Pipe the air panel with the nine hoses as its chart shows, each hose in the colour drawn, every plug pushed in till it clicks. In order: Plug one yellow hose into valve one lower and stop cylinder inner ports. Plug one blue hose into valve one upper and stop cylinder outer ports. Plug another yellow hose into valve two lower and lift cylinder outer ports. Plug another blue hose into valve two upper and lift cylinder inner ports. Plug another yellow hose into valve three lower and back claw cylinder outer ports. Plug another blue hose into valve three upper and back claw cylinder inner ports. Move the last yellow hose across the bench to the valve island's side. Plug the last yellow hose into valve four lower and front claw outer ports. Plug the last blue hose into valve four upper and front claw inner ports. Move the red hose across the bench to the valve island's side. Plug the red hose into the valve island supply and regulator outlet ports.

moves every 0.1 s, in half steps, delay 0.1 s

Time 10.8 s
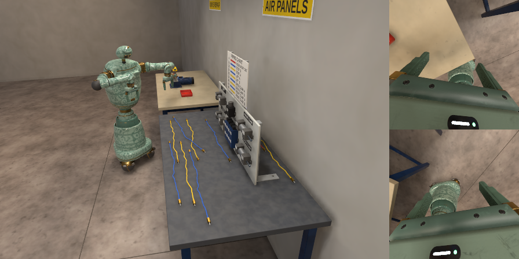C526 R347704834500600500443500418110e281657804 L422704914500600501442500419110e423659985

hold
R498496501 L498496501
R498486501e497482503 L498486501e497474503
R498474501e495466507 L498472501e491452505
R498462501499500498500e494454508 L498460501499500498500e488440505
R497454503e492448509 L497452503e487438503
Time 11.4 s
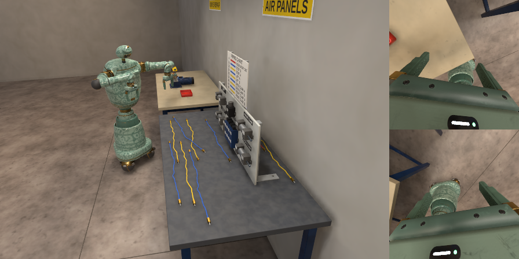C526 R347700834501600500443500418110e280650805 L422700914500600501442500419110e421651986

R498446501e493444511 L498446501e487436503
R500442500e493440511 L500442500e486434502
R498448501e495444510 L498448501e487440500
R498456501e495450510 L498456501e488448502
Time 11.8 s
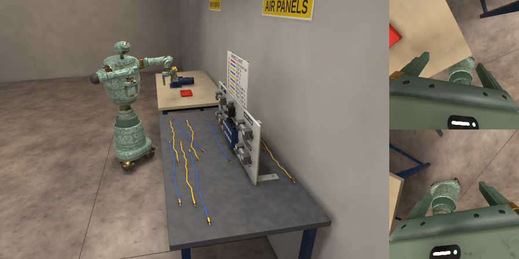C526 R346688835501600499443500418110e279638807 L422689914500600500441500419110e418638986

R500460500e495454510 L500460500e490452501
R500456500e495452510 L500456500e489450499
R498454501e495450510 L498454501e489448499
R498452501e495446510 L498452501e489446499
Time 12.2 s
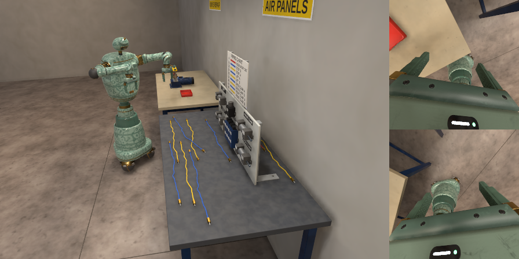C526 R346679835501600499443500418110e278628809 L422680914500600500441500419110e416627986

R500454500e496446508 L500452500e489448499
R500452500e496446508 L500452500e490448501
R500460500e495456507 L500462500e492456499
R500460500e497456505 L500460500e492456499
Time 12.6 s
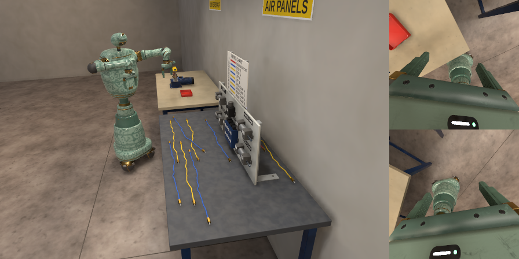C526 R346670835501600499443500418110e277617811 L422670914500600500442500419110e414617986

R500462500e497458505 L499462498e492458499
R497460500e497456505 L498460501e492456499
R500456500e498450507 L498456501e492450499
R500456500e498448507 L500456500e492450499
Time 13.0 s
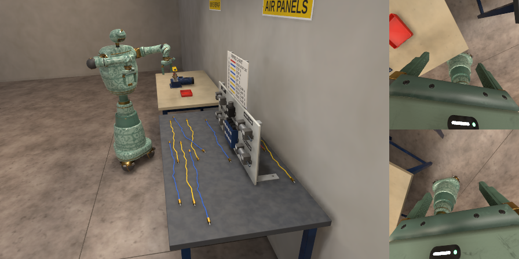C526 R346661834501600499443500418110e277608812 L422662914500600500442500419110e412607985

R500464500e498452507 L500464500e494454500
R500474500e498462504 L500476500e494464500
R500486500e500478503 L500486500
hold
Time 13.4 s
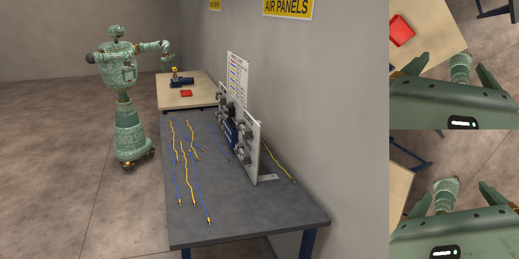C526 R347655834501600499443500418110e277600813 L422656914500600501441500419110e411599985

hold
hold
hold
hold
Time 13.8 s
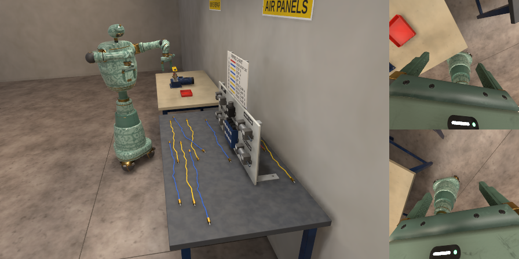C526 R347655834501600499443500418110e277600813 L422655913500600500441500419110e411599985

hold
R501500504503500500500
R505502509504500499500
R507506515506498495500
R511508522509498492500e500504500
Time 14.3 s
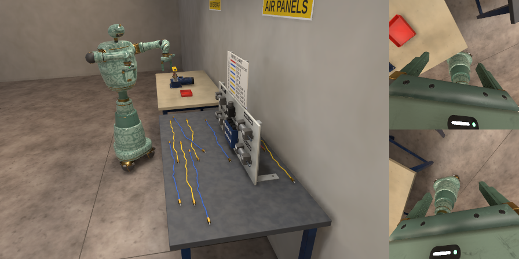C526 R347655835501600501443502418110e277601813 L422655913500600500442500419110e411599985

R515510530514498491500e499508498
R520510536518498490500e504512499
R522510542521500488500e497520497
R526508549524502485500e495518497
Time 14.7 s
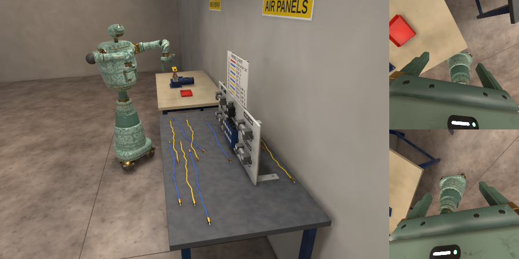C526 R351658842508599512445514418110e277603813 L422655914500600500442500419110e411600985

R526506556527502482500e495522497
R530504564531504481500e499522498
R534500568537506479500e499526498
R537490571542508478500e496526498
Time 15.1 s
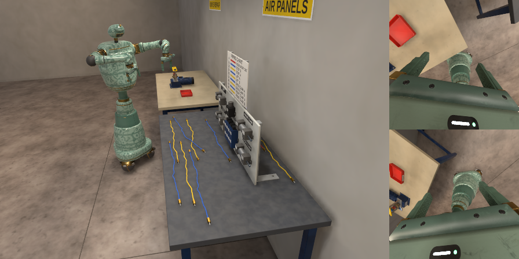C526 R357659854520593532446537425110e277607813 L422655914500600500442500419110e411599985

R537484571544512478500e493532498
R539474571549518480500e494534500
R542466572554522480500e494536500
R546456563559526479500e489536499
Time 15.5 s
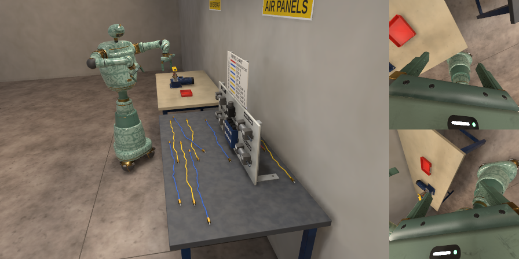C526 R365655869537574556447566447110e277614813 L422655913500600500442500419110e411599985

R547448549560530481500e490538501
R548440535564536483500e488540502
R548438520566542486500e487542503
R550438500568546490500e485542504
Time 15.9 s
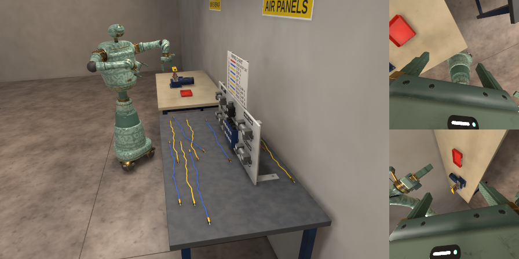C526 R375644879559539571450586494110e275622813 L422655913500600500442500419110e411599985

R549442477570550493500e487544506
R545454454571554497500e485544507
R541468431572558502500
R534484413570560506500
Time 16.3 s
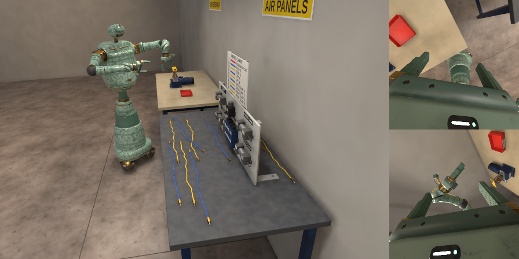C526 R385633873583505555460575553110e272630814 L422655914500600500442500419110e411599985

R524506398574564511500e481546511
R511526389578568515500e478548514
R496544383588568520500
R480556383601568520500
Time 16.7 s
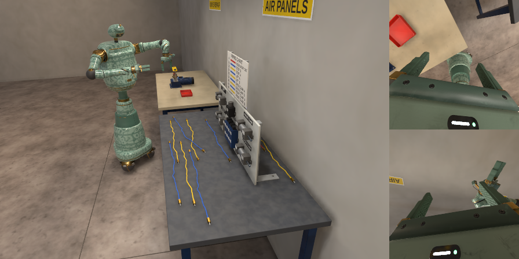C526 R390635851599495512490530595110e268638817 L422655913500600500442500419110e411599985

R465562393611568514500e479548518
R456560411615562505500e481542518
R453552429612558497500e484538519
R452544443606554489500e486536520
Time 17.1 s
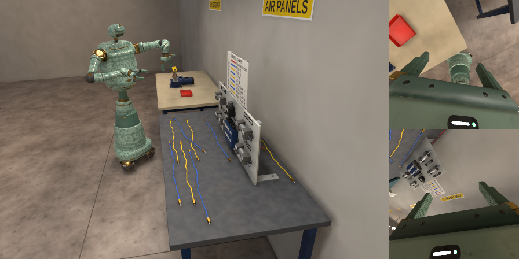C526 R383648830595512470532454583110e263647820 L422655913500600500442500419110e411599985

R450538453604554483500e486534520
R449536462598554480500e484532519
R449536467591554478500e486528517
R447536471586554477500e484528519
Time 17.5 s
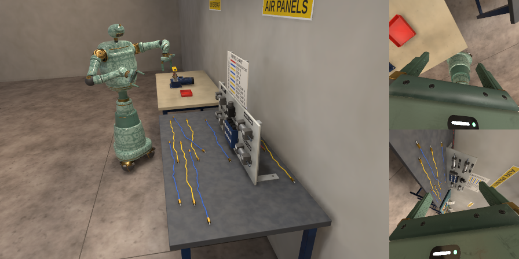C526 R373656821582531453542411515110e259653824 L422655913500600500442500419110e411599985

R444534474582556476500e484526519
R442534478577556477500e483524520
R443534482570556478500e484522519
R442532487566558479500e484522519
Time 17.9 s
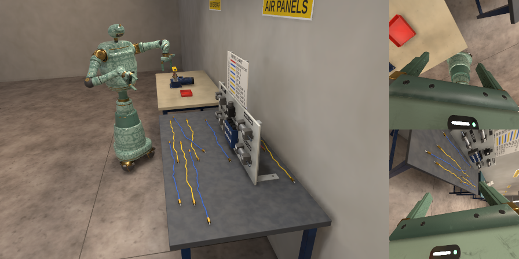C526 R361664816569549447520416449110e255658828 L422655913500600500442500419110e411599985

R443530488560556481500e484520519
R441530489555556482500e483518520
R444528492548554483500e481518518
R445524494544552484500e483516517
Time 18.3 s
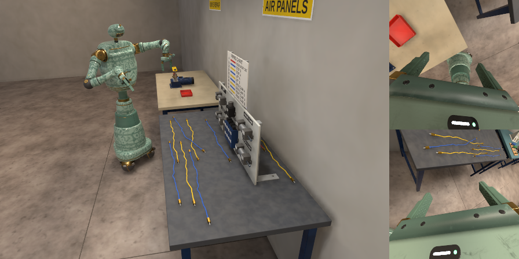C526 R349670813556563446482445418110e251662832 L422655913500600500442500419110e411599985

R446522495540550485500e484514516
R449520499537548487500e484512516
R452518499532544489500e486512514
R455514499528542490500e486510514
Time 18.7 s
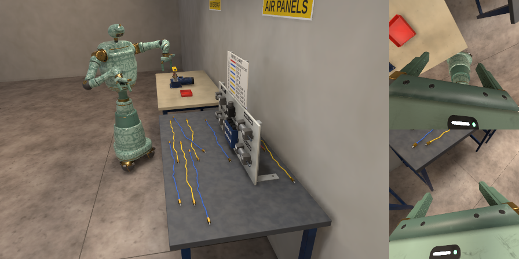C526 R338675812544573448449473418110e247664835 L422655913500600500442500419110e411599985

R459514498523538491500e486510512
R462510498519536492500e488506510
R466510500518532493500
R472508500516528494500
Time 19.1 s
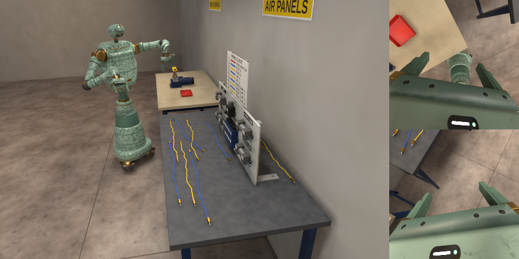C526 R330678812536579450427490432110e244666837 L422655913500600500442500419110e411599985

R474508501512522495500
R479504500509518495500
R482502500506516498500
R487502500504512499500
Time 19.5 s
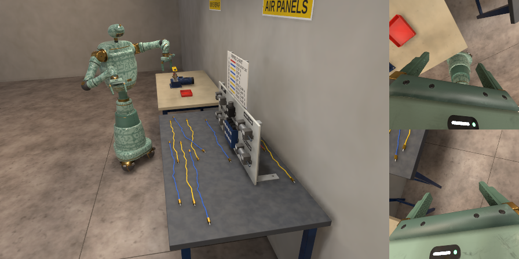C526 R325679812532582452417498444110e243667839 L422655914500600500442500419110e411599985

R493502501503506500500
hold
hold
hold
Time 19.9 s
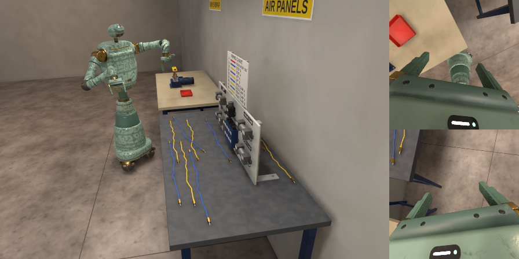C526 R324680812530582452415500447110e242667839 L422655913500600500442500419110e411599985

hold
B501498501
B503495502
B504493503
B506491503
B507489504
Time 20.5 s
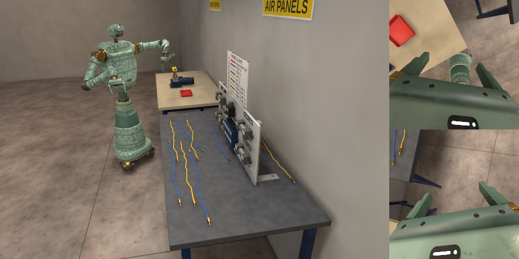C526 R324680810530582452415500447110e243667835 L422655912500600500442500419110e411599983

B508486506
B510484507
B511482507
B512480508
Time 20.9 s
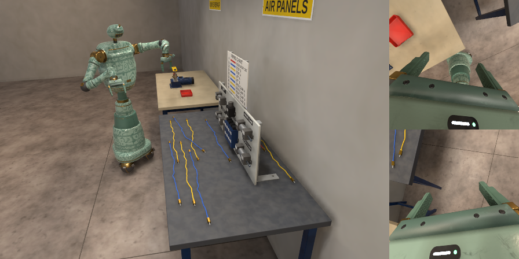C526 R326680803531582452416499445110e245667827 L422655907500600500443500418110e409599977

B514477509
B515475510
B516474510
B518472511
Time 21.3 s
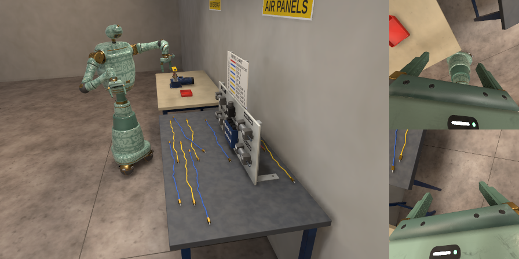C526 R329680793532582453418499443110e247667814 L422655899500600500446500416110e408599969

B519469512
B520467513
B521465514
B522464515
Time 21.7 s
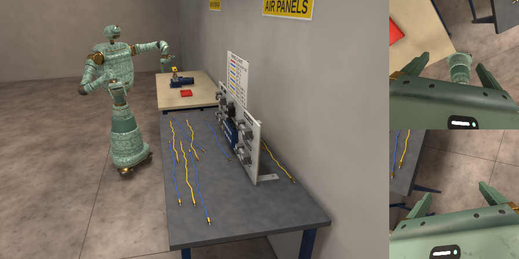C526 R334680779534582454420499440110e251667796 L423655888500600500449500414110e406599957

B524462515
B524461515
B525459516
B526458517
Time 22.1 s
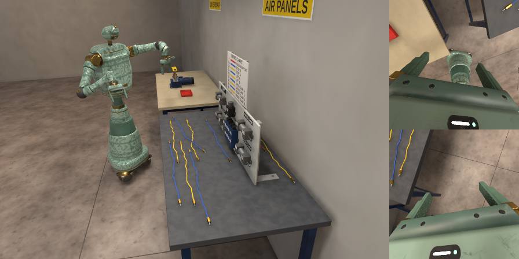C526 R340680762536582456423499437110e257667775 L424655875500600500453500412110e404599943

B528456518
B528455518
B529453519
B530452519
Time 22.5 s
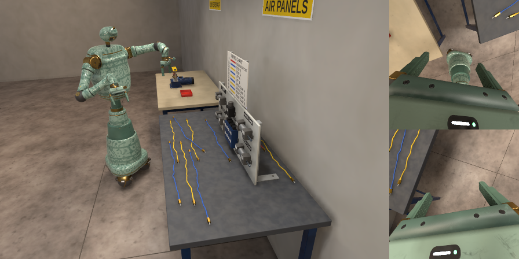C526 R348680743538582458426499433110e265667751 L427655861500600500457500410110e403599927

B531451520
B531450520
B532449520
B533448521
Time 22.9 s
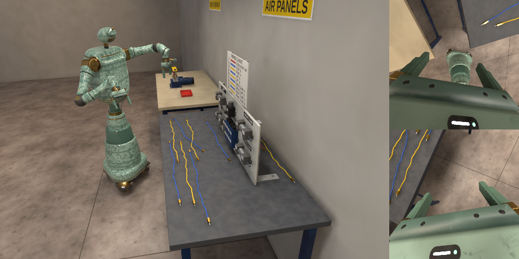C526 R359680722540582460430499428110e275667725 L430655844500600500463500407110e402599909

B533448521
B533447521
B533446522
B534445522
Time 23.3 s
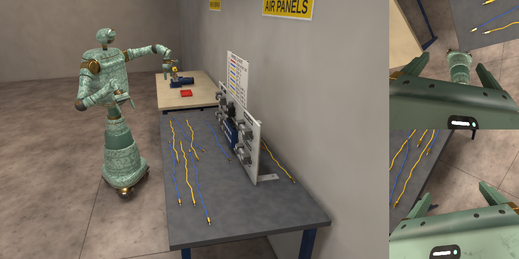C526 R371680701543582463435499424110e287667699 L435655827500600500468500405110e403599889

B535445522
B534446522
B535445522
B535444522
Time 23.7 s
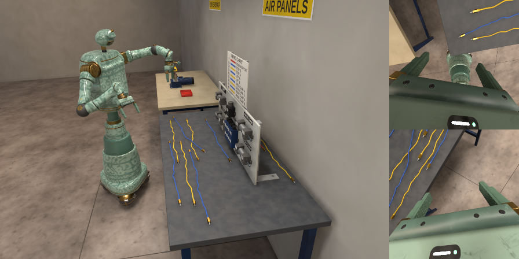C526 R386680679545582466440499420110e302667672 L441655809500600500475500403110e405599869

B534445522
B534446522
B534446522
B535445522
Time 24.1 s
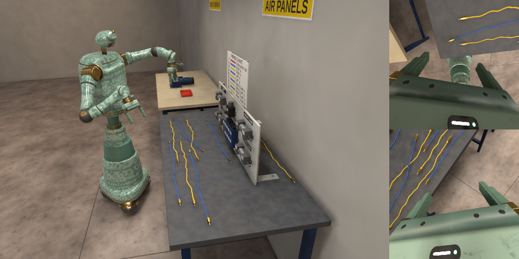C526 R401680658547582469445500416110e319667646 L448655792500600500481500402110e408599850

B534445522
R500500498 B534446522
B533447521
B533447521
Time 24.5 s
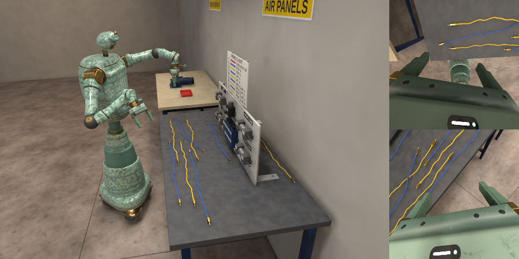C526 R418680639549582472451500413110e336667621 L456655775500600501487501401110e413599831

B532448521
B531450520
B532450520
B531451520
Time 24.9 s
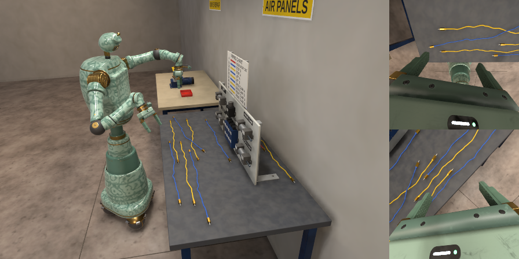C526 R435680622551582475456500410110e354667599 L465655760500600500493500400110e418599813

B530451519
B529453518
B529454518
B527456518
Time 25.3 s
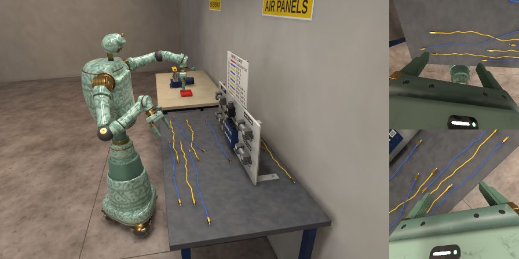C526 R452680606552582478461500408110e372667580 L474655746500600500499500400110e425599796

B526458517
B526459517
B525460516
B523462515
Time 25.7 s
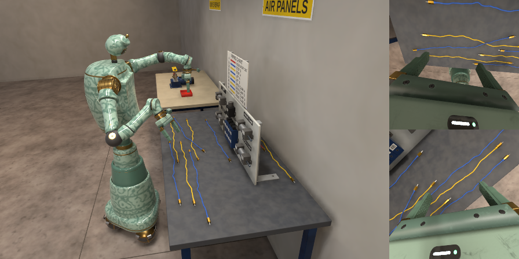C526 R467680594553582480466499406110e389667563 L482655735500600500504500400110e430599783

B522464514
B521465514
B520468513
B519470512
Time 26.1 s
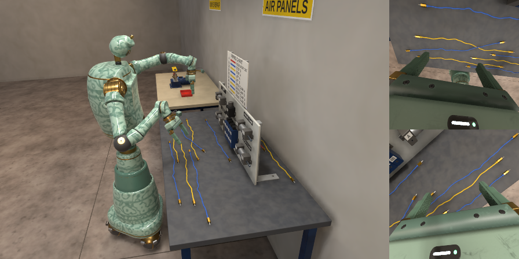C526 R481680584554582483470500405110e403667551 L490655725500600500508500400110e436599771

B518471511
B516473510
B515475510
B514478509
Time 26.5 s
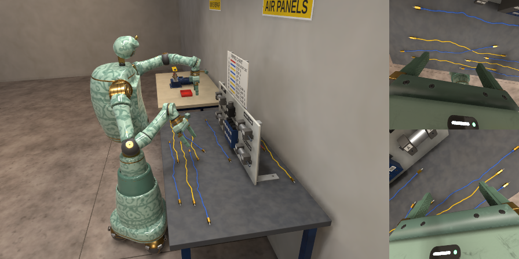C526 R492680576554582484473500404110e415667541 L496655718500600500511500401110e441599763

B512480508
B511482507
B510484507
B508486506
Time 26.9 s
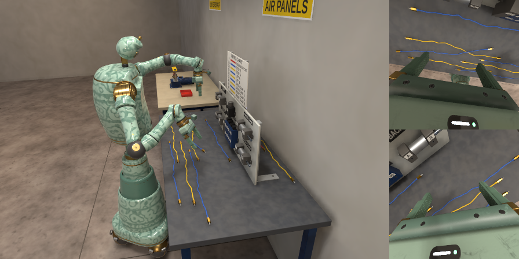C526 R500680572555582485475500403110e423667535 L501655713500600500514500401110e444599757

B507488505
B506491503
B504493502
B502496502
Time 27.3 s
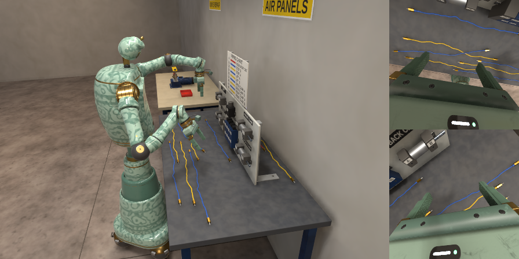C526 R504680569555582486476500403110e427667531 L503655710500600500515500401110e446599754

hold
hold
hold
hold
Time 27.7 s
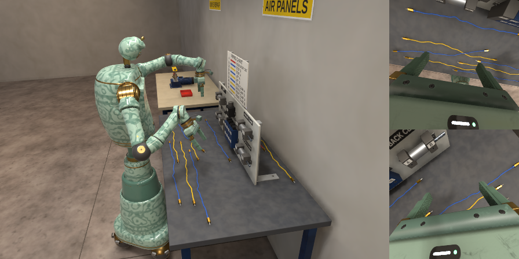C526 R505680569555582486477499403110e428667531 L504655710500600500515500401110e446599753

hold
R510516527500496500479 L496526522500500494479
R520532554500490500460 L493554544503500488460
R528542574500486500461 L491576564503500484464
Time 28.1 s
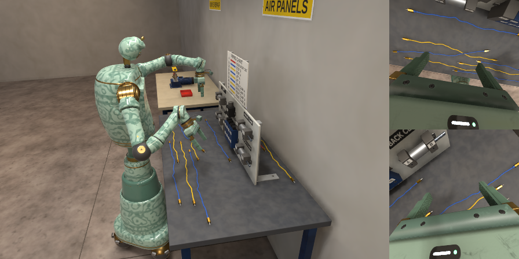C526 R506682572555583488479500402087e430669535 L503659713503600501515501401084e443603757

R532546581500484500470 L491580568502500480471
R532550585500484500500 L491584569502500478500
R532548583502484498483 L493582568504500480484
R532550585502484498500 L495584568504500480500
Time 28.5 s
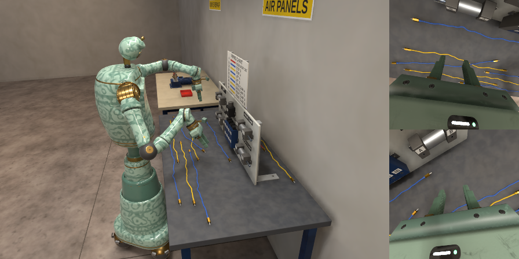C526 R513692589556583493489499401027e436674546 L502676727516599502515500401027e432614767

R532550585502484500491 L497582568504500480491
R532550585500484500500 L499582570504500480500
R532548585500484498500 L501582570504498478500
R532548583502484498500 L503582570504498478500
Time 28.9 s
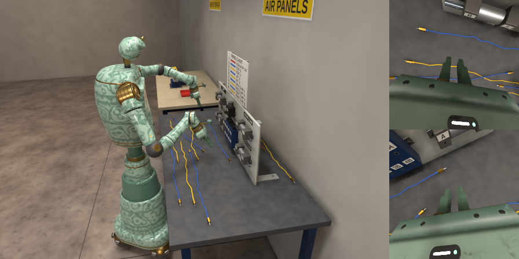C526 R520703606556583499500499400015e442677557 L501694741529595505515500401015e422623771

R534550583502484498500 L505582571504500480500
R536552579502484500500 L511580569504500480500
R537552573502486500500 L517578563503500482500
R544556555502488500500e537486543 L528576548501500486500
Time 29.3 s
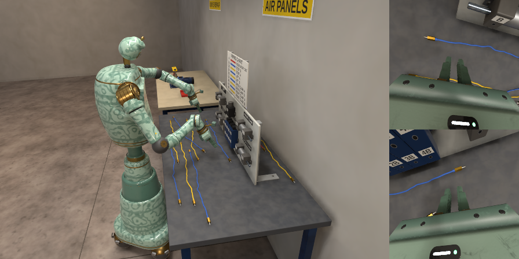C526 R527714623556583506511500401015e449676568 L503711755542590507515500401015e417630772

R551558538e537482539 L542572533501500490500e538536471
R553554520 L549560520
R545546511 L547548512
R528526504 L530526504
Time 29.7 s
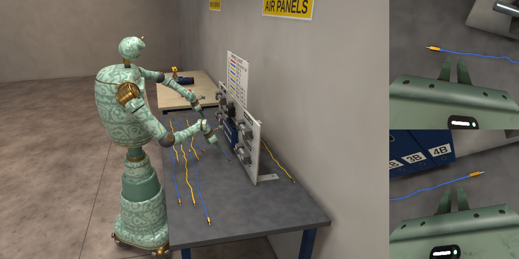C526 R538725631555583508515500401015e456673577 L511725762547588507515500401015e426638765

L512508501
R500498498500498498500
hold
R500500500
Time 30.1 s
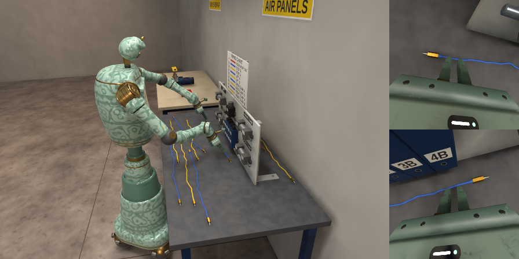C526 R540728631556583509516500401015e456672578 L513728762547588507515500401015e428639763

hold
hold
R520508506 L516510501
R539518509 L532524504
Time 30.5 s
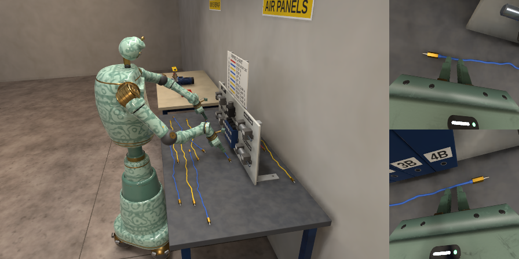C526 R541728631556582509516500401015e457671579 L514728762547588507515500401015e429639762

R547526510 L540536505500498500500
R541528509502502500500 L534538507
R526528506 L520534504
R508526501 L504528500
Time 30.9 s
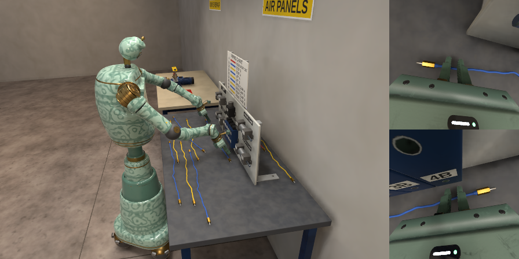C526 R550734634556583509515501401015e463666589 L521735763547588507516500401015e436646752

R482516497 L482516499
R462506495 L462506495
R448502492 L448500492
R445502490 L443500490
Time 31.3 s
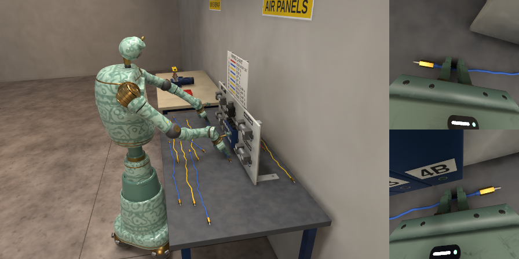C526 R546736633556582509515501401015e459670585 L517739763547588508516500401015e432646757

R445502490e467526457 L443500490e461482539
R444502492 L444502492
R448502492 L446502492
R456500493 L452498492
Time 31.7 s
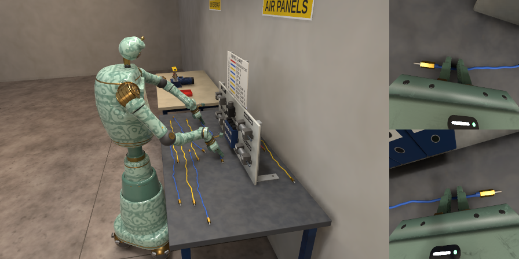C526 R535736631557582509515501401015e452675577 L505738761548587508516500401015e423643764

R482484497 L480482494
R510462501498500500513 L510460501500500500512
R518440503 L518440503
R506428502500500502513 L506428500500500500513
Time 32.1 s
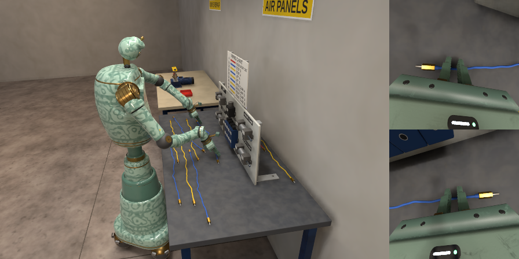C526 R533731631556582509515500401028e451675575 L503733760547588508516500401027e420639767

R496432500 L496430500
R494444500e507494488 L494444498
R498470498 L498470498
R502490498500500500500
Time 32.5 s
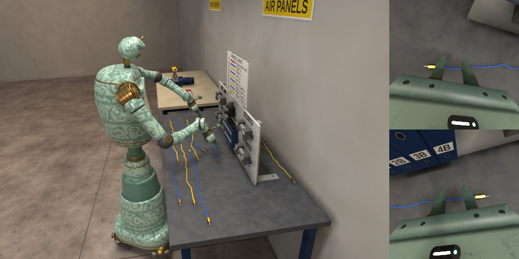C526 R532718631556583509515500401036e452674573 L502720760548587508516500401036e417633771

L500498500
hold
R498498500
hold
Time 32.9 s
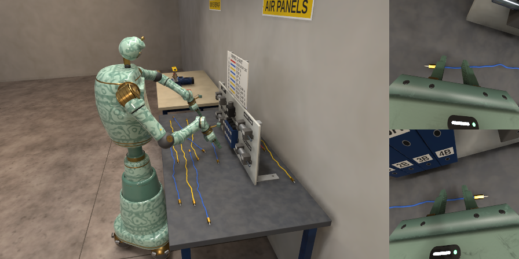C526 R533718631556583509515500401036e453674573 L502720760548588508516500401036e417633771

R495494492500506500500 L496494496500496500500
R488482475500516500500 L489480489500484500500
R479468460500526500500 L481468483500474500500
R474462450500532502500 L478460478500468500500
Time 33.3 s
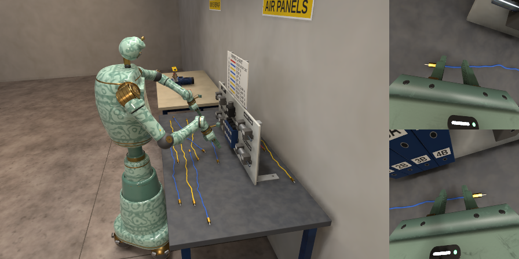C526 R531715628556583505508500400036e450676572 L501717759547588511524500403036e415632772

R472460446500536502500 L476458476500464500500e498484506
R474460446498536502500 L476458478500462500500
R474460446498536502500 L476458478500464500500
R472460446500536502500 L476456476500464500500
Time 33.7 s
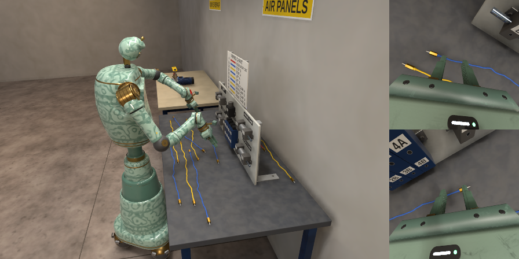C526 R526707616554584491483501401036e444680573 L496708754543587523548500412036e415630773

R470460446500538502500 L474456476500464500500
R470460446500538502500 L474458476500464500500
R474462450498534502500e479510533 L476460476500466500500
R477466456498530502500e486506531 L480466478500470502500
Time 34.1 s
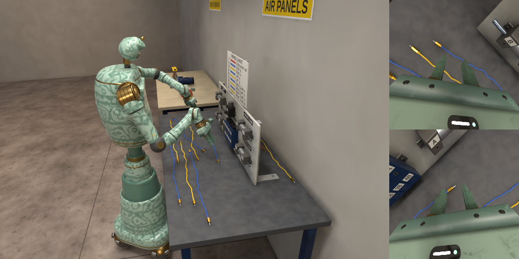C526 R519699605549584478458501409036e439683578 L491699750536587533569499427036e416628773

R482476469500522502500 L485476485500478502500
R491490485500512502500 L492488493
hold
hold
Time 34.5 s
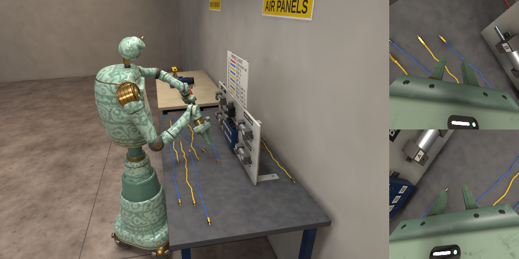C526 R517695599545585472447500416036e438683582 L488695747531587538577500436036e418627772

L500500498
R498498500 B499498500
B497492500
B495483500
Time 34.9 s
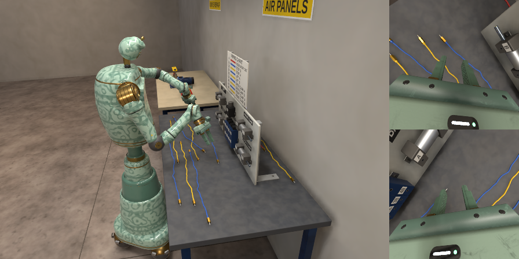C526 R516695599545585472446500416036e437683581 L488695747531587537577500436036e418627770

B492474500
B489467500
B487460499
B485455499
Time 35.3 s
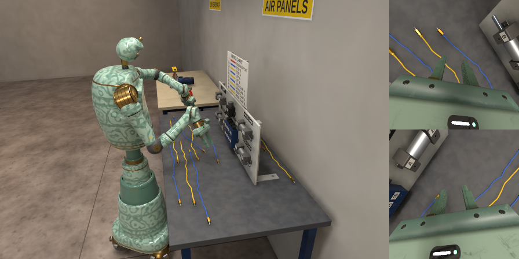C526 R515695587545585472446500416036e435683567 L486695734531587537577500436036e416627756

B484453500
B484452500
B485452499
R500500500 B485455499
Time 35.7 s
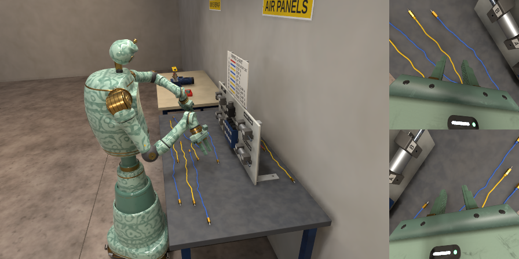C526 R511695566545585472446500416036e432683546 L483695713531587537577500436036e413627736

B487460500
B489467500
B491474500
B494483500
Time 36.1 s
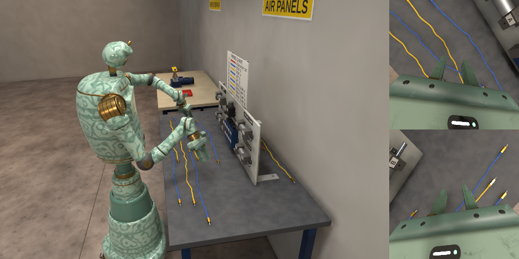C526 R508695549545585472446500416036e429683531 L481695696531587538577500436036e410627721

B498492500
hold
hold
hold
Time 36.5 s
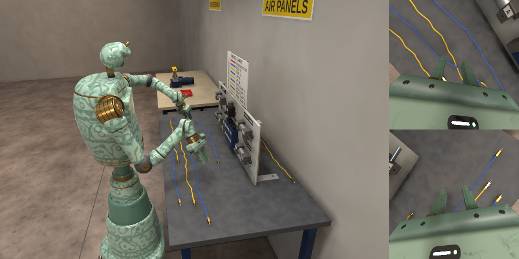C526 R508695546545585472446500416036e429683529 L480695694531587537577500436036e410628719

hold
hold
hold
hold
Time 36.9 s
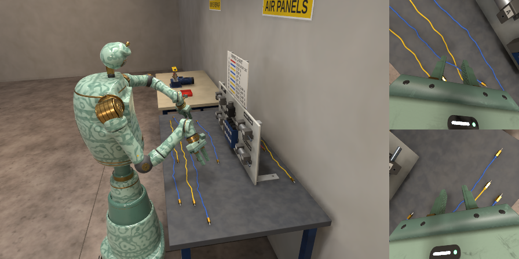C526 R508695546545585472446500416036e429683529 L480695694531587537577500436036e410627719

hold
hold
R489510483500512500500 L491512491500488500500
R480522466500522500500 L483526485500476500500
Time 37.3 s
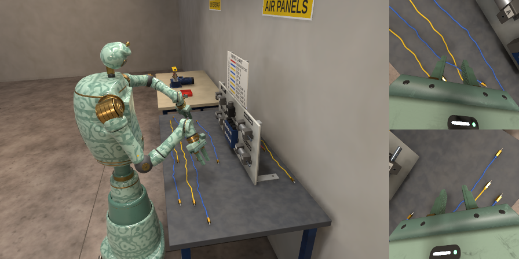C526 R507696545544585470444500417036e428684529 L480696693530587538579500438036e411628718

R473532454502530502500 L478534478500468500500
R470534448502534502500 L474536476502466498500
R468536448500536500500 L472538476502464500500
R470536450500536500500 L474538476500464500500
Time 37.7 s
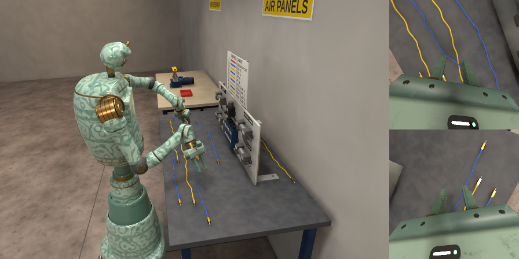C526 R501703535535586462426500433036e422686529 L474704689520587545591500459036e416633714

R475528460500528502500e482506497 L479530480500470500500
R482518473500520502500e488502495 L485522485500480500500
R486516477500516500500e490502497 L494516475500488500500e497546480
R486514479500516500500e490502499 L494516475498488498500e468598470
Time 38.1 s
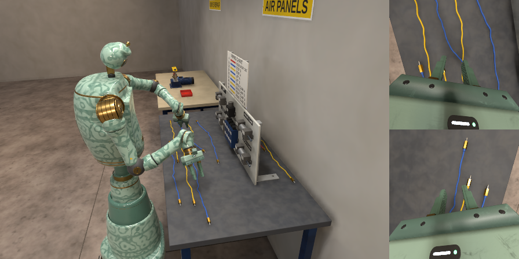C526 R497708528527586457416500446036e418687528 L472709684513587548597500475036e419639710

R486514477500516500500 L491516485500486498500e441636452
R484516477500518500500 L488518493502482498500e427652423
R484520475502518500500 L478524498502478500500e429638405
R482520473502518500500 L472526498502476502500e444600410
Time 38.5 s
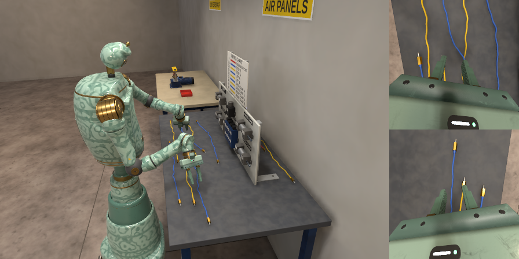C526 R494712523521586455409500458036e416687528 L469713681507587548599499488036e406668696

R482528471500524500500 L476532494502474502500e466568419
R480542472500528500500 L483544489504472500500e480554420
R484554479500530500500 L485556489504470500500e487540433
R489556485500528500500 L489558491502472500500e495524454
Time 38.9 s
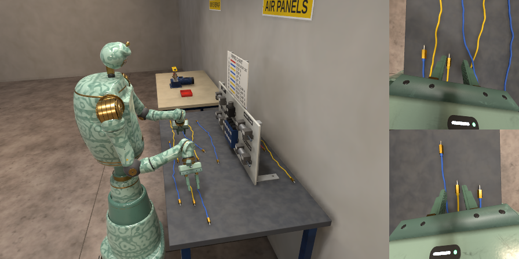C526 R490720517512587452403500476036e414688528 L465722680495587549600500509036e401680680

R494542494500520500500 L494542496500480498500e500510474
L498518500
L500502500
hold
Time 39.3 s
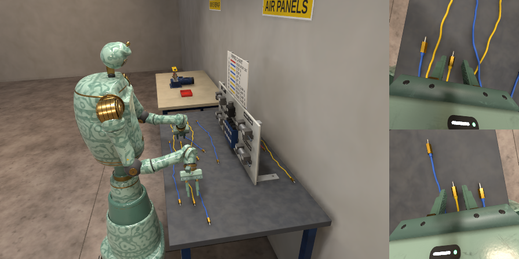C526 R490726516508587451401500485036e415687528 L464728679492587549598500517036e401681677

hold
R500500500
R500506500 L500504500
R502528502 L496524500500502502500e498502498
R504548502500500500497 L496542500502504502497e494506496
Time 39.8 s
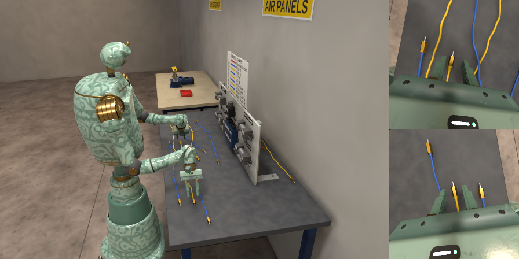C526 R490727516508587451401500484036e415687527 L464728679492587549599500517036e401681677

R504552500 L496546500e493506491
R502542500502500500500 L498538500e493506489
R500522500 L498522500e494502494
hold
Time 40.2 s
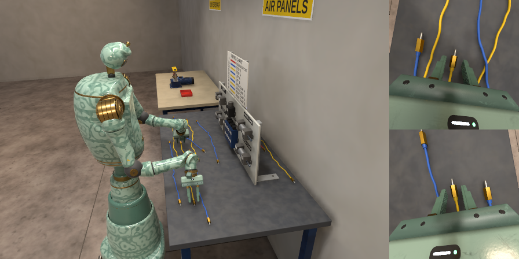C526 R491737517507587451401500485033e416687525 L463737679492586550599501516033e400682675

hold
L500498498500502500500
R498500500500500500467 L500498500500502500467
hold
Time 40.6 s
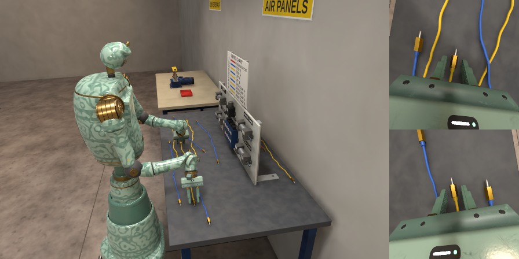C526 R491737517508587451401500484033e416687524 L463738679492587550599501515019e400682675

hold
R500500500
hold
hold
R499470518500494500500 L503470482500504500500e492512471
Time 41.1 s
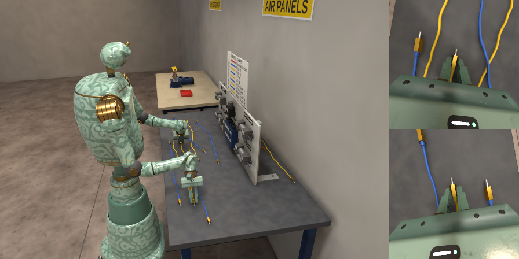C526 R490737517508587451401500484014e416687524 L463738679492587550599500515014e400682675

R497438536500488500500 L509438465500510500500e486524439
R501414546498480500500 L513414457502520500500e488524421
R505410542498474500500 L517408465504528500500e494518423
R513416535496466500500 L522414478504534500500e498510444
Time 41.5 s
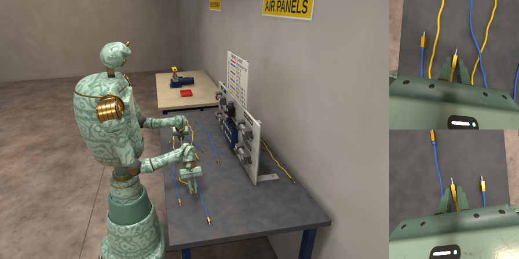C526 R491721525515587452404500471014e414688530 L466722672499587550600500501014e398686661

R518430525496462500500 L523426492506536500500e502504470
R521440518496462500500 L524436500506538498500e504500500
R521444518496462498500 L526438502506540498500e507496519
R521444518496462498500 L524440502504538498500e510492529
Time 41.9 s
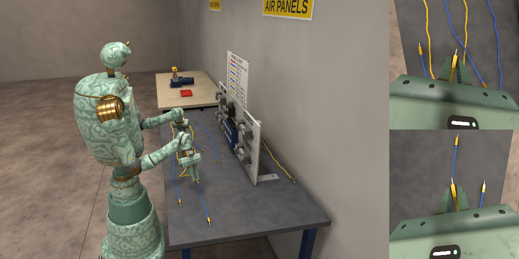C526 R495708529528585456416500446014e416687529 L471708671514585551597500474014e398686660

R521442518496462498500 L524440500504538498500
R521444518498462498500 L524440502504538498500
R521446520498460498500 L524440502504538498500
R521444520498462496500 L524442500504538498500
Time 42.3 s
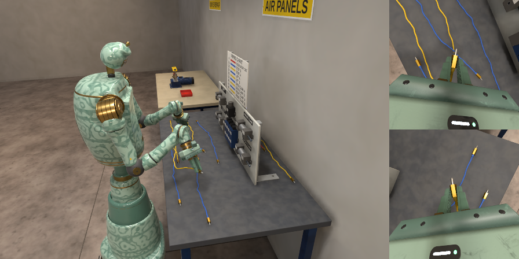C526 R499696533541584464435500424014e420686526 L476695671529583548586500448014e401684666

R521444518498462496500e526492480 L524442500504538498500e519484538
R517452515498466498500e525492482 L520448497502534498500e519484536
R513460513498472498500 L516456499502528498500
R507476509500484498500 L510474499500516498500
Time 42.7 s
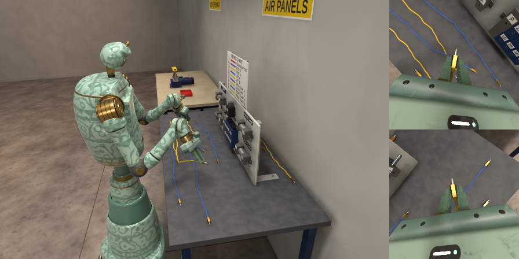C526 R503686537551582474455500411014e424685522 L481685671541582541570501429014e405681672

L504490500
R500498500 L500498500
hold
hold
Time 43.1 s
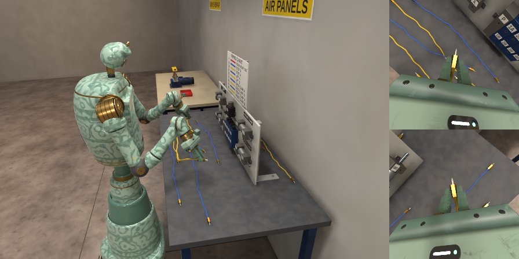C526 R503685537552582475457500410014e425685522 L481683671542581540569500427014e405681673

hold
hold
hold
hold
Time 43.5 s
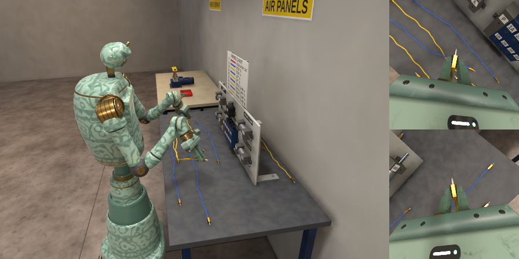C526 R503685537552582475457500410014e425685522 L481684671542581540569500427014e405681673

hold
B502507500
B507518500
B511531500
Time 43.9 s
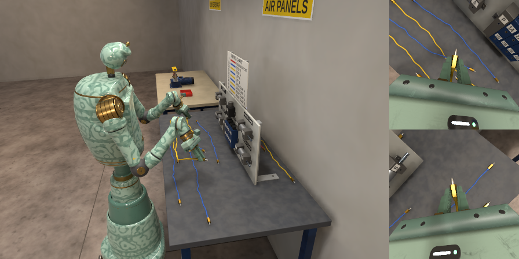C526 R504685540552582476457501410014e426685526 L482683673542581540569500427014e406681676

B515542500
B519551500
B521557500
B522560500
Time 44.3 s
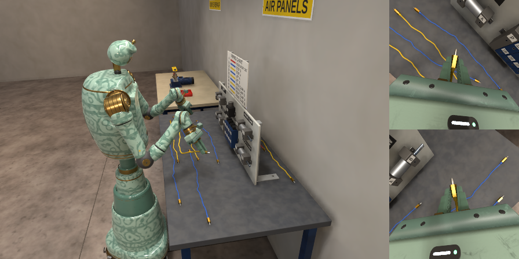C526 R508685562552582476457500410014e430685547 L486683695542581540569500427014e410681698

B522559500
B520556500
B518550500
B515540500
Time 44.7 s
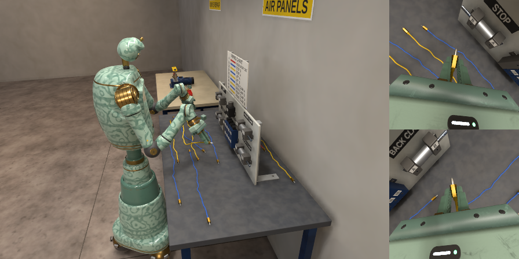C526 R513685587552582475457500410014e434685571 L491684720542582539569500427014e415681722

R498500496500498500500 B510529500
B505515500
hold
hold
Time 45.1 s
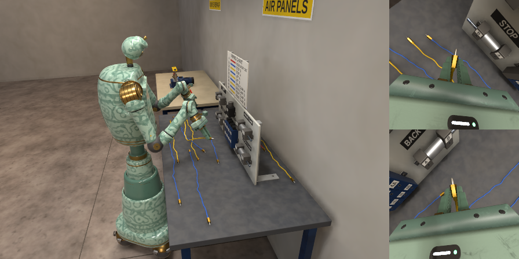C526 R514685595552582475458500409014e436685579 L492684728542582539569500427014e416681730

hold
hold
hold
hold
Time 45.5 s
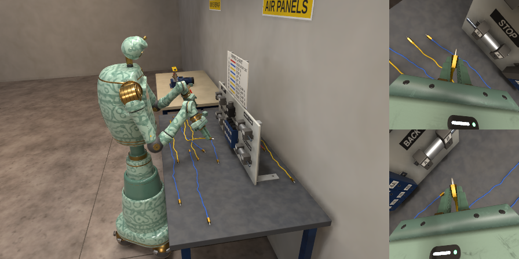C526 R514685595552582476458500409014e436685579 L492684728542582540569500427014e416681730

hold
hold
hold
hold
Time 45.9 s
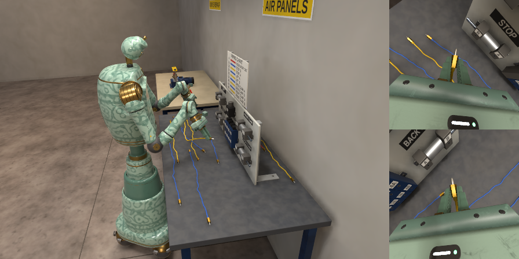C526 R514685594552582476458500409014e436685579 L492684728542581540569500427014e416681730

hold
hold
R501500536500490502500 L509500487500510502500
R503500574502482502500 L518500473498518502500
R503500602502476504500e519494541 L525502464496524504500
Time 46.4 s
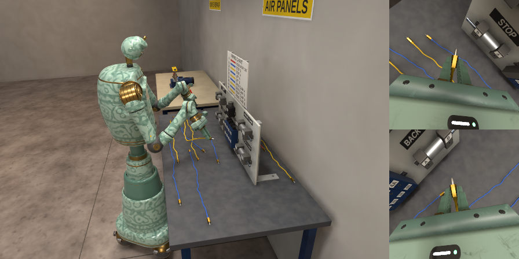C526 R515685599553582478462500408014e437684583 L494684726543582538565500424014e418680731

R502498612502472504500e523492544 L529502460496528504500
R502500614502470504500e525488544 L529502458498530504500
R502500614502470506500e527486544 L529502456498530504500
R502500616502470506500 L529500456496530504500
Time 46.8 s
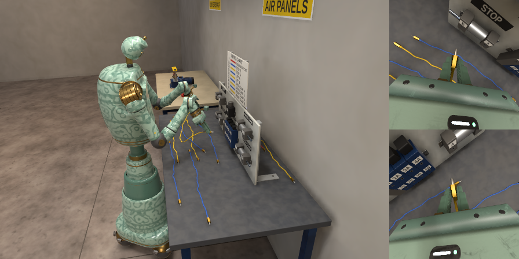C526 R515685622553584489481499402014e442682592 L500684717547584527549501413014e423677733

R504500617504470504500 L527502458496530506500
R504500617504470504500 L527500458498530504500
R502502612502470506500e535472539 L529504458498530504500
R508520605502472506500e540470525 L533518462498528504500
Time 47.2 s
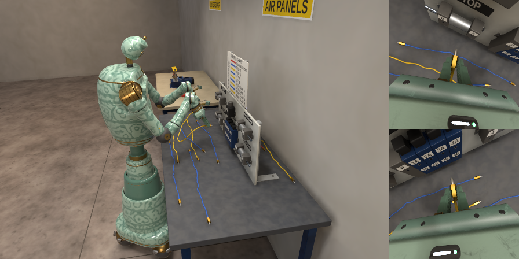C526 R516685647551586500502499400014e449677602 L506685709549586515529500404014e428674733

R517544592502476504500e539472509 L536536471498522504500
R526574556502486502500e533482488 L539556485500514502500
R534592525 L540572497
R538600507 L540578505
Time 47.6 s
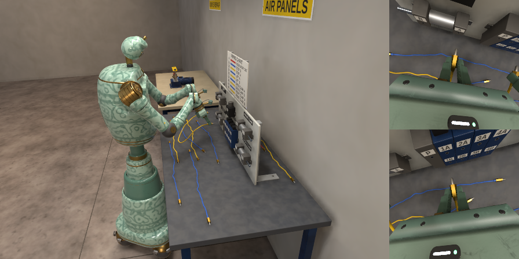C526 R520697663548587506515499401014e456673602 L514694704548587508516500401014e430673734

R540596503 L540576507
R542576503 L541562509
R542554503 L539548509
R528528502 L526526506
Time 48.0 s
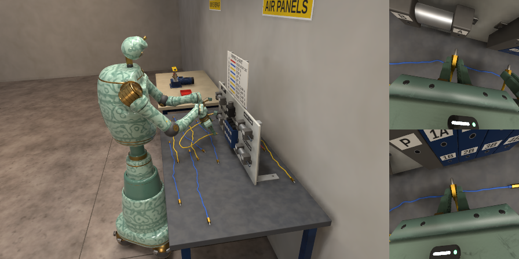C526 R529715664548587507515499401014e460669603 L523709705548587508516500401014e433672732

L508508501
R500500498
hold
L500500500
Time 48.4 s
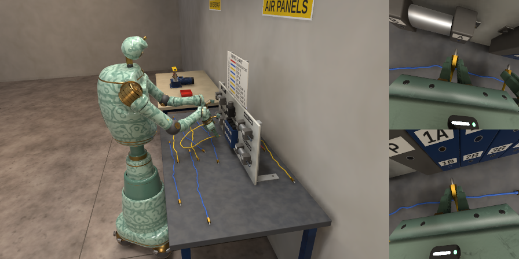C526 R531717665549587508516500401014e460669603 L525711705548587508516500401014e434671732

hold
R504496498 L504498500
R516488499500498500500 L512498501
R524488500 L518498501498502502500
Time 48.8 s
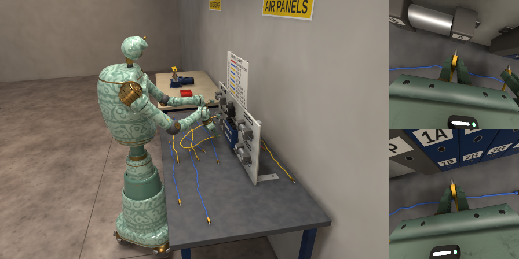C526 R532717664548587508516500401014e461668603 L526711705548587508516500401014e435671731

R524492502 L516500501
R518498501 L514498501500500500500
R516496503 L514498501
R514498503 L514498501
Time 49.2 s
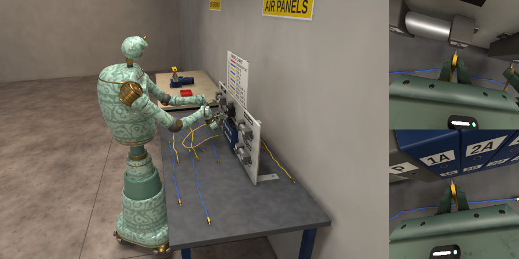C526 R537716665548587508517500401014e464665605 L529711706548588507515500401014e437669730

R516498503 L516498503
R512498501 L512498503
L510500501
R508500501
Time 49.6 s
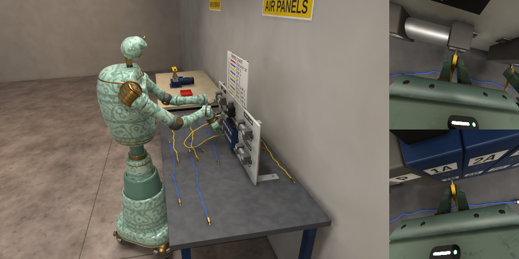C526 R539715665548588508517500401014e465663607 L531711706547588507515500401014e439668729

hold
hold
hold
R508500501 L508500501
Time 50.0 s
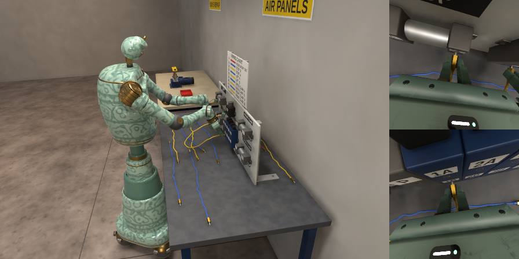C526 R540715665548587508517500401014e465663607 L532711706548588507515500401014e439668729

R516498501 L516500503
R520500501 L520500503
R524500504 L524500504
R526500504 L526500504
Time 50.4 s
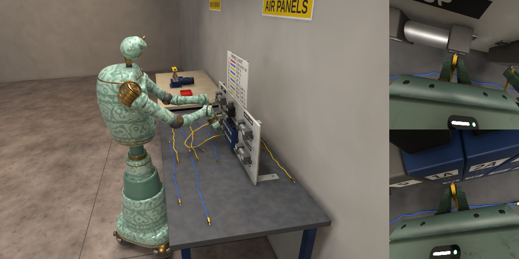C526 R540715666547588508517500401014e466661609 L533711706547588507515500401014e441667728

R528500504 L528502504
R522500502 L522500504
R522498504 L522500504
hold
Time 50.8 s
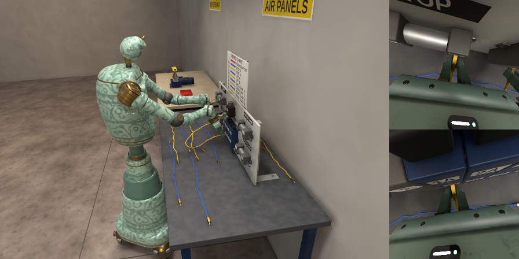C526 R541716666547588507517499401014e467659610 L534712707546588507515500401014e442666728

hold
R516498501 L514500501
R508498501 L508500501e495500512
R504498500 L504500500
R500498500500500496510 L500500500500500496510
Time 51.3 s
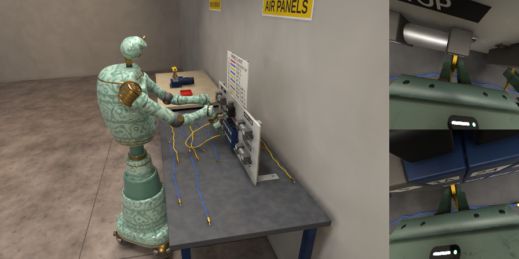C526 R541716666547588508517500401014e466661609 L534712706547588507515500401014e441667729

hold
hold
L498500500500500500500
hold
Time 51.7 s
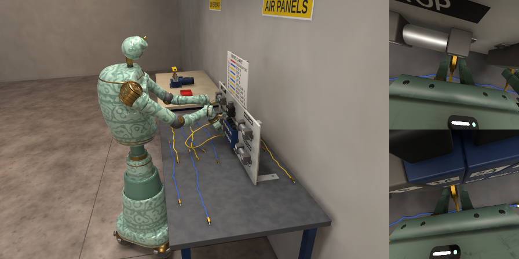C526 R542715666548587508516499401024e466661608 L534712706548587507515500401024e441667729

R498500500
hold
hold
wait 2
R488472497e501504484 L488472497
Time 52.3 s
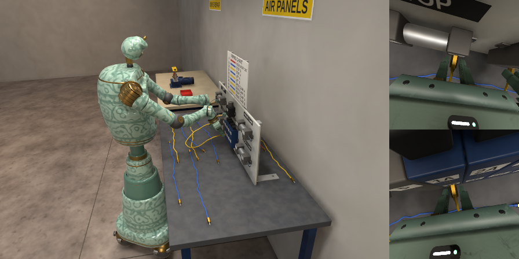C526 R541716666548587508516499401024e466661608 L534712706548588507515500401024e441667729

R475448492 L472448498
R452448474500506500500 L448446504500492500500
R435462453500512498504 L425462515500480500504
R429474433500518496500 L414474530500470500500
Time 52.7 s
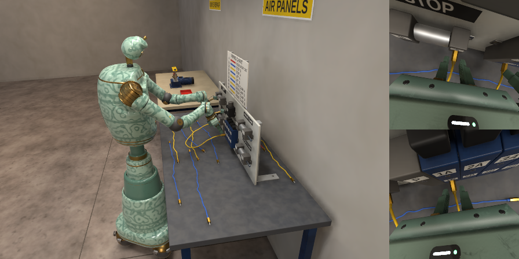C526 R534707662549587507514500401026e461668600 L526703707548587509519500402024e435670733

R430484421500522496500 L411484538500466500506
R430490415498524496500e438550447 L411488542500462500500
R430490413498526494505 L411488544500460502503
R430488413498526494500 L411488544502460502500
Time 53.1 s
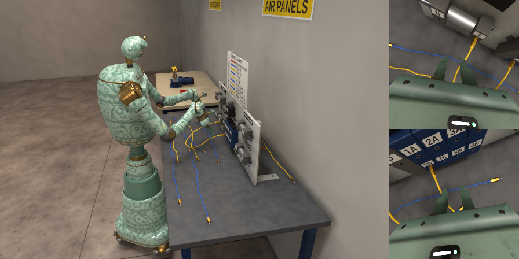C526 R520703646552585500499501400034e448680589 L508699715545587520543499410034e422677735

R432488413498526496503 L411488542502460500500
R430488413496526496500 L409488541502460500500
R430488413496524496500e425524462 L409488543500460502504
R438490421496522496500e435516463 L419490538502464502500
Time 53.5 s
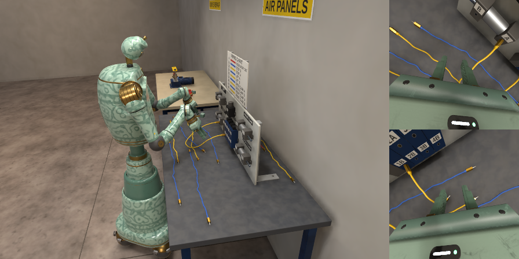C526 R505701628555583490481501402036e432686581 L489697724537587532566499425038e409684729

R449492434498520496500 L432492531502470502500
R471496460498512498500 L459496519502482502500
hold
hold
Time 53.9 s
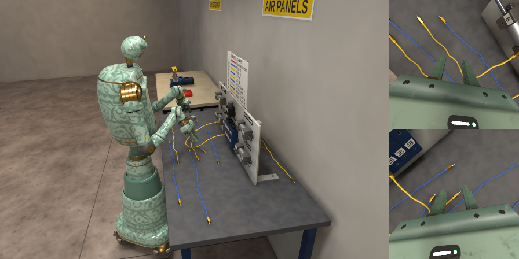C526 R496700617555582484471501404036e424687576 L477695729531587538578500437038e402686723

R500500500
hold
L498498500 B499504500
B496511500
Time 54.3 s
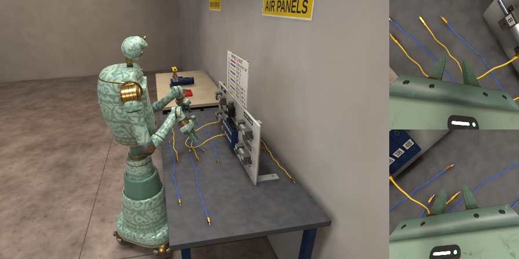C526 R497700617555582483471500404036e424688577 L477695729530587538578500438038e402686724

B494519500
B492527500
B489534500
B488538500
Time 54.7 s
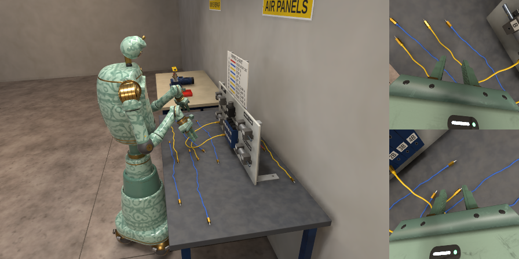C526 R492700625555582483471500404036e419688587 L473695738530587538578500438038e397687733

B487541500
B486543500
B486543500
B486542500
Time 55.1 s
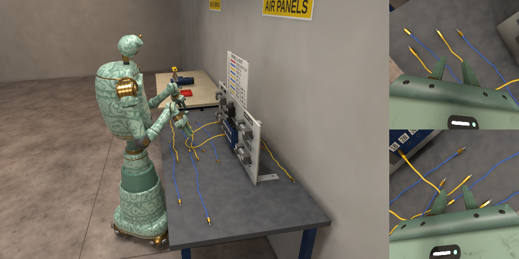C526 R484700642555582483471500404036e410688604 L465695754530587538578500438038e389687750

R500500498 B487539500
B489534500
B491528500
B493521500
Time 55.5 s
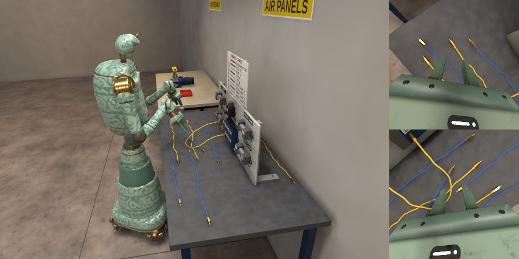C526 R476700656555582483471500404036e403688617 L457695769530587538578500438038e382687764

B496512500
hold
hold
hold
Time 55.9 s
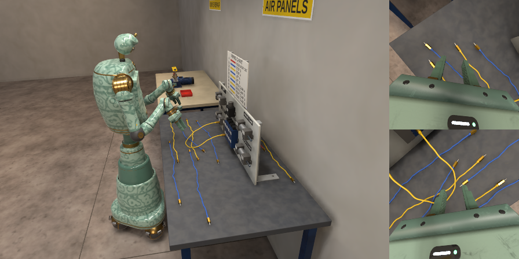C526 R474700660555582483471500404036e402688620 L455695773530587538578500438038e380687767

hold
hold
hold
hold
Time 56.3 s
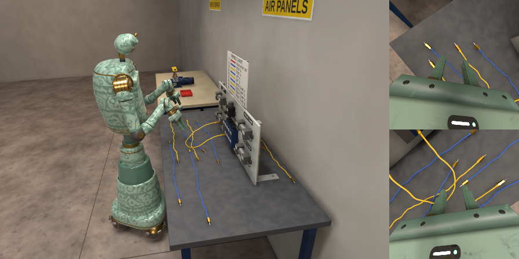C526 R474700660555582483471500404036e402688620 L455695773530587538578500438038e381687767

R517508493500510502500 L493512516500488500500
R533518486500522502500 L486524533500476500500
R547524483502530502500 L481534543500468500500
R551528482502534504500 L479536547500464500500
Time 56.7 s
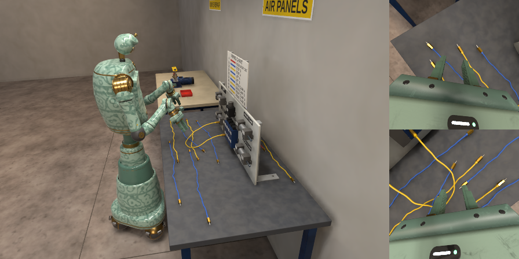C526 R479702658552582478461500408036e405687624 L454698777526587541585500447038e378687767

R554528478502536504500 L476538548500462500500e483500511
R552528480504536502500 L476538548500462500500
R552528480504536502500e544486523 L476538548502462498500
R552528480504534502500 L477538546502462498500
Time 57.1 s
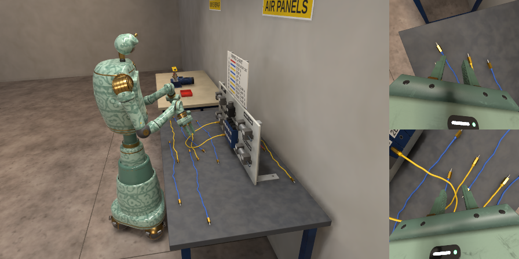C526 R490709654542585467439500421036e413685631 L449707787513587547596500472038e375687769

R552528480504534502500 L475538546500462500500
R549530482504534502500 L477540544500464500500
R541536485502534502500 L479544537500464500500e500498506
R531544488502530500500 L484550529500466500500
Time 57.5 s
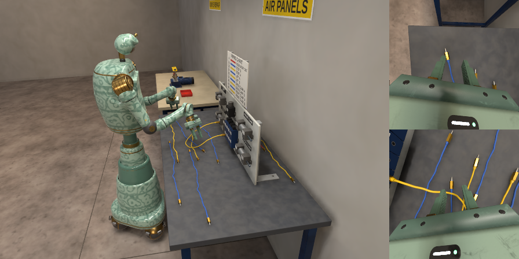C526 R501716650530586460421500439036e424680637 L444715797500587550600500499038e375687769

R519550489502526498500 L489554517500470500500
R509550493502520498500 L491552507500474500500
R502532498500512500500 L496534502
R500512500500504500500 L500512500500496498500
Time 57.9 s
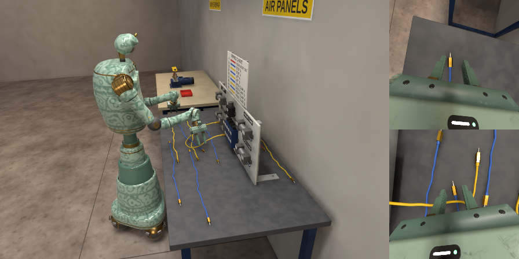C526 R505726648523587456411500454036e428678639 L442727800489587548598501520038e376687768

hold
R498498500 L498498500500500500500
hold
L500498500
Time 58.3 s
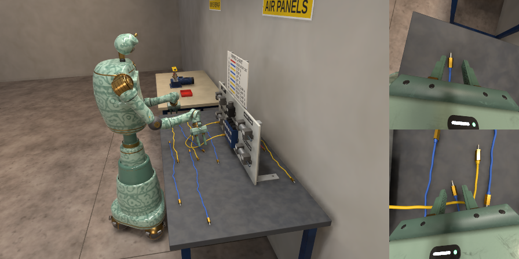C526 R505726648522587456411500455036e428678639 L442727800490587548598500521038e376687768

R500504500500500500497 L500502498500500500497
R502522500500498500500 L498522496
R506542500500494498500 L497544492500502500500
R506548500e511496485 L496550494e490496521
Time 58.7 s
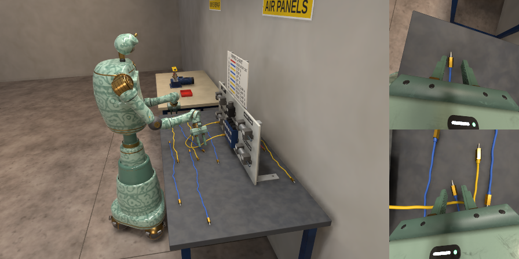C526 R505730648523587456411500454033e429677638 L441730800490587549598500521035e375686769

R502540500 L498542496
R500524498 L498524500
R498508500
hold
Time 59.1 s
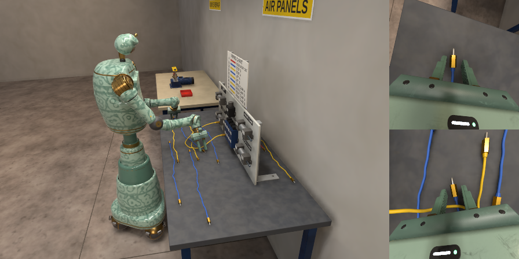C526 R506737649524587456412500452033e430677637 L441738799490587549598500520035e375686772

hold
hold
R500500500500498500466 L500498500500500500465
hold
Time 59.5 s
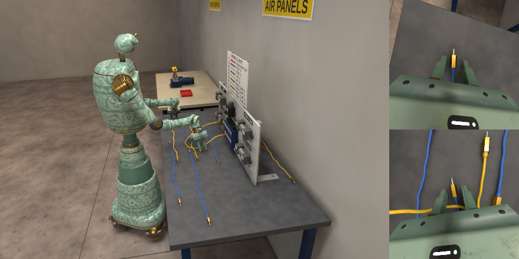C526 R506737649524587456412501452031e430677637 L441738799490587548598500520030e375686772

hold
hold
hold
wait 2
R493466508 L495464492
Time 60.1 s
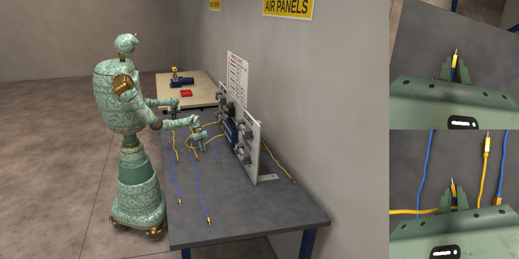C526 R506737649525587457413501452014e430677637 L441737799490587548598500520014e375686772

R485432515 L491428483502502500500
R469406518496494500500 L486406477506508500500e489508463
R455404513492488497500 L484404479510516503500
R443416506488482493500 L485416485514524503500
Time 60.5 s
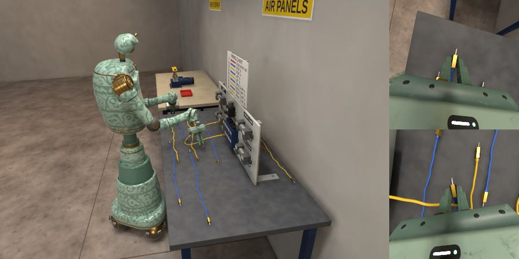C526 R500720652528586456415501447014e422681639 L439720795494585552599499513014e372688765

R436438497487478491500e435530481 L486438493516530501500
R432456493485474491500e437528463 L490456495518534501500
R432466491485474491500e437524455 L492466497518536501500
R434470493487474489500e440518449 L492472497518536499500
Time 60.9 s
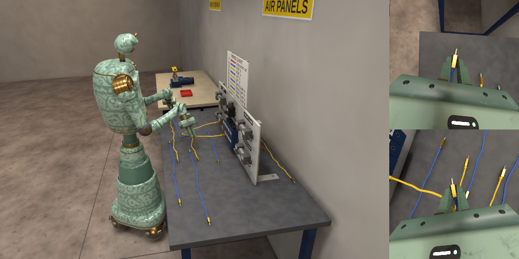C526 R486710650542579455426501433014e408687633 L437710794507578562599500489014e365686770

R436470493487474489500 L494472498518536497500
R438470493487472489500 L496470496516536495500e466466576
R444468494489472489500 L503468492514536495500e475462572
R464464499493472491500 L518462479510538497500e496470554
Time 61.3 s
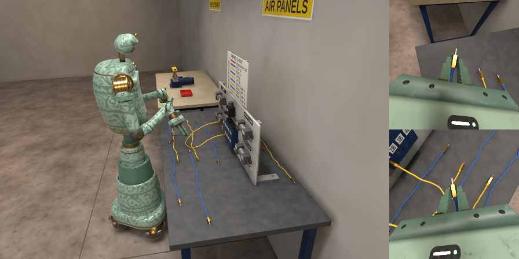C526 R473703649557571458440500420014e397688620 L437703793526570567593500464014e358680785

R488456505496472496500 L537456463504538498500e520484534
R517450509500472502500 L558450446498536500500e550504506
R543448513504474506500 L573446435494534504500e572518479
R555448516505474508500 L581446430492534505500e587522458
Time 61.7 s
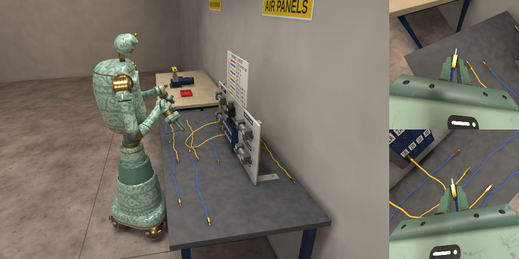C526 R476693651564571470457500410014e401687616 L447693782542570557580500441014e367680787

R559450516505476510500 L581448428491532507500e592518451
R559454516503476510500 L582454426491532507500
R561460516503476510500 L584460426493532508500
R561470518503474510500e563480511 L584470424493534508500
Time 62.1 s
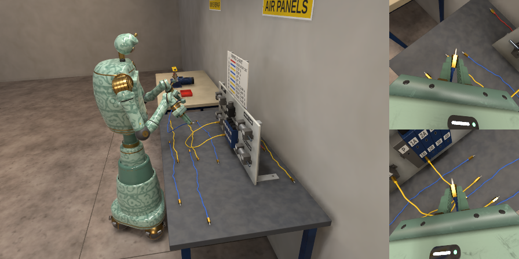C526 R488684655562576483474500403014e413684621 L465684767550576543565501424014e387682775

R563478519503474512500e564474501 L584478422491534509500e590482470
R563490517503474512500 L586490420491534511500
R563498517503474512500 L588498422493536512500
R561508516503474512500 L586506422493536510500
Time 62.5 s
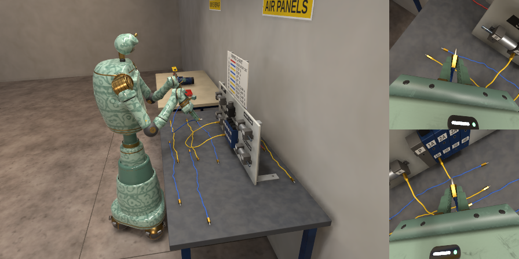C526 R502681659557582496493500400014e427678621 L483681750552582526543501410014e406677769

R561514514501474512500 L584514424493534510500
R561518514501476510500 L584524426495532512500
R561524514501478510500 L581534434495530510500
R557534512500484506500 L573556455496522506500
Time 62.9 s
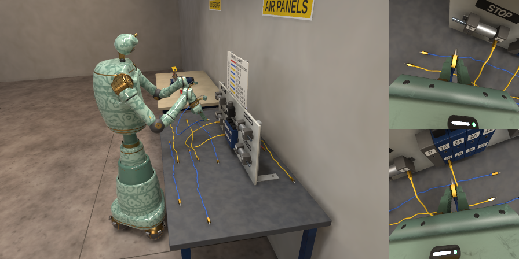C526 R515685662550587506511500401014e437671619 L501686735549586512521502402014e420668765

R553544510500490502500 L564580481496512502500
R550548508500496500500 L554594498498506500500e516484499
R548550505 L548594507e514486495
R546548505 L547580511e517486487
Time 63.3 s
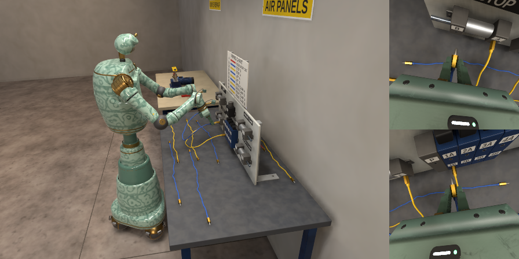C526 R526695664548587508515500401014e442667621 L514704732548587508515501401014e425664763

R542544505 L543558511e519484481
R526528504 L525532508e513488489
hold
hold
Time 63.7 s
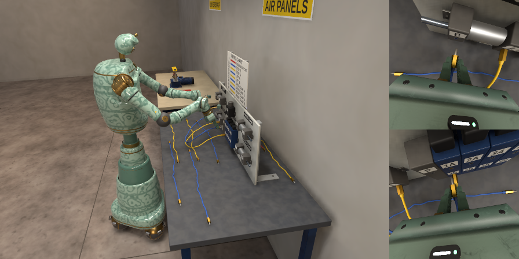C526 R532701665548587508515501401014e444665624 L520712733548587508515501401014e428661761

R496500498
hold
hold
hold
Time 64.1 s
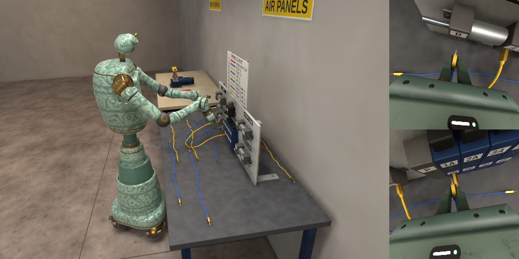C526 R532701665549587508515500401014e444665623 L520712734548587508515500401014e428661761

L498500502
hold
hold
hold
R508496499 L508496503500500502500
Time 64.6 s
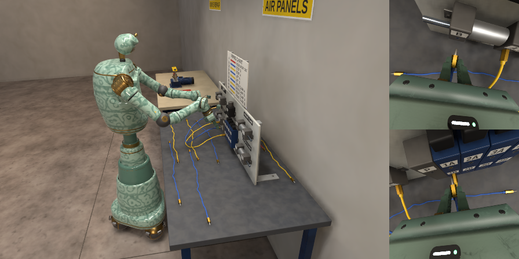C526 R532701665549587508515500401014e444665623 L520712734548587508515500401014e428661761

R518494495500498498500 L516494507
R522494498 L520494507
R520496501 L518496505
R516498503 L518496503
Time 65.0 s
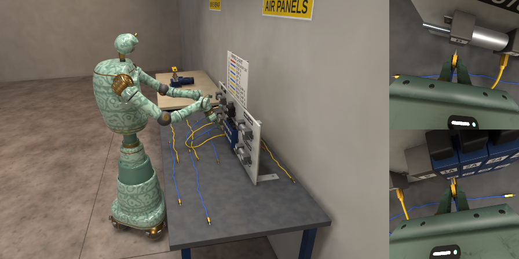C526 R536700665549587508516500401014e447663625 L523712735547588508515501401014e431658759

R514498503500500500500 L516498503
R514498501 L516498501
R514498503 L514498503
R510498503 L510498501
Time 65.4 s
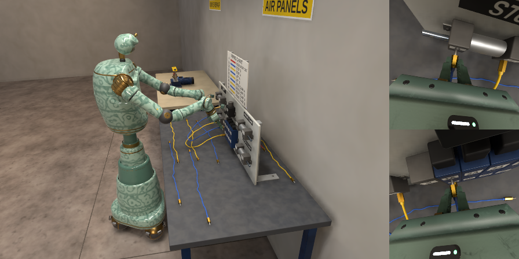C526 R539700665548587508516500401014e449660627 L526712736547588508515501401014e433655757

hold
hold
R506498500
R508498501
R514498503 L514500503
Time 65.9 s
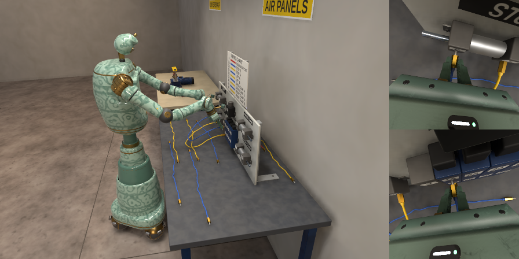C526 R539700665548587508516500401014e449660627 L526712736547588508515501401014e434655756

R518498503 L520500503
R520498503 L520500503
R524498504 L522500504
R526498504 L526500504
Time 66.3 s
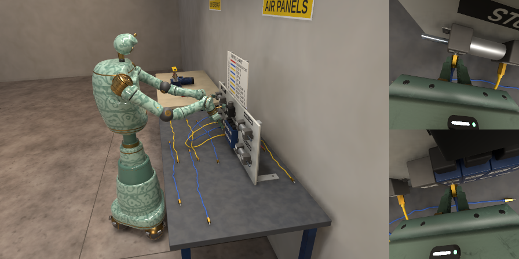C526 R540700665547588508516500401014e451657629 L528712736546588508515501401014e436652753

R528498504 L528500504
R524498504
R522498504
L522498502
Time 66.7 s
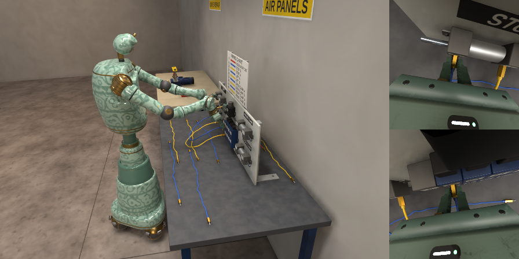C526 R542700666547588508517500401014e452656630 L529712736546589508515501401014e437650752

L520498501
R514498503 L514500501
R508498503 L506500500
R502498500 L502500500
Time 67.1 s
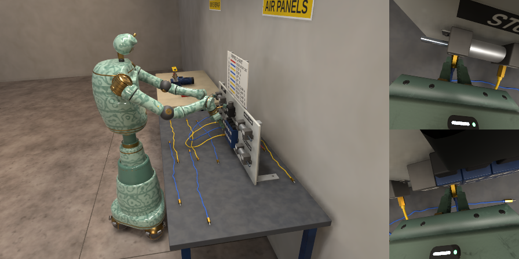C526 R542700666547588508516500401014e451657629 L529712736546589508515501401014e436652753

R500498500502500496510 L500500500500502496510
L500500500
hold
R498500500 L498498500
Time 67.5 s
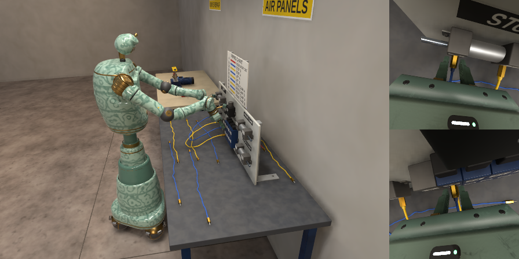C526 R542700666549587509516501401024e450658628 L529712736547588508514501401024e435653755

hold
hold
hold
hold
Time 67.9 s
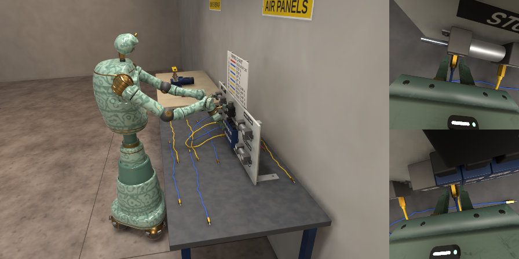C526 R542700666549587509516501401024e450659628 L529712736548588508514501401024e435653755

hold
R498498500 L498498500
hold
R498498502 L498498500
hold
R498498500
hold
R496486500 L496486498
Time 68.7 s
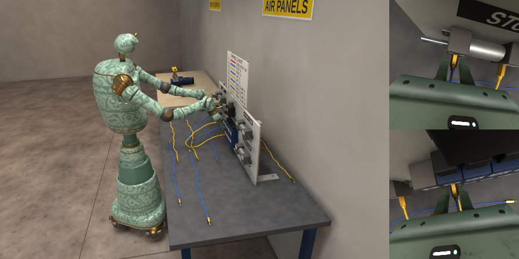C526 R541700666549587509516501401024e450659628 L529712736548588508514501401024e435653755

R490466499 L490466497
R478454498 L478454496
R464456495 L464456495
R466468494e489512479 L466468496
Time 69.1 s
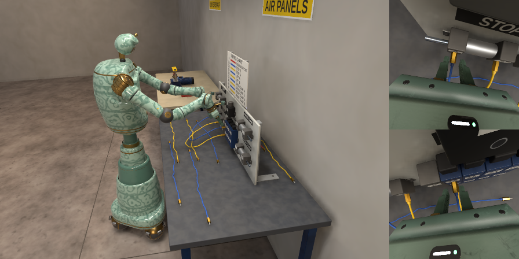C526 R537692665549587509516501401024e448661625 L525704735548587507514501401024e432657760

R482486497 L482486497
hold
R500502500
R498498500 L498498500
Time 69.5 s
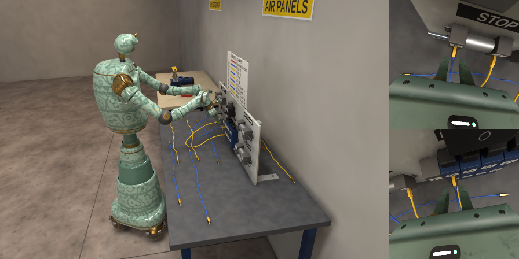C526 R535691665549587509516501401024e448661624 L523702735548588508515501401024e431658761

hold
hold
R475496486498512500500 L471490512500490498500
R448492470498524500505 L442478524500482496505e461536539
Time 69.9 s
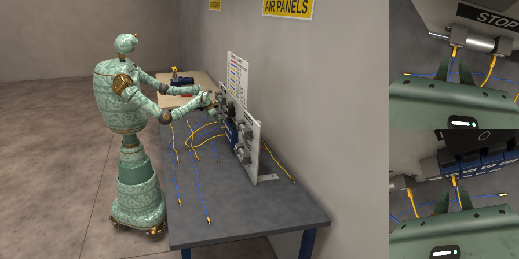C526 R533690664549587507513500401024e446662623 L520701736548587509517501401024e429660762

R427488459500532500500 L419468534501476492500
R419486454500536500500 L411466538503472492500
R419488450498538500500 L409468541503470492500
R423490450498540500505 L411470542504470494505
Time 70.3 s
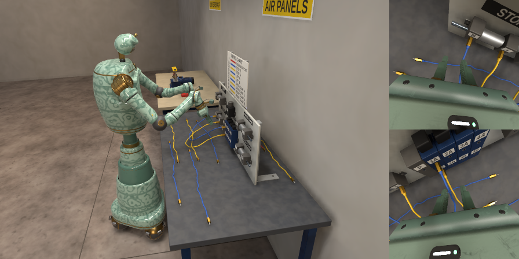C526 R517688654550587495489501401029e436672620 L503694743551584518535500406029e417670770

R425492452498540500500 L415474542504468494500
R429496453498540500500 L421480544504466496500
R435504453498540502500 L426488547502464496500
R445510456500538502503e454524525 L435496545502462498503e455530479
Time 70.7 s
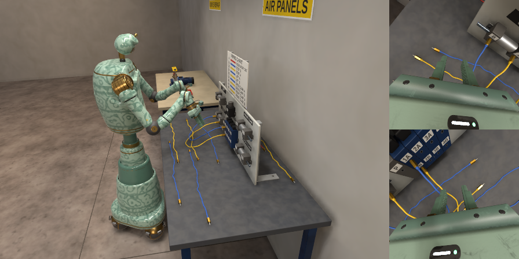C526 R503688644546587481461500408034e425680625 L486690752548582531555499417034e405678768

R453516458500538500500e461520517 L443506546502460500500
R463522459498538500500e465516513 L453514545502460500500
R473528464498536500500e473512510 L463522543502460502500
R482532469498532500500 L471528542500460504500
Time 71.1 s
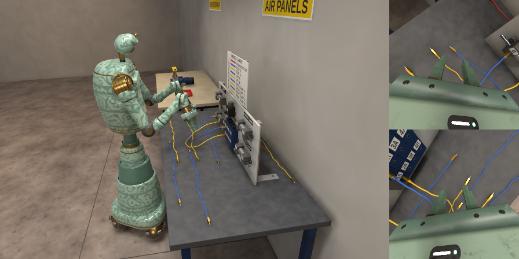C526 R495692636540587470438501421037e417684627 L476692761538582544576500435037e398682764

R492538469498530500500 L481538541498462504500
R498540472500528502500 L489542539496462502500
R502542476500528500500 L493544538496462502500
R504542478500528500500 L495544536496462502500
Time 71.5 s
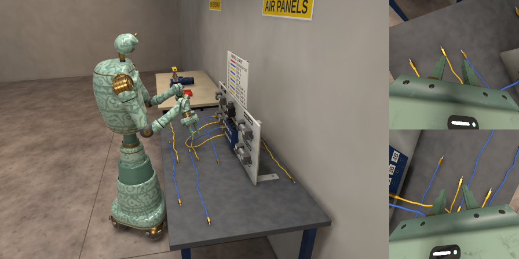C526 R494701630532587462423500436037e416684627 L473701770522583550591500459037e397683760

R504542476500526500500 L495544536496462502500e510496497
R504542476500526500500 L495544536494462502500
R504542476498526500500e509496491 L495544536494464502500
R504544478500528500500 L496546534494464500500
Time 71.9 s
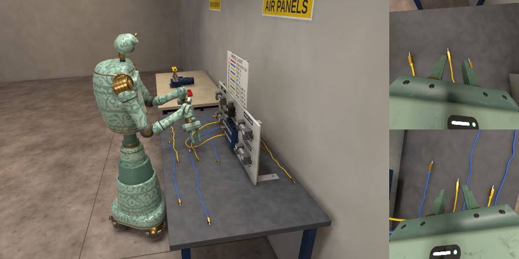C526 R495710625523587456412499453037e417684626 L472711778507586551599501486037e400682759

R503548480500528498500 L496550528496464500500
R501552486500526498500 L497554520496466500500
R499558490500524500500 L497558512498470500500
R496554494500522500500 L495554508500474500500e514492505
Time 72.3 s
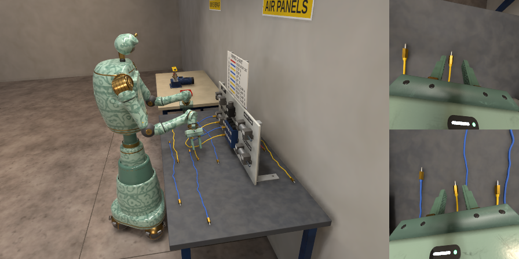C526 R496721622514587452404500471037e419683626 L472722782494587549599501511037e403681758

R496534498500514498500 L498534502
L498512500500496498500
R498500500 L498500500
hold
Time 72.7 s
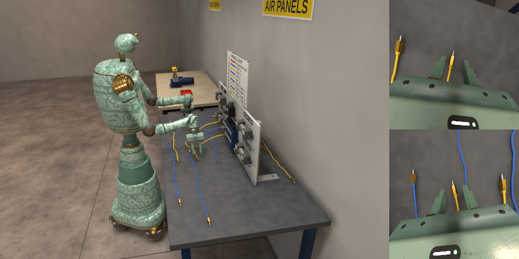C526 R495726622512587451403500477037e419683627 L471727782491587549598500517037e404680759

hold
hold
hold
R502500500
hold
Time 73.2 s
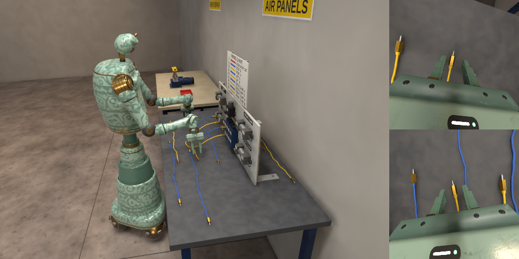C526 R495726622512587451403500477037e420683627 L471727783491587549599500517037e404680759

hold
hold
R500522498500500500497 L498524502500500500497
R502546498502498502500e507496482 L496548502
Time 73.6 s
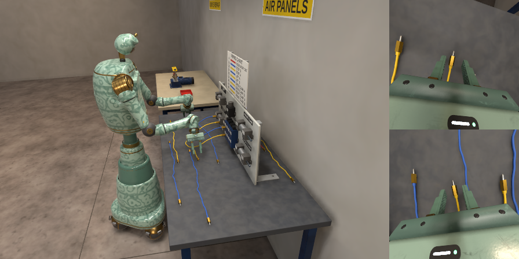C526 R496726622512587451403500477037e420682627 L471727783491587549599500517037e404680760

R502552498e507496480 L496552502
R500542498e505496488 L498542500
R498524500 L498524500
hold
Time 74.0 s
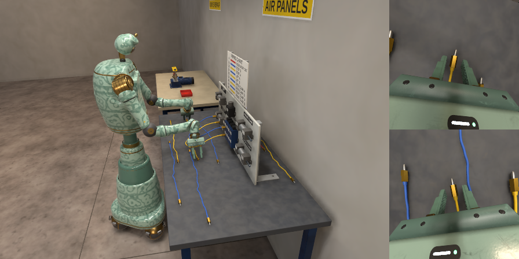C526 R496736621511587452403499476035e421681624 L471737783491587549598500517034e405680761

hold
R500498500500500500466 L500498500498500500466
hold
hold
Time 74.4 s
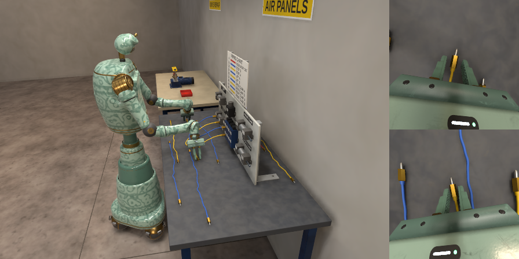C526 R496737621511587452403499476014e421681624 L471738783491587548599500517018e404680762

R498500500
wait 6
R498500500
hold
hold
R493468508 L497466490
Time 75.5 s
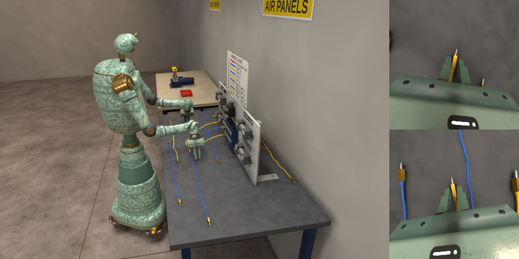C526 R496737621512587452403500476014e421682624 L471738783491587548599500517014e404680762

R487434515500498500500 L491432481502502500500
R477412516496492498500 L482408479504508500500
R467406512492488497500e465516517 L472404478508514503500e470518468
R459418507488480497500e458516503 L463416481514522503500
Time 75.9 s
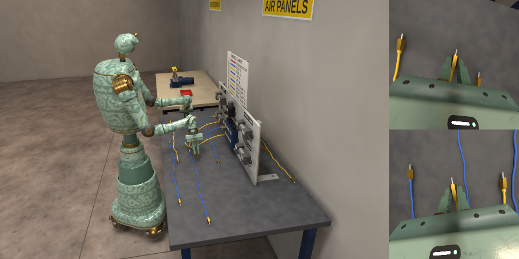C526 R492723624515586452404501472014e415684628 L468723779494587550599500513014e399683756

R458436501484474497500e451516486 L457436487518528501500
R458454497482470495500e448512466 L455454491518532501500
R458466495482468493500 L456466493518534499500
R460472495485468491500 L458472493518534499500
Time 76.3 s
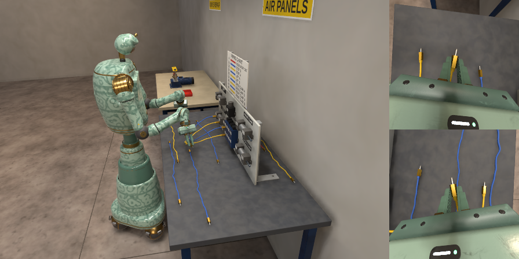C526 R484711624528580447411500454014e404687621 L460711777505580559600500492014e387687758

R460472495487468491500 L460472493518534497500
R460472495487468491500 L463472491516534497500
R464470497487468491500 L467470490516534497500
R480466505490468493500e483482433 L481466481512534497500e468490552
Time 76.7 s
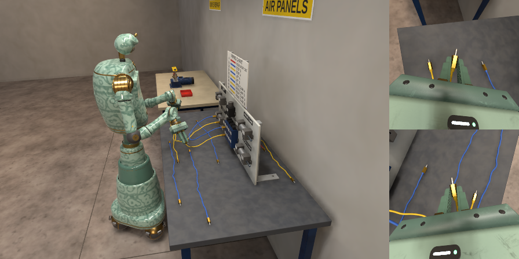C526 R475705623546572448425500434014e395686607 L452705775523572565594500467014e375687767

R497460512496466496500 L500460472506536496500
R521452520500466500500 L527452464500536500500
R540446527502466504500 L551446456496536504500
R556444532505468508500e562492503 L568442449494536506500
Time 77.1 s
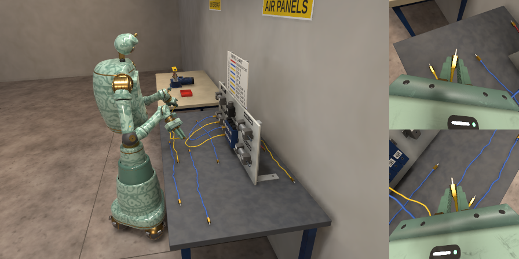C526 R476696626559569459443500418014e399682600 L454696768540569560583500444014e378685772

R564444535507468511500 L576440445491536507500e582494472
R566450535505466510500 L578440444489536509500e587488464
R565458537505466510500 L578444444489536509500e587482458
R564468535505468512500 L576446441491536509500e585474460
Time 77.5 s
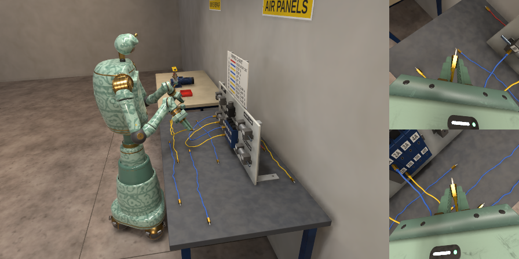C526 R490685634562575476464499407014e414680602 L470684757549576543565501424014e396683764

R564478535505468512500 L576448441493536512500e585468462
R564492535503466512500 L576452443493536512500e585460468
R564504535503466512500 L574456443493534512500e580454474
R562512535503466514500 L574456443493534512500
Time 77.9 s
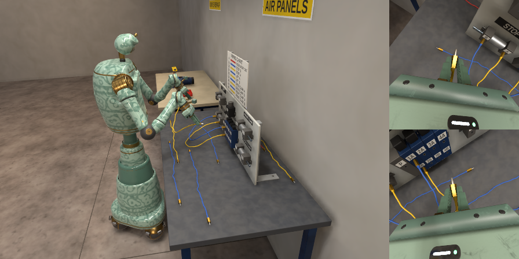C526 R503681641558581492488499401014e427673603 L486673745551582526543501410014e414675756

R562518535501468514500 L574458445493534512500
R564536535501470512500 L576466451495534510500
R562558531501474508500 L573476459497528508500
R555578522500484504500 L560490478498516506500
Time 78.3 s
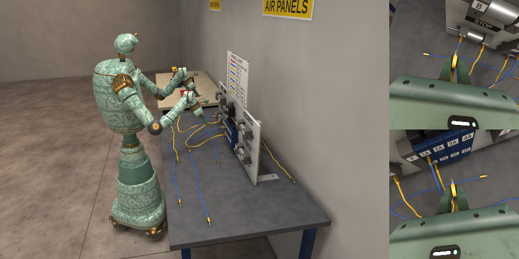C526 R517687649550586505511500401014e436668606 L502666734548587511520501402014e428662754

R543592515 L546504495498506502500
R537600513 L542514507
R537594511 L541520511
R541576511 L543528511
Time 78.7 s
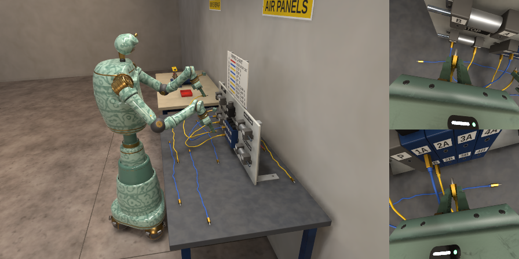C526 R527706652548587507516500401014e439668612 L513667732547588508515501401014e433655756

R537554511 L539534509
R524530508 L524524508
L508510507
hold
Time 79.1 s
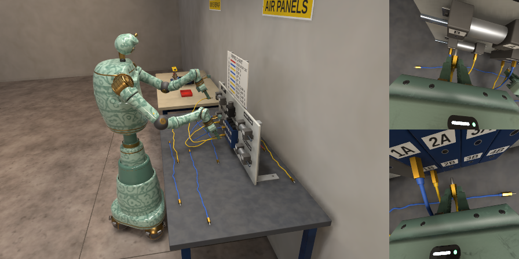C526 R534716654549587507516500401014e442666617 L520672733547588508515501401014e435653757

hold
hold
hold
hold
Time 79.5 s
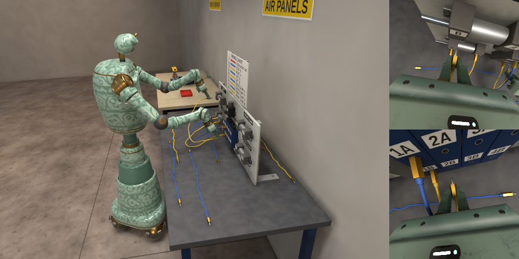C526 R533716654549587507516500401014e442667617 L520672734547588508515500401014e434653758

L498500500
hold
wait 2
R508496497500498500500 L510494507
R519494493 L519490511500502500500
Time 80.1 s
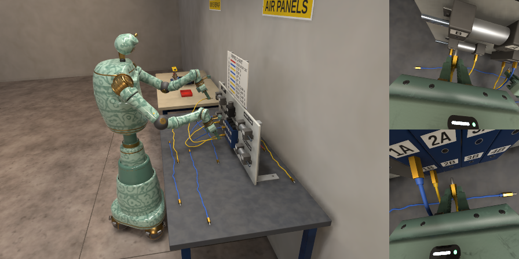C526 R534716654549587508516499401014e442666617 L520672734547588508515501401014e435653758

R524496496 L523492510
R520498501 L520496505
R516498503500500500500 L516498503
R516498503 L514496503
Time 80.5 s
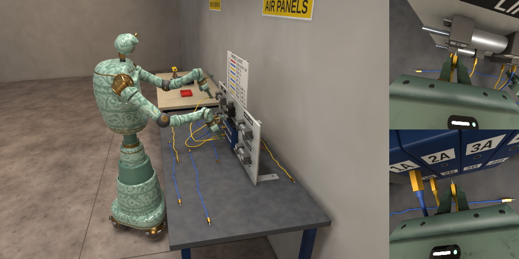C526 R538715654549587508517500401014e445663620 L525671736547588507515501401014e437649758

R516498503 L514498503
R514498503 L514500503
L510498501
R508498501
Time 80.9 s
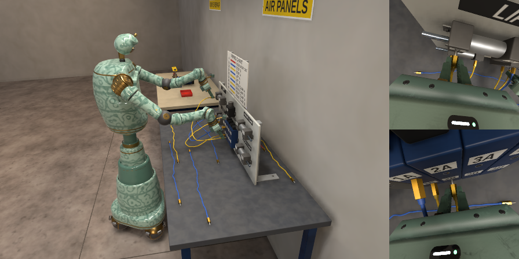C526 R540715654548587508516499401014e448661623 L527671736546588508515501401014e438647757

R506498500 L506498500
hold
R506498500 L506498500
R512498501 L510498501
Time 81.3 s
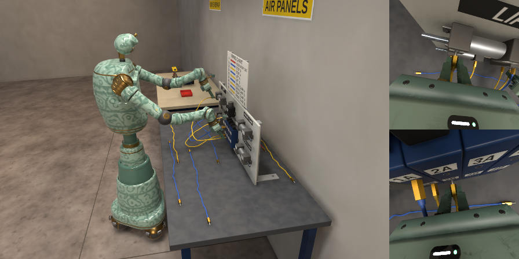C526 R541715654548587508517500401014e448661623 L528671736547588508515501401014e439646757

R516498503 L514498503
R520498503 L518498503
R522498504 L524498504
R526498504 L526498504
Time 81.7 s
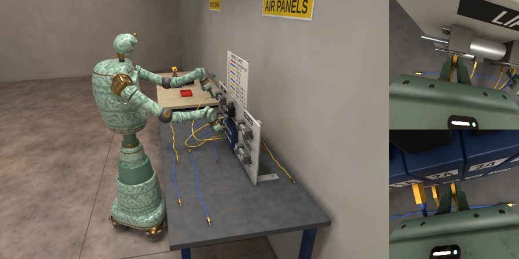C526 R542715655547588507517499401014e450658625 L528671736545589507514501401014e440644756

R528498504 L528498504
R528498504
R526498504 L524498504
hold
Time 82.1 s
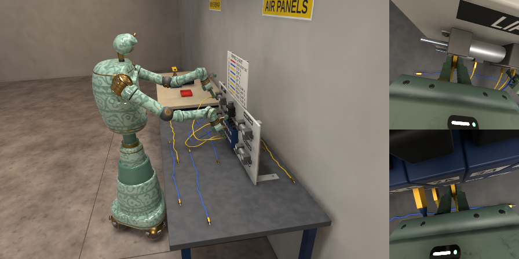C526 R543715655547588507517499401014e451657627 L529671736545589507514501401014e441642755

R520498503 L520498503
R514498503 L514498503
R506498500 L506498500
R502498500 L502498500
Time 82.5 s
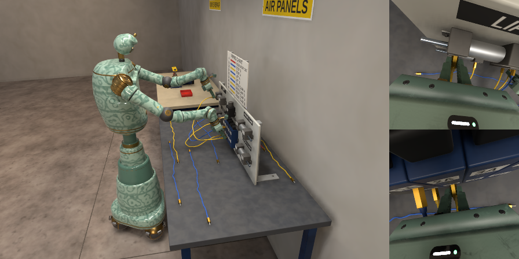C526 R543715655547588507517499401014e450658625 L529672736546589507515501401014e440644756

R498498500500500498510 L500498500500500494510
L500498500
L498498500500500498500
hold
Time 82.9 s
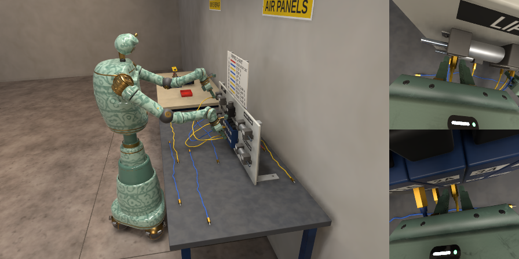C526 R543715655548587508517499401024e450659625 L530671736547588508515501401024e439645757

hold
hold
hold
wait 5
R492470499 L494476500
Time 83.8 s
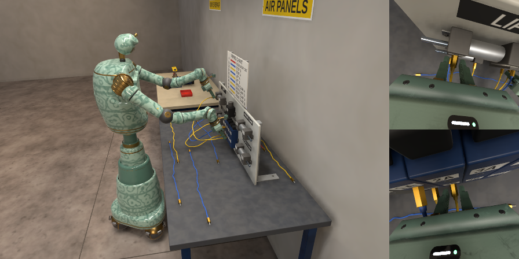C526 R543715655548587508517499401024e449659624 L529671736547588508515501401024e439645757

R482442497 L488458497e504490506
R468428496 L480456495
R454428493 L472472498
R447428488502504498500 L464482505500496500500
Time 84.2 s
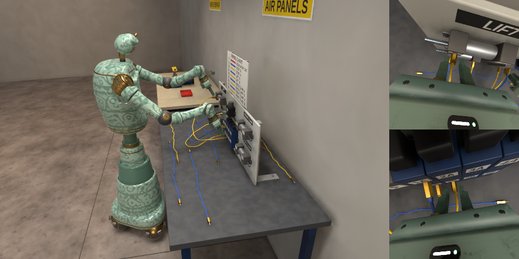C526 R538704654548587508517499401024e446663618 L526664736548588508515501401024e439645758

R443430480502508498503e473516456 L453488515500492498503
R440438466500516496500 L435500533500484496500
R437448455500524494503 L418512548500476494503
R434454449500528494500 L409520560503470492500
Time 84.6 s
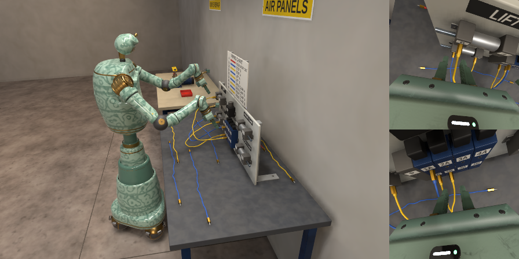C526 R527690648552586504508500400031e438667608 L515663740549586511523500403031e432656761

R434456447499530492503 L409520562505470492500
R436456445499530492500 L411518562504470494500
R436456445499530492500 L409518562504470494505
R434456445498530494500 L409520562504470494500
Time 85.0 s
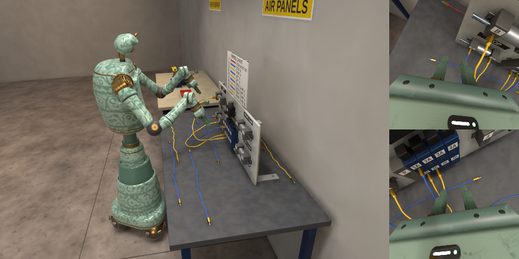C526 R513681637557582493487500401033e430672603 L496667753551583523542499409036e418671762

R436456447498528494504 L411520562504470494500
R441460452496526494500 L418518556504472494500
R451468460496522494500 L433514545504478496500
R472482476498514498500 L460508527504486498500
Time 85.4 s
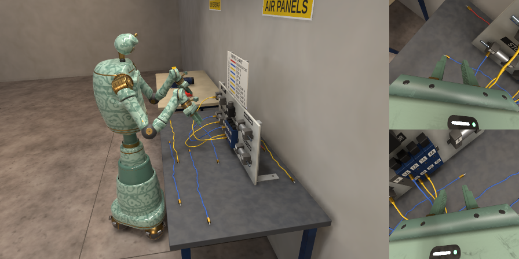C526 R500672626558579481469501405037e423676603 L479670765550579535559499419036e404680761

L485504511502492500503
R500500498
L502500500500500502500
hold
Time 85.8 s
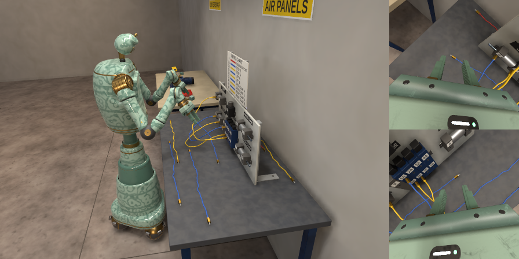C526 R498671624558579479465501406037e423677605 L476671767548579538563500422039e403681760

hold
L498500500
hold
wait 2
B504496500
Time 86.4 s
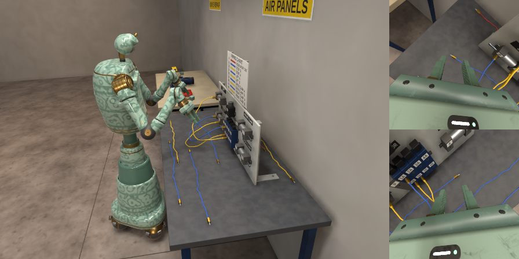C526 R498671624558579479465500406037e423677605 L475671767548579538562500422039e403681760

B510490500
B517483500
B522478500
B524475501
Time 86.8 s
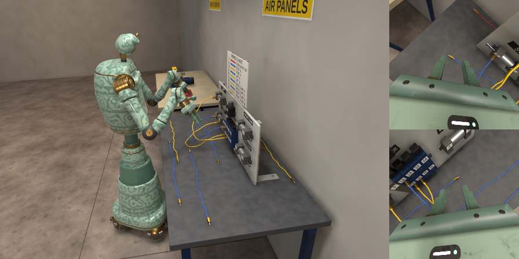C526 R503671620558579479465500406037e430677600 L481671763548579538562500422039e410681755

B523476501
B520480500
B514486500
B507493500
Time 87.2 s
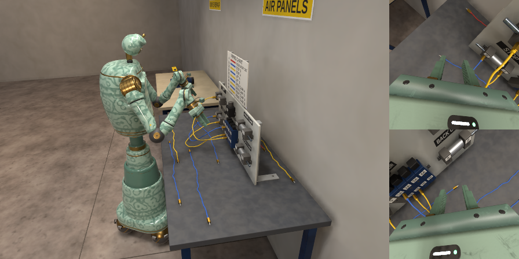C526 R514671612558579479465500406037e439677593 L492671755548579538563500422039e420681748

hold
hold
hold
hold
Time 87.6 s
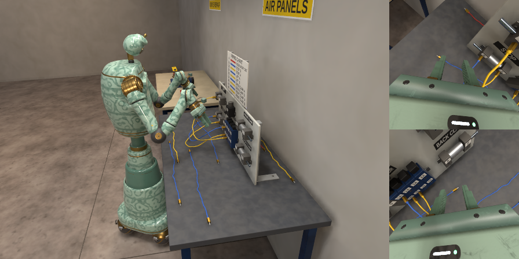C526 R515671612558579479465500406037e440677592 L492671755548579538563500422039e420681748

R506518498500512502500 L501518508500488502500
R510536499502522502500 L501538518498478502500
R514550501502530504500 L502552522496470502500
R516556499502534504500 L502556524496466504500
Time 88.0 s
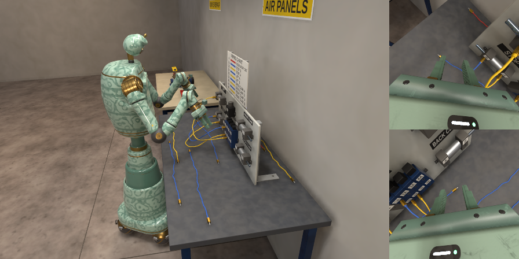C526 R517676612554580474455501410037e440678595 L493676757543580542570500429039e419681749

R516558499502536504500 L502560524496464504500e496500506
R516558499504536502500 L502560524496464502500e497500508
R516556499504536502500 L502558526496464502500e502498504
R514556501504536502500 L502558524496464502500e504498498
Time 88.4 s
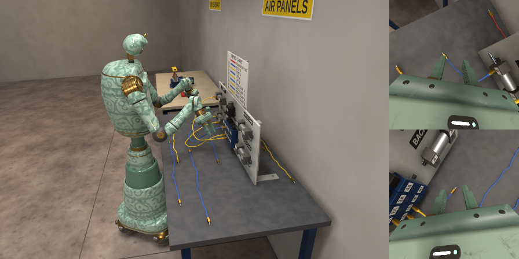C526 R520689611543582462433500425037e442678601 L494689762529582549587500450039e419681750

R516556501504536502500 L502558522496466502500e506498496
R516558501504536502500 L502558522494466502500e508498497
R516558501504536502500 L502558522494464502500e512494497
R516556501504536502500 L502558522494464500500
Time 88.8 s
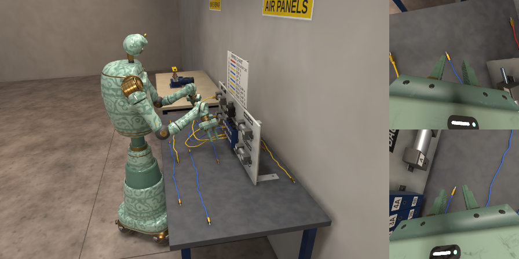C526 R524701612529584455416500446037e446677608 L494701767514584552597500474039e421680749

R514556501504534502500 L503558520494466500500
R514558501504534500500 L501558520494466500500
R512560501504534500500e529480518 L501560516496466500500
R508562501504534500500e531478514 L501564512498468500500
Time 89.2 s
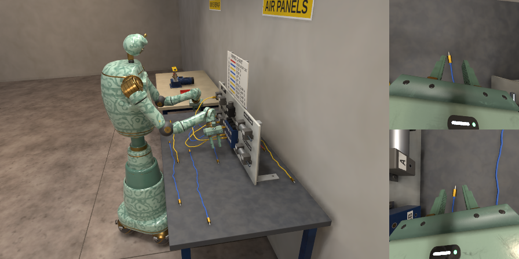C526 R527714612516586451405499469037e452674614 L495714772500586551600500500039e425678748

R504562500504530498500 L499562508498472500500
R500556500502524498500 L498554504498476500500
R498532500502514498500 L498532500498486498500
R498510500
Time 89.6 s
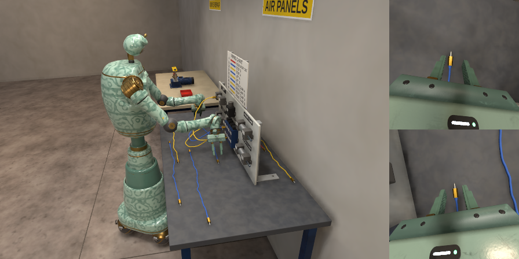C526 R528726612505587450401499489037e457670617 L495727773489587549598501520039e429676748

hold
hold
hold
hold
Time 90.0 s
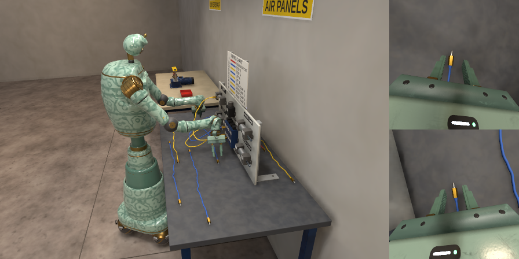C526 R528727612505587451401500489037e456670617 L495727773490587548598500520039e428676748

L500500500
R500500500
hold
R502498500
R500498500
hold
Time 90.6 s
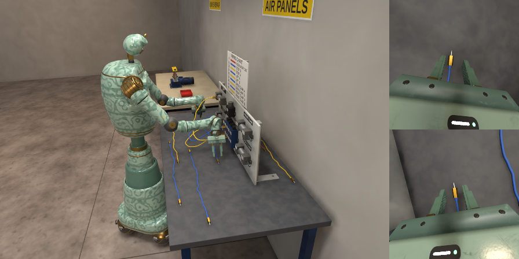C526 R528727612505587451401500489037e457670617 L495727773490587548598500520039e428676748

R500506502500496500500 L498504500500500500497
R500514504500488500500 L496516500
R500524506500484500497 L494526502502500500500e499498510
R500532506500480500500 L494534502e499498512
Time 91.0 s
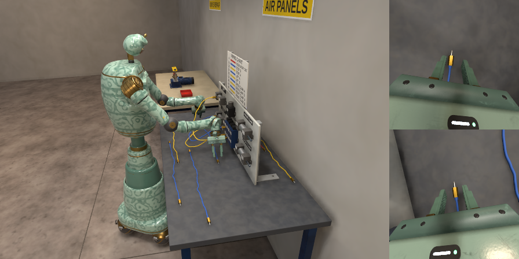C526 R528729613508587451401500484037e456671616 L494730773490587549598500520036e428676749

R502534506500484500500 L496534500
R500534504500490500500 L496536500
R502524500500496500500 L498526500
R500512500
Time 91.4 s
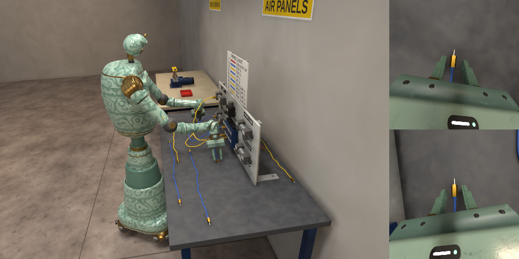C526 R528736614512587452403500475034e456671616 L493737773490586549598500520036e428676750

hold
hold
R498500500 L500500500
R498500500500500500465 L500500500500498500464
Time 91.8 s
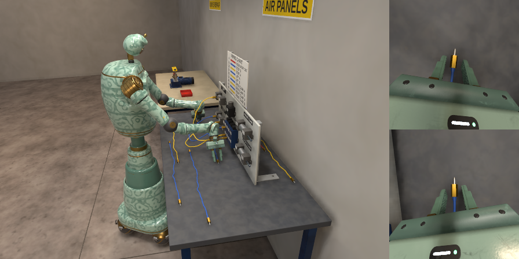C526 R529737614513587452403500474034e456671616 L493738773490587549598500520036e428675750

hold
L500498500500500500500
hold
hold
hold
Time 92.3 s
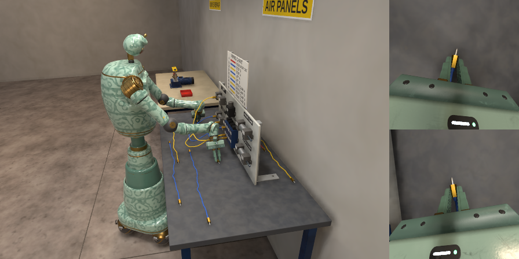C526 R528737614513587452403500474014e456671616 L494738773490586549598500521014e429675749

R493466508 L495466492
R485432515500498500500 L489430483500502500500
R473410518496492500500 L480406478504508500500
R459406517492486497500e454532499 L469402482508514503500e466524473
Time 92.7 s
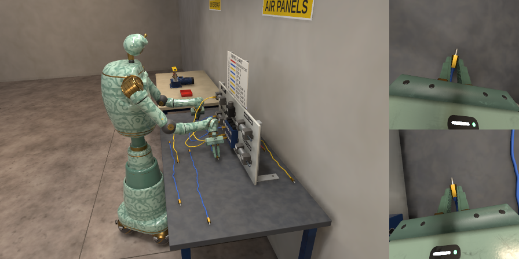C526 R526725616514587452404500472014e451675615 L492726770492586550598499518014e424679746

R445418512488480497500e440538492 L459414489514522503500e453526484
R437438505484474495500 L452436494518530503500
R436456501482470495500 L452456498518534503500
R436466501482468493500 L452466502518536501500
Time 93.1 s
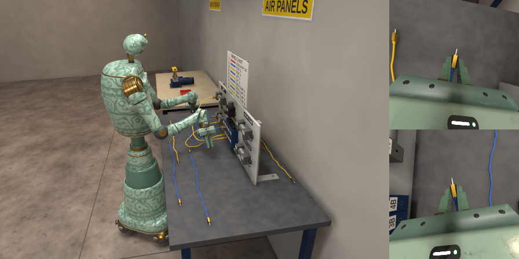C526 R513711618527581448411501455014e437682611 L483711768502581559600499498014e413684746

R438470501484468493500 L454470505518534499500
R438472503485468491500e442510442 L454472503518534497500
R438472501485468491500 L456472501518536497500
R440474502487468489500 L456474501518534497500e435490571
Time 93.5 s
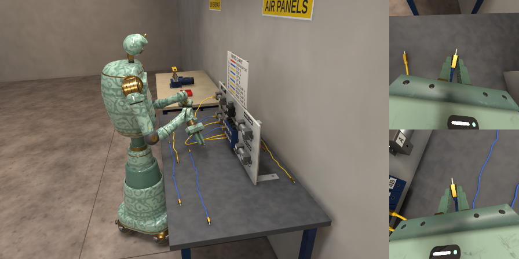C526 R500705618545573448424500435014e424685600 L474705769520573566596499472014e398686756

R446476502489470491500 L460476501514530495500
R454480503491476491500 L466480499510526497500
R472488502494486496500 L480488501506516498500
hold
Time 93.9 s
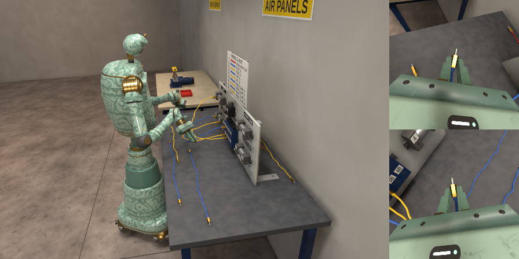C526 R491701619558566452436500423014e417683589 L467701769534567566589500455014e388683768

hold
hold
R498498500
hold
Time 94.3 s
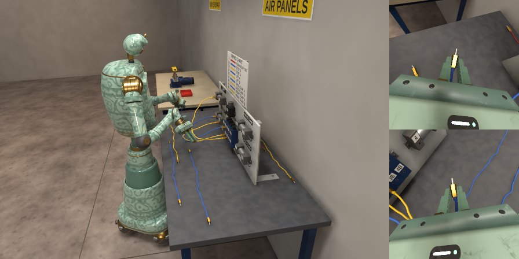C526 R491701619558566452436500423014e417683589 L467701769534566567589500455014e388683768

hold
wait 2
B497499500
B486496500
B471492500
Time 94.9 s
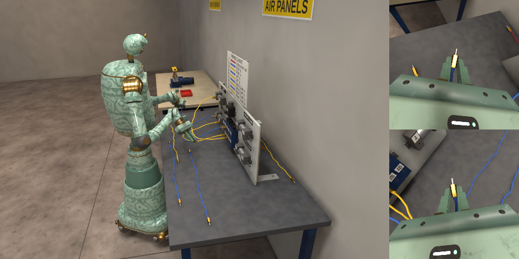C526 R490701618557566452436500423014e414683588 L466701769534567566589500455014e386683767

B460490500
B458490500
B465491500
R506500502500500500500 B480494500
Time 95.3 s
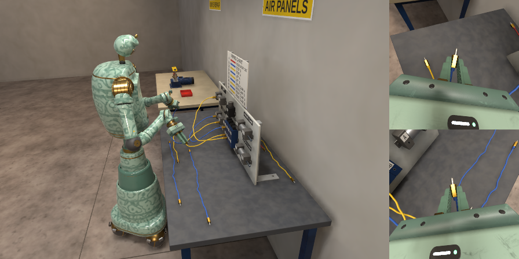C526 R474701611558566452436500423014e399683582 L450701762534566567589499455014e371683760

R508502503
hold
hold
hold
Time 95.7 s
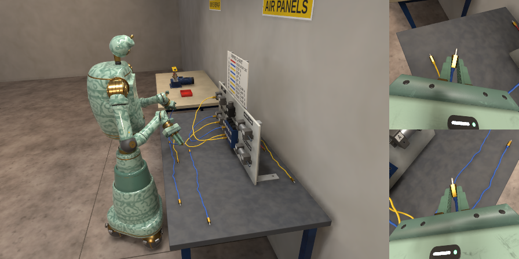C526 R473701610558566452436500423014e398683581 L448701761534567567589500455014e369683759

hold
hold
hold
hold
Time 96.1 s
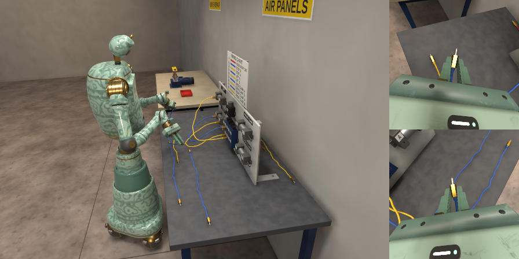C526 R472701610558566452436500423014e398683581 L448701760534566567589500455014e369683759

hold
hold
hold
hold
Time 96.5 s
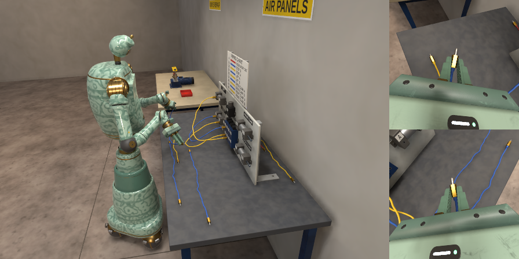C526 R472701610558566452436500423014e398683581 L448701761534566567589500455014e369683759

hold
hold
hold
hold
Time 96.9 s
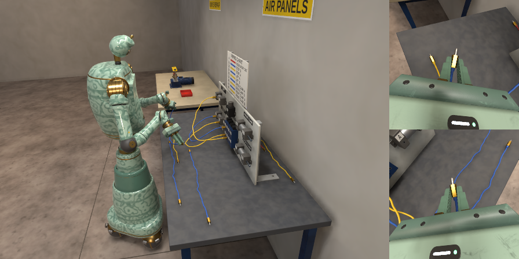C526 R472701610558566452436500423014e398683581 L448701761534566567589500455014e369683759

hold
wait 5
R517482515502490502500 L524482478498510502500
R538464531504482506500 L549464456494520504500
R553452540505476508500 L567452439492528505500
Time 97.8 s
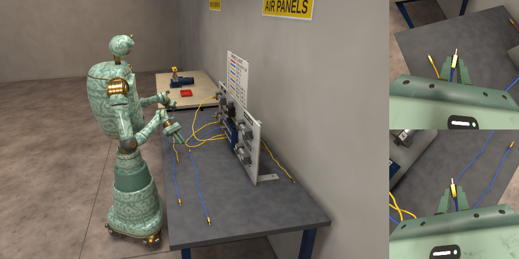C526 R476697614559568457441500419014e401683583 L453697756538568563586500449014e374684757

R557450544507472509500e561490521 L571448433492532505500e574500469
R557450548507470509500e565486519 L573444429491534507500e583494466
R557452548505470510500e566484523 L575444429489534507500e585490460
R557460548505470510500e564480523 L575448429489534507500e583484456
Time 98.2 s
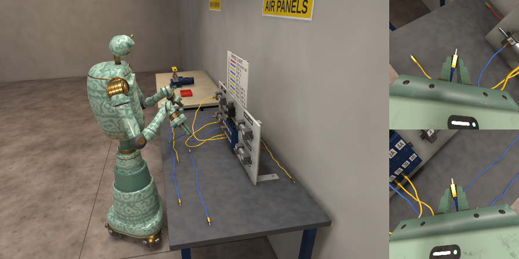C526 R488687623562574472459500409014e414681588 L468686742547574548571500430014e391683748

R559466548505470510500e563476519 L575450429491534507500e583476458
R557472546505470510500e561470515 L574450427493534508500e583468460
R557480548503468512500e561466511 L576450425493534510500e583462462
R557492548503468512500 L576456425493534510500e579454466
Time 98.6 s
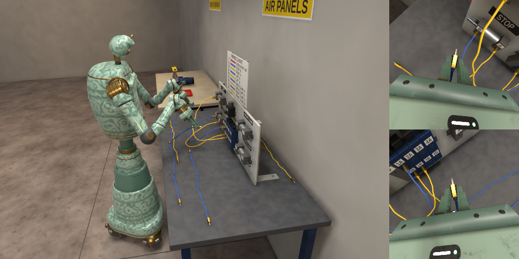C526 R500682633560579488480499402014e428675592 L484676727551580532552501415014e408677739

R558500550503468512500 L576456425493536510500e578448472
R557510548503470512500 L576458425493536510500e576440478
R557518548501468512500 L576460425495534512500e574432481
R563528549501470510500 L579468434495532510500e569424487
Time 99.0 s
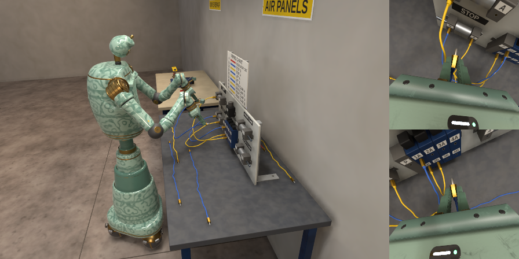C526 R512683644553585501503499400014e439667595 L501668711550585516529501404014e425664733

R569540545501474508500 L582478446495528508500
R570554535502484504500 L580498472496518506500
R568566527 L575516495
R559562518 L564532509498502498500
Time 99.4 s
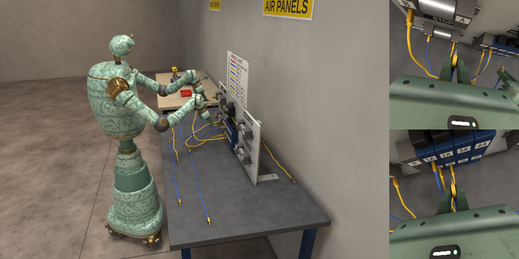C526 R527694652549587508516500401014e446661602 L518667703547588508516500401014e435650732

R547550514 L549534512
R526528506 L527524508
hold
hold
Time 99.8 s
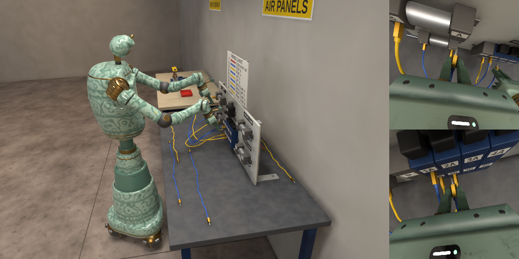C526 R534700654549587508516500401014e448659607 L525672704548587507515500401014e437646732

hold
hold
hold
R498500500 L498500502
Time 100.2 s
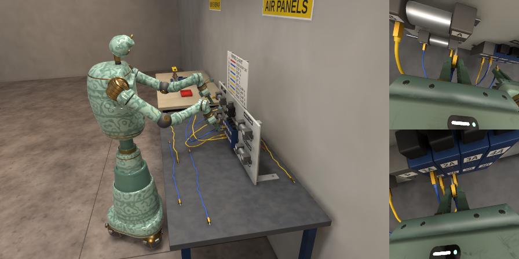C526 R534701654550586508516500401014e448659607 L525672705548587507516500401014e437647732

hold
R498500502
hold
hold
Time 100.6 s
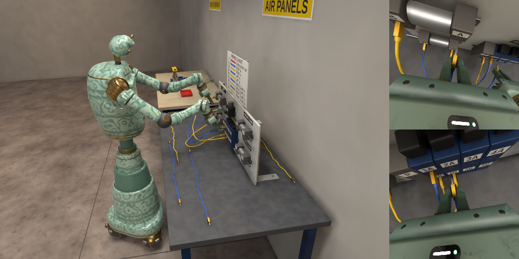C526 R534701654550587508516500401014e448659607 L524672705548587507516500401014e437647732

hold
hold
hold
hold
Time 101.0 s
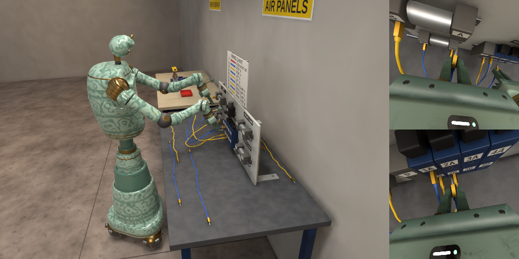C526 R534701654549586508516500401014e448659607 L524672705548587507516500401014e437647732

hold
R500498498 L500500500
R508496497 L508496503
R518494495500498500500 L518494505
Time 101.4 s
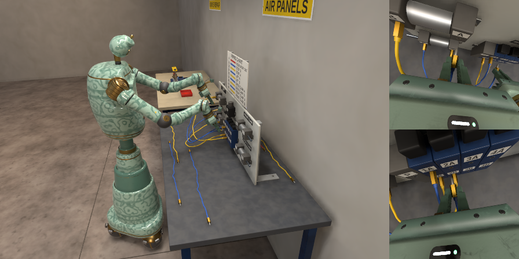C526 R534701654549587508516500401014e448658607 L525672705548587507516500401014e437646732

R520494497 L522496504
R520496499 L520496503
R516498503 L516498503
R516498503 L514498503
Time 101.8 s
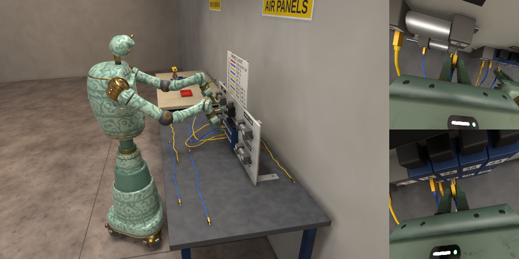C526 R539700654549587509517500401014e451655609 L530672706548587507516500401014e439642730

R516498503 L514498503
R514498501 L514496501
R510498501 L510498503
L508498503
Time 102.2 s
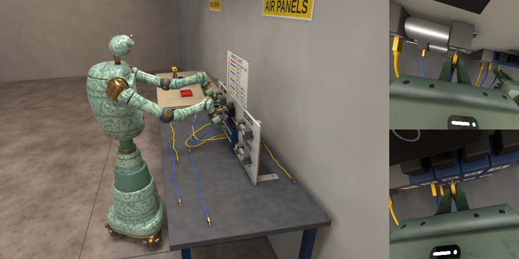C526 R541700654549587509517500401014e452653612 L531672706548588507515500401014e440639729

hold
hold
hold
hold
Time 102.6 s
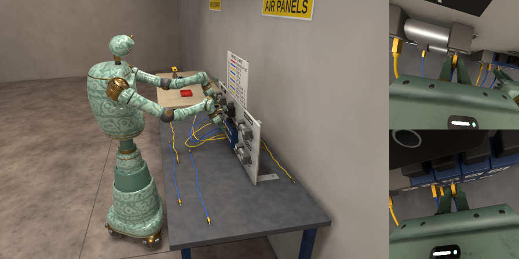C526 R541700655549587509517500401014e452653612 L532672706548587507515500401014e440639729

hold
R508498501 L508498503
R516498501 L514498503
R520498501 L520498503
R524498504 L524498504
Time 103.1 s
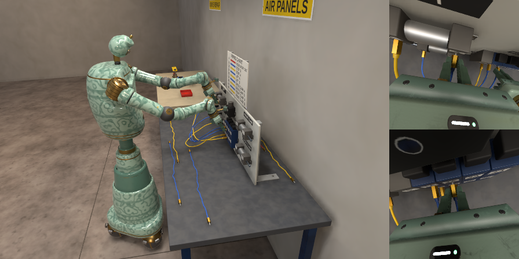C526 R542700655548587509517500401014e453651614 L533672706547588507515500401014e441636728

R526498504 L526500504
R528498504 L528500504
R524498502
R522498504 L522498504
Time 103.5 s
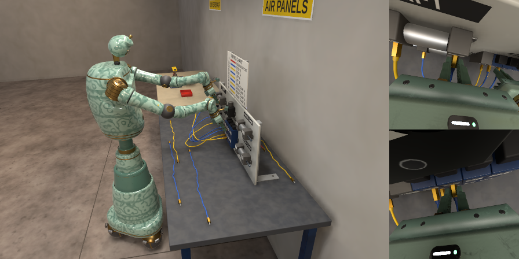C526 R543700655547588508517500401014e454648617 L534672707546588507515500401014e442633726

hold
hold
R514498501 L514498501
R508498501 L508498501
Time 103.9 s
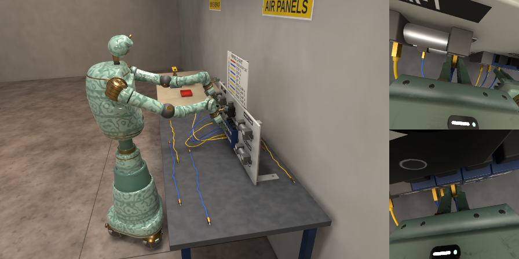C526 R543700655548588508517500401014e454649616 L534672707546588507515500401014e442633726

R502498500 L502498500
R500498500500500496510 L500500500500500496510
R500498500
L500500500
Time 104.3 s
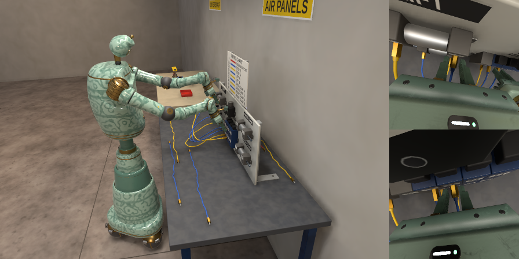C526 R544700655549587508517500401024e453651614 L534672707548588508516500401024e442636728

L498498500
hold
hold
hold
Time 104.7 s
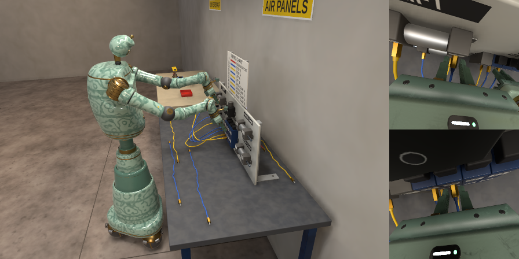C526 R543700655549587508517500401024e453651614 L534672707548587508516500401024e441636728

hold
hold
R498498500 L498498500
R498496500 L498496498
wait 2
L498500500
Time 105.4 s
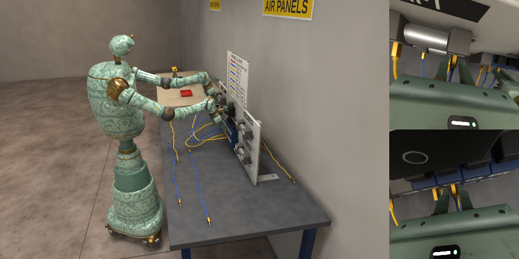C526 R543700655549587508517500401024e453651614 L534671706548587508516500401024e441636728

hold
R494486500 L494486500
R486462497 L486462499
R469448492500502498500 L466452501500498500500
R449446484500506498500 L443462512500492498500e484540531
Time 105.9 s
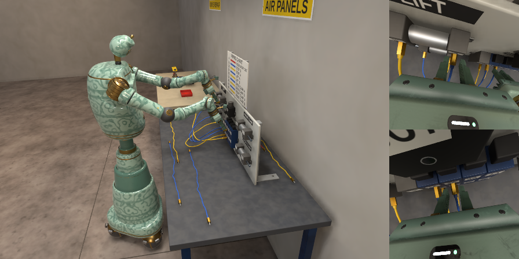C526 R540694654550586508516500401024e452653610 L531665706548587508516500401024e441638729

R436452475500512498503e474536448 L426480531500486498503e471562538
R432456467500518496500 L420498550502480498500
R435460461500522494500 L421510562502474498500
R437460459500524494500 L421514566502472496500
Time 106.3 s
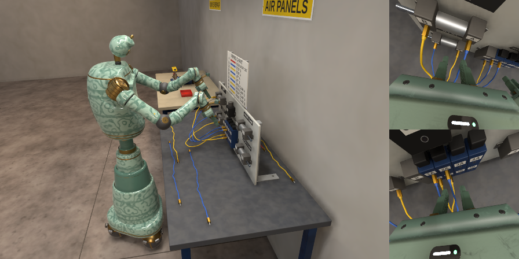C526 R527684647554584503505500400027e446661600 L515663715549586514529499404027e433652737

R435460459498524494504 L419516566502474496504
R435460459498524494500 L419514566502474498500
R437460459498524494503 L419514566504472498503
R437460459498524496500 L419514564504472498500
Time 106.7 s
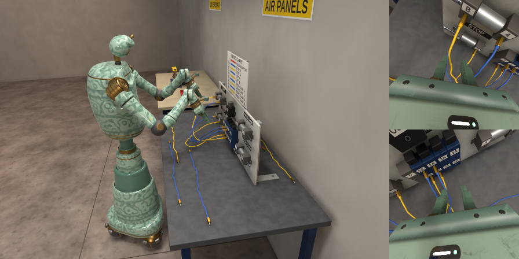C526 R513676639558581493488501401034e438668597 L498666729548584524546499411034e422666739

R435460459498524496500 L419514564504472498500e443550488
R435458459498524494500 L419514566504472498500e441548478
R441460462496522494503 L423512562504474498503e445544464
R448466466496520496500e454536585 L432512553502478498500e451536458
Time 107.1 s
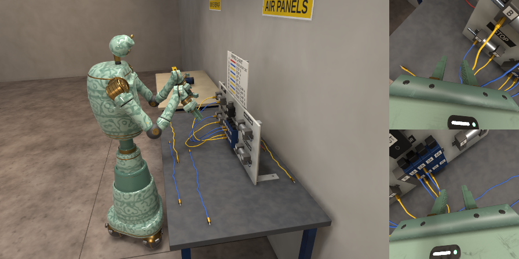C526 R500667630559579484472501404037e430676604 L482669742545582535562499421037e410676734

R464478475498516498500e462524581 L451508536502484500500e466522469
R481490487e478512547 L474506520e485510483
Re495502516 Le496502494
hold
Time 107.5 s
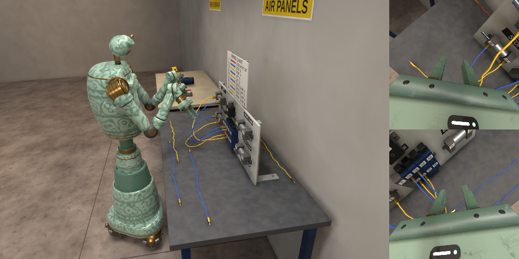C526 R495664626559578479466501406037e425679614 L475670747543582538567499426037e405679731

hold
hold
hold
B496506500
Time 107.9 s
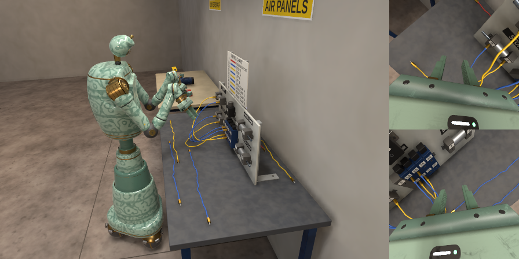C526 R495665627558578479465500406037e425679614 L475670747543582538567500426037e405679731

B490515500
B485523500
B482527500
B481528499
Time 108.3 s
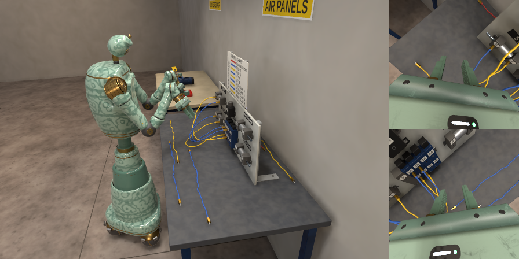C526 R488664634559578479465500406037e418679622 L468670755542582538567500426037e399679738

B484524499
B490515500
hold
R502502496500500500500
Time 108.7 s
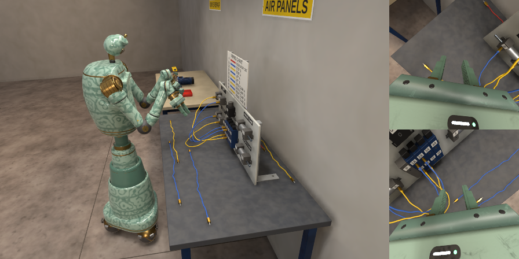C526 R482664640559578479465500406037e412679628 L463670761543582538567500426037e393679744

hold
hold
R498498502
hold
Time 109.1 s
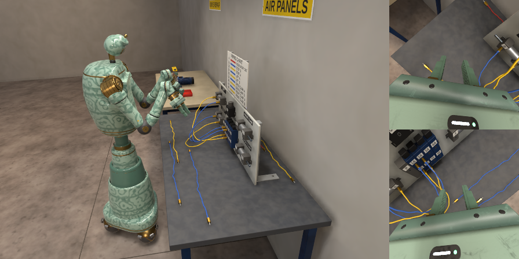C526 R482664640559578479465500406037e412679628 L463670761543582538567500426037e393679744

hold
hold
hold
hold
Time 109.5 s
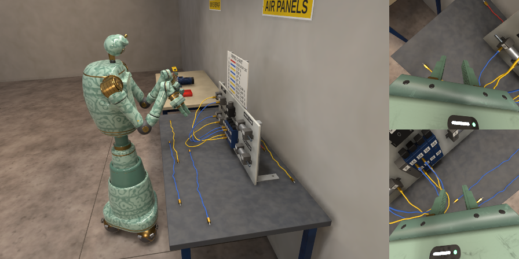C526 R483665640559578479465500406037e412679628 L463670761543582538567500426037e393679744

R491520489500510502500 L489518507500490500500
R483542481502522502500e470516500 L479538516498480502500e472514494
R478558474502530504500e458522505 L470552524498472502500e463520485
R476562472502534504500e455520511 L466558526498470502500e459520489
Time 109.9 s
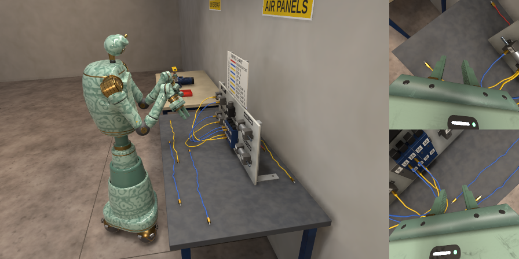C526 R480672637554579472453500412037e407681628 L459677763537583542576500435037e388682743

R474566470504536504500e453518513 L464562525498468502500e458518501
R474566470504536504500e455516515 L464560525498466502500e461514507
R474566470504534504500 L464560525496468502500
R474564470504534504500 L466560526496468502500
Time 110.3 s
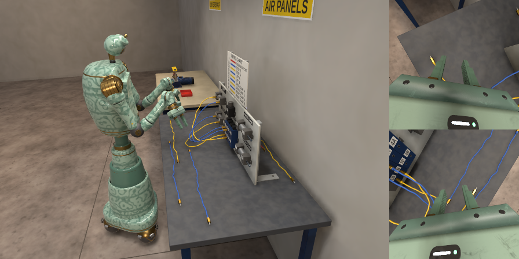C526 R475686630542582462432501427037e398685629 L452689769525584548589500454037e380685744

R472566470504536504500 L464562525498468502500
R474566472504536504500 L464560523498468502500
R474566472504536504500 L464560523496468502500e472508504
R474564472504534502500 L466560524496468500500e476506504
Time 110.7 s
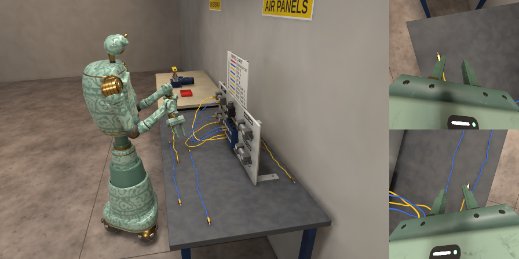C526 R469700624528584455415500447037e392687630 L445703774512585551597500477037e373687744

R474564472504534502500 L466560524496468500500e478504504
R474566474506534502500 L466562522498468500500e480504501
R478566478506534500500e488502495 L471562518498468500500e486502501
R481568483502532500500e492502493 L477564512498470500500e494502502
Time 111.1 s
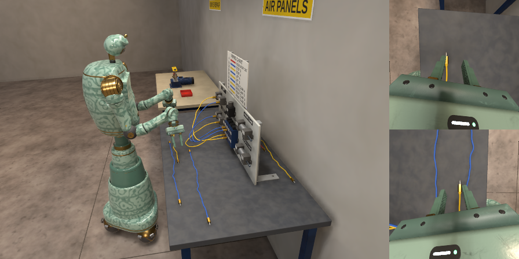C526 R464715619515586452405500470037e388688629 L438716779500586550600500500037e369688745

R487564489500528500500e500500496 L485562507498472500500e500500502
R492556495502524500500e504500500 L492556503498476500500
R496532498502514500500 L496532502500486500500
R498512500 L498510500
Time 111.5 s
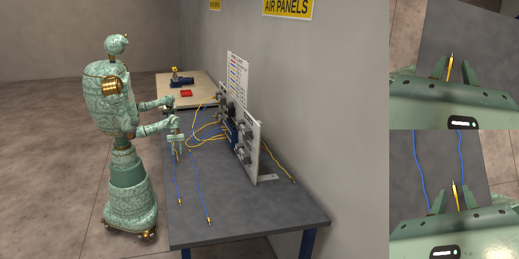C526 R463726617506587451401500487037e389688629 L436727780491587549599500517037e370688745

hold
hold
hold
hold
L502500500
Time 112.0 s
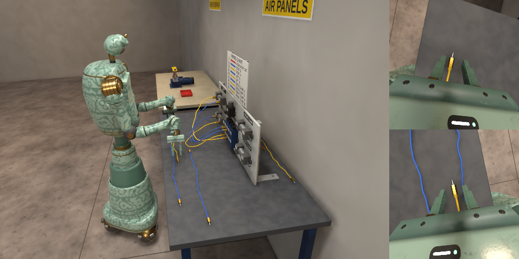C526 R463726617507587451401500487037e389688629 L436727780492587549599500517037e369688745

R502500500 L502500502
hold
hold
hold
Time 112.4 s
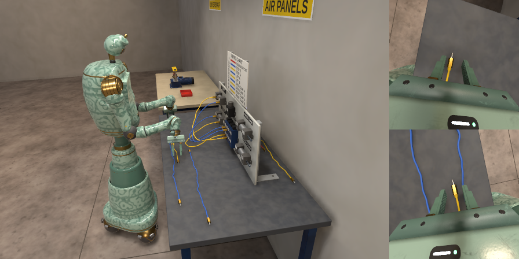C526 R463726617507587451401500486037e389687629 L436727780492587549599500517037e370688745

R502522498500498500490 L496522496498502500497
R504546498500496500488 L495546492
R502552496 L494552494
R500542498500498498500 L496542496
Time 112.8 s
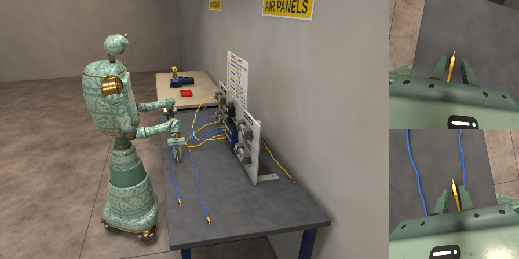C526 R464734617507587451401500485025e389688625 L435735779492587549599500516034e368688746

R500524500 L498524498
hold
hold
hold
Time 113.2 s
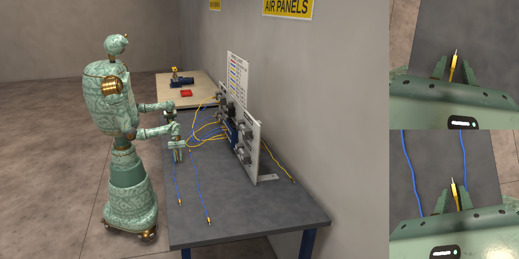C526 R464737617508587451401500484025e389688624 L435738779492587549599500516034e368688747

R498500498500500500475 L498498500500500500466
hold
hold
R500500500
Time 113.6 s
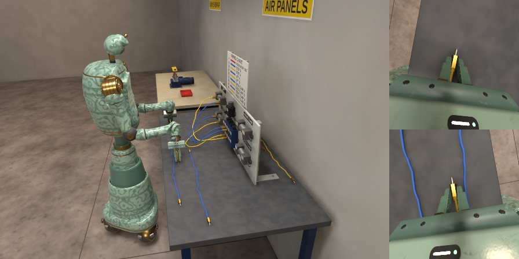C526 R464737617508587451401500484014e389688624 L435738779492587549599500516014e368688747

hold
L500500500
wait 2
R499470516500494500500e497500508 L503470484500506500500
R498440532500490500500e492500523 L508438467500512500500
R499422538500482500500e494500530 L515416459502518500500e506500468
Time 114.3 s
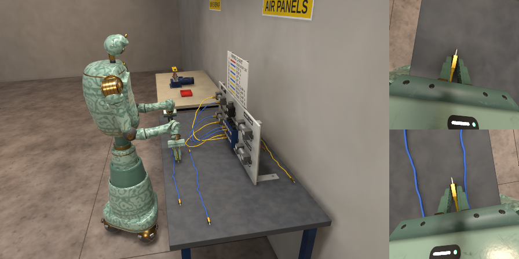C526 R463731620510587451402501481014e388688626 L436732776494587549599500512014e367688744

R506418532498476500500e498498526 L523406462504522500500e514498471
R517424519496470500500e504498506 L532406468506530500500
R524434506494466500500e511498487 L538410477508534501500
R526444496494464498500 L541418483508536501500
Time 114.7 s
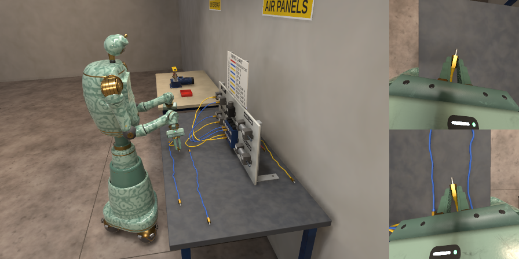C526 R466716624520586452408500461014e389687627 L442713769505585552600500492014e371687740

R529448494496464498500 L543418487508538499500
R529450492496462498500 L543420487508538499500
R527452492494464498500 L541424489508536499500e533492514
R529450492494464496500 L543422487506536496500e537490517
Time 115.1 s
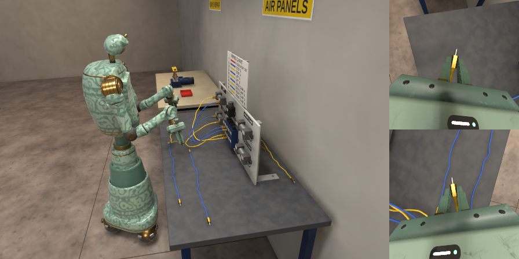C526 R472705623535583457422500437014e391687620 L451696766520582553594500465014e378686742

R529450492496464496500 L543422487506536496500e537486515
R529450494498462496500 L543420487506538496500e539484513
R527452494498462496500 L541422487506538496500e541482513
R527452494496464496500 L541422487506536494500e543482513
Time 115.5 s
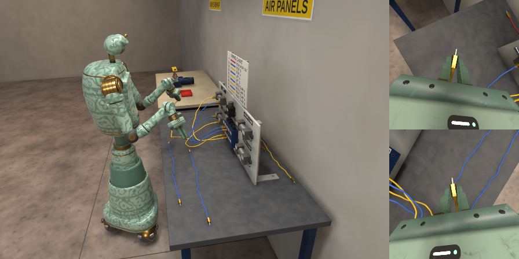C526 R478695621548581466442500419014e395685611 L460680763536579549581500441014e386682745

R527452494496464496500 L541424485506536494500e545478511
R524456496498468496500 L537430487504534494500e541478509
R518462495500474496500 L529442488504526496500e534480506
R510478497500484498500 L517466493502516496500e522488504
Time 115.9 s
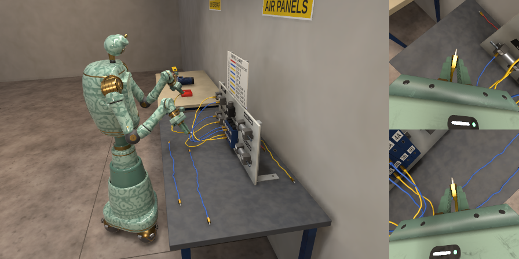C526 R483685620557579477462500408014e399682602 L468666761549576542565500424014e395678746

L506488496e508496503
R500498500 Le500500502
hold
hold
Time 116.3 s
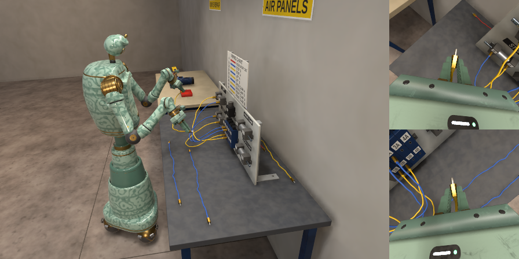C526 R484684620558579478465500407014e400682602 L469664760551576541562500422014e396678747

hold
hold
L498500502
hold
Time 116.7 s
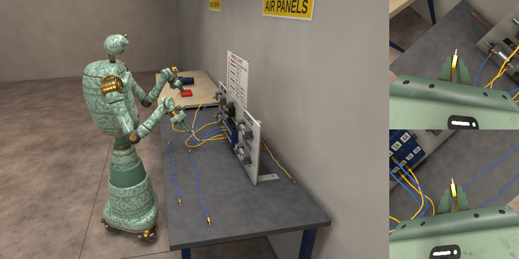C526 R484684620558579478464500407014e400682602 L469664760551576541563500422014e395678747

hold
hold
hold
hold
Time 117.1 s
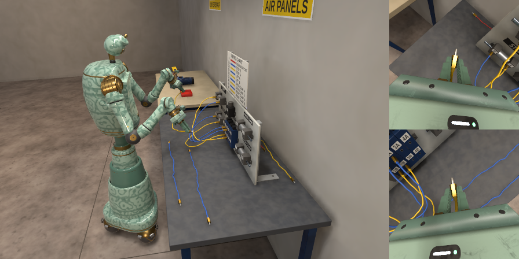C526 R484684620558579478464500407014e400682602 L469664760551576541563500422014e395678747

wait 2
B500499500
B503494500
B507484500
B511473500
B516463500
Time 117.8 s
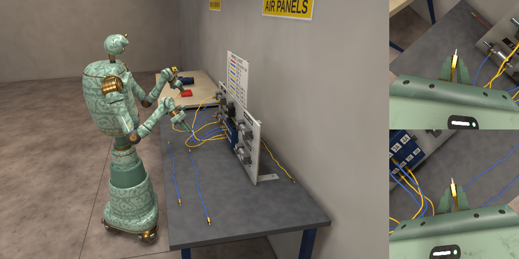C526 R486684617558578478464500407014e404682596 L471664757551576540563499422014e399678741

B519455500
B522447500
B525442500
B526439500
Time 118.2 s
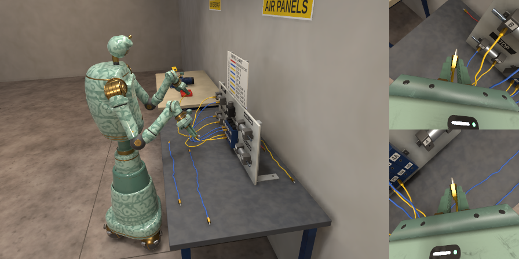C526 R497684598558579478464500407014e416682576 L483664738551576541563500422014e411678721

B526438499
B526438499
B525442500
B523447500
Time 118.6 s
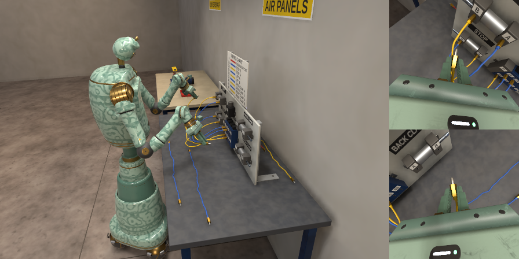C526 R512684574558579478464500407014e430682553 L498664714551576541562500422014e426678698

B520455500
B515463500
B511473500
B507484500
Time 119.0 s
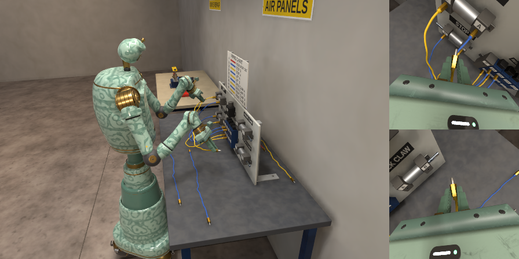C526 R523685557558579478464500407014e440682538 L508664697551576541563500422014e435678683

hold
hold
hold
hold
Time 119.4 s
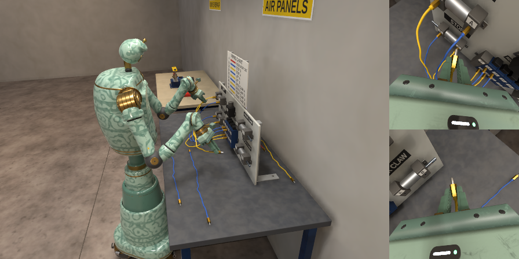C526 R524684555558579478464500407014e441682536 L510664695551576541562500422014e436678682

hold
hold
hold
L498498500
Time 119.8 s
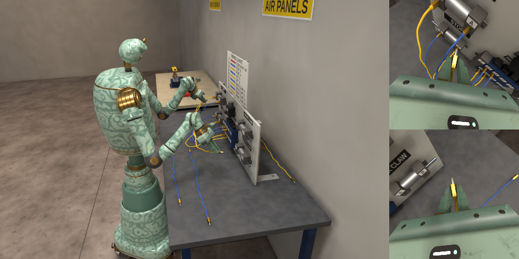C526 R524684555558579478464500407014e440682536 L510664695551576541562500422014e436678682

hold
hold
hold
hold
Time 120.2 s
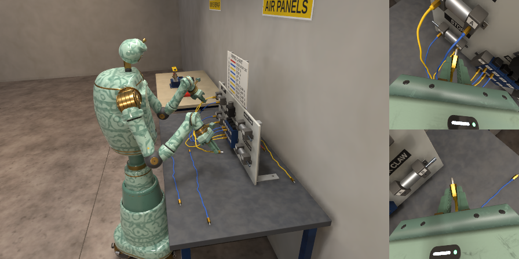C526 R524684555558579478464500407014e440682536 L509664695551576541562500422014e436678681

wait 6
R503500508500492502500 L504510466498508502500
R507500517502482504500 L513524433496518506500
R511500521504476506500 L517532409495524508500e500502476
R512500523503474508500 L519534399495526510500e502498478
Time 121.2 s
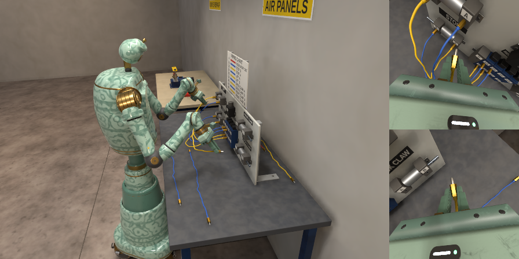C526 R525685557558580483472500404014e442681535 L511668686552578535556500417014e436678678

R512500525501474508500 L518536395495526510500e506496476
R512500527501474508500 L518536393493528510500e508494476
R512502527501474508500 L518538393493528510500e512494479
R512500525501472508500 L518536393495528510500e516490479
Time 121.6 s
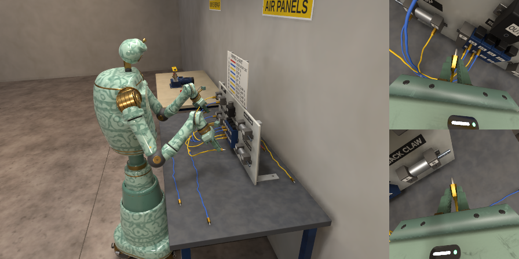C526 R528685563555583495491500400014e446679534 L515675664552582523539500408014e437677673

R510502525499472508500 L518538395495528510500e519486481
R512504523499474508500 L519540399495526510500e521482485
R519520521500480506500 L524558418497522510500e522484502
R527538518502484504500 L530576442498518506500
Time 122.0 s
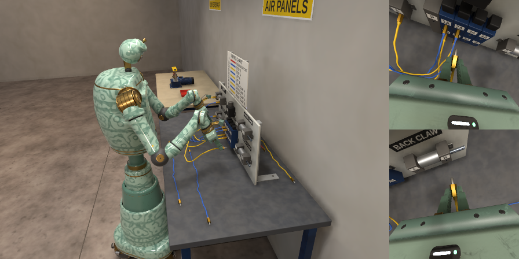C526 R531686568550586505510500401014e450676534 L519684642549586511522501402014e442674670

R531558514 L534592474498510504500
R533566508500496500500 L534598498
R534570506 L537596513
R536566505 L539590517
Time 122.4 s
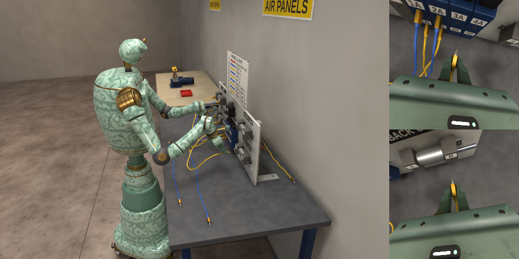C526 R538698570548587508516500401014e452676534 L526704638547588508516501401014e445672675

R540558505 L541572517
R540546505 L539552517
R524524504 L525524512498500498500
R508506503
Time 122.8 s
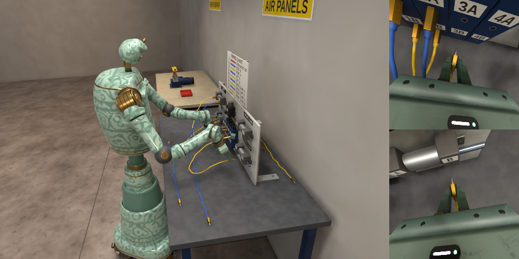C526 R546710571548587508516500401014e455675537 L534718640547588508516501401014e448669676

hold
hold
hold
R510498495 L510498503
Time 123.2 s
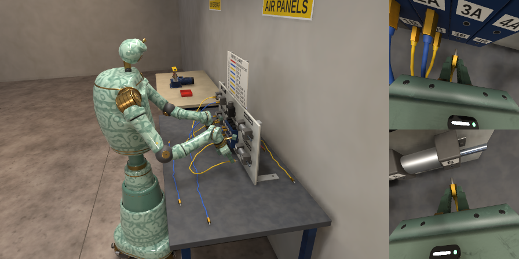C526 R546710572549587508516500401014e455675537 L535718641548588507516500401014e448669676

R519496491 L518494505e518482501
R521494493 L520494503
R518498499 L520496505
R516500503 L516498503
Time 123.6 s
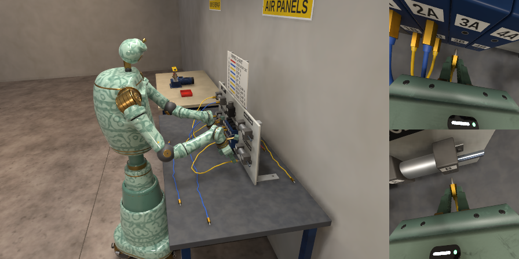C526 R550709571548587508516500401014e458673538 L538717642547588508516500401014e451666676

R516498503 L516498503
R516498503 L516498501
R516498501 L514498501
hold
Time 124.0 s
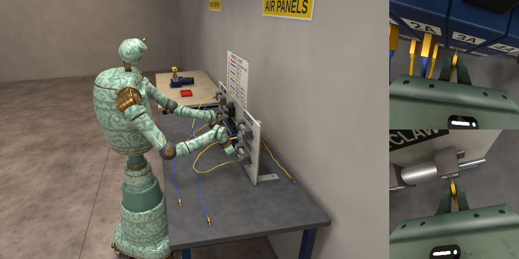C526 R553710571548587508516500401014e461671540 L541717642547588508516500401014e454663674

R506498500500500500500
hold
L504500500
hold
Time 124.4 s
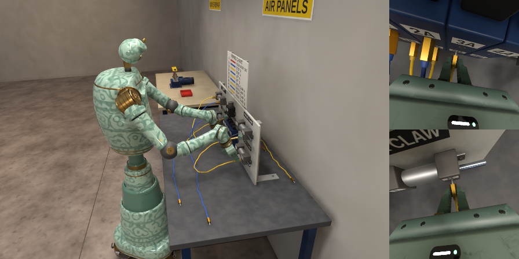C526 R554710571548588508516500401014e461671540 L542717642547588508516500401014e454663674

hold
R512498501 L508500503
R518498501 L516500503
R522500502 L522500506500500500500
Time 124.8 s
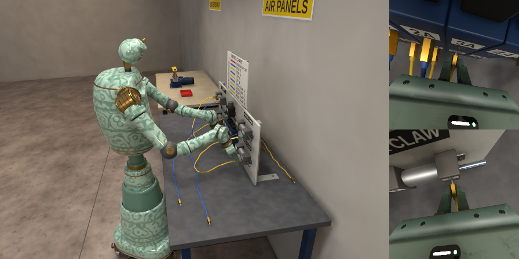C526 R555709571548588508516500401014e462670541 L543717642547588507516500401014e455662673

R522500502 L524500506
R526500502 L526500506
R526500502 L526500504
R526498502 L524500504
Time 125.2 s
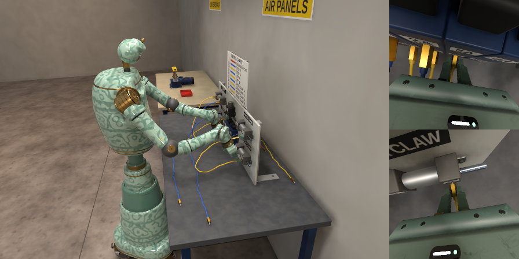C526 R555710571546588508517500401014e464669542 L544717643546589507515500401014e457659672

hold
hold
hold
R512498501 L516500503
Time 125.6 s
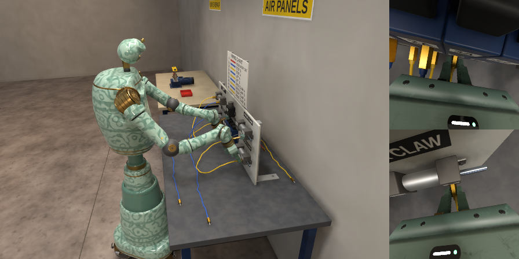C526 R556710572546588508516500401014e464669542 L544717643545589507516500401014e457659671

R504498500 L508500503
R500498500 L504500502
R496498500500500498510 L502500502500500496510
L502500502
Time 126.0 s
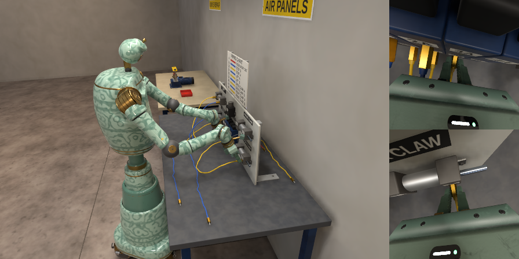C526 R556710572548588508516500401014e463670541 L544717643546588507516500401014e456661673

hold
hold
hold
L498498500
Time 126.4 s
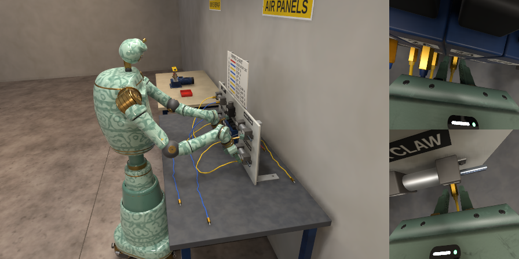C526 R556709572548588508516500401024e463670541 L544717643547588507516500401024e456661673

hold
hold
R494478500 L490470497
R488458497 L480442497
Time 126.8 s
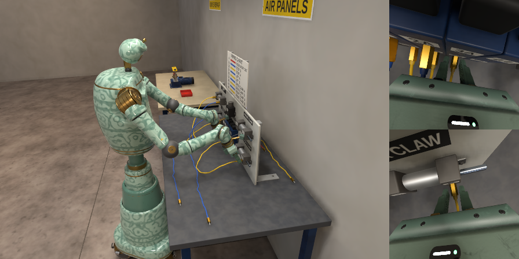C526 R556708572548588508516500401024e462670541 L544716643547588507516500401024e455662674

R480456497 L466424496
R470470496500502500500 L454426497e479524517
R460478493500506500500 L442432504500496498500e471530516
R449482486500514500503 L433444517502490498503
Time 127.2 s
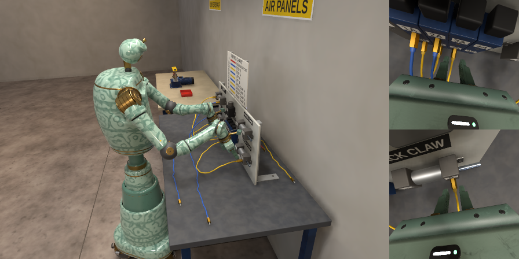C526 R550701570548587507514500401024e459672538 L535700642548587507516499401024e450667677

R435484481500526500500 L421466536502482496500
R424488474500534500503 L418486552502476494503
R418490474500538500500 L415498562503472492500
R418492474500540500503 L415498562505472492503
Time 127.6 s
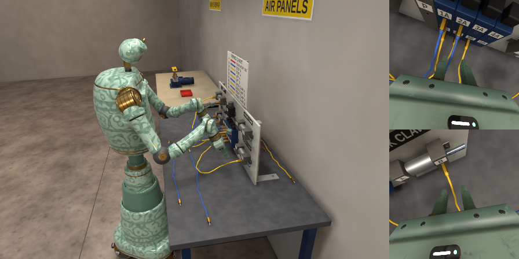C526 R535698565549587497492501400030e448679538 L518696652550585515531499405030e436678680

R418492472498540500500 L415498564505472492500
R418492472498540500503e440530526 L415498564504472494503e423534513
R418492472498540500500e442528532 L415498564506472494500e425528513
R418492472500538502500e439526542 L415498562506472494500e423524509
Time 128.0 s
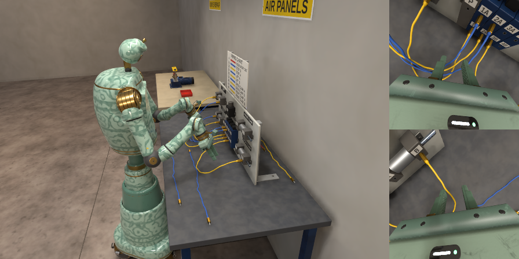C526 R518696559547587483465501406036e435685542 L501695665551582527548499413036e420685683

R425492477500534502500 L422498555504474494500e427518507
R437494479498530500500 L435498545504478494500e439512508
R463498487498518500500 L462500529504486498500
R486500495500508502500 L487500511502494500500
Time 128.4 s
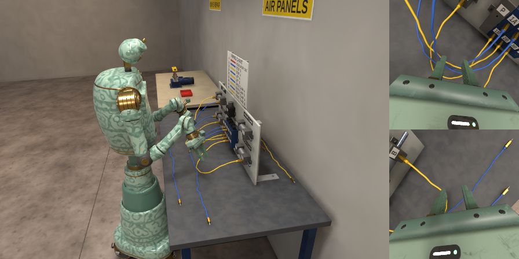C526 R505695555543587474447501415036e425688549 L488694674549579536561499420036e408688685

hold
L500500500
hold
B500496500
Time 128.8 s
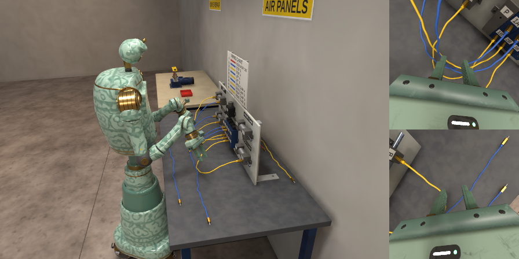C526 R505695555542587474446501416036e425688550 L488694674549579537561500421036e408688685

B499489500
B498480500
B498473500
B498466500
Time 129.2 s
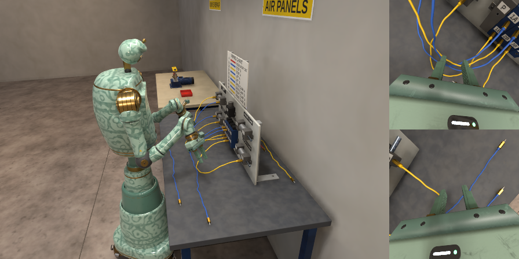C526 R505695548541587474446500416036e426688543 L488695667548579537561500421036e408688677

B497460500
B497455500
B496451500
R500500498 B496449501
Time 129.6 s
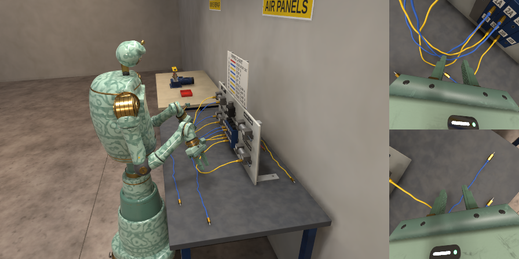C526 R507695529541587474446500416036e427688524 L490695648548579537561500421036e410688659

B496449501
B496449500
B497453500
B497456500
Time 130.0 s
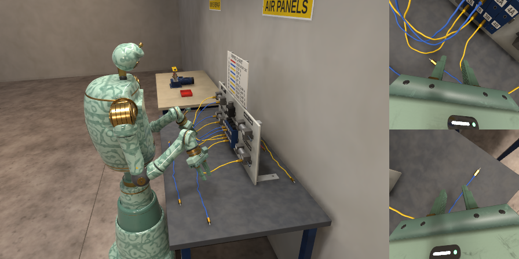C526 R509695508542587474446501416036e429688504 L491694627548579537561500421036e411688638

B497460500
B497466500
B498474500
B499481500
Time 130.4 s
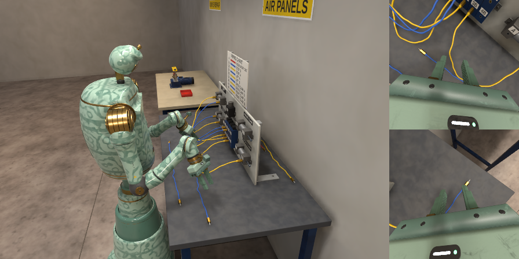C526 R510696494542587474446501416036e430688489 L492694612548579538561500421036e412688623

B499490500
hold
hold
hold
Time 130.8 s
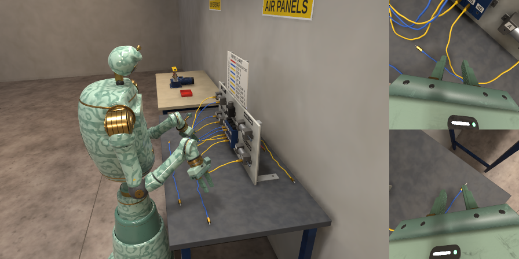C526 R510695492542587474446501416036e430688487 L492694610548579537561500421036e413688621

hold
hold
hold
hold
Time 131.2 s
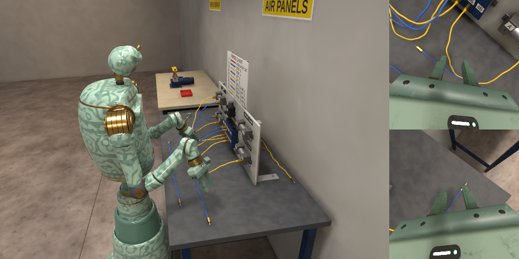C526 R510695491542587474446501416036e430688487 L493694610548579537561500421036e413688621

R498508498500508500500 L495508516498490502500
R499516492500516500500 L492518531498478502500
R497522490500522500500 L487526541498470502500
R497526490498526500500 L487528547498466504500
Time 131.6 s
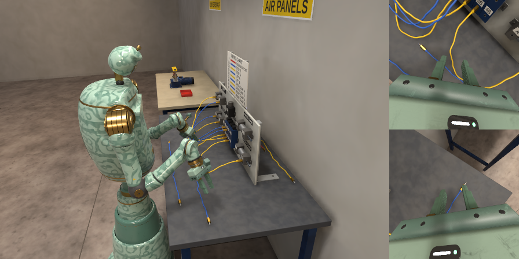C526 R510698490539587470438501421036e430688488 L491698616542580542571500430036e411688619

R497528490498528500500 L484528549496466504500
R497526490500528500500 L484528549496466504500e495502492
R497526490500526498500 L484528549496466502500e498500494
R497526490498526498500 L486528549496464502500e501500492
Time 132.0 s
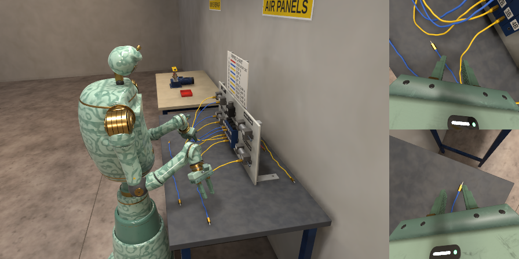C526 R509704488532587463424500435036e429689491 L488704626529583549586500450036e409689617

R495526490498526500500 L487528547496464502500e503500488
R495526490500528500500 L487528547496464502500e505500490
R497526490500526500500 L485528545496466502500e507500492
R497526492500526500500 L485528545494466502500
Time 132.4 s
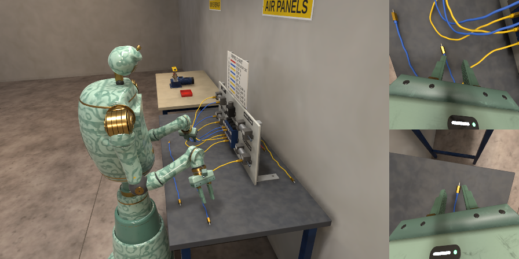C526 R509710486524587457413500452036e430689494 L485710636514584552597500474036e410689615

R497528492500526500500 L485530545494466502500
R497530492500526500500e507498509 L487530543496466502500
R495536492498528500500 L487538535498466500500
R495544492498528500500 L490544525498468500500
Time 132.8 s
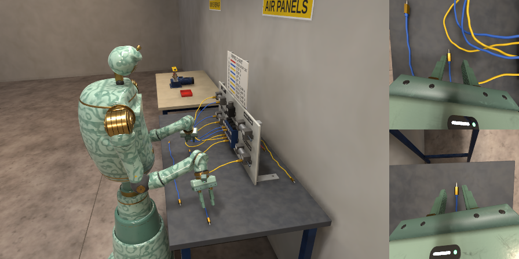C526 R508717484515587452405500470036e431688496 L482718645500586550600500499036e413688614

R496550496500526498500 L493550518498472500500
R496548498500522498500 L495548508498476500500e508498507
R496530500500512500500 L496532502e503500508
L498512500500496498500
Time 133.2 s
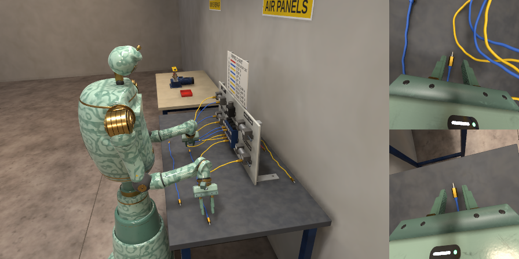C526 R507726483507587450401500485036e432688498 L481727648492587549599501516036e415688615

hold
R500500500 L500498500
hold
hold
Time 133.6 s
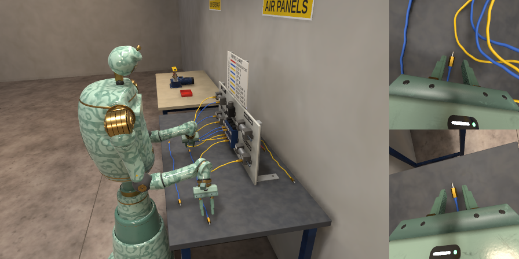C526 R507726484507587451401500485036e432688498 L481727648493587549599500516036e414688615

hold
hold
L500498498
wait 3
R502524504500500500497 L498524500500500502497
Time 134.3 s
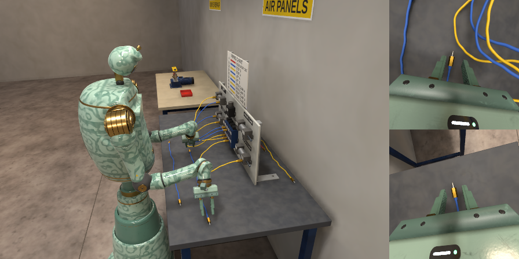C526 R507726484508587451401500485036e432688498 L481727647493587549599500516036e414688614

R503546508 L494548500
R503550508e504500478 L494552502500498500500
R502540504 L496540502
R500524502 L498522500
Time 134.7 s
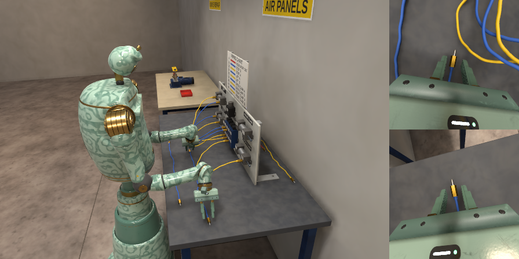C526 R508735485507586450401500485033e433688495 L480736648491587549599500516033e413688617

hold
L500500500
L500500500
R498500500502500500467 L500500500500500500467
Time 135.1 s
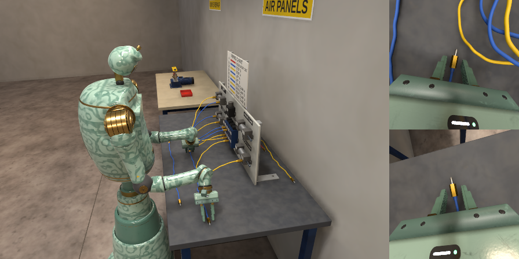C526 R508737485508587451401500485033e433688494 L480738647492587549599500516033e413688617

hold
R500500498500500500500
hold
R500500500
hold
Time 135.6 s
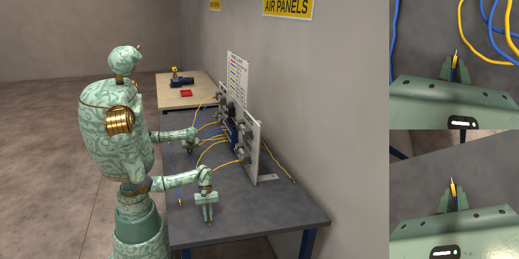C526 R508737485508587451401500485014e433688494 L480738647492587549599500516014e413688617

hold
R497470516500496500500 L503470484500506500500
R498440534500490500500 L508440469500512500500e500500474
R500420548498482500500 L513420461502518500500e504498470
R504416552496474500500 L519414463504524500500e510498473
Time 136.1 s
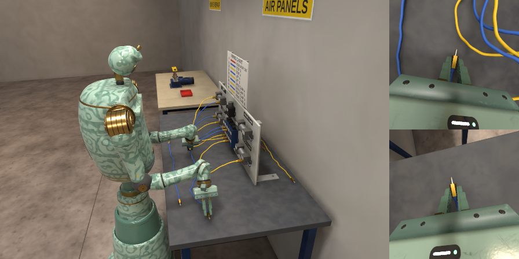C526 R508727491511587452403500477014e432688499 L482727642496587550600500509014e413688613

R512424551496468500500 L526424474504530500500e511498487
R519436545496466498500 L531434486506536500500e512498507
R521444542494464498500 L532444494506538500500e511498521
R521448540494464498500 L530448498506536500500e510498527
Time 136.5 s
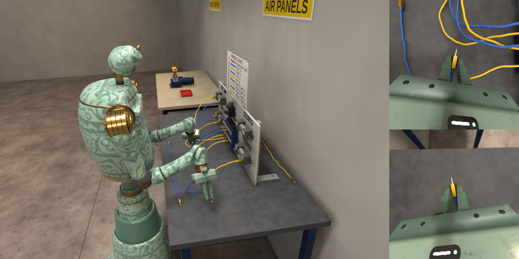C526 R511713501524585453411500454014e433688502 L488713639508585552599500484014e415688614

R523450540496464498500 L530450496504536498500
R523452540496464498500 L530450496504536498500
R521452540496462496500 L530450496506536498500
R521450540496462496500 L530448498506536498500
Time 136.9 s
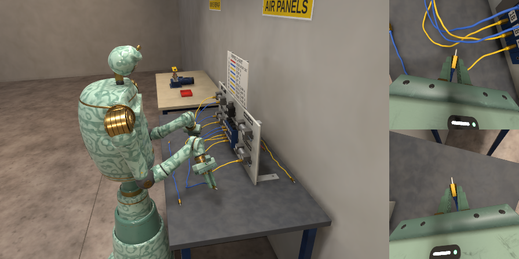C526 R516702509538583459426500432014e436687502 L495703638523583551591501459014e418687619

R521450540496464496500e527496490 L532448496504538496500e515492539
R521452540496464496500e529494490 L530450496504536496500e517490543
R521452542496464496500e529492492 L530450496504536496500
R521452540498464496500e529492494 L530450496504536496500
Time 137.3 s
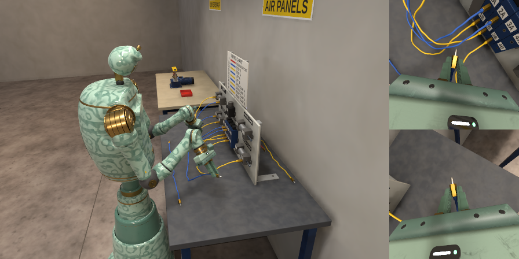C526 R520692518551580468447500415014e441686500 L501692637538580546577501436014e421685627

R517456535498468496500e526492496 L528456496502534496500
R516464531498472496500e524492496 L522464496502528496500
R509478519500484498500 L512478497500516498500
hold
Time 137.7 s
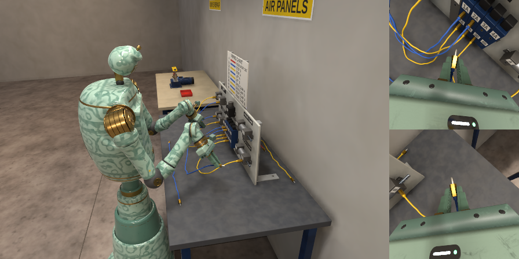C526 R523684524558578478464500407014e446684499 L506685636548579539563500422014e424683633

L500498500500500500500
hold
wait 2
B501503500
B503514500
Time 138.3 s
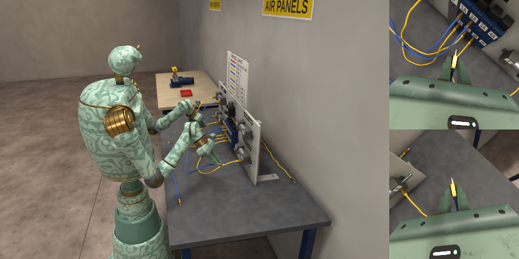C526 R523684524558578478464500407014e446684500 L506685636548579539563500422014e424683634

B506529500
L499502508 B508540500
R499498510498500500500 B509544500
B509541500
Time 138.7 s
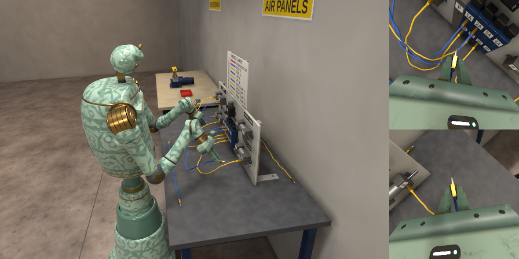C526 R524684538558578478464500407014e447684515 L507685650548579539563500422014e425683649

B507532500
B504519500
hold
hold
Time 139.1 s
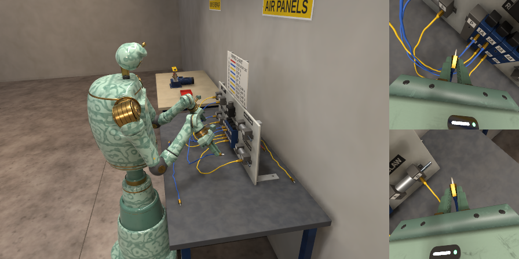C526 R525684550558578477464500407014e447684524 L508685662548579538563500422014e425683658

hold
hold
hold
hold
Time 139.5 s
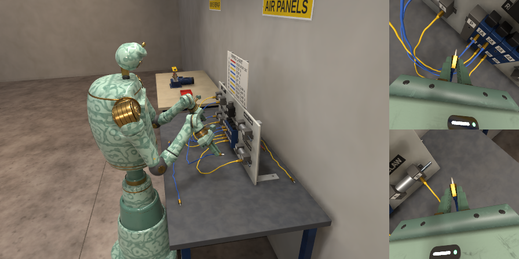C526 R525684549558578478464500407014e447684524 L507685661548579539563500422014e425683658

hold
hold
hold
hold
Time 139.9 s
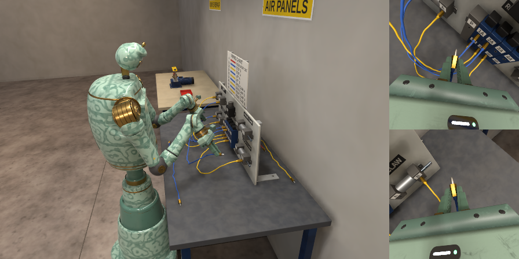C526 R525684549558578478464500407014e447684524 L507685661548579539563500422014e425683658

hold
R501500536502490504500 L509500481498512502500
R503500574502478506500 L519500461496522506500
R505500601501470508500e525484536 L526500450495530508500
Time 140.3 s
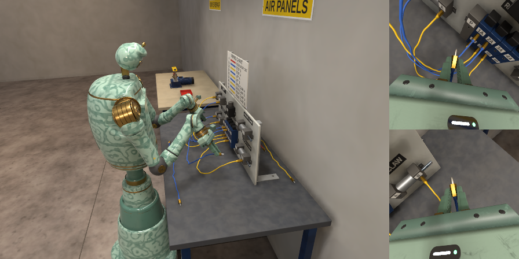C526 R525685554557580481469500405014e449683528 L509685658549580535558500419014e427682657

R506502611503466510500e531480536 L528500442495534510500
R505500617503464510500e533476541 L529500438495536510500
R503500617503464510500e535474541 L526500440495536510500
R506506615503464510500 L528504442495536510500
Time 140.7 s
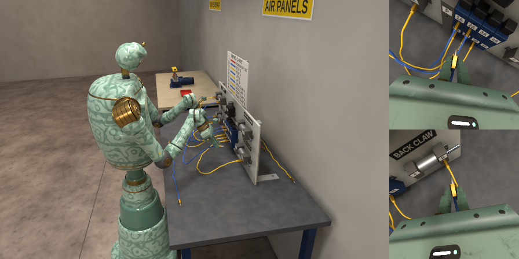C526 R526685577555583495492499400014e456678536 L515685646550584521537501407014e433680655

R510516607501466510500 L532510448495532508500
R522542582501474508500 L541526465498524506500
R534570553502484504500 L545542485498516504500
R544586527502492502500 L548554502
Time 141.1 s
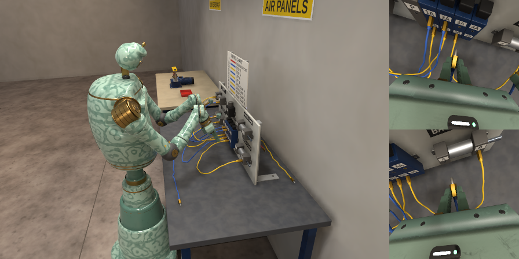C526 R530691597549587506513499401014e464672540 L522689637548587509517501402014e439677656

R549588512 L549556512
R548574506 L547552517
R544552503 L541542517
R528526502 L525524512
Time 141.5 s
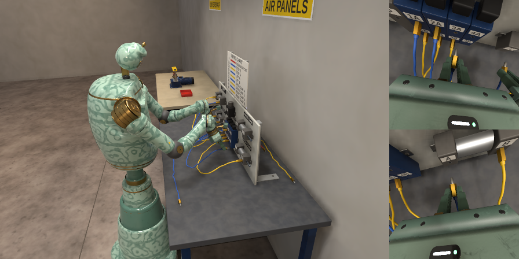C526 R540708600548587507515499401014e470668539 L533701639547588507515500401014e443674659

R510508499
hold
hold
hold
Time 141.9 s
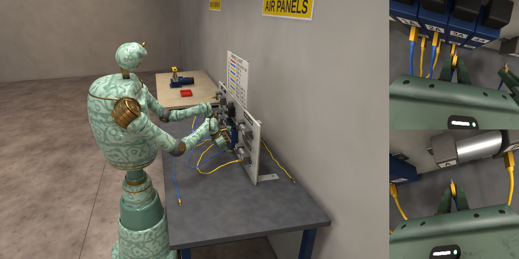C526 R542710600549587508516500401014e470668539 L535703640548587507515500401014e443674659

hold
hold
L498500500
hold
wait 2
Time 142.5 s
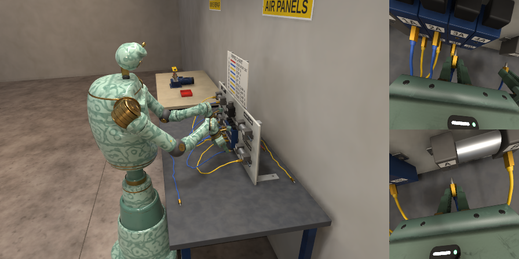C526 R542710600549587508516500401014e470668539 L535703640548587507515500401014e443674659

R508496501 L510496507
R516494503500498498500e516486499 L519494509
R520494503 L523496508
R518498501 L520498503
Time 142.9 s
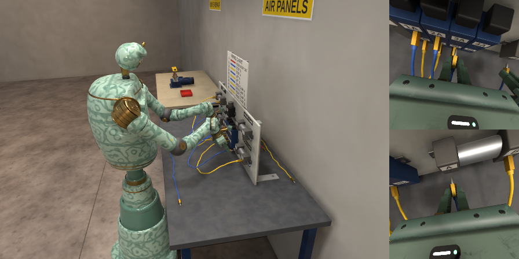C526 R545710601549587508516500401014e473665539 L538702642548588507515500401014e445672659

R516498503 L516498503
R516498503 L514496503
R516498501 L514498503
R514498501 L516498501
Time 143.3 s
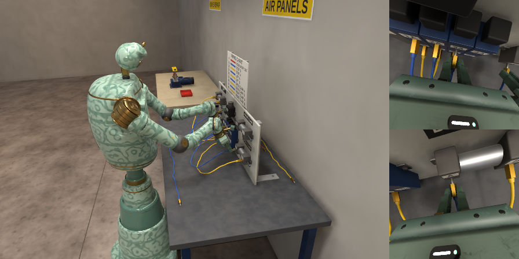C526 R548710601549587508516500401014e475663541 L541702642548588507515500401014e448670659

R510496503
hold
hold
hold
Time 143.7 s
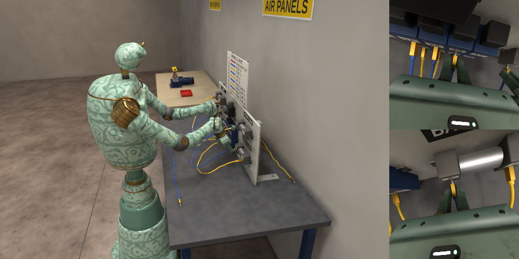C526 R549710601549587508516500401014e475662542 L542702642548588507515500401014e449670658

hold
hold
R508498503 L508498503
R516498503 L516498503
R520498503 L520498503
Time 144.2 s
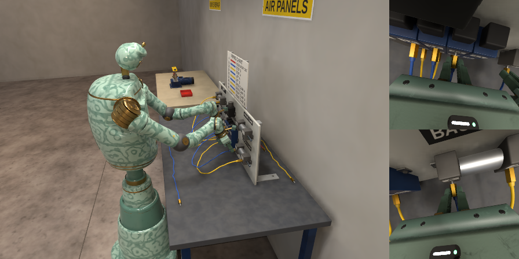C526 R550710601549587508516500401014e476660543 L543702642547588507515500401014e450669658

R524498504 L524500504
R526498506 L526500506
R528498506502500496500 L526500506
L520498503
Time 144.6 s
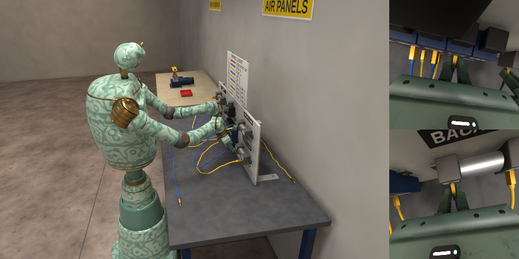C526 R551710602548588507516499401014e477658545 L544702643547588507515500401014e452668657

R522496504 L522498504
hold
R520496503
R514496503 L514498503
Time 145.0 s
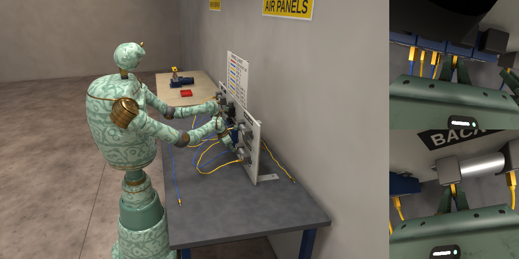C526 R551710602547588508516500401014e477658545 L544702643546588507515500401014e452668657

R508496503 L508498503
R502496502 L502498502
R500498500500500496510 L500498500500500496510e493502512
R500498500 L500498500
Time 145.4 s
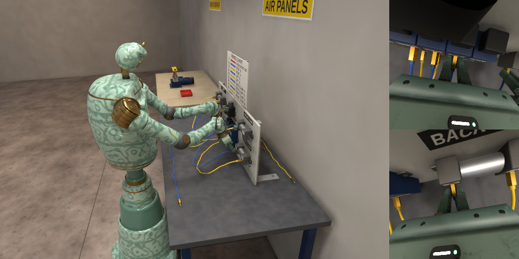C526 R552710602548587508516500401024e476660543 L544702643547588507515500401019e451668658

hold
hold
hold
R498498500
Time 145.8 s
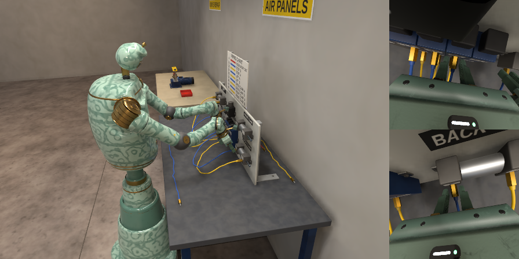C526 R551710602549587508516500401024e476660543 L544702643548587507515500401024e451668659

hold
hold
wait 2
R488474497 L494488500
R474448496 L488476499
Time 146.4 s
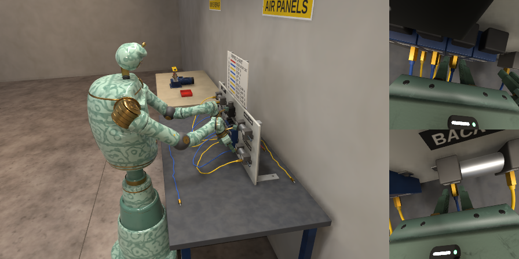C526 R550708602549587508516500401024e476661542 L544702643548587507515500401024e450669659

R449440488 L484470497
R427446481500500500505e464546471 L484470497
R414452470e454552471 L480474499
R411454461500500500504e443550478 L472476500
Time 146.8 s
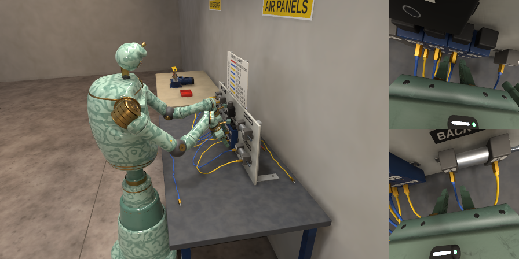C526 R537696598549586509517500401029e469670537 L541696642548587507515500401024e449670660

R413454455e437548487 L464480501
R413456450498502500503e432544495 L458482501500500500503
R424464436498506500500e430540495 L458484501
R438470421500508500500e431536489 L458484501
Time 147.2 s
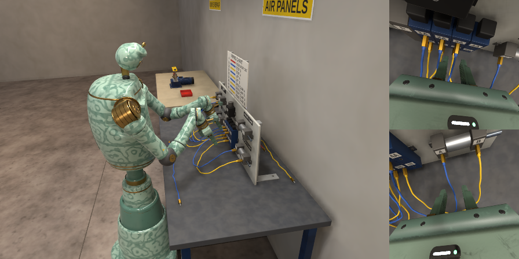C526 R520687587550586508515501401035e455680534 L532692643549587507515500401027e444673661

R455480404498510500500e439530478 L456486501
R470490395498514500500e448524468 L454488503500500502503
R482496390498516500500e457520459 L454488505
R490500389498516500500e466516449 L453490507
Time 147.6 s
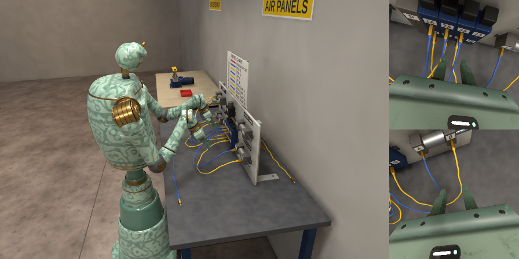C526 R512685566551586504507501400035e443685527 L523689643548587507515500401030e438676662

R494502387498516498500e470514444 L453490507502498500500
R496504389500514498500e472510438 L455490511502496500503
R496504389500514498500e473506436 L455492513500496500500
R496502387498516498500e473502434 L455492515
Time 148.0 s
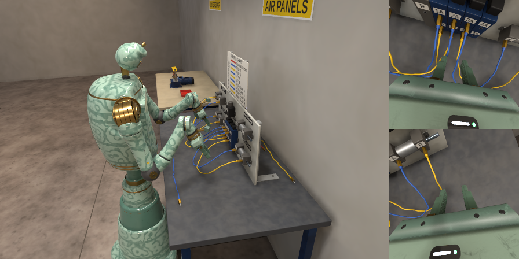C526 R512685542553585499497501400035e437687514 L513687645549587508517500401033e431679664

R494502389498516498500e473498432 L455494517500496500500
R494502389498516498500e471492428 L456494521500494500500
R496502389498516498500e469488428 L460496525500492500500
R496502389498514498500 L460496527500492500503
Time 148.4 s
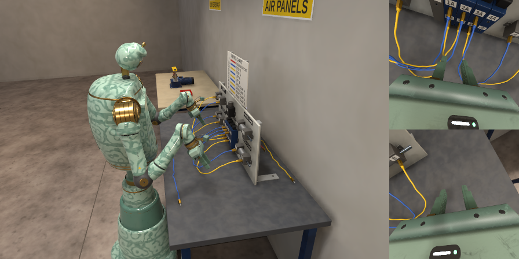C526 R511686519554584492485500401035e431686498 L504685650549587510521500402033e424680666

R494502389500514498500 L460498529500490498500
R494502389500516498500 L462498531502490498500
R494502389498516498500 L465500534502490500500
R496502391498514498500 L467502536500488500500
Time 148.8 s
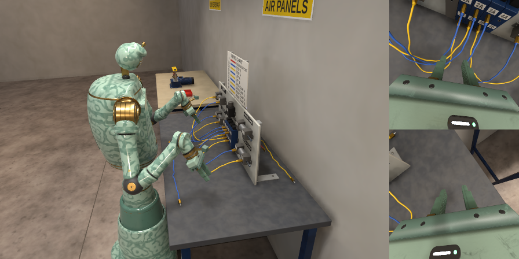C526 R510687496554583487475501403035e423682485 L496685656549586514527500404036e416681669

R494502389498514498500 L467502538500488498500
R490502389498514498500 L467502538500488498500
R484502391498514496500 L469502540502488498500
R478502392498512496500 L471502542502486498500
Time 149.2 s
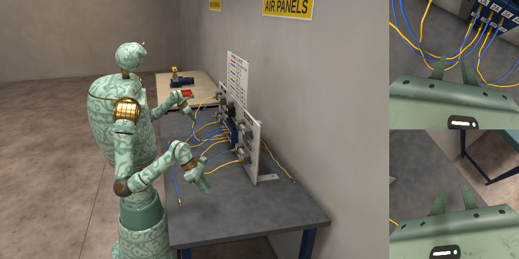C526 R508687472554582481466501406035e415677477 L490685664549585518536500407036e407681672

R468502395498510496500 L471502542502486498500
R459502401498508498500 L471502540500486498500
R449500404498508498500e450490498 L469502540500488498500
R443500408498506496500 L469504542502488498500
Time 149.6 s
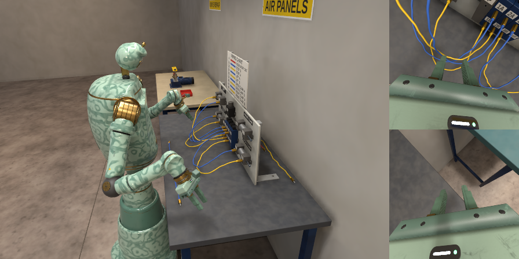C526 R500687451554581477460501408035e405674474 L483686673548584523545499410036e399679675

R436500413498502496500 L471504540502486498500
R430500419496500496500 L471502540502486498500
R425500424496500496500 L471502538502488498500
R421500428498500496500e451488516 L473502538500488498500
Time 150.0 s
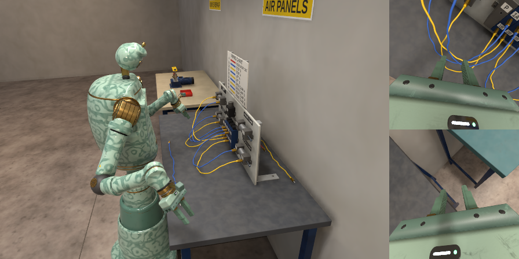C526 R485688433557579476460501408035e393671475 L477686681547583529553500415036e391678677

R419498430498498496500e457488515 L475502534500488498500
R421500432498498496500e461486511 L476502530502490500500
R428500437498498498500e469486506 L478502528502490500500
R442500448498498498500 L480502529502490498500
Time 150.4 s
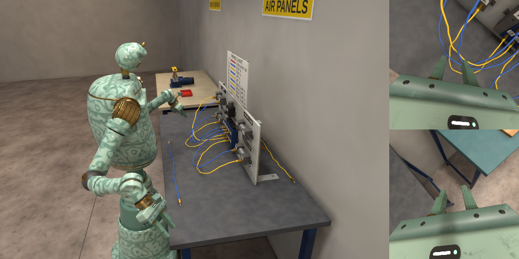C526 R468687419559577476461501408035e385668478 L472687688545583533559500419036e385676677

R466498469 L487502519
hold
R500500498
hold
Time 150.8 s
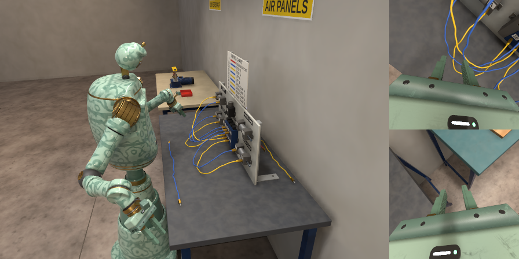C526 R464687415560577476462501408035e383667478 L470687690545582535561500421036e383676677

R500502500
R500510502e477484488 L500510500e504514494
R500526502e456470475 L500528500e505534490
R500544500e454470471 L500544500e505548488
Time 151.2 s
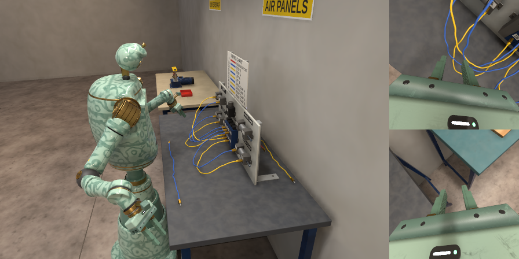C526 R464690415559577476462500408035e379664475 L471690690545582535561500421036e383679676

R500552500e464478475 L500552500e501550488
R500552500e473484480 L500552500e499548488
R498546500e479486482 L500546500e503548490
R498532500e483484483 L500532500e510548495
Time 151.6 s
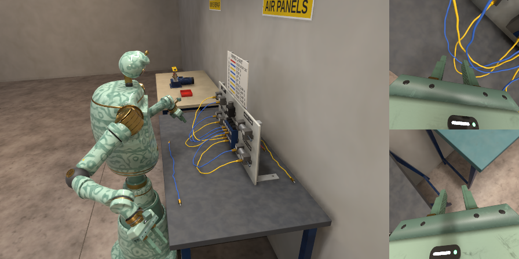C526 R464701415560577476462500408035e373660470 L471701690545582535561500421036e383690673

R498514502e487474485 L500514500e510532495
R500502502e493476489
hold
hold
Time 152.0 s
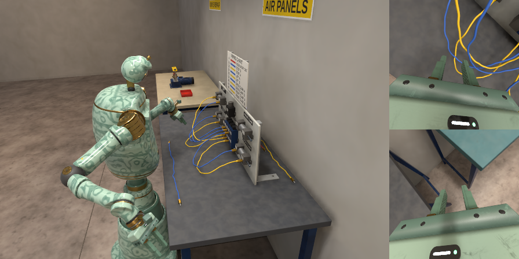C526 R464703415560576476462500407035e371656468 L471702690545582535561500421036e384694673

hold
hold
Re507532513
Re518564525
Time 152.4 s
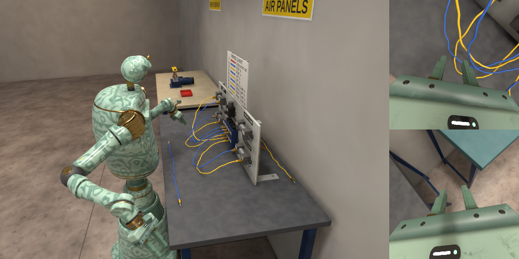C526 R464703415560577476462500407035e372659469 L471702690545582535561500421036e384694673

Re528578532
R502500498e536578533
R502498498e544576531
Re548570530
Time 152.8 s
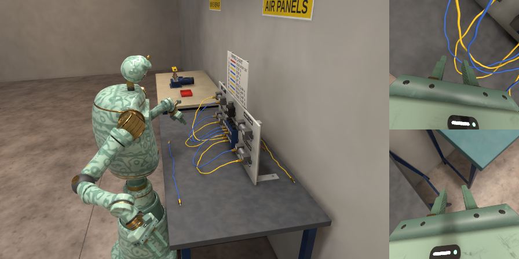C526 R464703415560576476462501407035e379675476 L471702690545582535561500421036e384693672

Re554566530
Re560562528
Re562556527
hold
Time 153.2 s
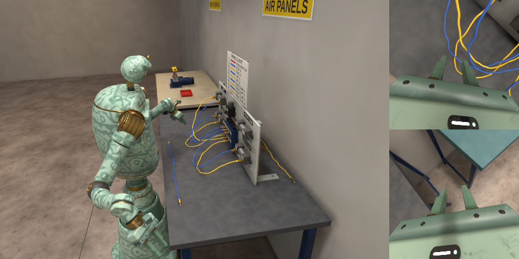C526 R464703415560576476462501408035e391688482 L471703690545582535561500421036e384694673

Re518512507
hold
hold
hold
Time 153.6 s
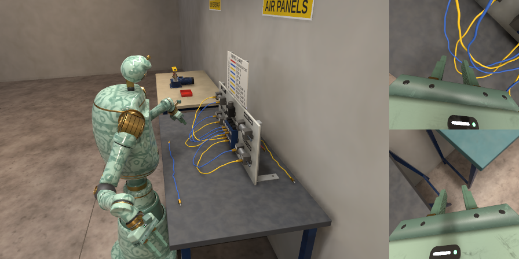C526 R464703415559577476462501408035e393689483 L471702690545582535561500421036e384693672

B500500501
B500498506
B500495515
B501492525
B501489535
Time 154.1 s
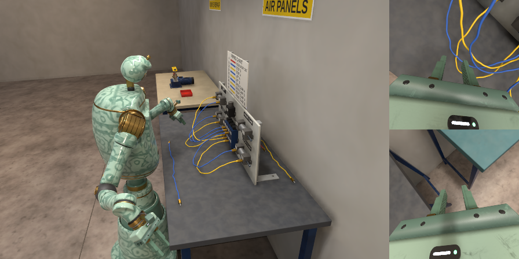C526 R469703416560577478464501407035e397689481 L467703691544582536563500423036e380693670

B501486545
B501483554
B502480562
B503477569
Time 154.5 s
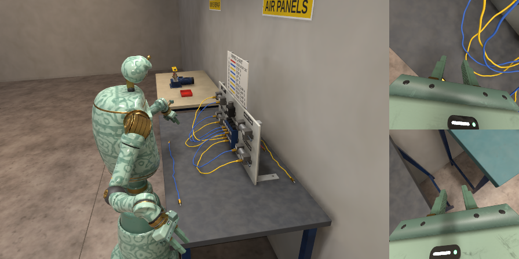C526 R492703420563577486478501403035e414689474 L453703693539582542574500432036e368693659

B503476574
B503475579
B503474581
B503473583
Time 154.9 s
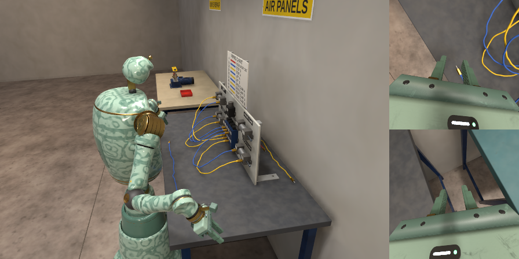C526 R527703434564577500500501400035e440689470 L429702691529582549587500450036e354693639

B503473583
B503473583
B503474580
B502476576
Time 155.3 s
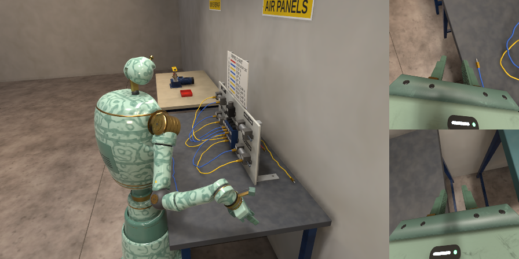C526 R561703458562577516524501403035e468689471 L404702684516582555596500472036e344693615

B502477571
B502479565
B502481558
B502484549
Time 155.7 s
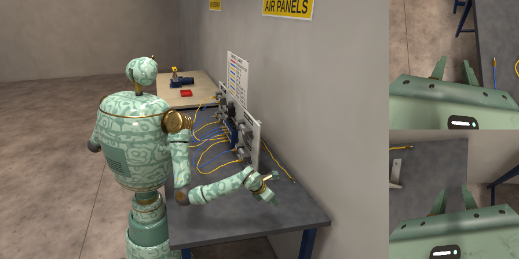C526 R585703483558577528543501410035e489689477 L385702673505582557600500492036e340693594

B501487539
B501490530
B500494520
B500497510
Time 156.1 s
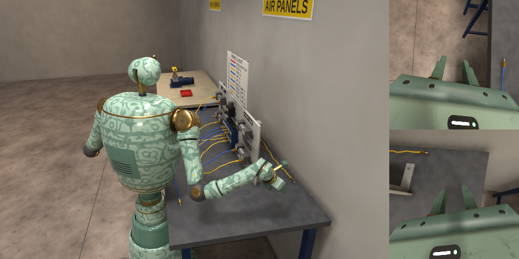C526 R595703498554577534552501415035e499689481 L376702666498582557600500503036e339693584

hold
hold
hold
R516508523498490501500
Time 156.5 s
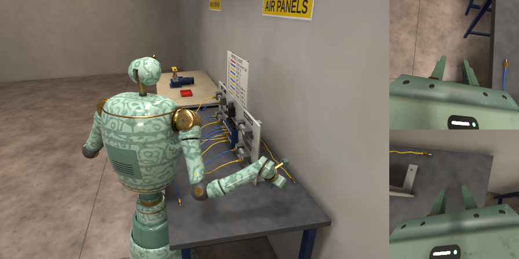C526 R596703500554577534553501415035e500689482 L375703665498582557600500504036e339693584

R535518546498478501500
R549524566498470501500
R553526571498466504500e573492524
R554526573497464502500e579490529
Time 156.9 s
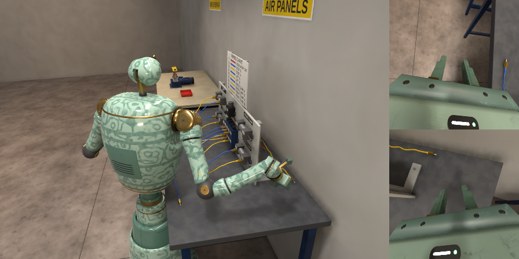C526 R603707510547578542566500425035e512688485 L375703665498582557600500504036e339693584

R554526573497466502500e578486532
R548522564497470502500e568482531
R538518552498476501500
R523510530497484499500
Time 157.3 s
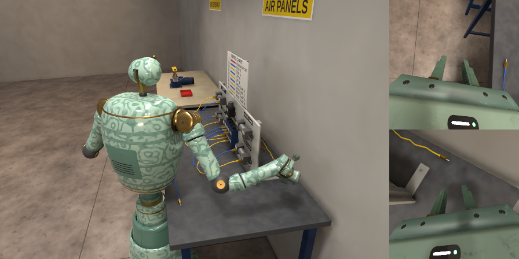C526 R614712525534579550582501443035e526684491 L375702665498582557600500504036e339693584

hold
hold
hold
R508508528503500498500
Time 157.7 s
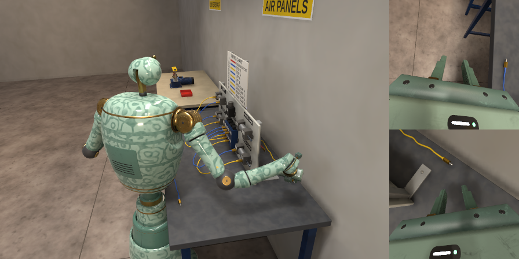C526 R616713527532580551585500447035e528684492 L375703665498582557600500504036e339693584

R516516558507498496500
R521520576509498495500
R522520578509498495500
R521520581509496495500e516512553
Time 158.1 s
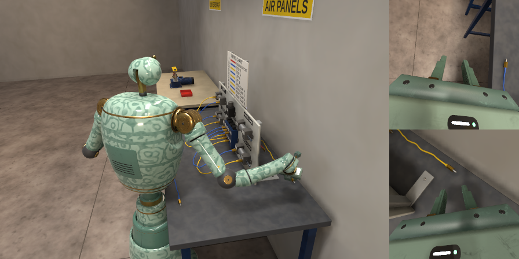C526 R620717539534577555585500448035e531686500 L375703665498582557600500504036e339693584

R521520581510496494500e516512558
R522520583510498494500
R523520580509498495500
R521518574509498495500
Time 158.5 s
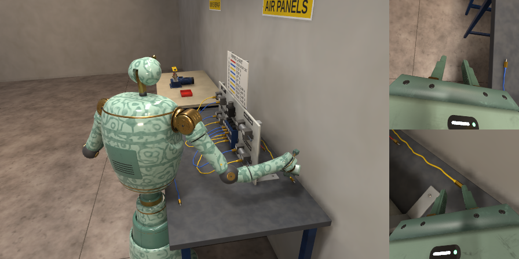C526 R624721557535571561587500450035e535687511 L375703665498582557600500504036e339693584

R518516564507498496500
R511510540
R504504514502500499500
hold
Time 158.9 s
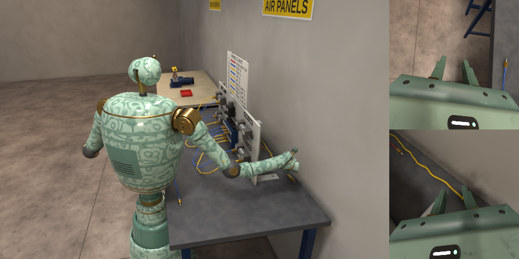C526 R628724568535568564587500451035e537687518 L375703665498582557600500504036e339693584

hold
R509518511499500498496
R516540523
R516548523
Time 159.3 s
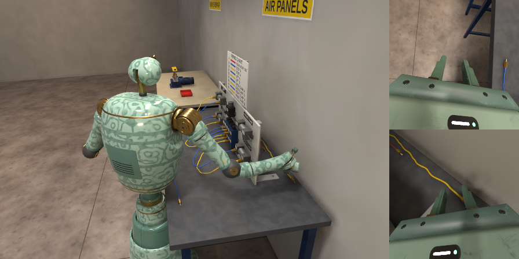C526 R629727569536568564587500451031e539686521 L375702665498582557600500504036e339693584

R513544513
R506534506
R503526501
R500516500
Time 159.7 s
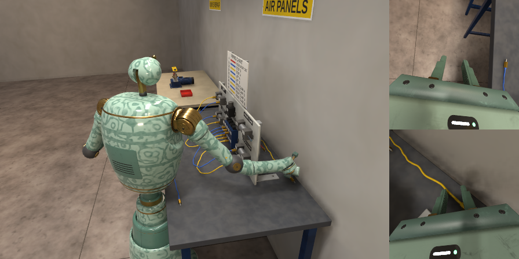C526 R631735572536568564587500451031e541684525 L375702665498582557600500504036e339693584

hold
hold
hold
R500504500500500500469
hold
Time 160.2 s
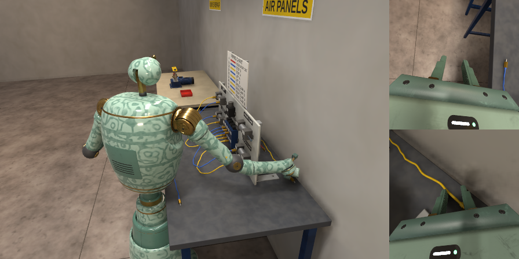C526 R631736572536568564587500451031e541684525 L375703665498582557600500504036e339693584

hold
hold
hold
hold
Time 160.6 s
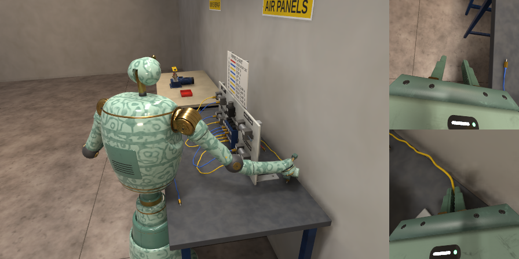C526 R630736572536568564588500452005e541684525 L375703665498582557600500504036e339693584

R502482485
R501460467
R497444445
R493440431498502501500
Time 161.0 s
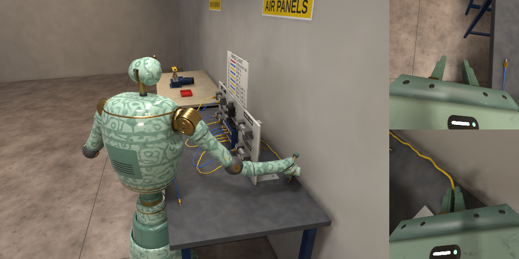C526 R631730565536568564587499451005e540685519 L376703665498582557600500504036e340693584

R495440419498504501500e488500449
R496442409499504503500
R497444403499504503500
R496444402498504501500
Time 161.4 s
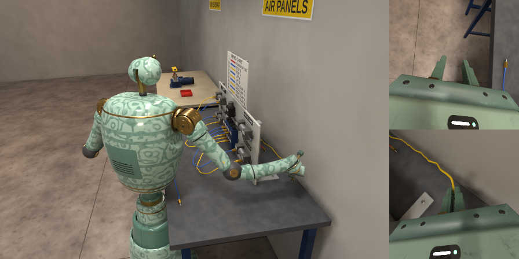C526 R630718547538569562586500448005e537684507 L375703665498582557600500504036e339693584

R497444403498504501500
R497444403498504501500
R497442403498506501500
R497440406498506501500
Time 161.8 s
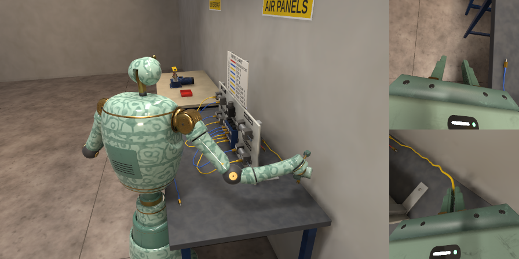C526 R629706527540570559584499445005e536679495 L375703665498582557600500504036e339693584

R498430412501508502500e501472460
R499418426503510498500
R501406443505514497500
R502396464509518495500
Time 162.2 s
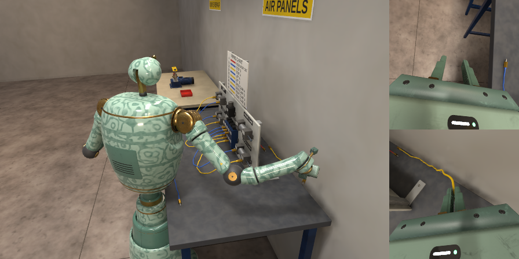C526 R629690511545569557579500439005e536674487 L375702665498582557600500504036e339693584

R502388485511520491500
R504386502510522489500
R504388514512522488500e507488496
R504388518512522488500e512486500
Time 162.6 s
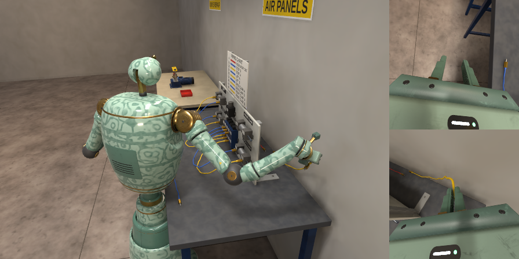C526 R629666510558561554569499427005e536670483 L375702665498582557600500504036e339693584

R505386520511522487500
R503388520511522487500
R503388520511522487500
R504386518510522485500
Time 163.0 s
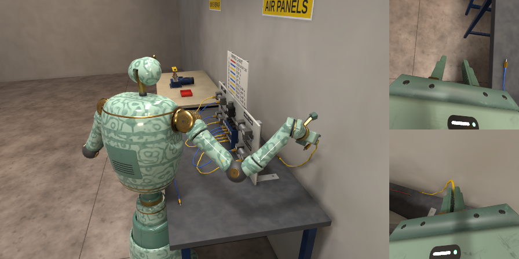C526 R630642514571551548556500417005e540665483 L375703665498582557600500504036e339693584

R504386518508522483500
R503386517508524483500
R501386518507524484500
R501388518507522484500
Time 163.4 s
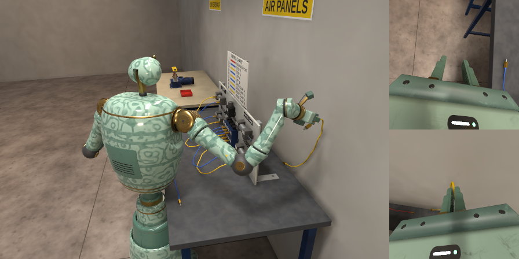C526 R631618518584540537541499409005e546656483 L375702665498582557600500504036e339693584

R502398515506520487500
R500416512504516488500
R500448507502510492500
hold
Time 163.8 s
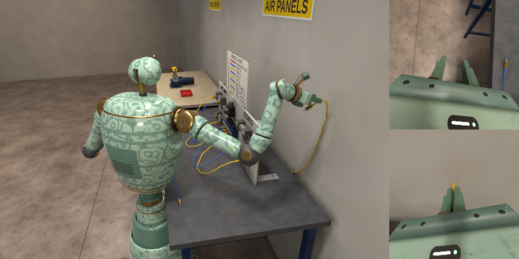C526 R631601520590532528530500405005e551646485 L375703665498582557600500504036e339693584

hold
hold
hold
hold
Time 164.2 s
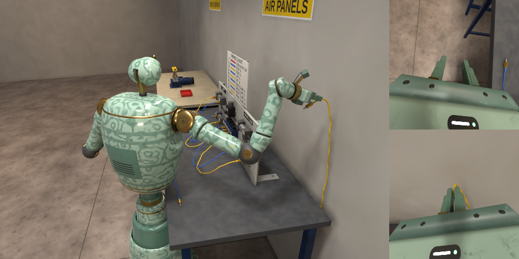C526 R631601520591532528530500405005e551646485 L375702665498582557600500504036e339693584

hold
hold
hold
hold
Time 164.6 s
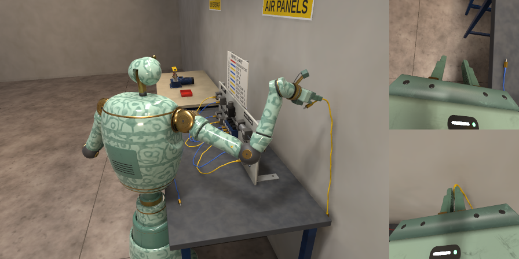C526 R631601520590532528530500405005e551646485 L375702665498582557600500504036e339693584

B500501499
B502506496
B504512492
B505518487
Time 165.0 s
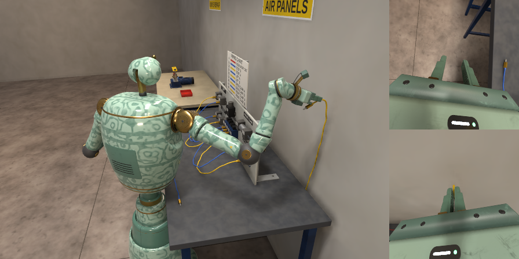C526 R629602519591532527529500404005e549646486 L375702667498582557600500503036e338693587

B507523482
B509529477
B511535473
B513541470
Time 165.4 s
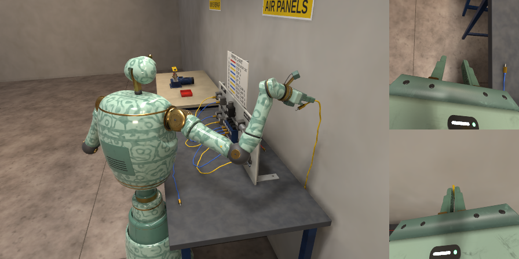C526 R618602515592532521523500403005e536646487 L375702679502582557600500496036e332693601

B515545466
B516550462
B518554459
B519558457
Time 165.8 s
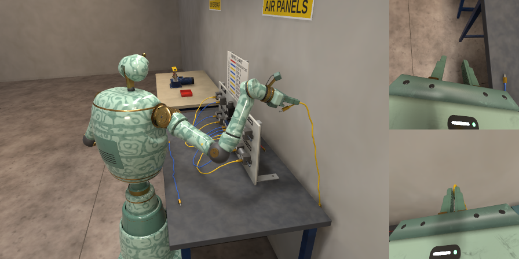C526 R599601510594532511512500401005e514646491 L374702700508582556599500486036e324693627

B520561454
B522564451
B523567449
B524570447
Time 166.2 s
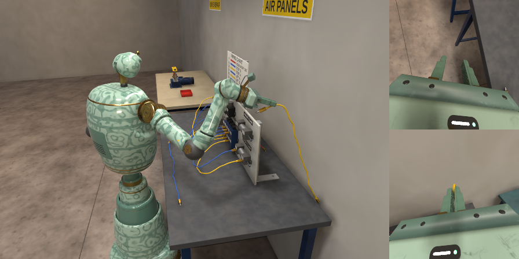C526 R573601507595532498498500400005e487646500 L378702726516582555596500472036e317693661

B524570447
B524571445
B524571445
B525573445
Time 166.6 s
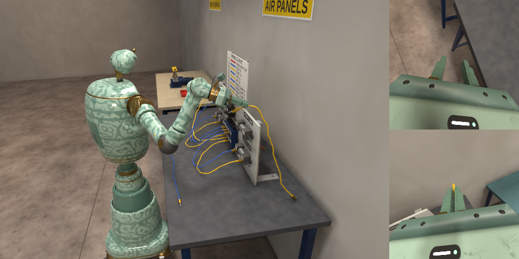C526 R544601508593532483482500402005e458646514 L386702755525582551590500457036e316693700

B525572445
B525571446
B524569447
B523568449
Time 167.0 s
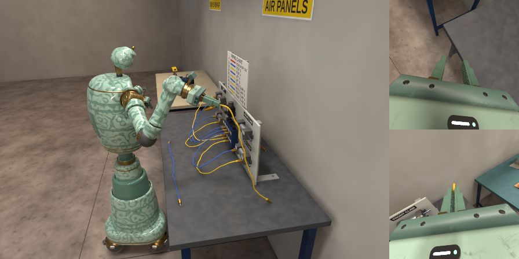C526 R516601513589532468467500406005e431646533 L399703783532582547582500443036e321693740

B522565451
B521562453
B519558455
B517554459
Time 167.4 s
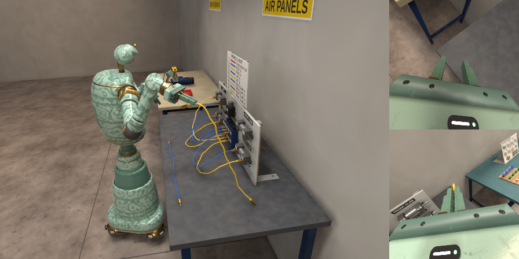C526 R492601522584532456454499411005e411646553 L413703805539582542574500432036e330693773

B516550462
B515545466
B514542469
B512536473
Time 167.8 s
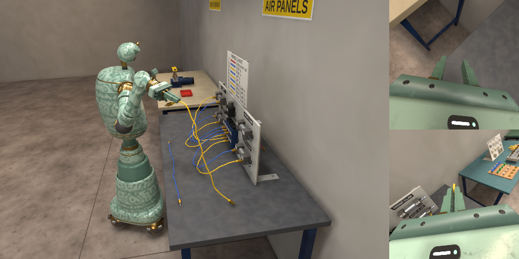C526 R475601530579532448445499416005e398646570 L426703820543582537566500425036e340693796

B509530477
B507525481
B506519486
B504513490
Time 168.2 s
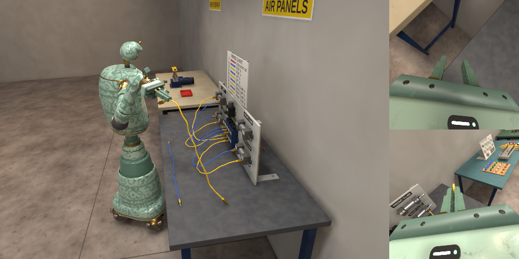C526 R466601536576532443440499420005e391646579 L434703827545582535562500421036e347693809

B502506495
hold
hold
hold
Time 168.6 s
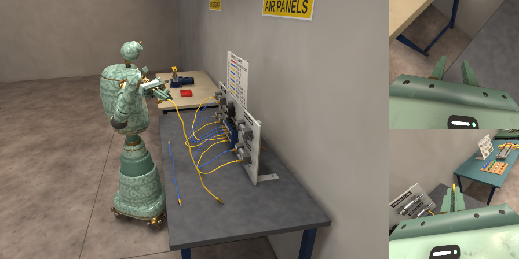C526 R464601536575532443440500420005e390646581 L435702828545582535561500421036e348693811

hold
hold
hold
hold
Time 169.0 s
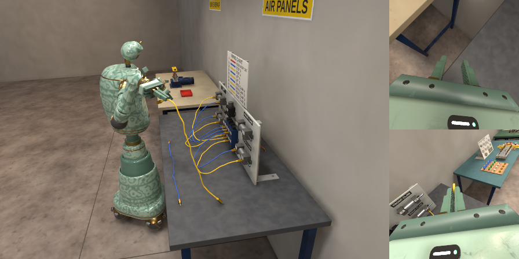C526 R465601536575532443440500420005e390646581 L435702828545582535561500421036e348693811

hold
hold
hold
hold
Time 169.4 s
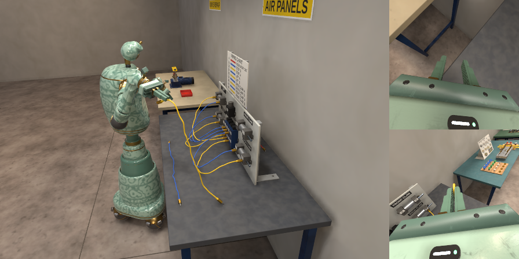C526 R465601536575532443440499420005e390646581 L435703828545582535561500421036e348693811

hold
hold
hold
hold
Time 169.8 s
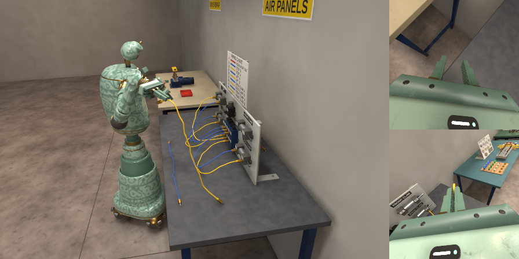C526 R465601536575532443440499420005e390646581 L435703828545582535561500421036e348693811

Re516508503
Re532514506
Re538514507
Re537516509
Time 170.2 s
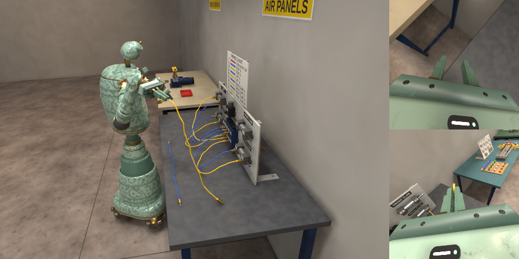C526 R465601536575532443440500420005e395649582 L435703828545582535561500421036e348693811

R498498500e537512509
Re535508509
Re537510511
Re543510513
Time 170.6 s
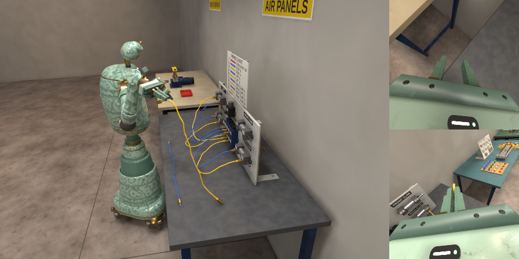C526 R464601536576532443440500420005e403651584 L435702828545582535561500421036e348693811

Re545510515
Re545506515
R498498500e545506517
R512514495502502502500e537504515
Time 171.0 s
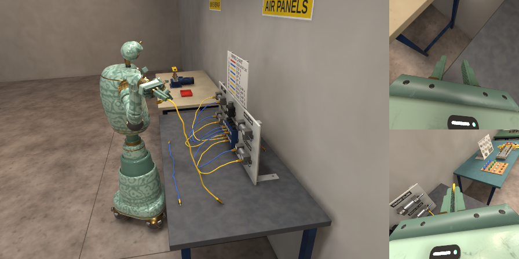C526 R465601536576532443440500420005e413652587 L435702828545582535561500421036e348693811

R535538488506504506500e521512514
R555562482509506511500
R566576479511508513500
R570584481511508513500
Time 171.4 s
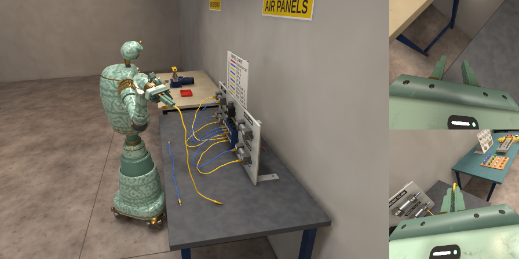C526 R475613533571541442437500423005e416655589 L435703828545582535561500421036e348693811

R567586487511508513500
R558590502511510513500
R547596519511512513500
R531596538509512511500
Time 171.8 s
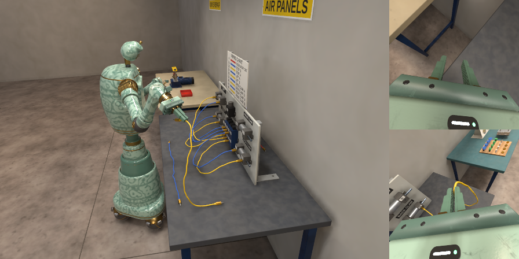C526 R488632533562552441431500427005e417659592 L435703828545582535561500421036e348693811

R514592553509512509500
R499584566509514509500
R491578574508514507500
R484574579506514506500
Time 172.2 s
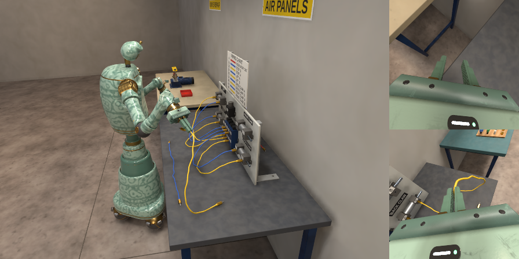C526 R489650546553559439425500434005e417672601 L435702828545582535561500421036e348693811

R482574581506514504500
R482574581506514504500
R482574581506514504500e486556559
R480574579506514506500e484550559
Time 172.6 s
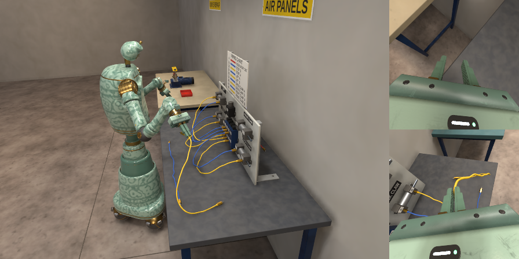C526 R485665563546562436418500442005e415686614 L435703828545582535561500421036e348693811

R480574579508514505500e483548563
R482574581508514505500e481544567
R482576581506514504500e477540567
R480574581506514504500e473536566
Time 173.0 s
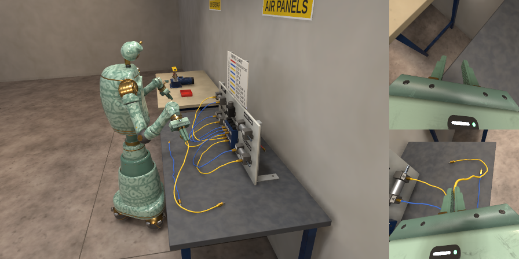C526 R481681580537566435413500451005e410695627 L435702828545582535561500421036e348693811

R478574581508514505500e469532564
R480574579508514505500
R480576579506514502500
R480576579506514502500
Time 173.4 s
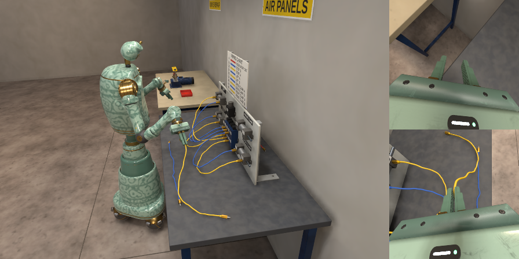C526 R477697597529570435408500460005e403701640 L435703828545582535561500421036e348693811

R478574579506512502500
R478574579506512502500e464512550
R478576579508512503500e465510548
R478576579508512503500e469506548
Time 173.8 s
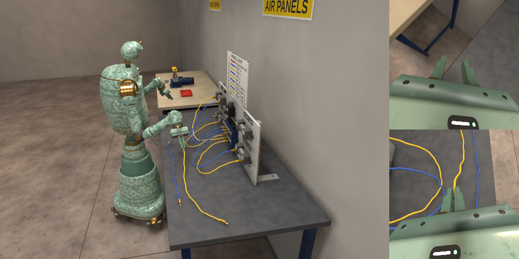C526 R473713613521573435405500469005e396704652 L435703828545582535561500421036e348693811

R476576579508512503500e471504548
R477572575506512502500
R479568565504508502500
R482560555502504500500
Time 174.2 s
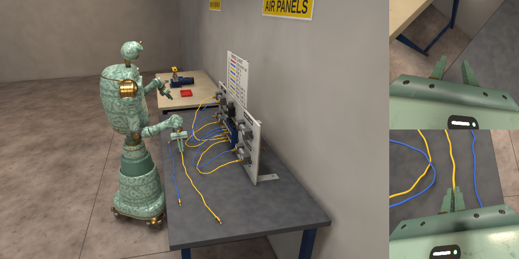C526 R468728629515576437403500476005e390705661 L435703828545582535561500421036e348693811

R483552543502502500527e477500506
R488534529e486500493
R495516512
hold
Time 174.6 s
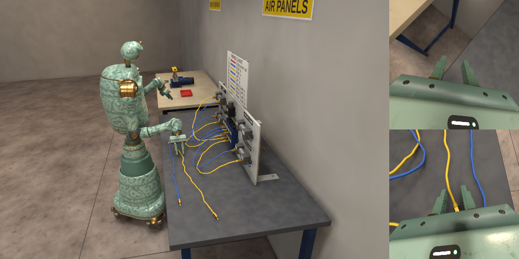C526 R466736635514576437403500477032e387704661 L435702828545582535561500421036e348693811

hold
hold
R504466500
R510434501500498500504e517498511
R516416499502488500500e522500504
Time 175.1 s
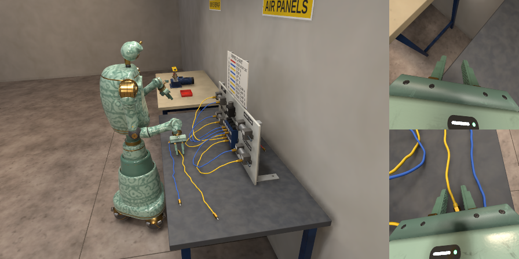C526 R467732635515577438403500477032e389704663 L435702828545582535561500421036e348693811

R518418495504478500500e521500493
R519434491504470500500
R515456489504466502500
R513466489504464502500
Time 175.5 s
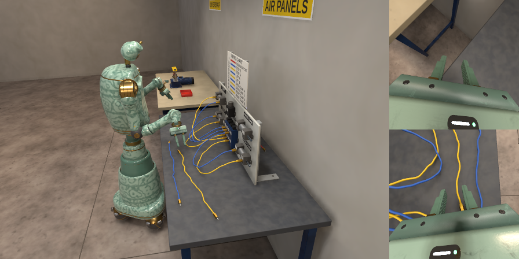C526 R470717634525578443408501461036e391704659 L435703828545582535561500421036e348693811

R515468491504464502500
R515468491504464502500
R513470491504464504500e508498469
R513468491506464504500e510498469
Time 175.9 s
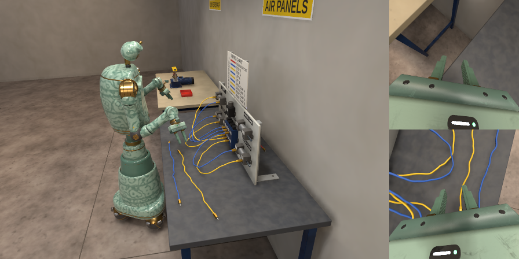C526 R473710632537580453422500438036e392704653 L435703828545582535561500421036e348693811

R513468491506464504500e514498475
R513468493504464504500e517498481
R511468493502464504500
R511468491504464504500
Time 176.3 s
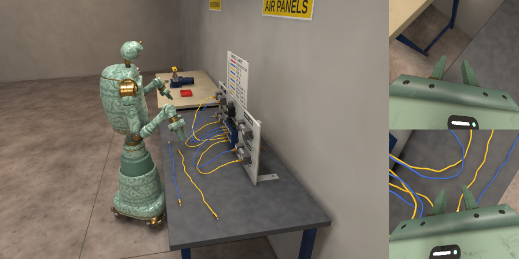C526 R476703631545583467441500419036e395704648 L435703828545582535561500421036e348693811

R511470491504466504503
R511472493502468504500
R508476495502474504500
R504486496502486502500
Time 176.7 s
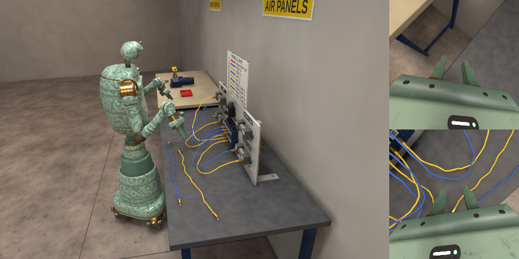C526 R478697629549585480462500407039e402703649 L435703828545582535561500421036e348693811

hold
R500500500500500500500
hold
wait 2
R498494500e500496496 L500494500
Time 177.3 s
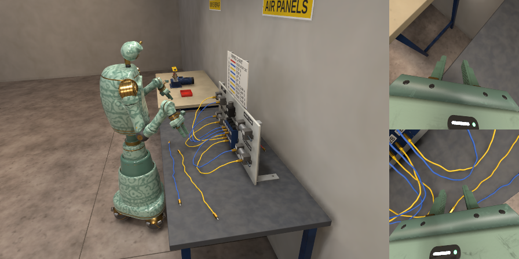C526 R478696629550585483466501406039e403703649 L435703828545582535561500421036e348693811

R498480500e498482494 L500480500e503488492
R498462500e498464496 L498462500e505474486
R498450500e502454500 L498450500e507466486
R498446500e506452506 L500446500e511466487
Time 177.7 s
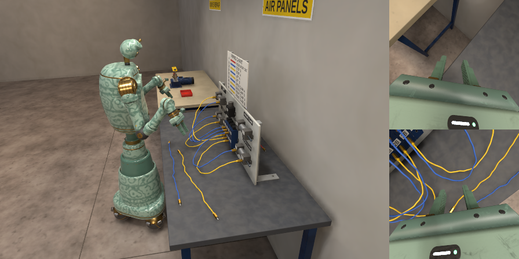C526 R478689629550585483466501406039e403696648 L435696828545582535561500421036e349689809

R500452500e504454504 L500452500e511468483
R502464500e493456491 L500464500e503468480
R500480500e485468485 L500478500e502478478
Le501494482
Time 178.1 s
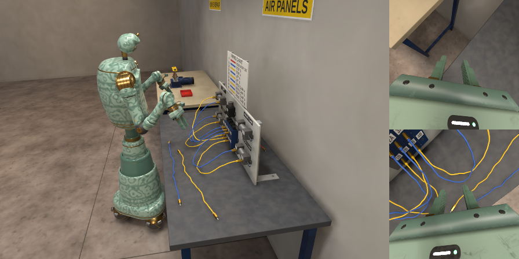C526 R478681629550585483466501406039e402687648 L435688828545582535561500421036e351682805

hold
hold
hold
hold
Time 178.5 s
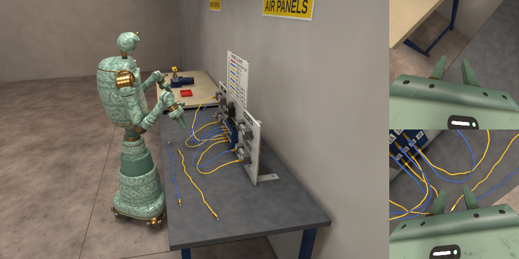C526 R478682629550585483466501406039e402687647 L435688828545582535561500421036e351683804

B500499500
L500500500 B500496500
B500491500
B500486500
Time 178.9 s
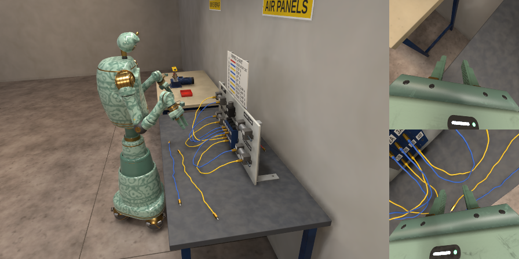C526 R478681628550585483466500406039e402687645 L435688827545582534561500421036e351683802

B500481500
B500476500
R500500498 B500472500
B500468500
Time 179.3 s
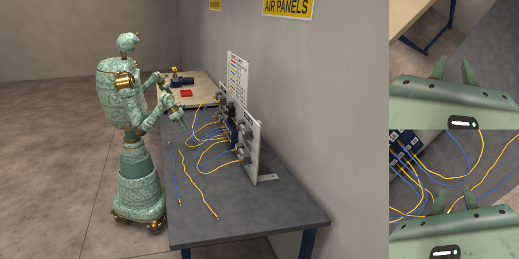C526 R480681618550585483466501406039e404687636 L437688817545582535561500421036e353683793

B500464500
B501460500
B501457501
B500454501
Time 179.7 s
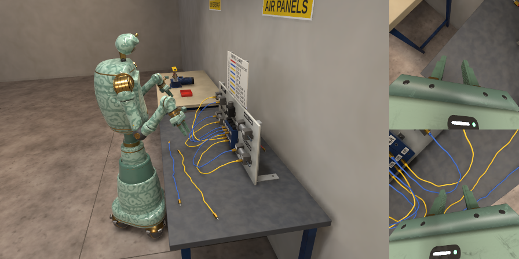C526 R483681602550585483466501406039e407687620 L439688801545582535561500421036e355683777

B500450500
B500448500
B500445500
B501443500
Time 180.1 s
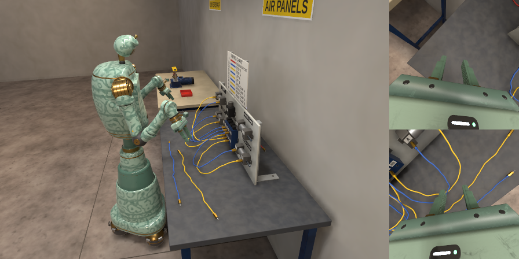C526 R486681580550585483466501406039e410687598 L443688780545582535561500421036e358683755

B501441500
B500441501
B500440501
B500440500
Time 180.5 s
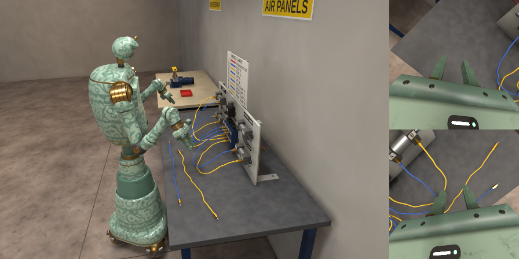C526 R490681556550585483466501406039e414687574 L446688755545582535561500421036e362683730

B500440500
B501440500
B501441500
B500443500
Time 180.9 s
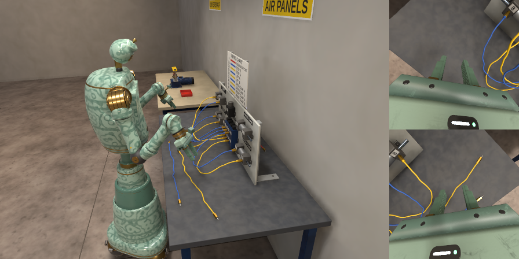C526 R495682531550585483466501406039e418687549 L451688730545582535561500421036e367683705

B500444501
B500446501
B500448500
B500451500
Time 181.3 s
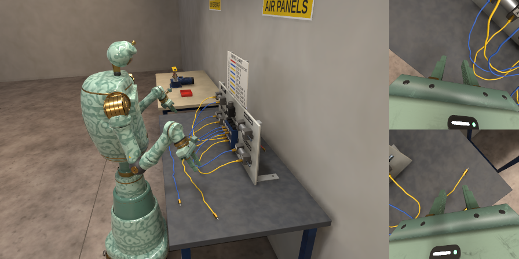C526 R498682508550585483467501406039e422687526 L454688707545582535561500421036e370683683

B501454500
B501457500
B500460500
B500464500
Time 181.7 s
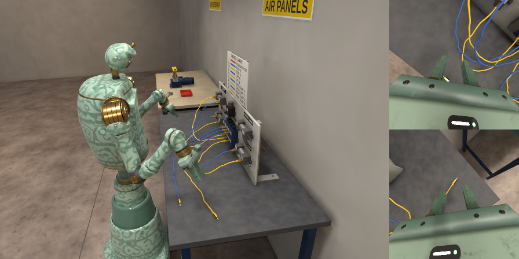C526 R502682490550585483467501406039e425687508 L457688689545582535561500421036e373683664

B500468500
B500472500
L500500502 B500477500
B500482500
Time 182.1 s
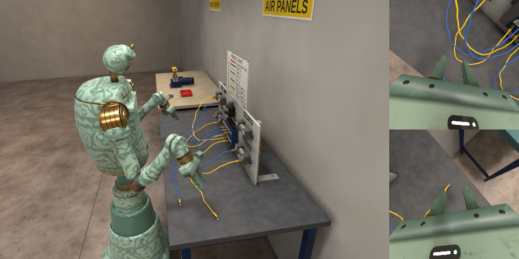C526 R503682478550585483467501406039e427687496 L459688677545582535561500421036e375683653

B500486500
B500491500
B500496500
hold
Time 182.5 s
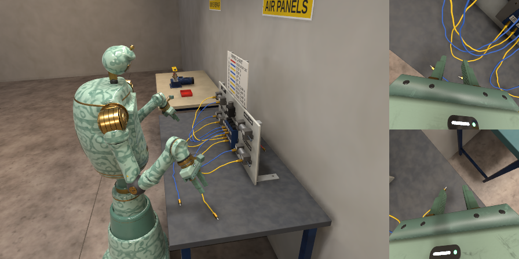C526 R504682474550585483467501406039e428687492 L460688673545582535561500421036e376683648

hold
hold
hold
hold
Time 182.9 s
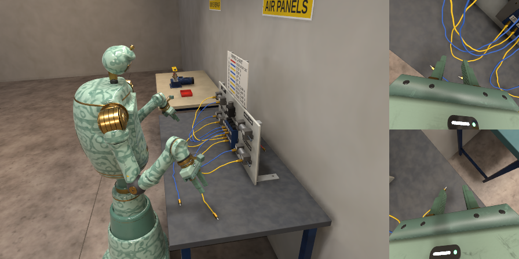C526 R504681474550585483467501406039e428687492 L460688673545582535561500421036e376683648

B501493500
B504481500
B507469500
B508466499
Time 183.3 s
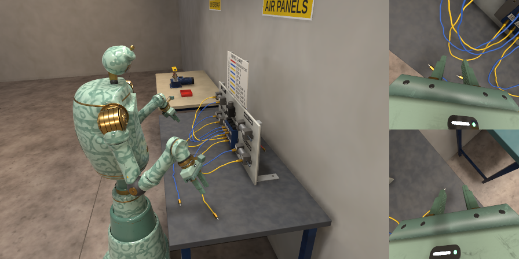C526 R506681468550585483467500406039e430687485 L462688667545582535561500421036e378683642

B506472499
B503485500
hold
hold
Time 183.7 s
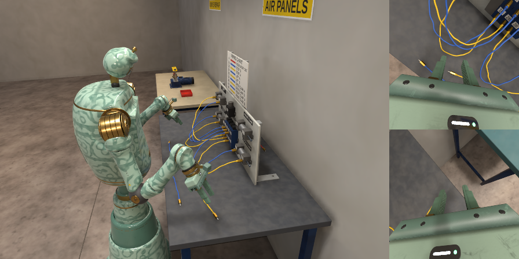C526 R509681460550585483467501406039e433687478 L465688659545582535561500421036e381683635

hold
hold
hold
hold
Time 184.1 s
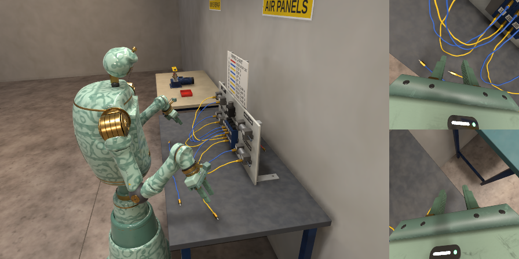C526 R509682460550585483466501406039e433687478 L465688659545582535561500421036e381683634

hold
hold
hold
R501512512500508500500 L496510496500488500500
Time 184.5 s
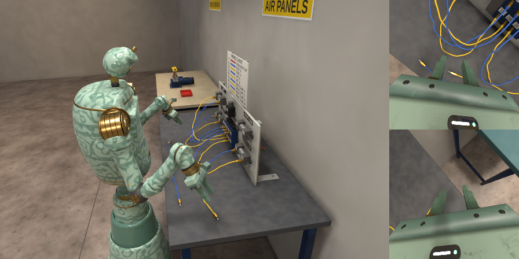C526 R509681460550585483466501406039e433687478 L465688659545582535561500421036e381683635

R500524526500516500500 L495520492498476502500
R501534534500522502500 L495528488498470502500
R503540538500526502500 L495532486498466502500
R503542542500528500500 L493534485498464502500
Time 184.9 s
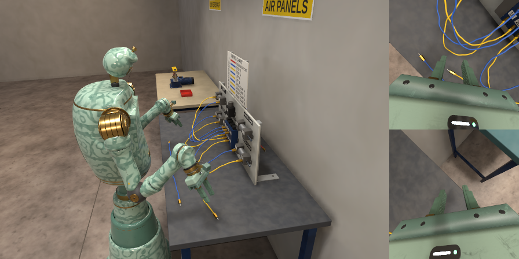C526 R510688467546586476453500412039e430688482 L464693657536583542576500435036e384686626

R503542540500526500500 L493532485498464502500
R505542540500526500500 L493534483498464502500
R507542543502526500500e498500524 L495536484498464502500e521510455
R507544543502526500500e502500526 L497538484496464502500e523508460
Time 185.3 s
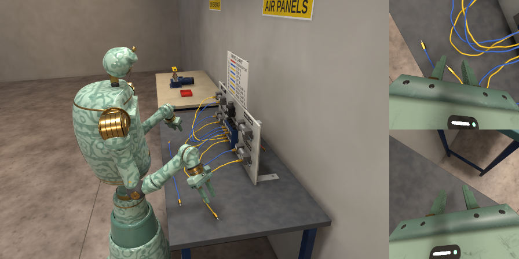C526 R511697475540586467436500423039e428689487 L463701654523584549591500458036e388689616

R509544543500526502500e506498531 L499538484496464502500e525506460
R509546543500526502500 L499538484498464502500
R511548543502526500500 L501540484498464502500
R513550543502526500500 L503542482496464500500
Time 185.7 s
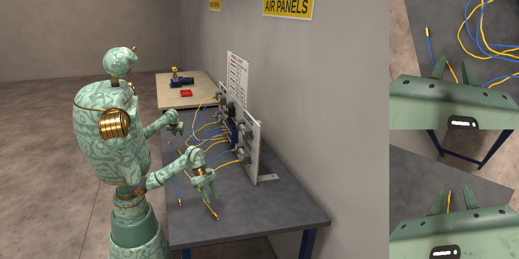C526 R513707484532586461422500437039e430688494 L463709651508586551599500483036e394690607

R513550541500526500500 L505542482496464500500
R509554535500526500500 L503548486498466500500e524500478
R506558527502524500500 L501554490498466500500e515500493
R503558514502522500500 L498556494498470500500e510500501
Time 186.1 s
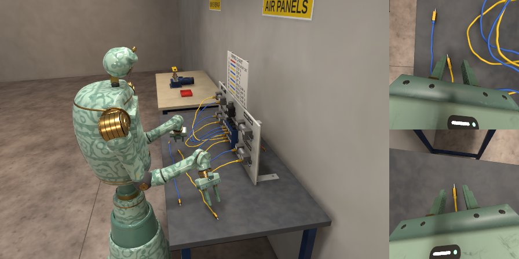C526 R516719492523587456412500453039e434687500 L464719648495587550600500509036e399690602

R499554508500520498500 L496552496500476500500
R498534502500512498500 L498532498500486500500
hold
L498500500
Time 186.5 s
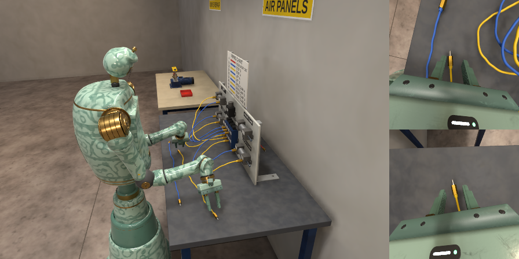C526 R516727493519587454408500462039e435686501 L463727647489587549598500521036e401690602

L498500500
R500502500500500500496 L498504500500500500497
R502522498500498502500e503502484 L496524500500502500500
R502542498500496502497e504502474 L492544499
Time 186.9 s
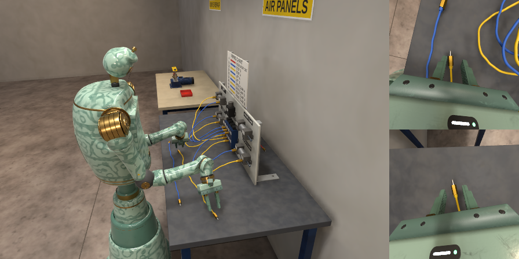C526 R516728493519587454408500461035e435686500 L463729647490587549598500520033e400690602

R502548498500496500500 L494550500
R500540500 L496540500
R500524498 L498524500
hold
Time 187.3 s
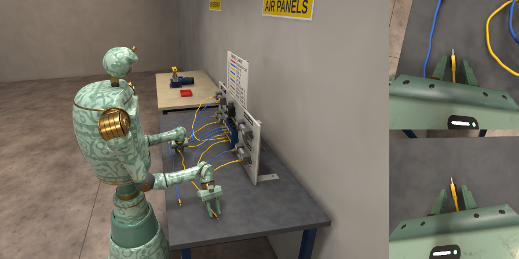C526 R516737492520587454408500460034e436686496 L462737647490587549598500520033e398690605

hold
R498498500500500500466 L500498500500500498467
hold
hold
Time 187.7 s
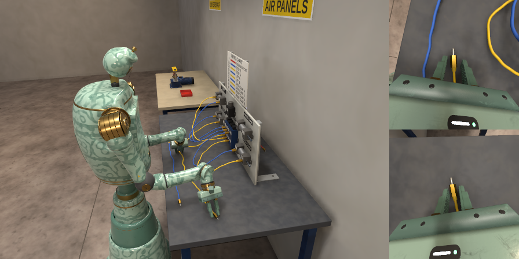C526 R516737492520587454408500460014e436686496 L462737647491587549598500520015e397690605

R500500500
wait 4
L500498498
hold
hold
hold
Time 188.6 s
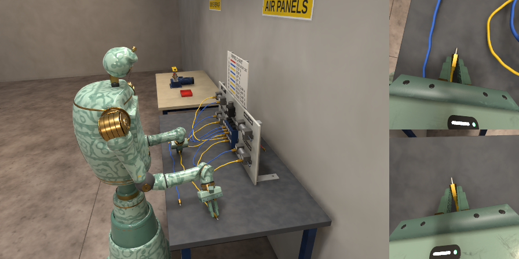C526 R516737492520587454408500460014e436686496 L462737647491587549598499520014e397690605

R495470516500496500500 L503470484500506500500
R489440533500490500500 L510440469500512500500
R487418543500484500500e487502517 L519418459500518502500e510498477
R489412545498480500500e496500504 L531412462502526502500e519500493
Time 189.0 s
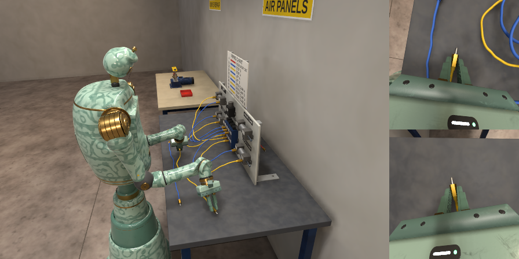C526 R514726498523587456411500453014e433687500 L464727642495587549599499512014e398690601

R499420540498474500500e502500504 L544420473504532500500e526500500
R507432537498470500500e504498506 L551432486504536500500
R510442533496470498500e506498504 L553440492504536500500
R510444531496470498500e508498503 L555442494504538500500
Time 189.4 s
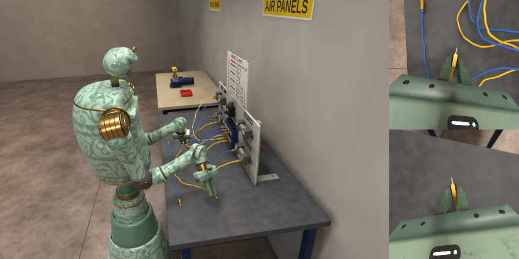C526 R515711506533586460423500437014e434686500 L474712638507585551599500487014e404689602

R510446529496470498500e510498501 L555444494504538498500
R512444529498470498500 L555444494504538498500
R512446531498470498500 L555444494504538498500
R512446533498470498500 L555446494502538498500
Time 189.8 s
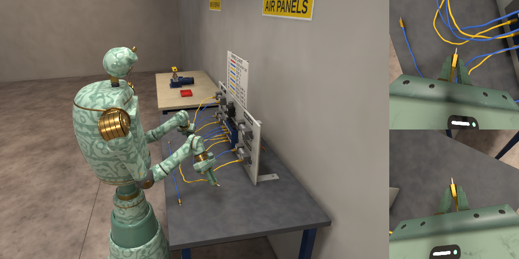C526 R517700512542584467438500421014e436686501 L486700636521584550592500461014e411688607

R511446537498470496500 L553450492502538498500
R511446541498470498500 L551454490502538498500
R513446547500468498500e527488516 L551458490502538498500e536488533
R514448553500470500500e535484513 L549464490500536500500e536486533
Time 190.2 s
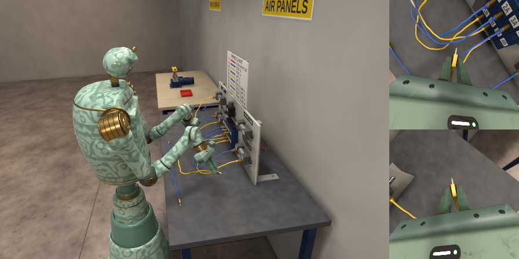C526 R520689521551583477458500409014e440684504 L497691634535583543577500437014e419686612

R517450561500470500500e541480517 L547468487498536500500
R517450567502470502500e542476523 L547474485498538500500
R517450573502470502500e544470531 L543482485498538502500
R520450582502470504500e548464532 L541486483498538502500
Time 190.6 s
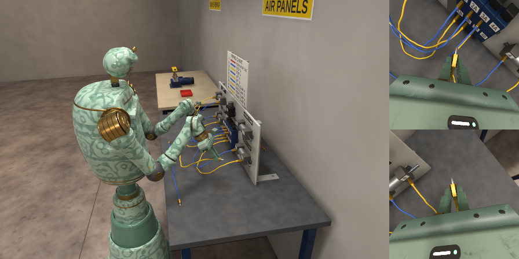C526 R523678535554583488479500402014e449679509 L507685631545584532558500418014e426683619

R521452590502470504500e552458534 L539492483498536504500
R521452594502470506500e549452542 L539498483498536504500
R521452598502470506500 L537502483498538504500
R521454596502470506500 L535508483496536506500
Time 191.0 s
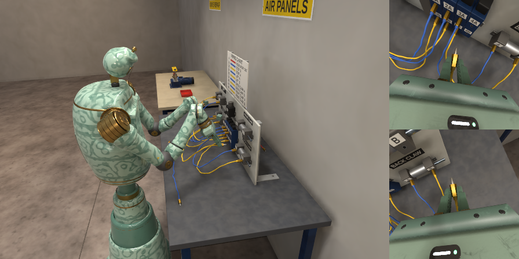C526 R528668554551586500500500400014e459669518 L516685628549586518534501406014e431679625

R528462586502474504500e557440518 L539530485498532506500
R535476569502478504500e567440489 L545556491498526504500
R539492541e560450472 L542582499
R539506519e542466475 L538594507
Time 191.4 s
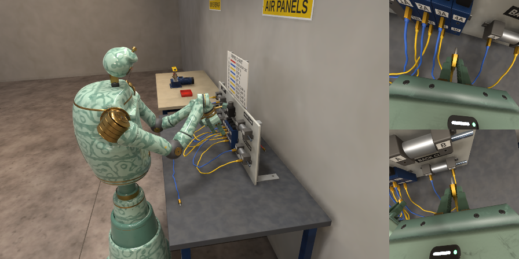C526 R535663569548587507516499401014e471656519 L525696626548588507516500401014e433676630

R538516507e530478478 L535598511500502498500
R538520503 L535590513
R542526503 L537572515
R540532503 L537550513
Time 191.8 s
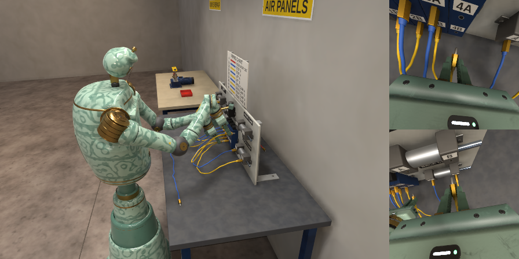C526 R543667571548587508516500401014e476651516 L533715629548588507515500401014e435675631

R526522502 L523526508
hold
R500500498
R498500498
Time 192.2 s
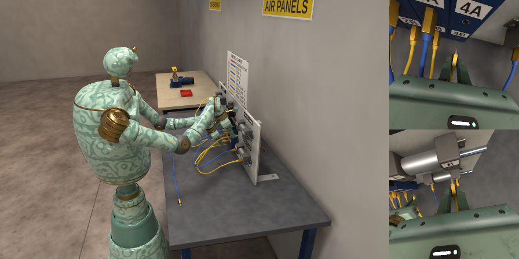C526 R546669572548587508516500401014e478650515 L536718630548587507515500401014e438674631

hold
hold
R498500498
R498500498
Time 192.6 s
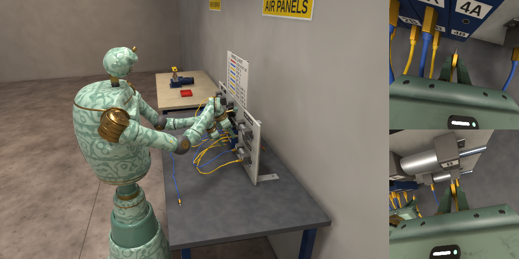C526 R546670572548587508516500401014e478650515 L536718630548587507515500401014e438674631

hold
R500500498
hold
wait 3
R508496497 L508496505
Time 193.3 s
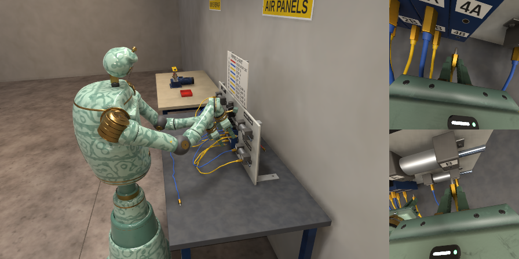C526 R546670571548587508516500401014e478650515 L536718630548587507515500401014e438674631

R518494495 L518494507
R522496498 L522494506
R520498501 L518498503
R516498503 L516498503
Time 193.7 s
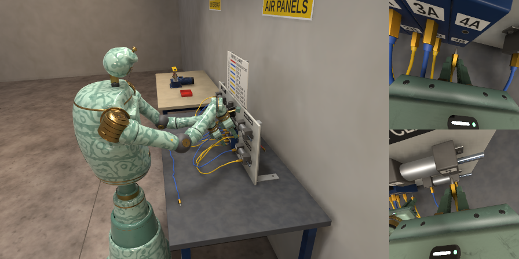C526 R551670571548587508516500401014e479647515 L540717631548587507515500401014e441671630

R514496503 L514498503
R514498501 L516496503
R514498501 L514498503
R510498501 L510498501
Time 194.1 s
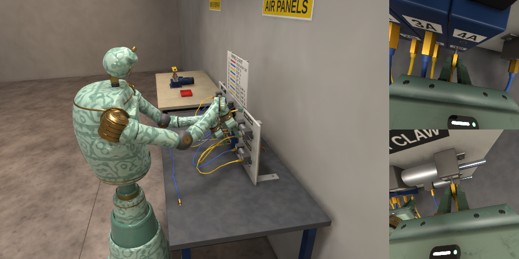C526 R553669572548587508516500401014e481644516 L542717631548588507515500401014e444669629

L508498501500498498500
hold
hold
R514498501 L514500503
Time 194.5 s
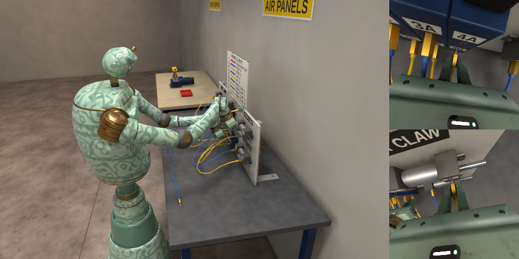C526 R553669572548588508516500401014e481644516 L543717631548588507516500401014e445669629

R520498503 L520500503
R520498501 L520500503
R524498504 L524498504
R526498504 L526500504
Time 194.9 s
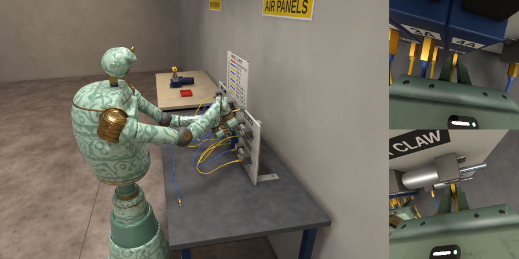C526 R555669572547588508516500401014e481640518 L544717631547588507515500401014e447667628

R528498504 L528500506
R530498504 L524500504
hold
L522498504
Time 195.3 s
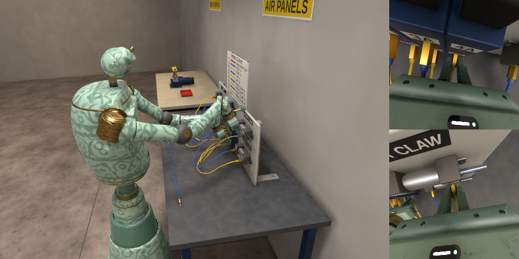C526 R556669572546588507516500401015e482638519 L545717632547588507515500401014e449665628

hold
R510500501 L514498503
R504500500 L508498503
R498500498 L502498500
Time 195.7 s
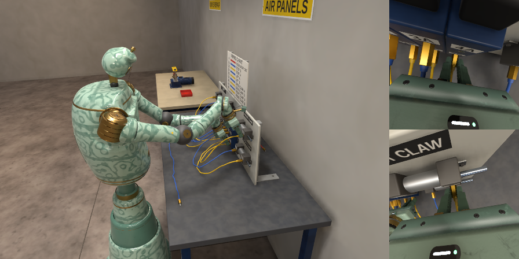C526 R557669572548588508516500401014e482640518 L545717632547588507515500401014e448667628

R496500498500500498510 L500498500500500496510
R496498498500500498500
hold
hold
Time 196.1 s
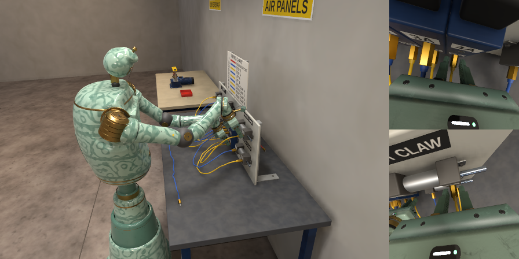C526 R556669572549587508516500401024e481642517 L545717632548587507515500401024e447667629

L498500500
hold
R498500500
hold
hold
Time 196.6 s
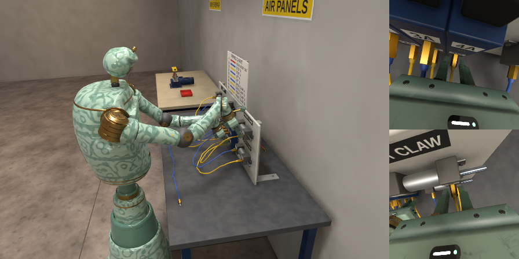C526 R556669572549587508516500401024e481642517 L545717632549587507515500401024e446668629

hold
hold
R498498500
R498496502
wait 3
R494478498 L492470497
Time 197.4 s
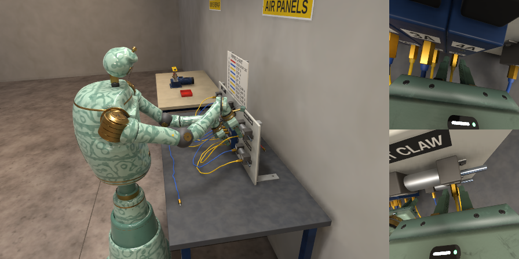C526 R556669572549587508516500401024e481642517 L545717632549587507515500401024e446668629

R488460497 L482442497
R480458497 L466426495
R472470494 L454426493
R469482482500504500500e493524487 L446424494500496500500
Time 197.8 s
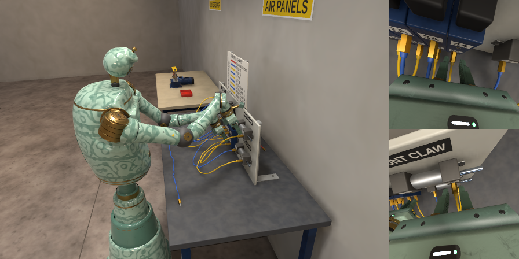C526 R553663572549587508516501401024e481643517 L540706631549587507515499401024e442671631

R467488463500508498503 L442426498500490500503
R465500433500516496500 L440434504502482498500
R465510409498524494503 L439442507502474496506
R466516397499528492500 L439446509502470496500
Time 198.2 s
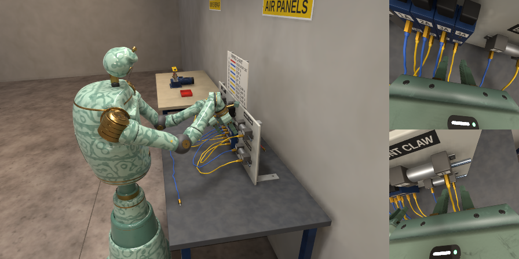C526 R546661561551586505508501400031e476654511 L529691631550586512524500403030e436675629

R466518395499528492500 L439446509502470496503e486518471
R466518395499528492500 L441446510502470496500e493516463
R464516393497528492505 L441446510502468496500e498514452
R464516393496530494500 L439446511502468496500
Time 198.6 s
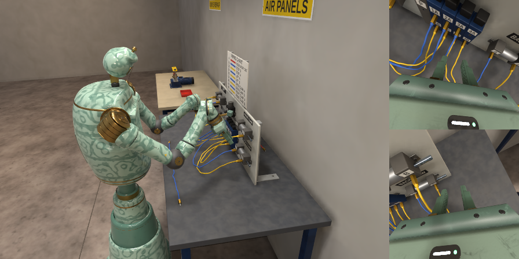C526 R539665540557582495488501401036e467668503 L516680633549584524545499410033e433679621

R464516395496528494500e457544465 L439448511504470498504
R467516405496526494500e461536461 L445454510504472498500
R474512420496522494500 L455460509502476498500e511498435
R483508453 L471476506502486500500e509496457
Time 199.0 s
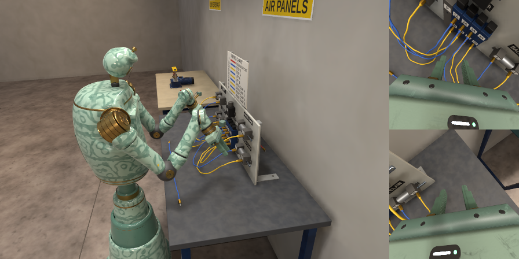C526 R532668519559579483470501405036e459676496 L505669635546582535562499421037e435680608

R493504481498506500503 L488492503502494500500e505498480
Le502500496
hold
hold
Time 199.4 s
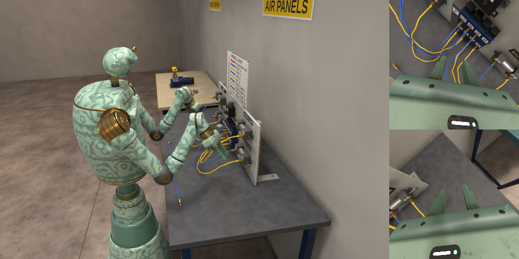C526 R531669515558579479466500406039e458677495 L502668636544581538565500424037e435680606

hold
hold
hold
B499505500
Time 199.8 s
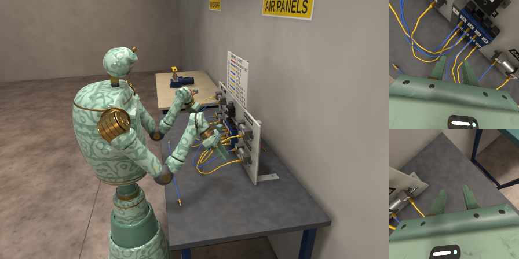C526 R531668515558579479466500406039e458677495 L502667636544581538565500424037e435680606

B498514500
B498525500
B497534500
B495541500
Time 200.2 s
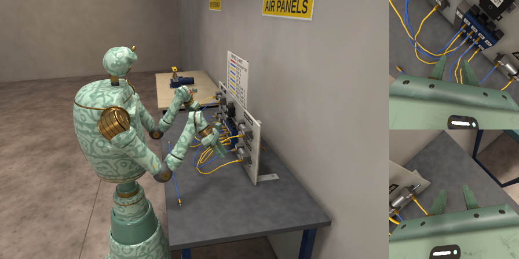C526 R528669524558579479466500406039e455677505 L500667645544581538565500424037e433680615

B495545500
B495549500
B494549500
B494547500
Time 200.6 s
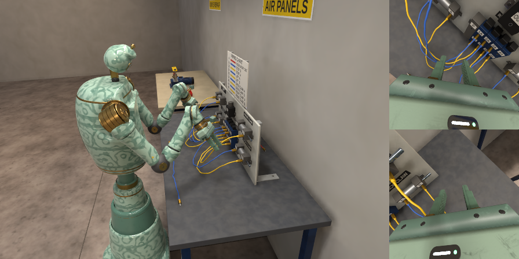C526 R523669543558579479466500406039e450677524 L495668664544581538565500424037e427680634

L498498500 B496541500
B497534500
B497524500
B498514500
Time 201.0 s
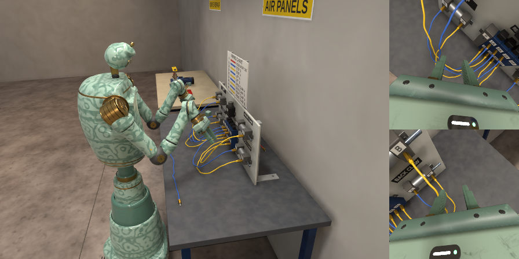C526 R519668558558579479466500406039e446677538 L491668679544581537565500424037e424680648

hold
hold
hold
hold
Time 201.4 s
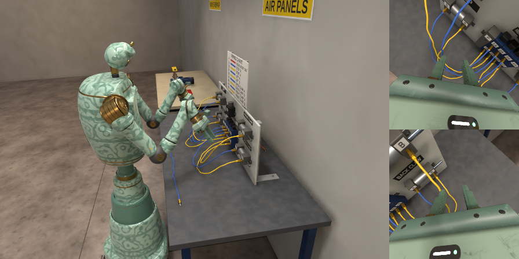C526 R519669558558579479466500406039e446677539 L490667679544581538565500424037e423680649

hold
hold
hold
R477522480500512502500 L478522500500490500500
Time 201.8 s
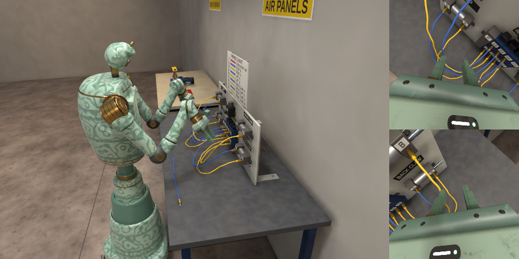C526 R519669559558579479466500406039e446677539 L490667679544581538565500424037e423680649

R455544463502526504500 L456546505498478502500
R437558451504534504500e425538514 L437562505498470504500
R434564445504536504500e417536514 L433566505496466504500
R432570441502538506500e418532500 L431572505496464502500
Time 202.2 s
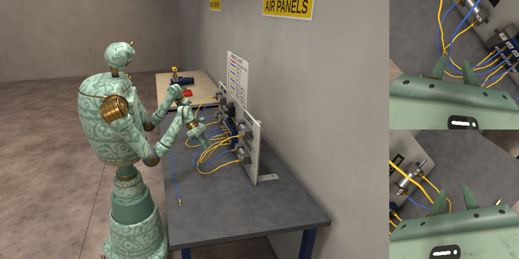C526 R507680549550581469447501415039e432684541 L479679680535583544579500438037e411685648

R432570441502540506500e425526488 L434572503496466502500
R430570443502540504500e427522483 L432572503496466504500
R428570442504540504500e425518480 L430574503496466504500
R430568443504540504500e429512481 L432572503496466502500
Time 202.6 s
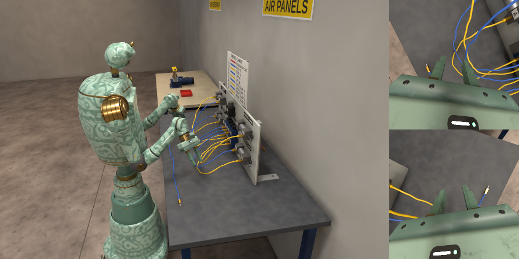C526 R493695537537583459425501434039e416689537 L465694681522584549592500460037e394689647

R430568443504540504500e431508481 L432572503496466502500
R430570445506540504500e433506481 L432572503496466502500
R432570447506540502500e435502481 L434572501496464502500
R441570453504538502500e447498484 L442572502496466502500
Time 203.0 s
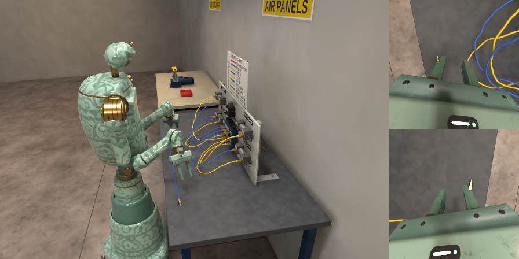C526 R479710525522586453409501459039e402690532 L450710682509586550599500484037e380690645

R451572462504536502500e461498487 L452574500496468502500
R468570478502532502500e478498494 L470572502498470500500
R481564489502528500500e492500499 L482564501500474500500
R492538495500516500500 L492538499500486500500
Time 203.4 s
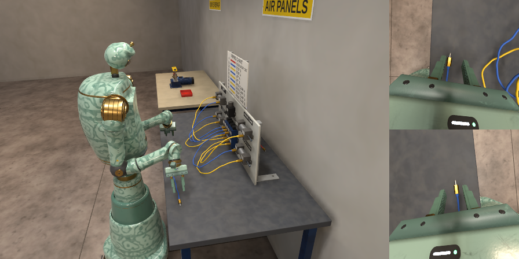C526 R471724519509587451402500482039e396690531 L443725682497587550600500506037e375689644

hold
R500500502 L500500498
L500500500500500500500
L500500500
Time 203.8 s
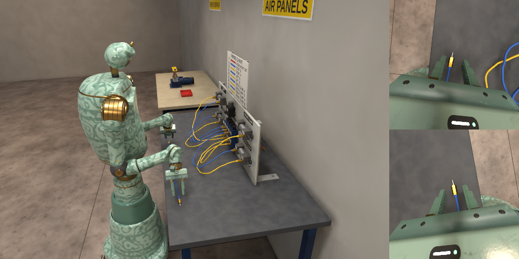C526 R471726519508587451401500484039e396690531 L443726682496587550600500508037e375689644

hold
hold
R502524496500500500496 L496524496498500500497
R502546494 L494548496498502500500e486498523
R502552496502500500500 L494552496e486498529
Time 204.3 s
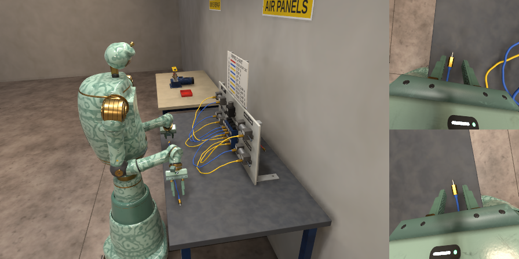C526 R471730519508587451401500484035e397690528 L442730681496587549600500508034e373689646

R500540498 L496542498
R500524500 L498524498
hold
hold
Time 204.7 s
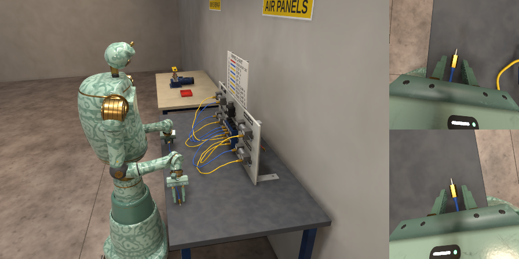C526 R472737519508587451401500484034e397689526 L442737681496587549600500507034e372689648

R500500500500500500465 L500500502500500500466
hold
hold
hold
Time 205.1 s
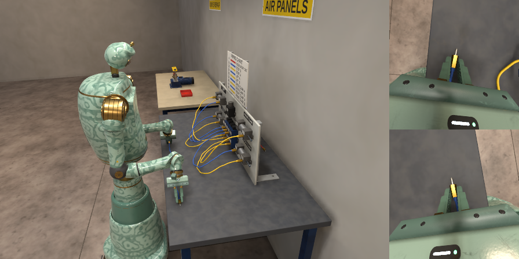C526 R472737519508587451401500484014e397689526 L442737681496587549600500507014e372689649

hold
hold
R499470516500494500500 L501470482500504500500
R497440534500490500500 L507440466500510500500
R505420546500484500500e499502538 L517418459502516500500e510500469
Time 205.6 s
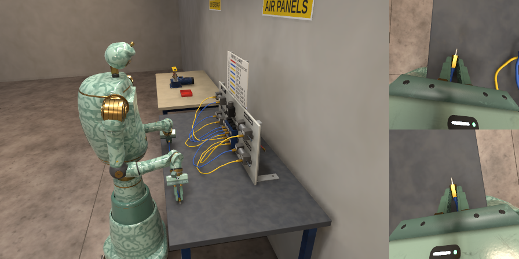C526 R471731522510587452402500480014e396689529 L442731678498587549600500504014e372689645

R516416549498476500500e513502535 L529412460504524500500e521502482
R534422549496470500500e526502528 L547416467504530500500e535504493
R545432543496466500500e537500519 L560424476504534500500e548504502
R551440538496464500500e543500509 L567432485506536500500
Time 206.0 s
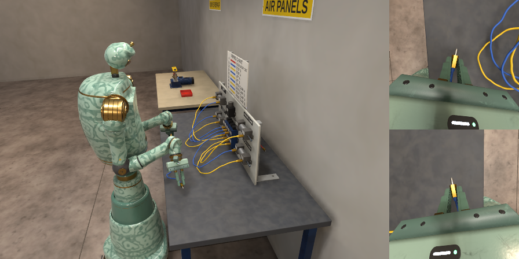C526 R477715532520586453408500460014e401690535 L451714671509586551599500484014e378689643

R551444536496464498500e546500505 L567438487506538498500
R551446536496466498500e548500504 L565438487506538498500
R551446536496464498500 L565438489506538496500
R553446536498464498500 L567438487504536496500
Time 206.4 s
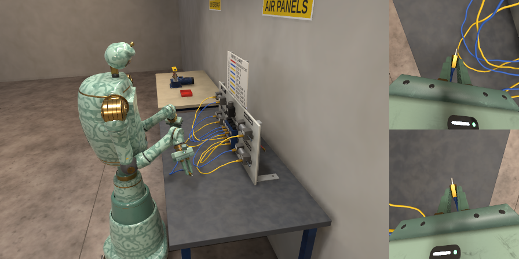C526 R488703539533584458422499438014e411689536 L466701668523583550590500457014e390690646

R553446536498464496500 L567440485504536496500
R551446538498464496500 L568444481504536496500
R549446540498464498500 L568448477504538498500e561488519
R549446542500462500500 L568452469502538498500e561484517
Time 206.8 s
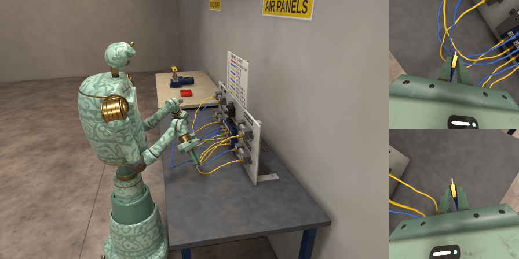C526 R499692547544583467440500420014e422687538 L480689664537581545576501435014e403688649

R549446544500462500500 L569458465500536498500e559482512
R547446544502464500500 L569468457498534500500e558482508
R545446547502462500500 L568474449498536500500
R543448547502462500500e555474516 L566482443498534502500
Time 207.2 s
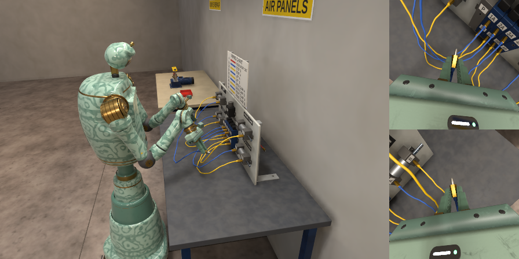C526 R509681557552583480465500406014e433683542 L495682655548581533557501418014e415684650

R541448547502464502500e555470518 L565492437496534504500
R538448549502464504500 L566502427496532506500
R536448551502462506500 L566508423495532508500
R536450551502464506500 L566512419495532508500
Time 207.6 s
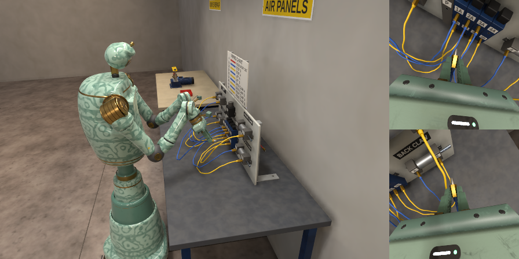C526 R518670567552585495491500400014e444676548 L509682641550584520536501407014e426678650

R536452551502466506500 L566518421495530508500
R537460545500470504500 L569532433496526506500e551460510
R536472535500476502500 L572548453496520506500e549460520
R535490521500486502500 L569564483498512502500
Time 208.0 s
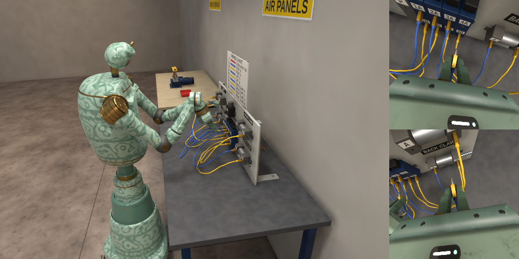C526 R525662577549587506513500401014e454667553 L524689627548587509518501402014e438669650

R531504510 L562570507
R526508506e520490467 L553562518
R518508501 L543546517
R510504499 L523526510
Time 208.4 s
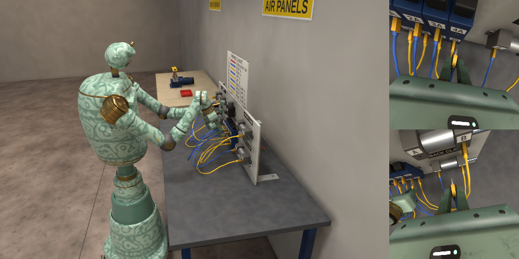C526 R531663579548587507516500401014e459665548 L536702629548587508515501401014e443663653

L506510502498500500500
hold
hold
hold
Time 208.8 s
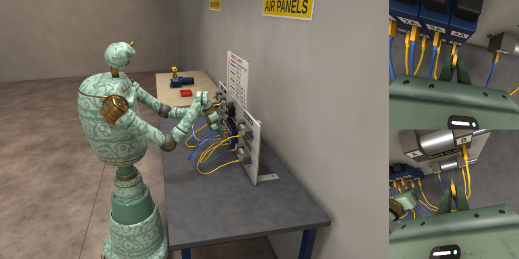C526 R532663579548587508516500401014e459664547 L536703630548587507515500401014e444663653

L500500500
hold
hold
hold
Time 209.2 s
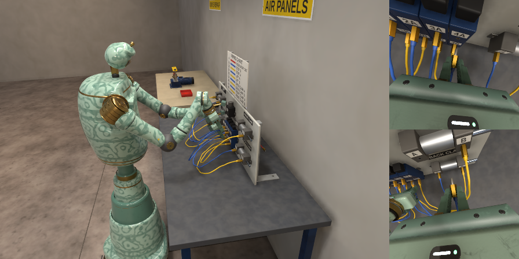C526 R532663579548587508516500401014e459664547 L537703630548588507515500401014e444663653

hold
L508496503
L518492505
L522492506
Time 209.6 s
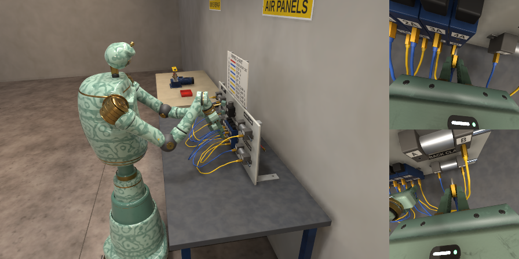C526 R532663579548587508516500401014e459664547 L538702630548588507515500401014e445661653

L520496503
L518498503500500498500
L514498503
L514498503
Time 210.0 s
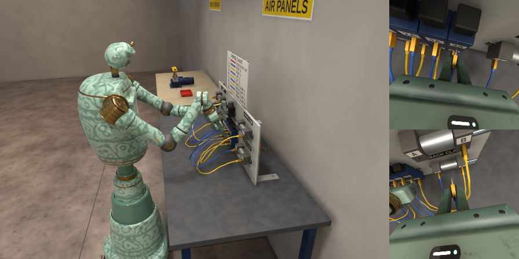C526 R532663579548587508516500401014e459664547 L542702631548587507515500401014e448657652

L514498503
L512498501
hold
hold
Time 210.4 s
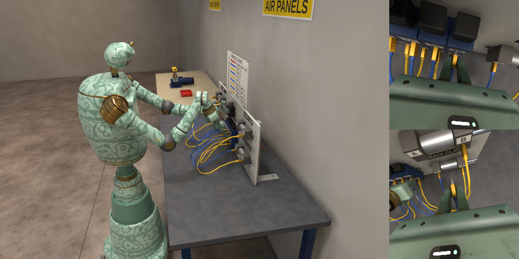C526 R532663579548587508516500401014e459664547 L544702631548588508516500401014e450655651

hold
L508498501
L516500503
L520500503
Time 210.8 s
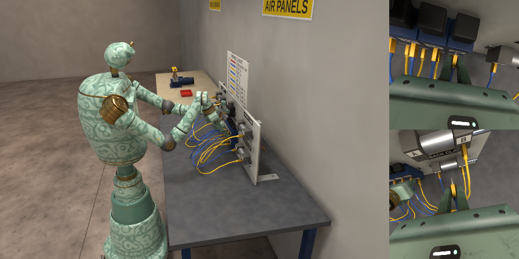C526 R531663579549587508516500401014e459664547 L545702632547588507515500401014e451654650

L524500504
L526500504
L522498504
hold
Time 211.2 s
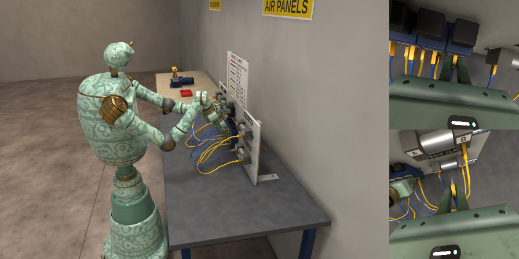C526 R531663578549587508516500401014e459664547 L546702632546588507515500401014e452651649

L524498504
hold
L520498503
L512498501
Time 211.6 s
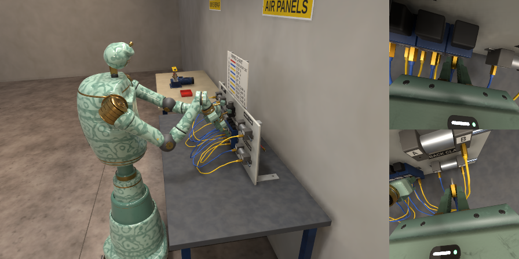C526 R531663578549587508516500401014e459664547 L546702632546589507515500401014e453650648

L506498500
L500498500
L498498500500500496510
hold
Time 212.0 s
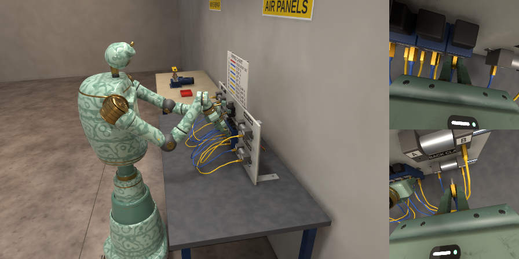C526 R532664579548587508516500401014e459664547 L546702632547588507515500401025e451653650

L496500500
hold
L498500500
hold
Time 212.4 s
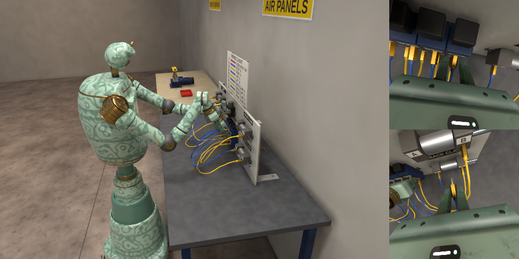C526 R532663579548587508516500401014e459664547 L546703632548587508516500401024e451653650

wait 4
L498498500
hold
hold
hold
L486472499
R500498504 L470448496
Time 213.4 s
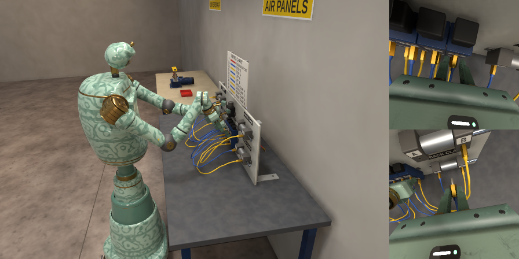C526 R532664579548587508516500401014e459664547 L545701632548587507515500401024e450655650

R500500526 L442444500
R504502550 L417454506500500500504e450562526
R509504573 L404466519500500498500e440566530
R514506585 L402472529
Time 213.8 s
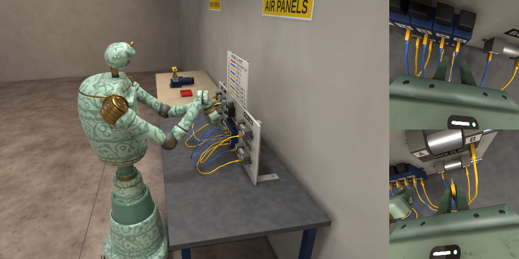C526 R533664588548587507516500401014e461661551 L530690633549587507515499401028e440666656

R522512576502500498500 L411480539
R530520556 L424484550
R536524533 L442490554
R535524519 L458492553
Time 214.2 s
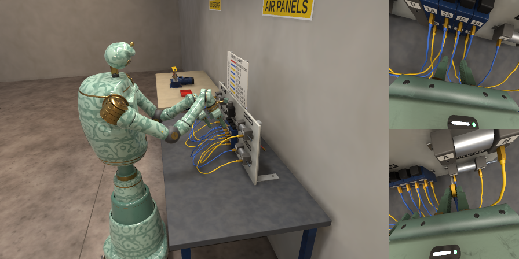C526 R539668600548587507515500401014e465655554 L514687642550586507515499401028e429676660

R521512508 L477496534
L491498511502500500500
R500498498
hold
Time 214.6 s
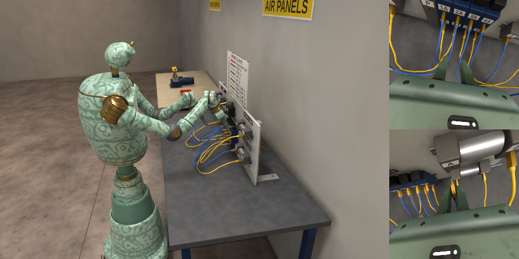C526 R542670601549587508516500401014e466653553 L511686647550586508515500401028e426677662

hold
hold
hold
hold
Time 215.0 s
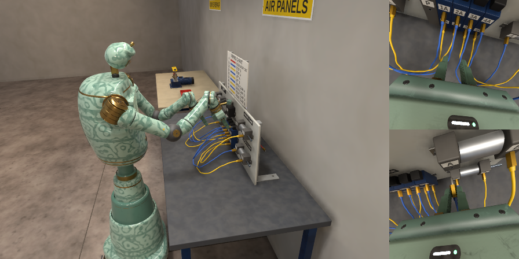C526 R542670601549587508516500401014e466653553 L511686647549587508515500401028e426677662

hold
hold
hold
hold
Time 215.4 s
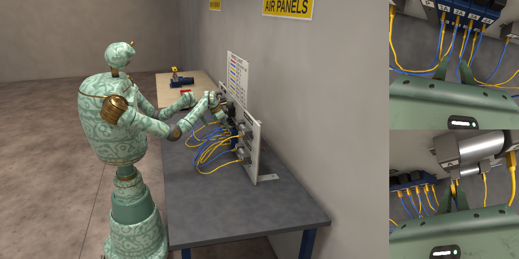C526 R542670601549587508516500401014e466653553 L511686647549587508515500401028e426677662

hold
hold
R510498497
R519496493
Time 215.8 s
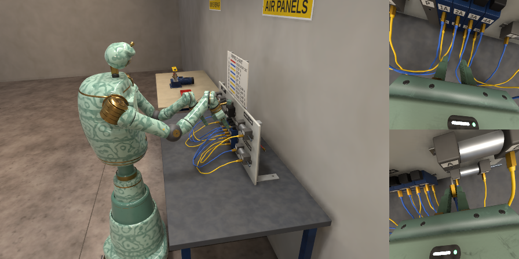C526 R543670601549587508516500401014e466653553 L511686647549587508515500401028e426677662

R522498496
R520498499
R516498501500498498500
R514498503
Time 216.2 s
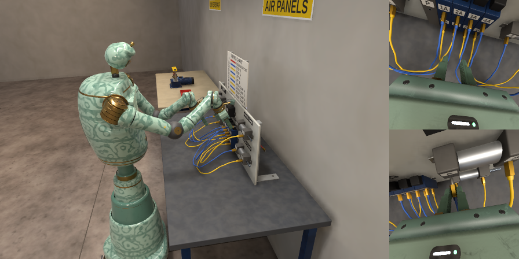C526 R547670601549587508516500401014e468649553 L511686647549587508515500401028e426677662

R516498501
R514498501
R510498501
hold
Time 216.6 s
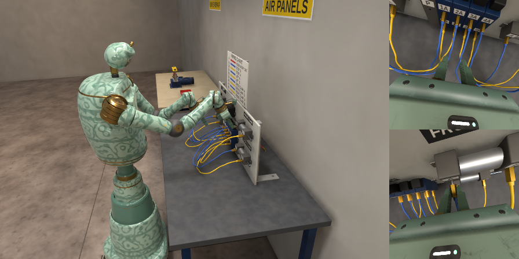C526 R549670601549587508517500401014e470647554 L511686647550586508515500401028e426677662

hold
hold
hold
R508498501
R514498501
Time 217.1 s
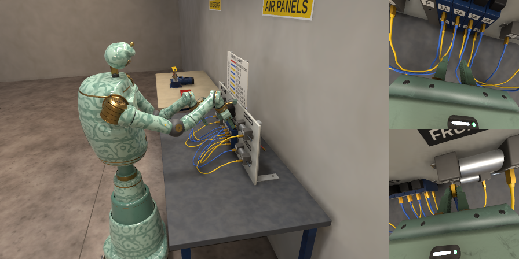C526 R550670601549587508517500401014e470646554 L511686647550587508515500401028e426677662

R520498501
R524500502500502498500
R526500504
R520498501
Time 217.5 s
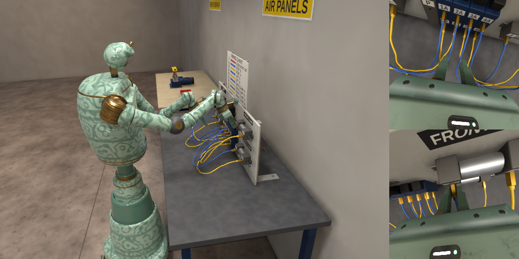C526 R552670602547588508516500401015e471643555 L510686647550586508515500401028e426677662

R522498502 L504502502
hold
R522498502
R520498501
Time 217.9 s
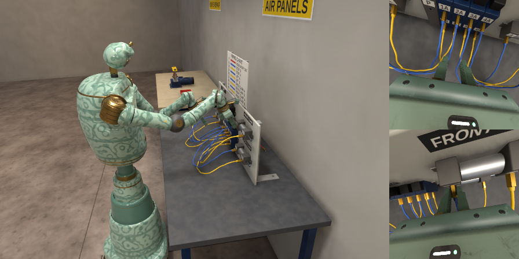C526 R552670602547588508516500401015e471641556 L510686647550586508515500401028e426677662

R514498501
R506498500
R502498500
R498498500500500494510
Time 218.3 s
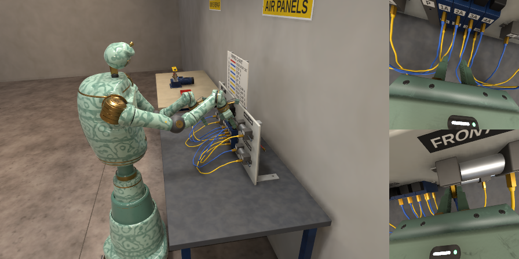C526 R552670602548588508516500401014e471644555 L511686647550587508515500401028e426677662

R498498500
R498498500
hold
hold
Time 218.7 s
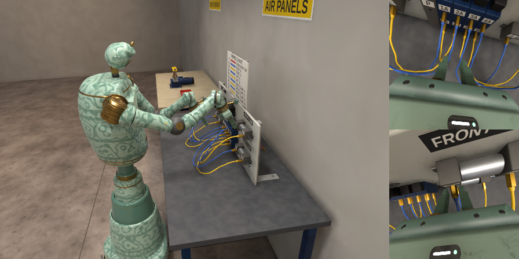C526 R552670602549587508516500401024e470645554 L511686647549587508515500401028e426677662

hold
hold
R490476497 L480500527500494500503
R478456496 L460500557500488498500
R458454493e492518495 L444500578500486498500e449520538
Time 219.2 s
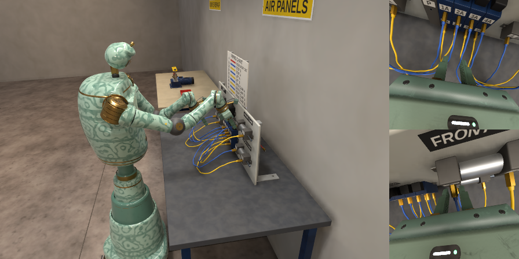C526 R551667601550586508516500401024e470645555 L508686651549587509518500402031e422679664

R441466486500500502504 L437502588500484498500e443518544
R428480477 L437502590500482498500e439516542
R422488470 L437502590502482498500
R418494464500500500503 L435500591502482498500
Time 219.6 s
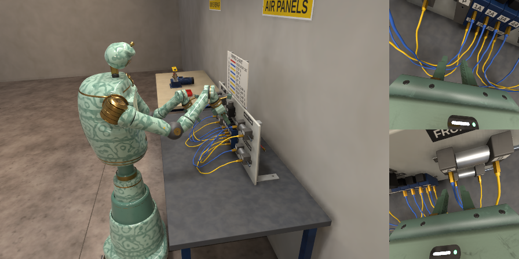C526 R538660597549587509516500401028e464656554 L496686669550585515530499405031e410682673

R419498458500500500506 L435502589502482498500
R421504452498504500500 L437502592500482498500
R429508451e438546523 L441502586500484498500
R456506467498504502500e472526496 L462500553502490500500
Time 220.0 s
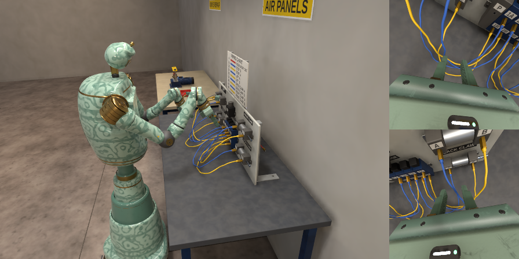C526 R522660588550586508515501401034e451668557 L483687688549584522542499409031e396682681

Re511506465 L485500519502496500500
Re534492446
Re541486435
Re548478423 L500498500
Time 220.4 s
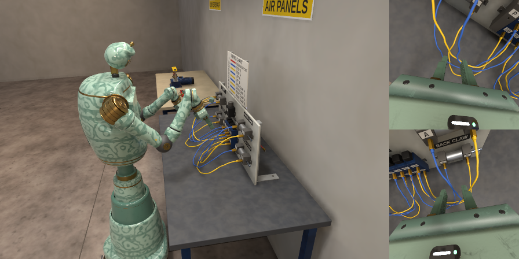C526 R518661585550586507514500401034e456667547 L479687692549584524544500410031e394682682

Re553464414
Re553452410
R500502496e551440412
Re548432419
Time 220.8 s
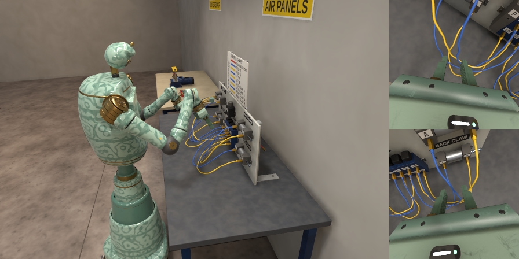C526 R518661586550586507514500401034e467658529 L479687692549584524544500410031e394682682

R498500498e543424429
Re537418437
R498500496502500502500e530416444 L498500502
R482504475502504502500e517430439 L478500528500494500500
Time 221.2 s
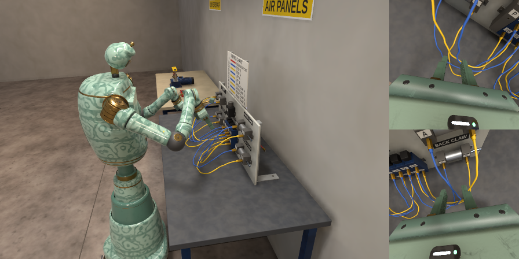C526 R518661585550586507514500401034e474642516 L479687692549584524544500410031e394682682

R460510447502506500503e495464427 L453500565500486498500
R449516430502508500500 L437500588500482498500
R452522422500510500500 L433500591502482498500
R462526419500514500500 L435502589502484498500
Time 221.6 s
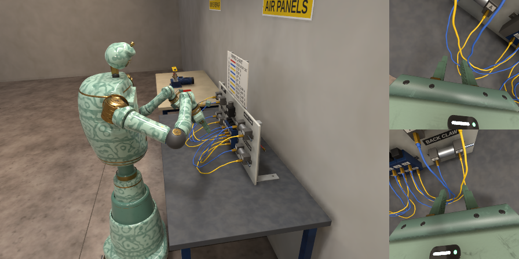C526 R510664574551586505509501400037e471638501 L470687706547584528553499415031e382680687

R468526415500514498500 L435502587502484498503
R470528416498514498500 L429500585502484498500
R470528414498514500500 L424500581504486496500
R472526416500516500500 L422500576504488496500
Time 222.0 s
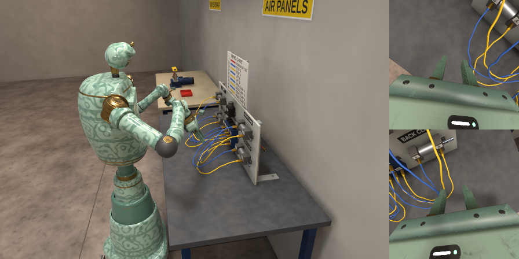C526 R504670557553585500499500400037e462638485 L455687724545582535562499421034e369677689

R472526416500516498500 L418500572502490498500
R470528416498514498500 L415500568502492498500
R470528414498514498500 L409502563504494498500
R470526416500514498500 L407500557504496498500
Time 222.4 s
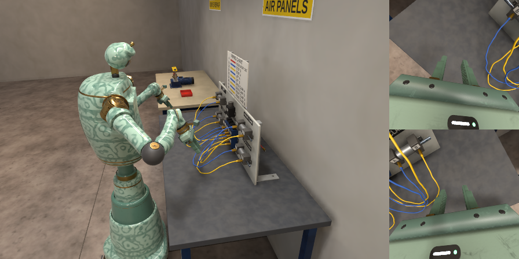C526 R498675539553584494489500401037e448636471 L438687739544581539566499425034e356675686

R472526416500514498500 L406500553504498496500e450492468
R472526416498516500500 L404500547504500496500e454492467
R470528414498516500500 L400500545e456490469
R470526416500514498500 L401500543502502498500e460486473
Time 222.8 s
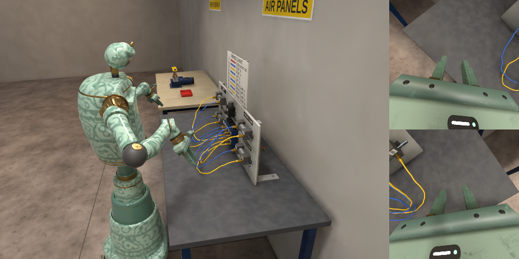C526 R492681521553584488478500403037e434627460 L418687750546579541567500426034e345672680

R472526418500514498500 L401500543502502496500
R473522426498512498500 L409500539504502496500
R477520436498510500500 L425500533
R487512459500508500500 L452500521
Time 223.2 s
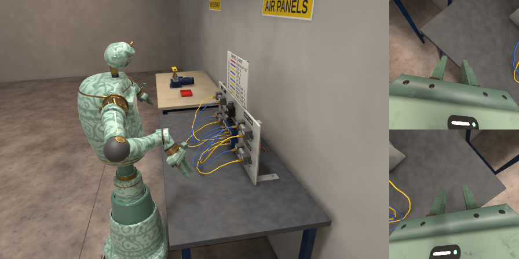C526 R486687505553583483469500405037e422616455 L398687759549577542565500424034e338669676

R495504484
L498500502
hold
hold
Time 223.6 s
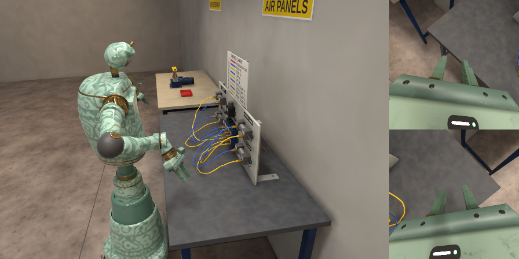C526 R485688501553583482466500406037e421614454 L394687761548577542565500424034e338668676

hold
R500500500
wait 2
R500500502
R500508502e502510500 L500508500e480488502
R500524500e504522500 L500524500e453474507
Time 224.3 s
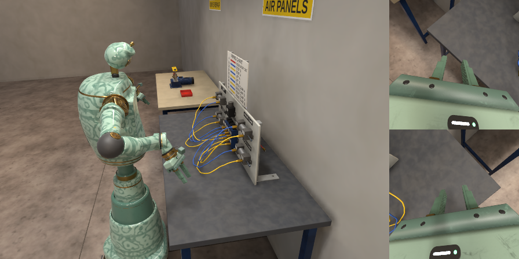C526 R485688502553583482466500406037e422615454 L394687761548577542565500424034e336668676

R500540500e506534500 L500540500e445470510
R500550500e508542501 L500548500e453472511
R502548500e508540501 L500546500e463480509
R502542500e506534500 L500542500e471484510
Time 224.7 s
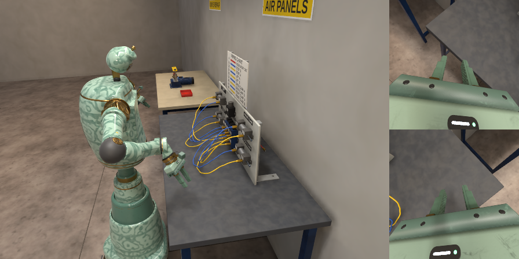C526 R485697501553583481466500406037e423623454 L394696761548577542566500424034e327662679

R498532500e506526500 L498534500e475482510
R498518500e504514500 L498520500e477474512
Le483472509
hold
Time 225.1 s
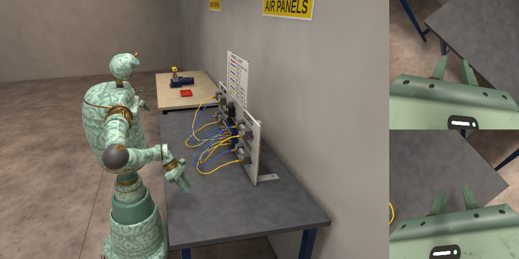C526 R485703502553583482466500406037e424627454 L394702761548577542565500424034e322657681

hold
hold
hold
Le507524490
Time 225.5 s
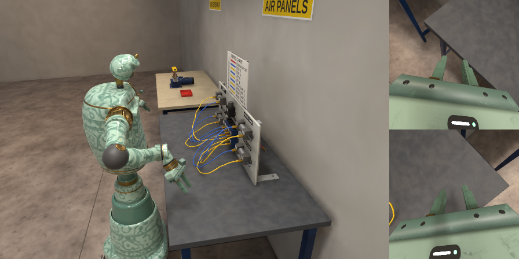C526 R485703501553583482466500406037e424627454 L394702761548577542565500424034e322657681

Le521556484
Le534576478
Le542578479
Le550576482
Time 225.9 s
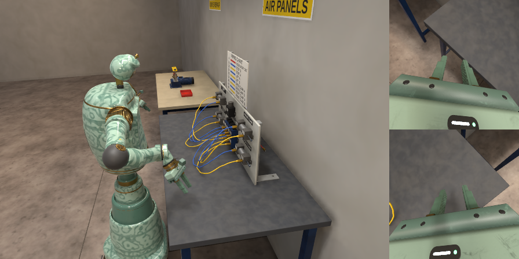C526 R485703501553583482466500406037e424627454 L394702761549577542565500424034e329670678

L500500500500500500500e555572486
Le561568489
Le567562491
Le571556495
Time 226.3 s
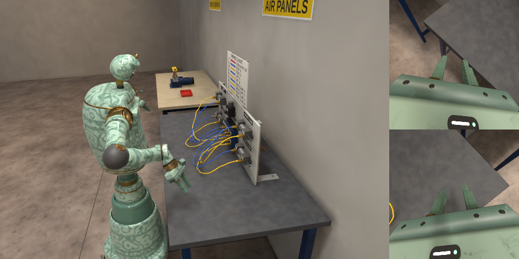C526 R485703501553583482466500406037e424627454 L394702760549577542565500424034e341685675

Le556540498
hold
hold
hold
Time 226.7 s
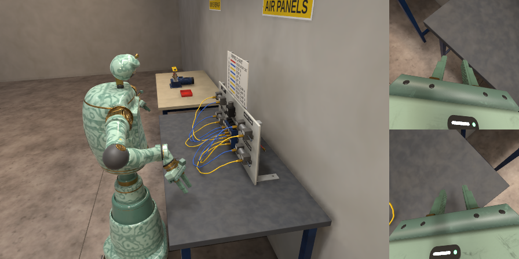C526 R486703502553583482466500406037e424627454 L394702761549577542565500424034e348690675

B500501499
B499503497
B499507494
B498511490
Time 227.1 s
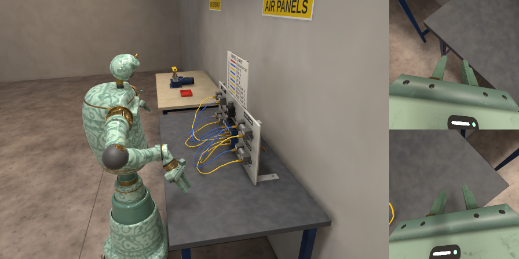C526 R485703502553583481466500406037e422627455 L395702761549577542565500424034e349690676

B497514486
B496518482
B496522479
B495526475
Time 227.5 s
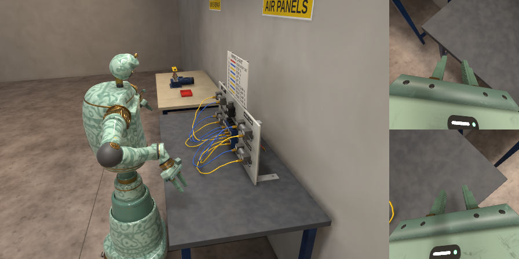C526 R478703503552583479462501408037e413627461 L400702767550577539562500421034e350690685

B494529472
B494533469
L500500500 B494535466
B493539462
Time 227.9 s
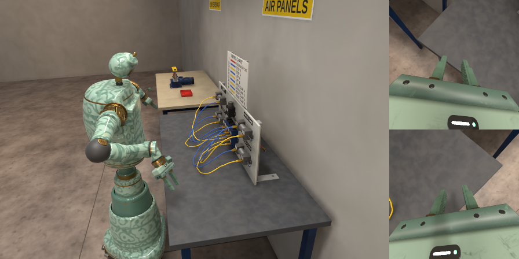C526 R467703508550583475454501411037e397627472 L411702777554577535555500416034e355690701

B492541460
B492544458
B492546456
B492547455
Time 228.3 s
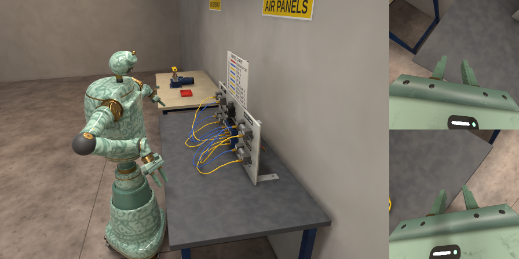C526 R451703516547583469444501417037e377627489 L427702790557577528544500410034e363690721

B492549453
B492550451
B491551451
B491552450
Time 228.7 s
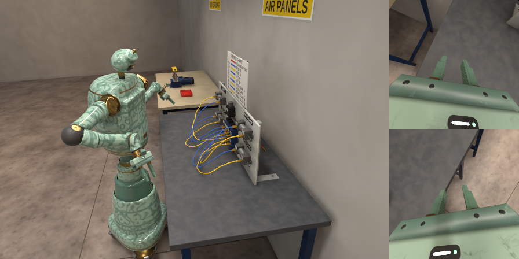C526 R434703528542583463433501426037e356627511 L449702802561577520531500405034e376690743

B491552450
B491552450
B491551451
B492551451
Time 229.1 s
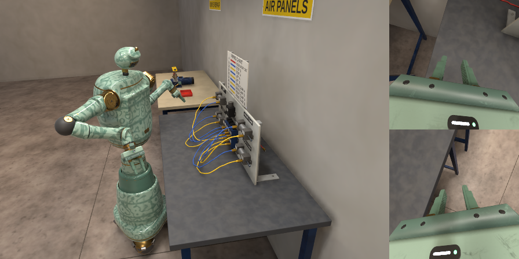C526 R418703543536583457423501437037e339627538 L473702812563577511517500401034e392690764

B492550452
B492548453
B492546455
B492545456
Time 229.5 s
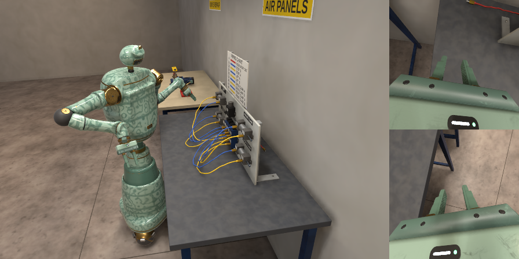C526 R405703559529583452414500448037e326627564 L497702817564577502503500400034e410690781

B492543459
B492541461
B493538463
B494535466
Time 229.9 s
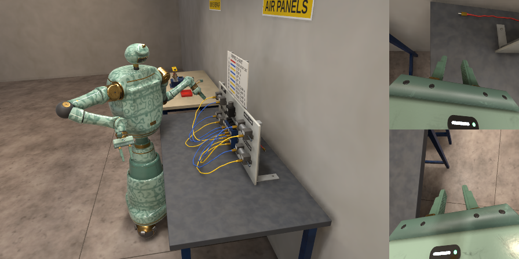C526 R396703574523583449409500459037e318627588 L518702820564577494491500400034e427690794

B494532469
B495529473
B495525476
B496522479
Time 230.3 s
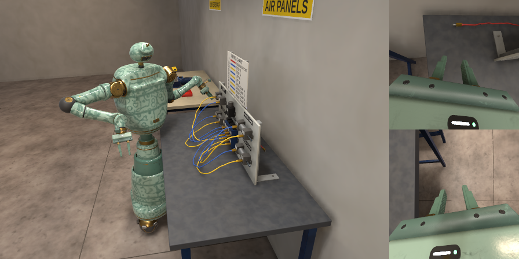C526 R390703585519583447406501467037e314627605 L534702819563577489482500402034e440690802

B497517483
B497514486
B498510490
B499506494
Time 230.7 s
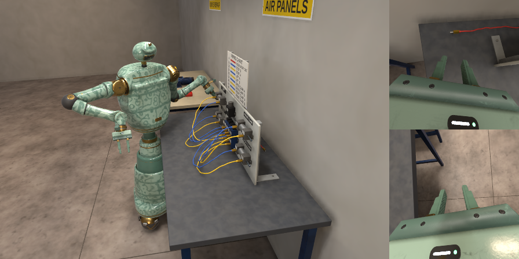C526 R387703592516583447404500472037e313627614 L542702818562577486478500403034e447690805

hold
hold
hold
hold
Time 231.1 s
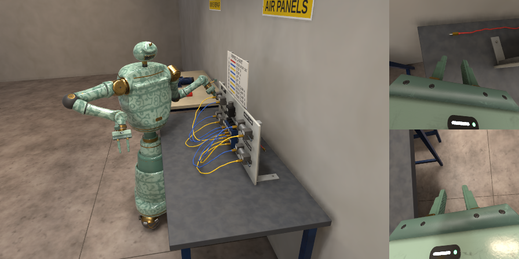C526 R387703592516583446404500472037e313627615 L544702818562577485477500403034e447690805

hold
hold
L521512494500508503500
L543526492502518507500
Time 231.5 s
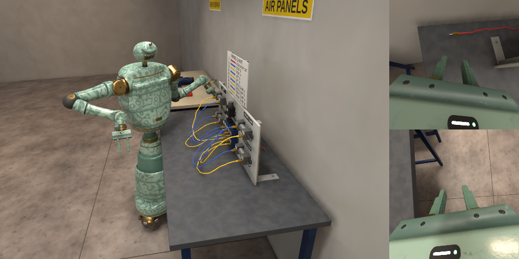C526 R387703592516583446404500472037e313627615 L544702818562577485477500403034e449689806

L559536489504522508500
L560538488504524508500
L561536486504524508500
L563536488505526507500e575484501
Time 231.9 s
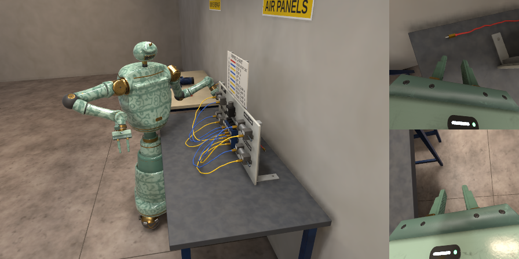C526 R387703593516583446404500472037e313627615 L556710816554581477461500408034e462686808

L562536489506524508500e578482495
L563538488506524508500
L563536488505524507500
L562536489505524507500
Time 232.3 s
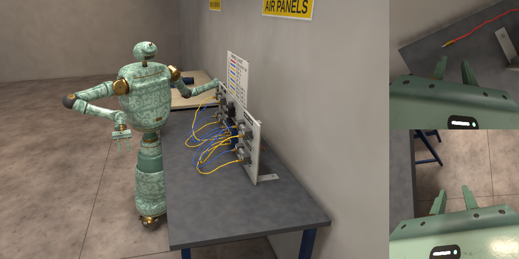C526 R387703592516583446404500472037e313627615 L569718813544585470445500417034e479681807

L557534491506522505500
L548528493506520505500
L527516496
L511504499503504500500
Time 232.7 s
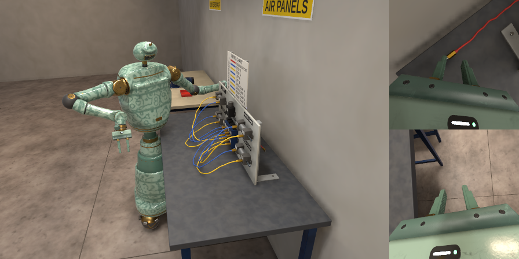C526 R387703592516583446404500472037e313627615 L580725811535588466432499427034e494674804

L500500500
hold
L501504498500498500505
L509522492
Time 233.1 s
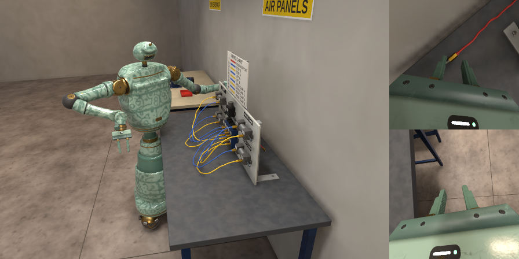C526 R387703592516583446404500472037e313627615 L580725811535588467432500427034e494674804

L517540486
L517546486502500501500
L513542490
L507534495
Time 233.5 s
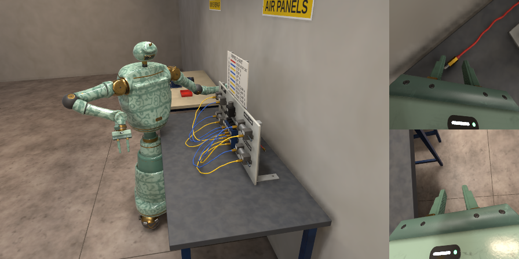C526 R387703592516583446404500472037e313627615 L583733809534588467432500427039e499673799

L501526498
L500514500
hold
L500500500
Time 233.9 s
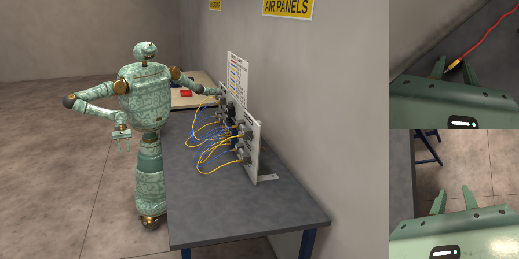C526 R387703592516583446404500472037e313627615 L584738808535588468432500427039e501672798

L500500500501500498461
hold
L499500502500500500500
hold
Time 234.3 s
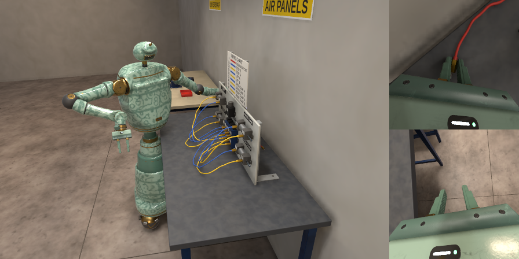C526 R387703592516583446404500472037e313627615 L584738808535588468432501427014e500672798

hold
hold
L496480515
L490458528
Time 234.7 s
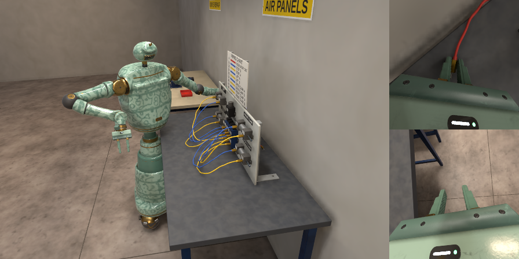C526 R387703592516583446404500472037e313627615 L584737809535588468432500427014e500672799

L484434534495498496500
L482422534491496492500
L484410531489494488500
L487400528484492484500
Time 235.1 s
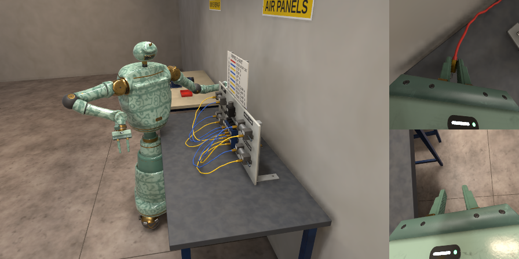C526 R387703592516583446404500472037e313627615 L580721816540585465434501425014e492673806

L488396524483490483500
L488392521484490481500
L491390514484488481500e477502515
L495390509486486483500e483500511
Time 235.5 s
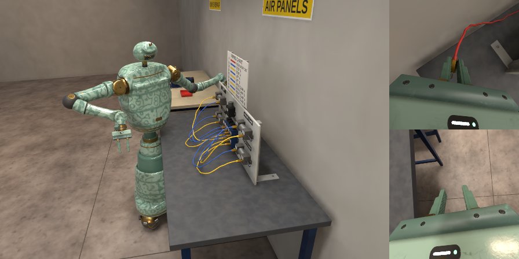C526 R387703593516583446404500472037e313627615 L578698821554574461441500420014e485673811

L500390503487484484500e487498510
L503388497487482484500
L505388491490480484500
L506390490492478485500
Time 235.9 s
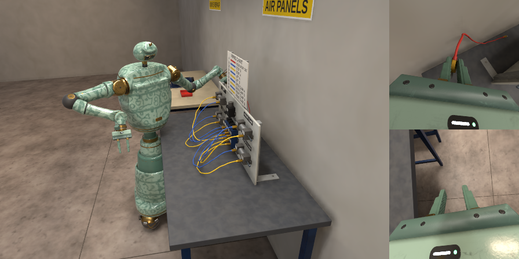C526 R387703593516583446404500472037e313627615 L579675820567565463452500412014e483672814

L507392488492478485500
L509390486492480485500
L509390486493480484500e517482504
L507390485494478485500e520478504
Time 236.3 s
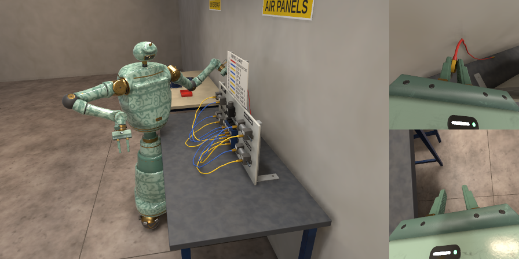C526 R387703593516583446404500472037e313627615 L580652817578555472466500406014e485668816

L507390488496478483500
L507388488496478483500
L507390488496478483500
L506390487497478485500
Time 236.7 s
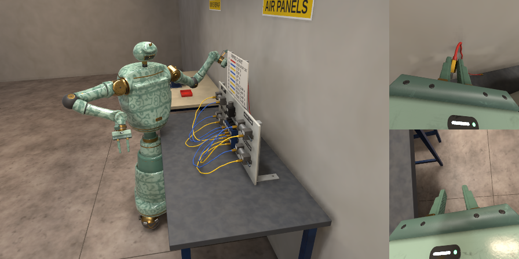C526 R387703592516583446404500472037e313627615 L582629815588545484482500402014e489661817

L506390487499478483500
L506392490499478483500
L505402491499480486500
L504420493499484489500
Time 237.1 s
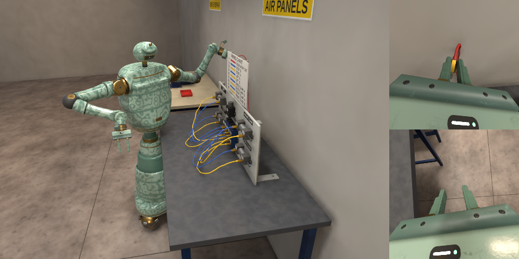C526 R387703592516583446404500472037e313627615 L583607812594535497497500400014e496650818

L502452494501490493500
hold
hold
hold
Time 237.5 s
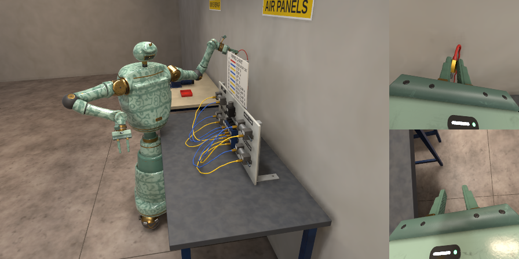C526 R387703592516583446404500472037e313627615 L584601811595532501502500400014e498647818

L499500502
hold
hold
hold
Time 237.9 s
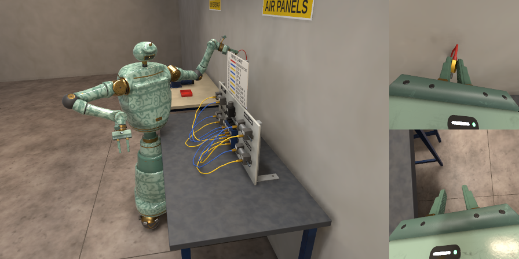C526 R387703592516583446404500472037e313627615 L584601811595532501501500400014e498647818

hold
hold
hold
B501496502
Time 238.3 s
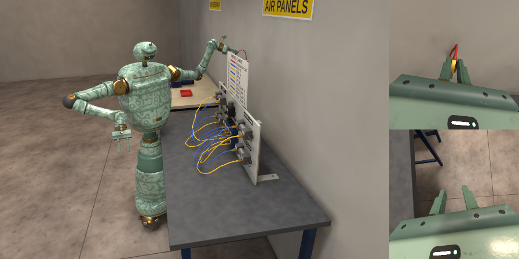C526 R387703592516583446404500472037e313627615 L584601811595532501501500400014e498647818

B503491506
B504486510
B506480513
B508475516
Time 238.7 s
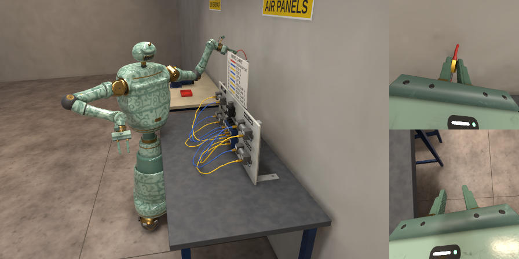C526 R388703587517583447405500470037e313627608 L579601811595532504504500400014e493647815

B509470520
B511465523
B512460526
B514455529
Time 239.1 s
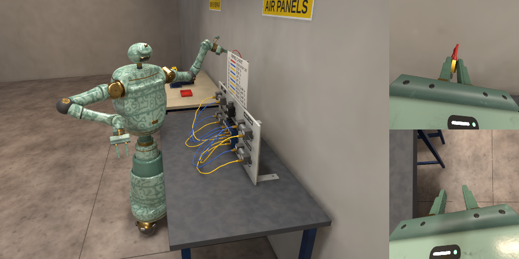C526 R390702574521583448407500464037e314627589 L566601810594532510510500401014e480647808

B516451531
B517448534
B518444537
B519440539
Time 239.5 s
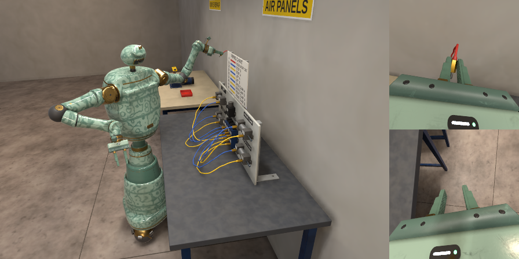C526 R395703553526583450411500455037e318627561 L547601805593532519520500402014e461647795

B520438540
B521435542
B523432545
B524431546
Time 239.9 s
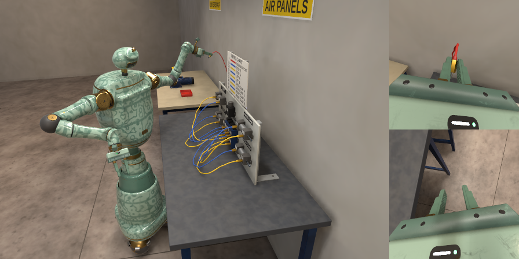C526 R404703528532583454417500444037e326627526 L523601797590532530532500405014e440647776

B524429546
B524428546
B524427548
B524427548
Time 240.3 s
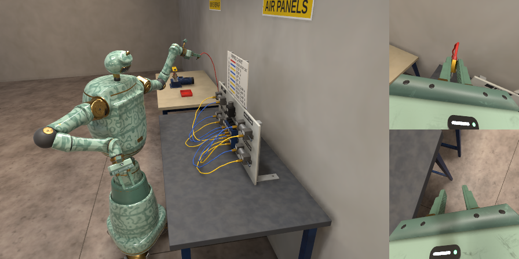C526 R417703501538583459426500433037e341627489 L499601784585532542545500411014e419647752

B524427548
B524428547
B524428547
B523431545
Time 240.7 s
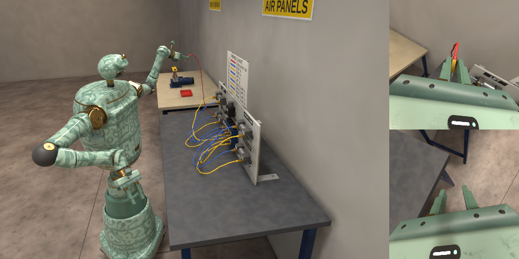C526 R435703477543583464436500423037e360627454 L476601768578532554557500418014e401647726

B523432544
B522434544
B521436542
B520438540
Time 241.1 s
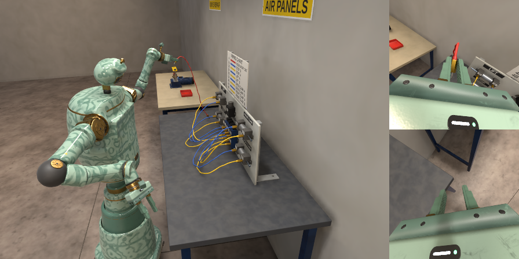C526 R453703457547583470446500416037e383627425 L457601751570532563567500426014e388647699

B519442538
B518445536
B516449533
B515454530
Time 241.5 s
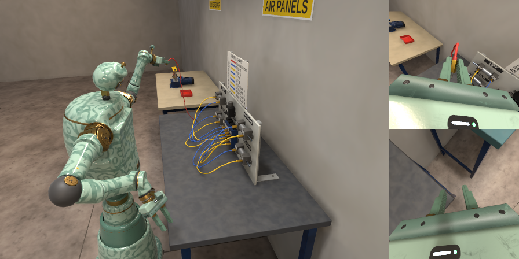C526 R471703442550583475455500411037e404627403 L443601735563532571574500433014e380647676

B514458527
B512463524
B510467521
B508473518
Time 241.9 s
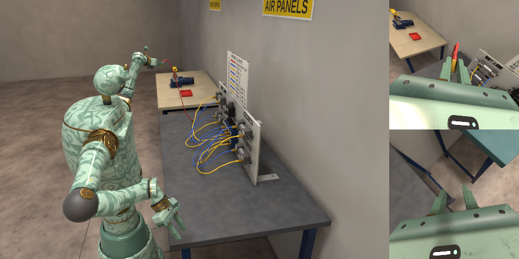C526 R484703433552583479462501408037e420627389 L435601723558532575579500439014e376647660

B507477515
B505483511
B503488508
B502493504
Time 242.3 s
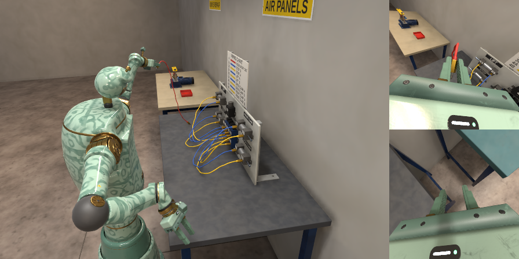C526 R490703429552583481465501406037e428627383 L431601717555532577581500442014e375647652

hold
hold
hold
hold
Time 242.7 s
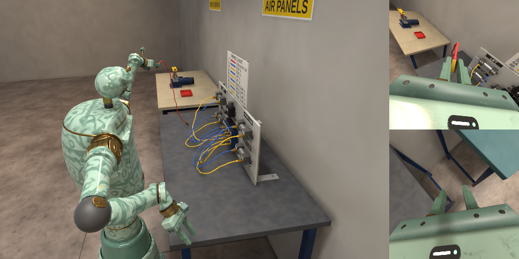C526 R491703429553583481465500406037e428627382 L431601717555532577581500442014e375647652

hold
hold
hold
hold
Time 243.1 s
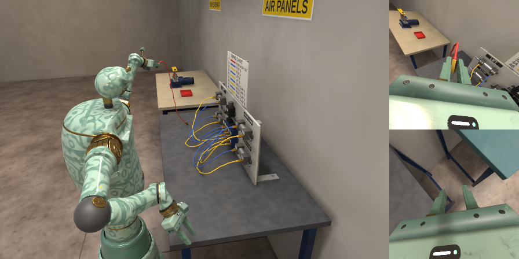C526 R491703429553583481465500406037e428627382 L431601717555532577581500442014e375647652

hold
hold
hold
hold
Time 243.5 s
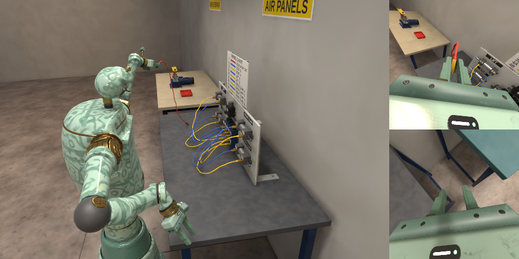C526 R490703429553583481465500406037e428627382 L431601717555532577581500442014e375647652

Le516504503
Le530512504
Le538512504
Le538514502
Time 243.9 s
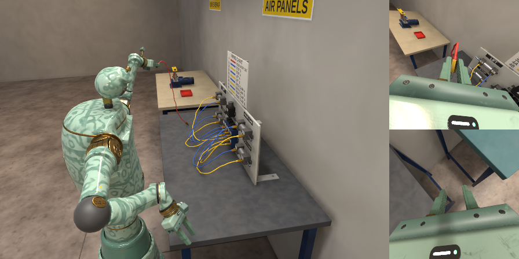C526 R491703429553583481465500406037e428627382 L431601717555532577581500442014e380649652

Le538512502
Le540510503
Le542510501
Le542508501
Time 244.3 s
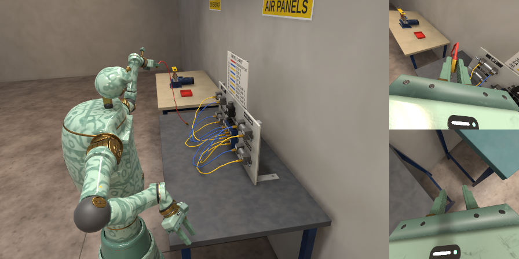C526 R491703429553583481465500406037e428627382 L431601717555532577581500442014e388651653

Le544508499
Le546504499
Le550502497
L509514509498498502500e542504497
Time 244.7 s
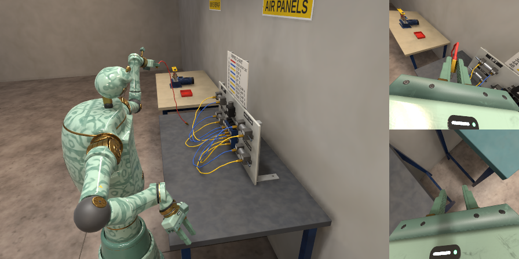C526 R490703429553583481465500406037e428627382 L431601717555532577581500442014e398652652

L529536524494496506500e524512494
L546558537490494507500
L555570544488492507500
L559578544485492509500
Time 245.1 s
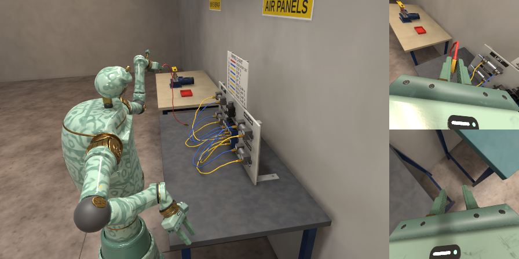C526 R490703429553583481465500406037e428627382 L439612724551540576583500445014e402654651

L560580540485492509500
L556586528486490507500
L552594509486488507500
L545594485488486507500
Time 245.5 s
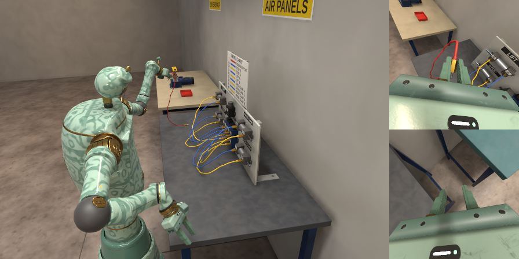C526 R490703429553583481465500406037e428627382 L451630730542551575587500451014e404657650

L535592460490486507500
L524588441490486505500
L515582429490486503500
L509578422492486503500
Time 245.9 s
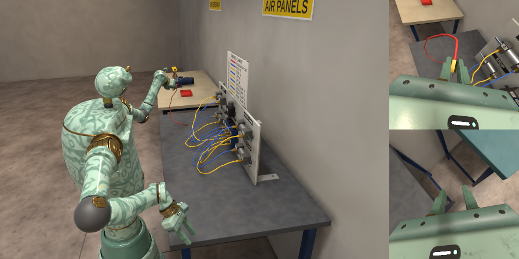C526 R490703429553583481465500406037e428627382 L457649719532558575592500461014e407671642

L505576420492486503500
L505576420492486503500
L505574420492486503500
L507576418492486503500e504554438
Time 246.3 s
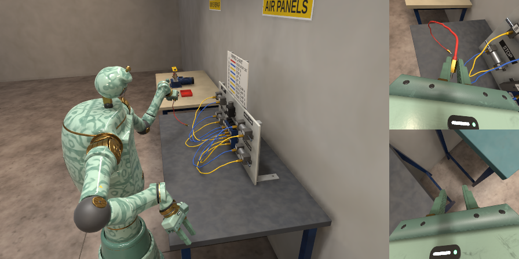C526 R491703429553583481465500406037e428627382 L458665702524562575595500470014e409684629

L507576418492484503500e500550436
L505576420492484503500
L505576418492486501500
L505576418490486501500
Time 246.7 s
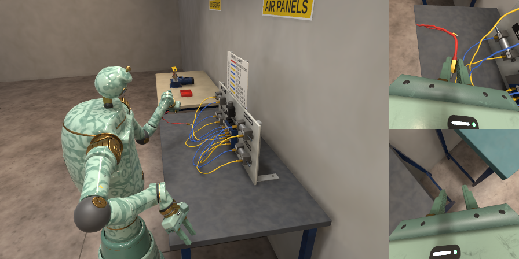C526 R491703429553583481465500406037e428627382 L459681685515566573598500480014e409694615

L507578418488486503500
L507576418488488503500e496528432
L507578416488488503500e492526433
L505578418486486501500e495522429
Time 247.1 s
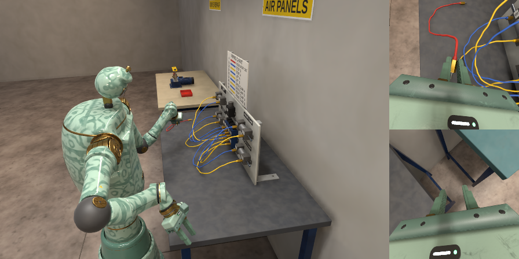C526 R491703429552583481465500406037e428627382 L461697667507572569599500490014e408701600

L505578418484486501500e499516428
L507576418482488501500e498512432
L507578416480488501500e498508434
L507578416480488501500
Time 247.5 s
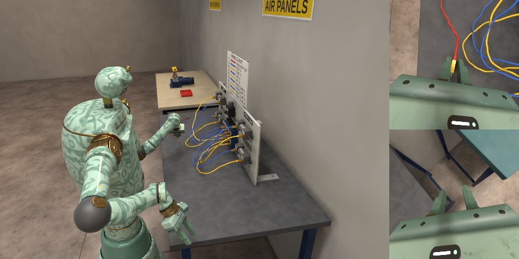C526 R491703429553583481465500406037e428627382 L462713650500580560600500500014e408703585

L507578416480488499500
L507574422482490499500e487502453
L505570428486492499500e480502469
L502562442492494499500e475504482
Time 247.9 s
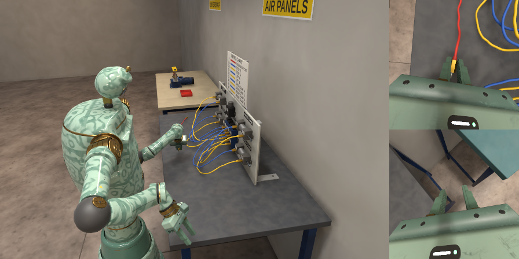C526 R491703429553583481465500406037e428627382 L464729633496587549600500508014e405704575

L499554452e473504490
L498536468498500500518e480502495
L499518484e490500497
hold
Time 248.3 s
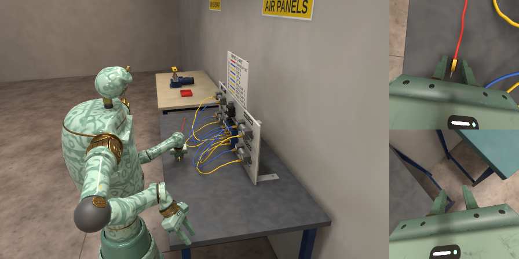C526 R490703429553583481465500406037e428627382 L463737626496588548600500509032e401704573

hold
hold
hold
L504466500498500500503e512500507
L508432503498502500504e526498504
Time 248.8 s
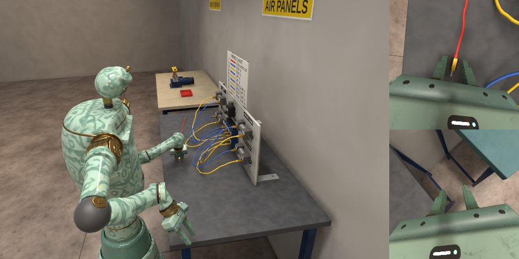C526 R490703429553583481465500406037e428627382 L464735626496588547600500509034e402704574

L512416505500512500500e532496498
L514416507502522500500e530496498
L511432511502530500500e515498509
L509452511502534500500e501500520
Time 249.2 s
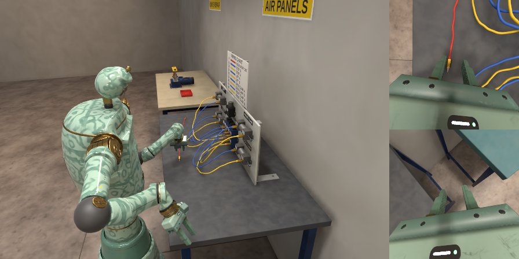C526 R491703429553583481465500406037e428627382 L466719627503588548600500494036e407704574

L509464511502536500500
L507466510502538500500
L507466509502538498500
L509468509502536498500
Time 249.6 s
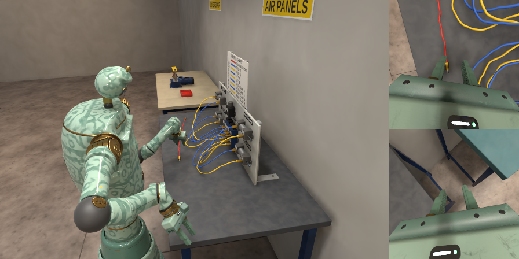C526 R491703429553583481465500406037e428627382 L468711629516587546595499468036e405704579

L509468509502536500500e494500530
L507466509502536500500e496500530
L508466507502536498500
L508468507502536498500
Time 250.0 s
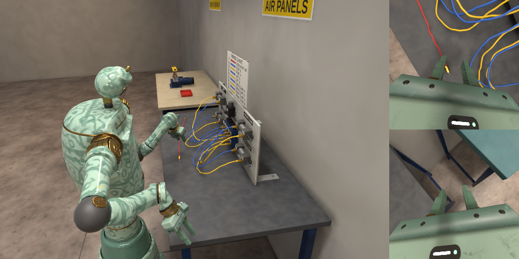C526 R491703429553583481465500406037e428627382 L470704631529586542583500444036e405704585

L508466507502536498500
L508466507502536498500
L508470507502532498500
L506476504500526498500
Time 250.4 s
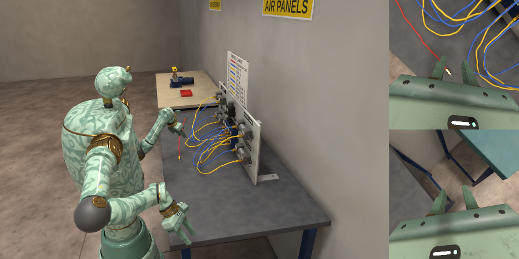C526 R491703429553583481465500406037e428627382 L472698632539585534566500425036e407703589

L502486502500516500500
L500494500
hold
hold
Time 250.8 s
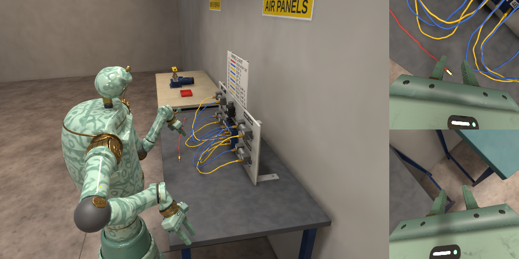C526 R491703429553583481465500406037e428627382 L472696632542585531560500420036e409702589

hold
hold
L500500500
hold
L500500500
L500500500
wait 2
R500494500 L500494500e496496506
R500480500e498484500 L500480500e493482508
R498462500e494468500 L498464500500500498500e494464504
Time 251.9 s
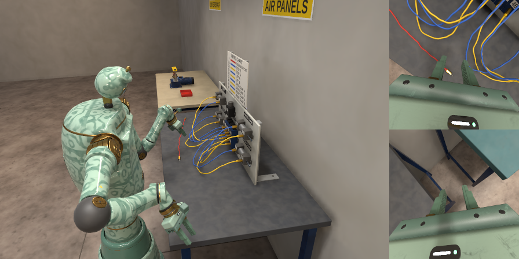C526 R491702429553583481465501406037e428625382 L473695632542585531560500420036e409701590

R498452500e494460500 L498450500e500454498
R498448500e494458500 L498446500e508452497
R500452500e494460500 L500450500e508454499
R500460500e494468500 L500462500e494456504
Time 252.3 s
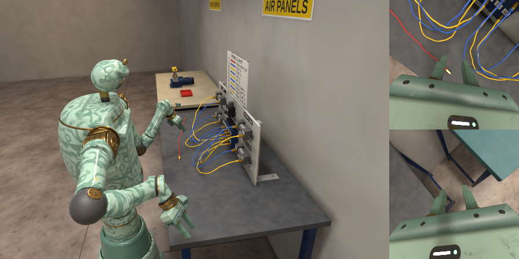C526 R490691429553583481465500406037e427616382 L472685632543585531560499420036e410691590

R500478502e496484500 L500480500500500502500e479466511
hold
hold
hold
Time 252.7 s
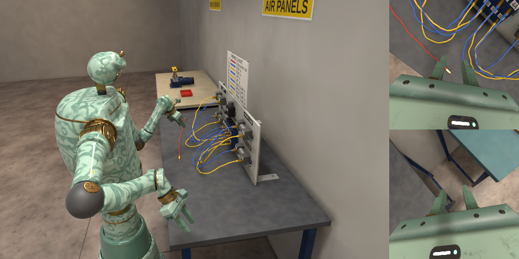C526 R490688429553583481465501406037e426615382 L472681632542585531560500420036e407687591

hold
hold
B500501500
B500504500
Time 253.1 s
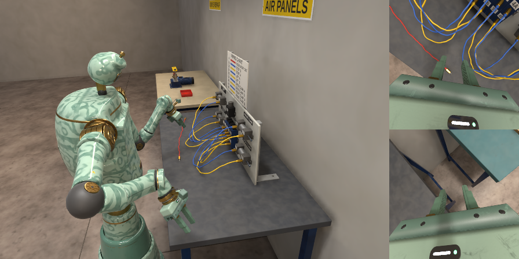C526 R490688429553583481465501406037e426614382 L472681632542585531560500420036e407687591

R500500500 B500509500
B500514500
B500520500
B501525500
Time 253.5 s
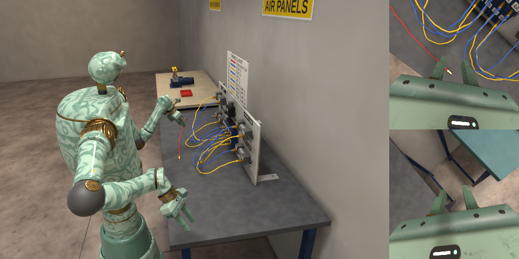C526 R490688433553583481465501406037e425614388 L472681636542585531560500420036e406687597

B501529500
B500534501
B500538501
B501542500
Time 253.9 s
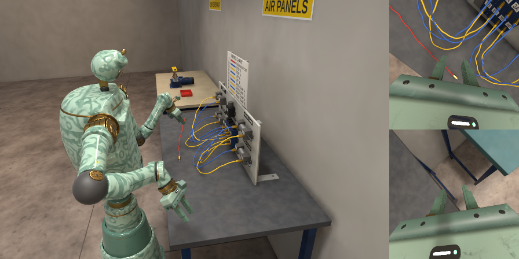C526 R488688446553583481466501406037e424614402 L470681649542585531560500420036e405687610

B501546500
B500549500
B500552501
B501555501
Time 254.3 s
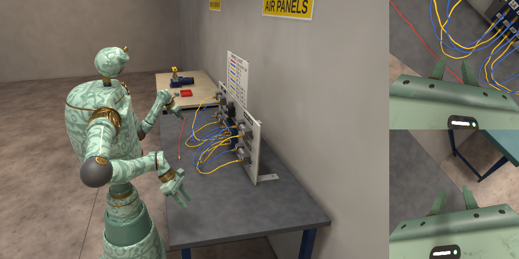C526 R486688466553583481465500406037e421614422 L467681669542585531560500420036e402687630

B501558500
B501559500
B501561500
B501562501
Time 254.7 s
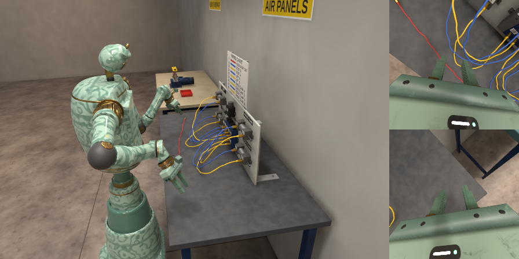C526 R483688490553583481466500406037e418614446 L464681693542585531561500420036e398687655

B501563501
B501563500
B501564500
B500562501
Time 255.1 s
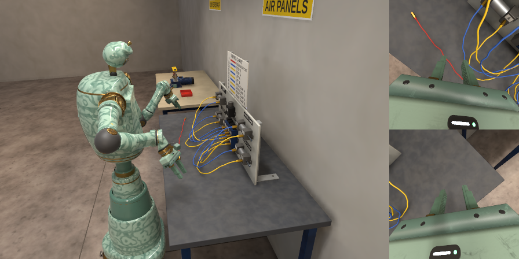C526 R479688516553583481466500406037e414615473 L460681720542585531561500420036e395687682

B500560501
B501560500
B501559500
B501557501
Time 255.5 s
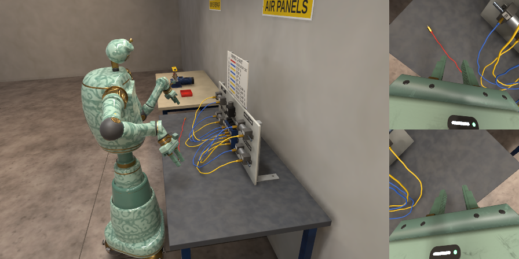C526 R475688542553583481466501406037e411615498 L456681745542585531561500421036e391687707

B501553501
B501551500
B500547500
B500542500
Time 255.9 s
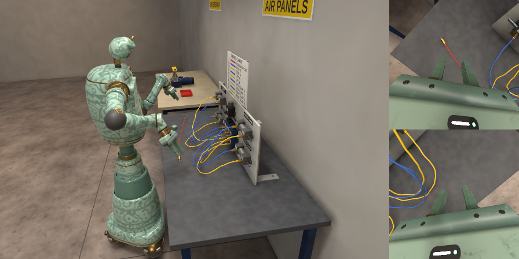C526 R472688564553583481466500406037e408615519 L453681767542585531561500421036e388687728

B501539500
B501535500
L500500500 B500531501
B500526501
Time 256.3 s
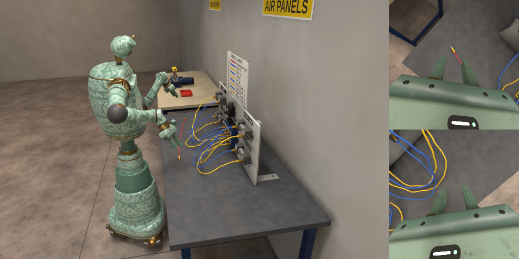C526 R470688580553583481466500406037e406615534 L451681783541585531561500421036e386687743

B500521500
B500516500
B500512500
hold
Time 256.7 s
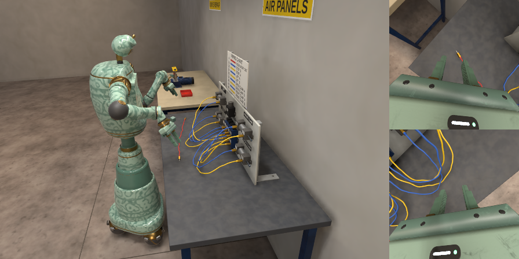C526 R469688588553583481466500406037e405615541 L449681792541585531561500421036e384687750

hold
hold
B500501500
B498506500
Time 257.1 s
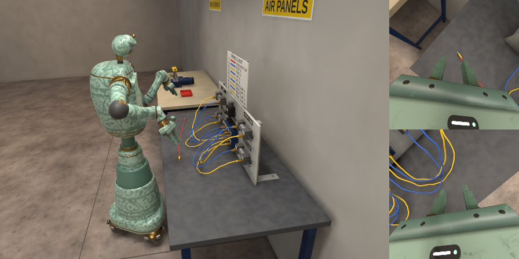C526 R469688589553583482466501406037e405614542 L449681792541585532561500421036e384687751

B494516500
B490526500
B488533500
B487535500
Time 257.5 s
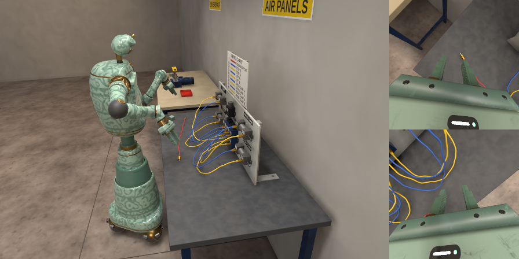C526 R465688596553583482466501406037e400614551 L445681799541585532561500421036e379687759

B488533500
B491525500
B495515500
hold
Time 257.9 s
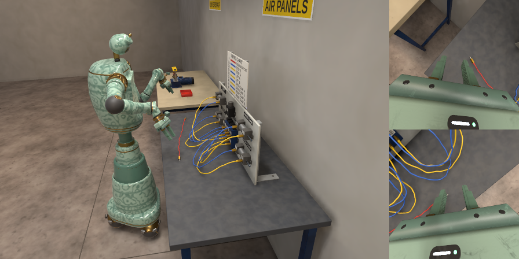C526 R458687608553583481466500406037e395615561 L439681811542585531561499421036e374687769

hold
hold
hold
hold
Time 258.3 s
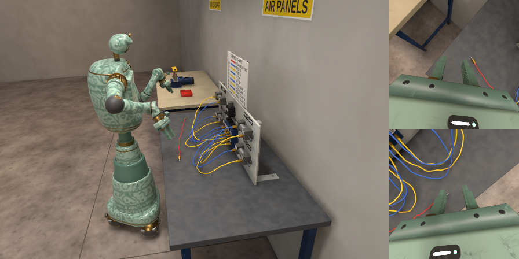C526 R459688608553583482466501406037e395615561 L439681811541585532561500421036e374687770

R502510506500512500500 L509512491500492500500
R503520512500524502500 L521526482500484500500
R503528516500530502500 L528536476500478500500
R503530520500534502500 L532540474500476500500
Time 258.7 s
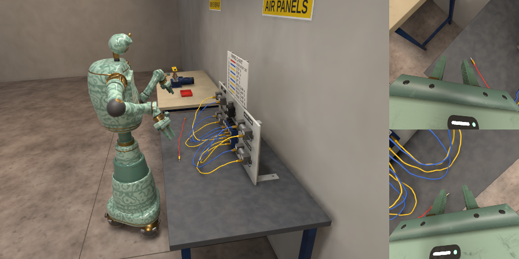C526 R459690610550583476456500410037e397627563 L441685809539585535567500426036e372687769

R502532522502536502500 L532542470498476502500
R504534522502536502500 L534542470498476502500
R507534521500536500500 L534542470500476500500
R506534523500536500500 L536544473500476500500e515498489
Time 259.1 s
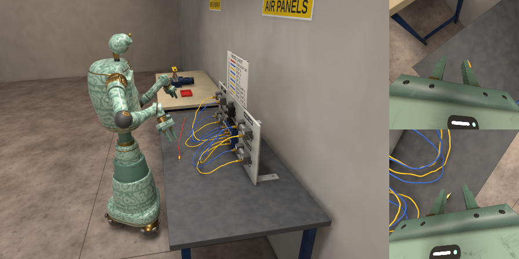C526 R460698614540585465434500425037e403645571 L448694803531586540579500439036e375687764

R508536523502536500500 L536546473498474500500e521496490
R508538523502536502500 L538546473498474500500
R510538523500536502500 L540546471498476500500
R514538527502536500500e509570567 L540548469498476500500
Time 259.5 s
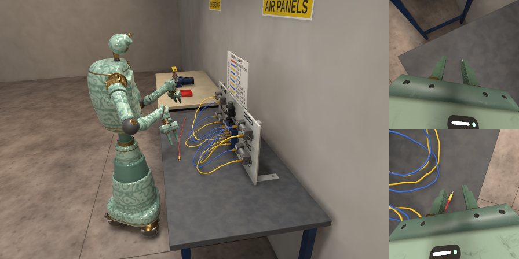C526 R462706619529586457417500445037e408658582 L456704797522586545589500455036e381686761

R516538529502534498500e477600595 L540550471500476500500
R510542525502536500500e462604609 L540550473500476498500
R503550518500536502500e469576598 L534554478498476498500
R503554512500532500500e485544573 L525558484498476500500
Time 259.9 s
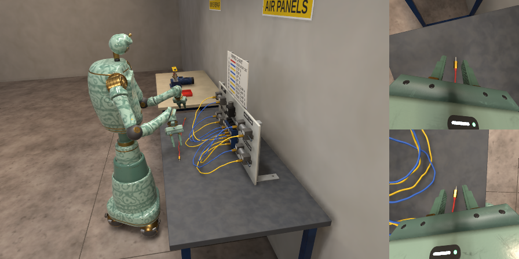C526 R464714624515587453405500469037e403677603 L465715792514586548596500472036e389683758

R501556508500528498500e494526550 L515560489498478500500
R500552504500524498500e498514532 L506554494498482500500
R498532500500514498500e499506516 L500534498
L498512500500496498500
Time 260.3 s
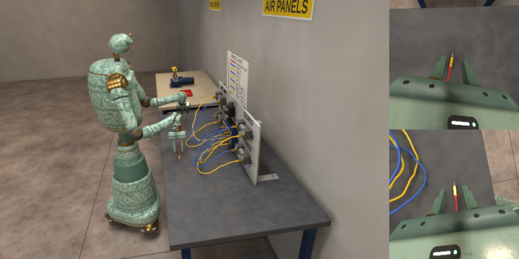C526 R465726625505587450401500488037e402680611 L468727790506587549599500486036e393681757

hold
hold
R502520500500492500497e501498492 L498522498500504500500
R504542502500484500500e499498490 L494542498500506502497
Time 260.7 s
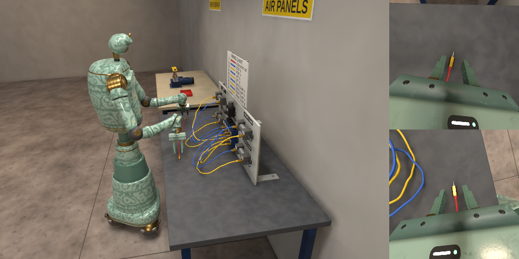C526 R465727625506587451401500488037e402680610 L468728789507587549599499487036e392682758

R504546500500486500500e494502498 L494548500500506502500
R502540500500492500500e492504505 L498540500
R500524500e494504506 L498526500
R498508500
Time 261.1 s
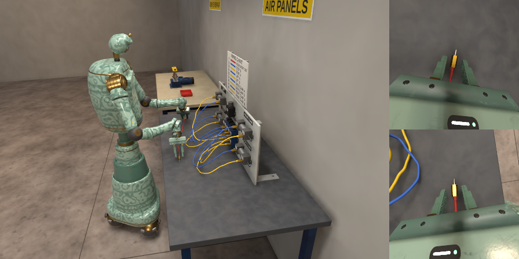C526 R465736626510587451402500480034e401681611 L467737789507587549599501484033e391682760

hold
hold
hold
R500500500500500500466 L500500500500500500467
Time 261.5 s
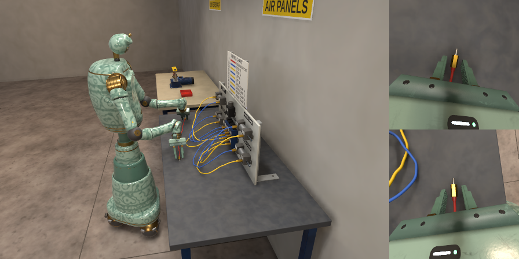C526 R465736626510587451402500480034e401681611 L467738789508587549599500484033e391682760

hold
L500498500
hold
hold
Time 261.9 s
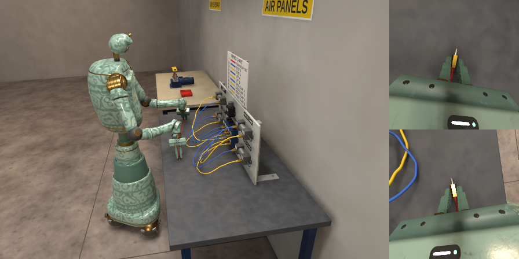C526 R465736626510587451402500480014e401681611 L467738789508587549599500484014e391682760

R500498500
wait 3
R499470518500494500500e484512521 L497470484500504500500
R497440534500490500500e470526548 L494440467500508500500
R501418538498484498500e467530568 L493418455500514498500
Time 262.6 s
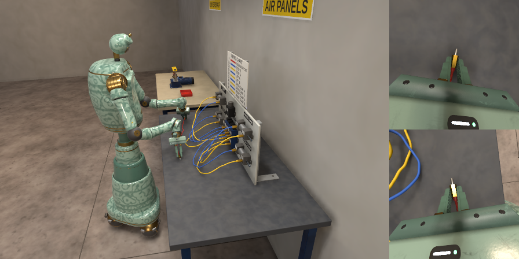C526 R465730629512587452403500477014e398683615 L467731786509587549598500481014e390683757

R508410531496478498500e475524572 L493412453502518500500
R521408518494470500500e487514561 L497414458506524500500
R534412503492466499500e506504533 L499420464508528499500
R541418493490464497500 L500424468508528497500
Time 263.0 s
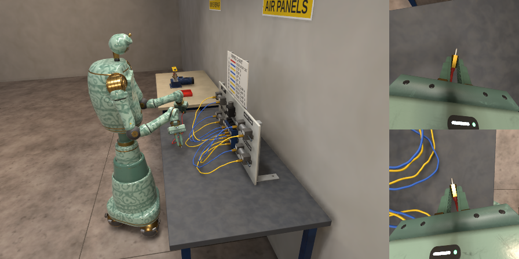C526 R469712633522585453409500458014e396687626 L466714777519585549594500465014e386684751

R541420489490464495500 L500428470506528496500
R541424489492464493500 L500430470506530498500
R541424489492464493500e535480460 L500432470508530497500e498500498
R543424489492464493500e539476457 L502432472508530497500e500500502
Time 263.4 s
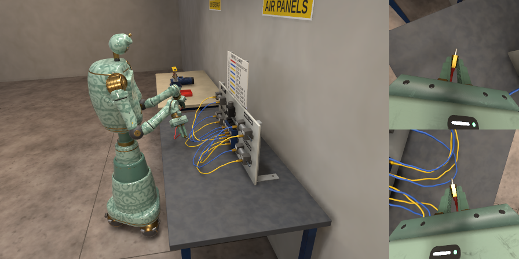C526 R478695631538581456424500435014e402684621 L466699771531582548584500446014e384685749

R543424491494464494500e539472457 L502432472506528496500e504498498
R543424493494464494500e539470457 L500430470504528496500
R541424491494464494500e540466453 L500430470504528494500
R541426491496466494500e538460451 L500430470506530494500e512496497
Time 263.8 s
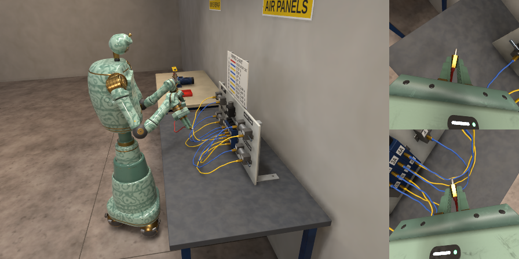C526 R487679629553577464443500418014e410677611 L466684765544579543571499429014e386684748

R539426493497466492500e536450441 L502432470506530494500e516492499
R535432493497468492500e530450444 L502440474504526494500e516492497
R529444494498472494500e521460457 L500450478502520496500e516492499
R516466497e512478479 L499470488502512498500
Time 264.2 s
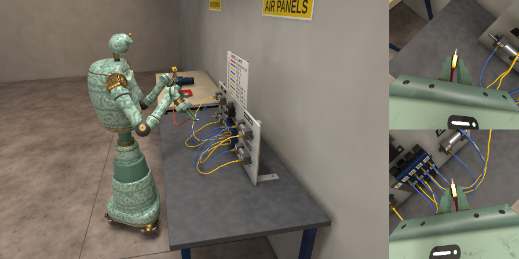C526 R494666627563573475464500407014e417668601 L467672759554576536556500417014e389683748

Re505492492
hold
hold
R500500498500498500500
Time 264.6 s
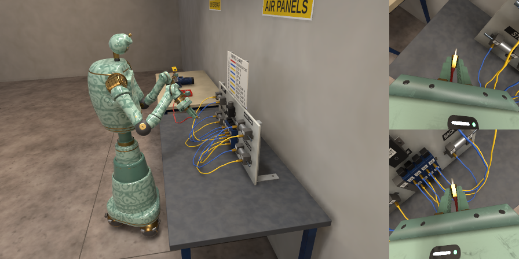C526 R495664627564573477465500406014e417667600 L467671759555576536554500416014e389682748

hold
R500498500500500500500
hold
hold
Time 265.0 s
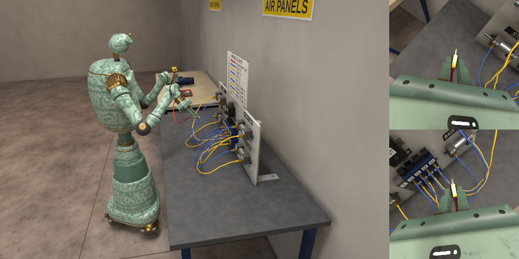C526 R495664627564573477466501406014e417667600 L467671759555576536554500416014e389682748

R498500500 L500498500e505500520
Le508500533
hold
hold
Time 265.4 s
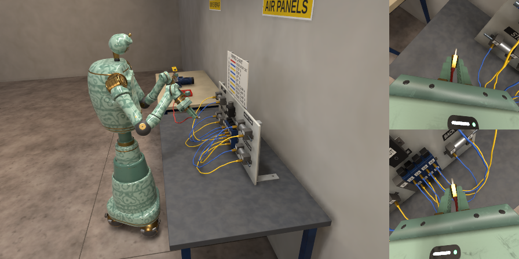C526 R495664627564573477466500406014e417667600 L467670759555575536554500416014e391682752

hold
hold
B502497500
B506489500
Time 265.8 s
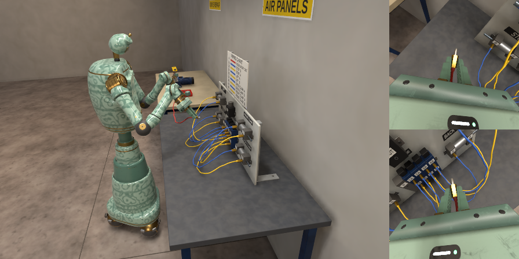C526 R495664627564573477466500406014e418667599 L467670759555576535554500416014e391682752

B512478500
B518469500
B523461500
B526456500
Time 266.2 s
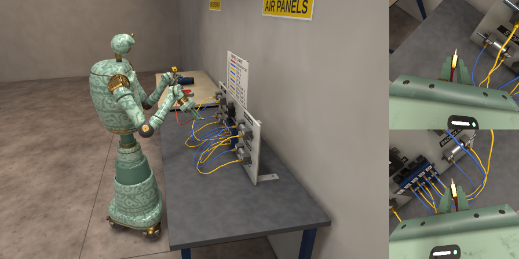C526 R504664616564573477466500406014e426667589 L476670747555576535554500416014e400682741

B527452500
B528452500
B527453500
B524458500
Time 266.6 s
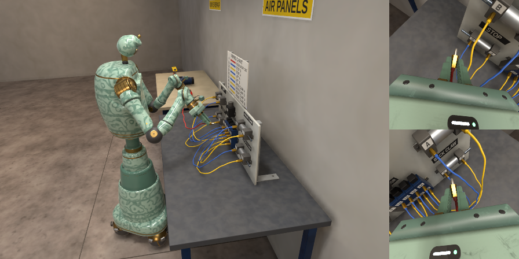C526 R519664598564573477466501406014e441667571 L491670729555576536554500416014e414682723

B520464500
B516473500
B510484500
hold
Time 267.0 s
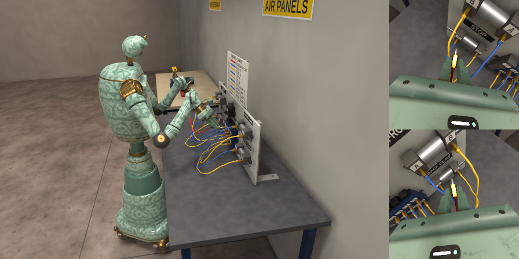C526 R528664587564573477466501406014e449667560 L499670719555576536554500416014e423682713

hold
hold
hold
hold
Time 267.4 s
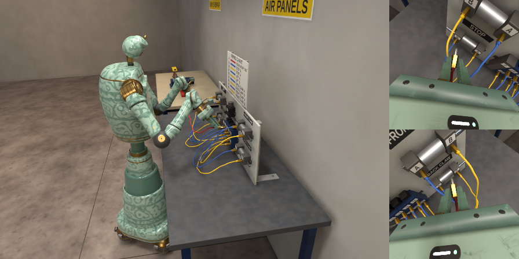C526 R527664588564573477466500406014e450667560 L499670719555576535554500416014e423682712

hold
hold
hold
hold
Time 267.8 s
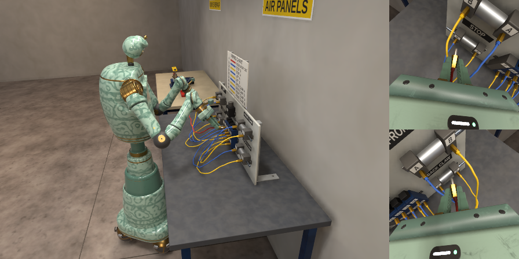C526 R527664588564573477466500406014e450667560 L499670719555576535554500416014e423682712

hold
hold
hold
hold
Le501500508
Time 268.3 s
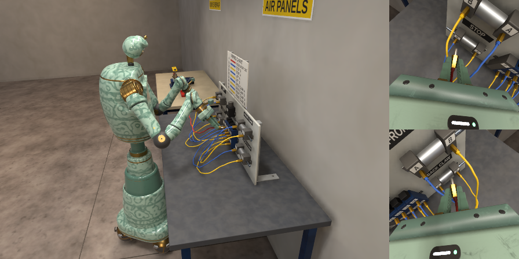C526 R527664588564573477466500406014e450667560 L499670719555576536554500416014e423682713

Le505498520
L500498498e508498523
R497498508500496502500 L508490475498508504500e517492487
R495496518500492502500 L518480443496516506500
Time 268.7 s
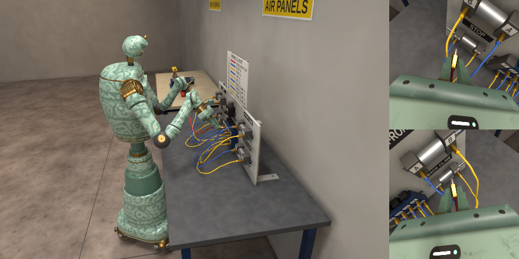C526 R527664588564573477466500406014e450667560 L499670718555576535554500416014e425682714

R492496525502490504500 L526472416495520510500e539472437
R490496529502486504500 L529472404495524512500e546466447
R487494543502480506500 L531484400495526512500e545466465
R484492555501476508500 L531504402495526512500e535472485
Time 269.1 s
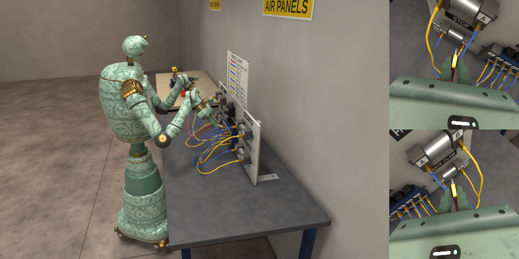C526 R526663593564575483475500403014e451667563 L505665701554581524540501408014e433675703

R481490569501472510500 L529530410495524510500e526482506
R476490576503468512500e527488516 L524552420495522510500e518492525
R476490578501466512500e534468495 L521570433495518508500
R476490576501466512500e539456485 L520576441495516508500
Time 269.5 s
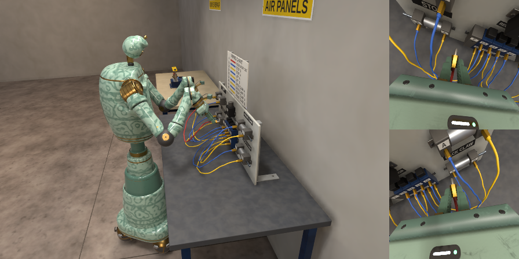C526 R521661608560580497496500400014e457664565 L511673682551585514525501403014e438672707

R485494563501470510500e532466498 L529582454496514506500
R498498550501478508500 L541586465496512504500
R514504531500488506500 L553584484498506502500
R523510516500494502500 L558578498
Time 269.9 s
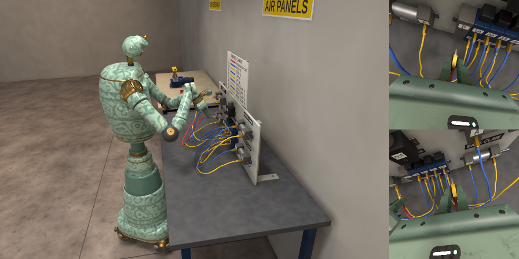C526 R520661620555583508514500401014e462660567 L518690673548587509516501401014e443669713

R524510506 L556564502
R520508501 L548546502
R512504501 L528526502
hold
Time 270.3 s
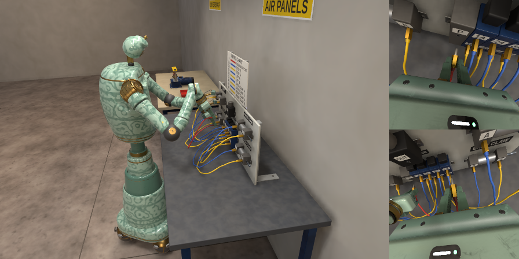C526 R525663622554584509516500401014e462662570 L529702673547588508516501401014e447664713

L502500502
hold
hold
hold
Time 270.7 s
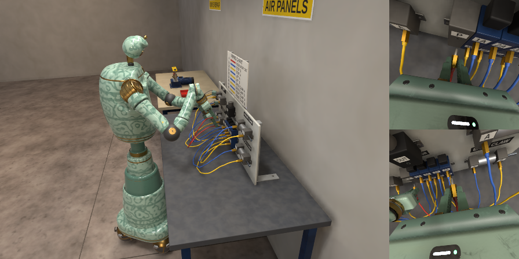C526 R525663622554583509516500401014e462662570 L530703673548587508516500401014e447664713

hold
hold
hold
hold
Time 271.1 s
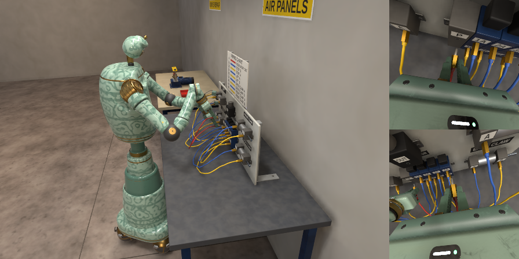C526 R525663622554583509516500401014e462662570 L530703673548587508516500401014e447664713

hold
hold
hold
hold
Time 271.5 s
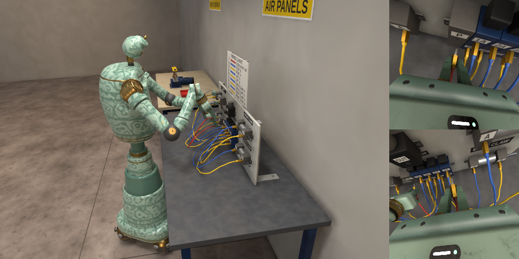C526 R525663622554583509516500401014e462662570 L530703673548587508516500401014e447664713

hold
L506496504
L514492507500502502500
L518492505
L516496503
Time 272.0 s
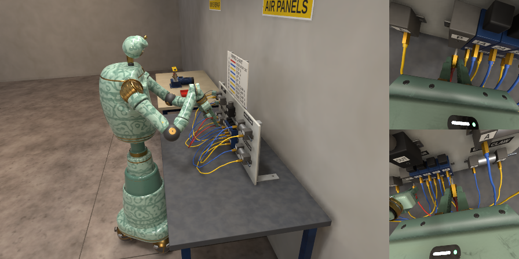C526 R525663622554583509516500401014e462662570 L532702674547588508515500401014e449662713

L516498503
L516498503
L514500503
L514500503
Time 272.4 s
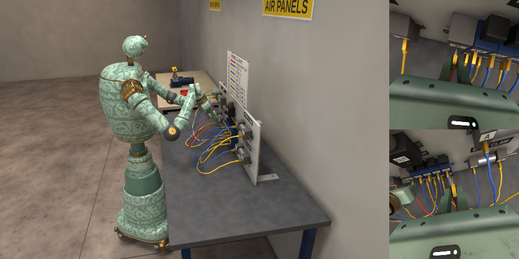C526 R525663622554583509516500401014e462662570 L535702674547588508515500401014e451660712

L510498501
hold
hold
hold
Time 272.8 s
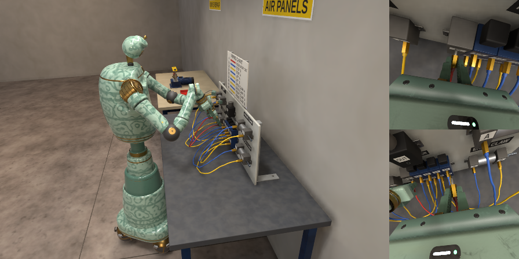C526 R525663622554583509516500401014e462662570 L537702675547588508515501401014e452659712

hold
R498498500 L506500500
L514500503
L518500503
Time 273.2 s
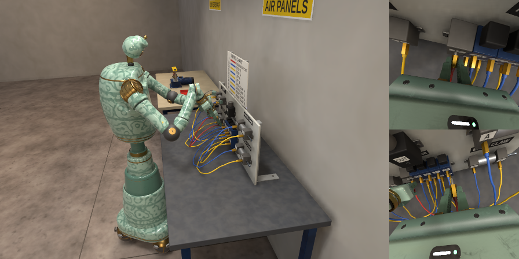C526 R525663622554583509516500401014e462662570 L537702675547588508515501401014e452658711

L522500504
L524500504
L522500504
L520500503
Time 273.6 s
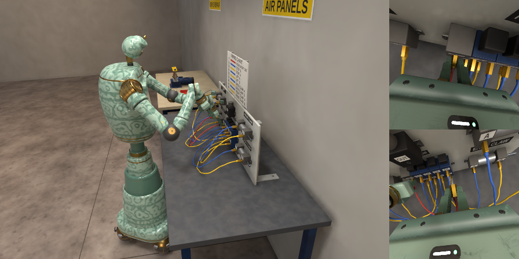C526 R524662622555583509516500401014e462662570 L539702675546589508515501401014e454656710

hold
hold
hold
L512500503
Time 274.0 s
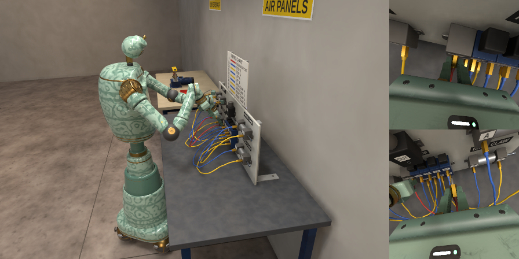C526 R524662622555583509516500401014e462662570 L539702675545589508515501401014e454656710

L506498502
L500498500
L498500500498500496510
hold
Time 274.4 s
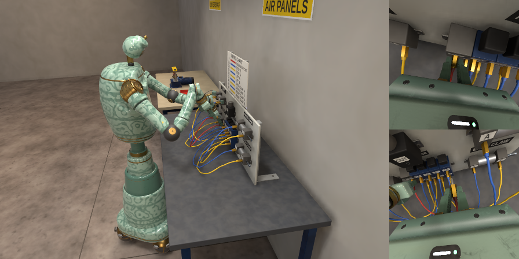C526 R525663622554584509516500401014e462662570 L539702675546588507515500401014e453658711

L498498500500500498500
hold
hold
hold
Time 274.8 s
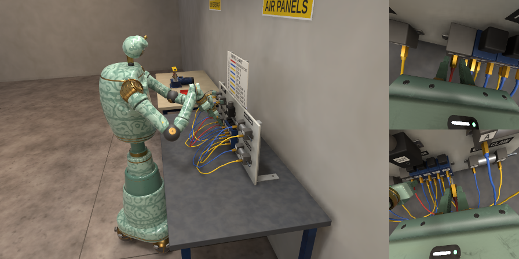C526 R525663622554583509516500401014e462662570 L539702675547588507515500401024e453658711

hold
hold
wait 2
L490476499e499500510
R500498502 L476452496
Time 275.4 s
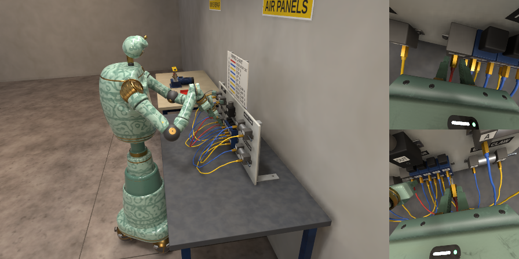C526 R525663622554583509516500401014e462662570 L538702675547588507515500401024e453658712

R499498514 L454442497
R498500530 L432446501
R498500550e515504543 L419452508
R501500568 L413452514502500500503
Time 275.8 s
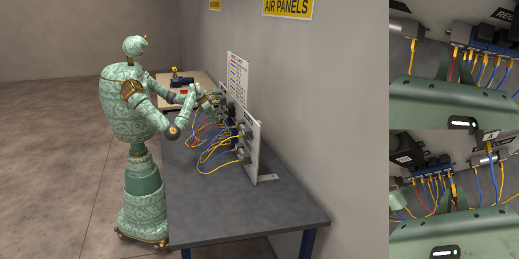C526 R525663626554584509516500401014e464662575 L528690675548588507515499401024e447665715

R500502576 L410452517502500498500
R500502576 L410454517
R501502572 L412456518e445540462
R503502566 L418458520e447534454
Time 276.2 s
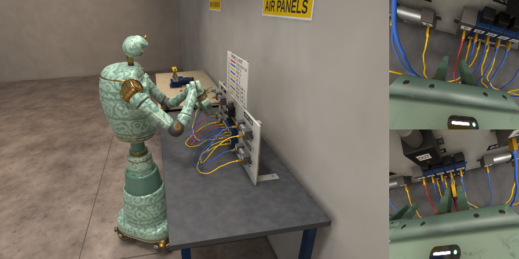C526 R525664641554584508516500401014e468661587 L509680678549587507514499401027e435675711

R501502542 L449474516502498500500e477516486
Le512496531
L498498502e534480561
Le541470569
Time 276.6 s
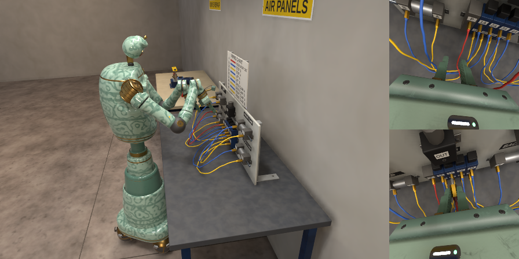C526 R526664649554584509516500401014e469661592 L501676680550586507515500401027e435675715

Le545460575
Le548448580
L500500502e550436580
Le551426576
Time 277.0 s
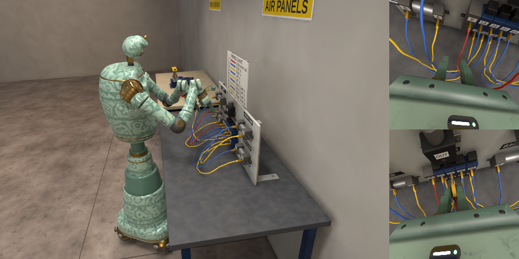C526 R526664649554584509516500401014e469661591 L500676680550586508515500401027e445665731

Le547420568
Le544414557
Le541408547
R502500506 L489494509498500502503e527418546
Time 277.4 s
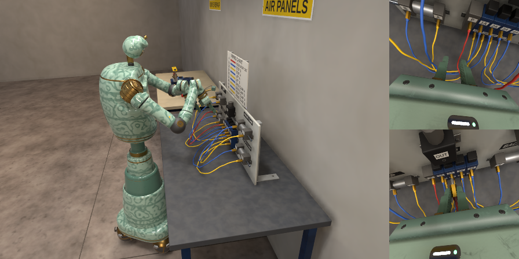C526 R526664648554584509516500401014e469661591 L501676680550586508515501401027e454648743

R510506521 L468484528e506444549
R518512529 L453480545
R522516524 L456486557500500500500
R523516514 L464492557
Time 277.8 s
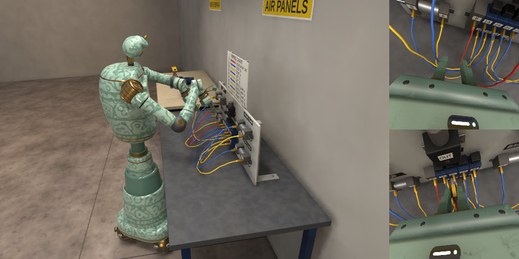C526 R529666653554584508516500401014e470660595 L494673687550587507515500401030e453640754

R524516506 L472494554
R520514501 L479496545
L488498525
R502500500
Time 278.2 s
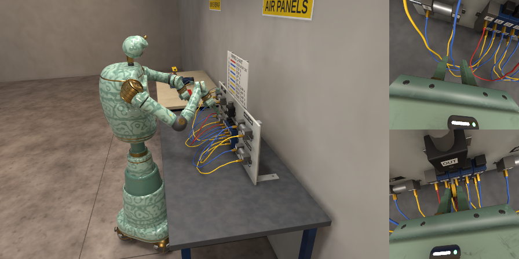C526 R533669654554584509516500401014e471659595 L489672698550587507515500401030e447639763

hold
R500500498500502500500
hold
hold
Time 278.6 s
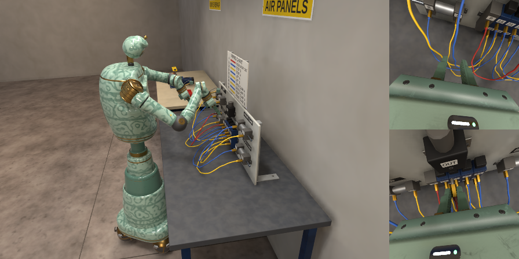C526 R533669654554584508515500401014e471659595 L489672698549587508515500401030e447638763

R498498500
R502498500
R510496497
R518494497
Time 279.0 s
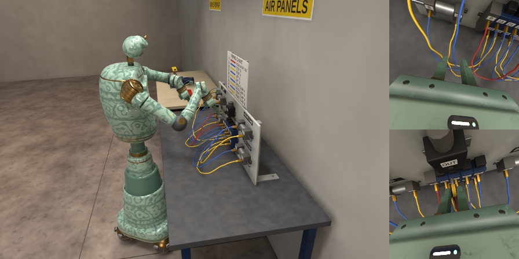C526 R534669654554584508515500401014e471659595 L489672698549587508515500401030e447638763

R520496497
R518498501
R516498503
R514498503
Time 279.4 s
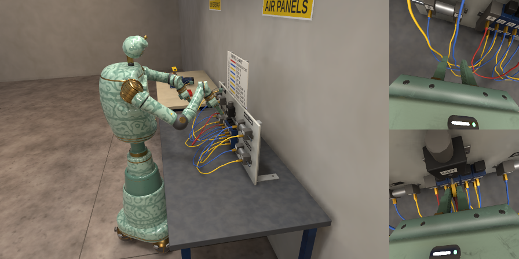C526 R538669654554584508515500401014e473657596 L489672698549587508515500401030e447638763

R516498503
R514498501
hold
hold
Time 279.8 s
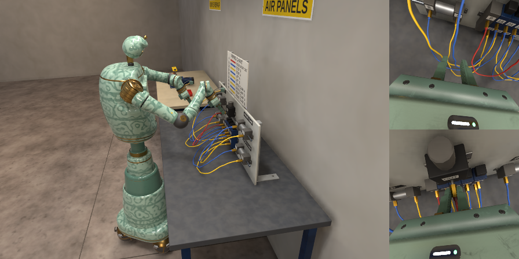C526 R540669654554584508515500401014e473656597 L488672698549587508515500401030e447638763

R504500500
hold
R506500500
R512498503
R520498505
R520498505
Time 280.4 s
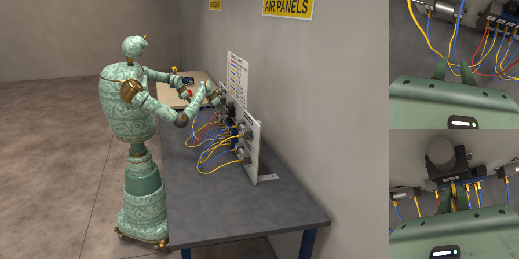C526 R541669654553584508515499401014e474655598 L488672698549587508515500401030e447638763

R522498506
R526498506
R528498506
hold
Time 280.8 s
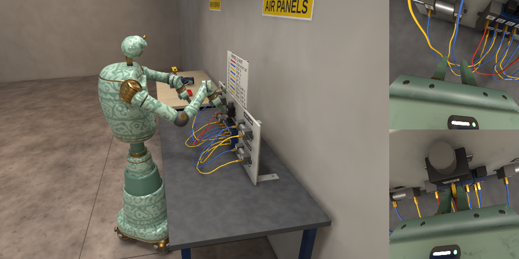C526 R542669655552585508515499401015e475653599 L488672697550586508515500401030e447638763

R520498505
hold
R508498503
R502498502
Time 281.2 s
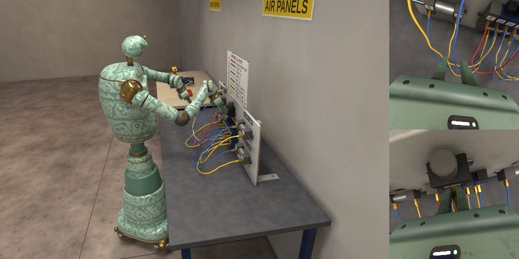C526 R544669655553585508515499401013e475653599 L488672697550586508515500401030e447638763

R496498502
R490498501
R488498501502500498511
hold
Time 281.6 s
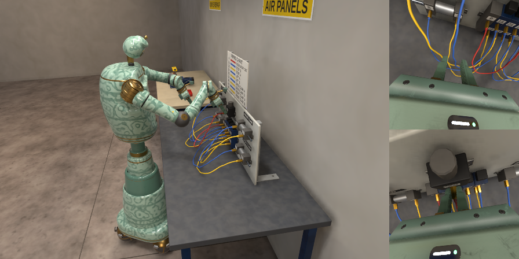C526 R544669655555583508515500401015e474655598 L489672698549587508515500401030e447638763

hold
hold
hold
hold
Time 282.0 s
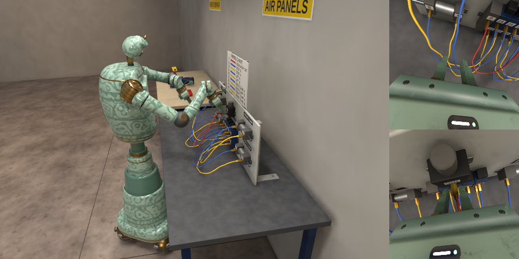C526 R543669655554584509515500401024e474655598 L489672698549587508515500401030e447638763

hold
hold
hold
R488472499 L492506521500496500500
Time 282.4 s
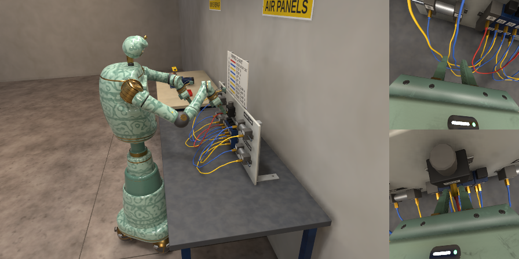C526 R543669655554584509515500401024e474655598 L489672698549587508515500401030e447638763

R472448494500500500503 L485512543500492500500
R445448486 L480516557500488500500
R420464476498500500504e483522481 L478516559500488500500
R406482463e483520455 L477518561500488498500
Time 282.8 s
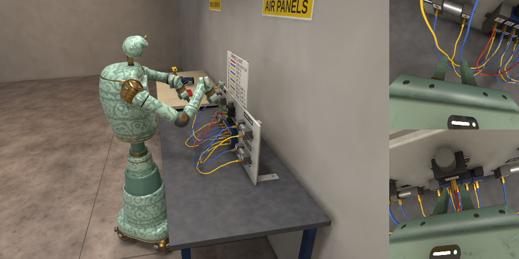C526 R534660653554583509515501401031e473657596 L486675707549587511521500402030e439639771

R403492455500500500503e496494417 L477518564500488498503
R402504445500502500500e504466386 L477520568500486500500
R409512435498506502500e505442376 L477520566502486500500
R422524420498510504500e493440377 L475520566502486500500
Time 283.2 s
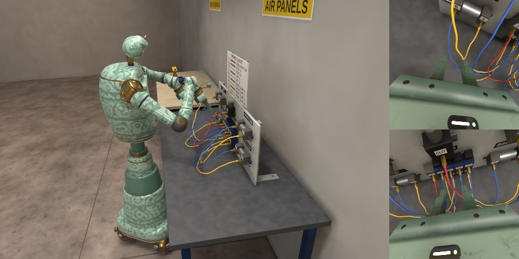C526 R514659643556582509515500401034e472652575 L481679720548586515530500405033e427639780

R438532411500514506503e472464392 L475520566500486500500
R455542402500516506500e447494402 L477520568500486498500
R469548399500518504500e432508411 L477518566500486498500
R480550396500520504500e422508414 L475520568500486500500
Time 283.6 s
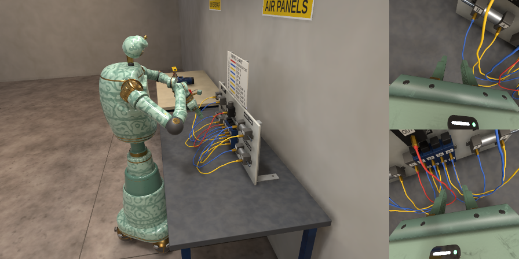C526 R503666625555583503505500400037e462649554 L476683735547586520540500408033e413636787

R484550397500520504500 L475520566500486500503
R486550397498522502500 L477518568502486500500
R486550397498522502500 L475518568502486500500
R486550397500520502500 L475520568500486498500
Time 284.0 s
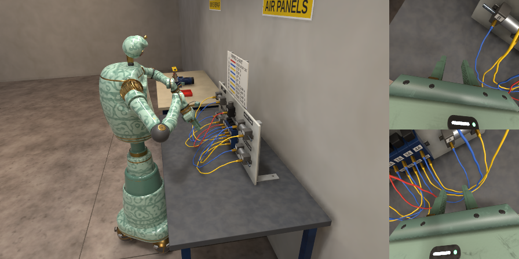C526 R500677603553584495490500401037e445646537 L471687749545586525549500413036e401630792

R486550397500520502500 L475520568500486498500
R483548399500520500500 L477518563500488500500
R485548401500520500500 L480516559500488500500
R487542411500518502500 L480514553500490500500
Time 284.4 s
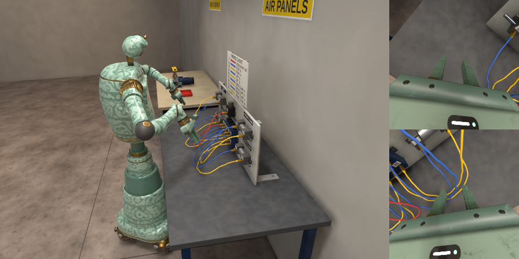C526 R497688582552585487475500403037e432631525 L466692762543586529557500418036e392623794

R489534425500516502500 L482514549502490500500
R493520455 L490508529
R497506484 L495502512
hold
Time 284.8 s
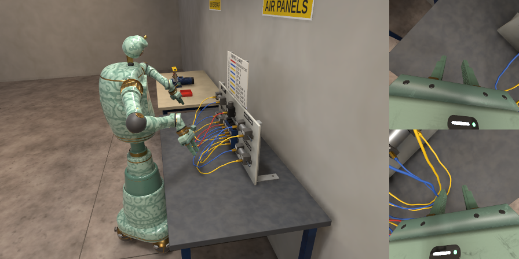C526 R495694569549585483467500406037e428623523 L463694770541585532561500421036e388620795

hold
hold
hold
hold
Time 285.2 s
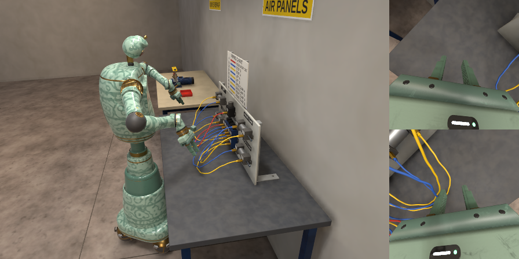C526 R496694569549585483467500406037e428623523 L463694770541585532561500421036e388620795

hold
hold
hold
L500500500
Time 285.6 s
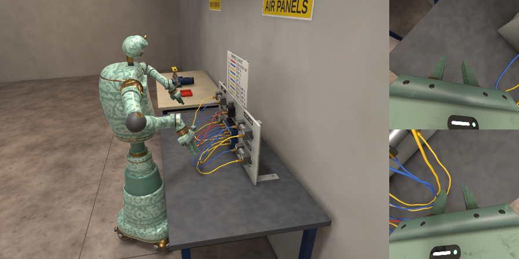C526 R496694569549585483467500406037e428623523 L463694770541585532561500421036e388620795

done
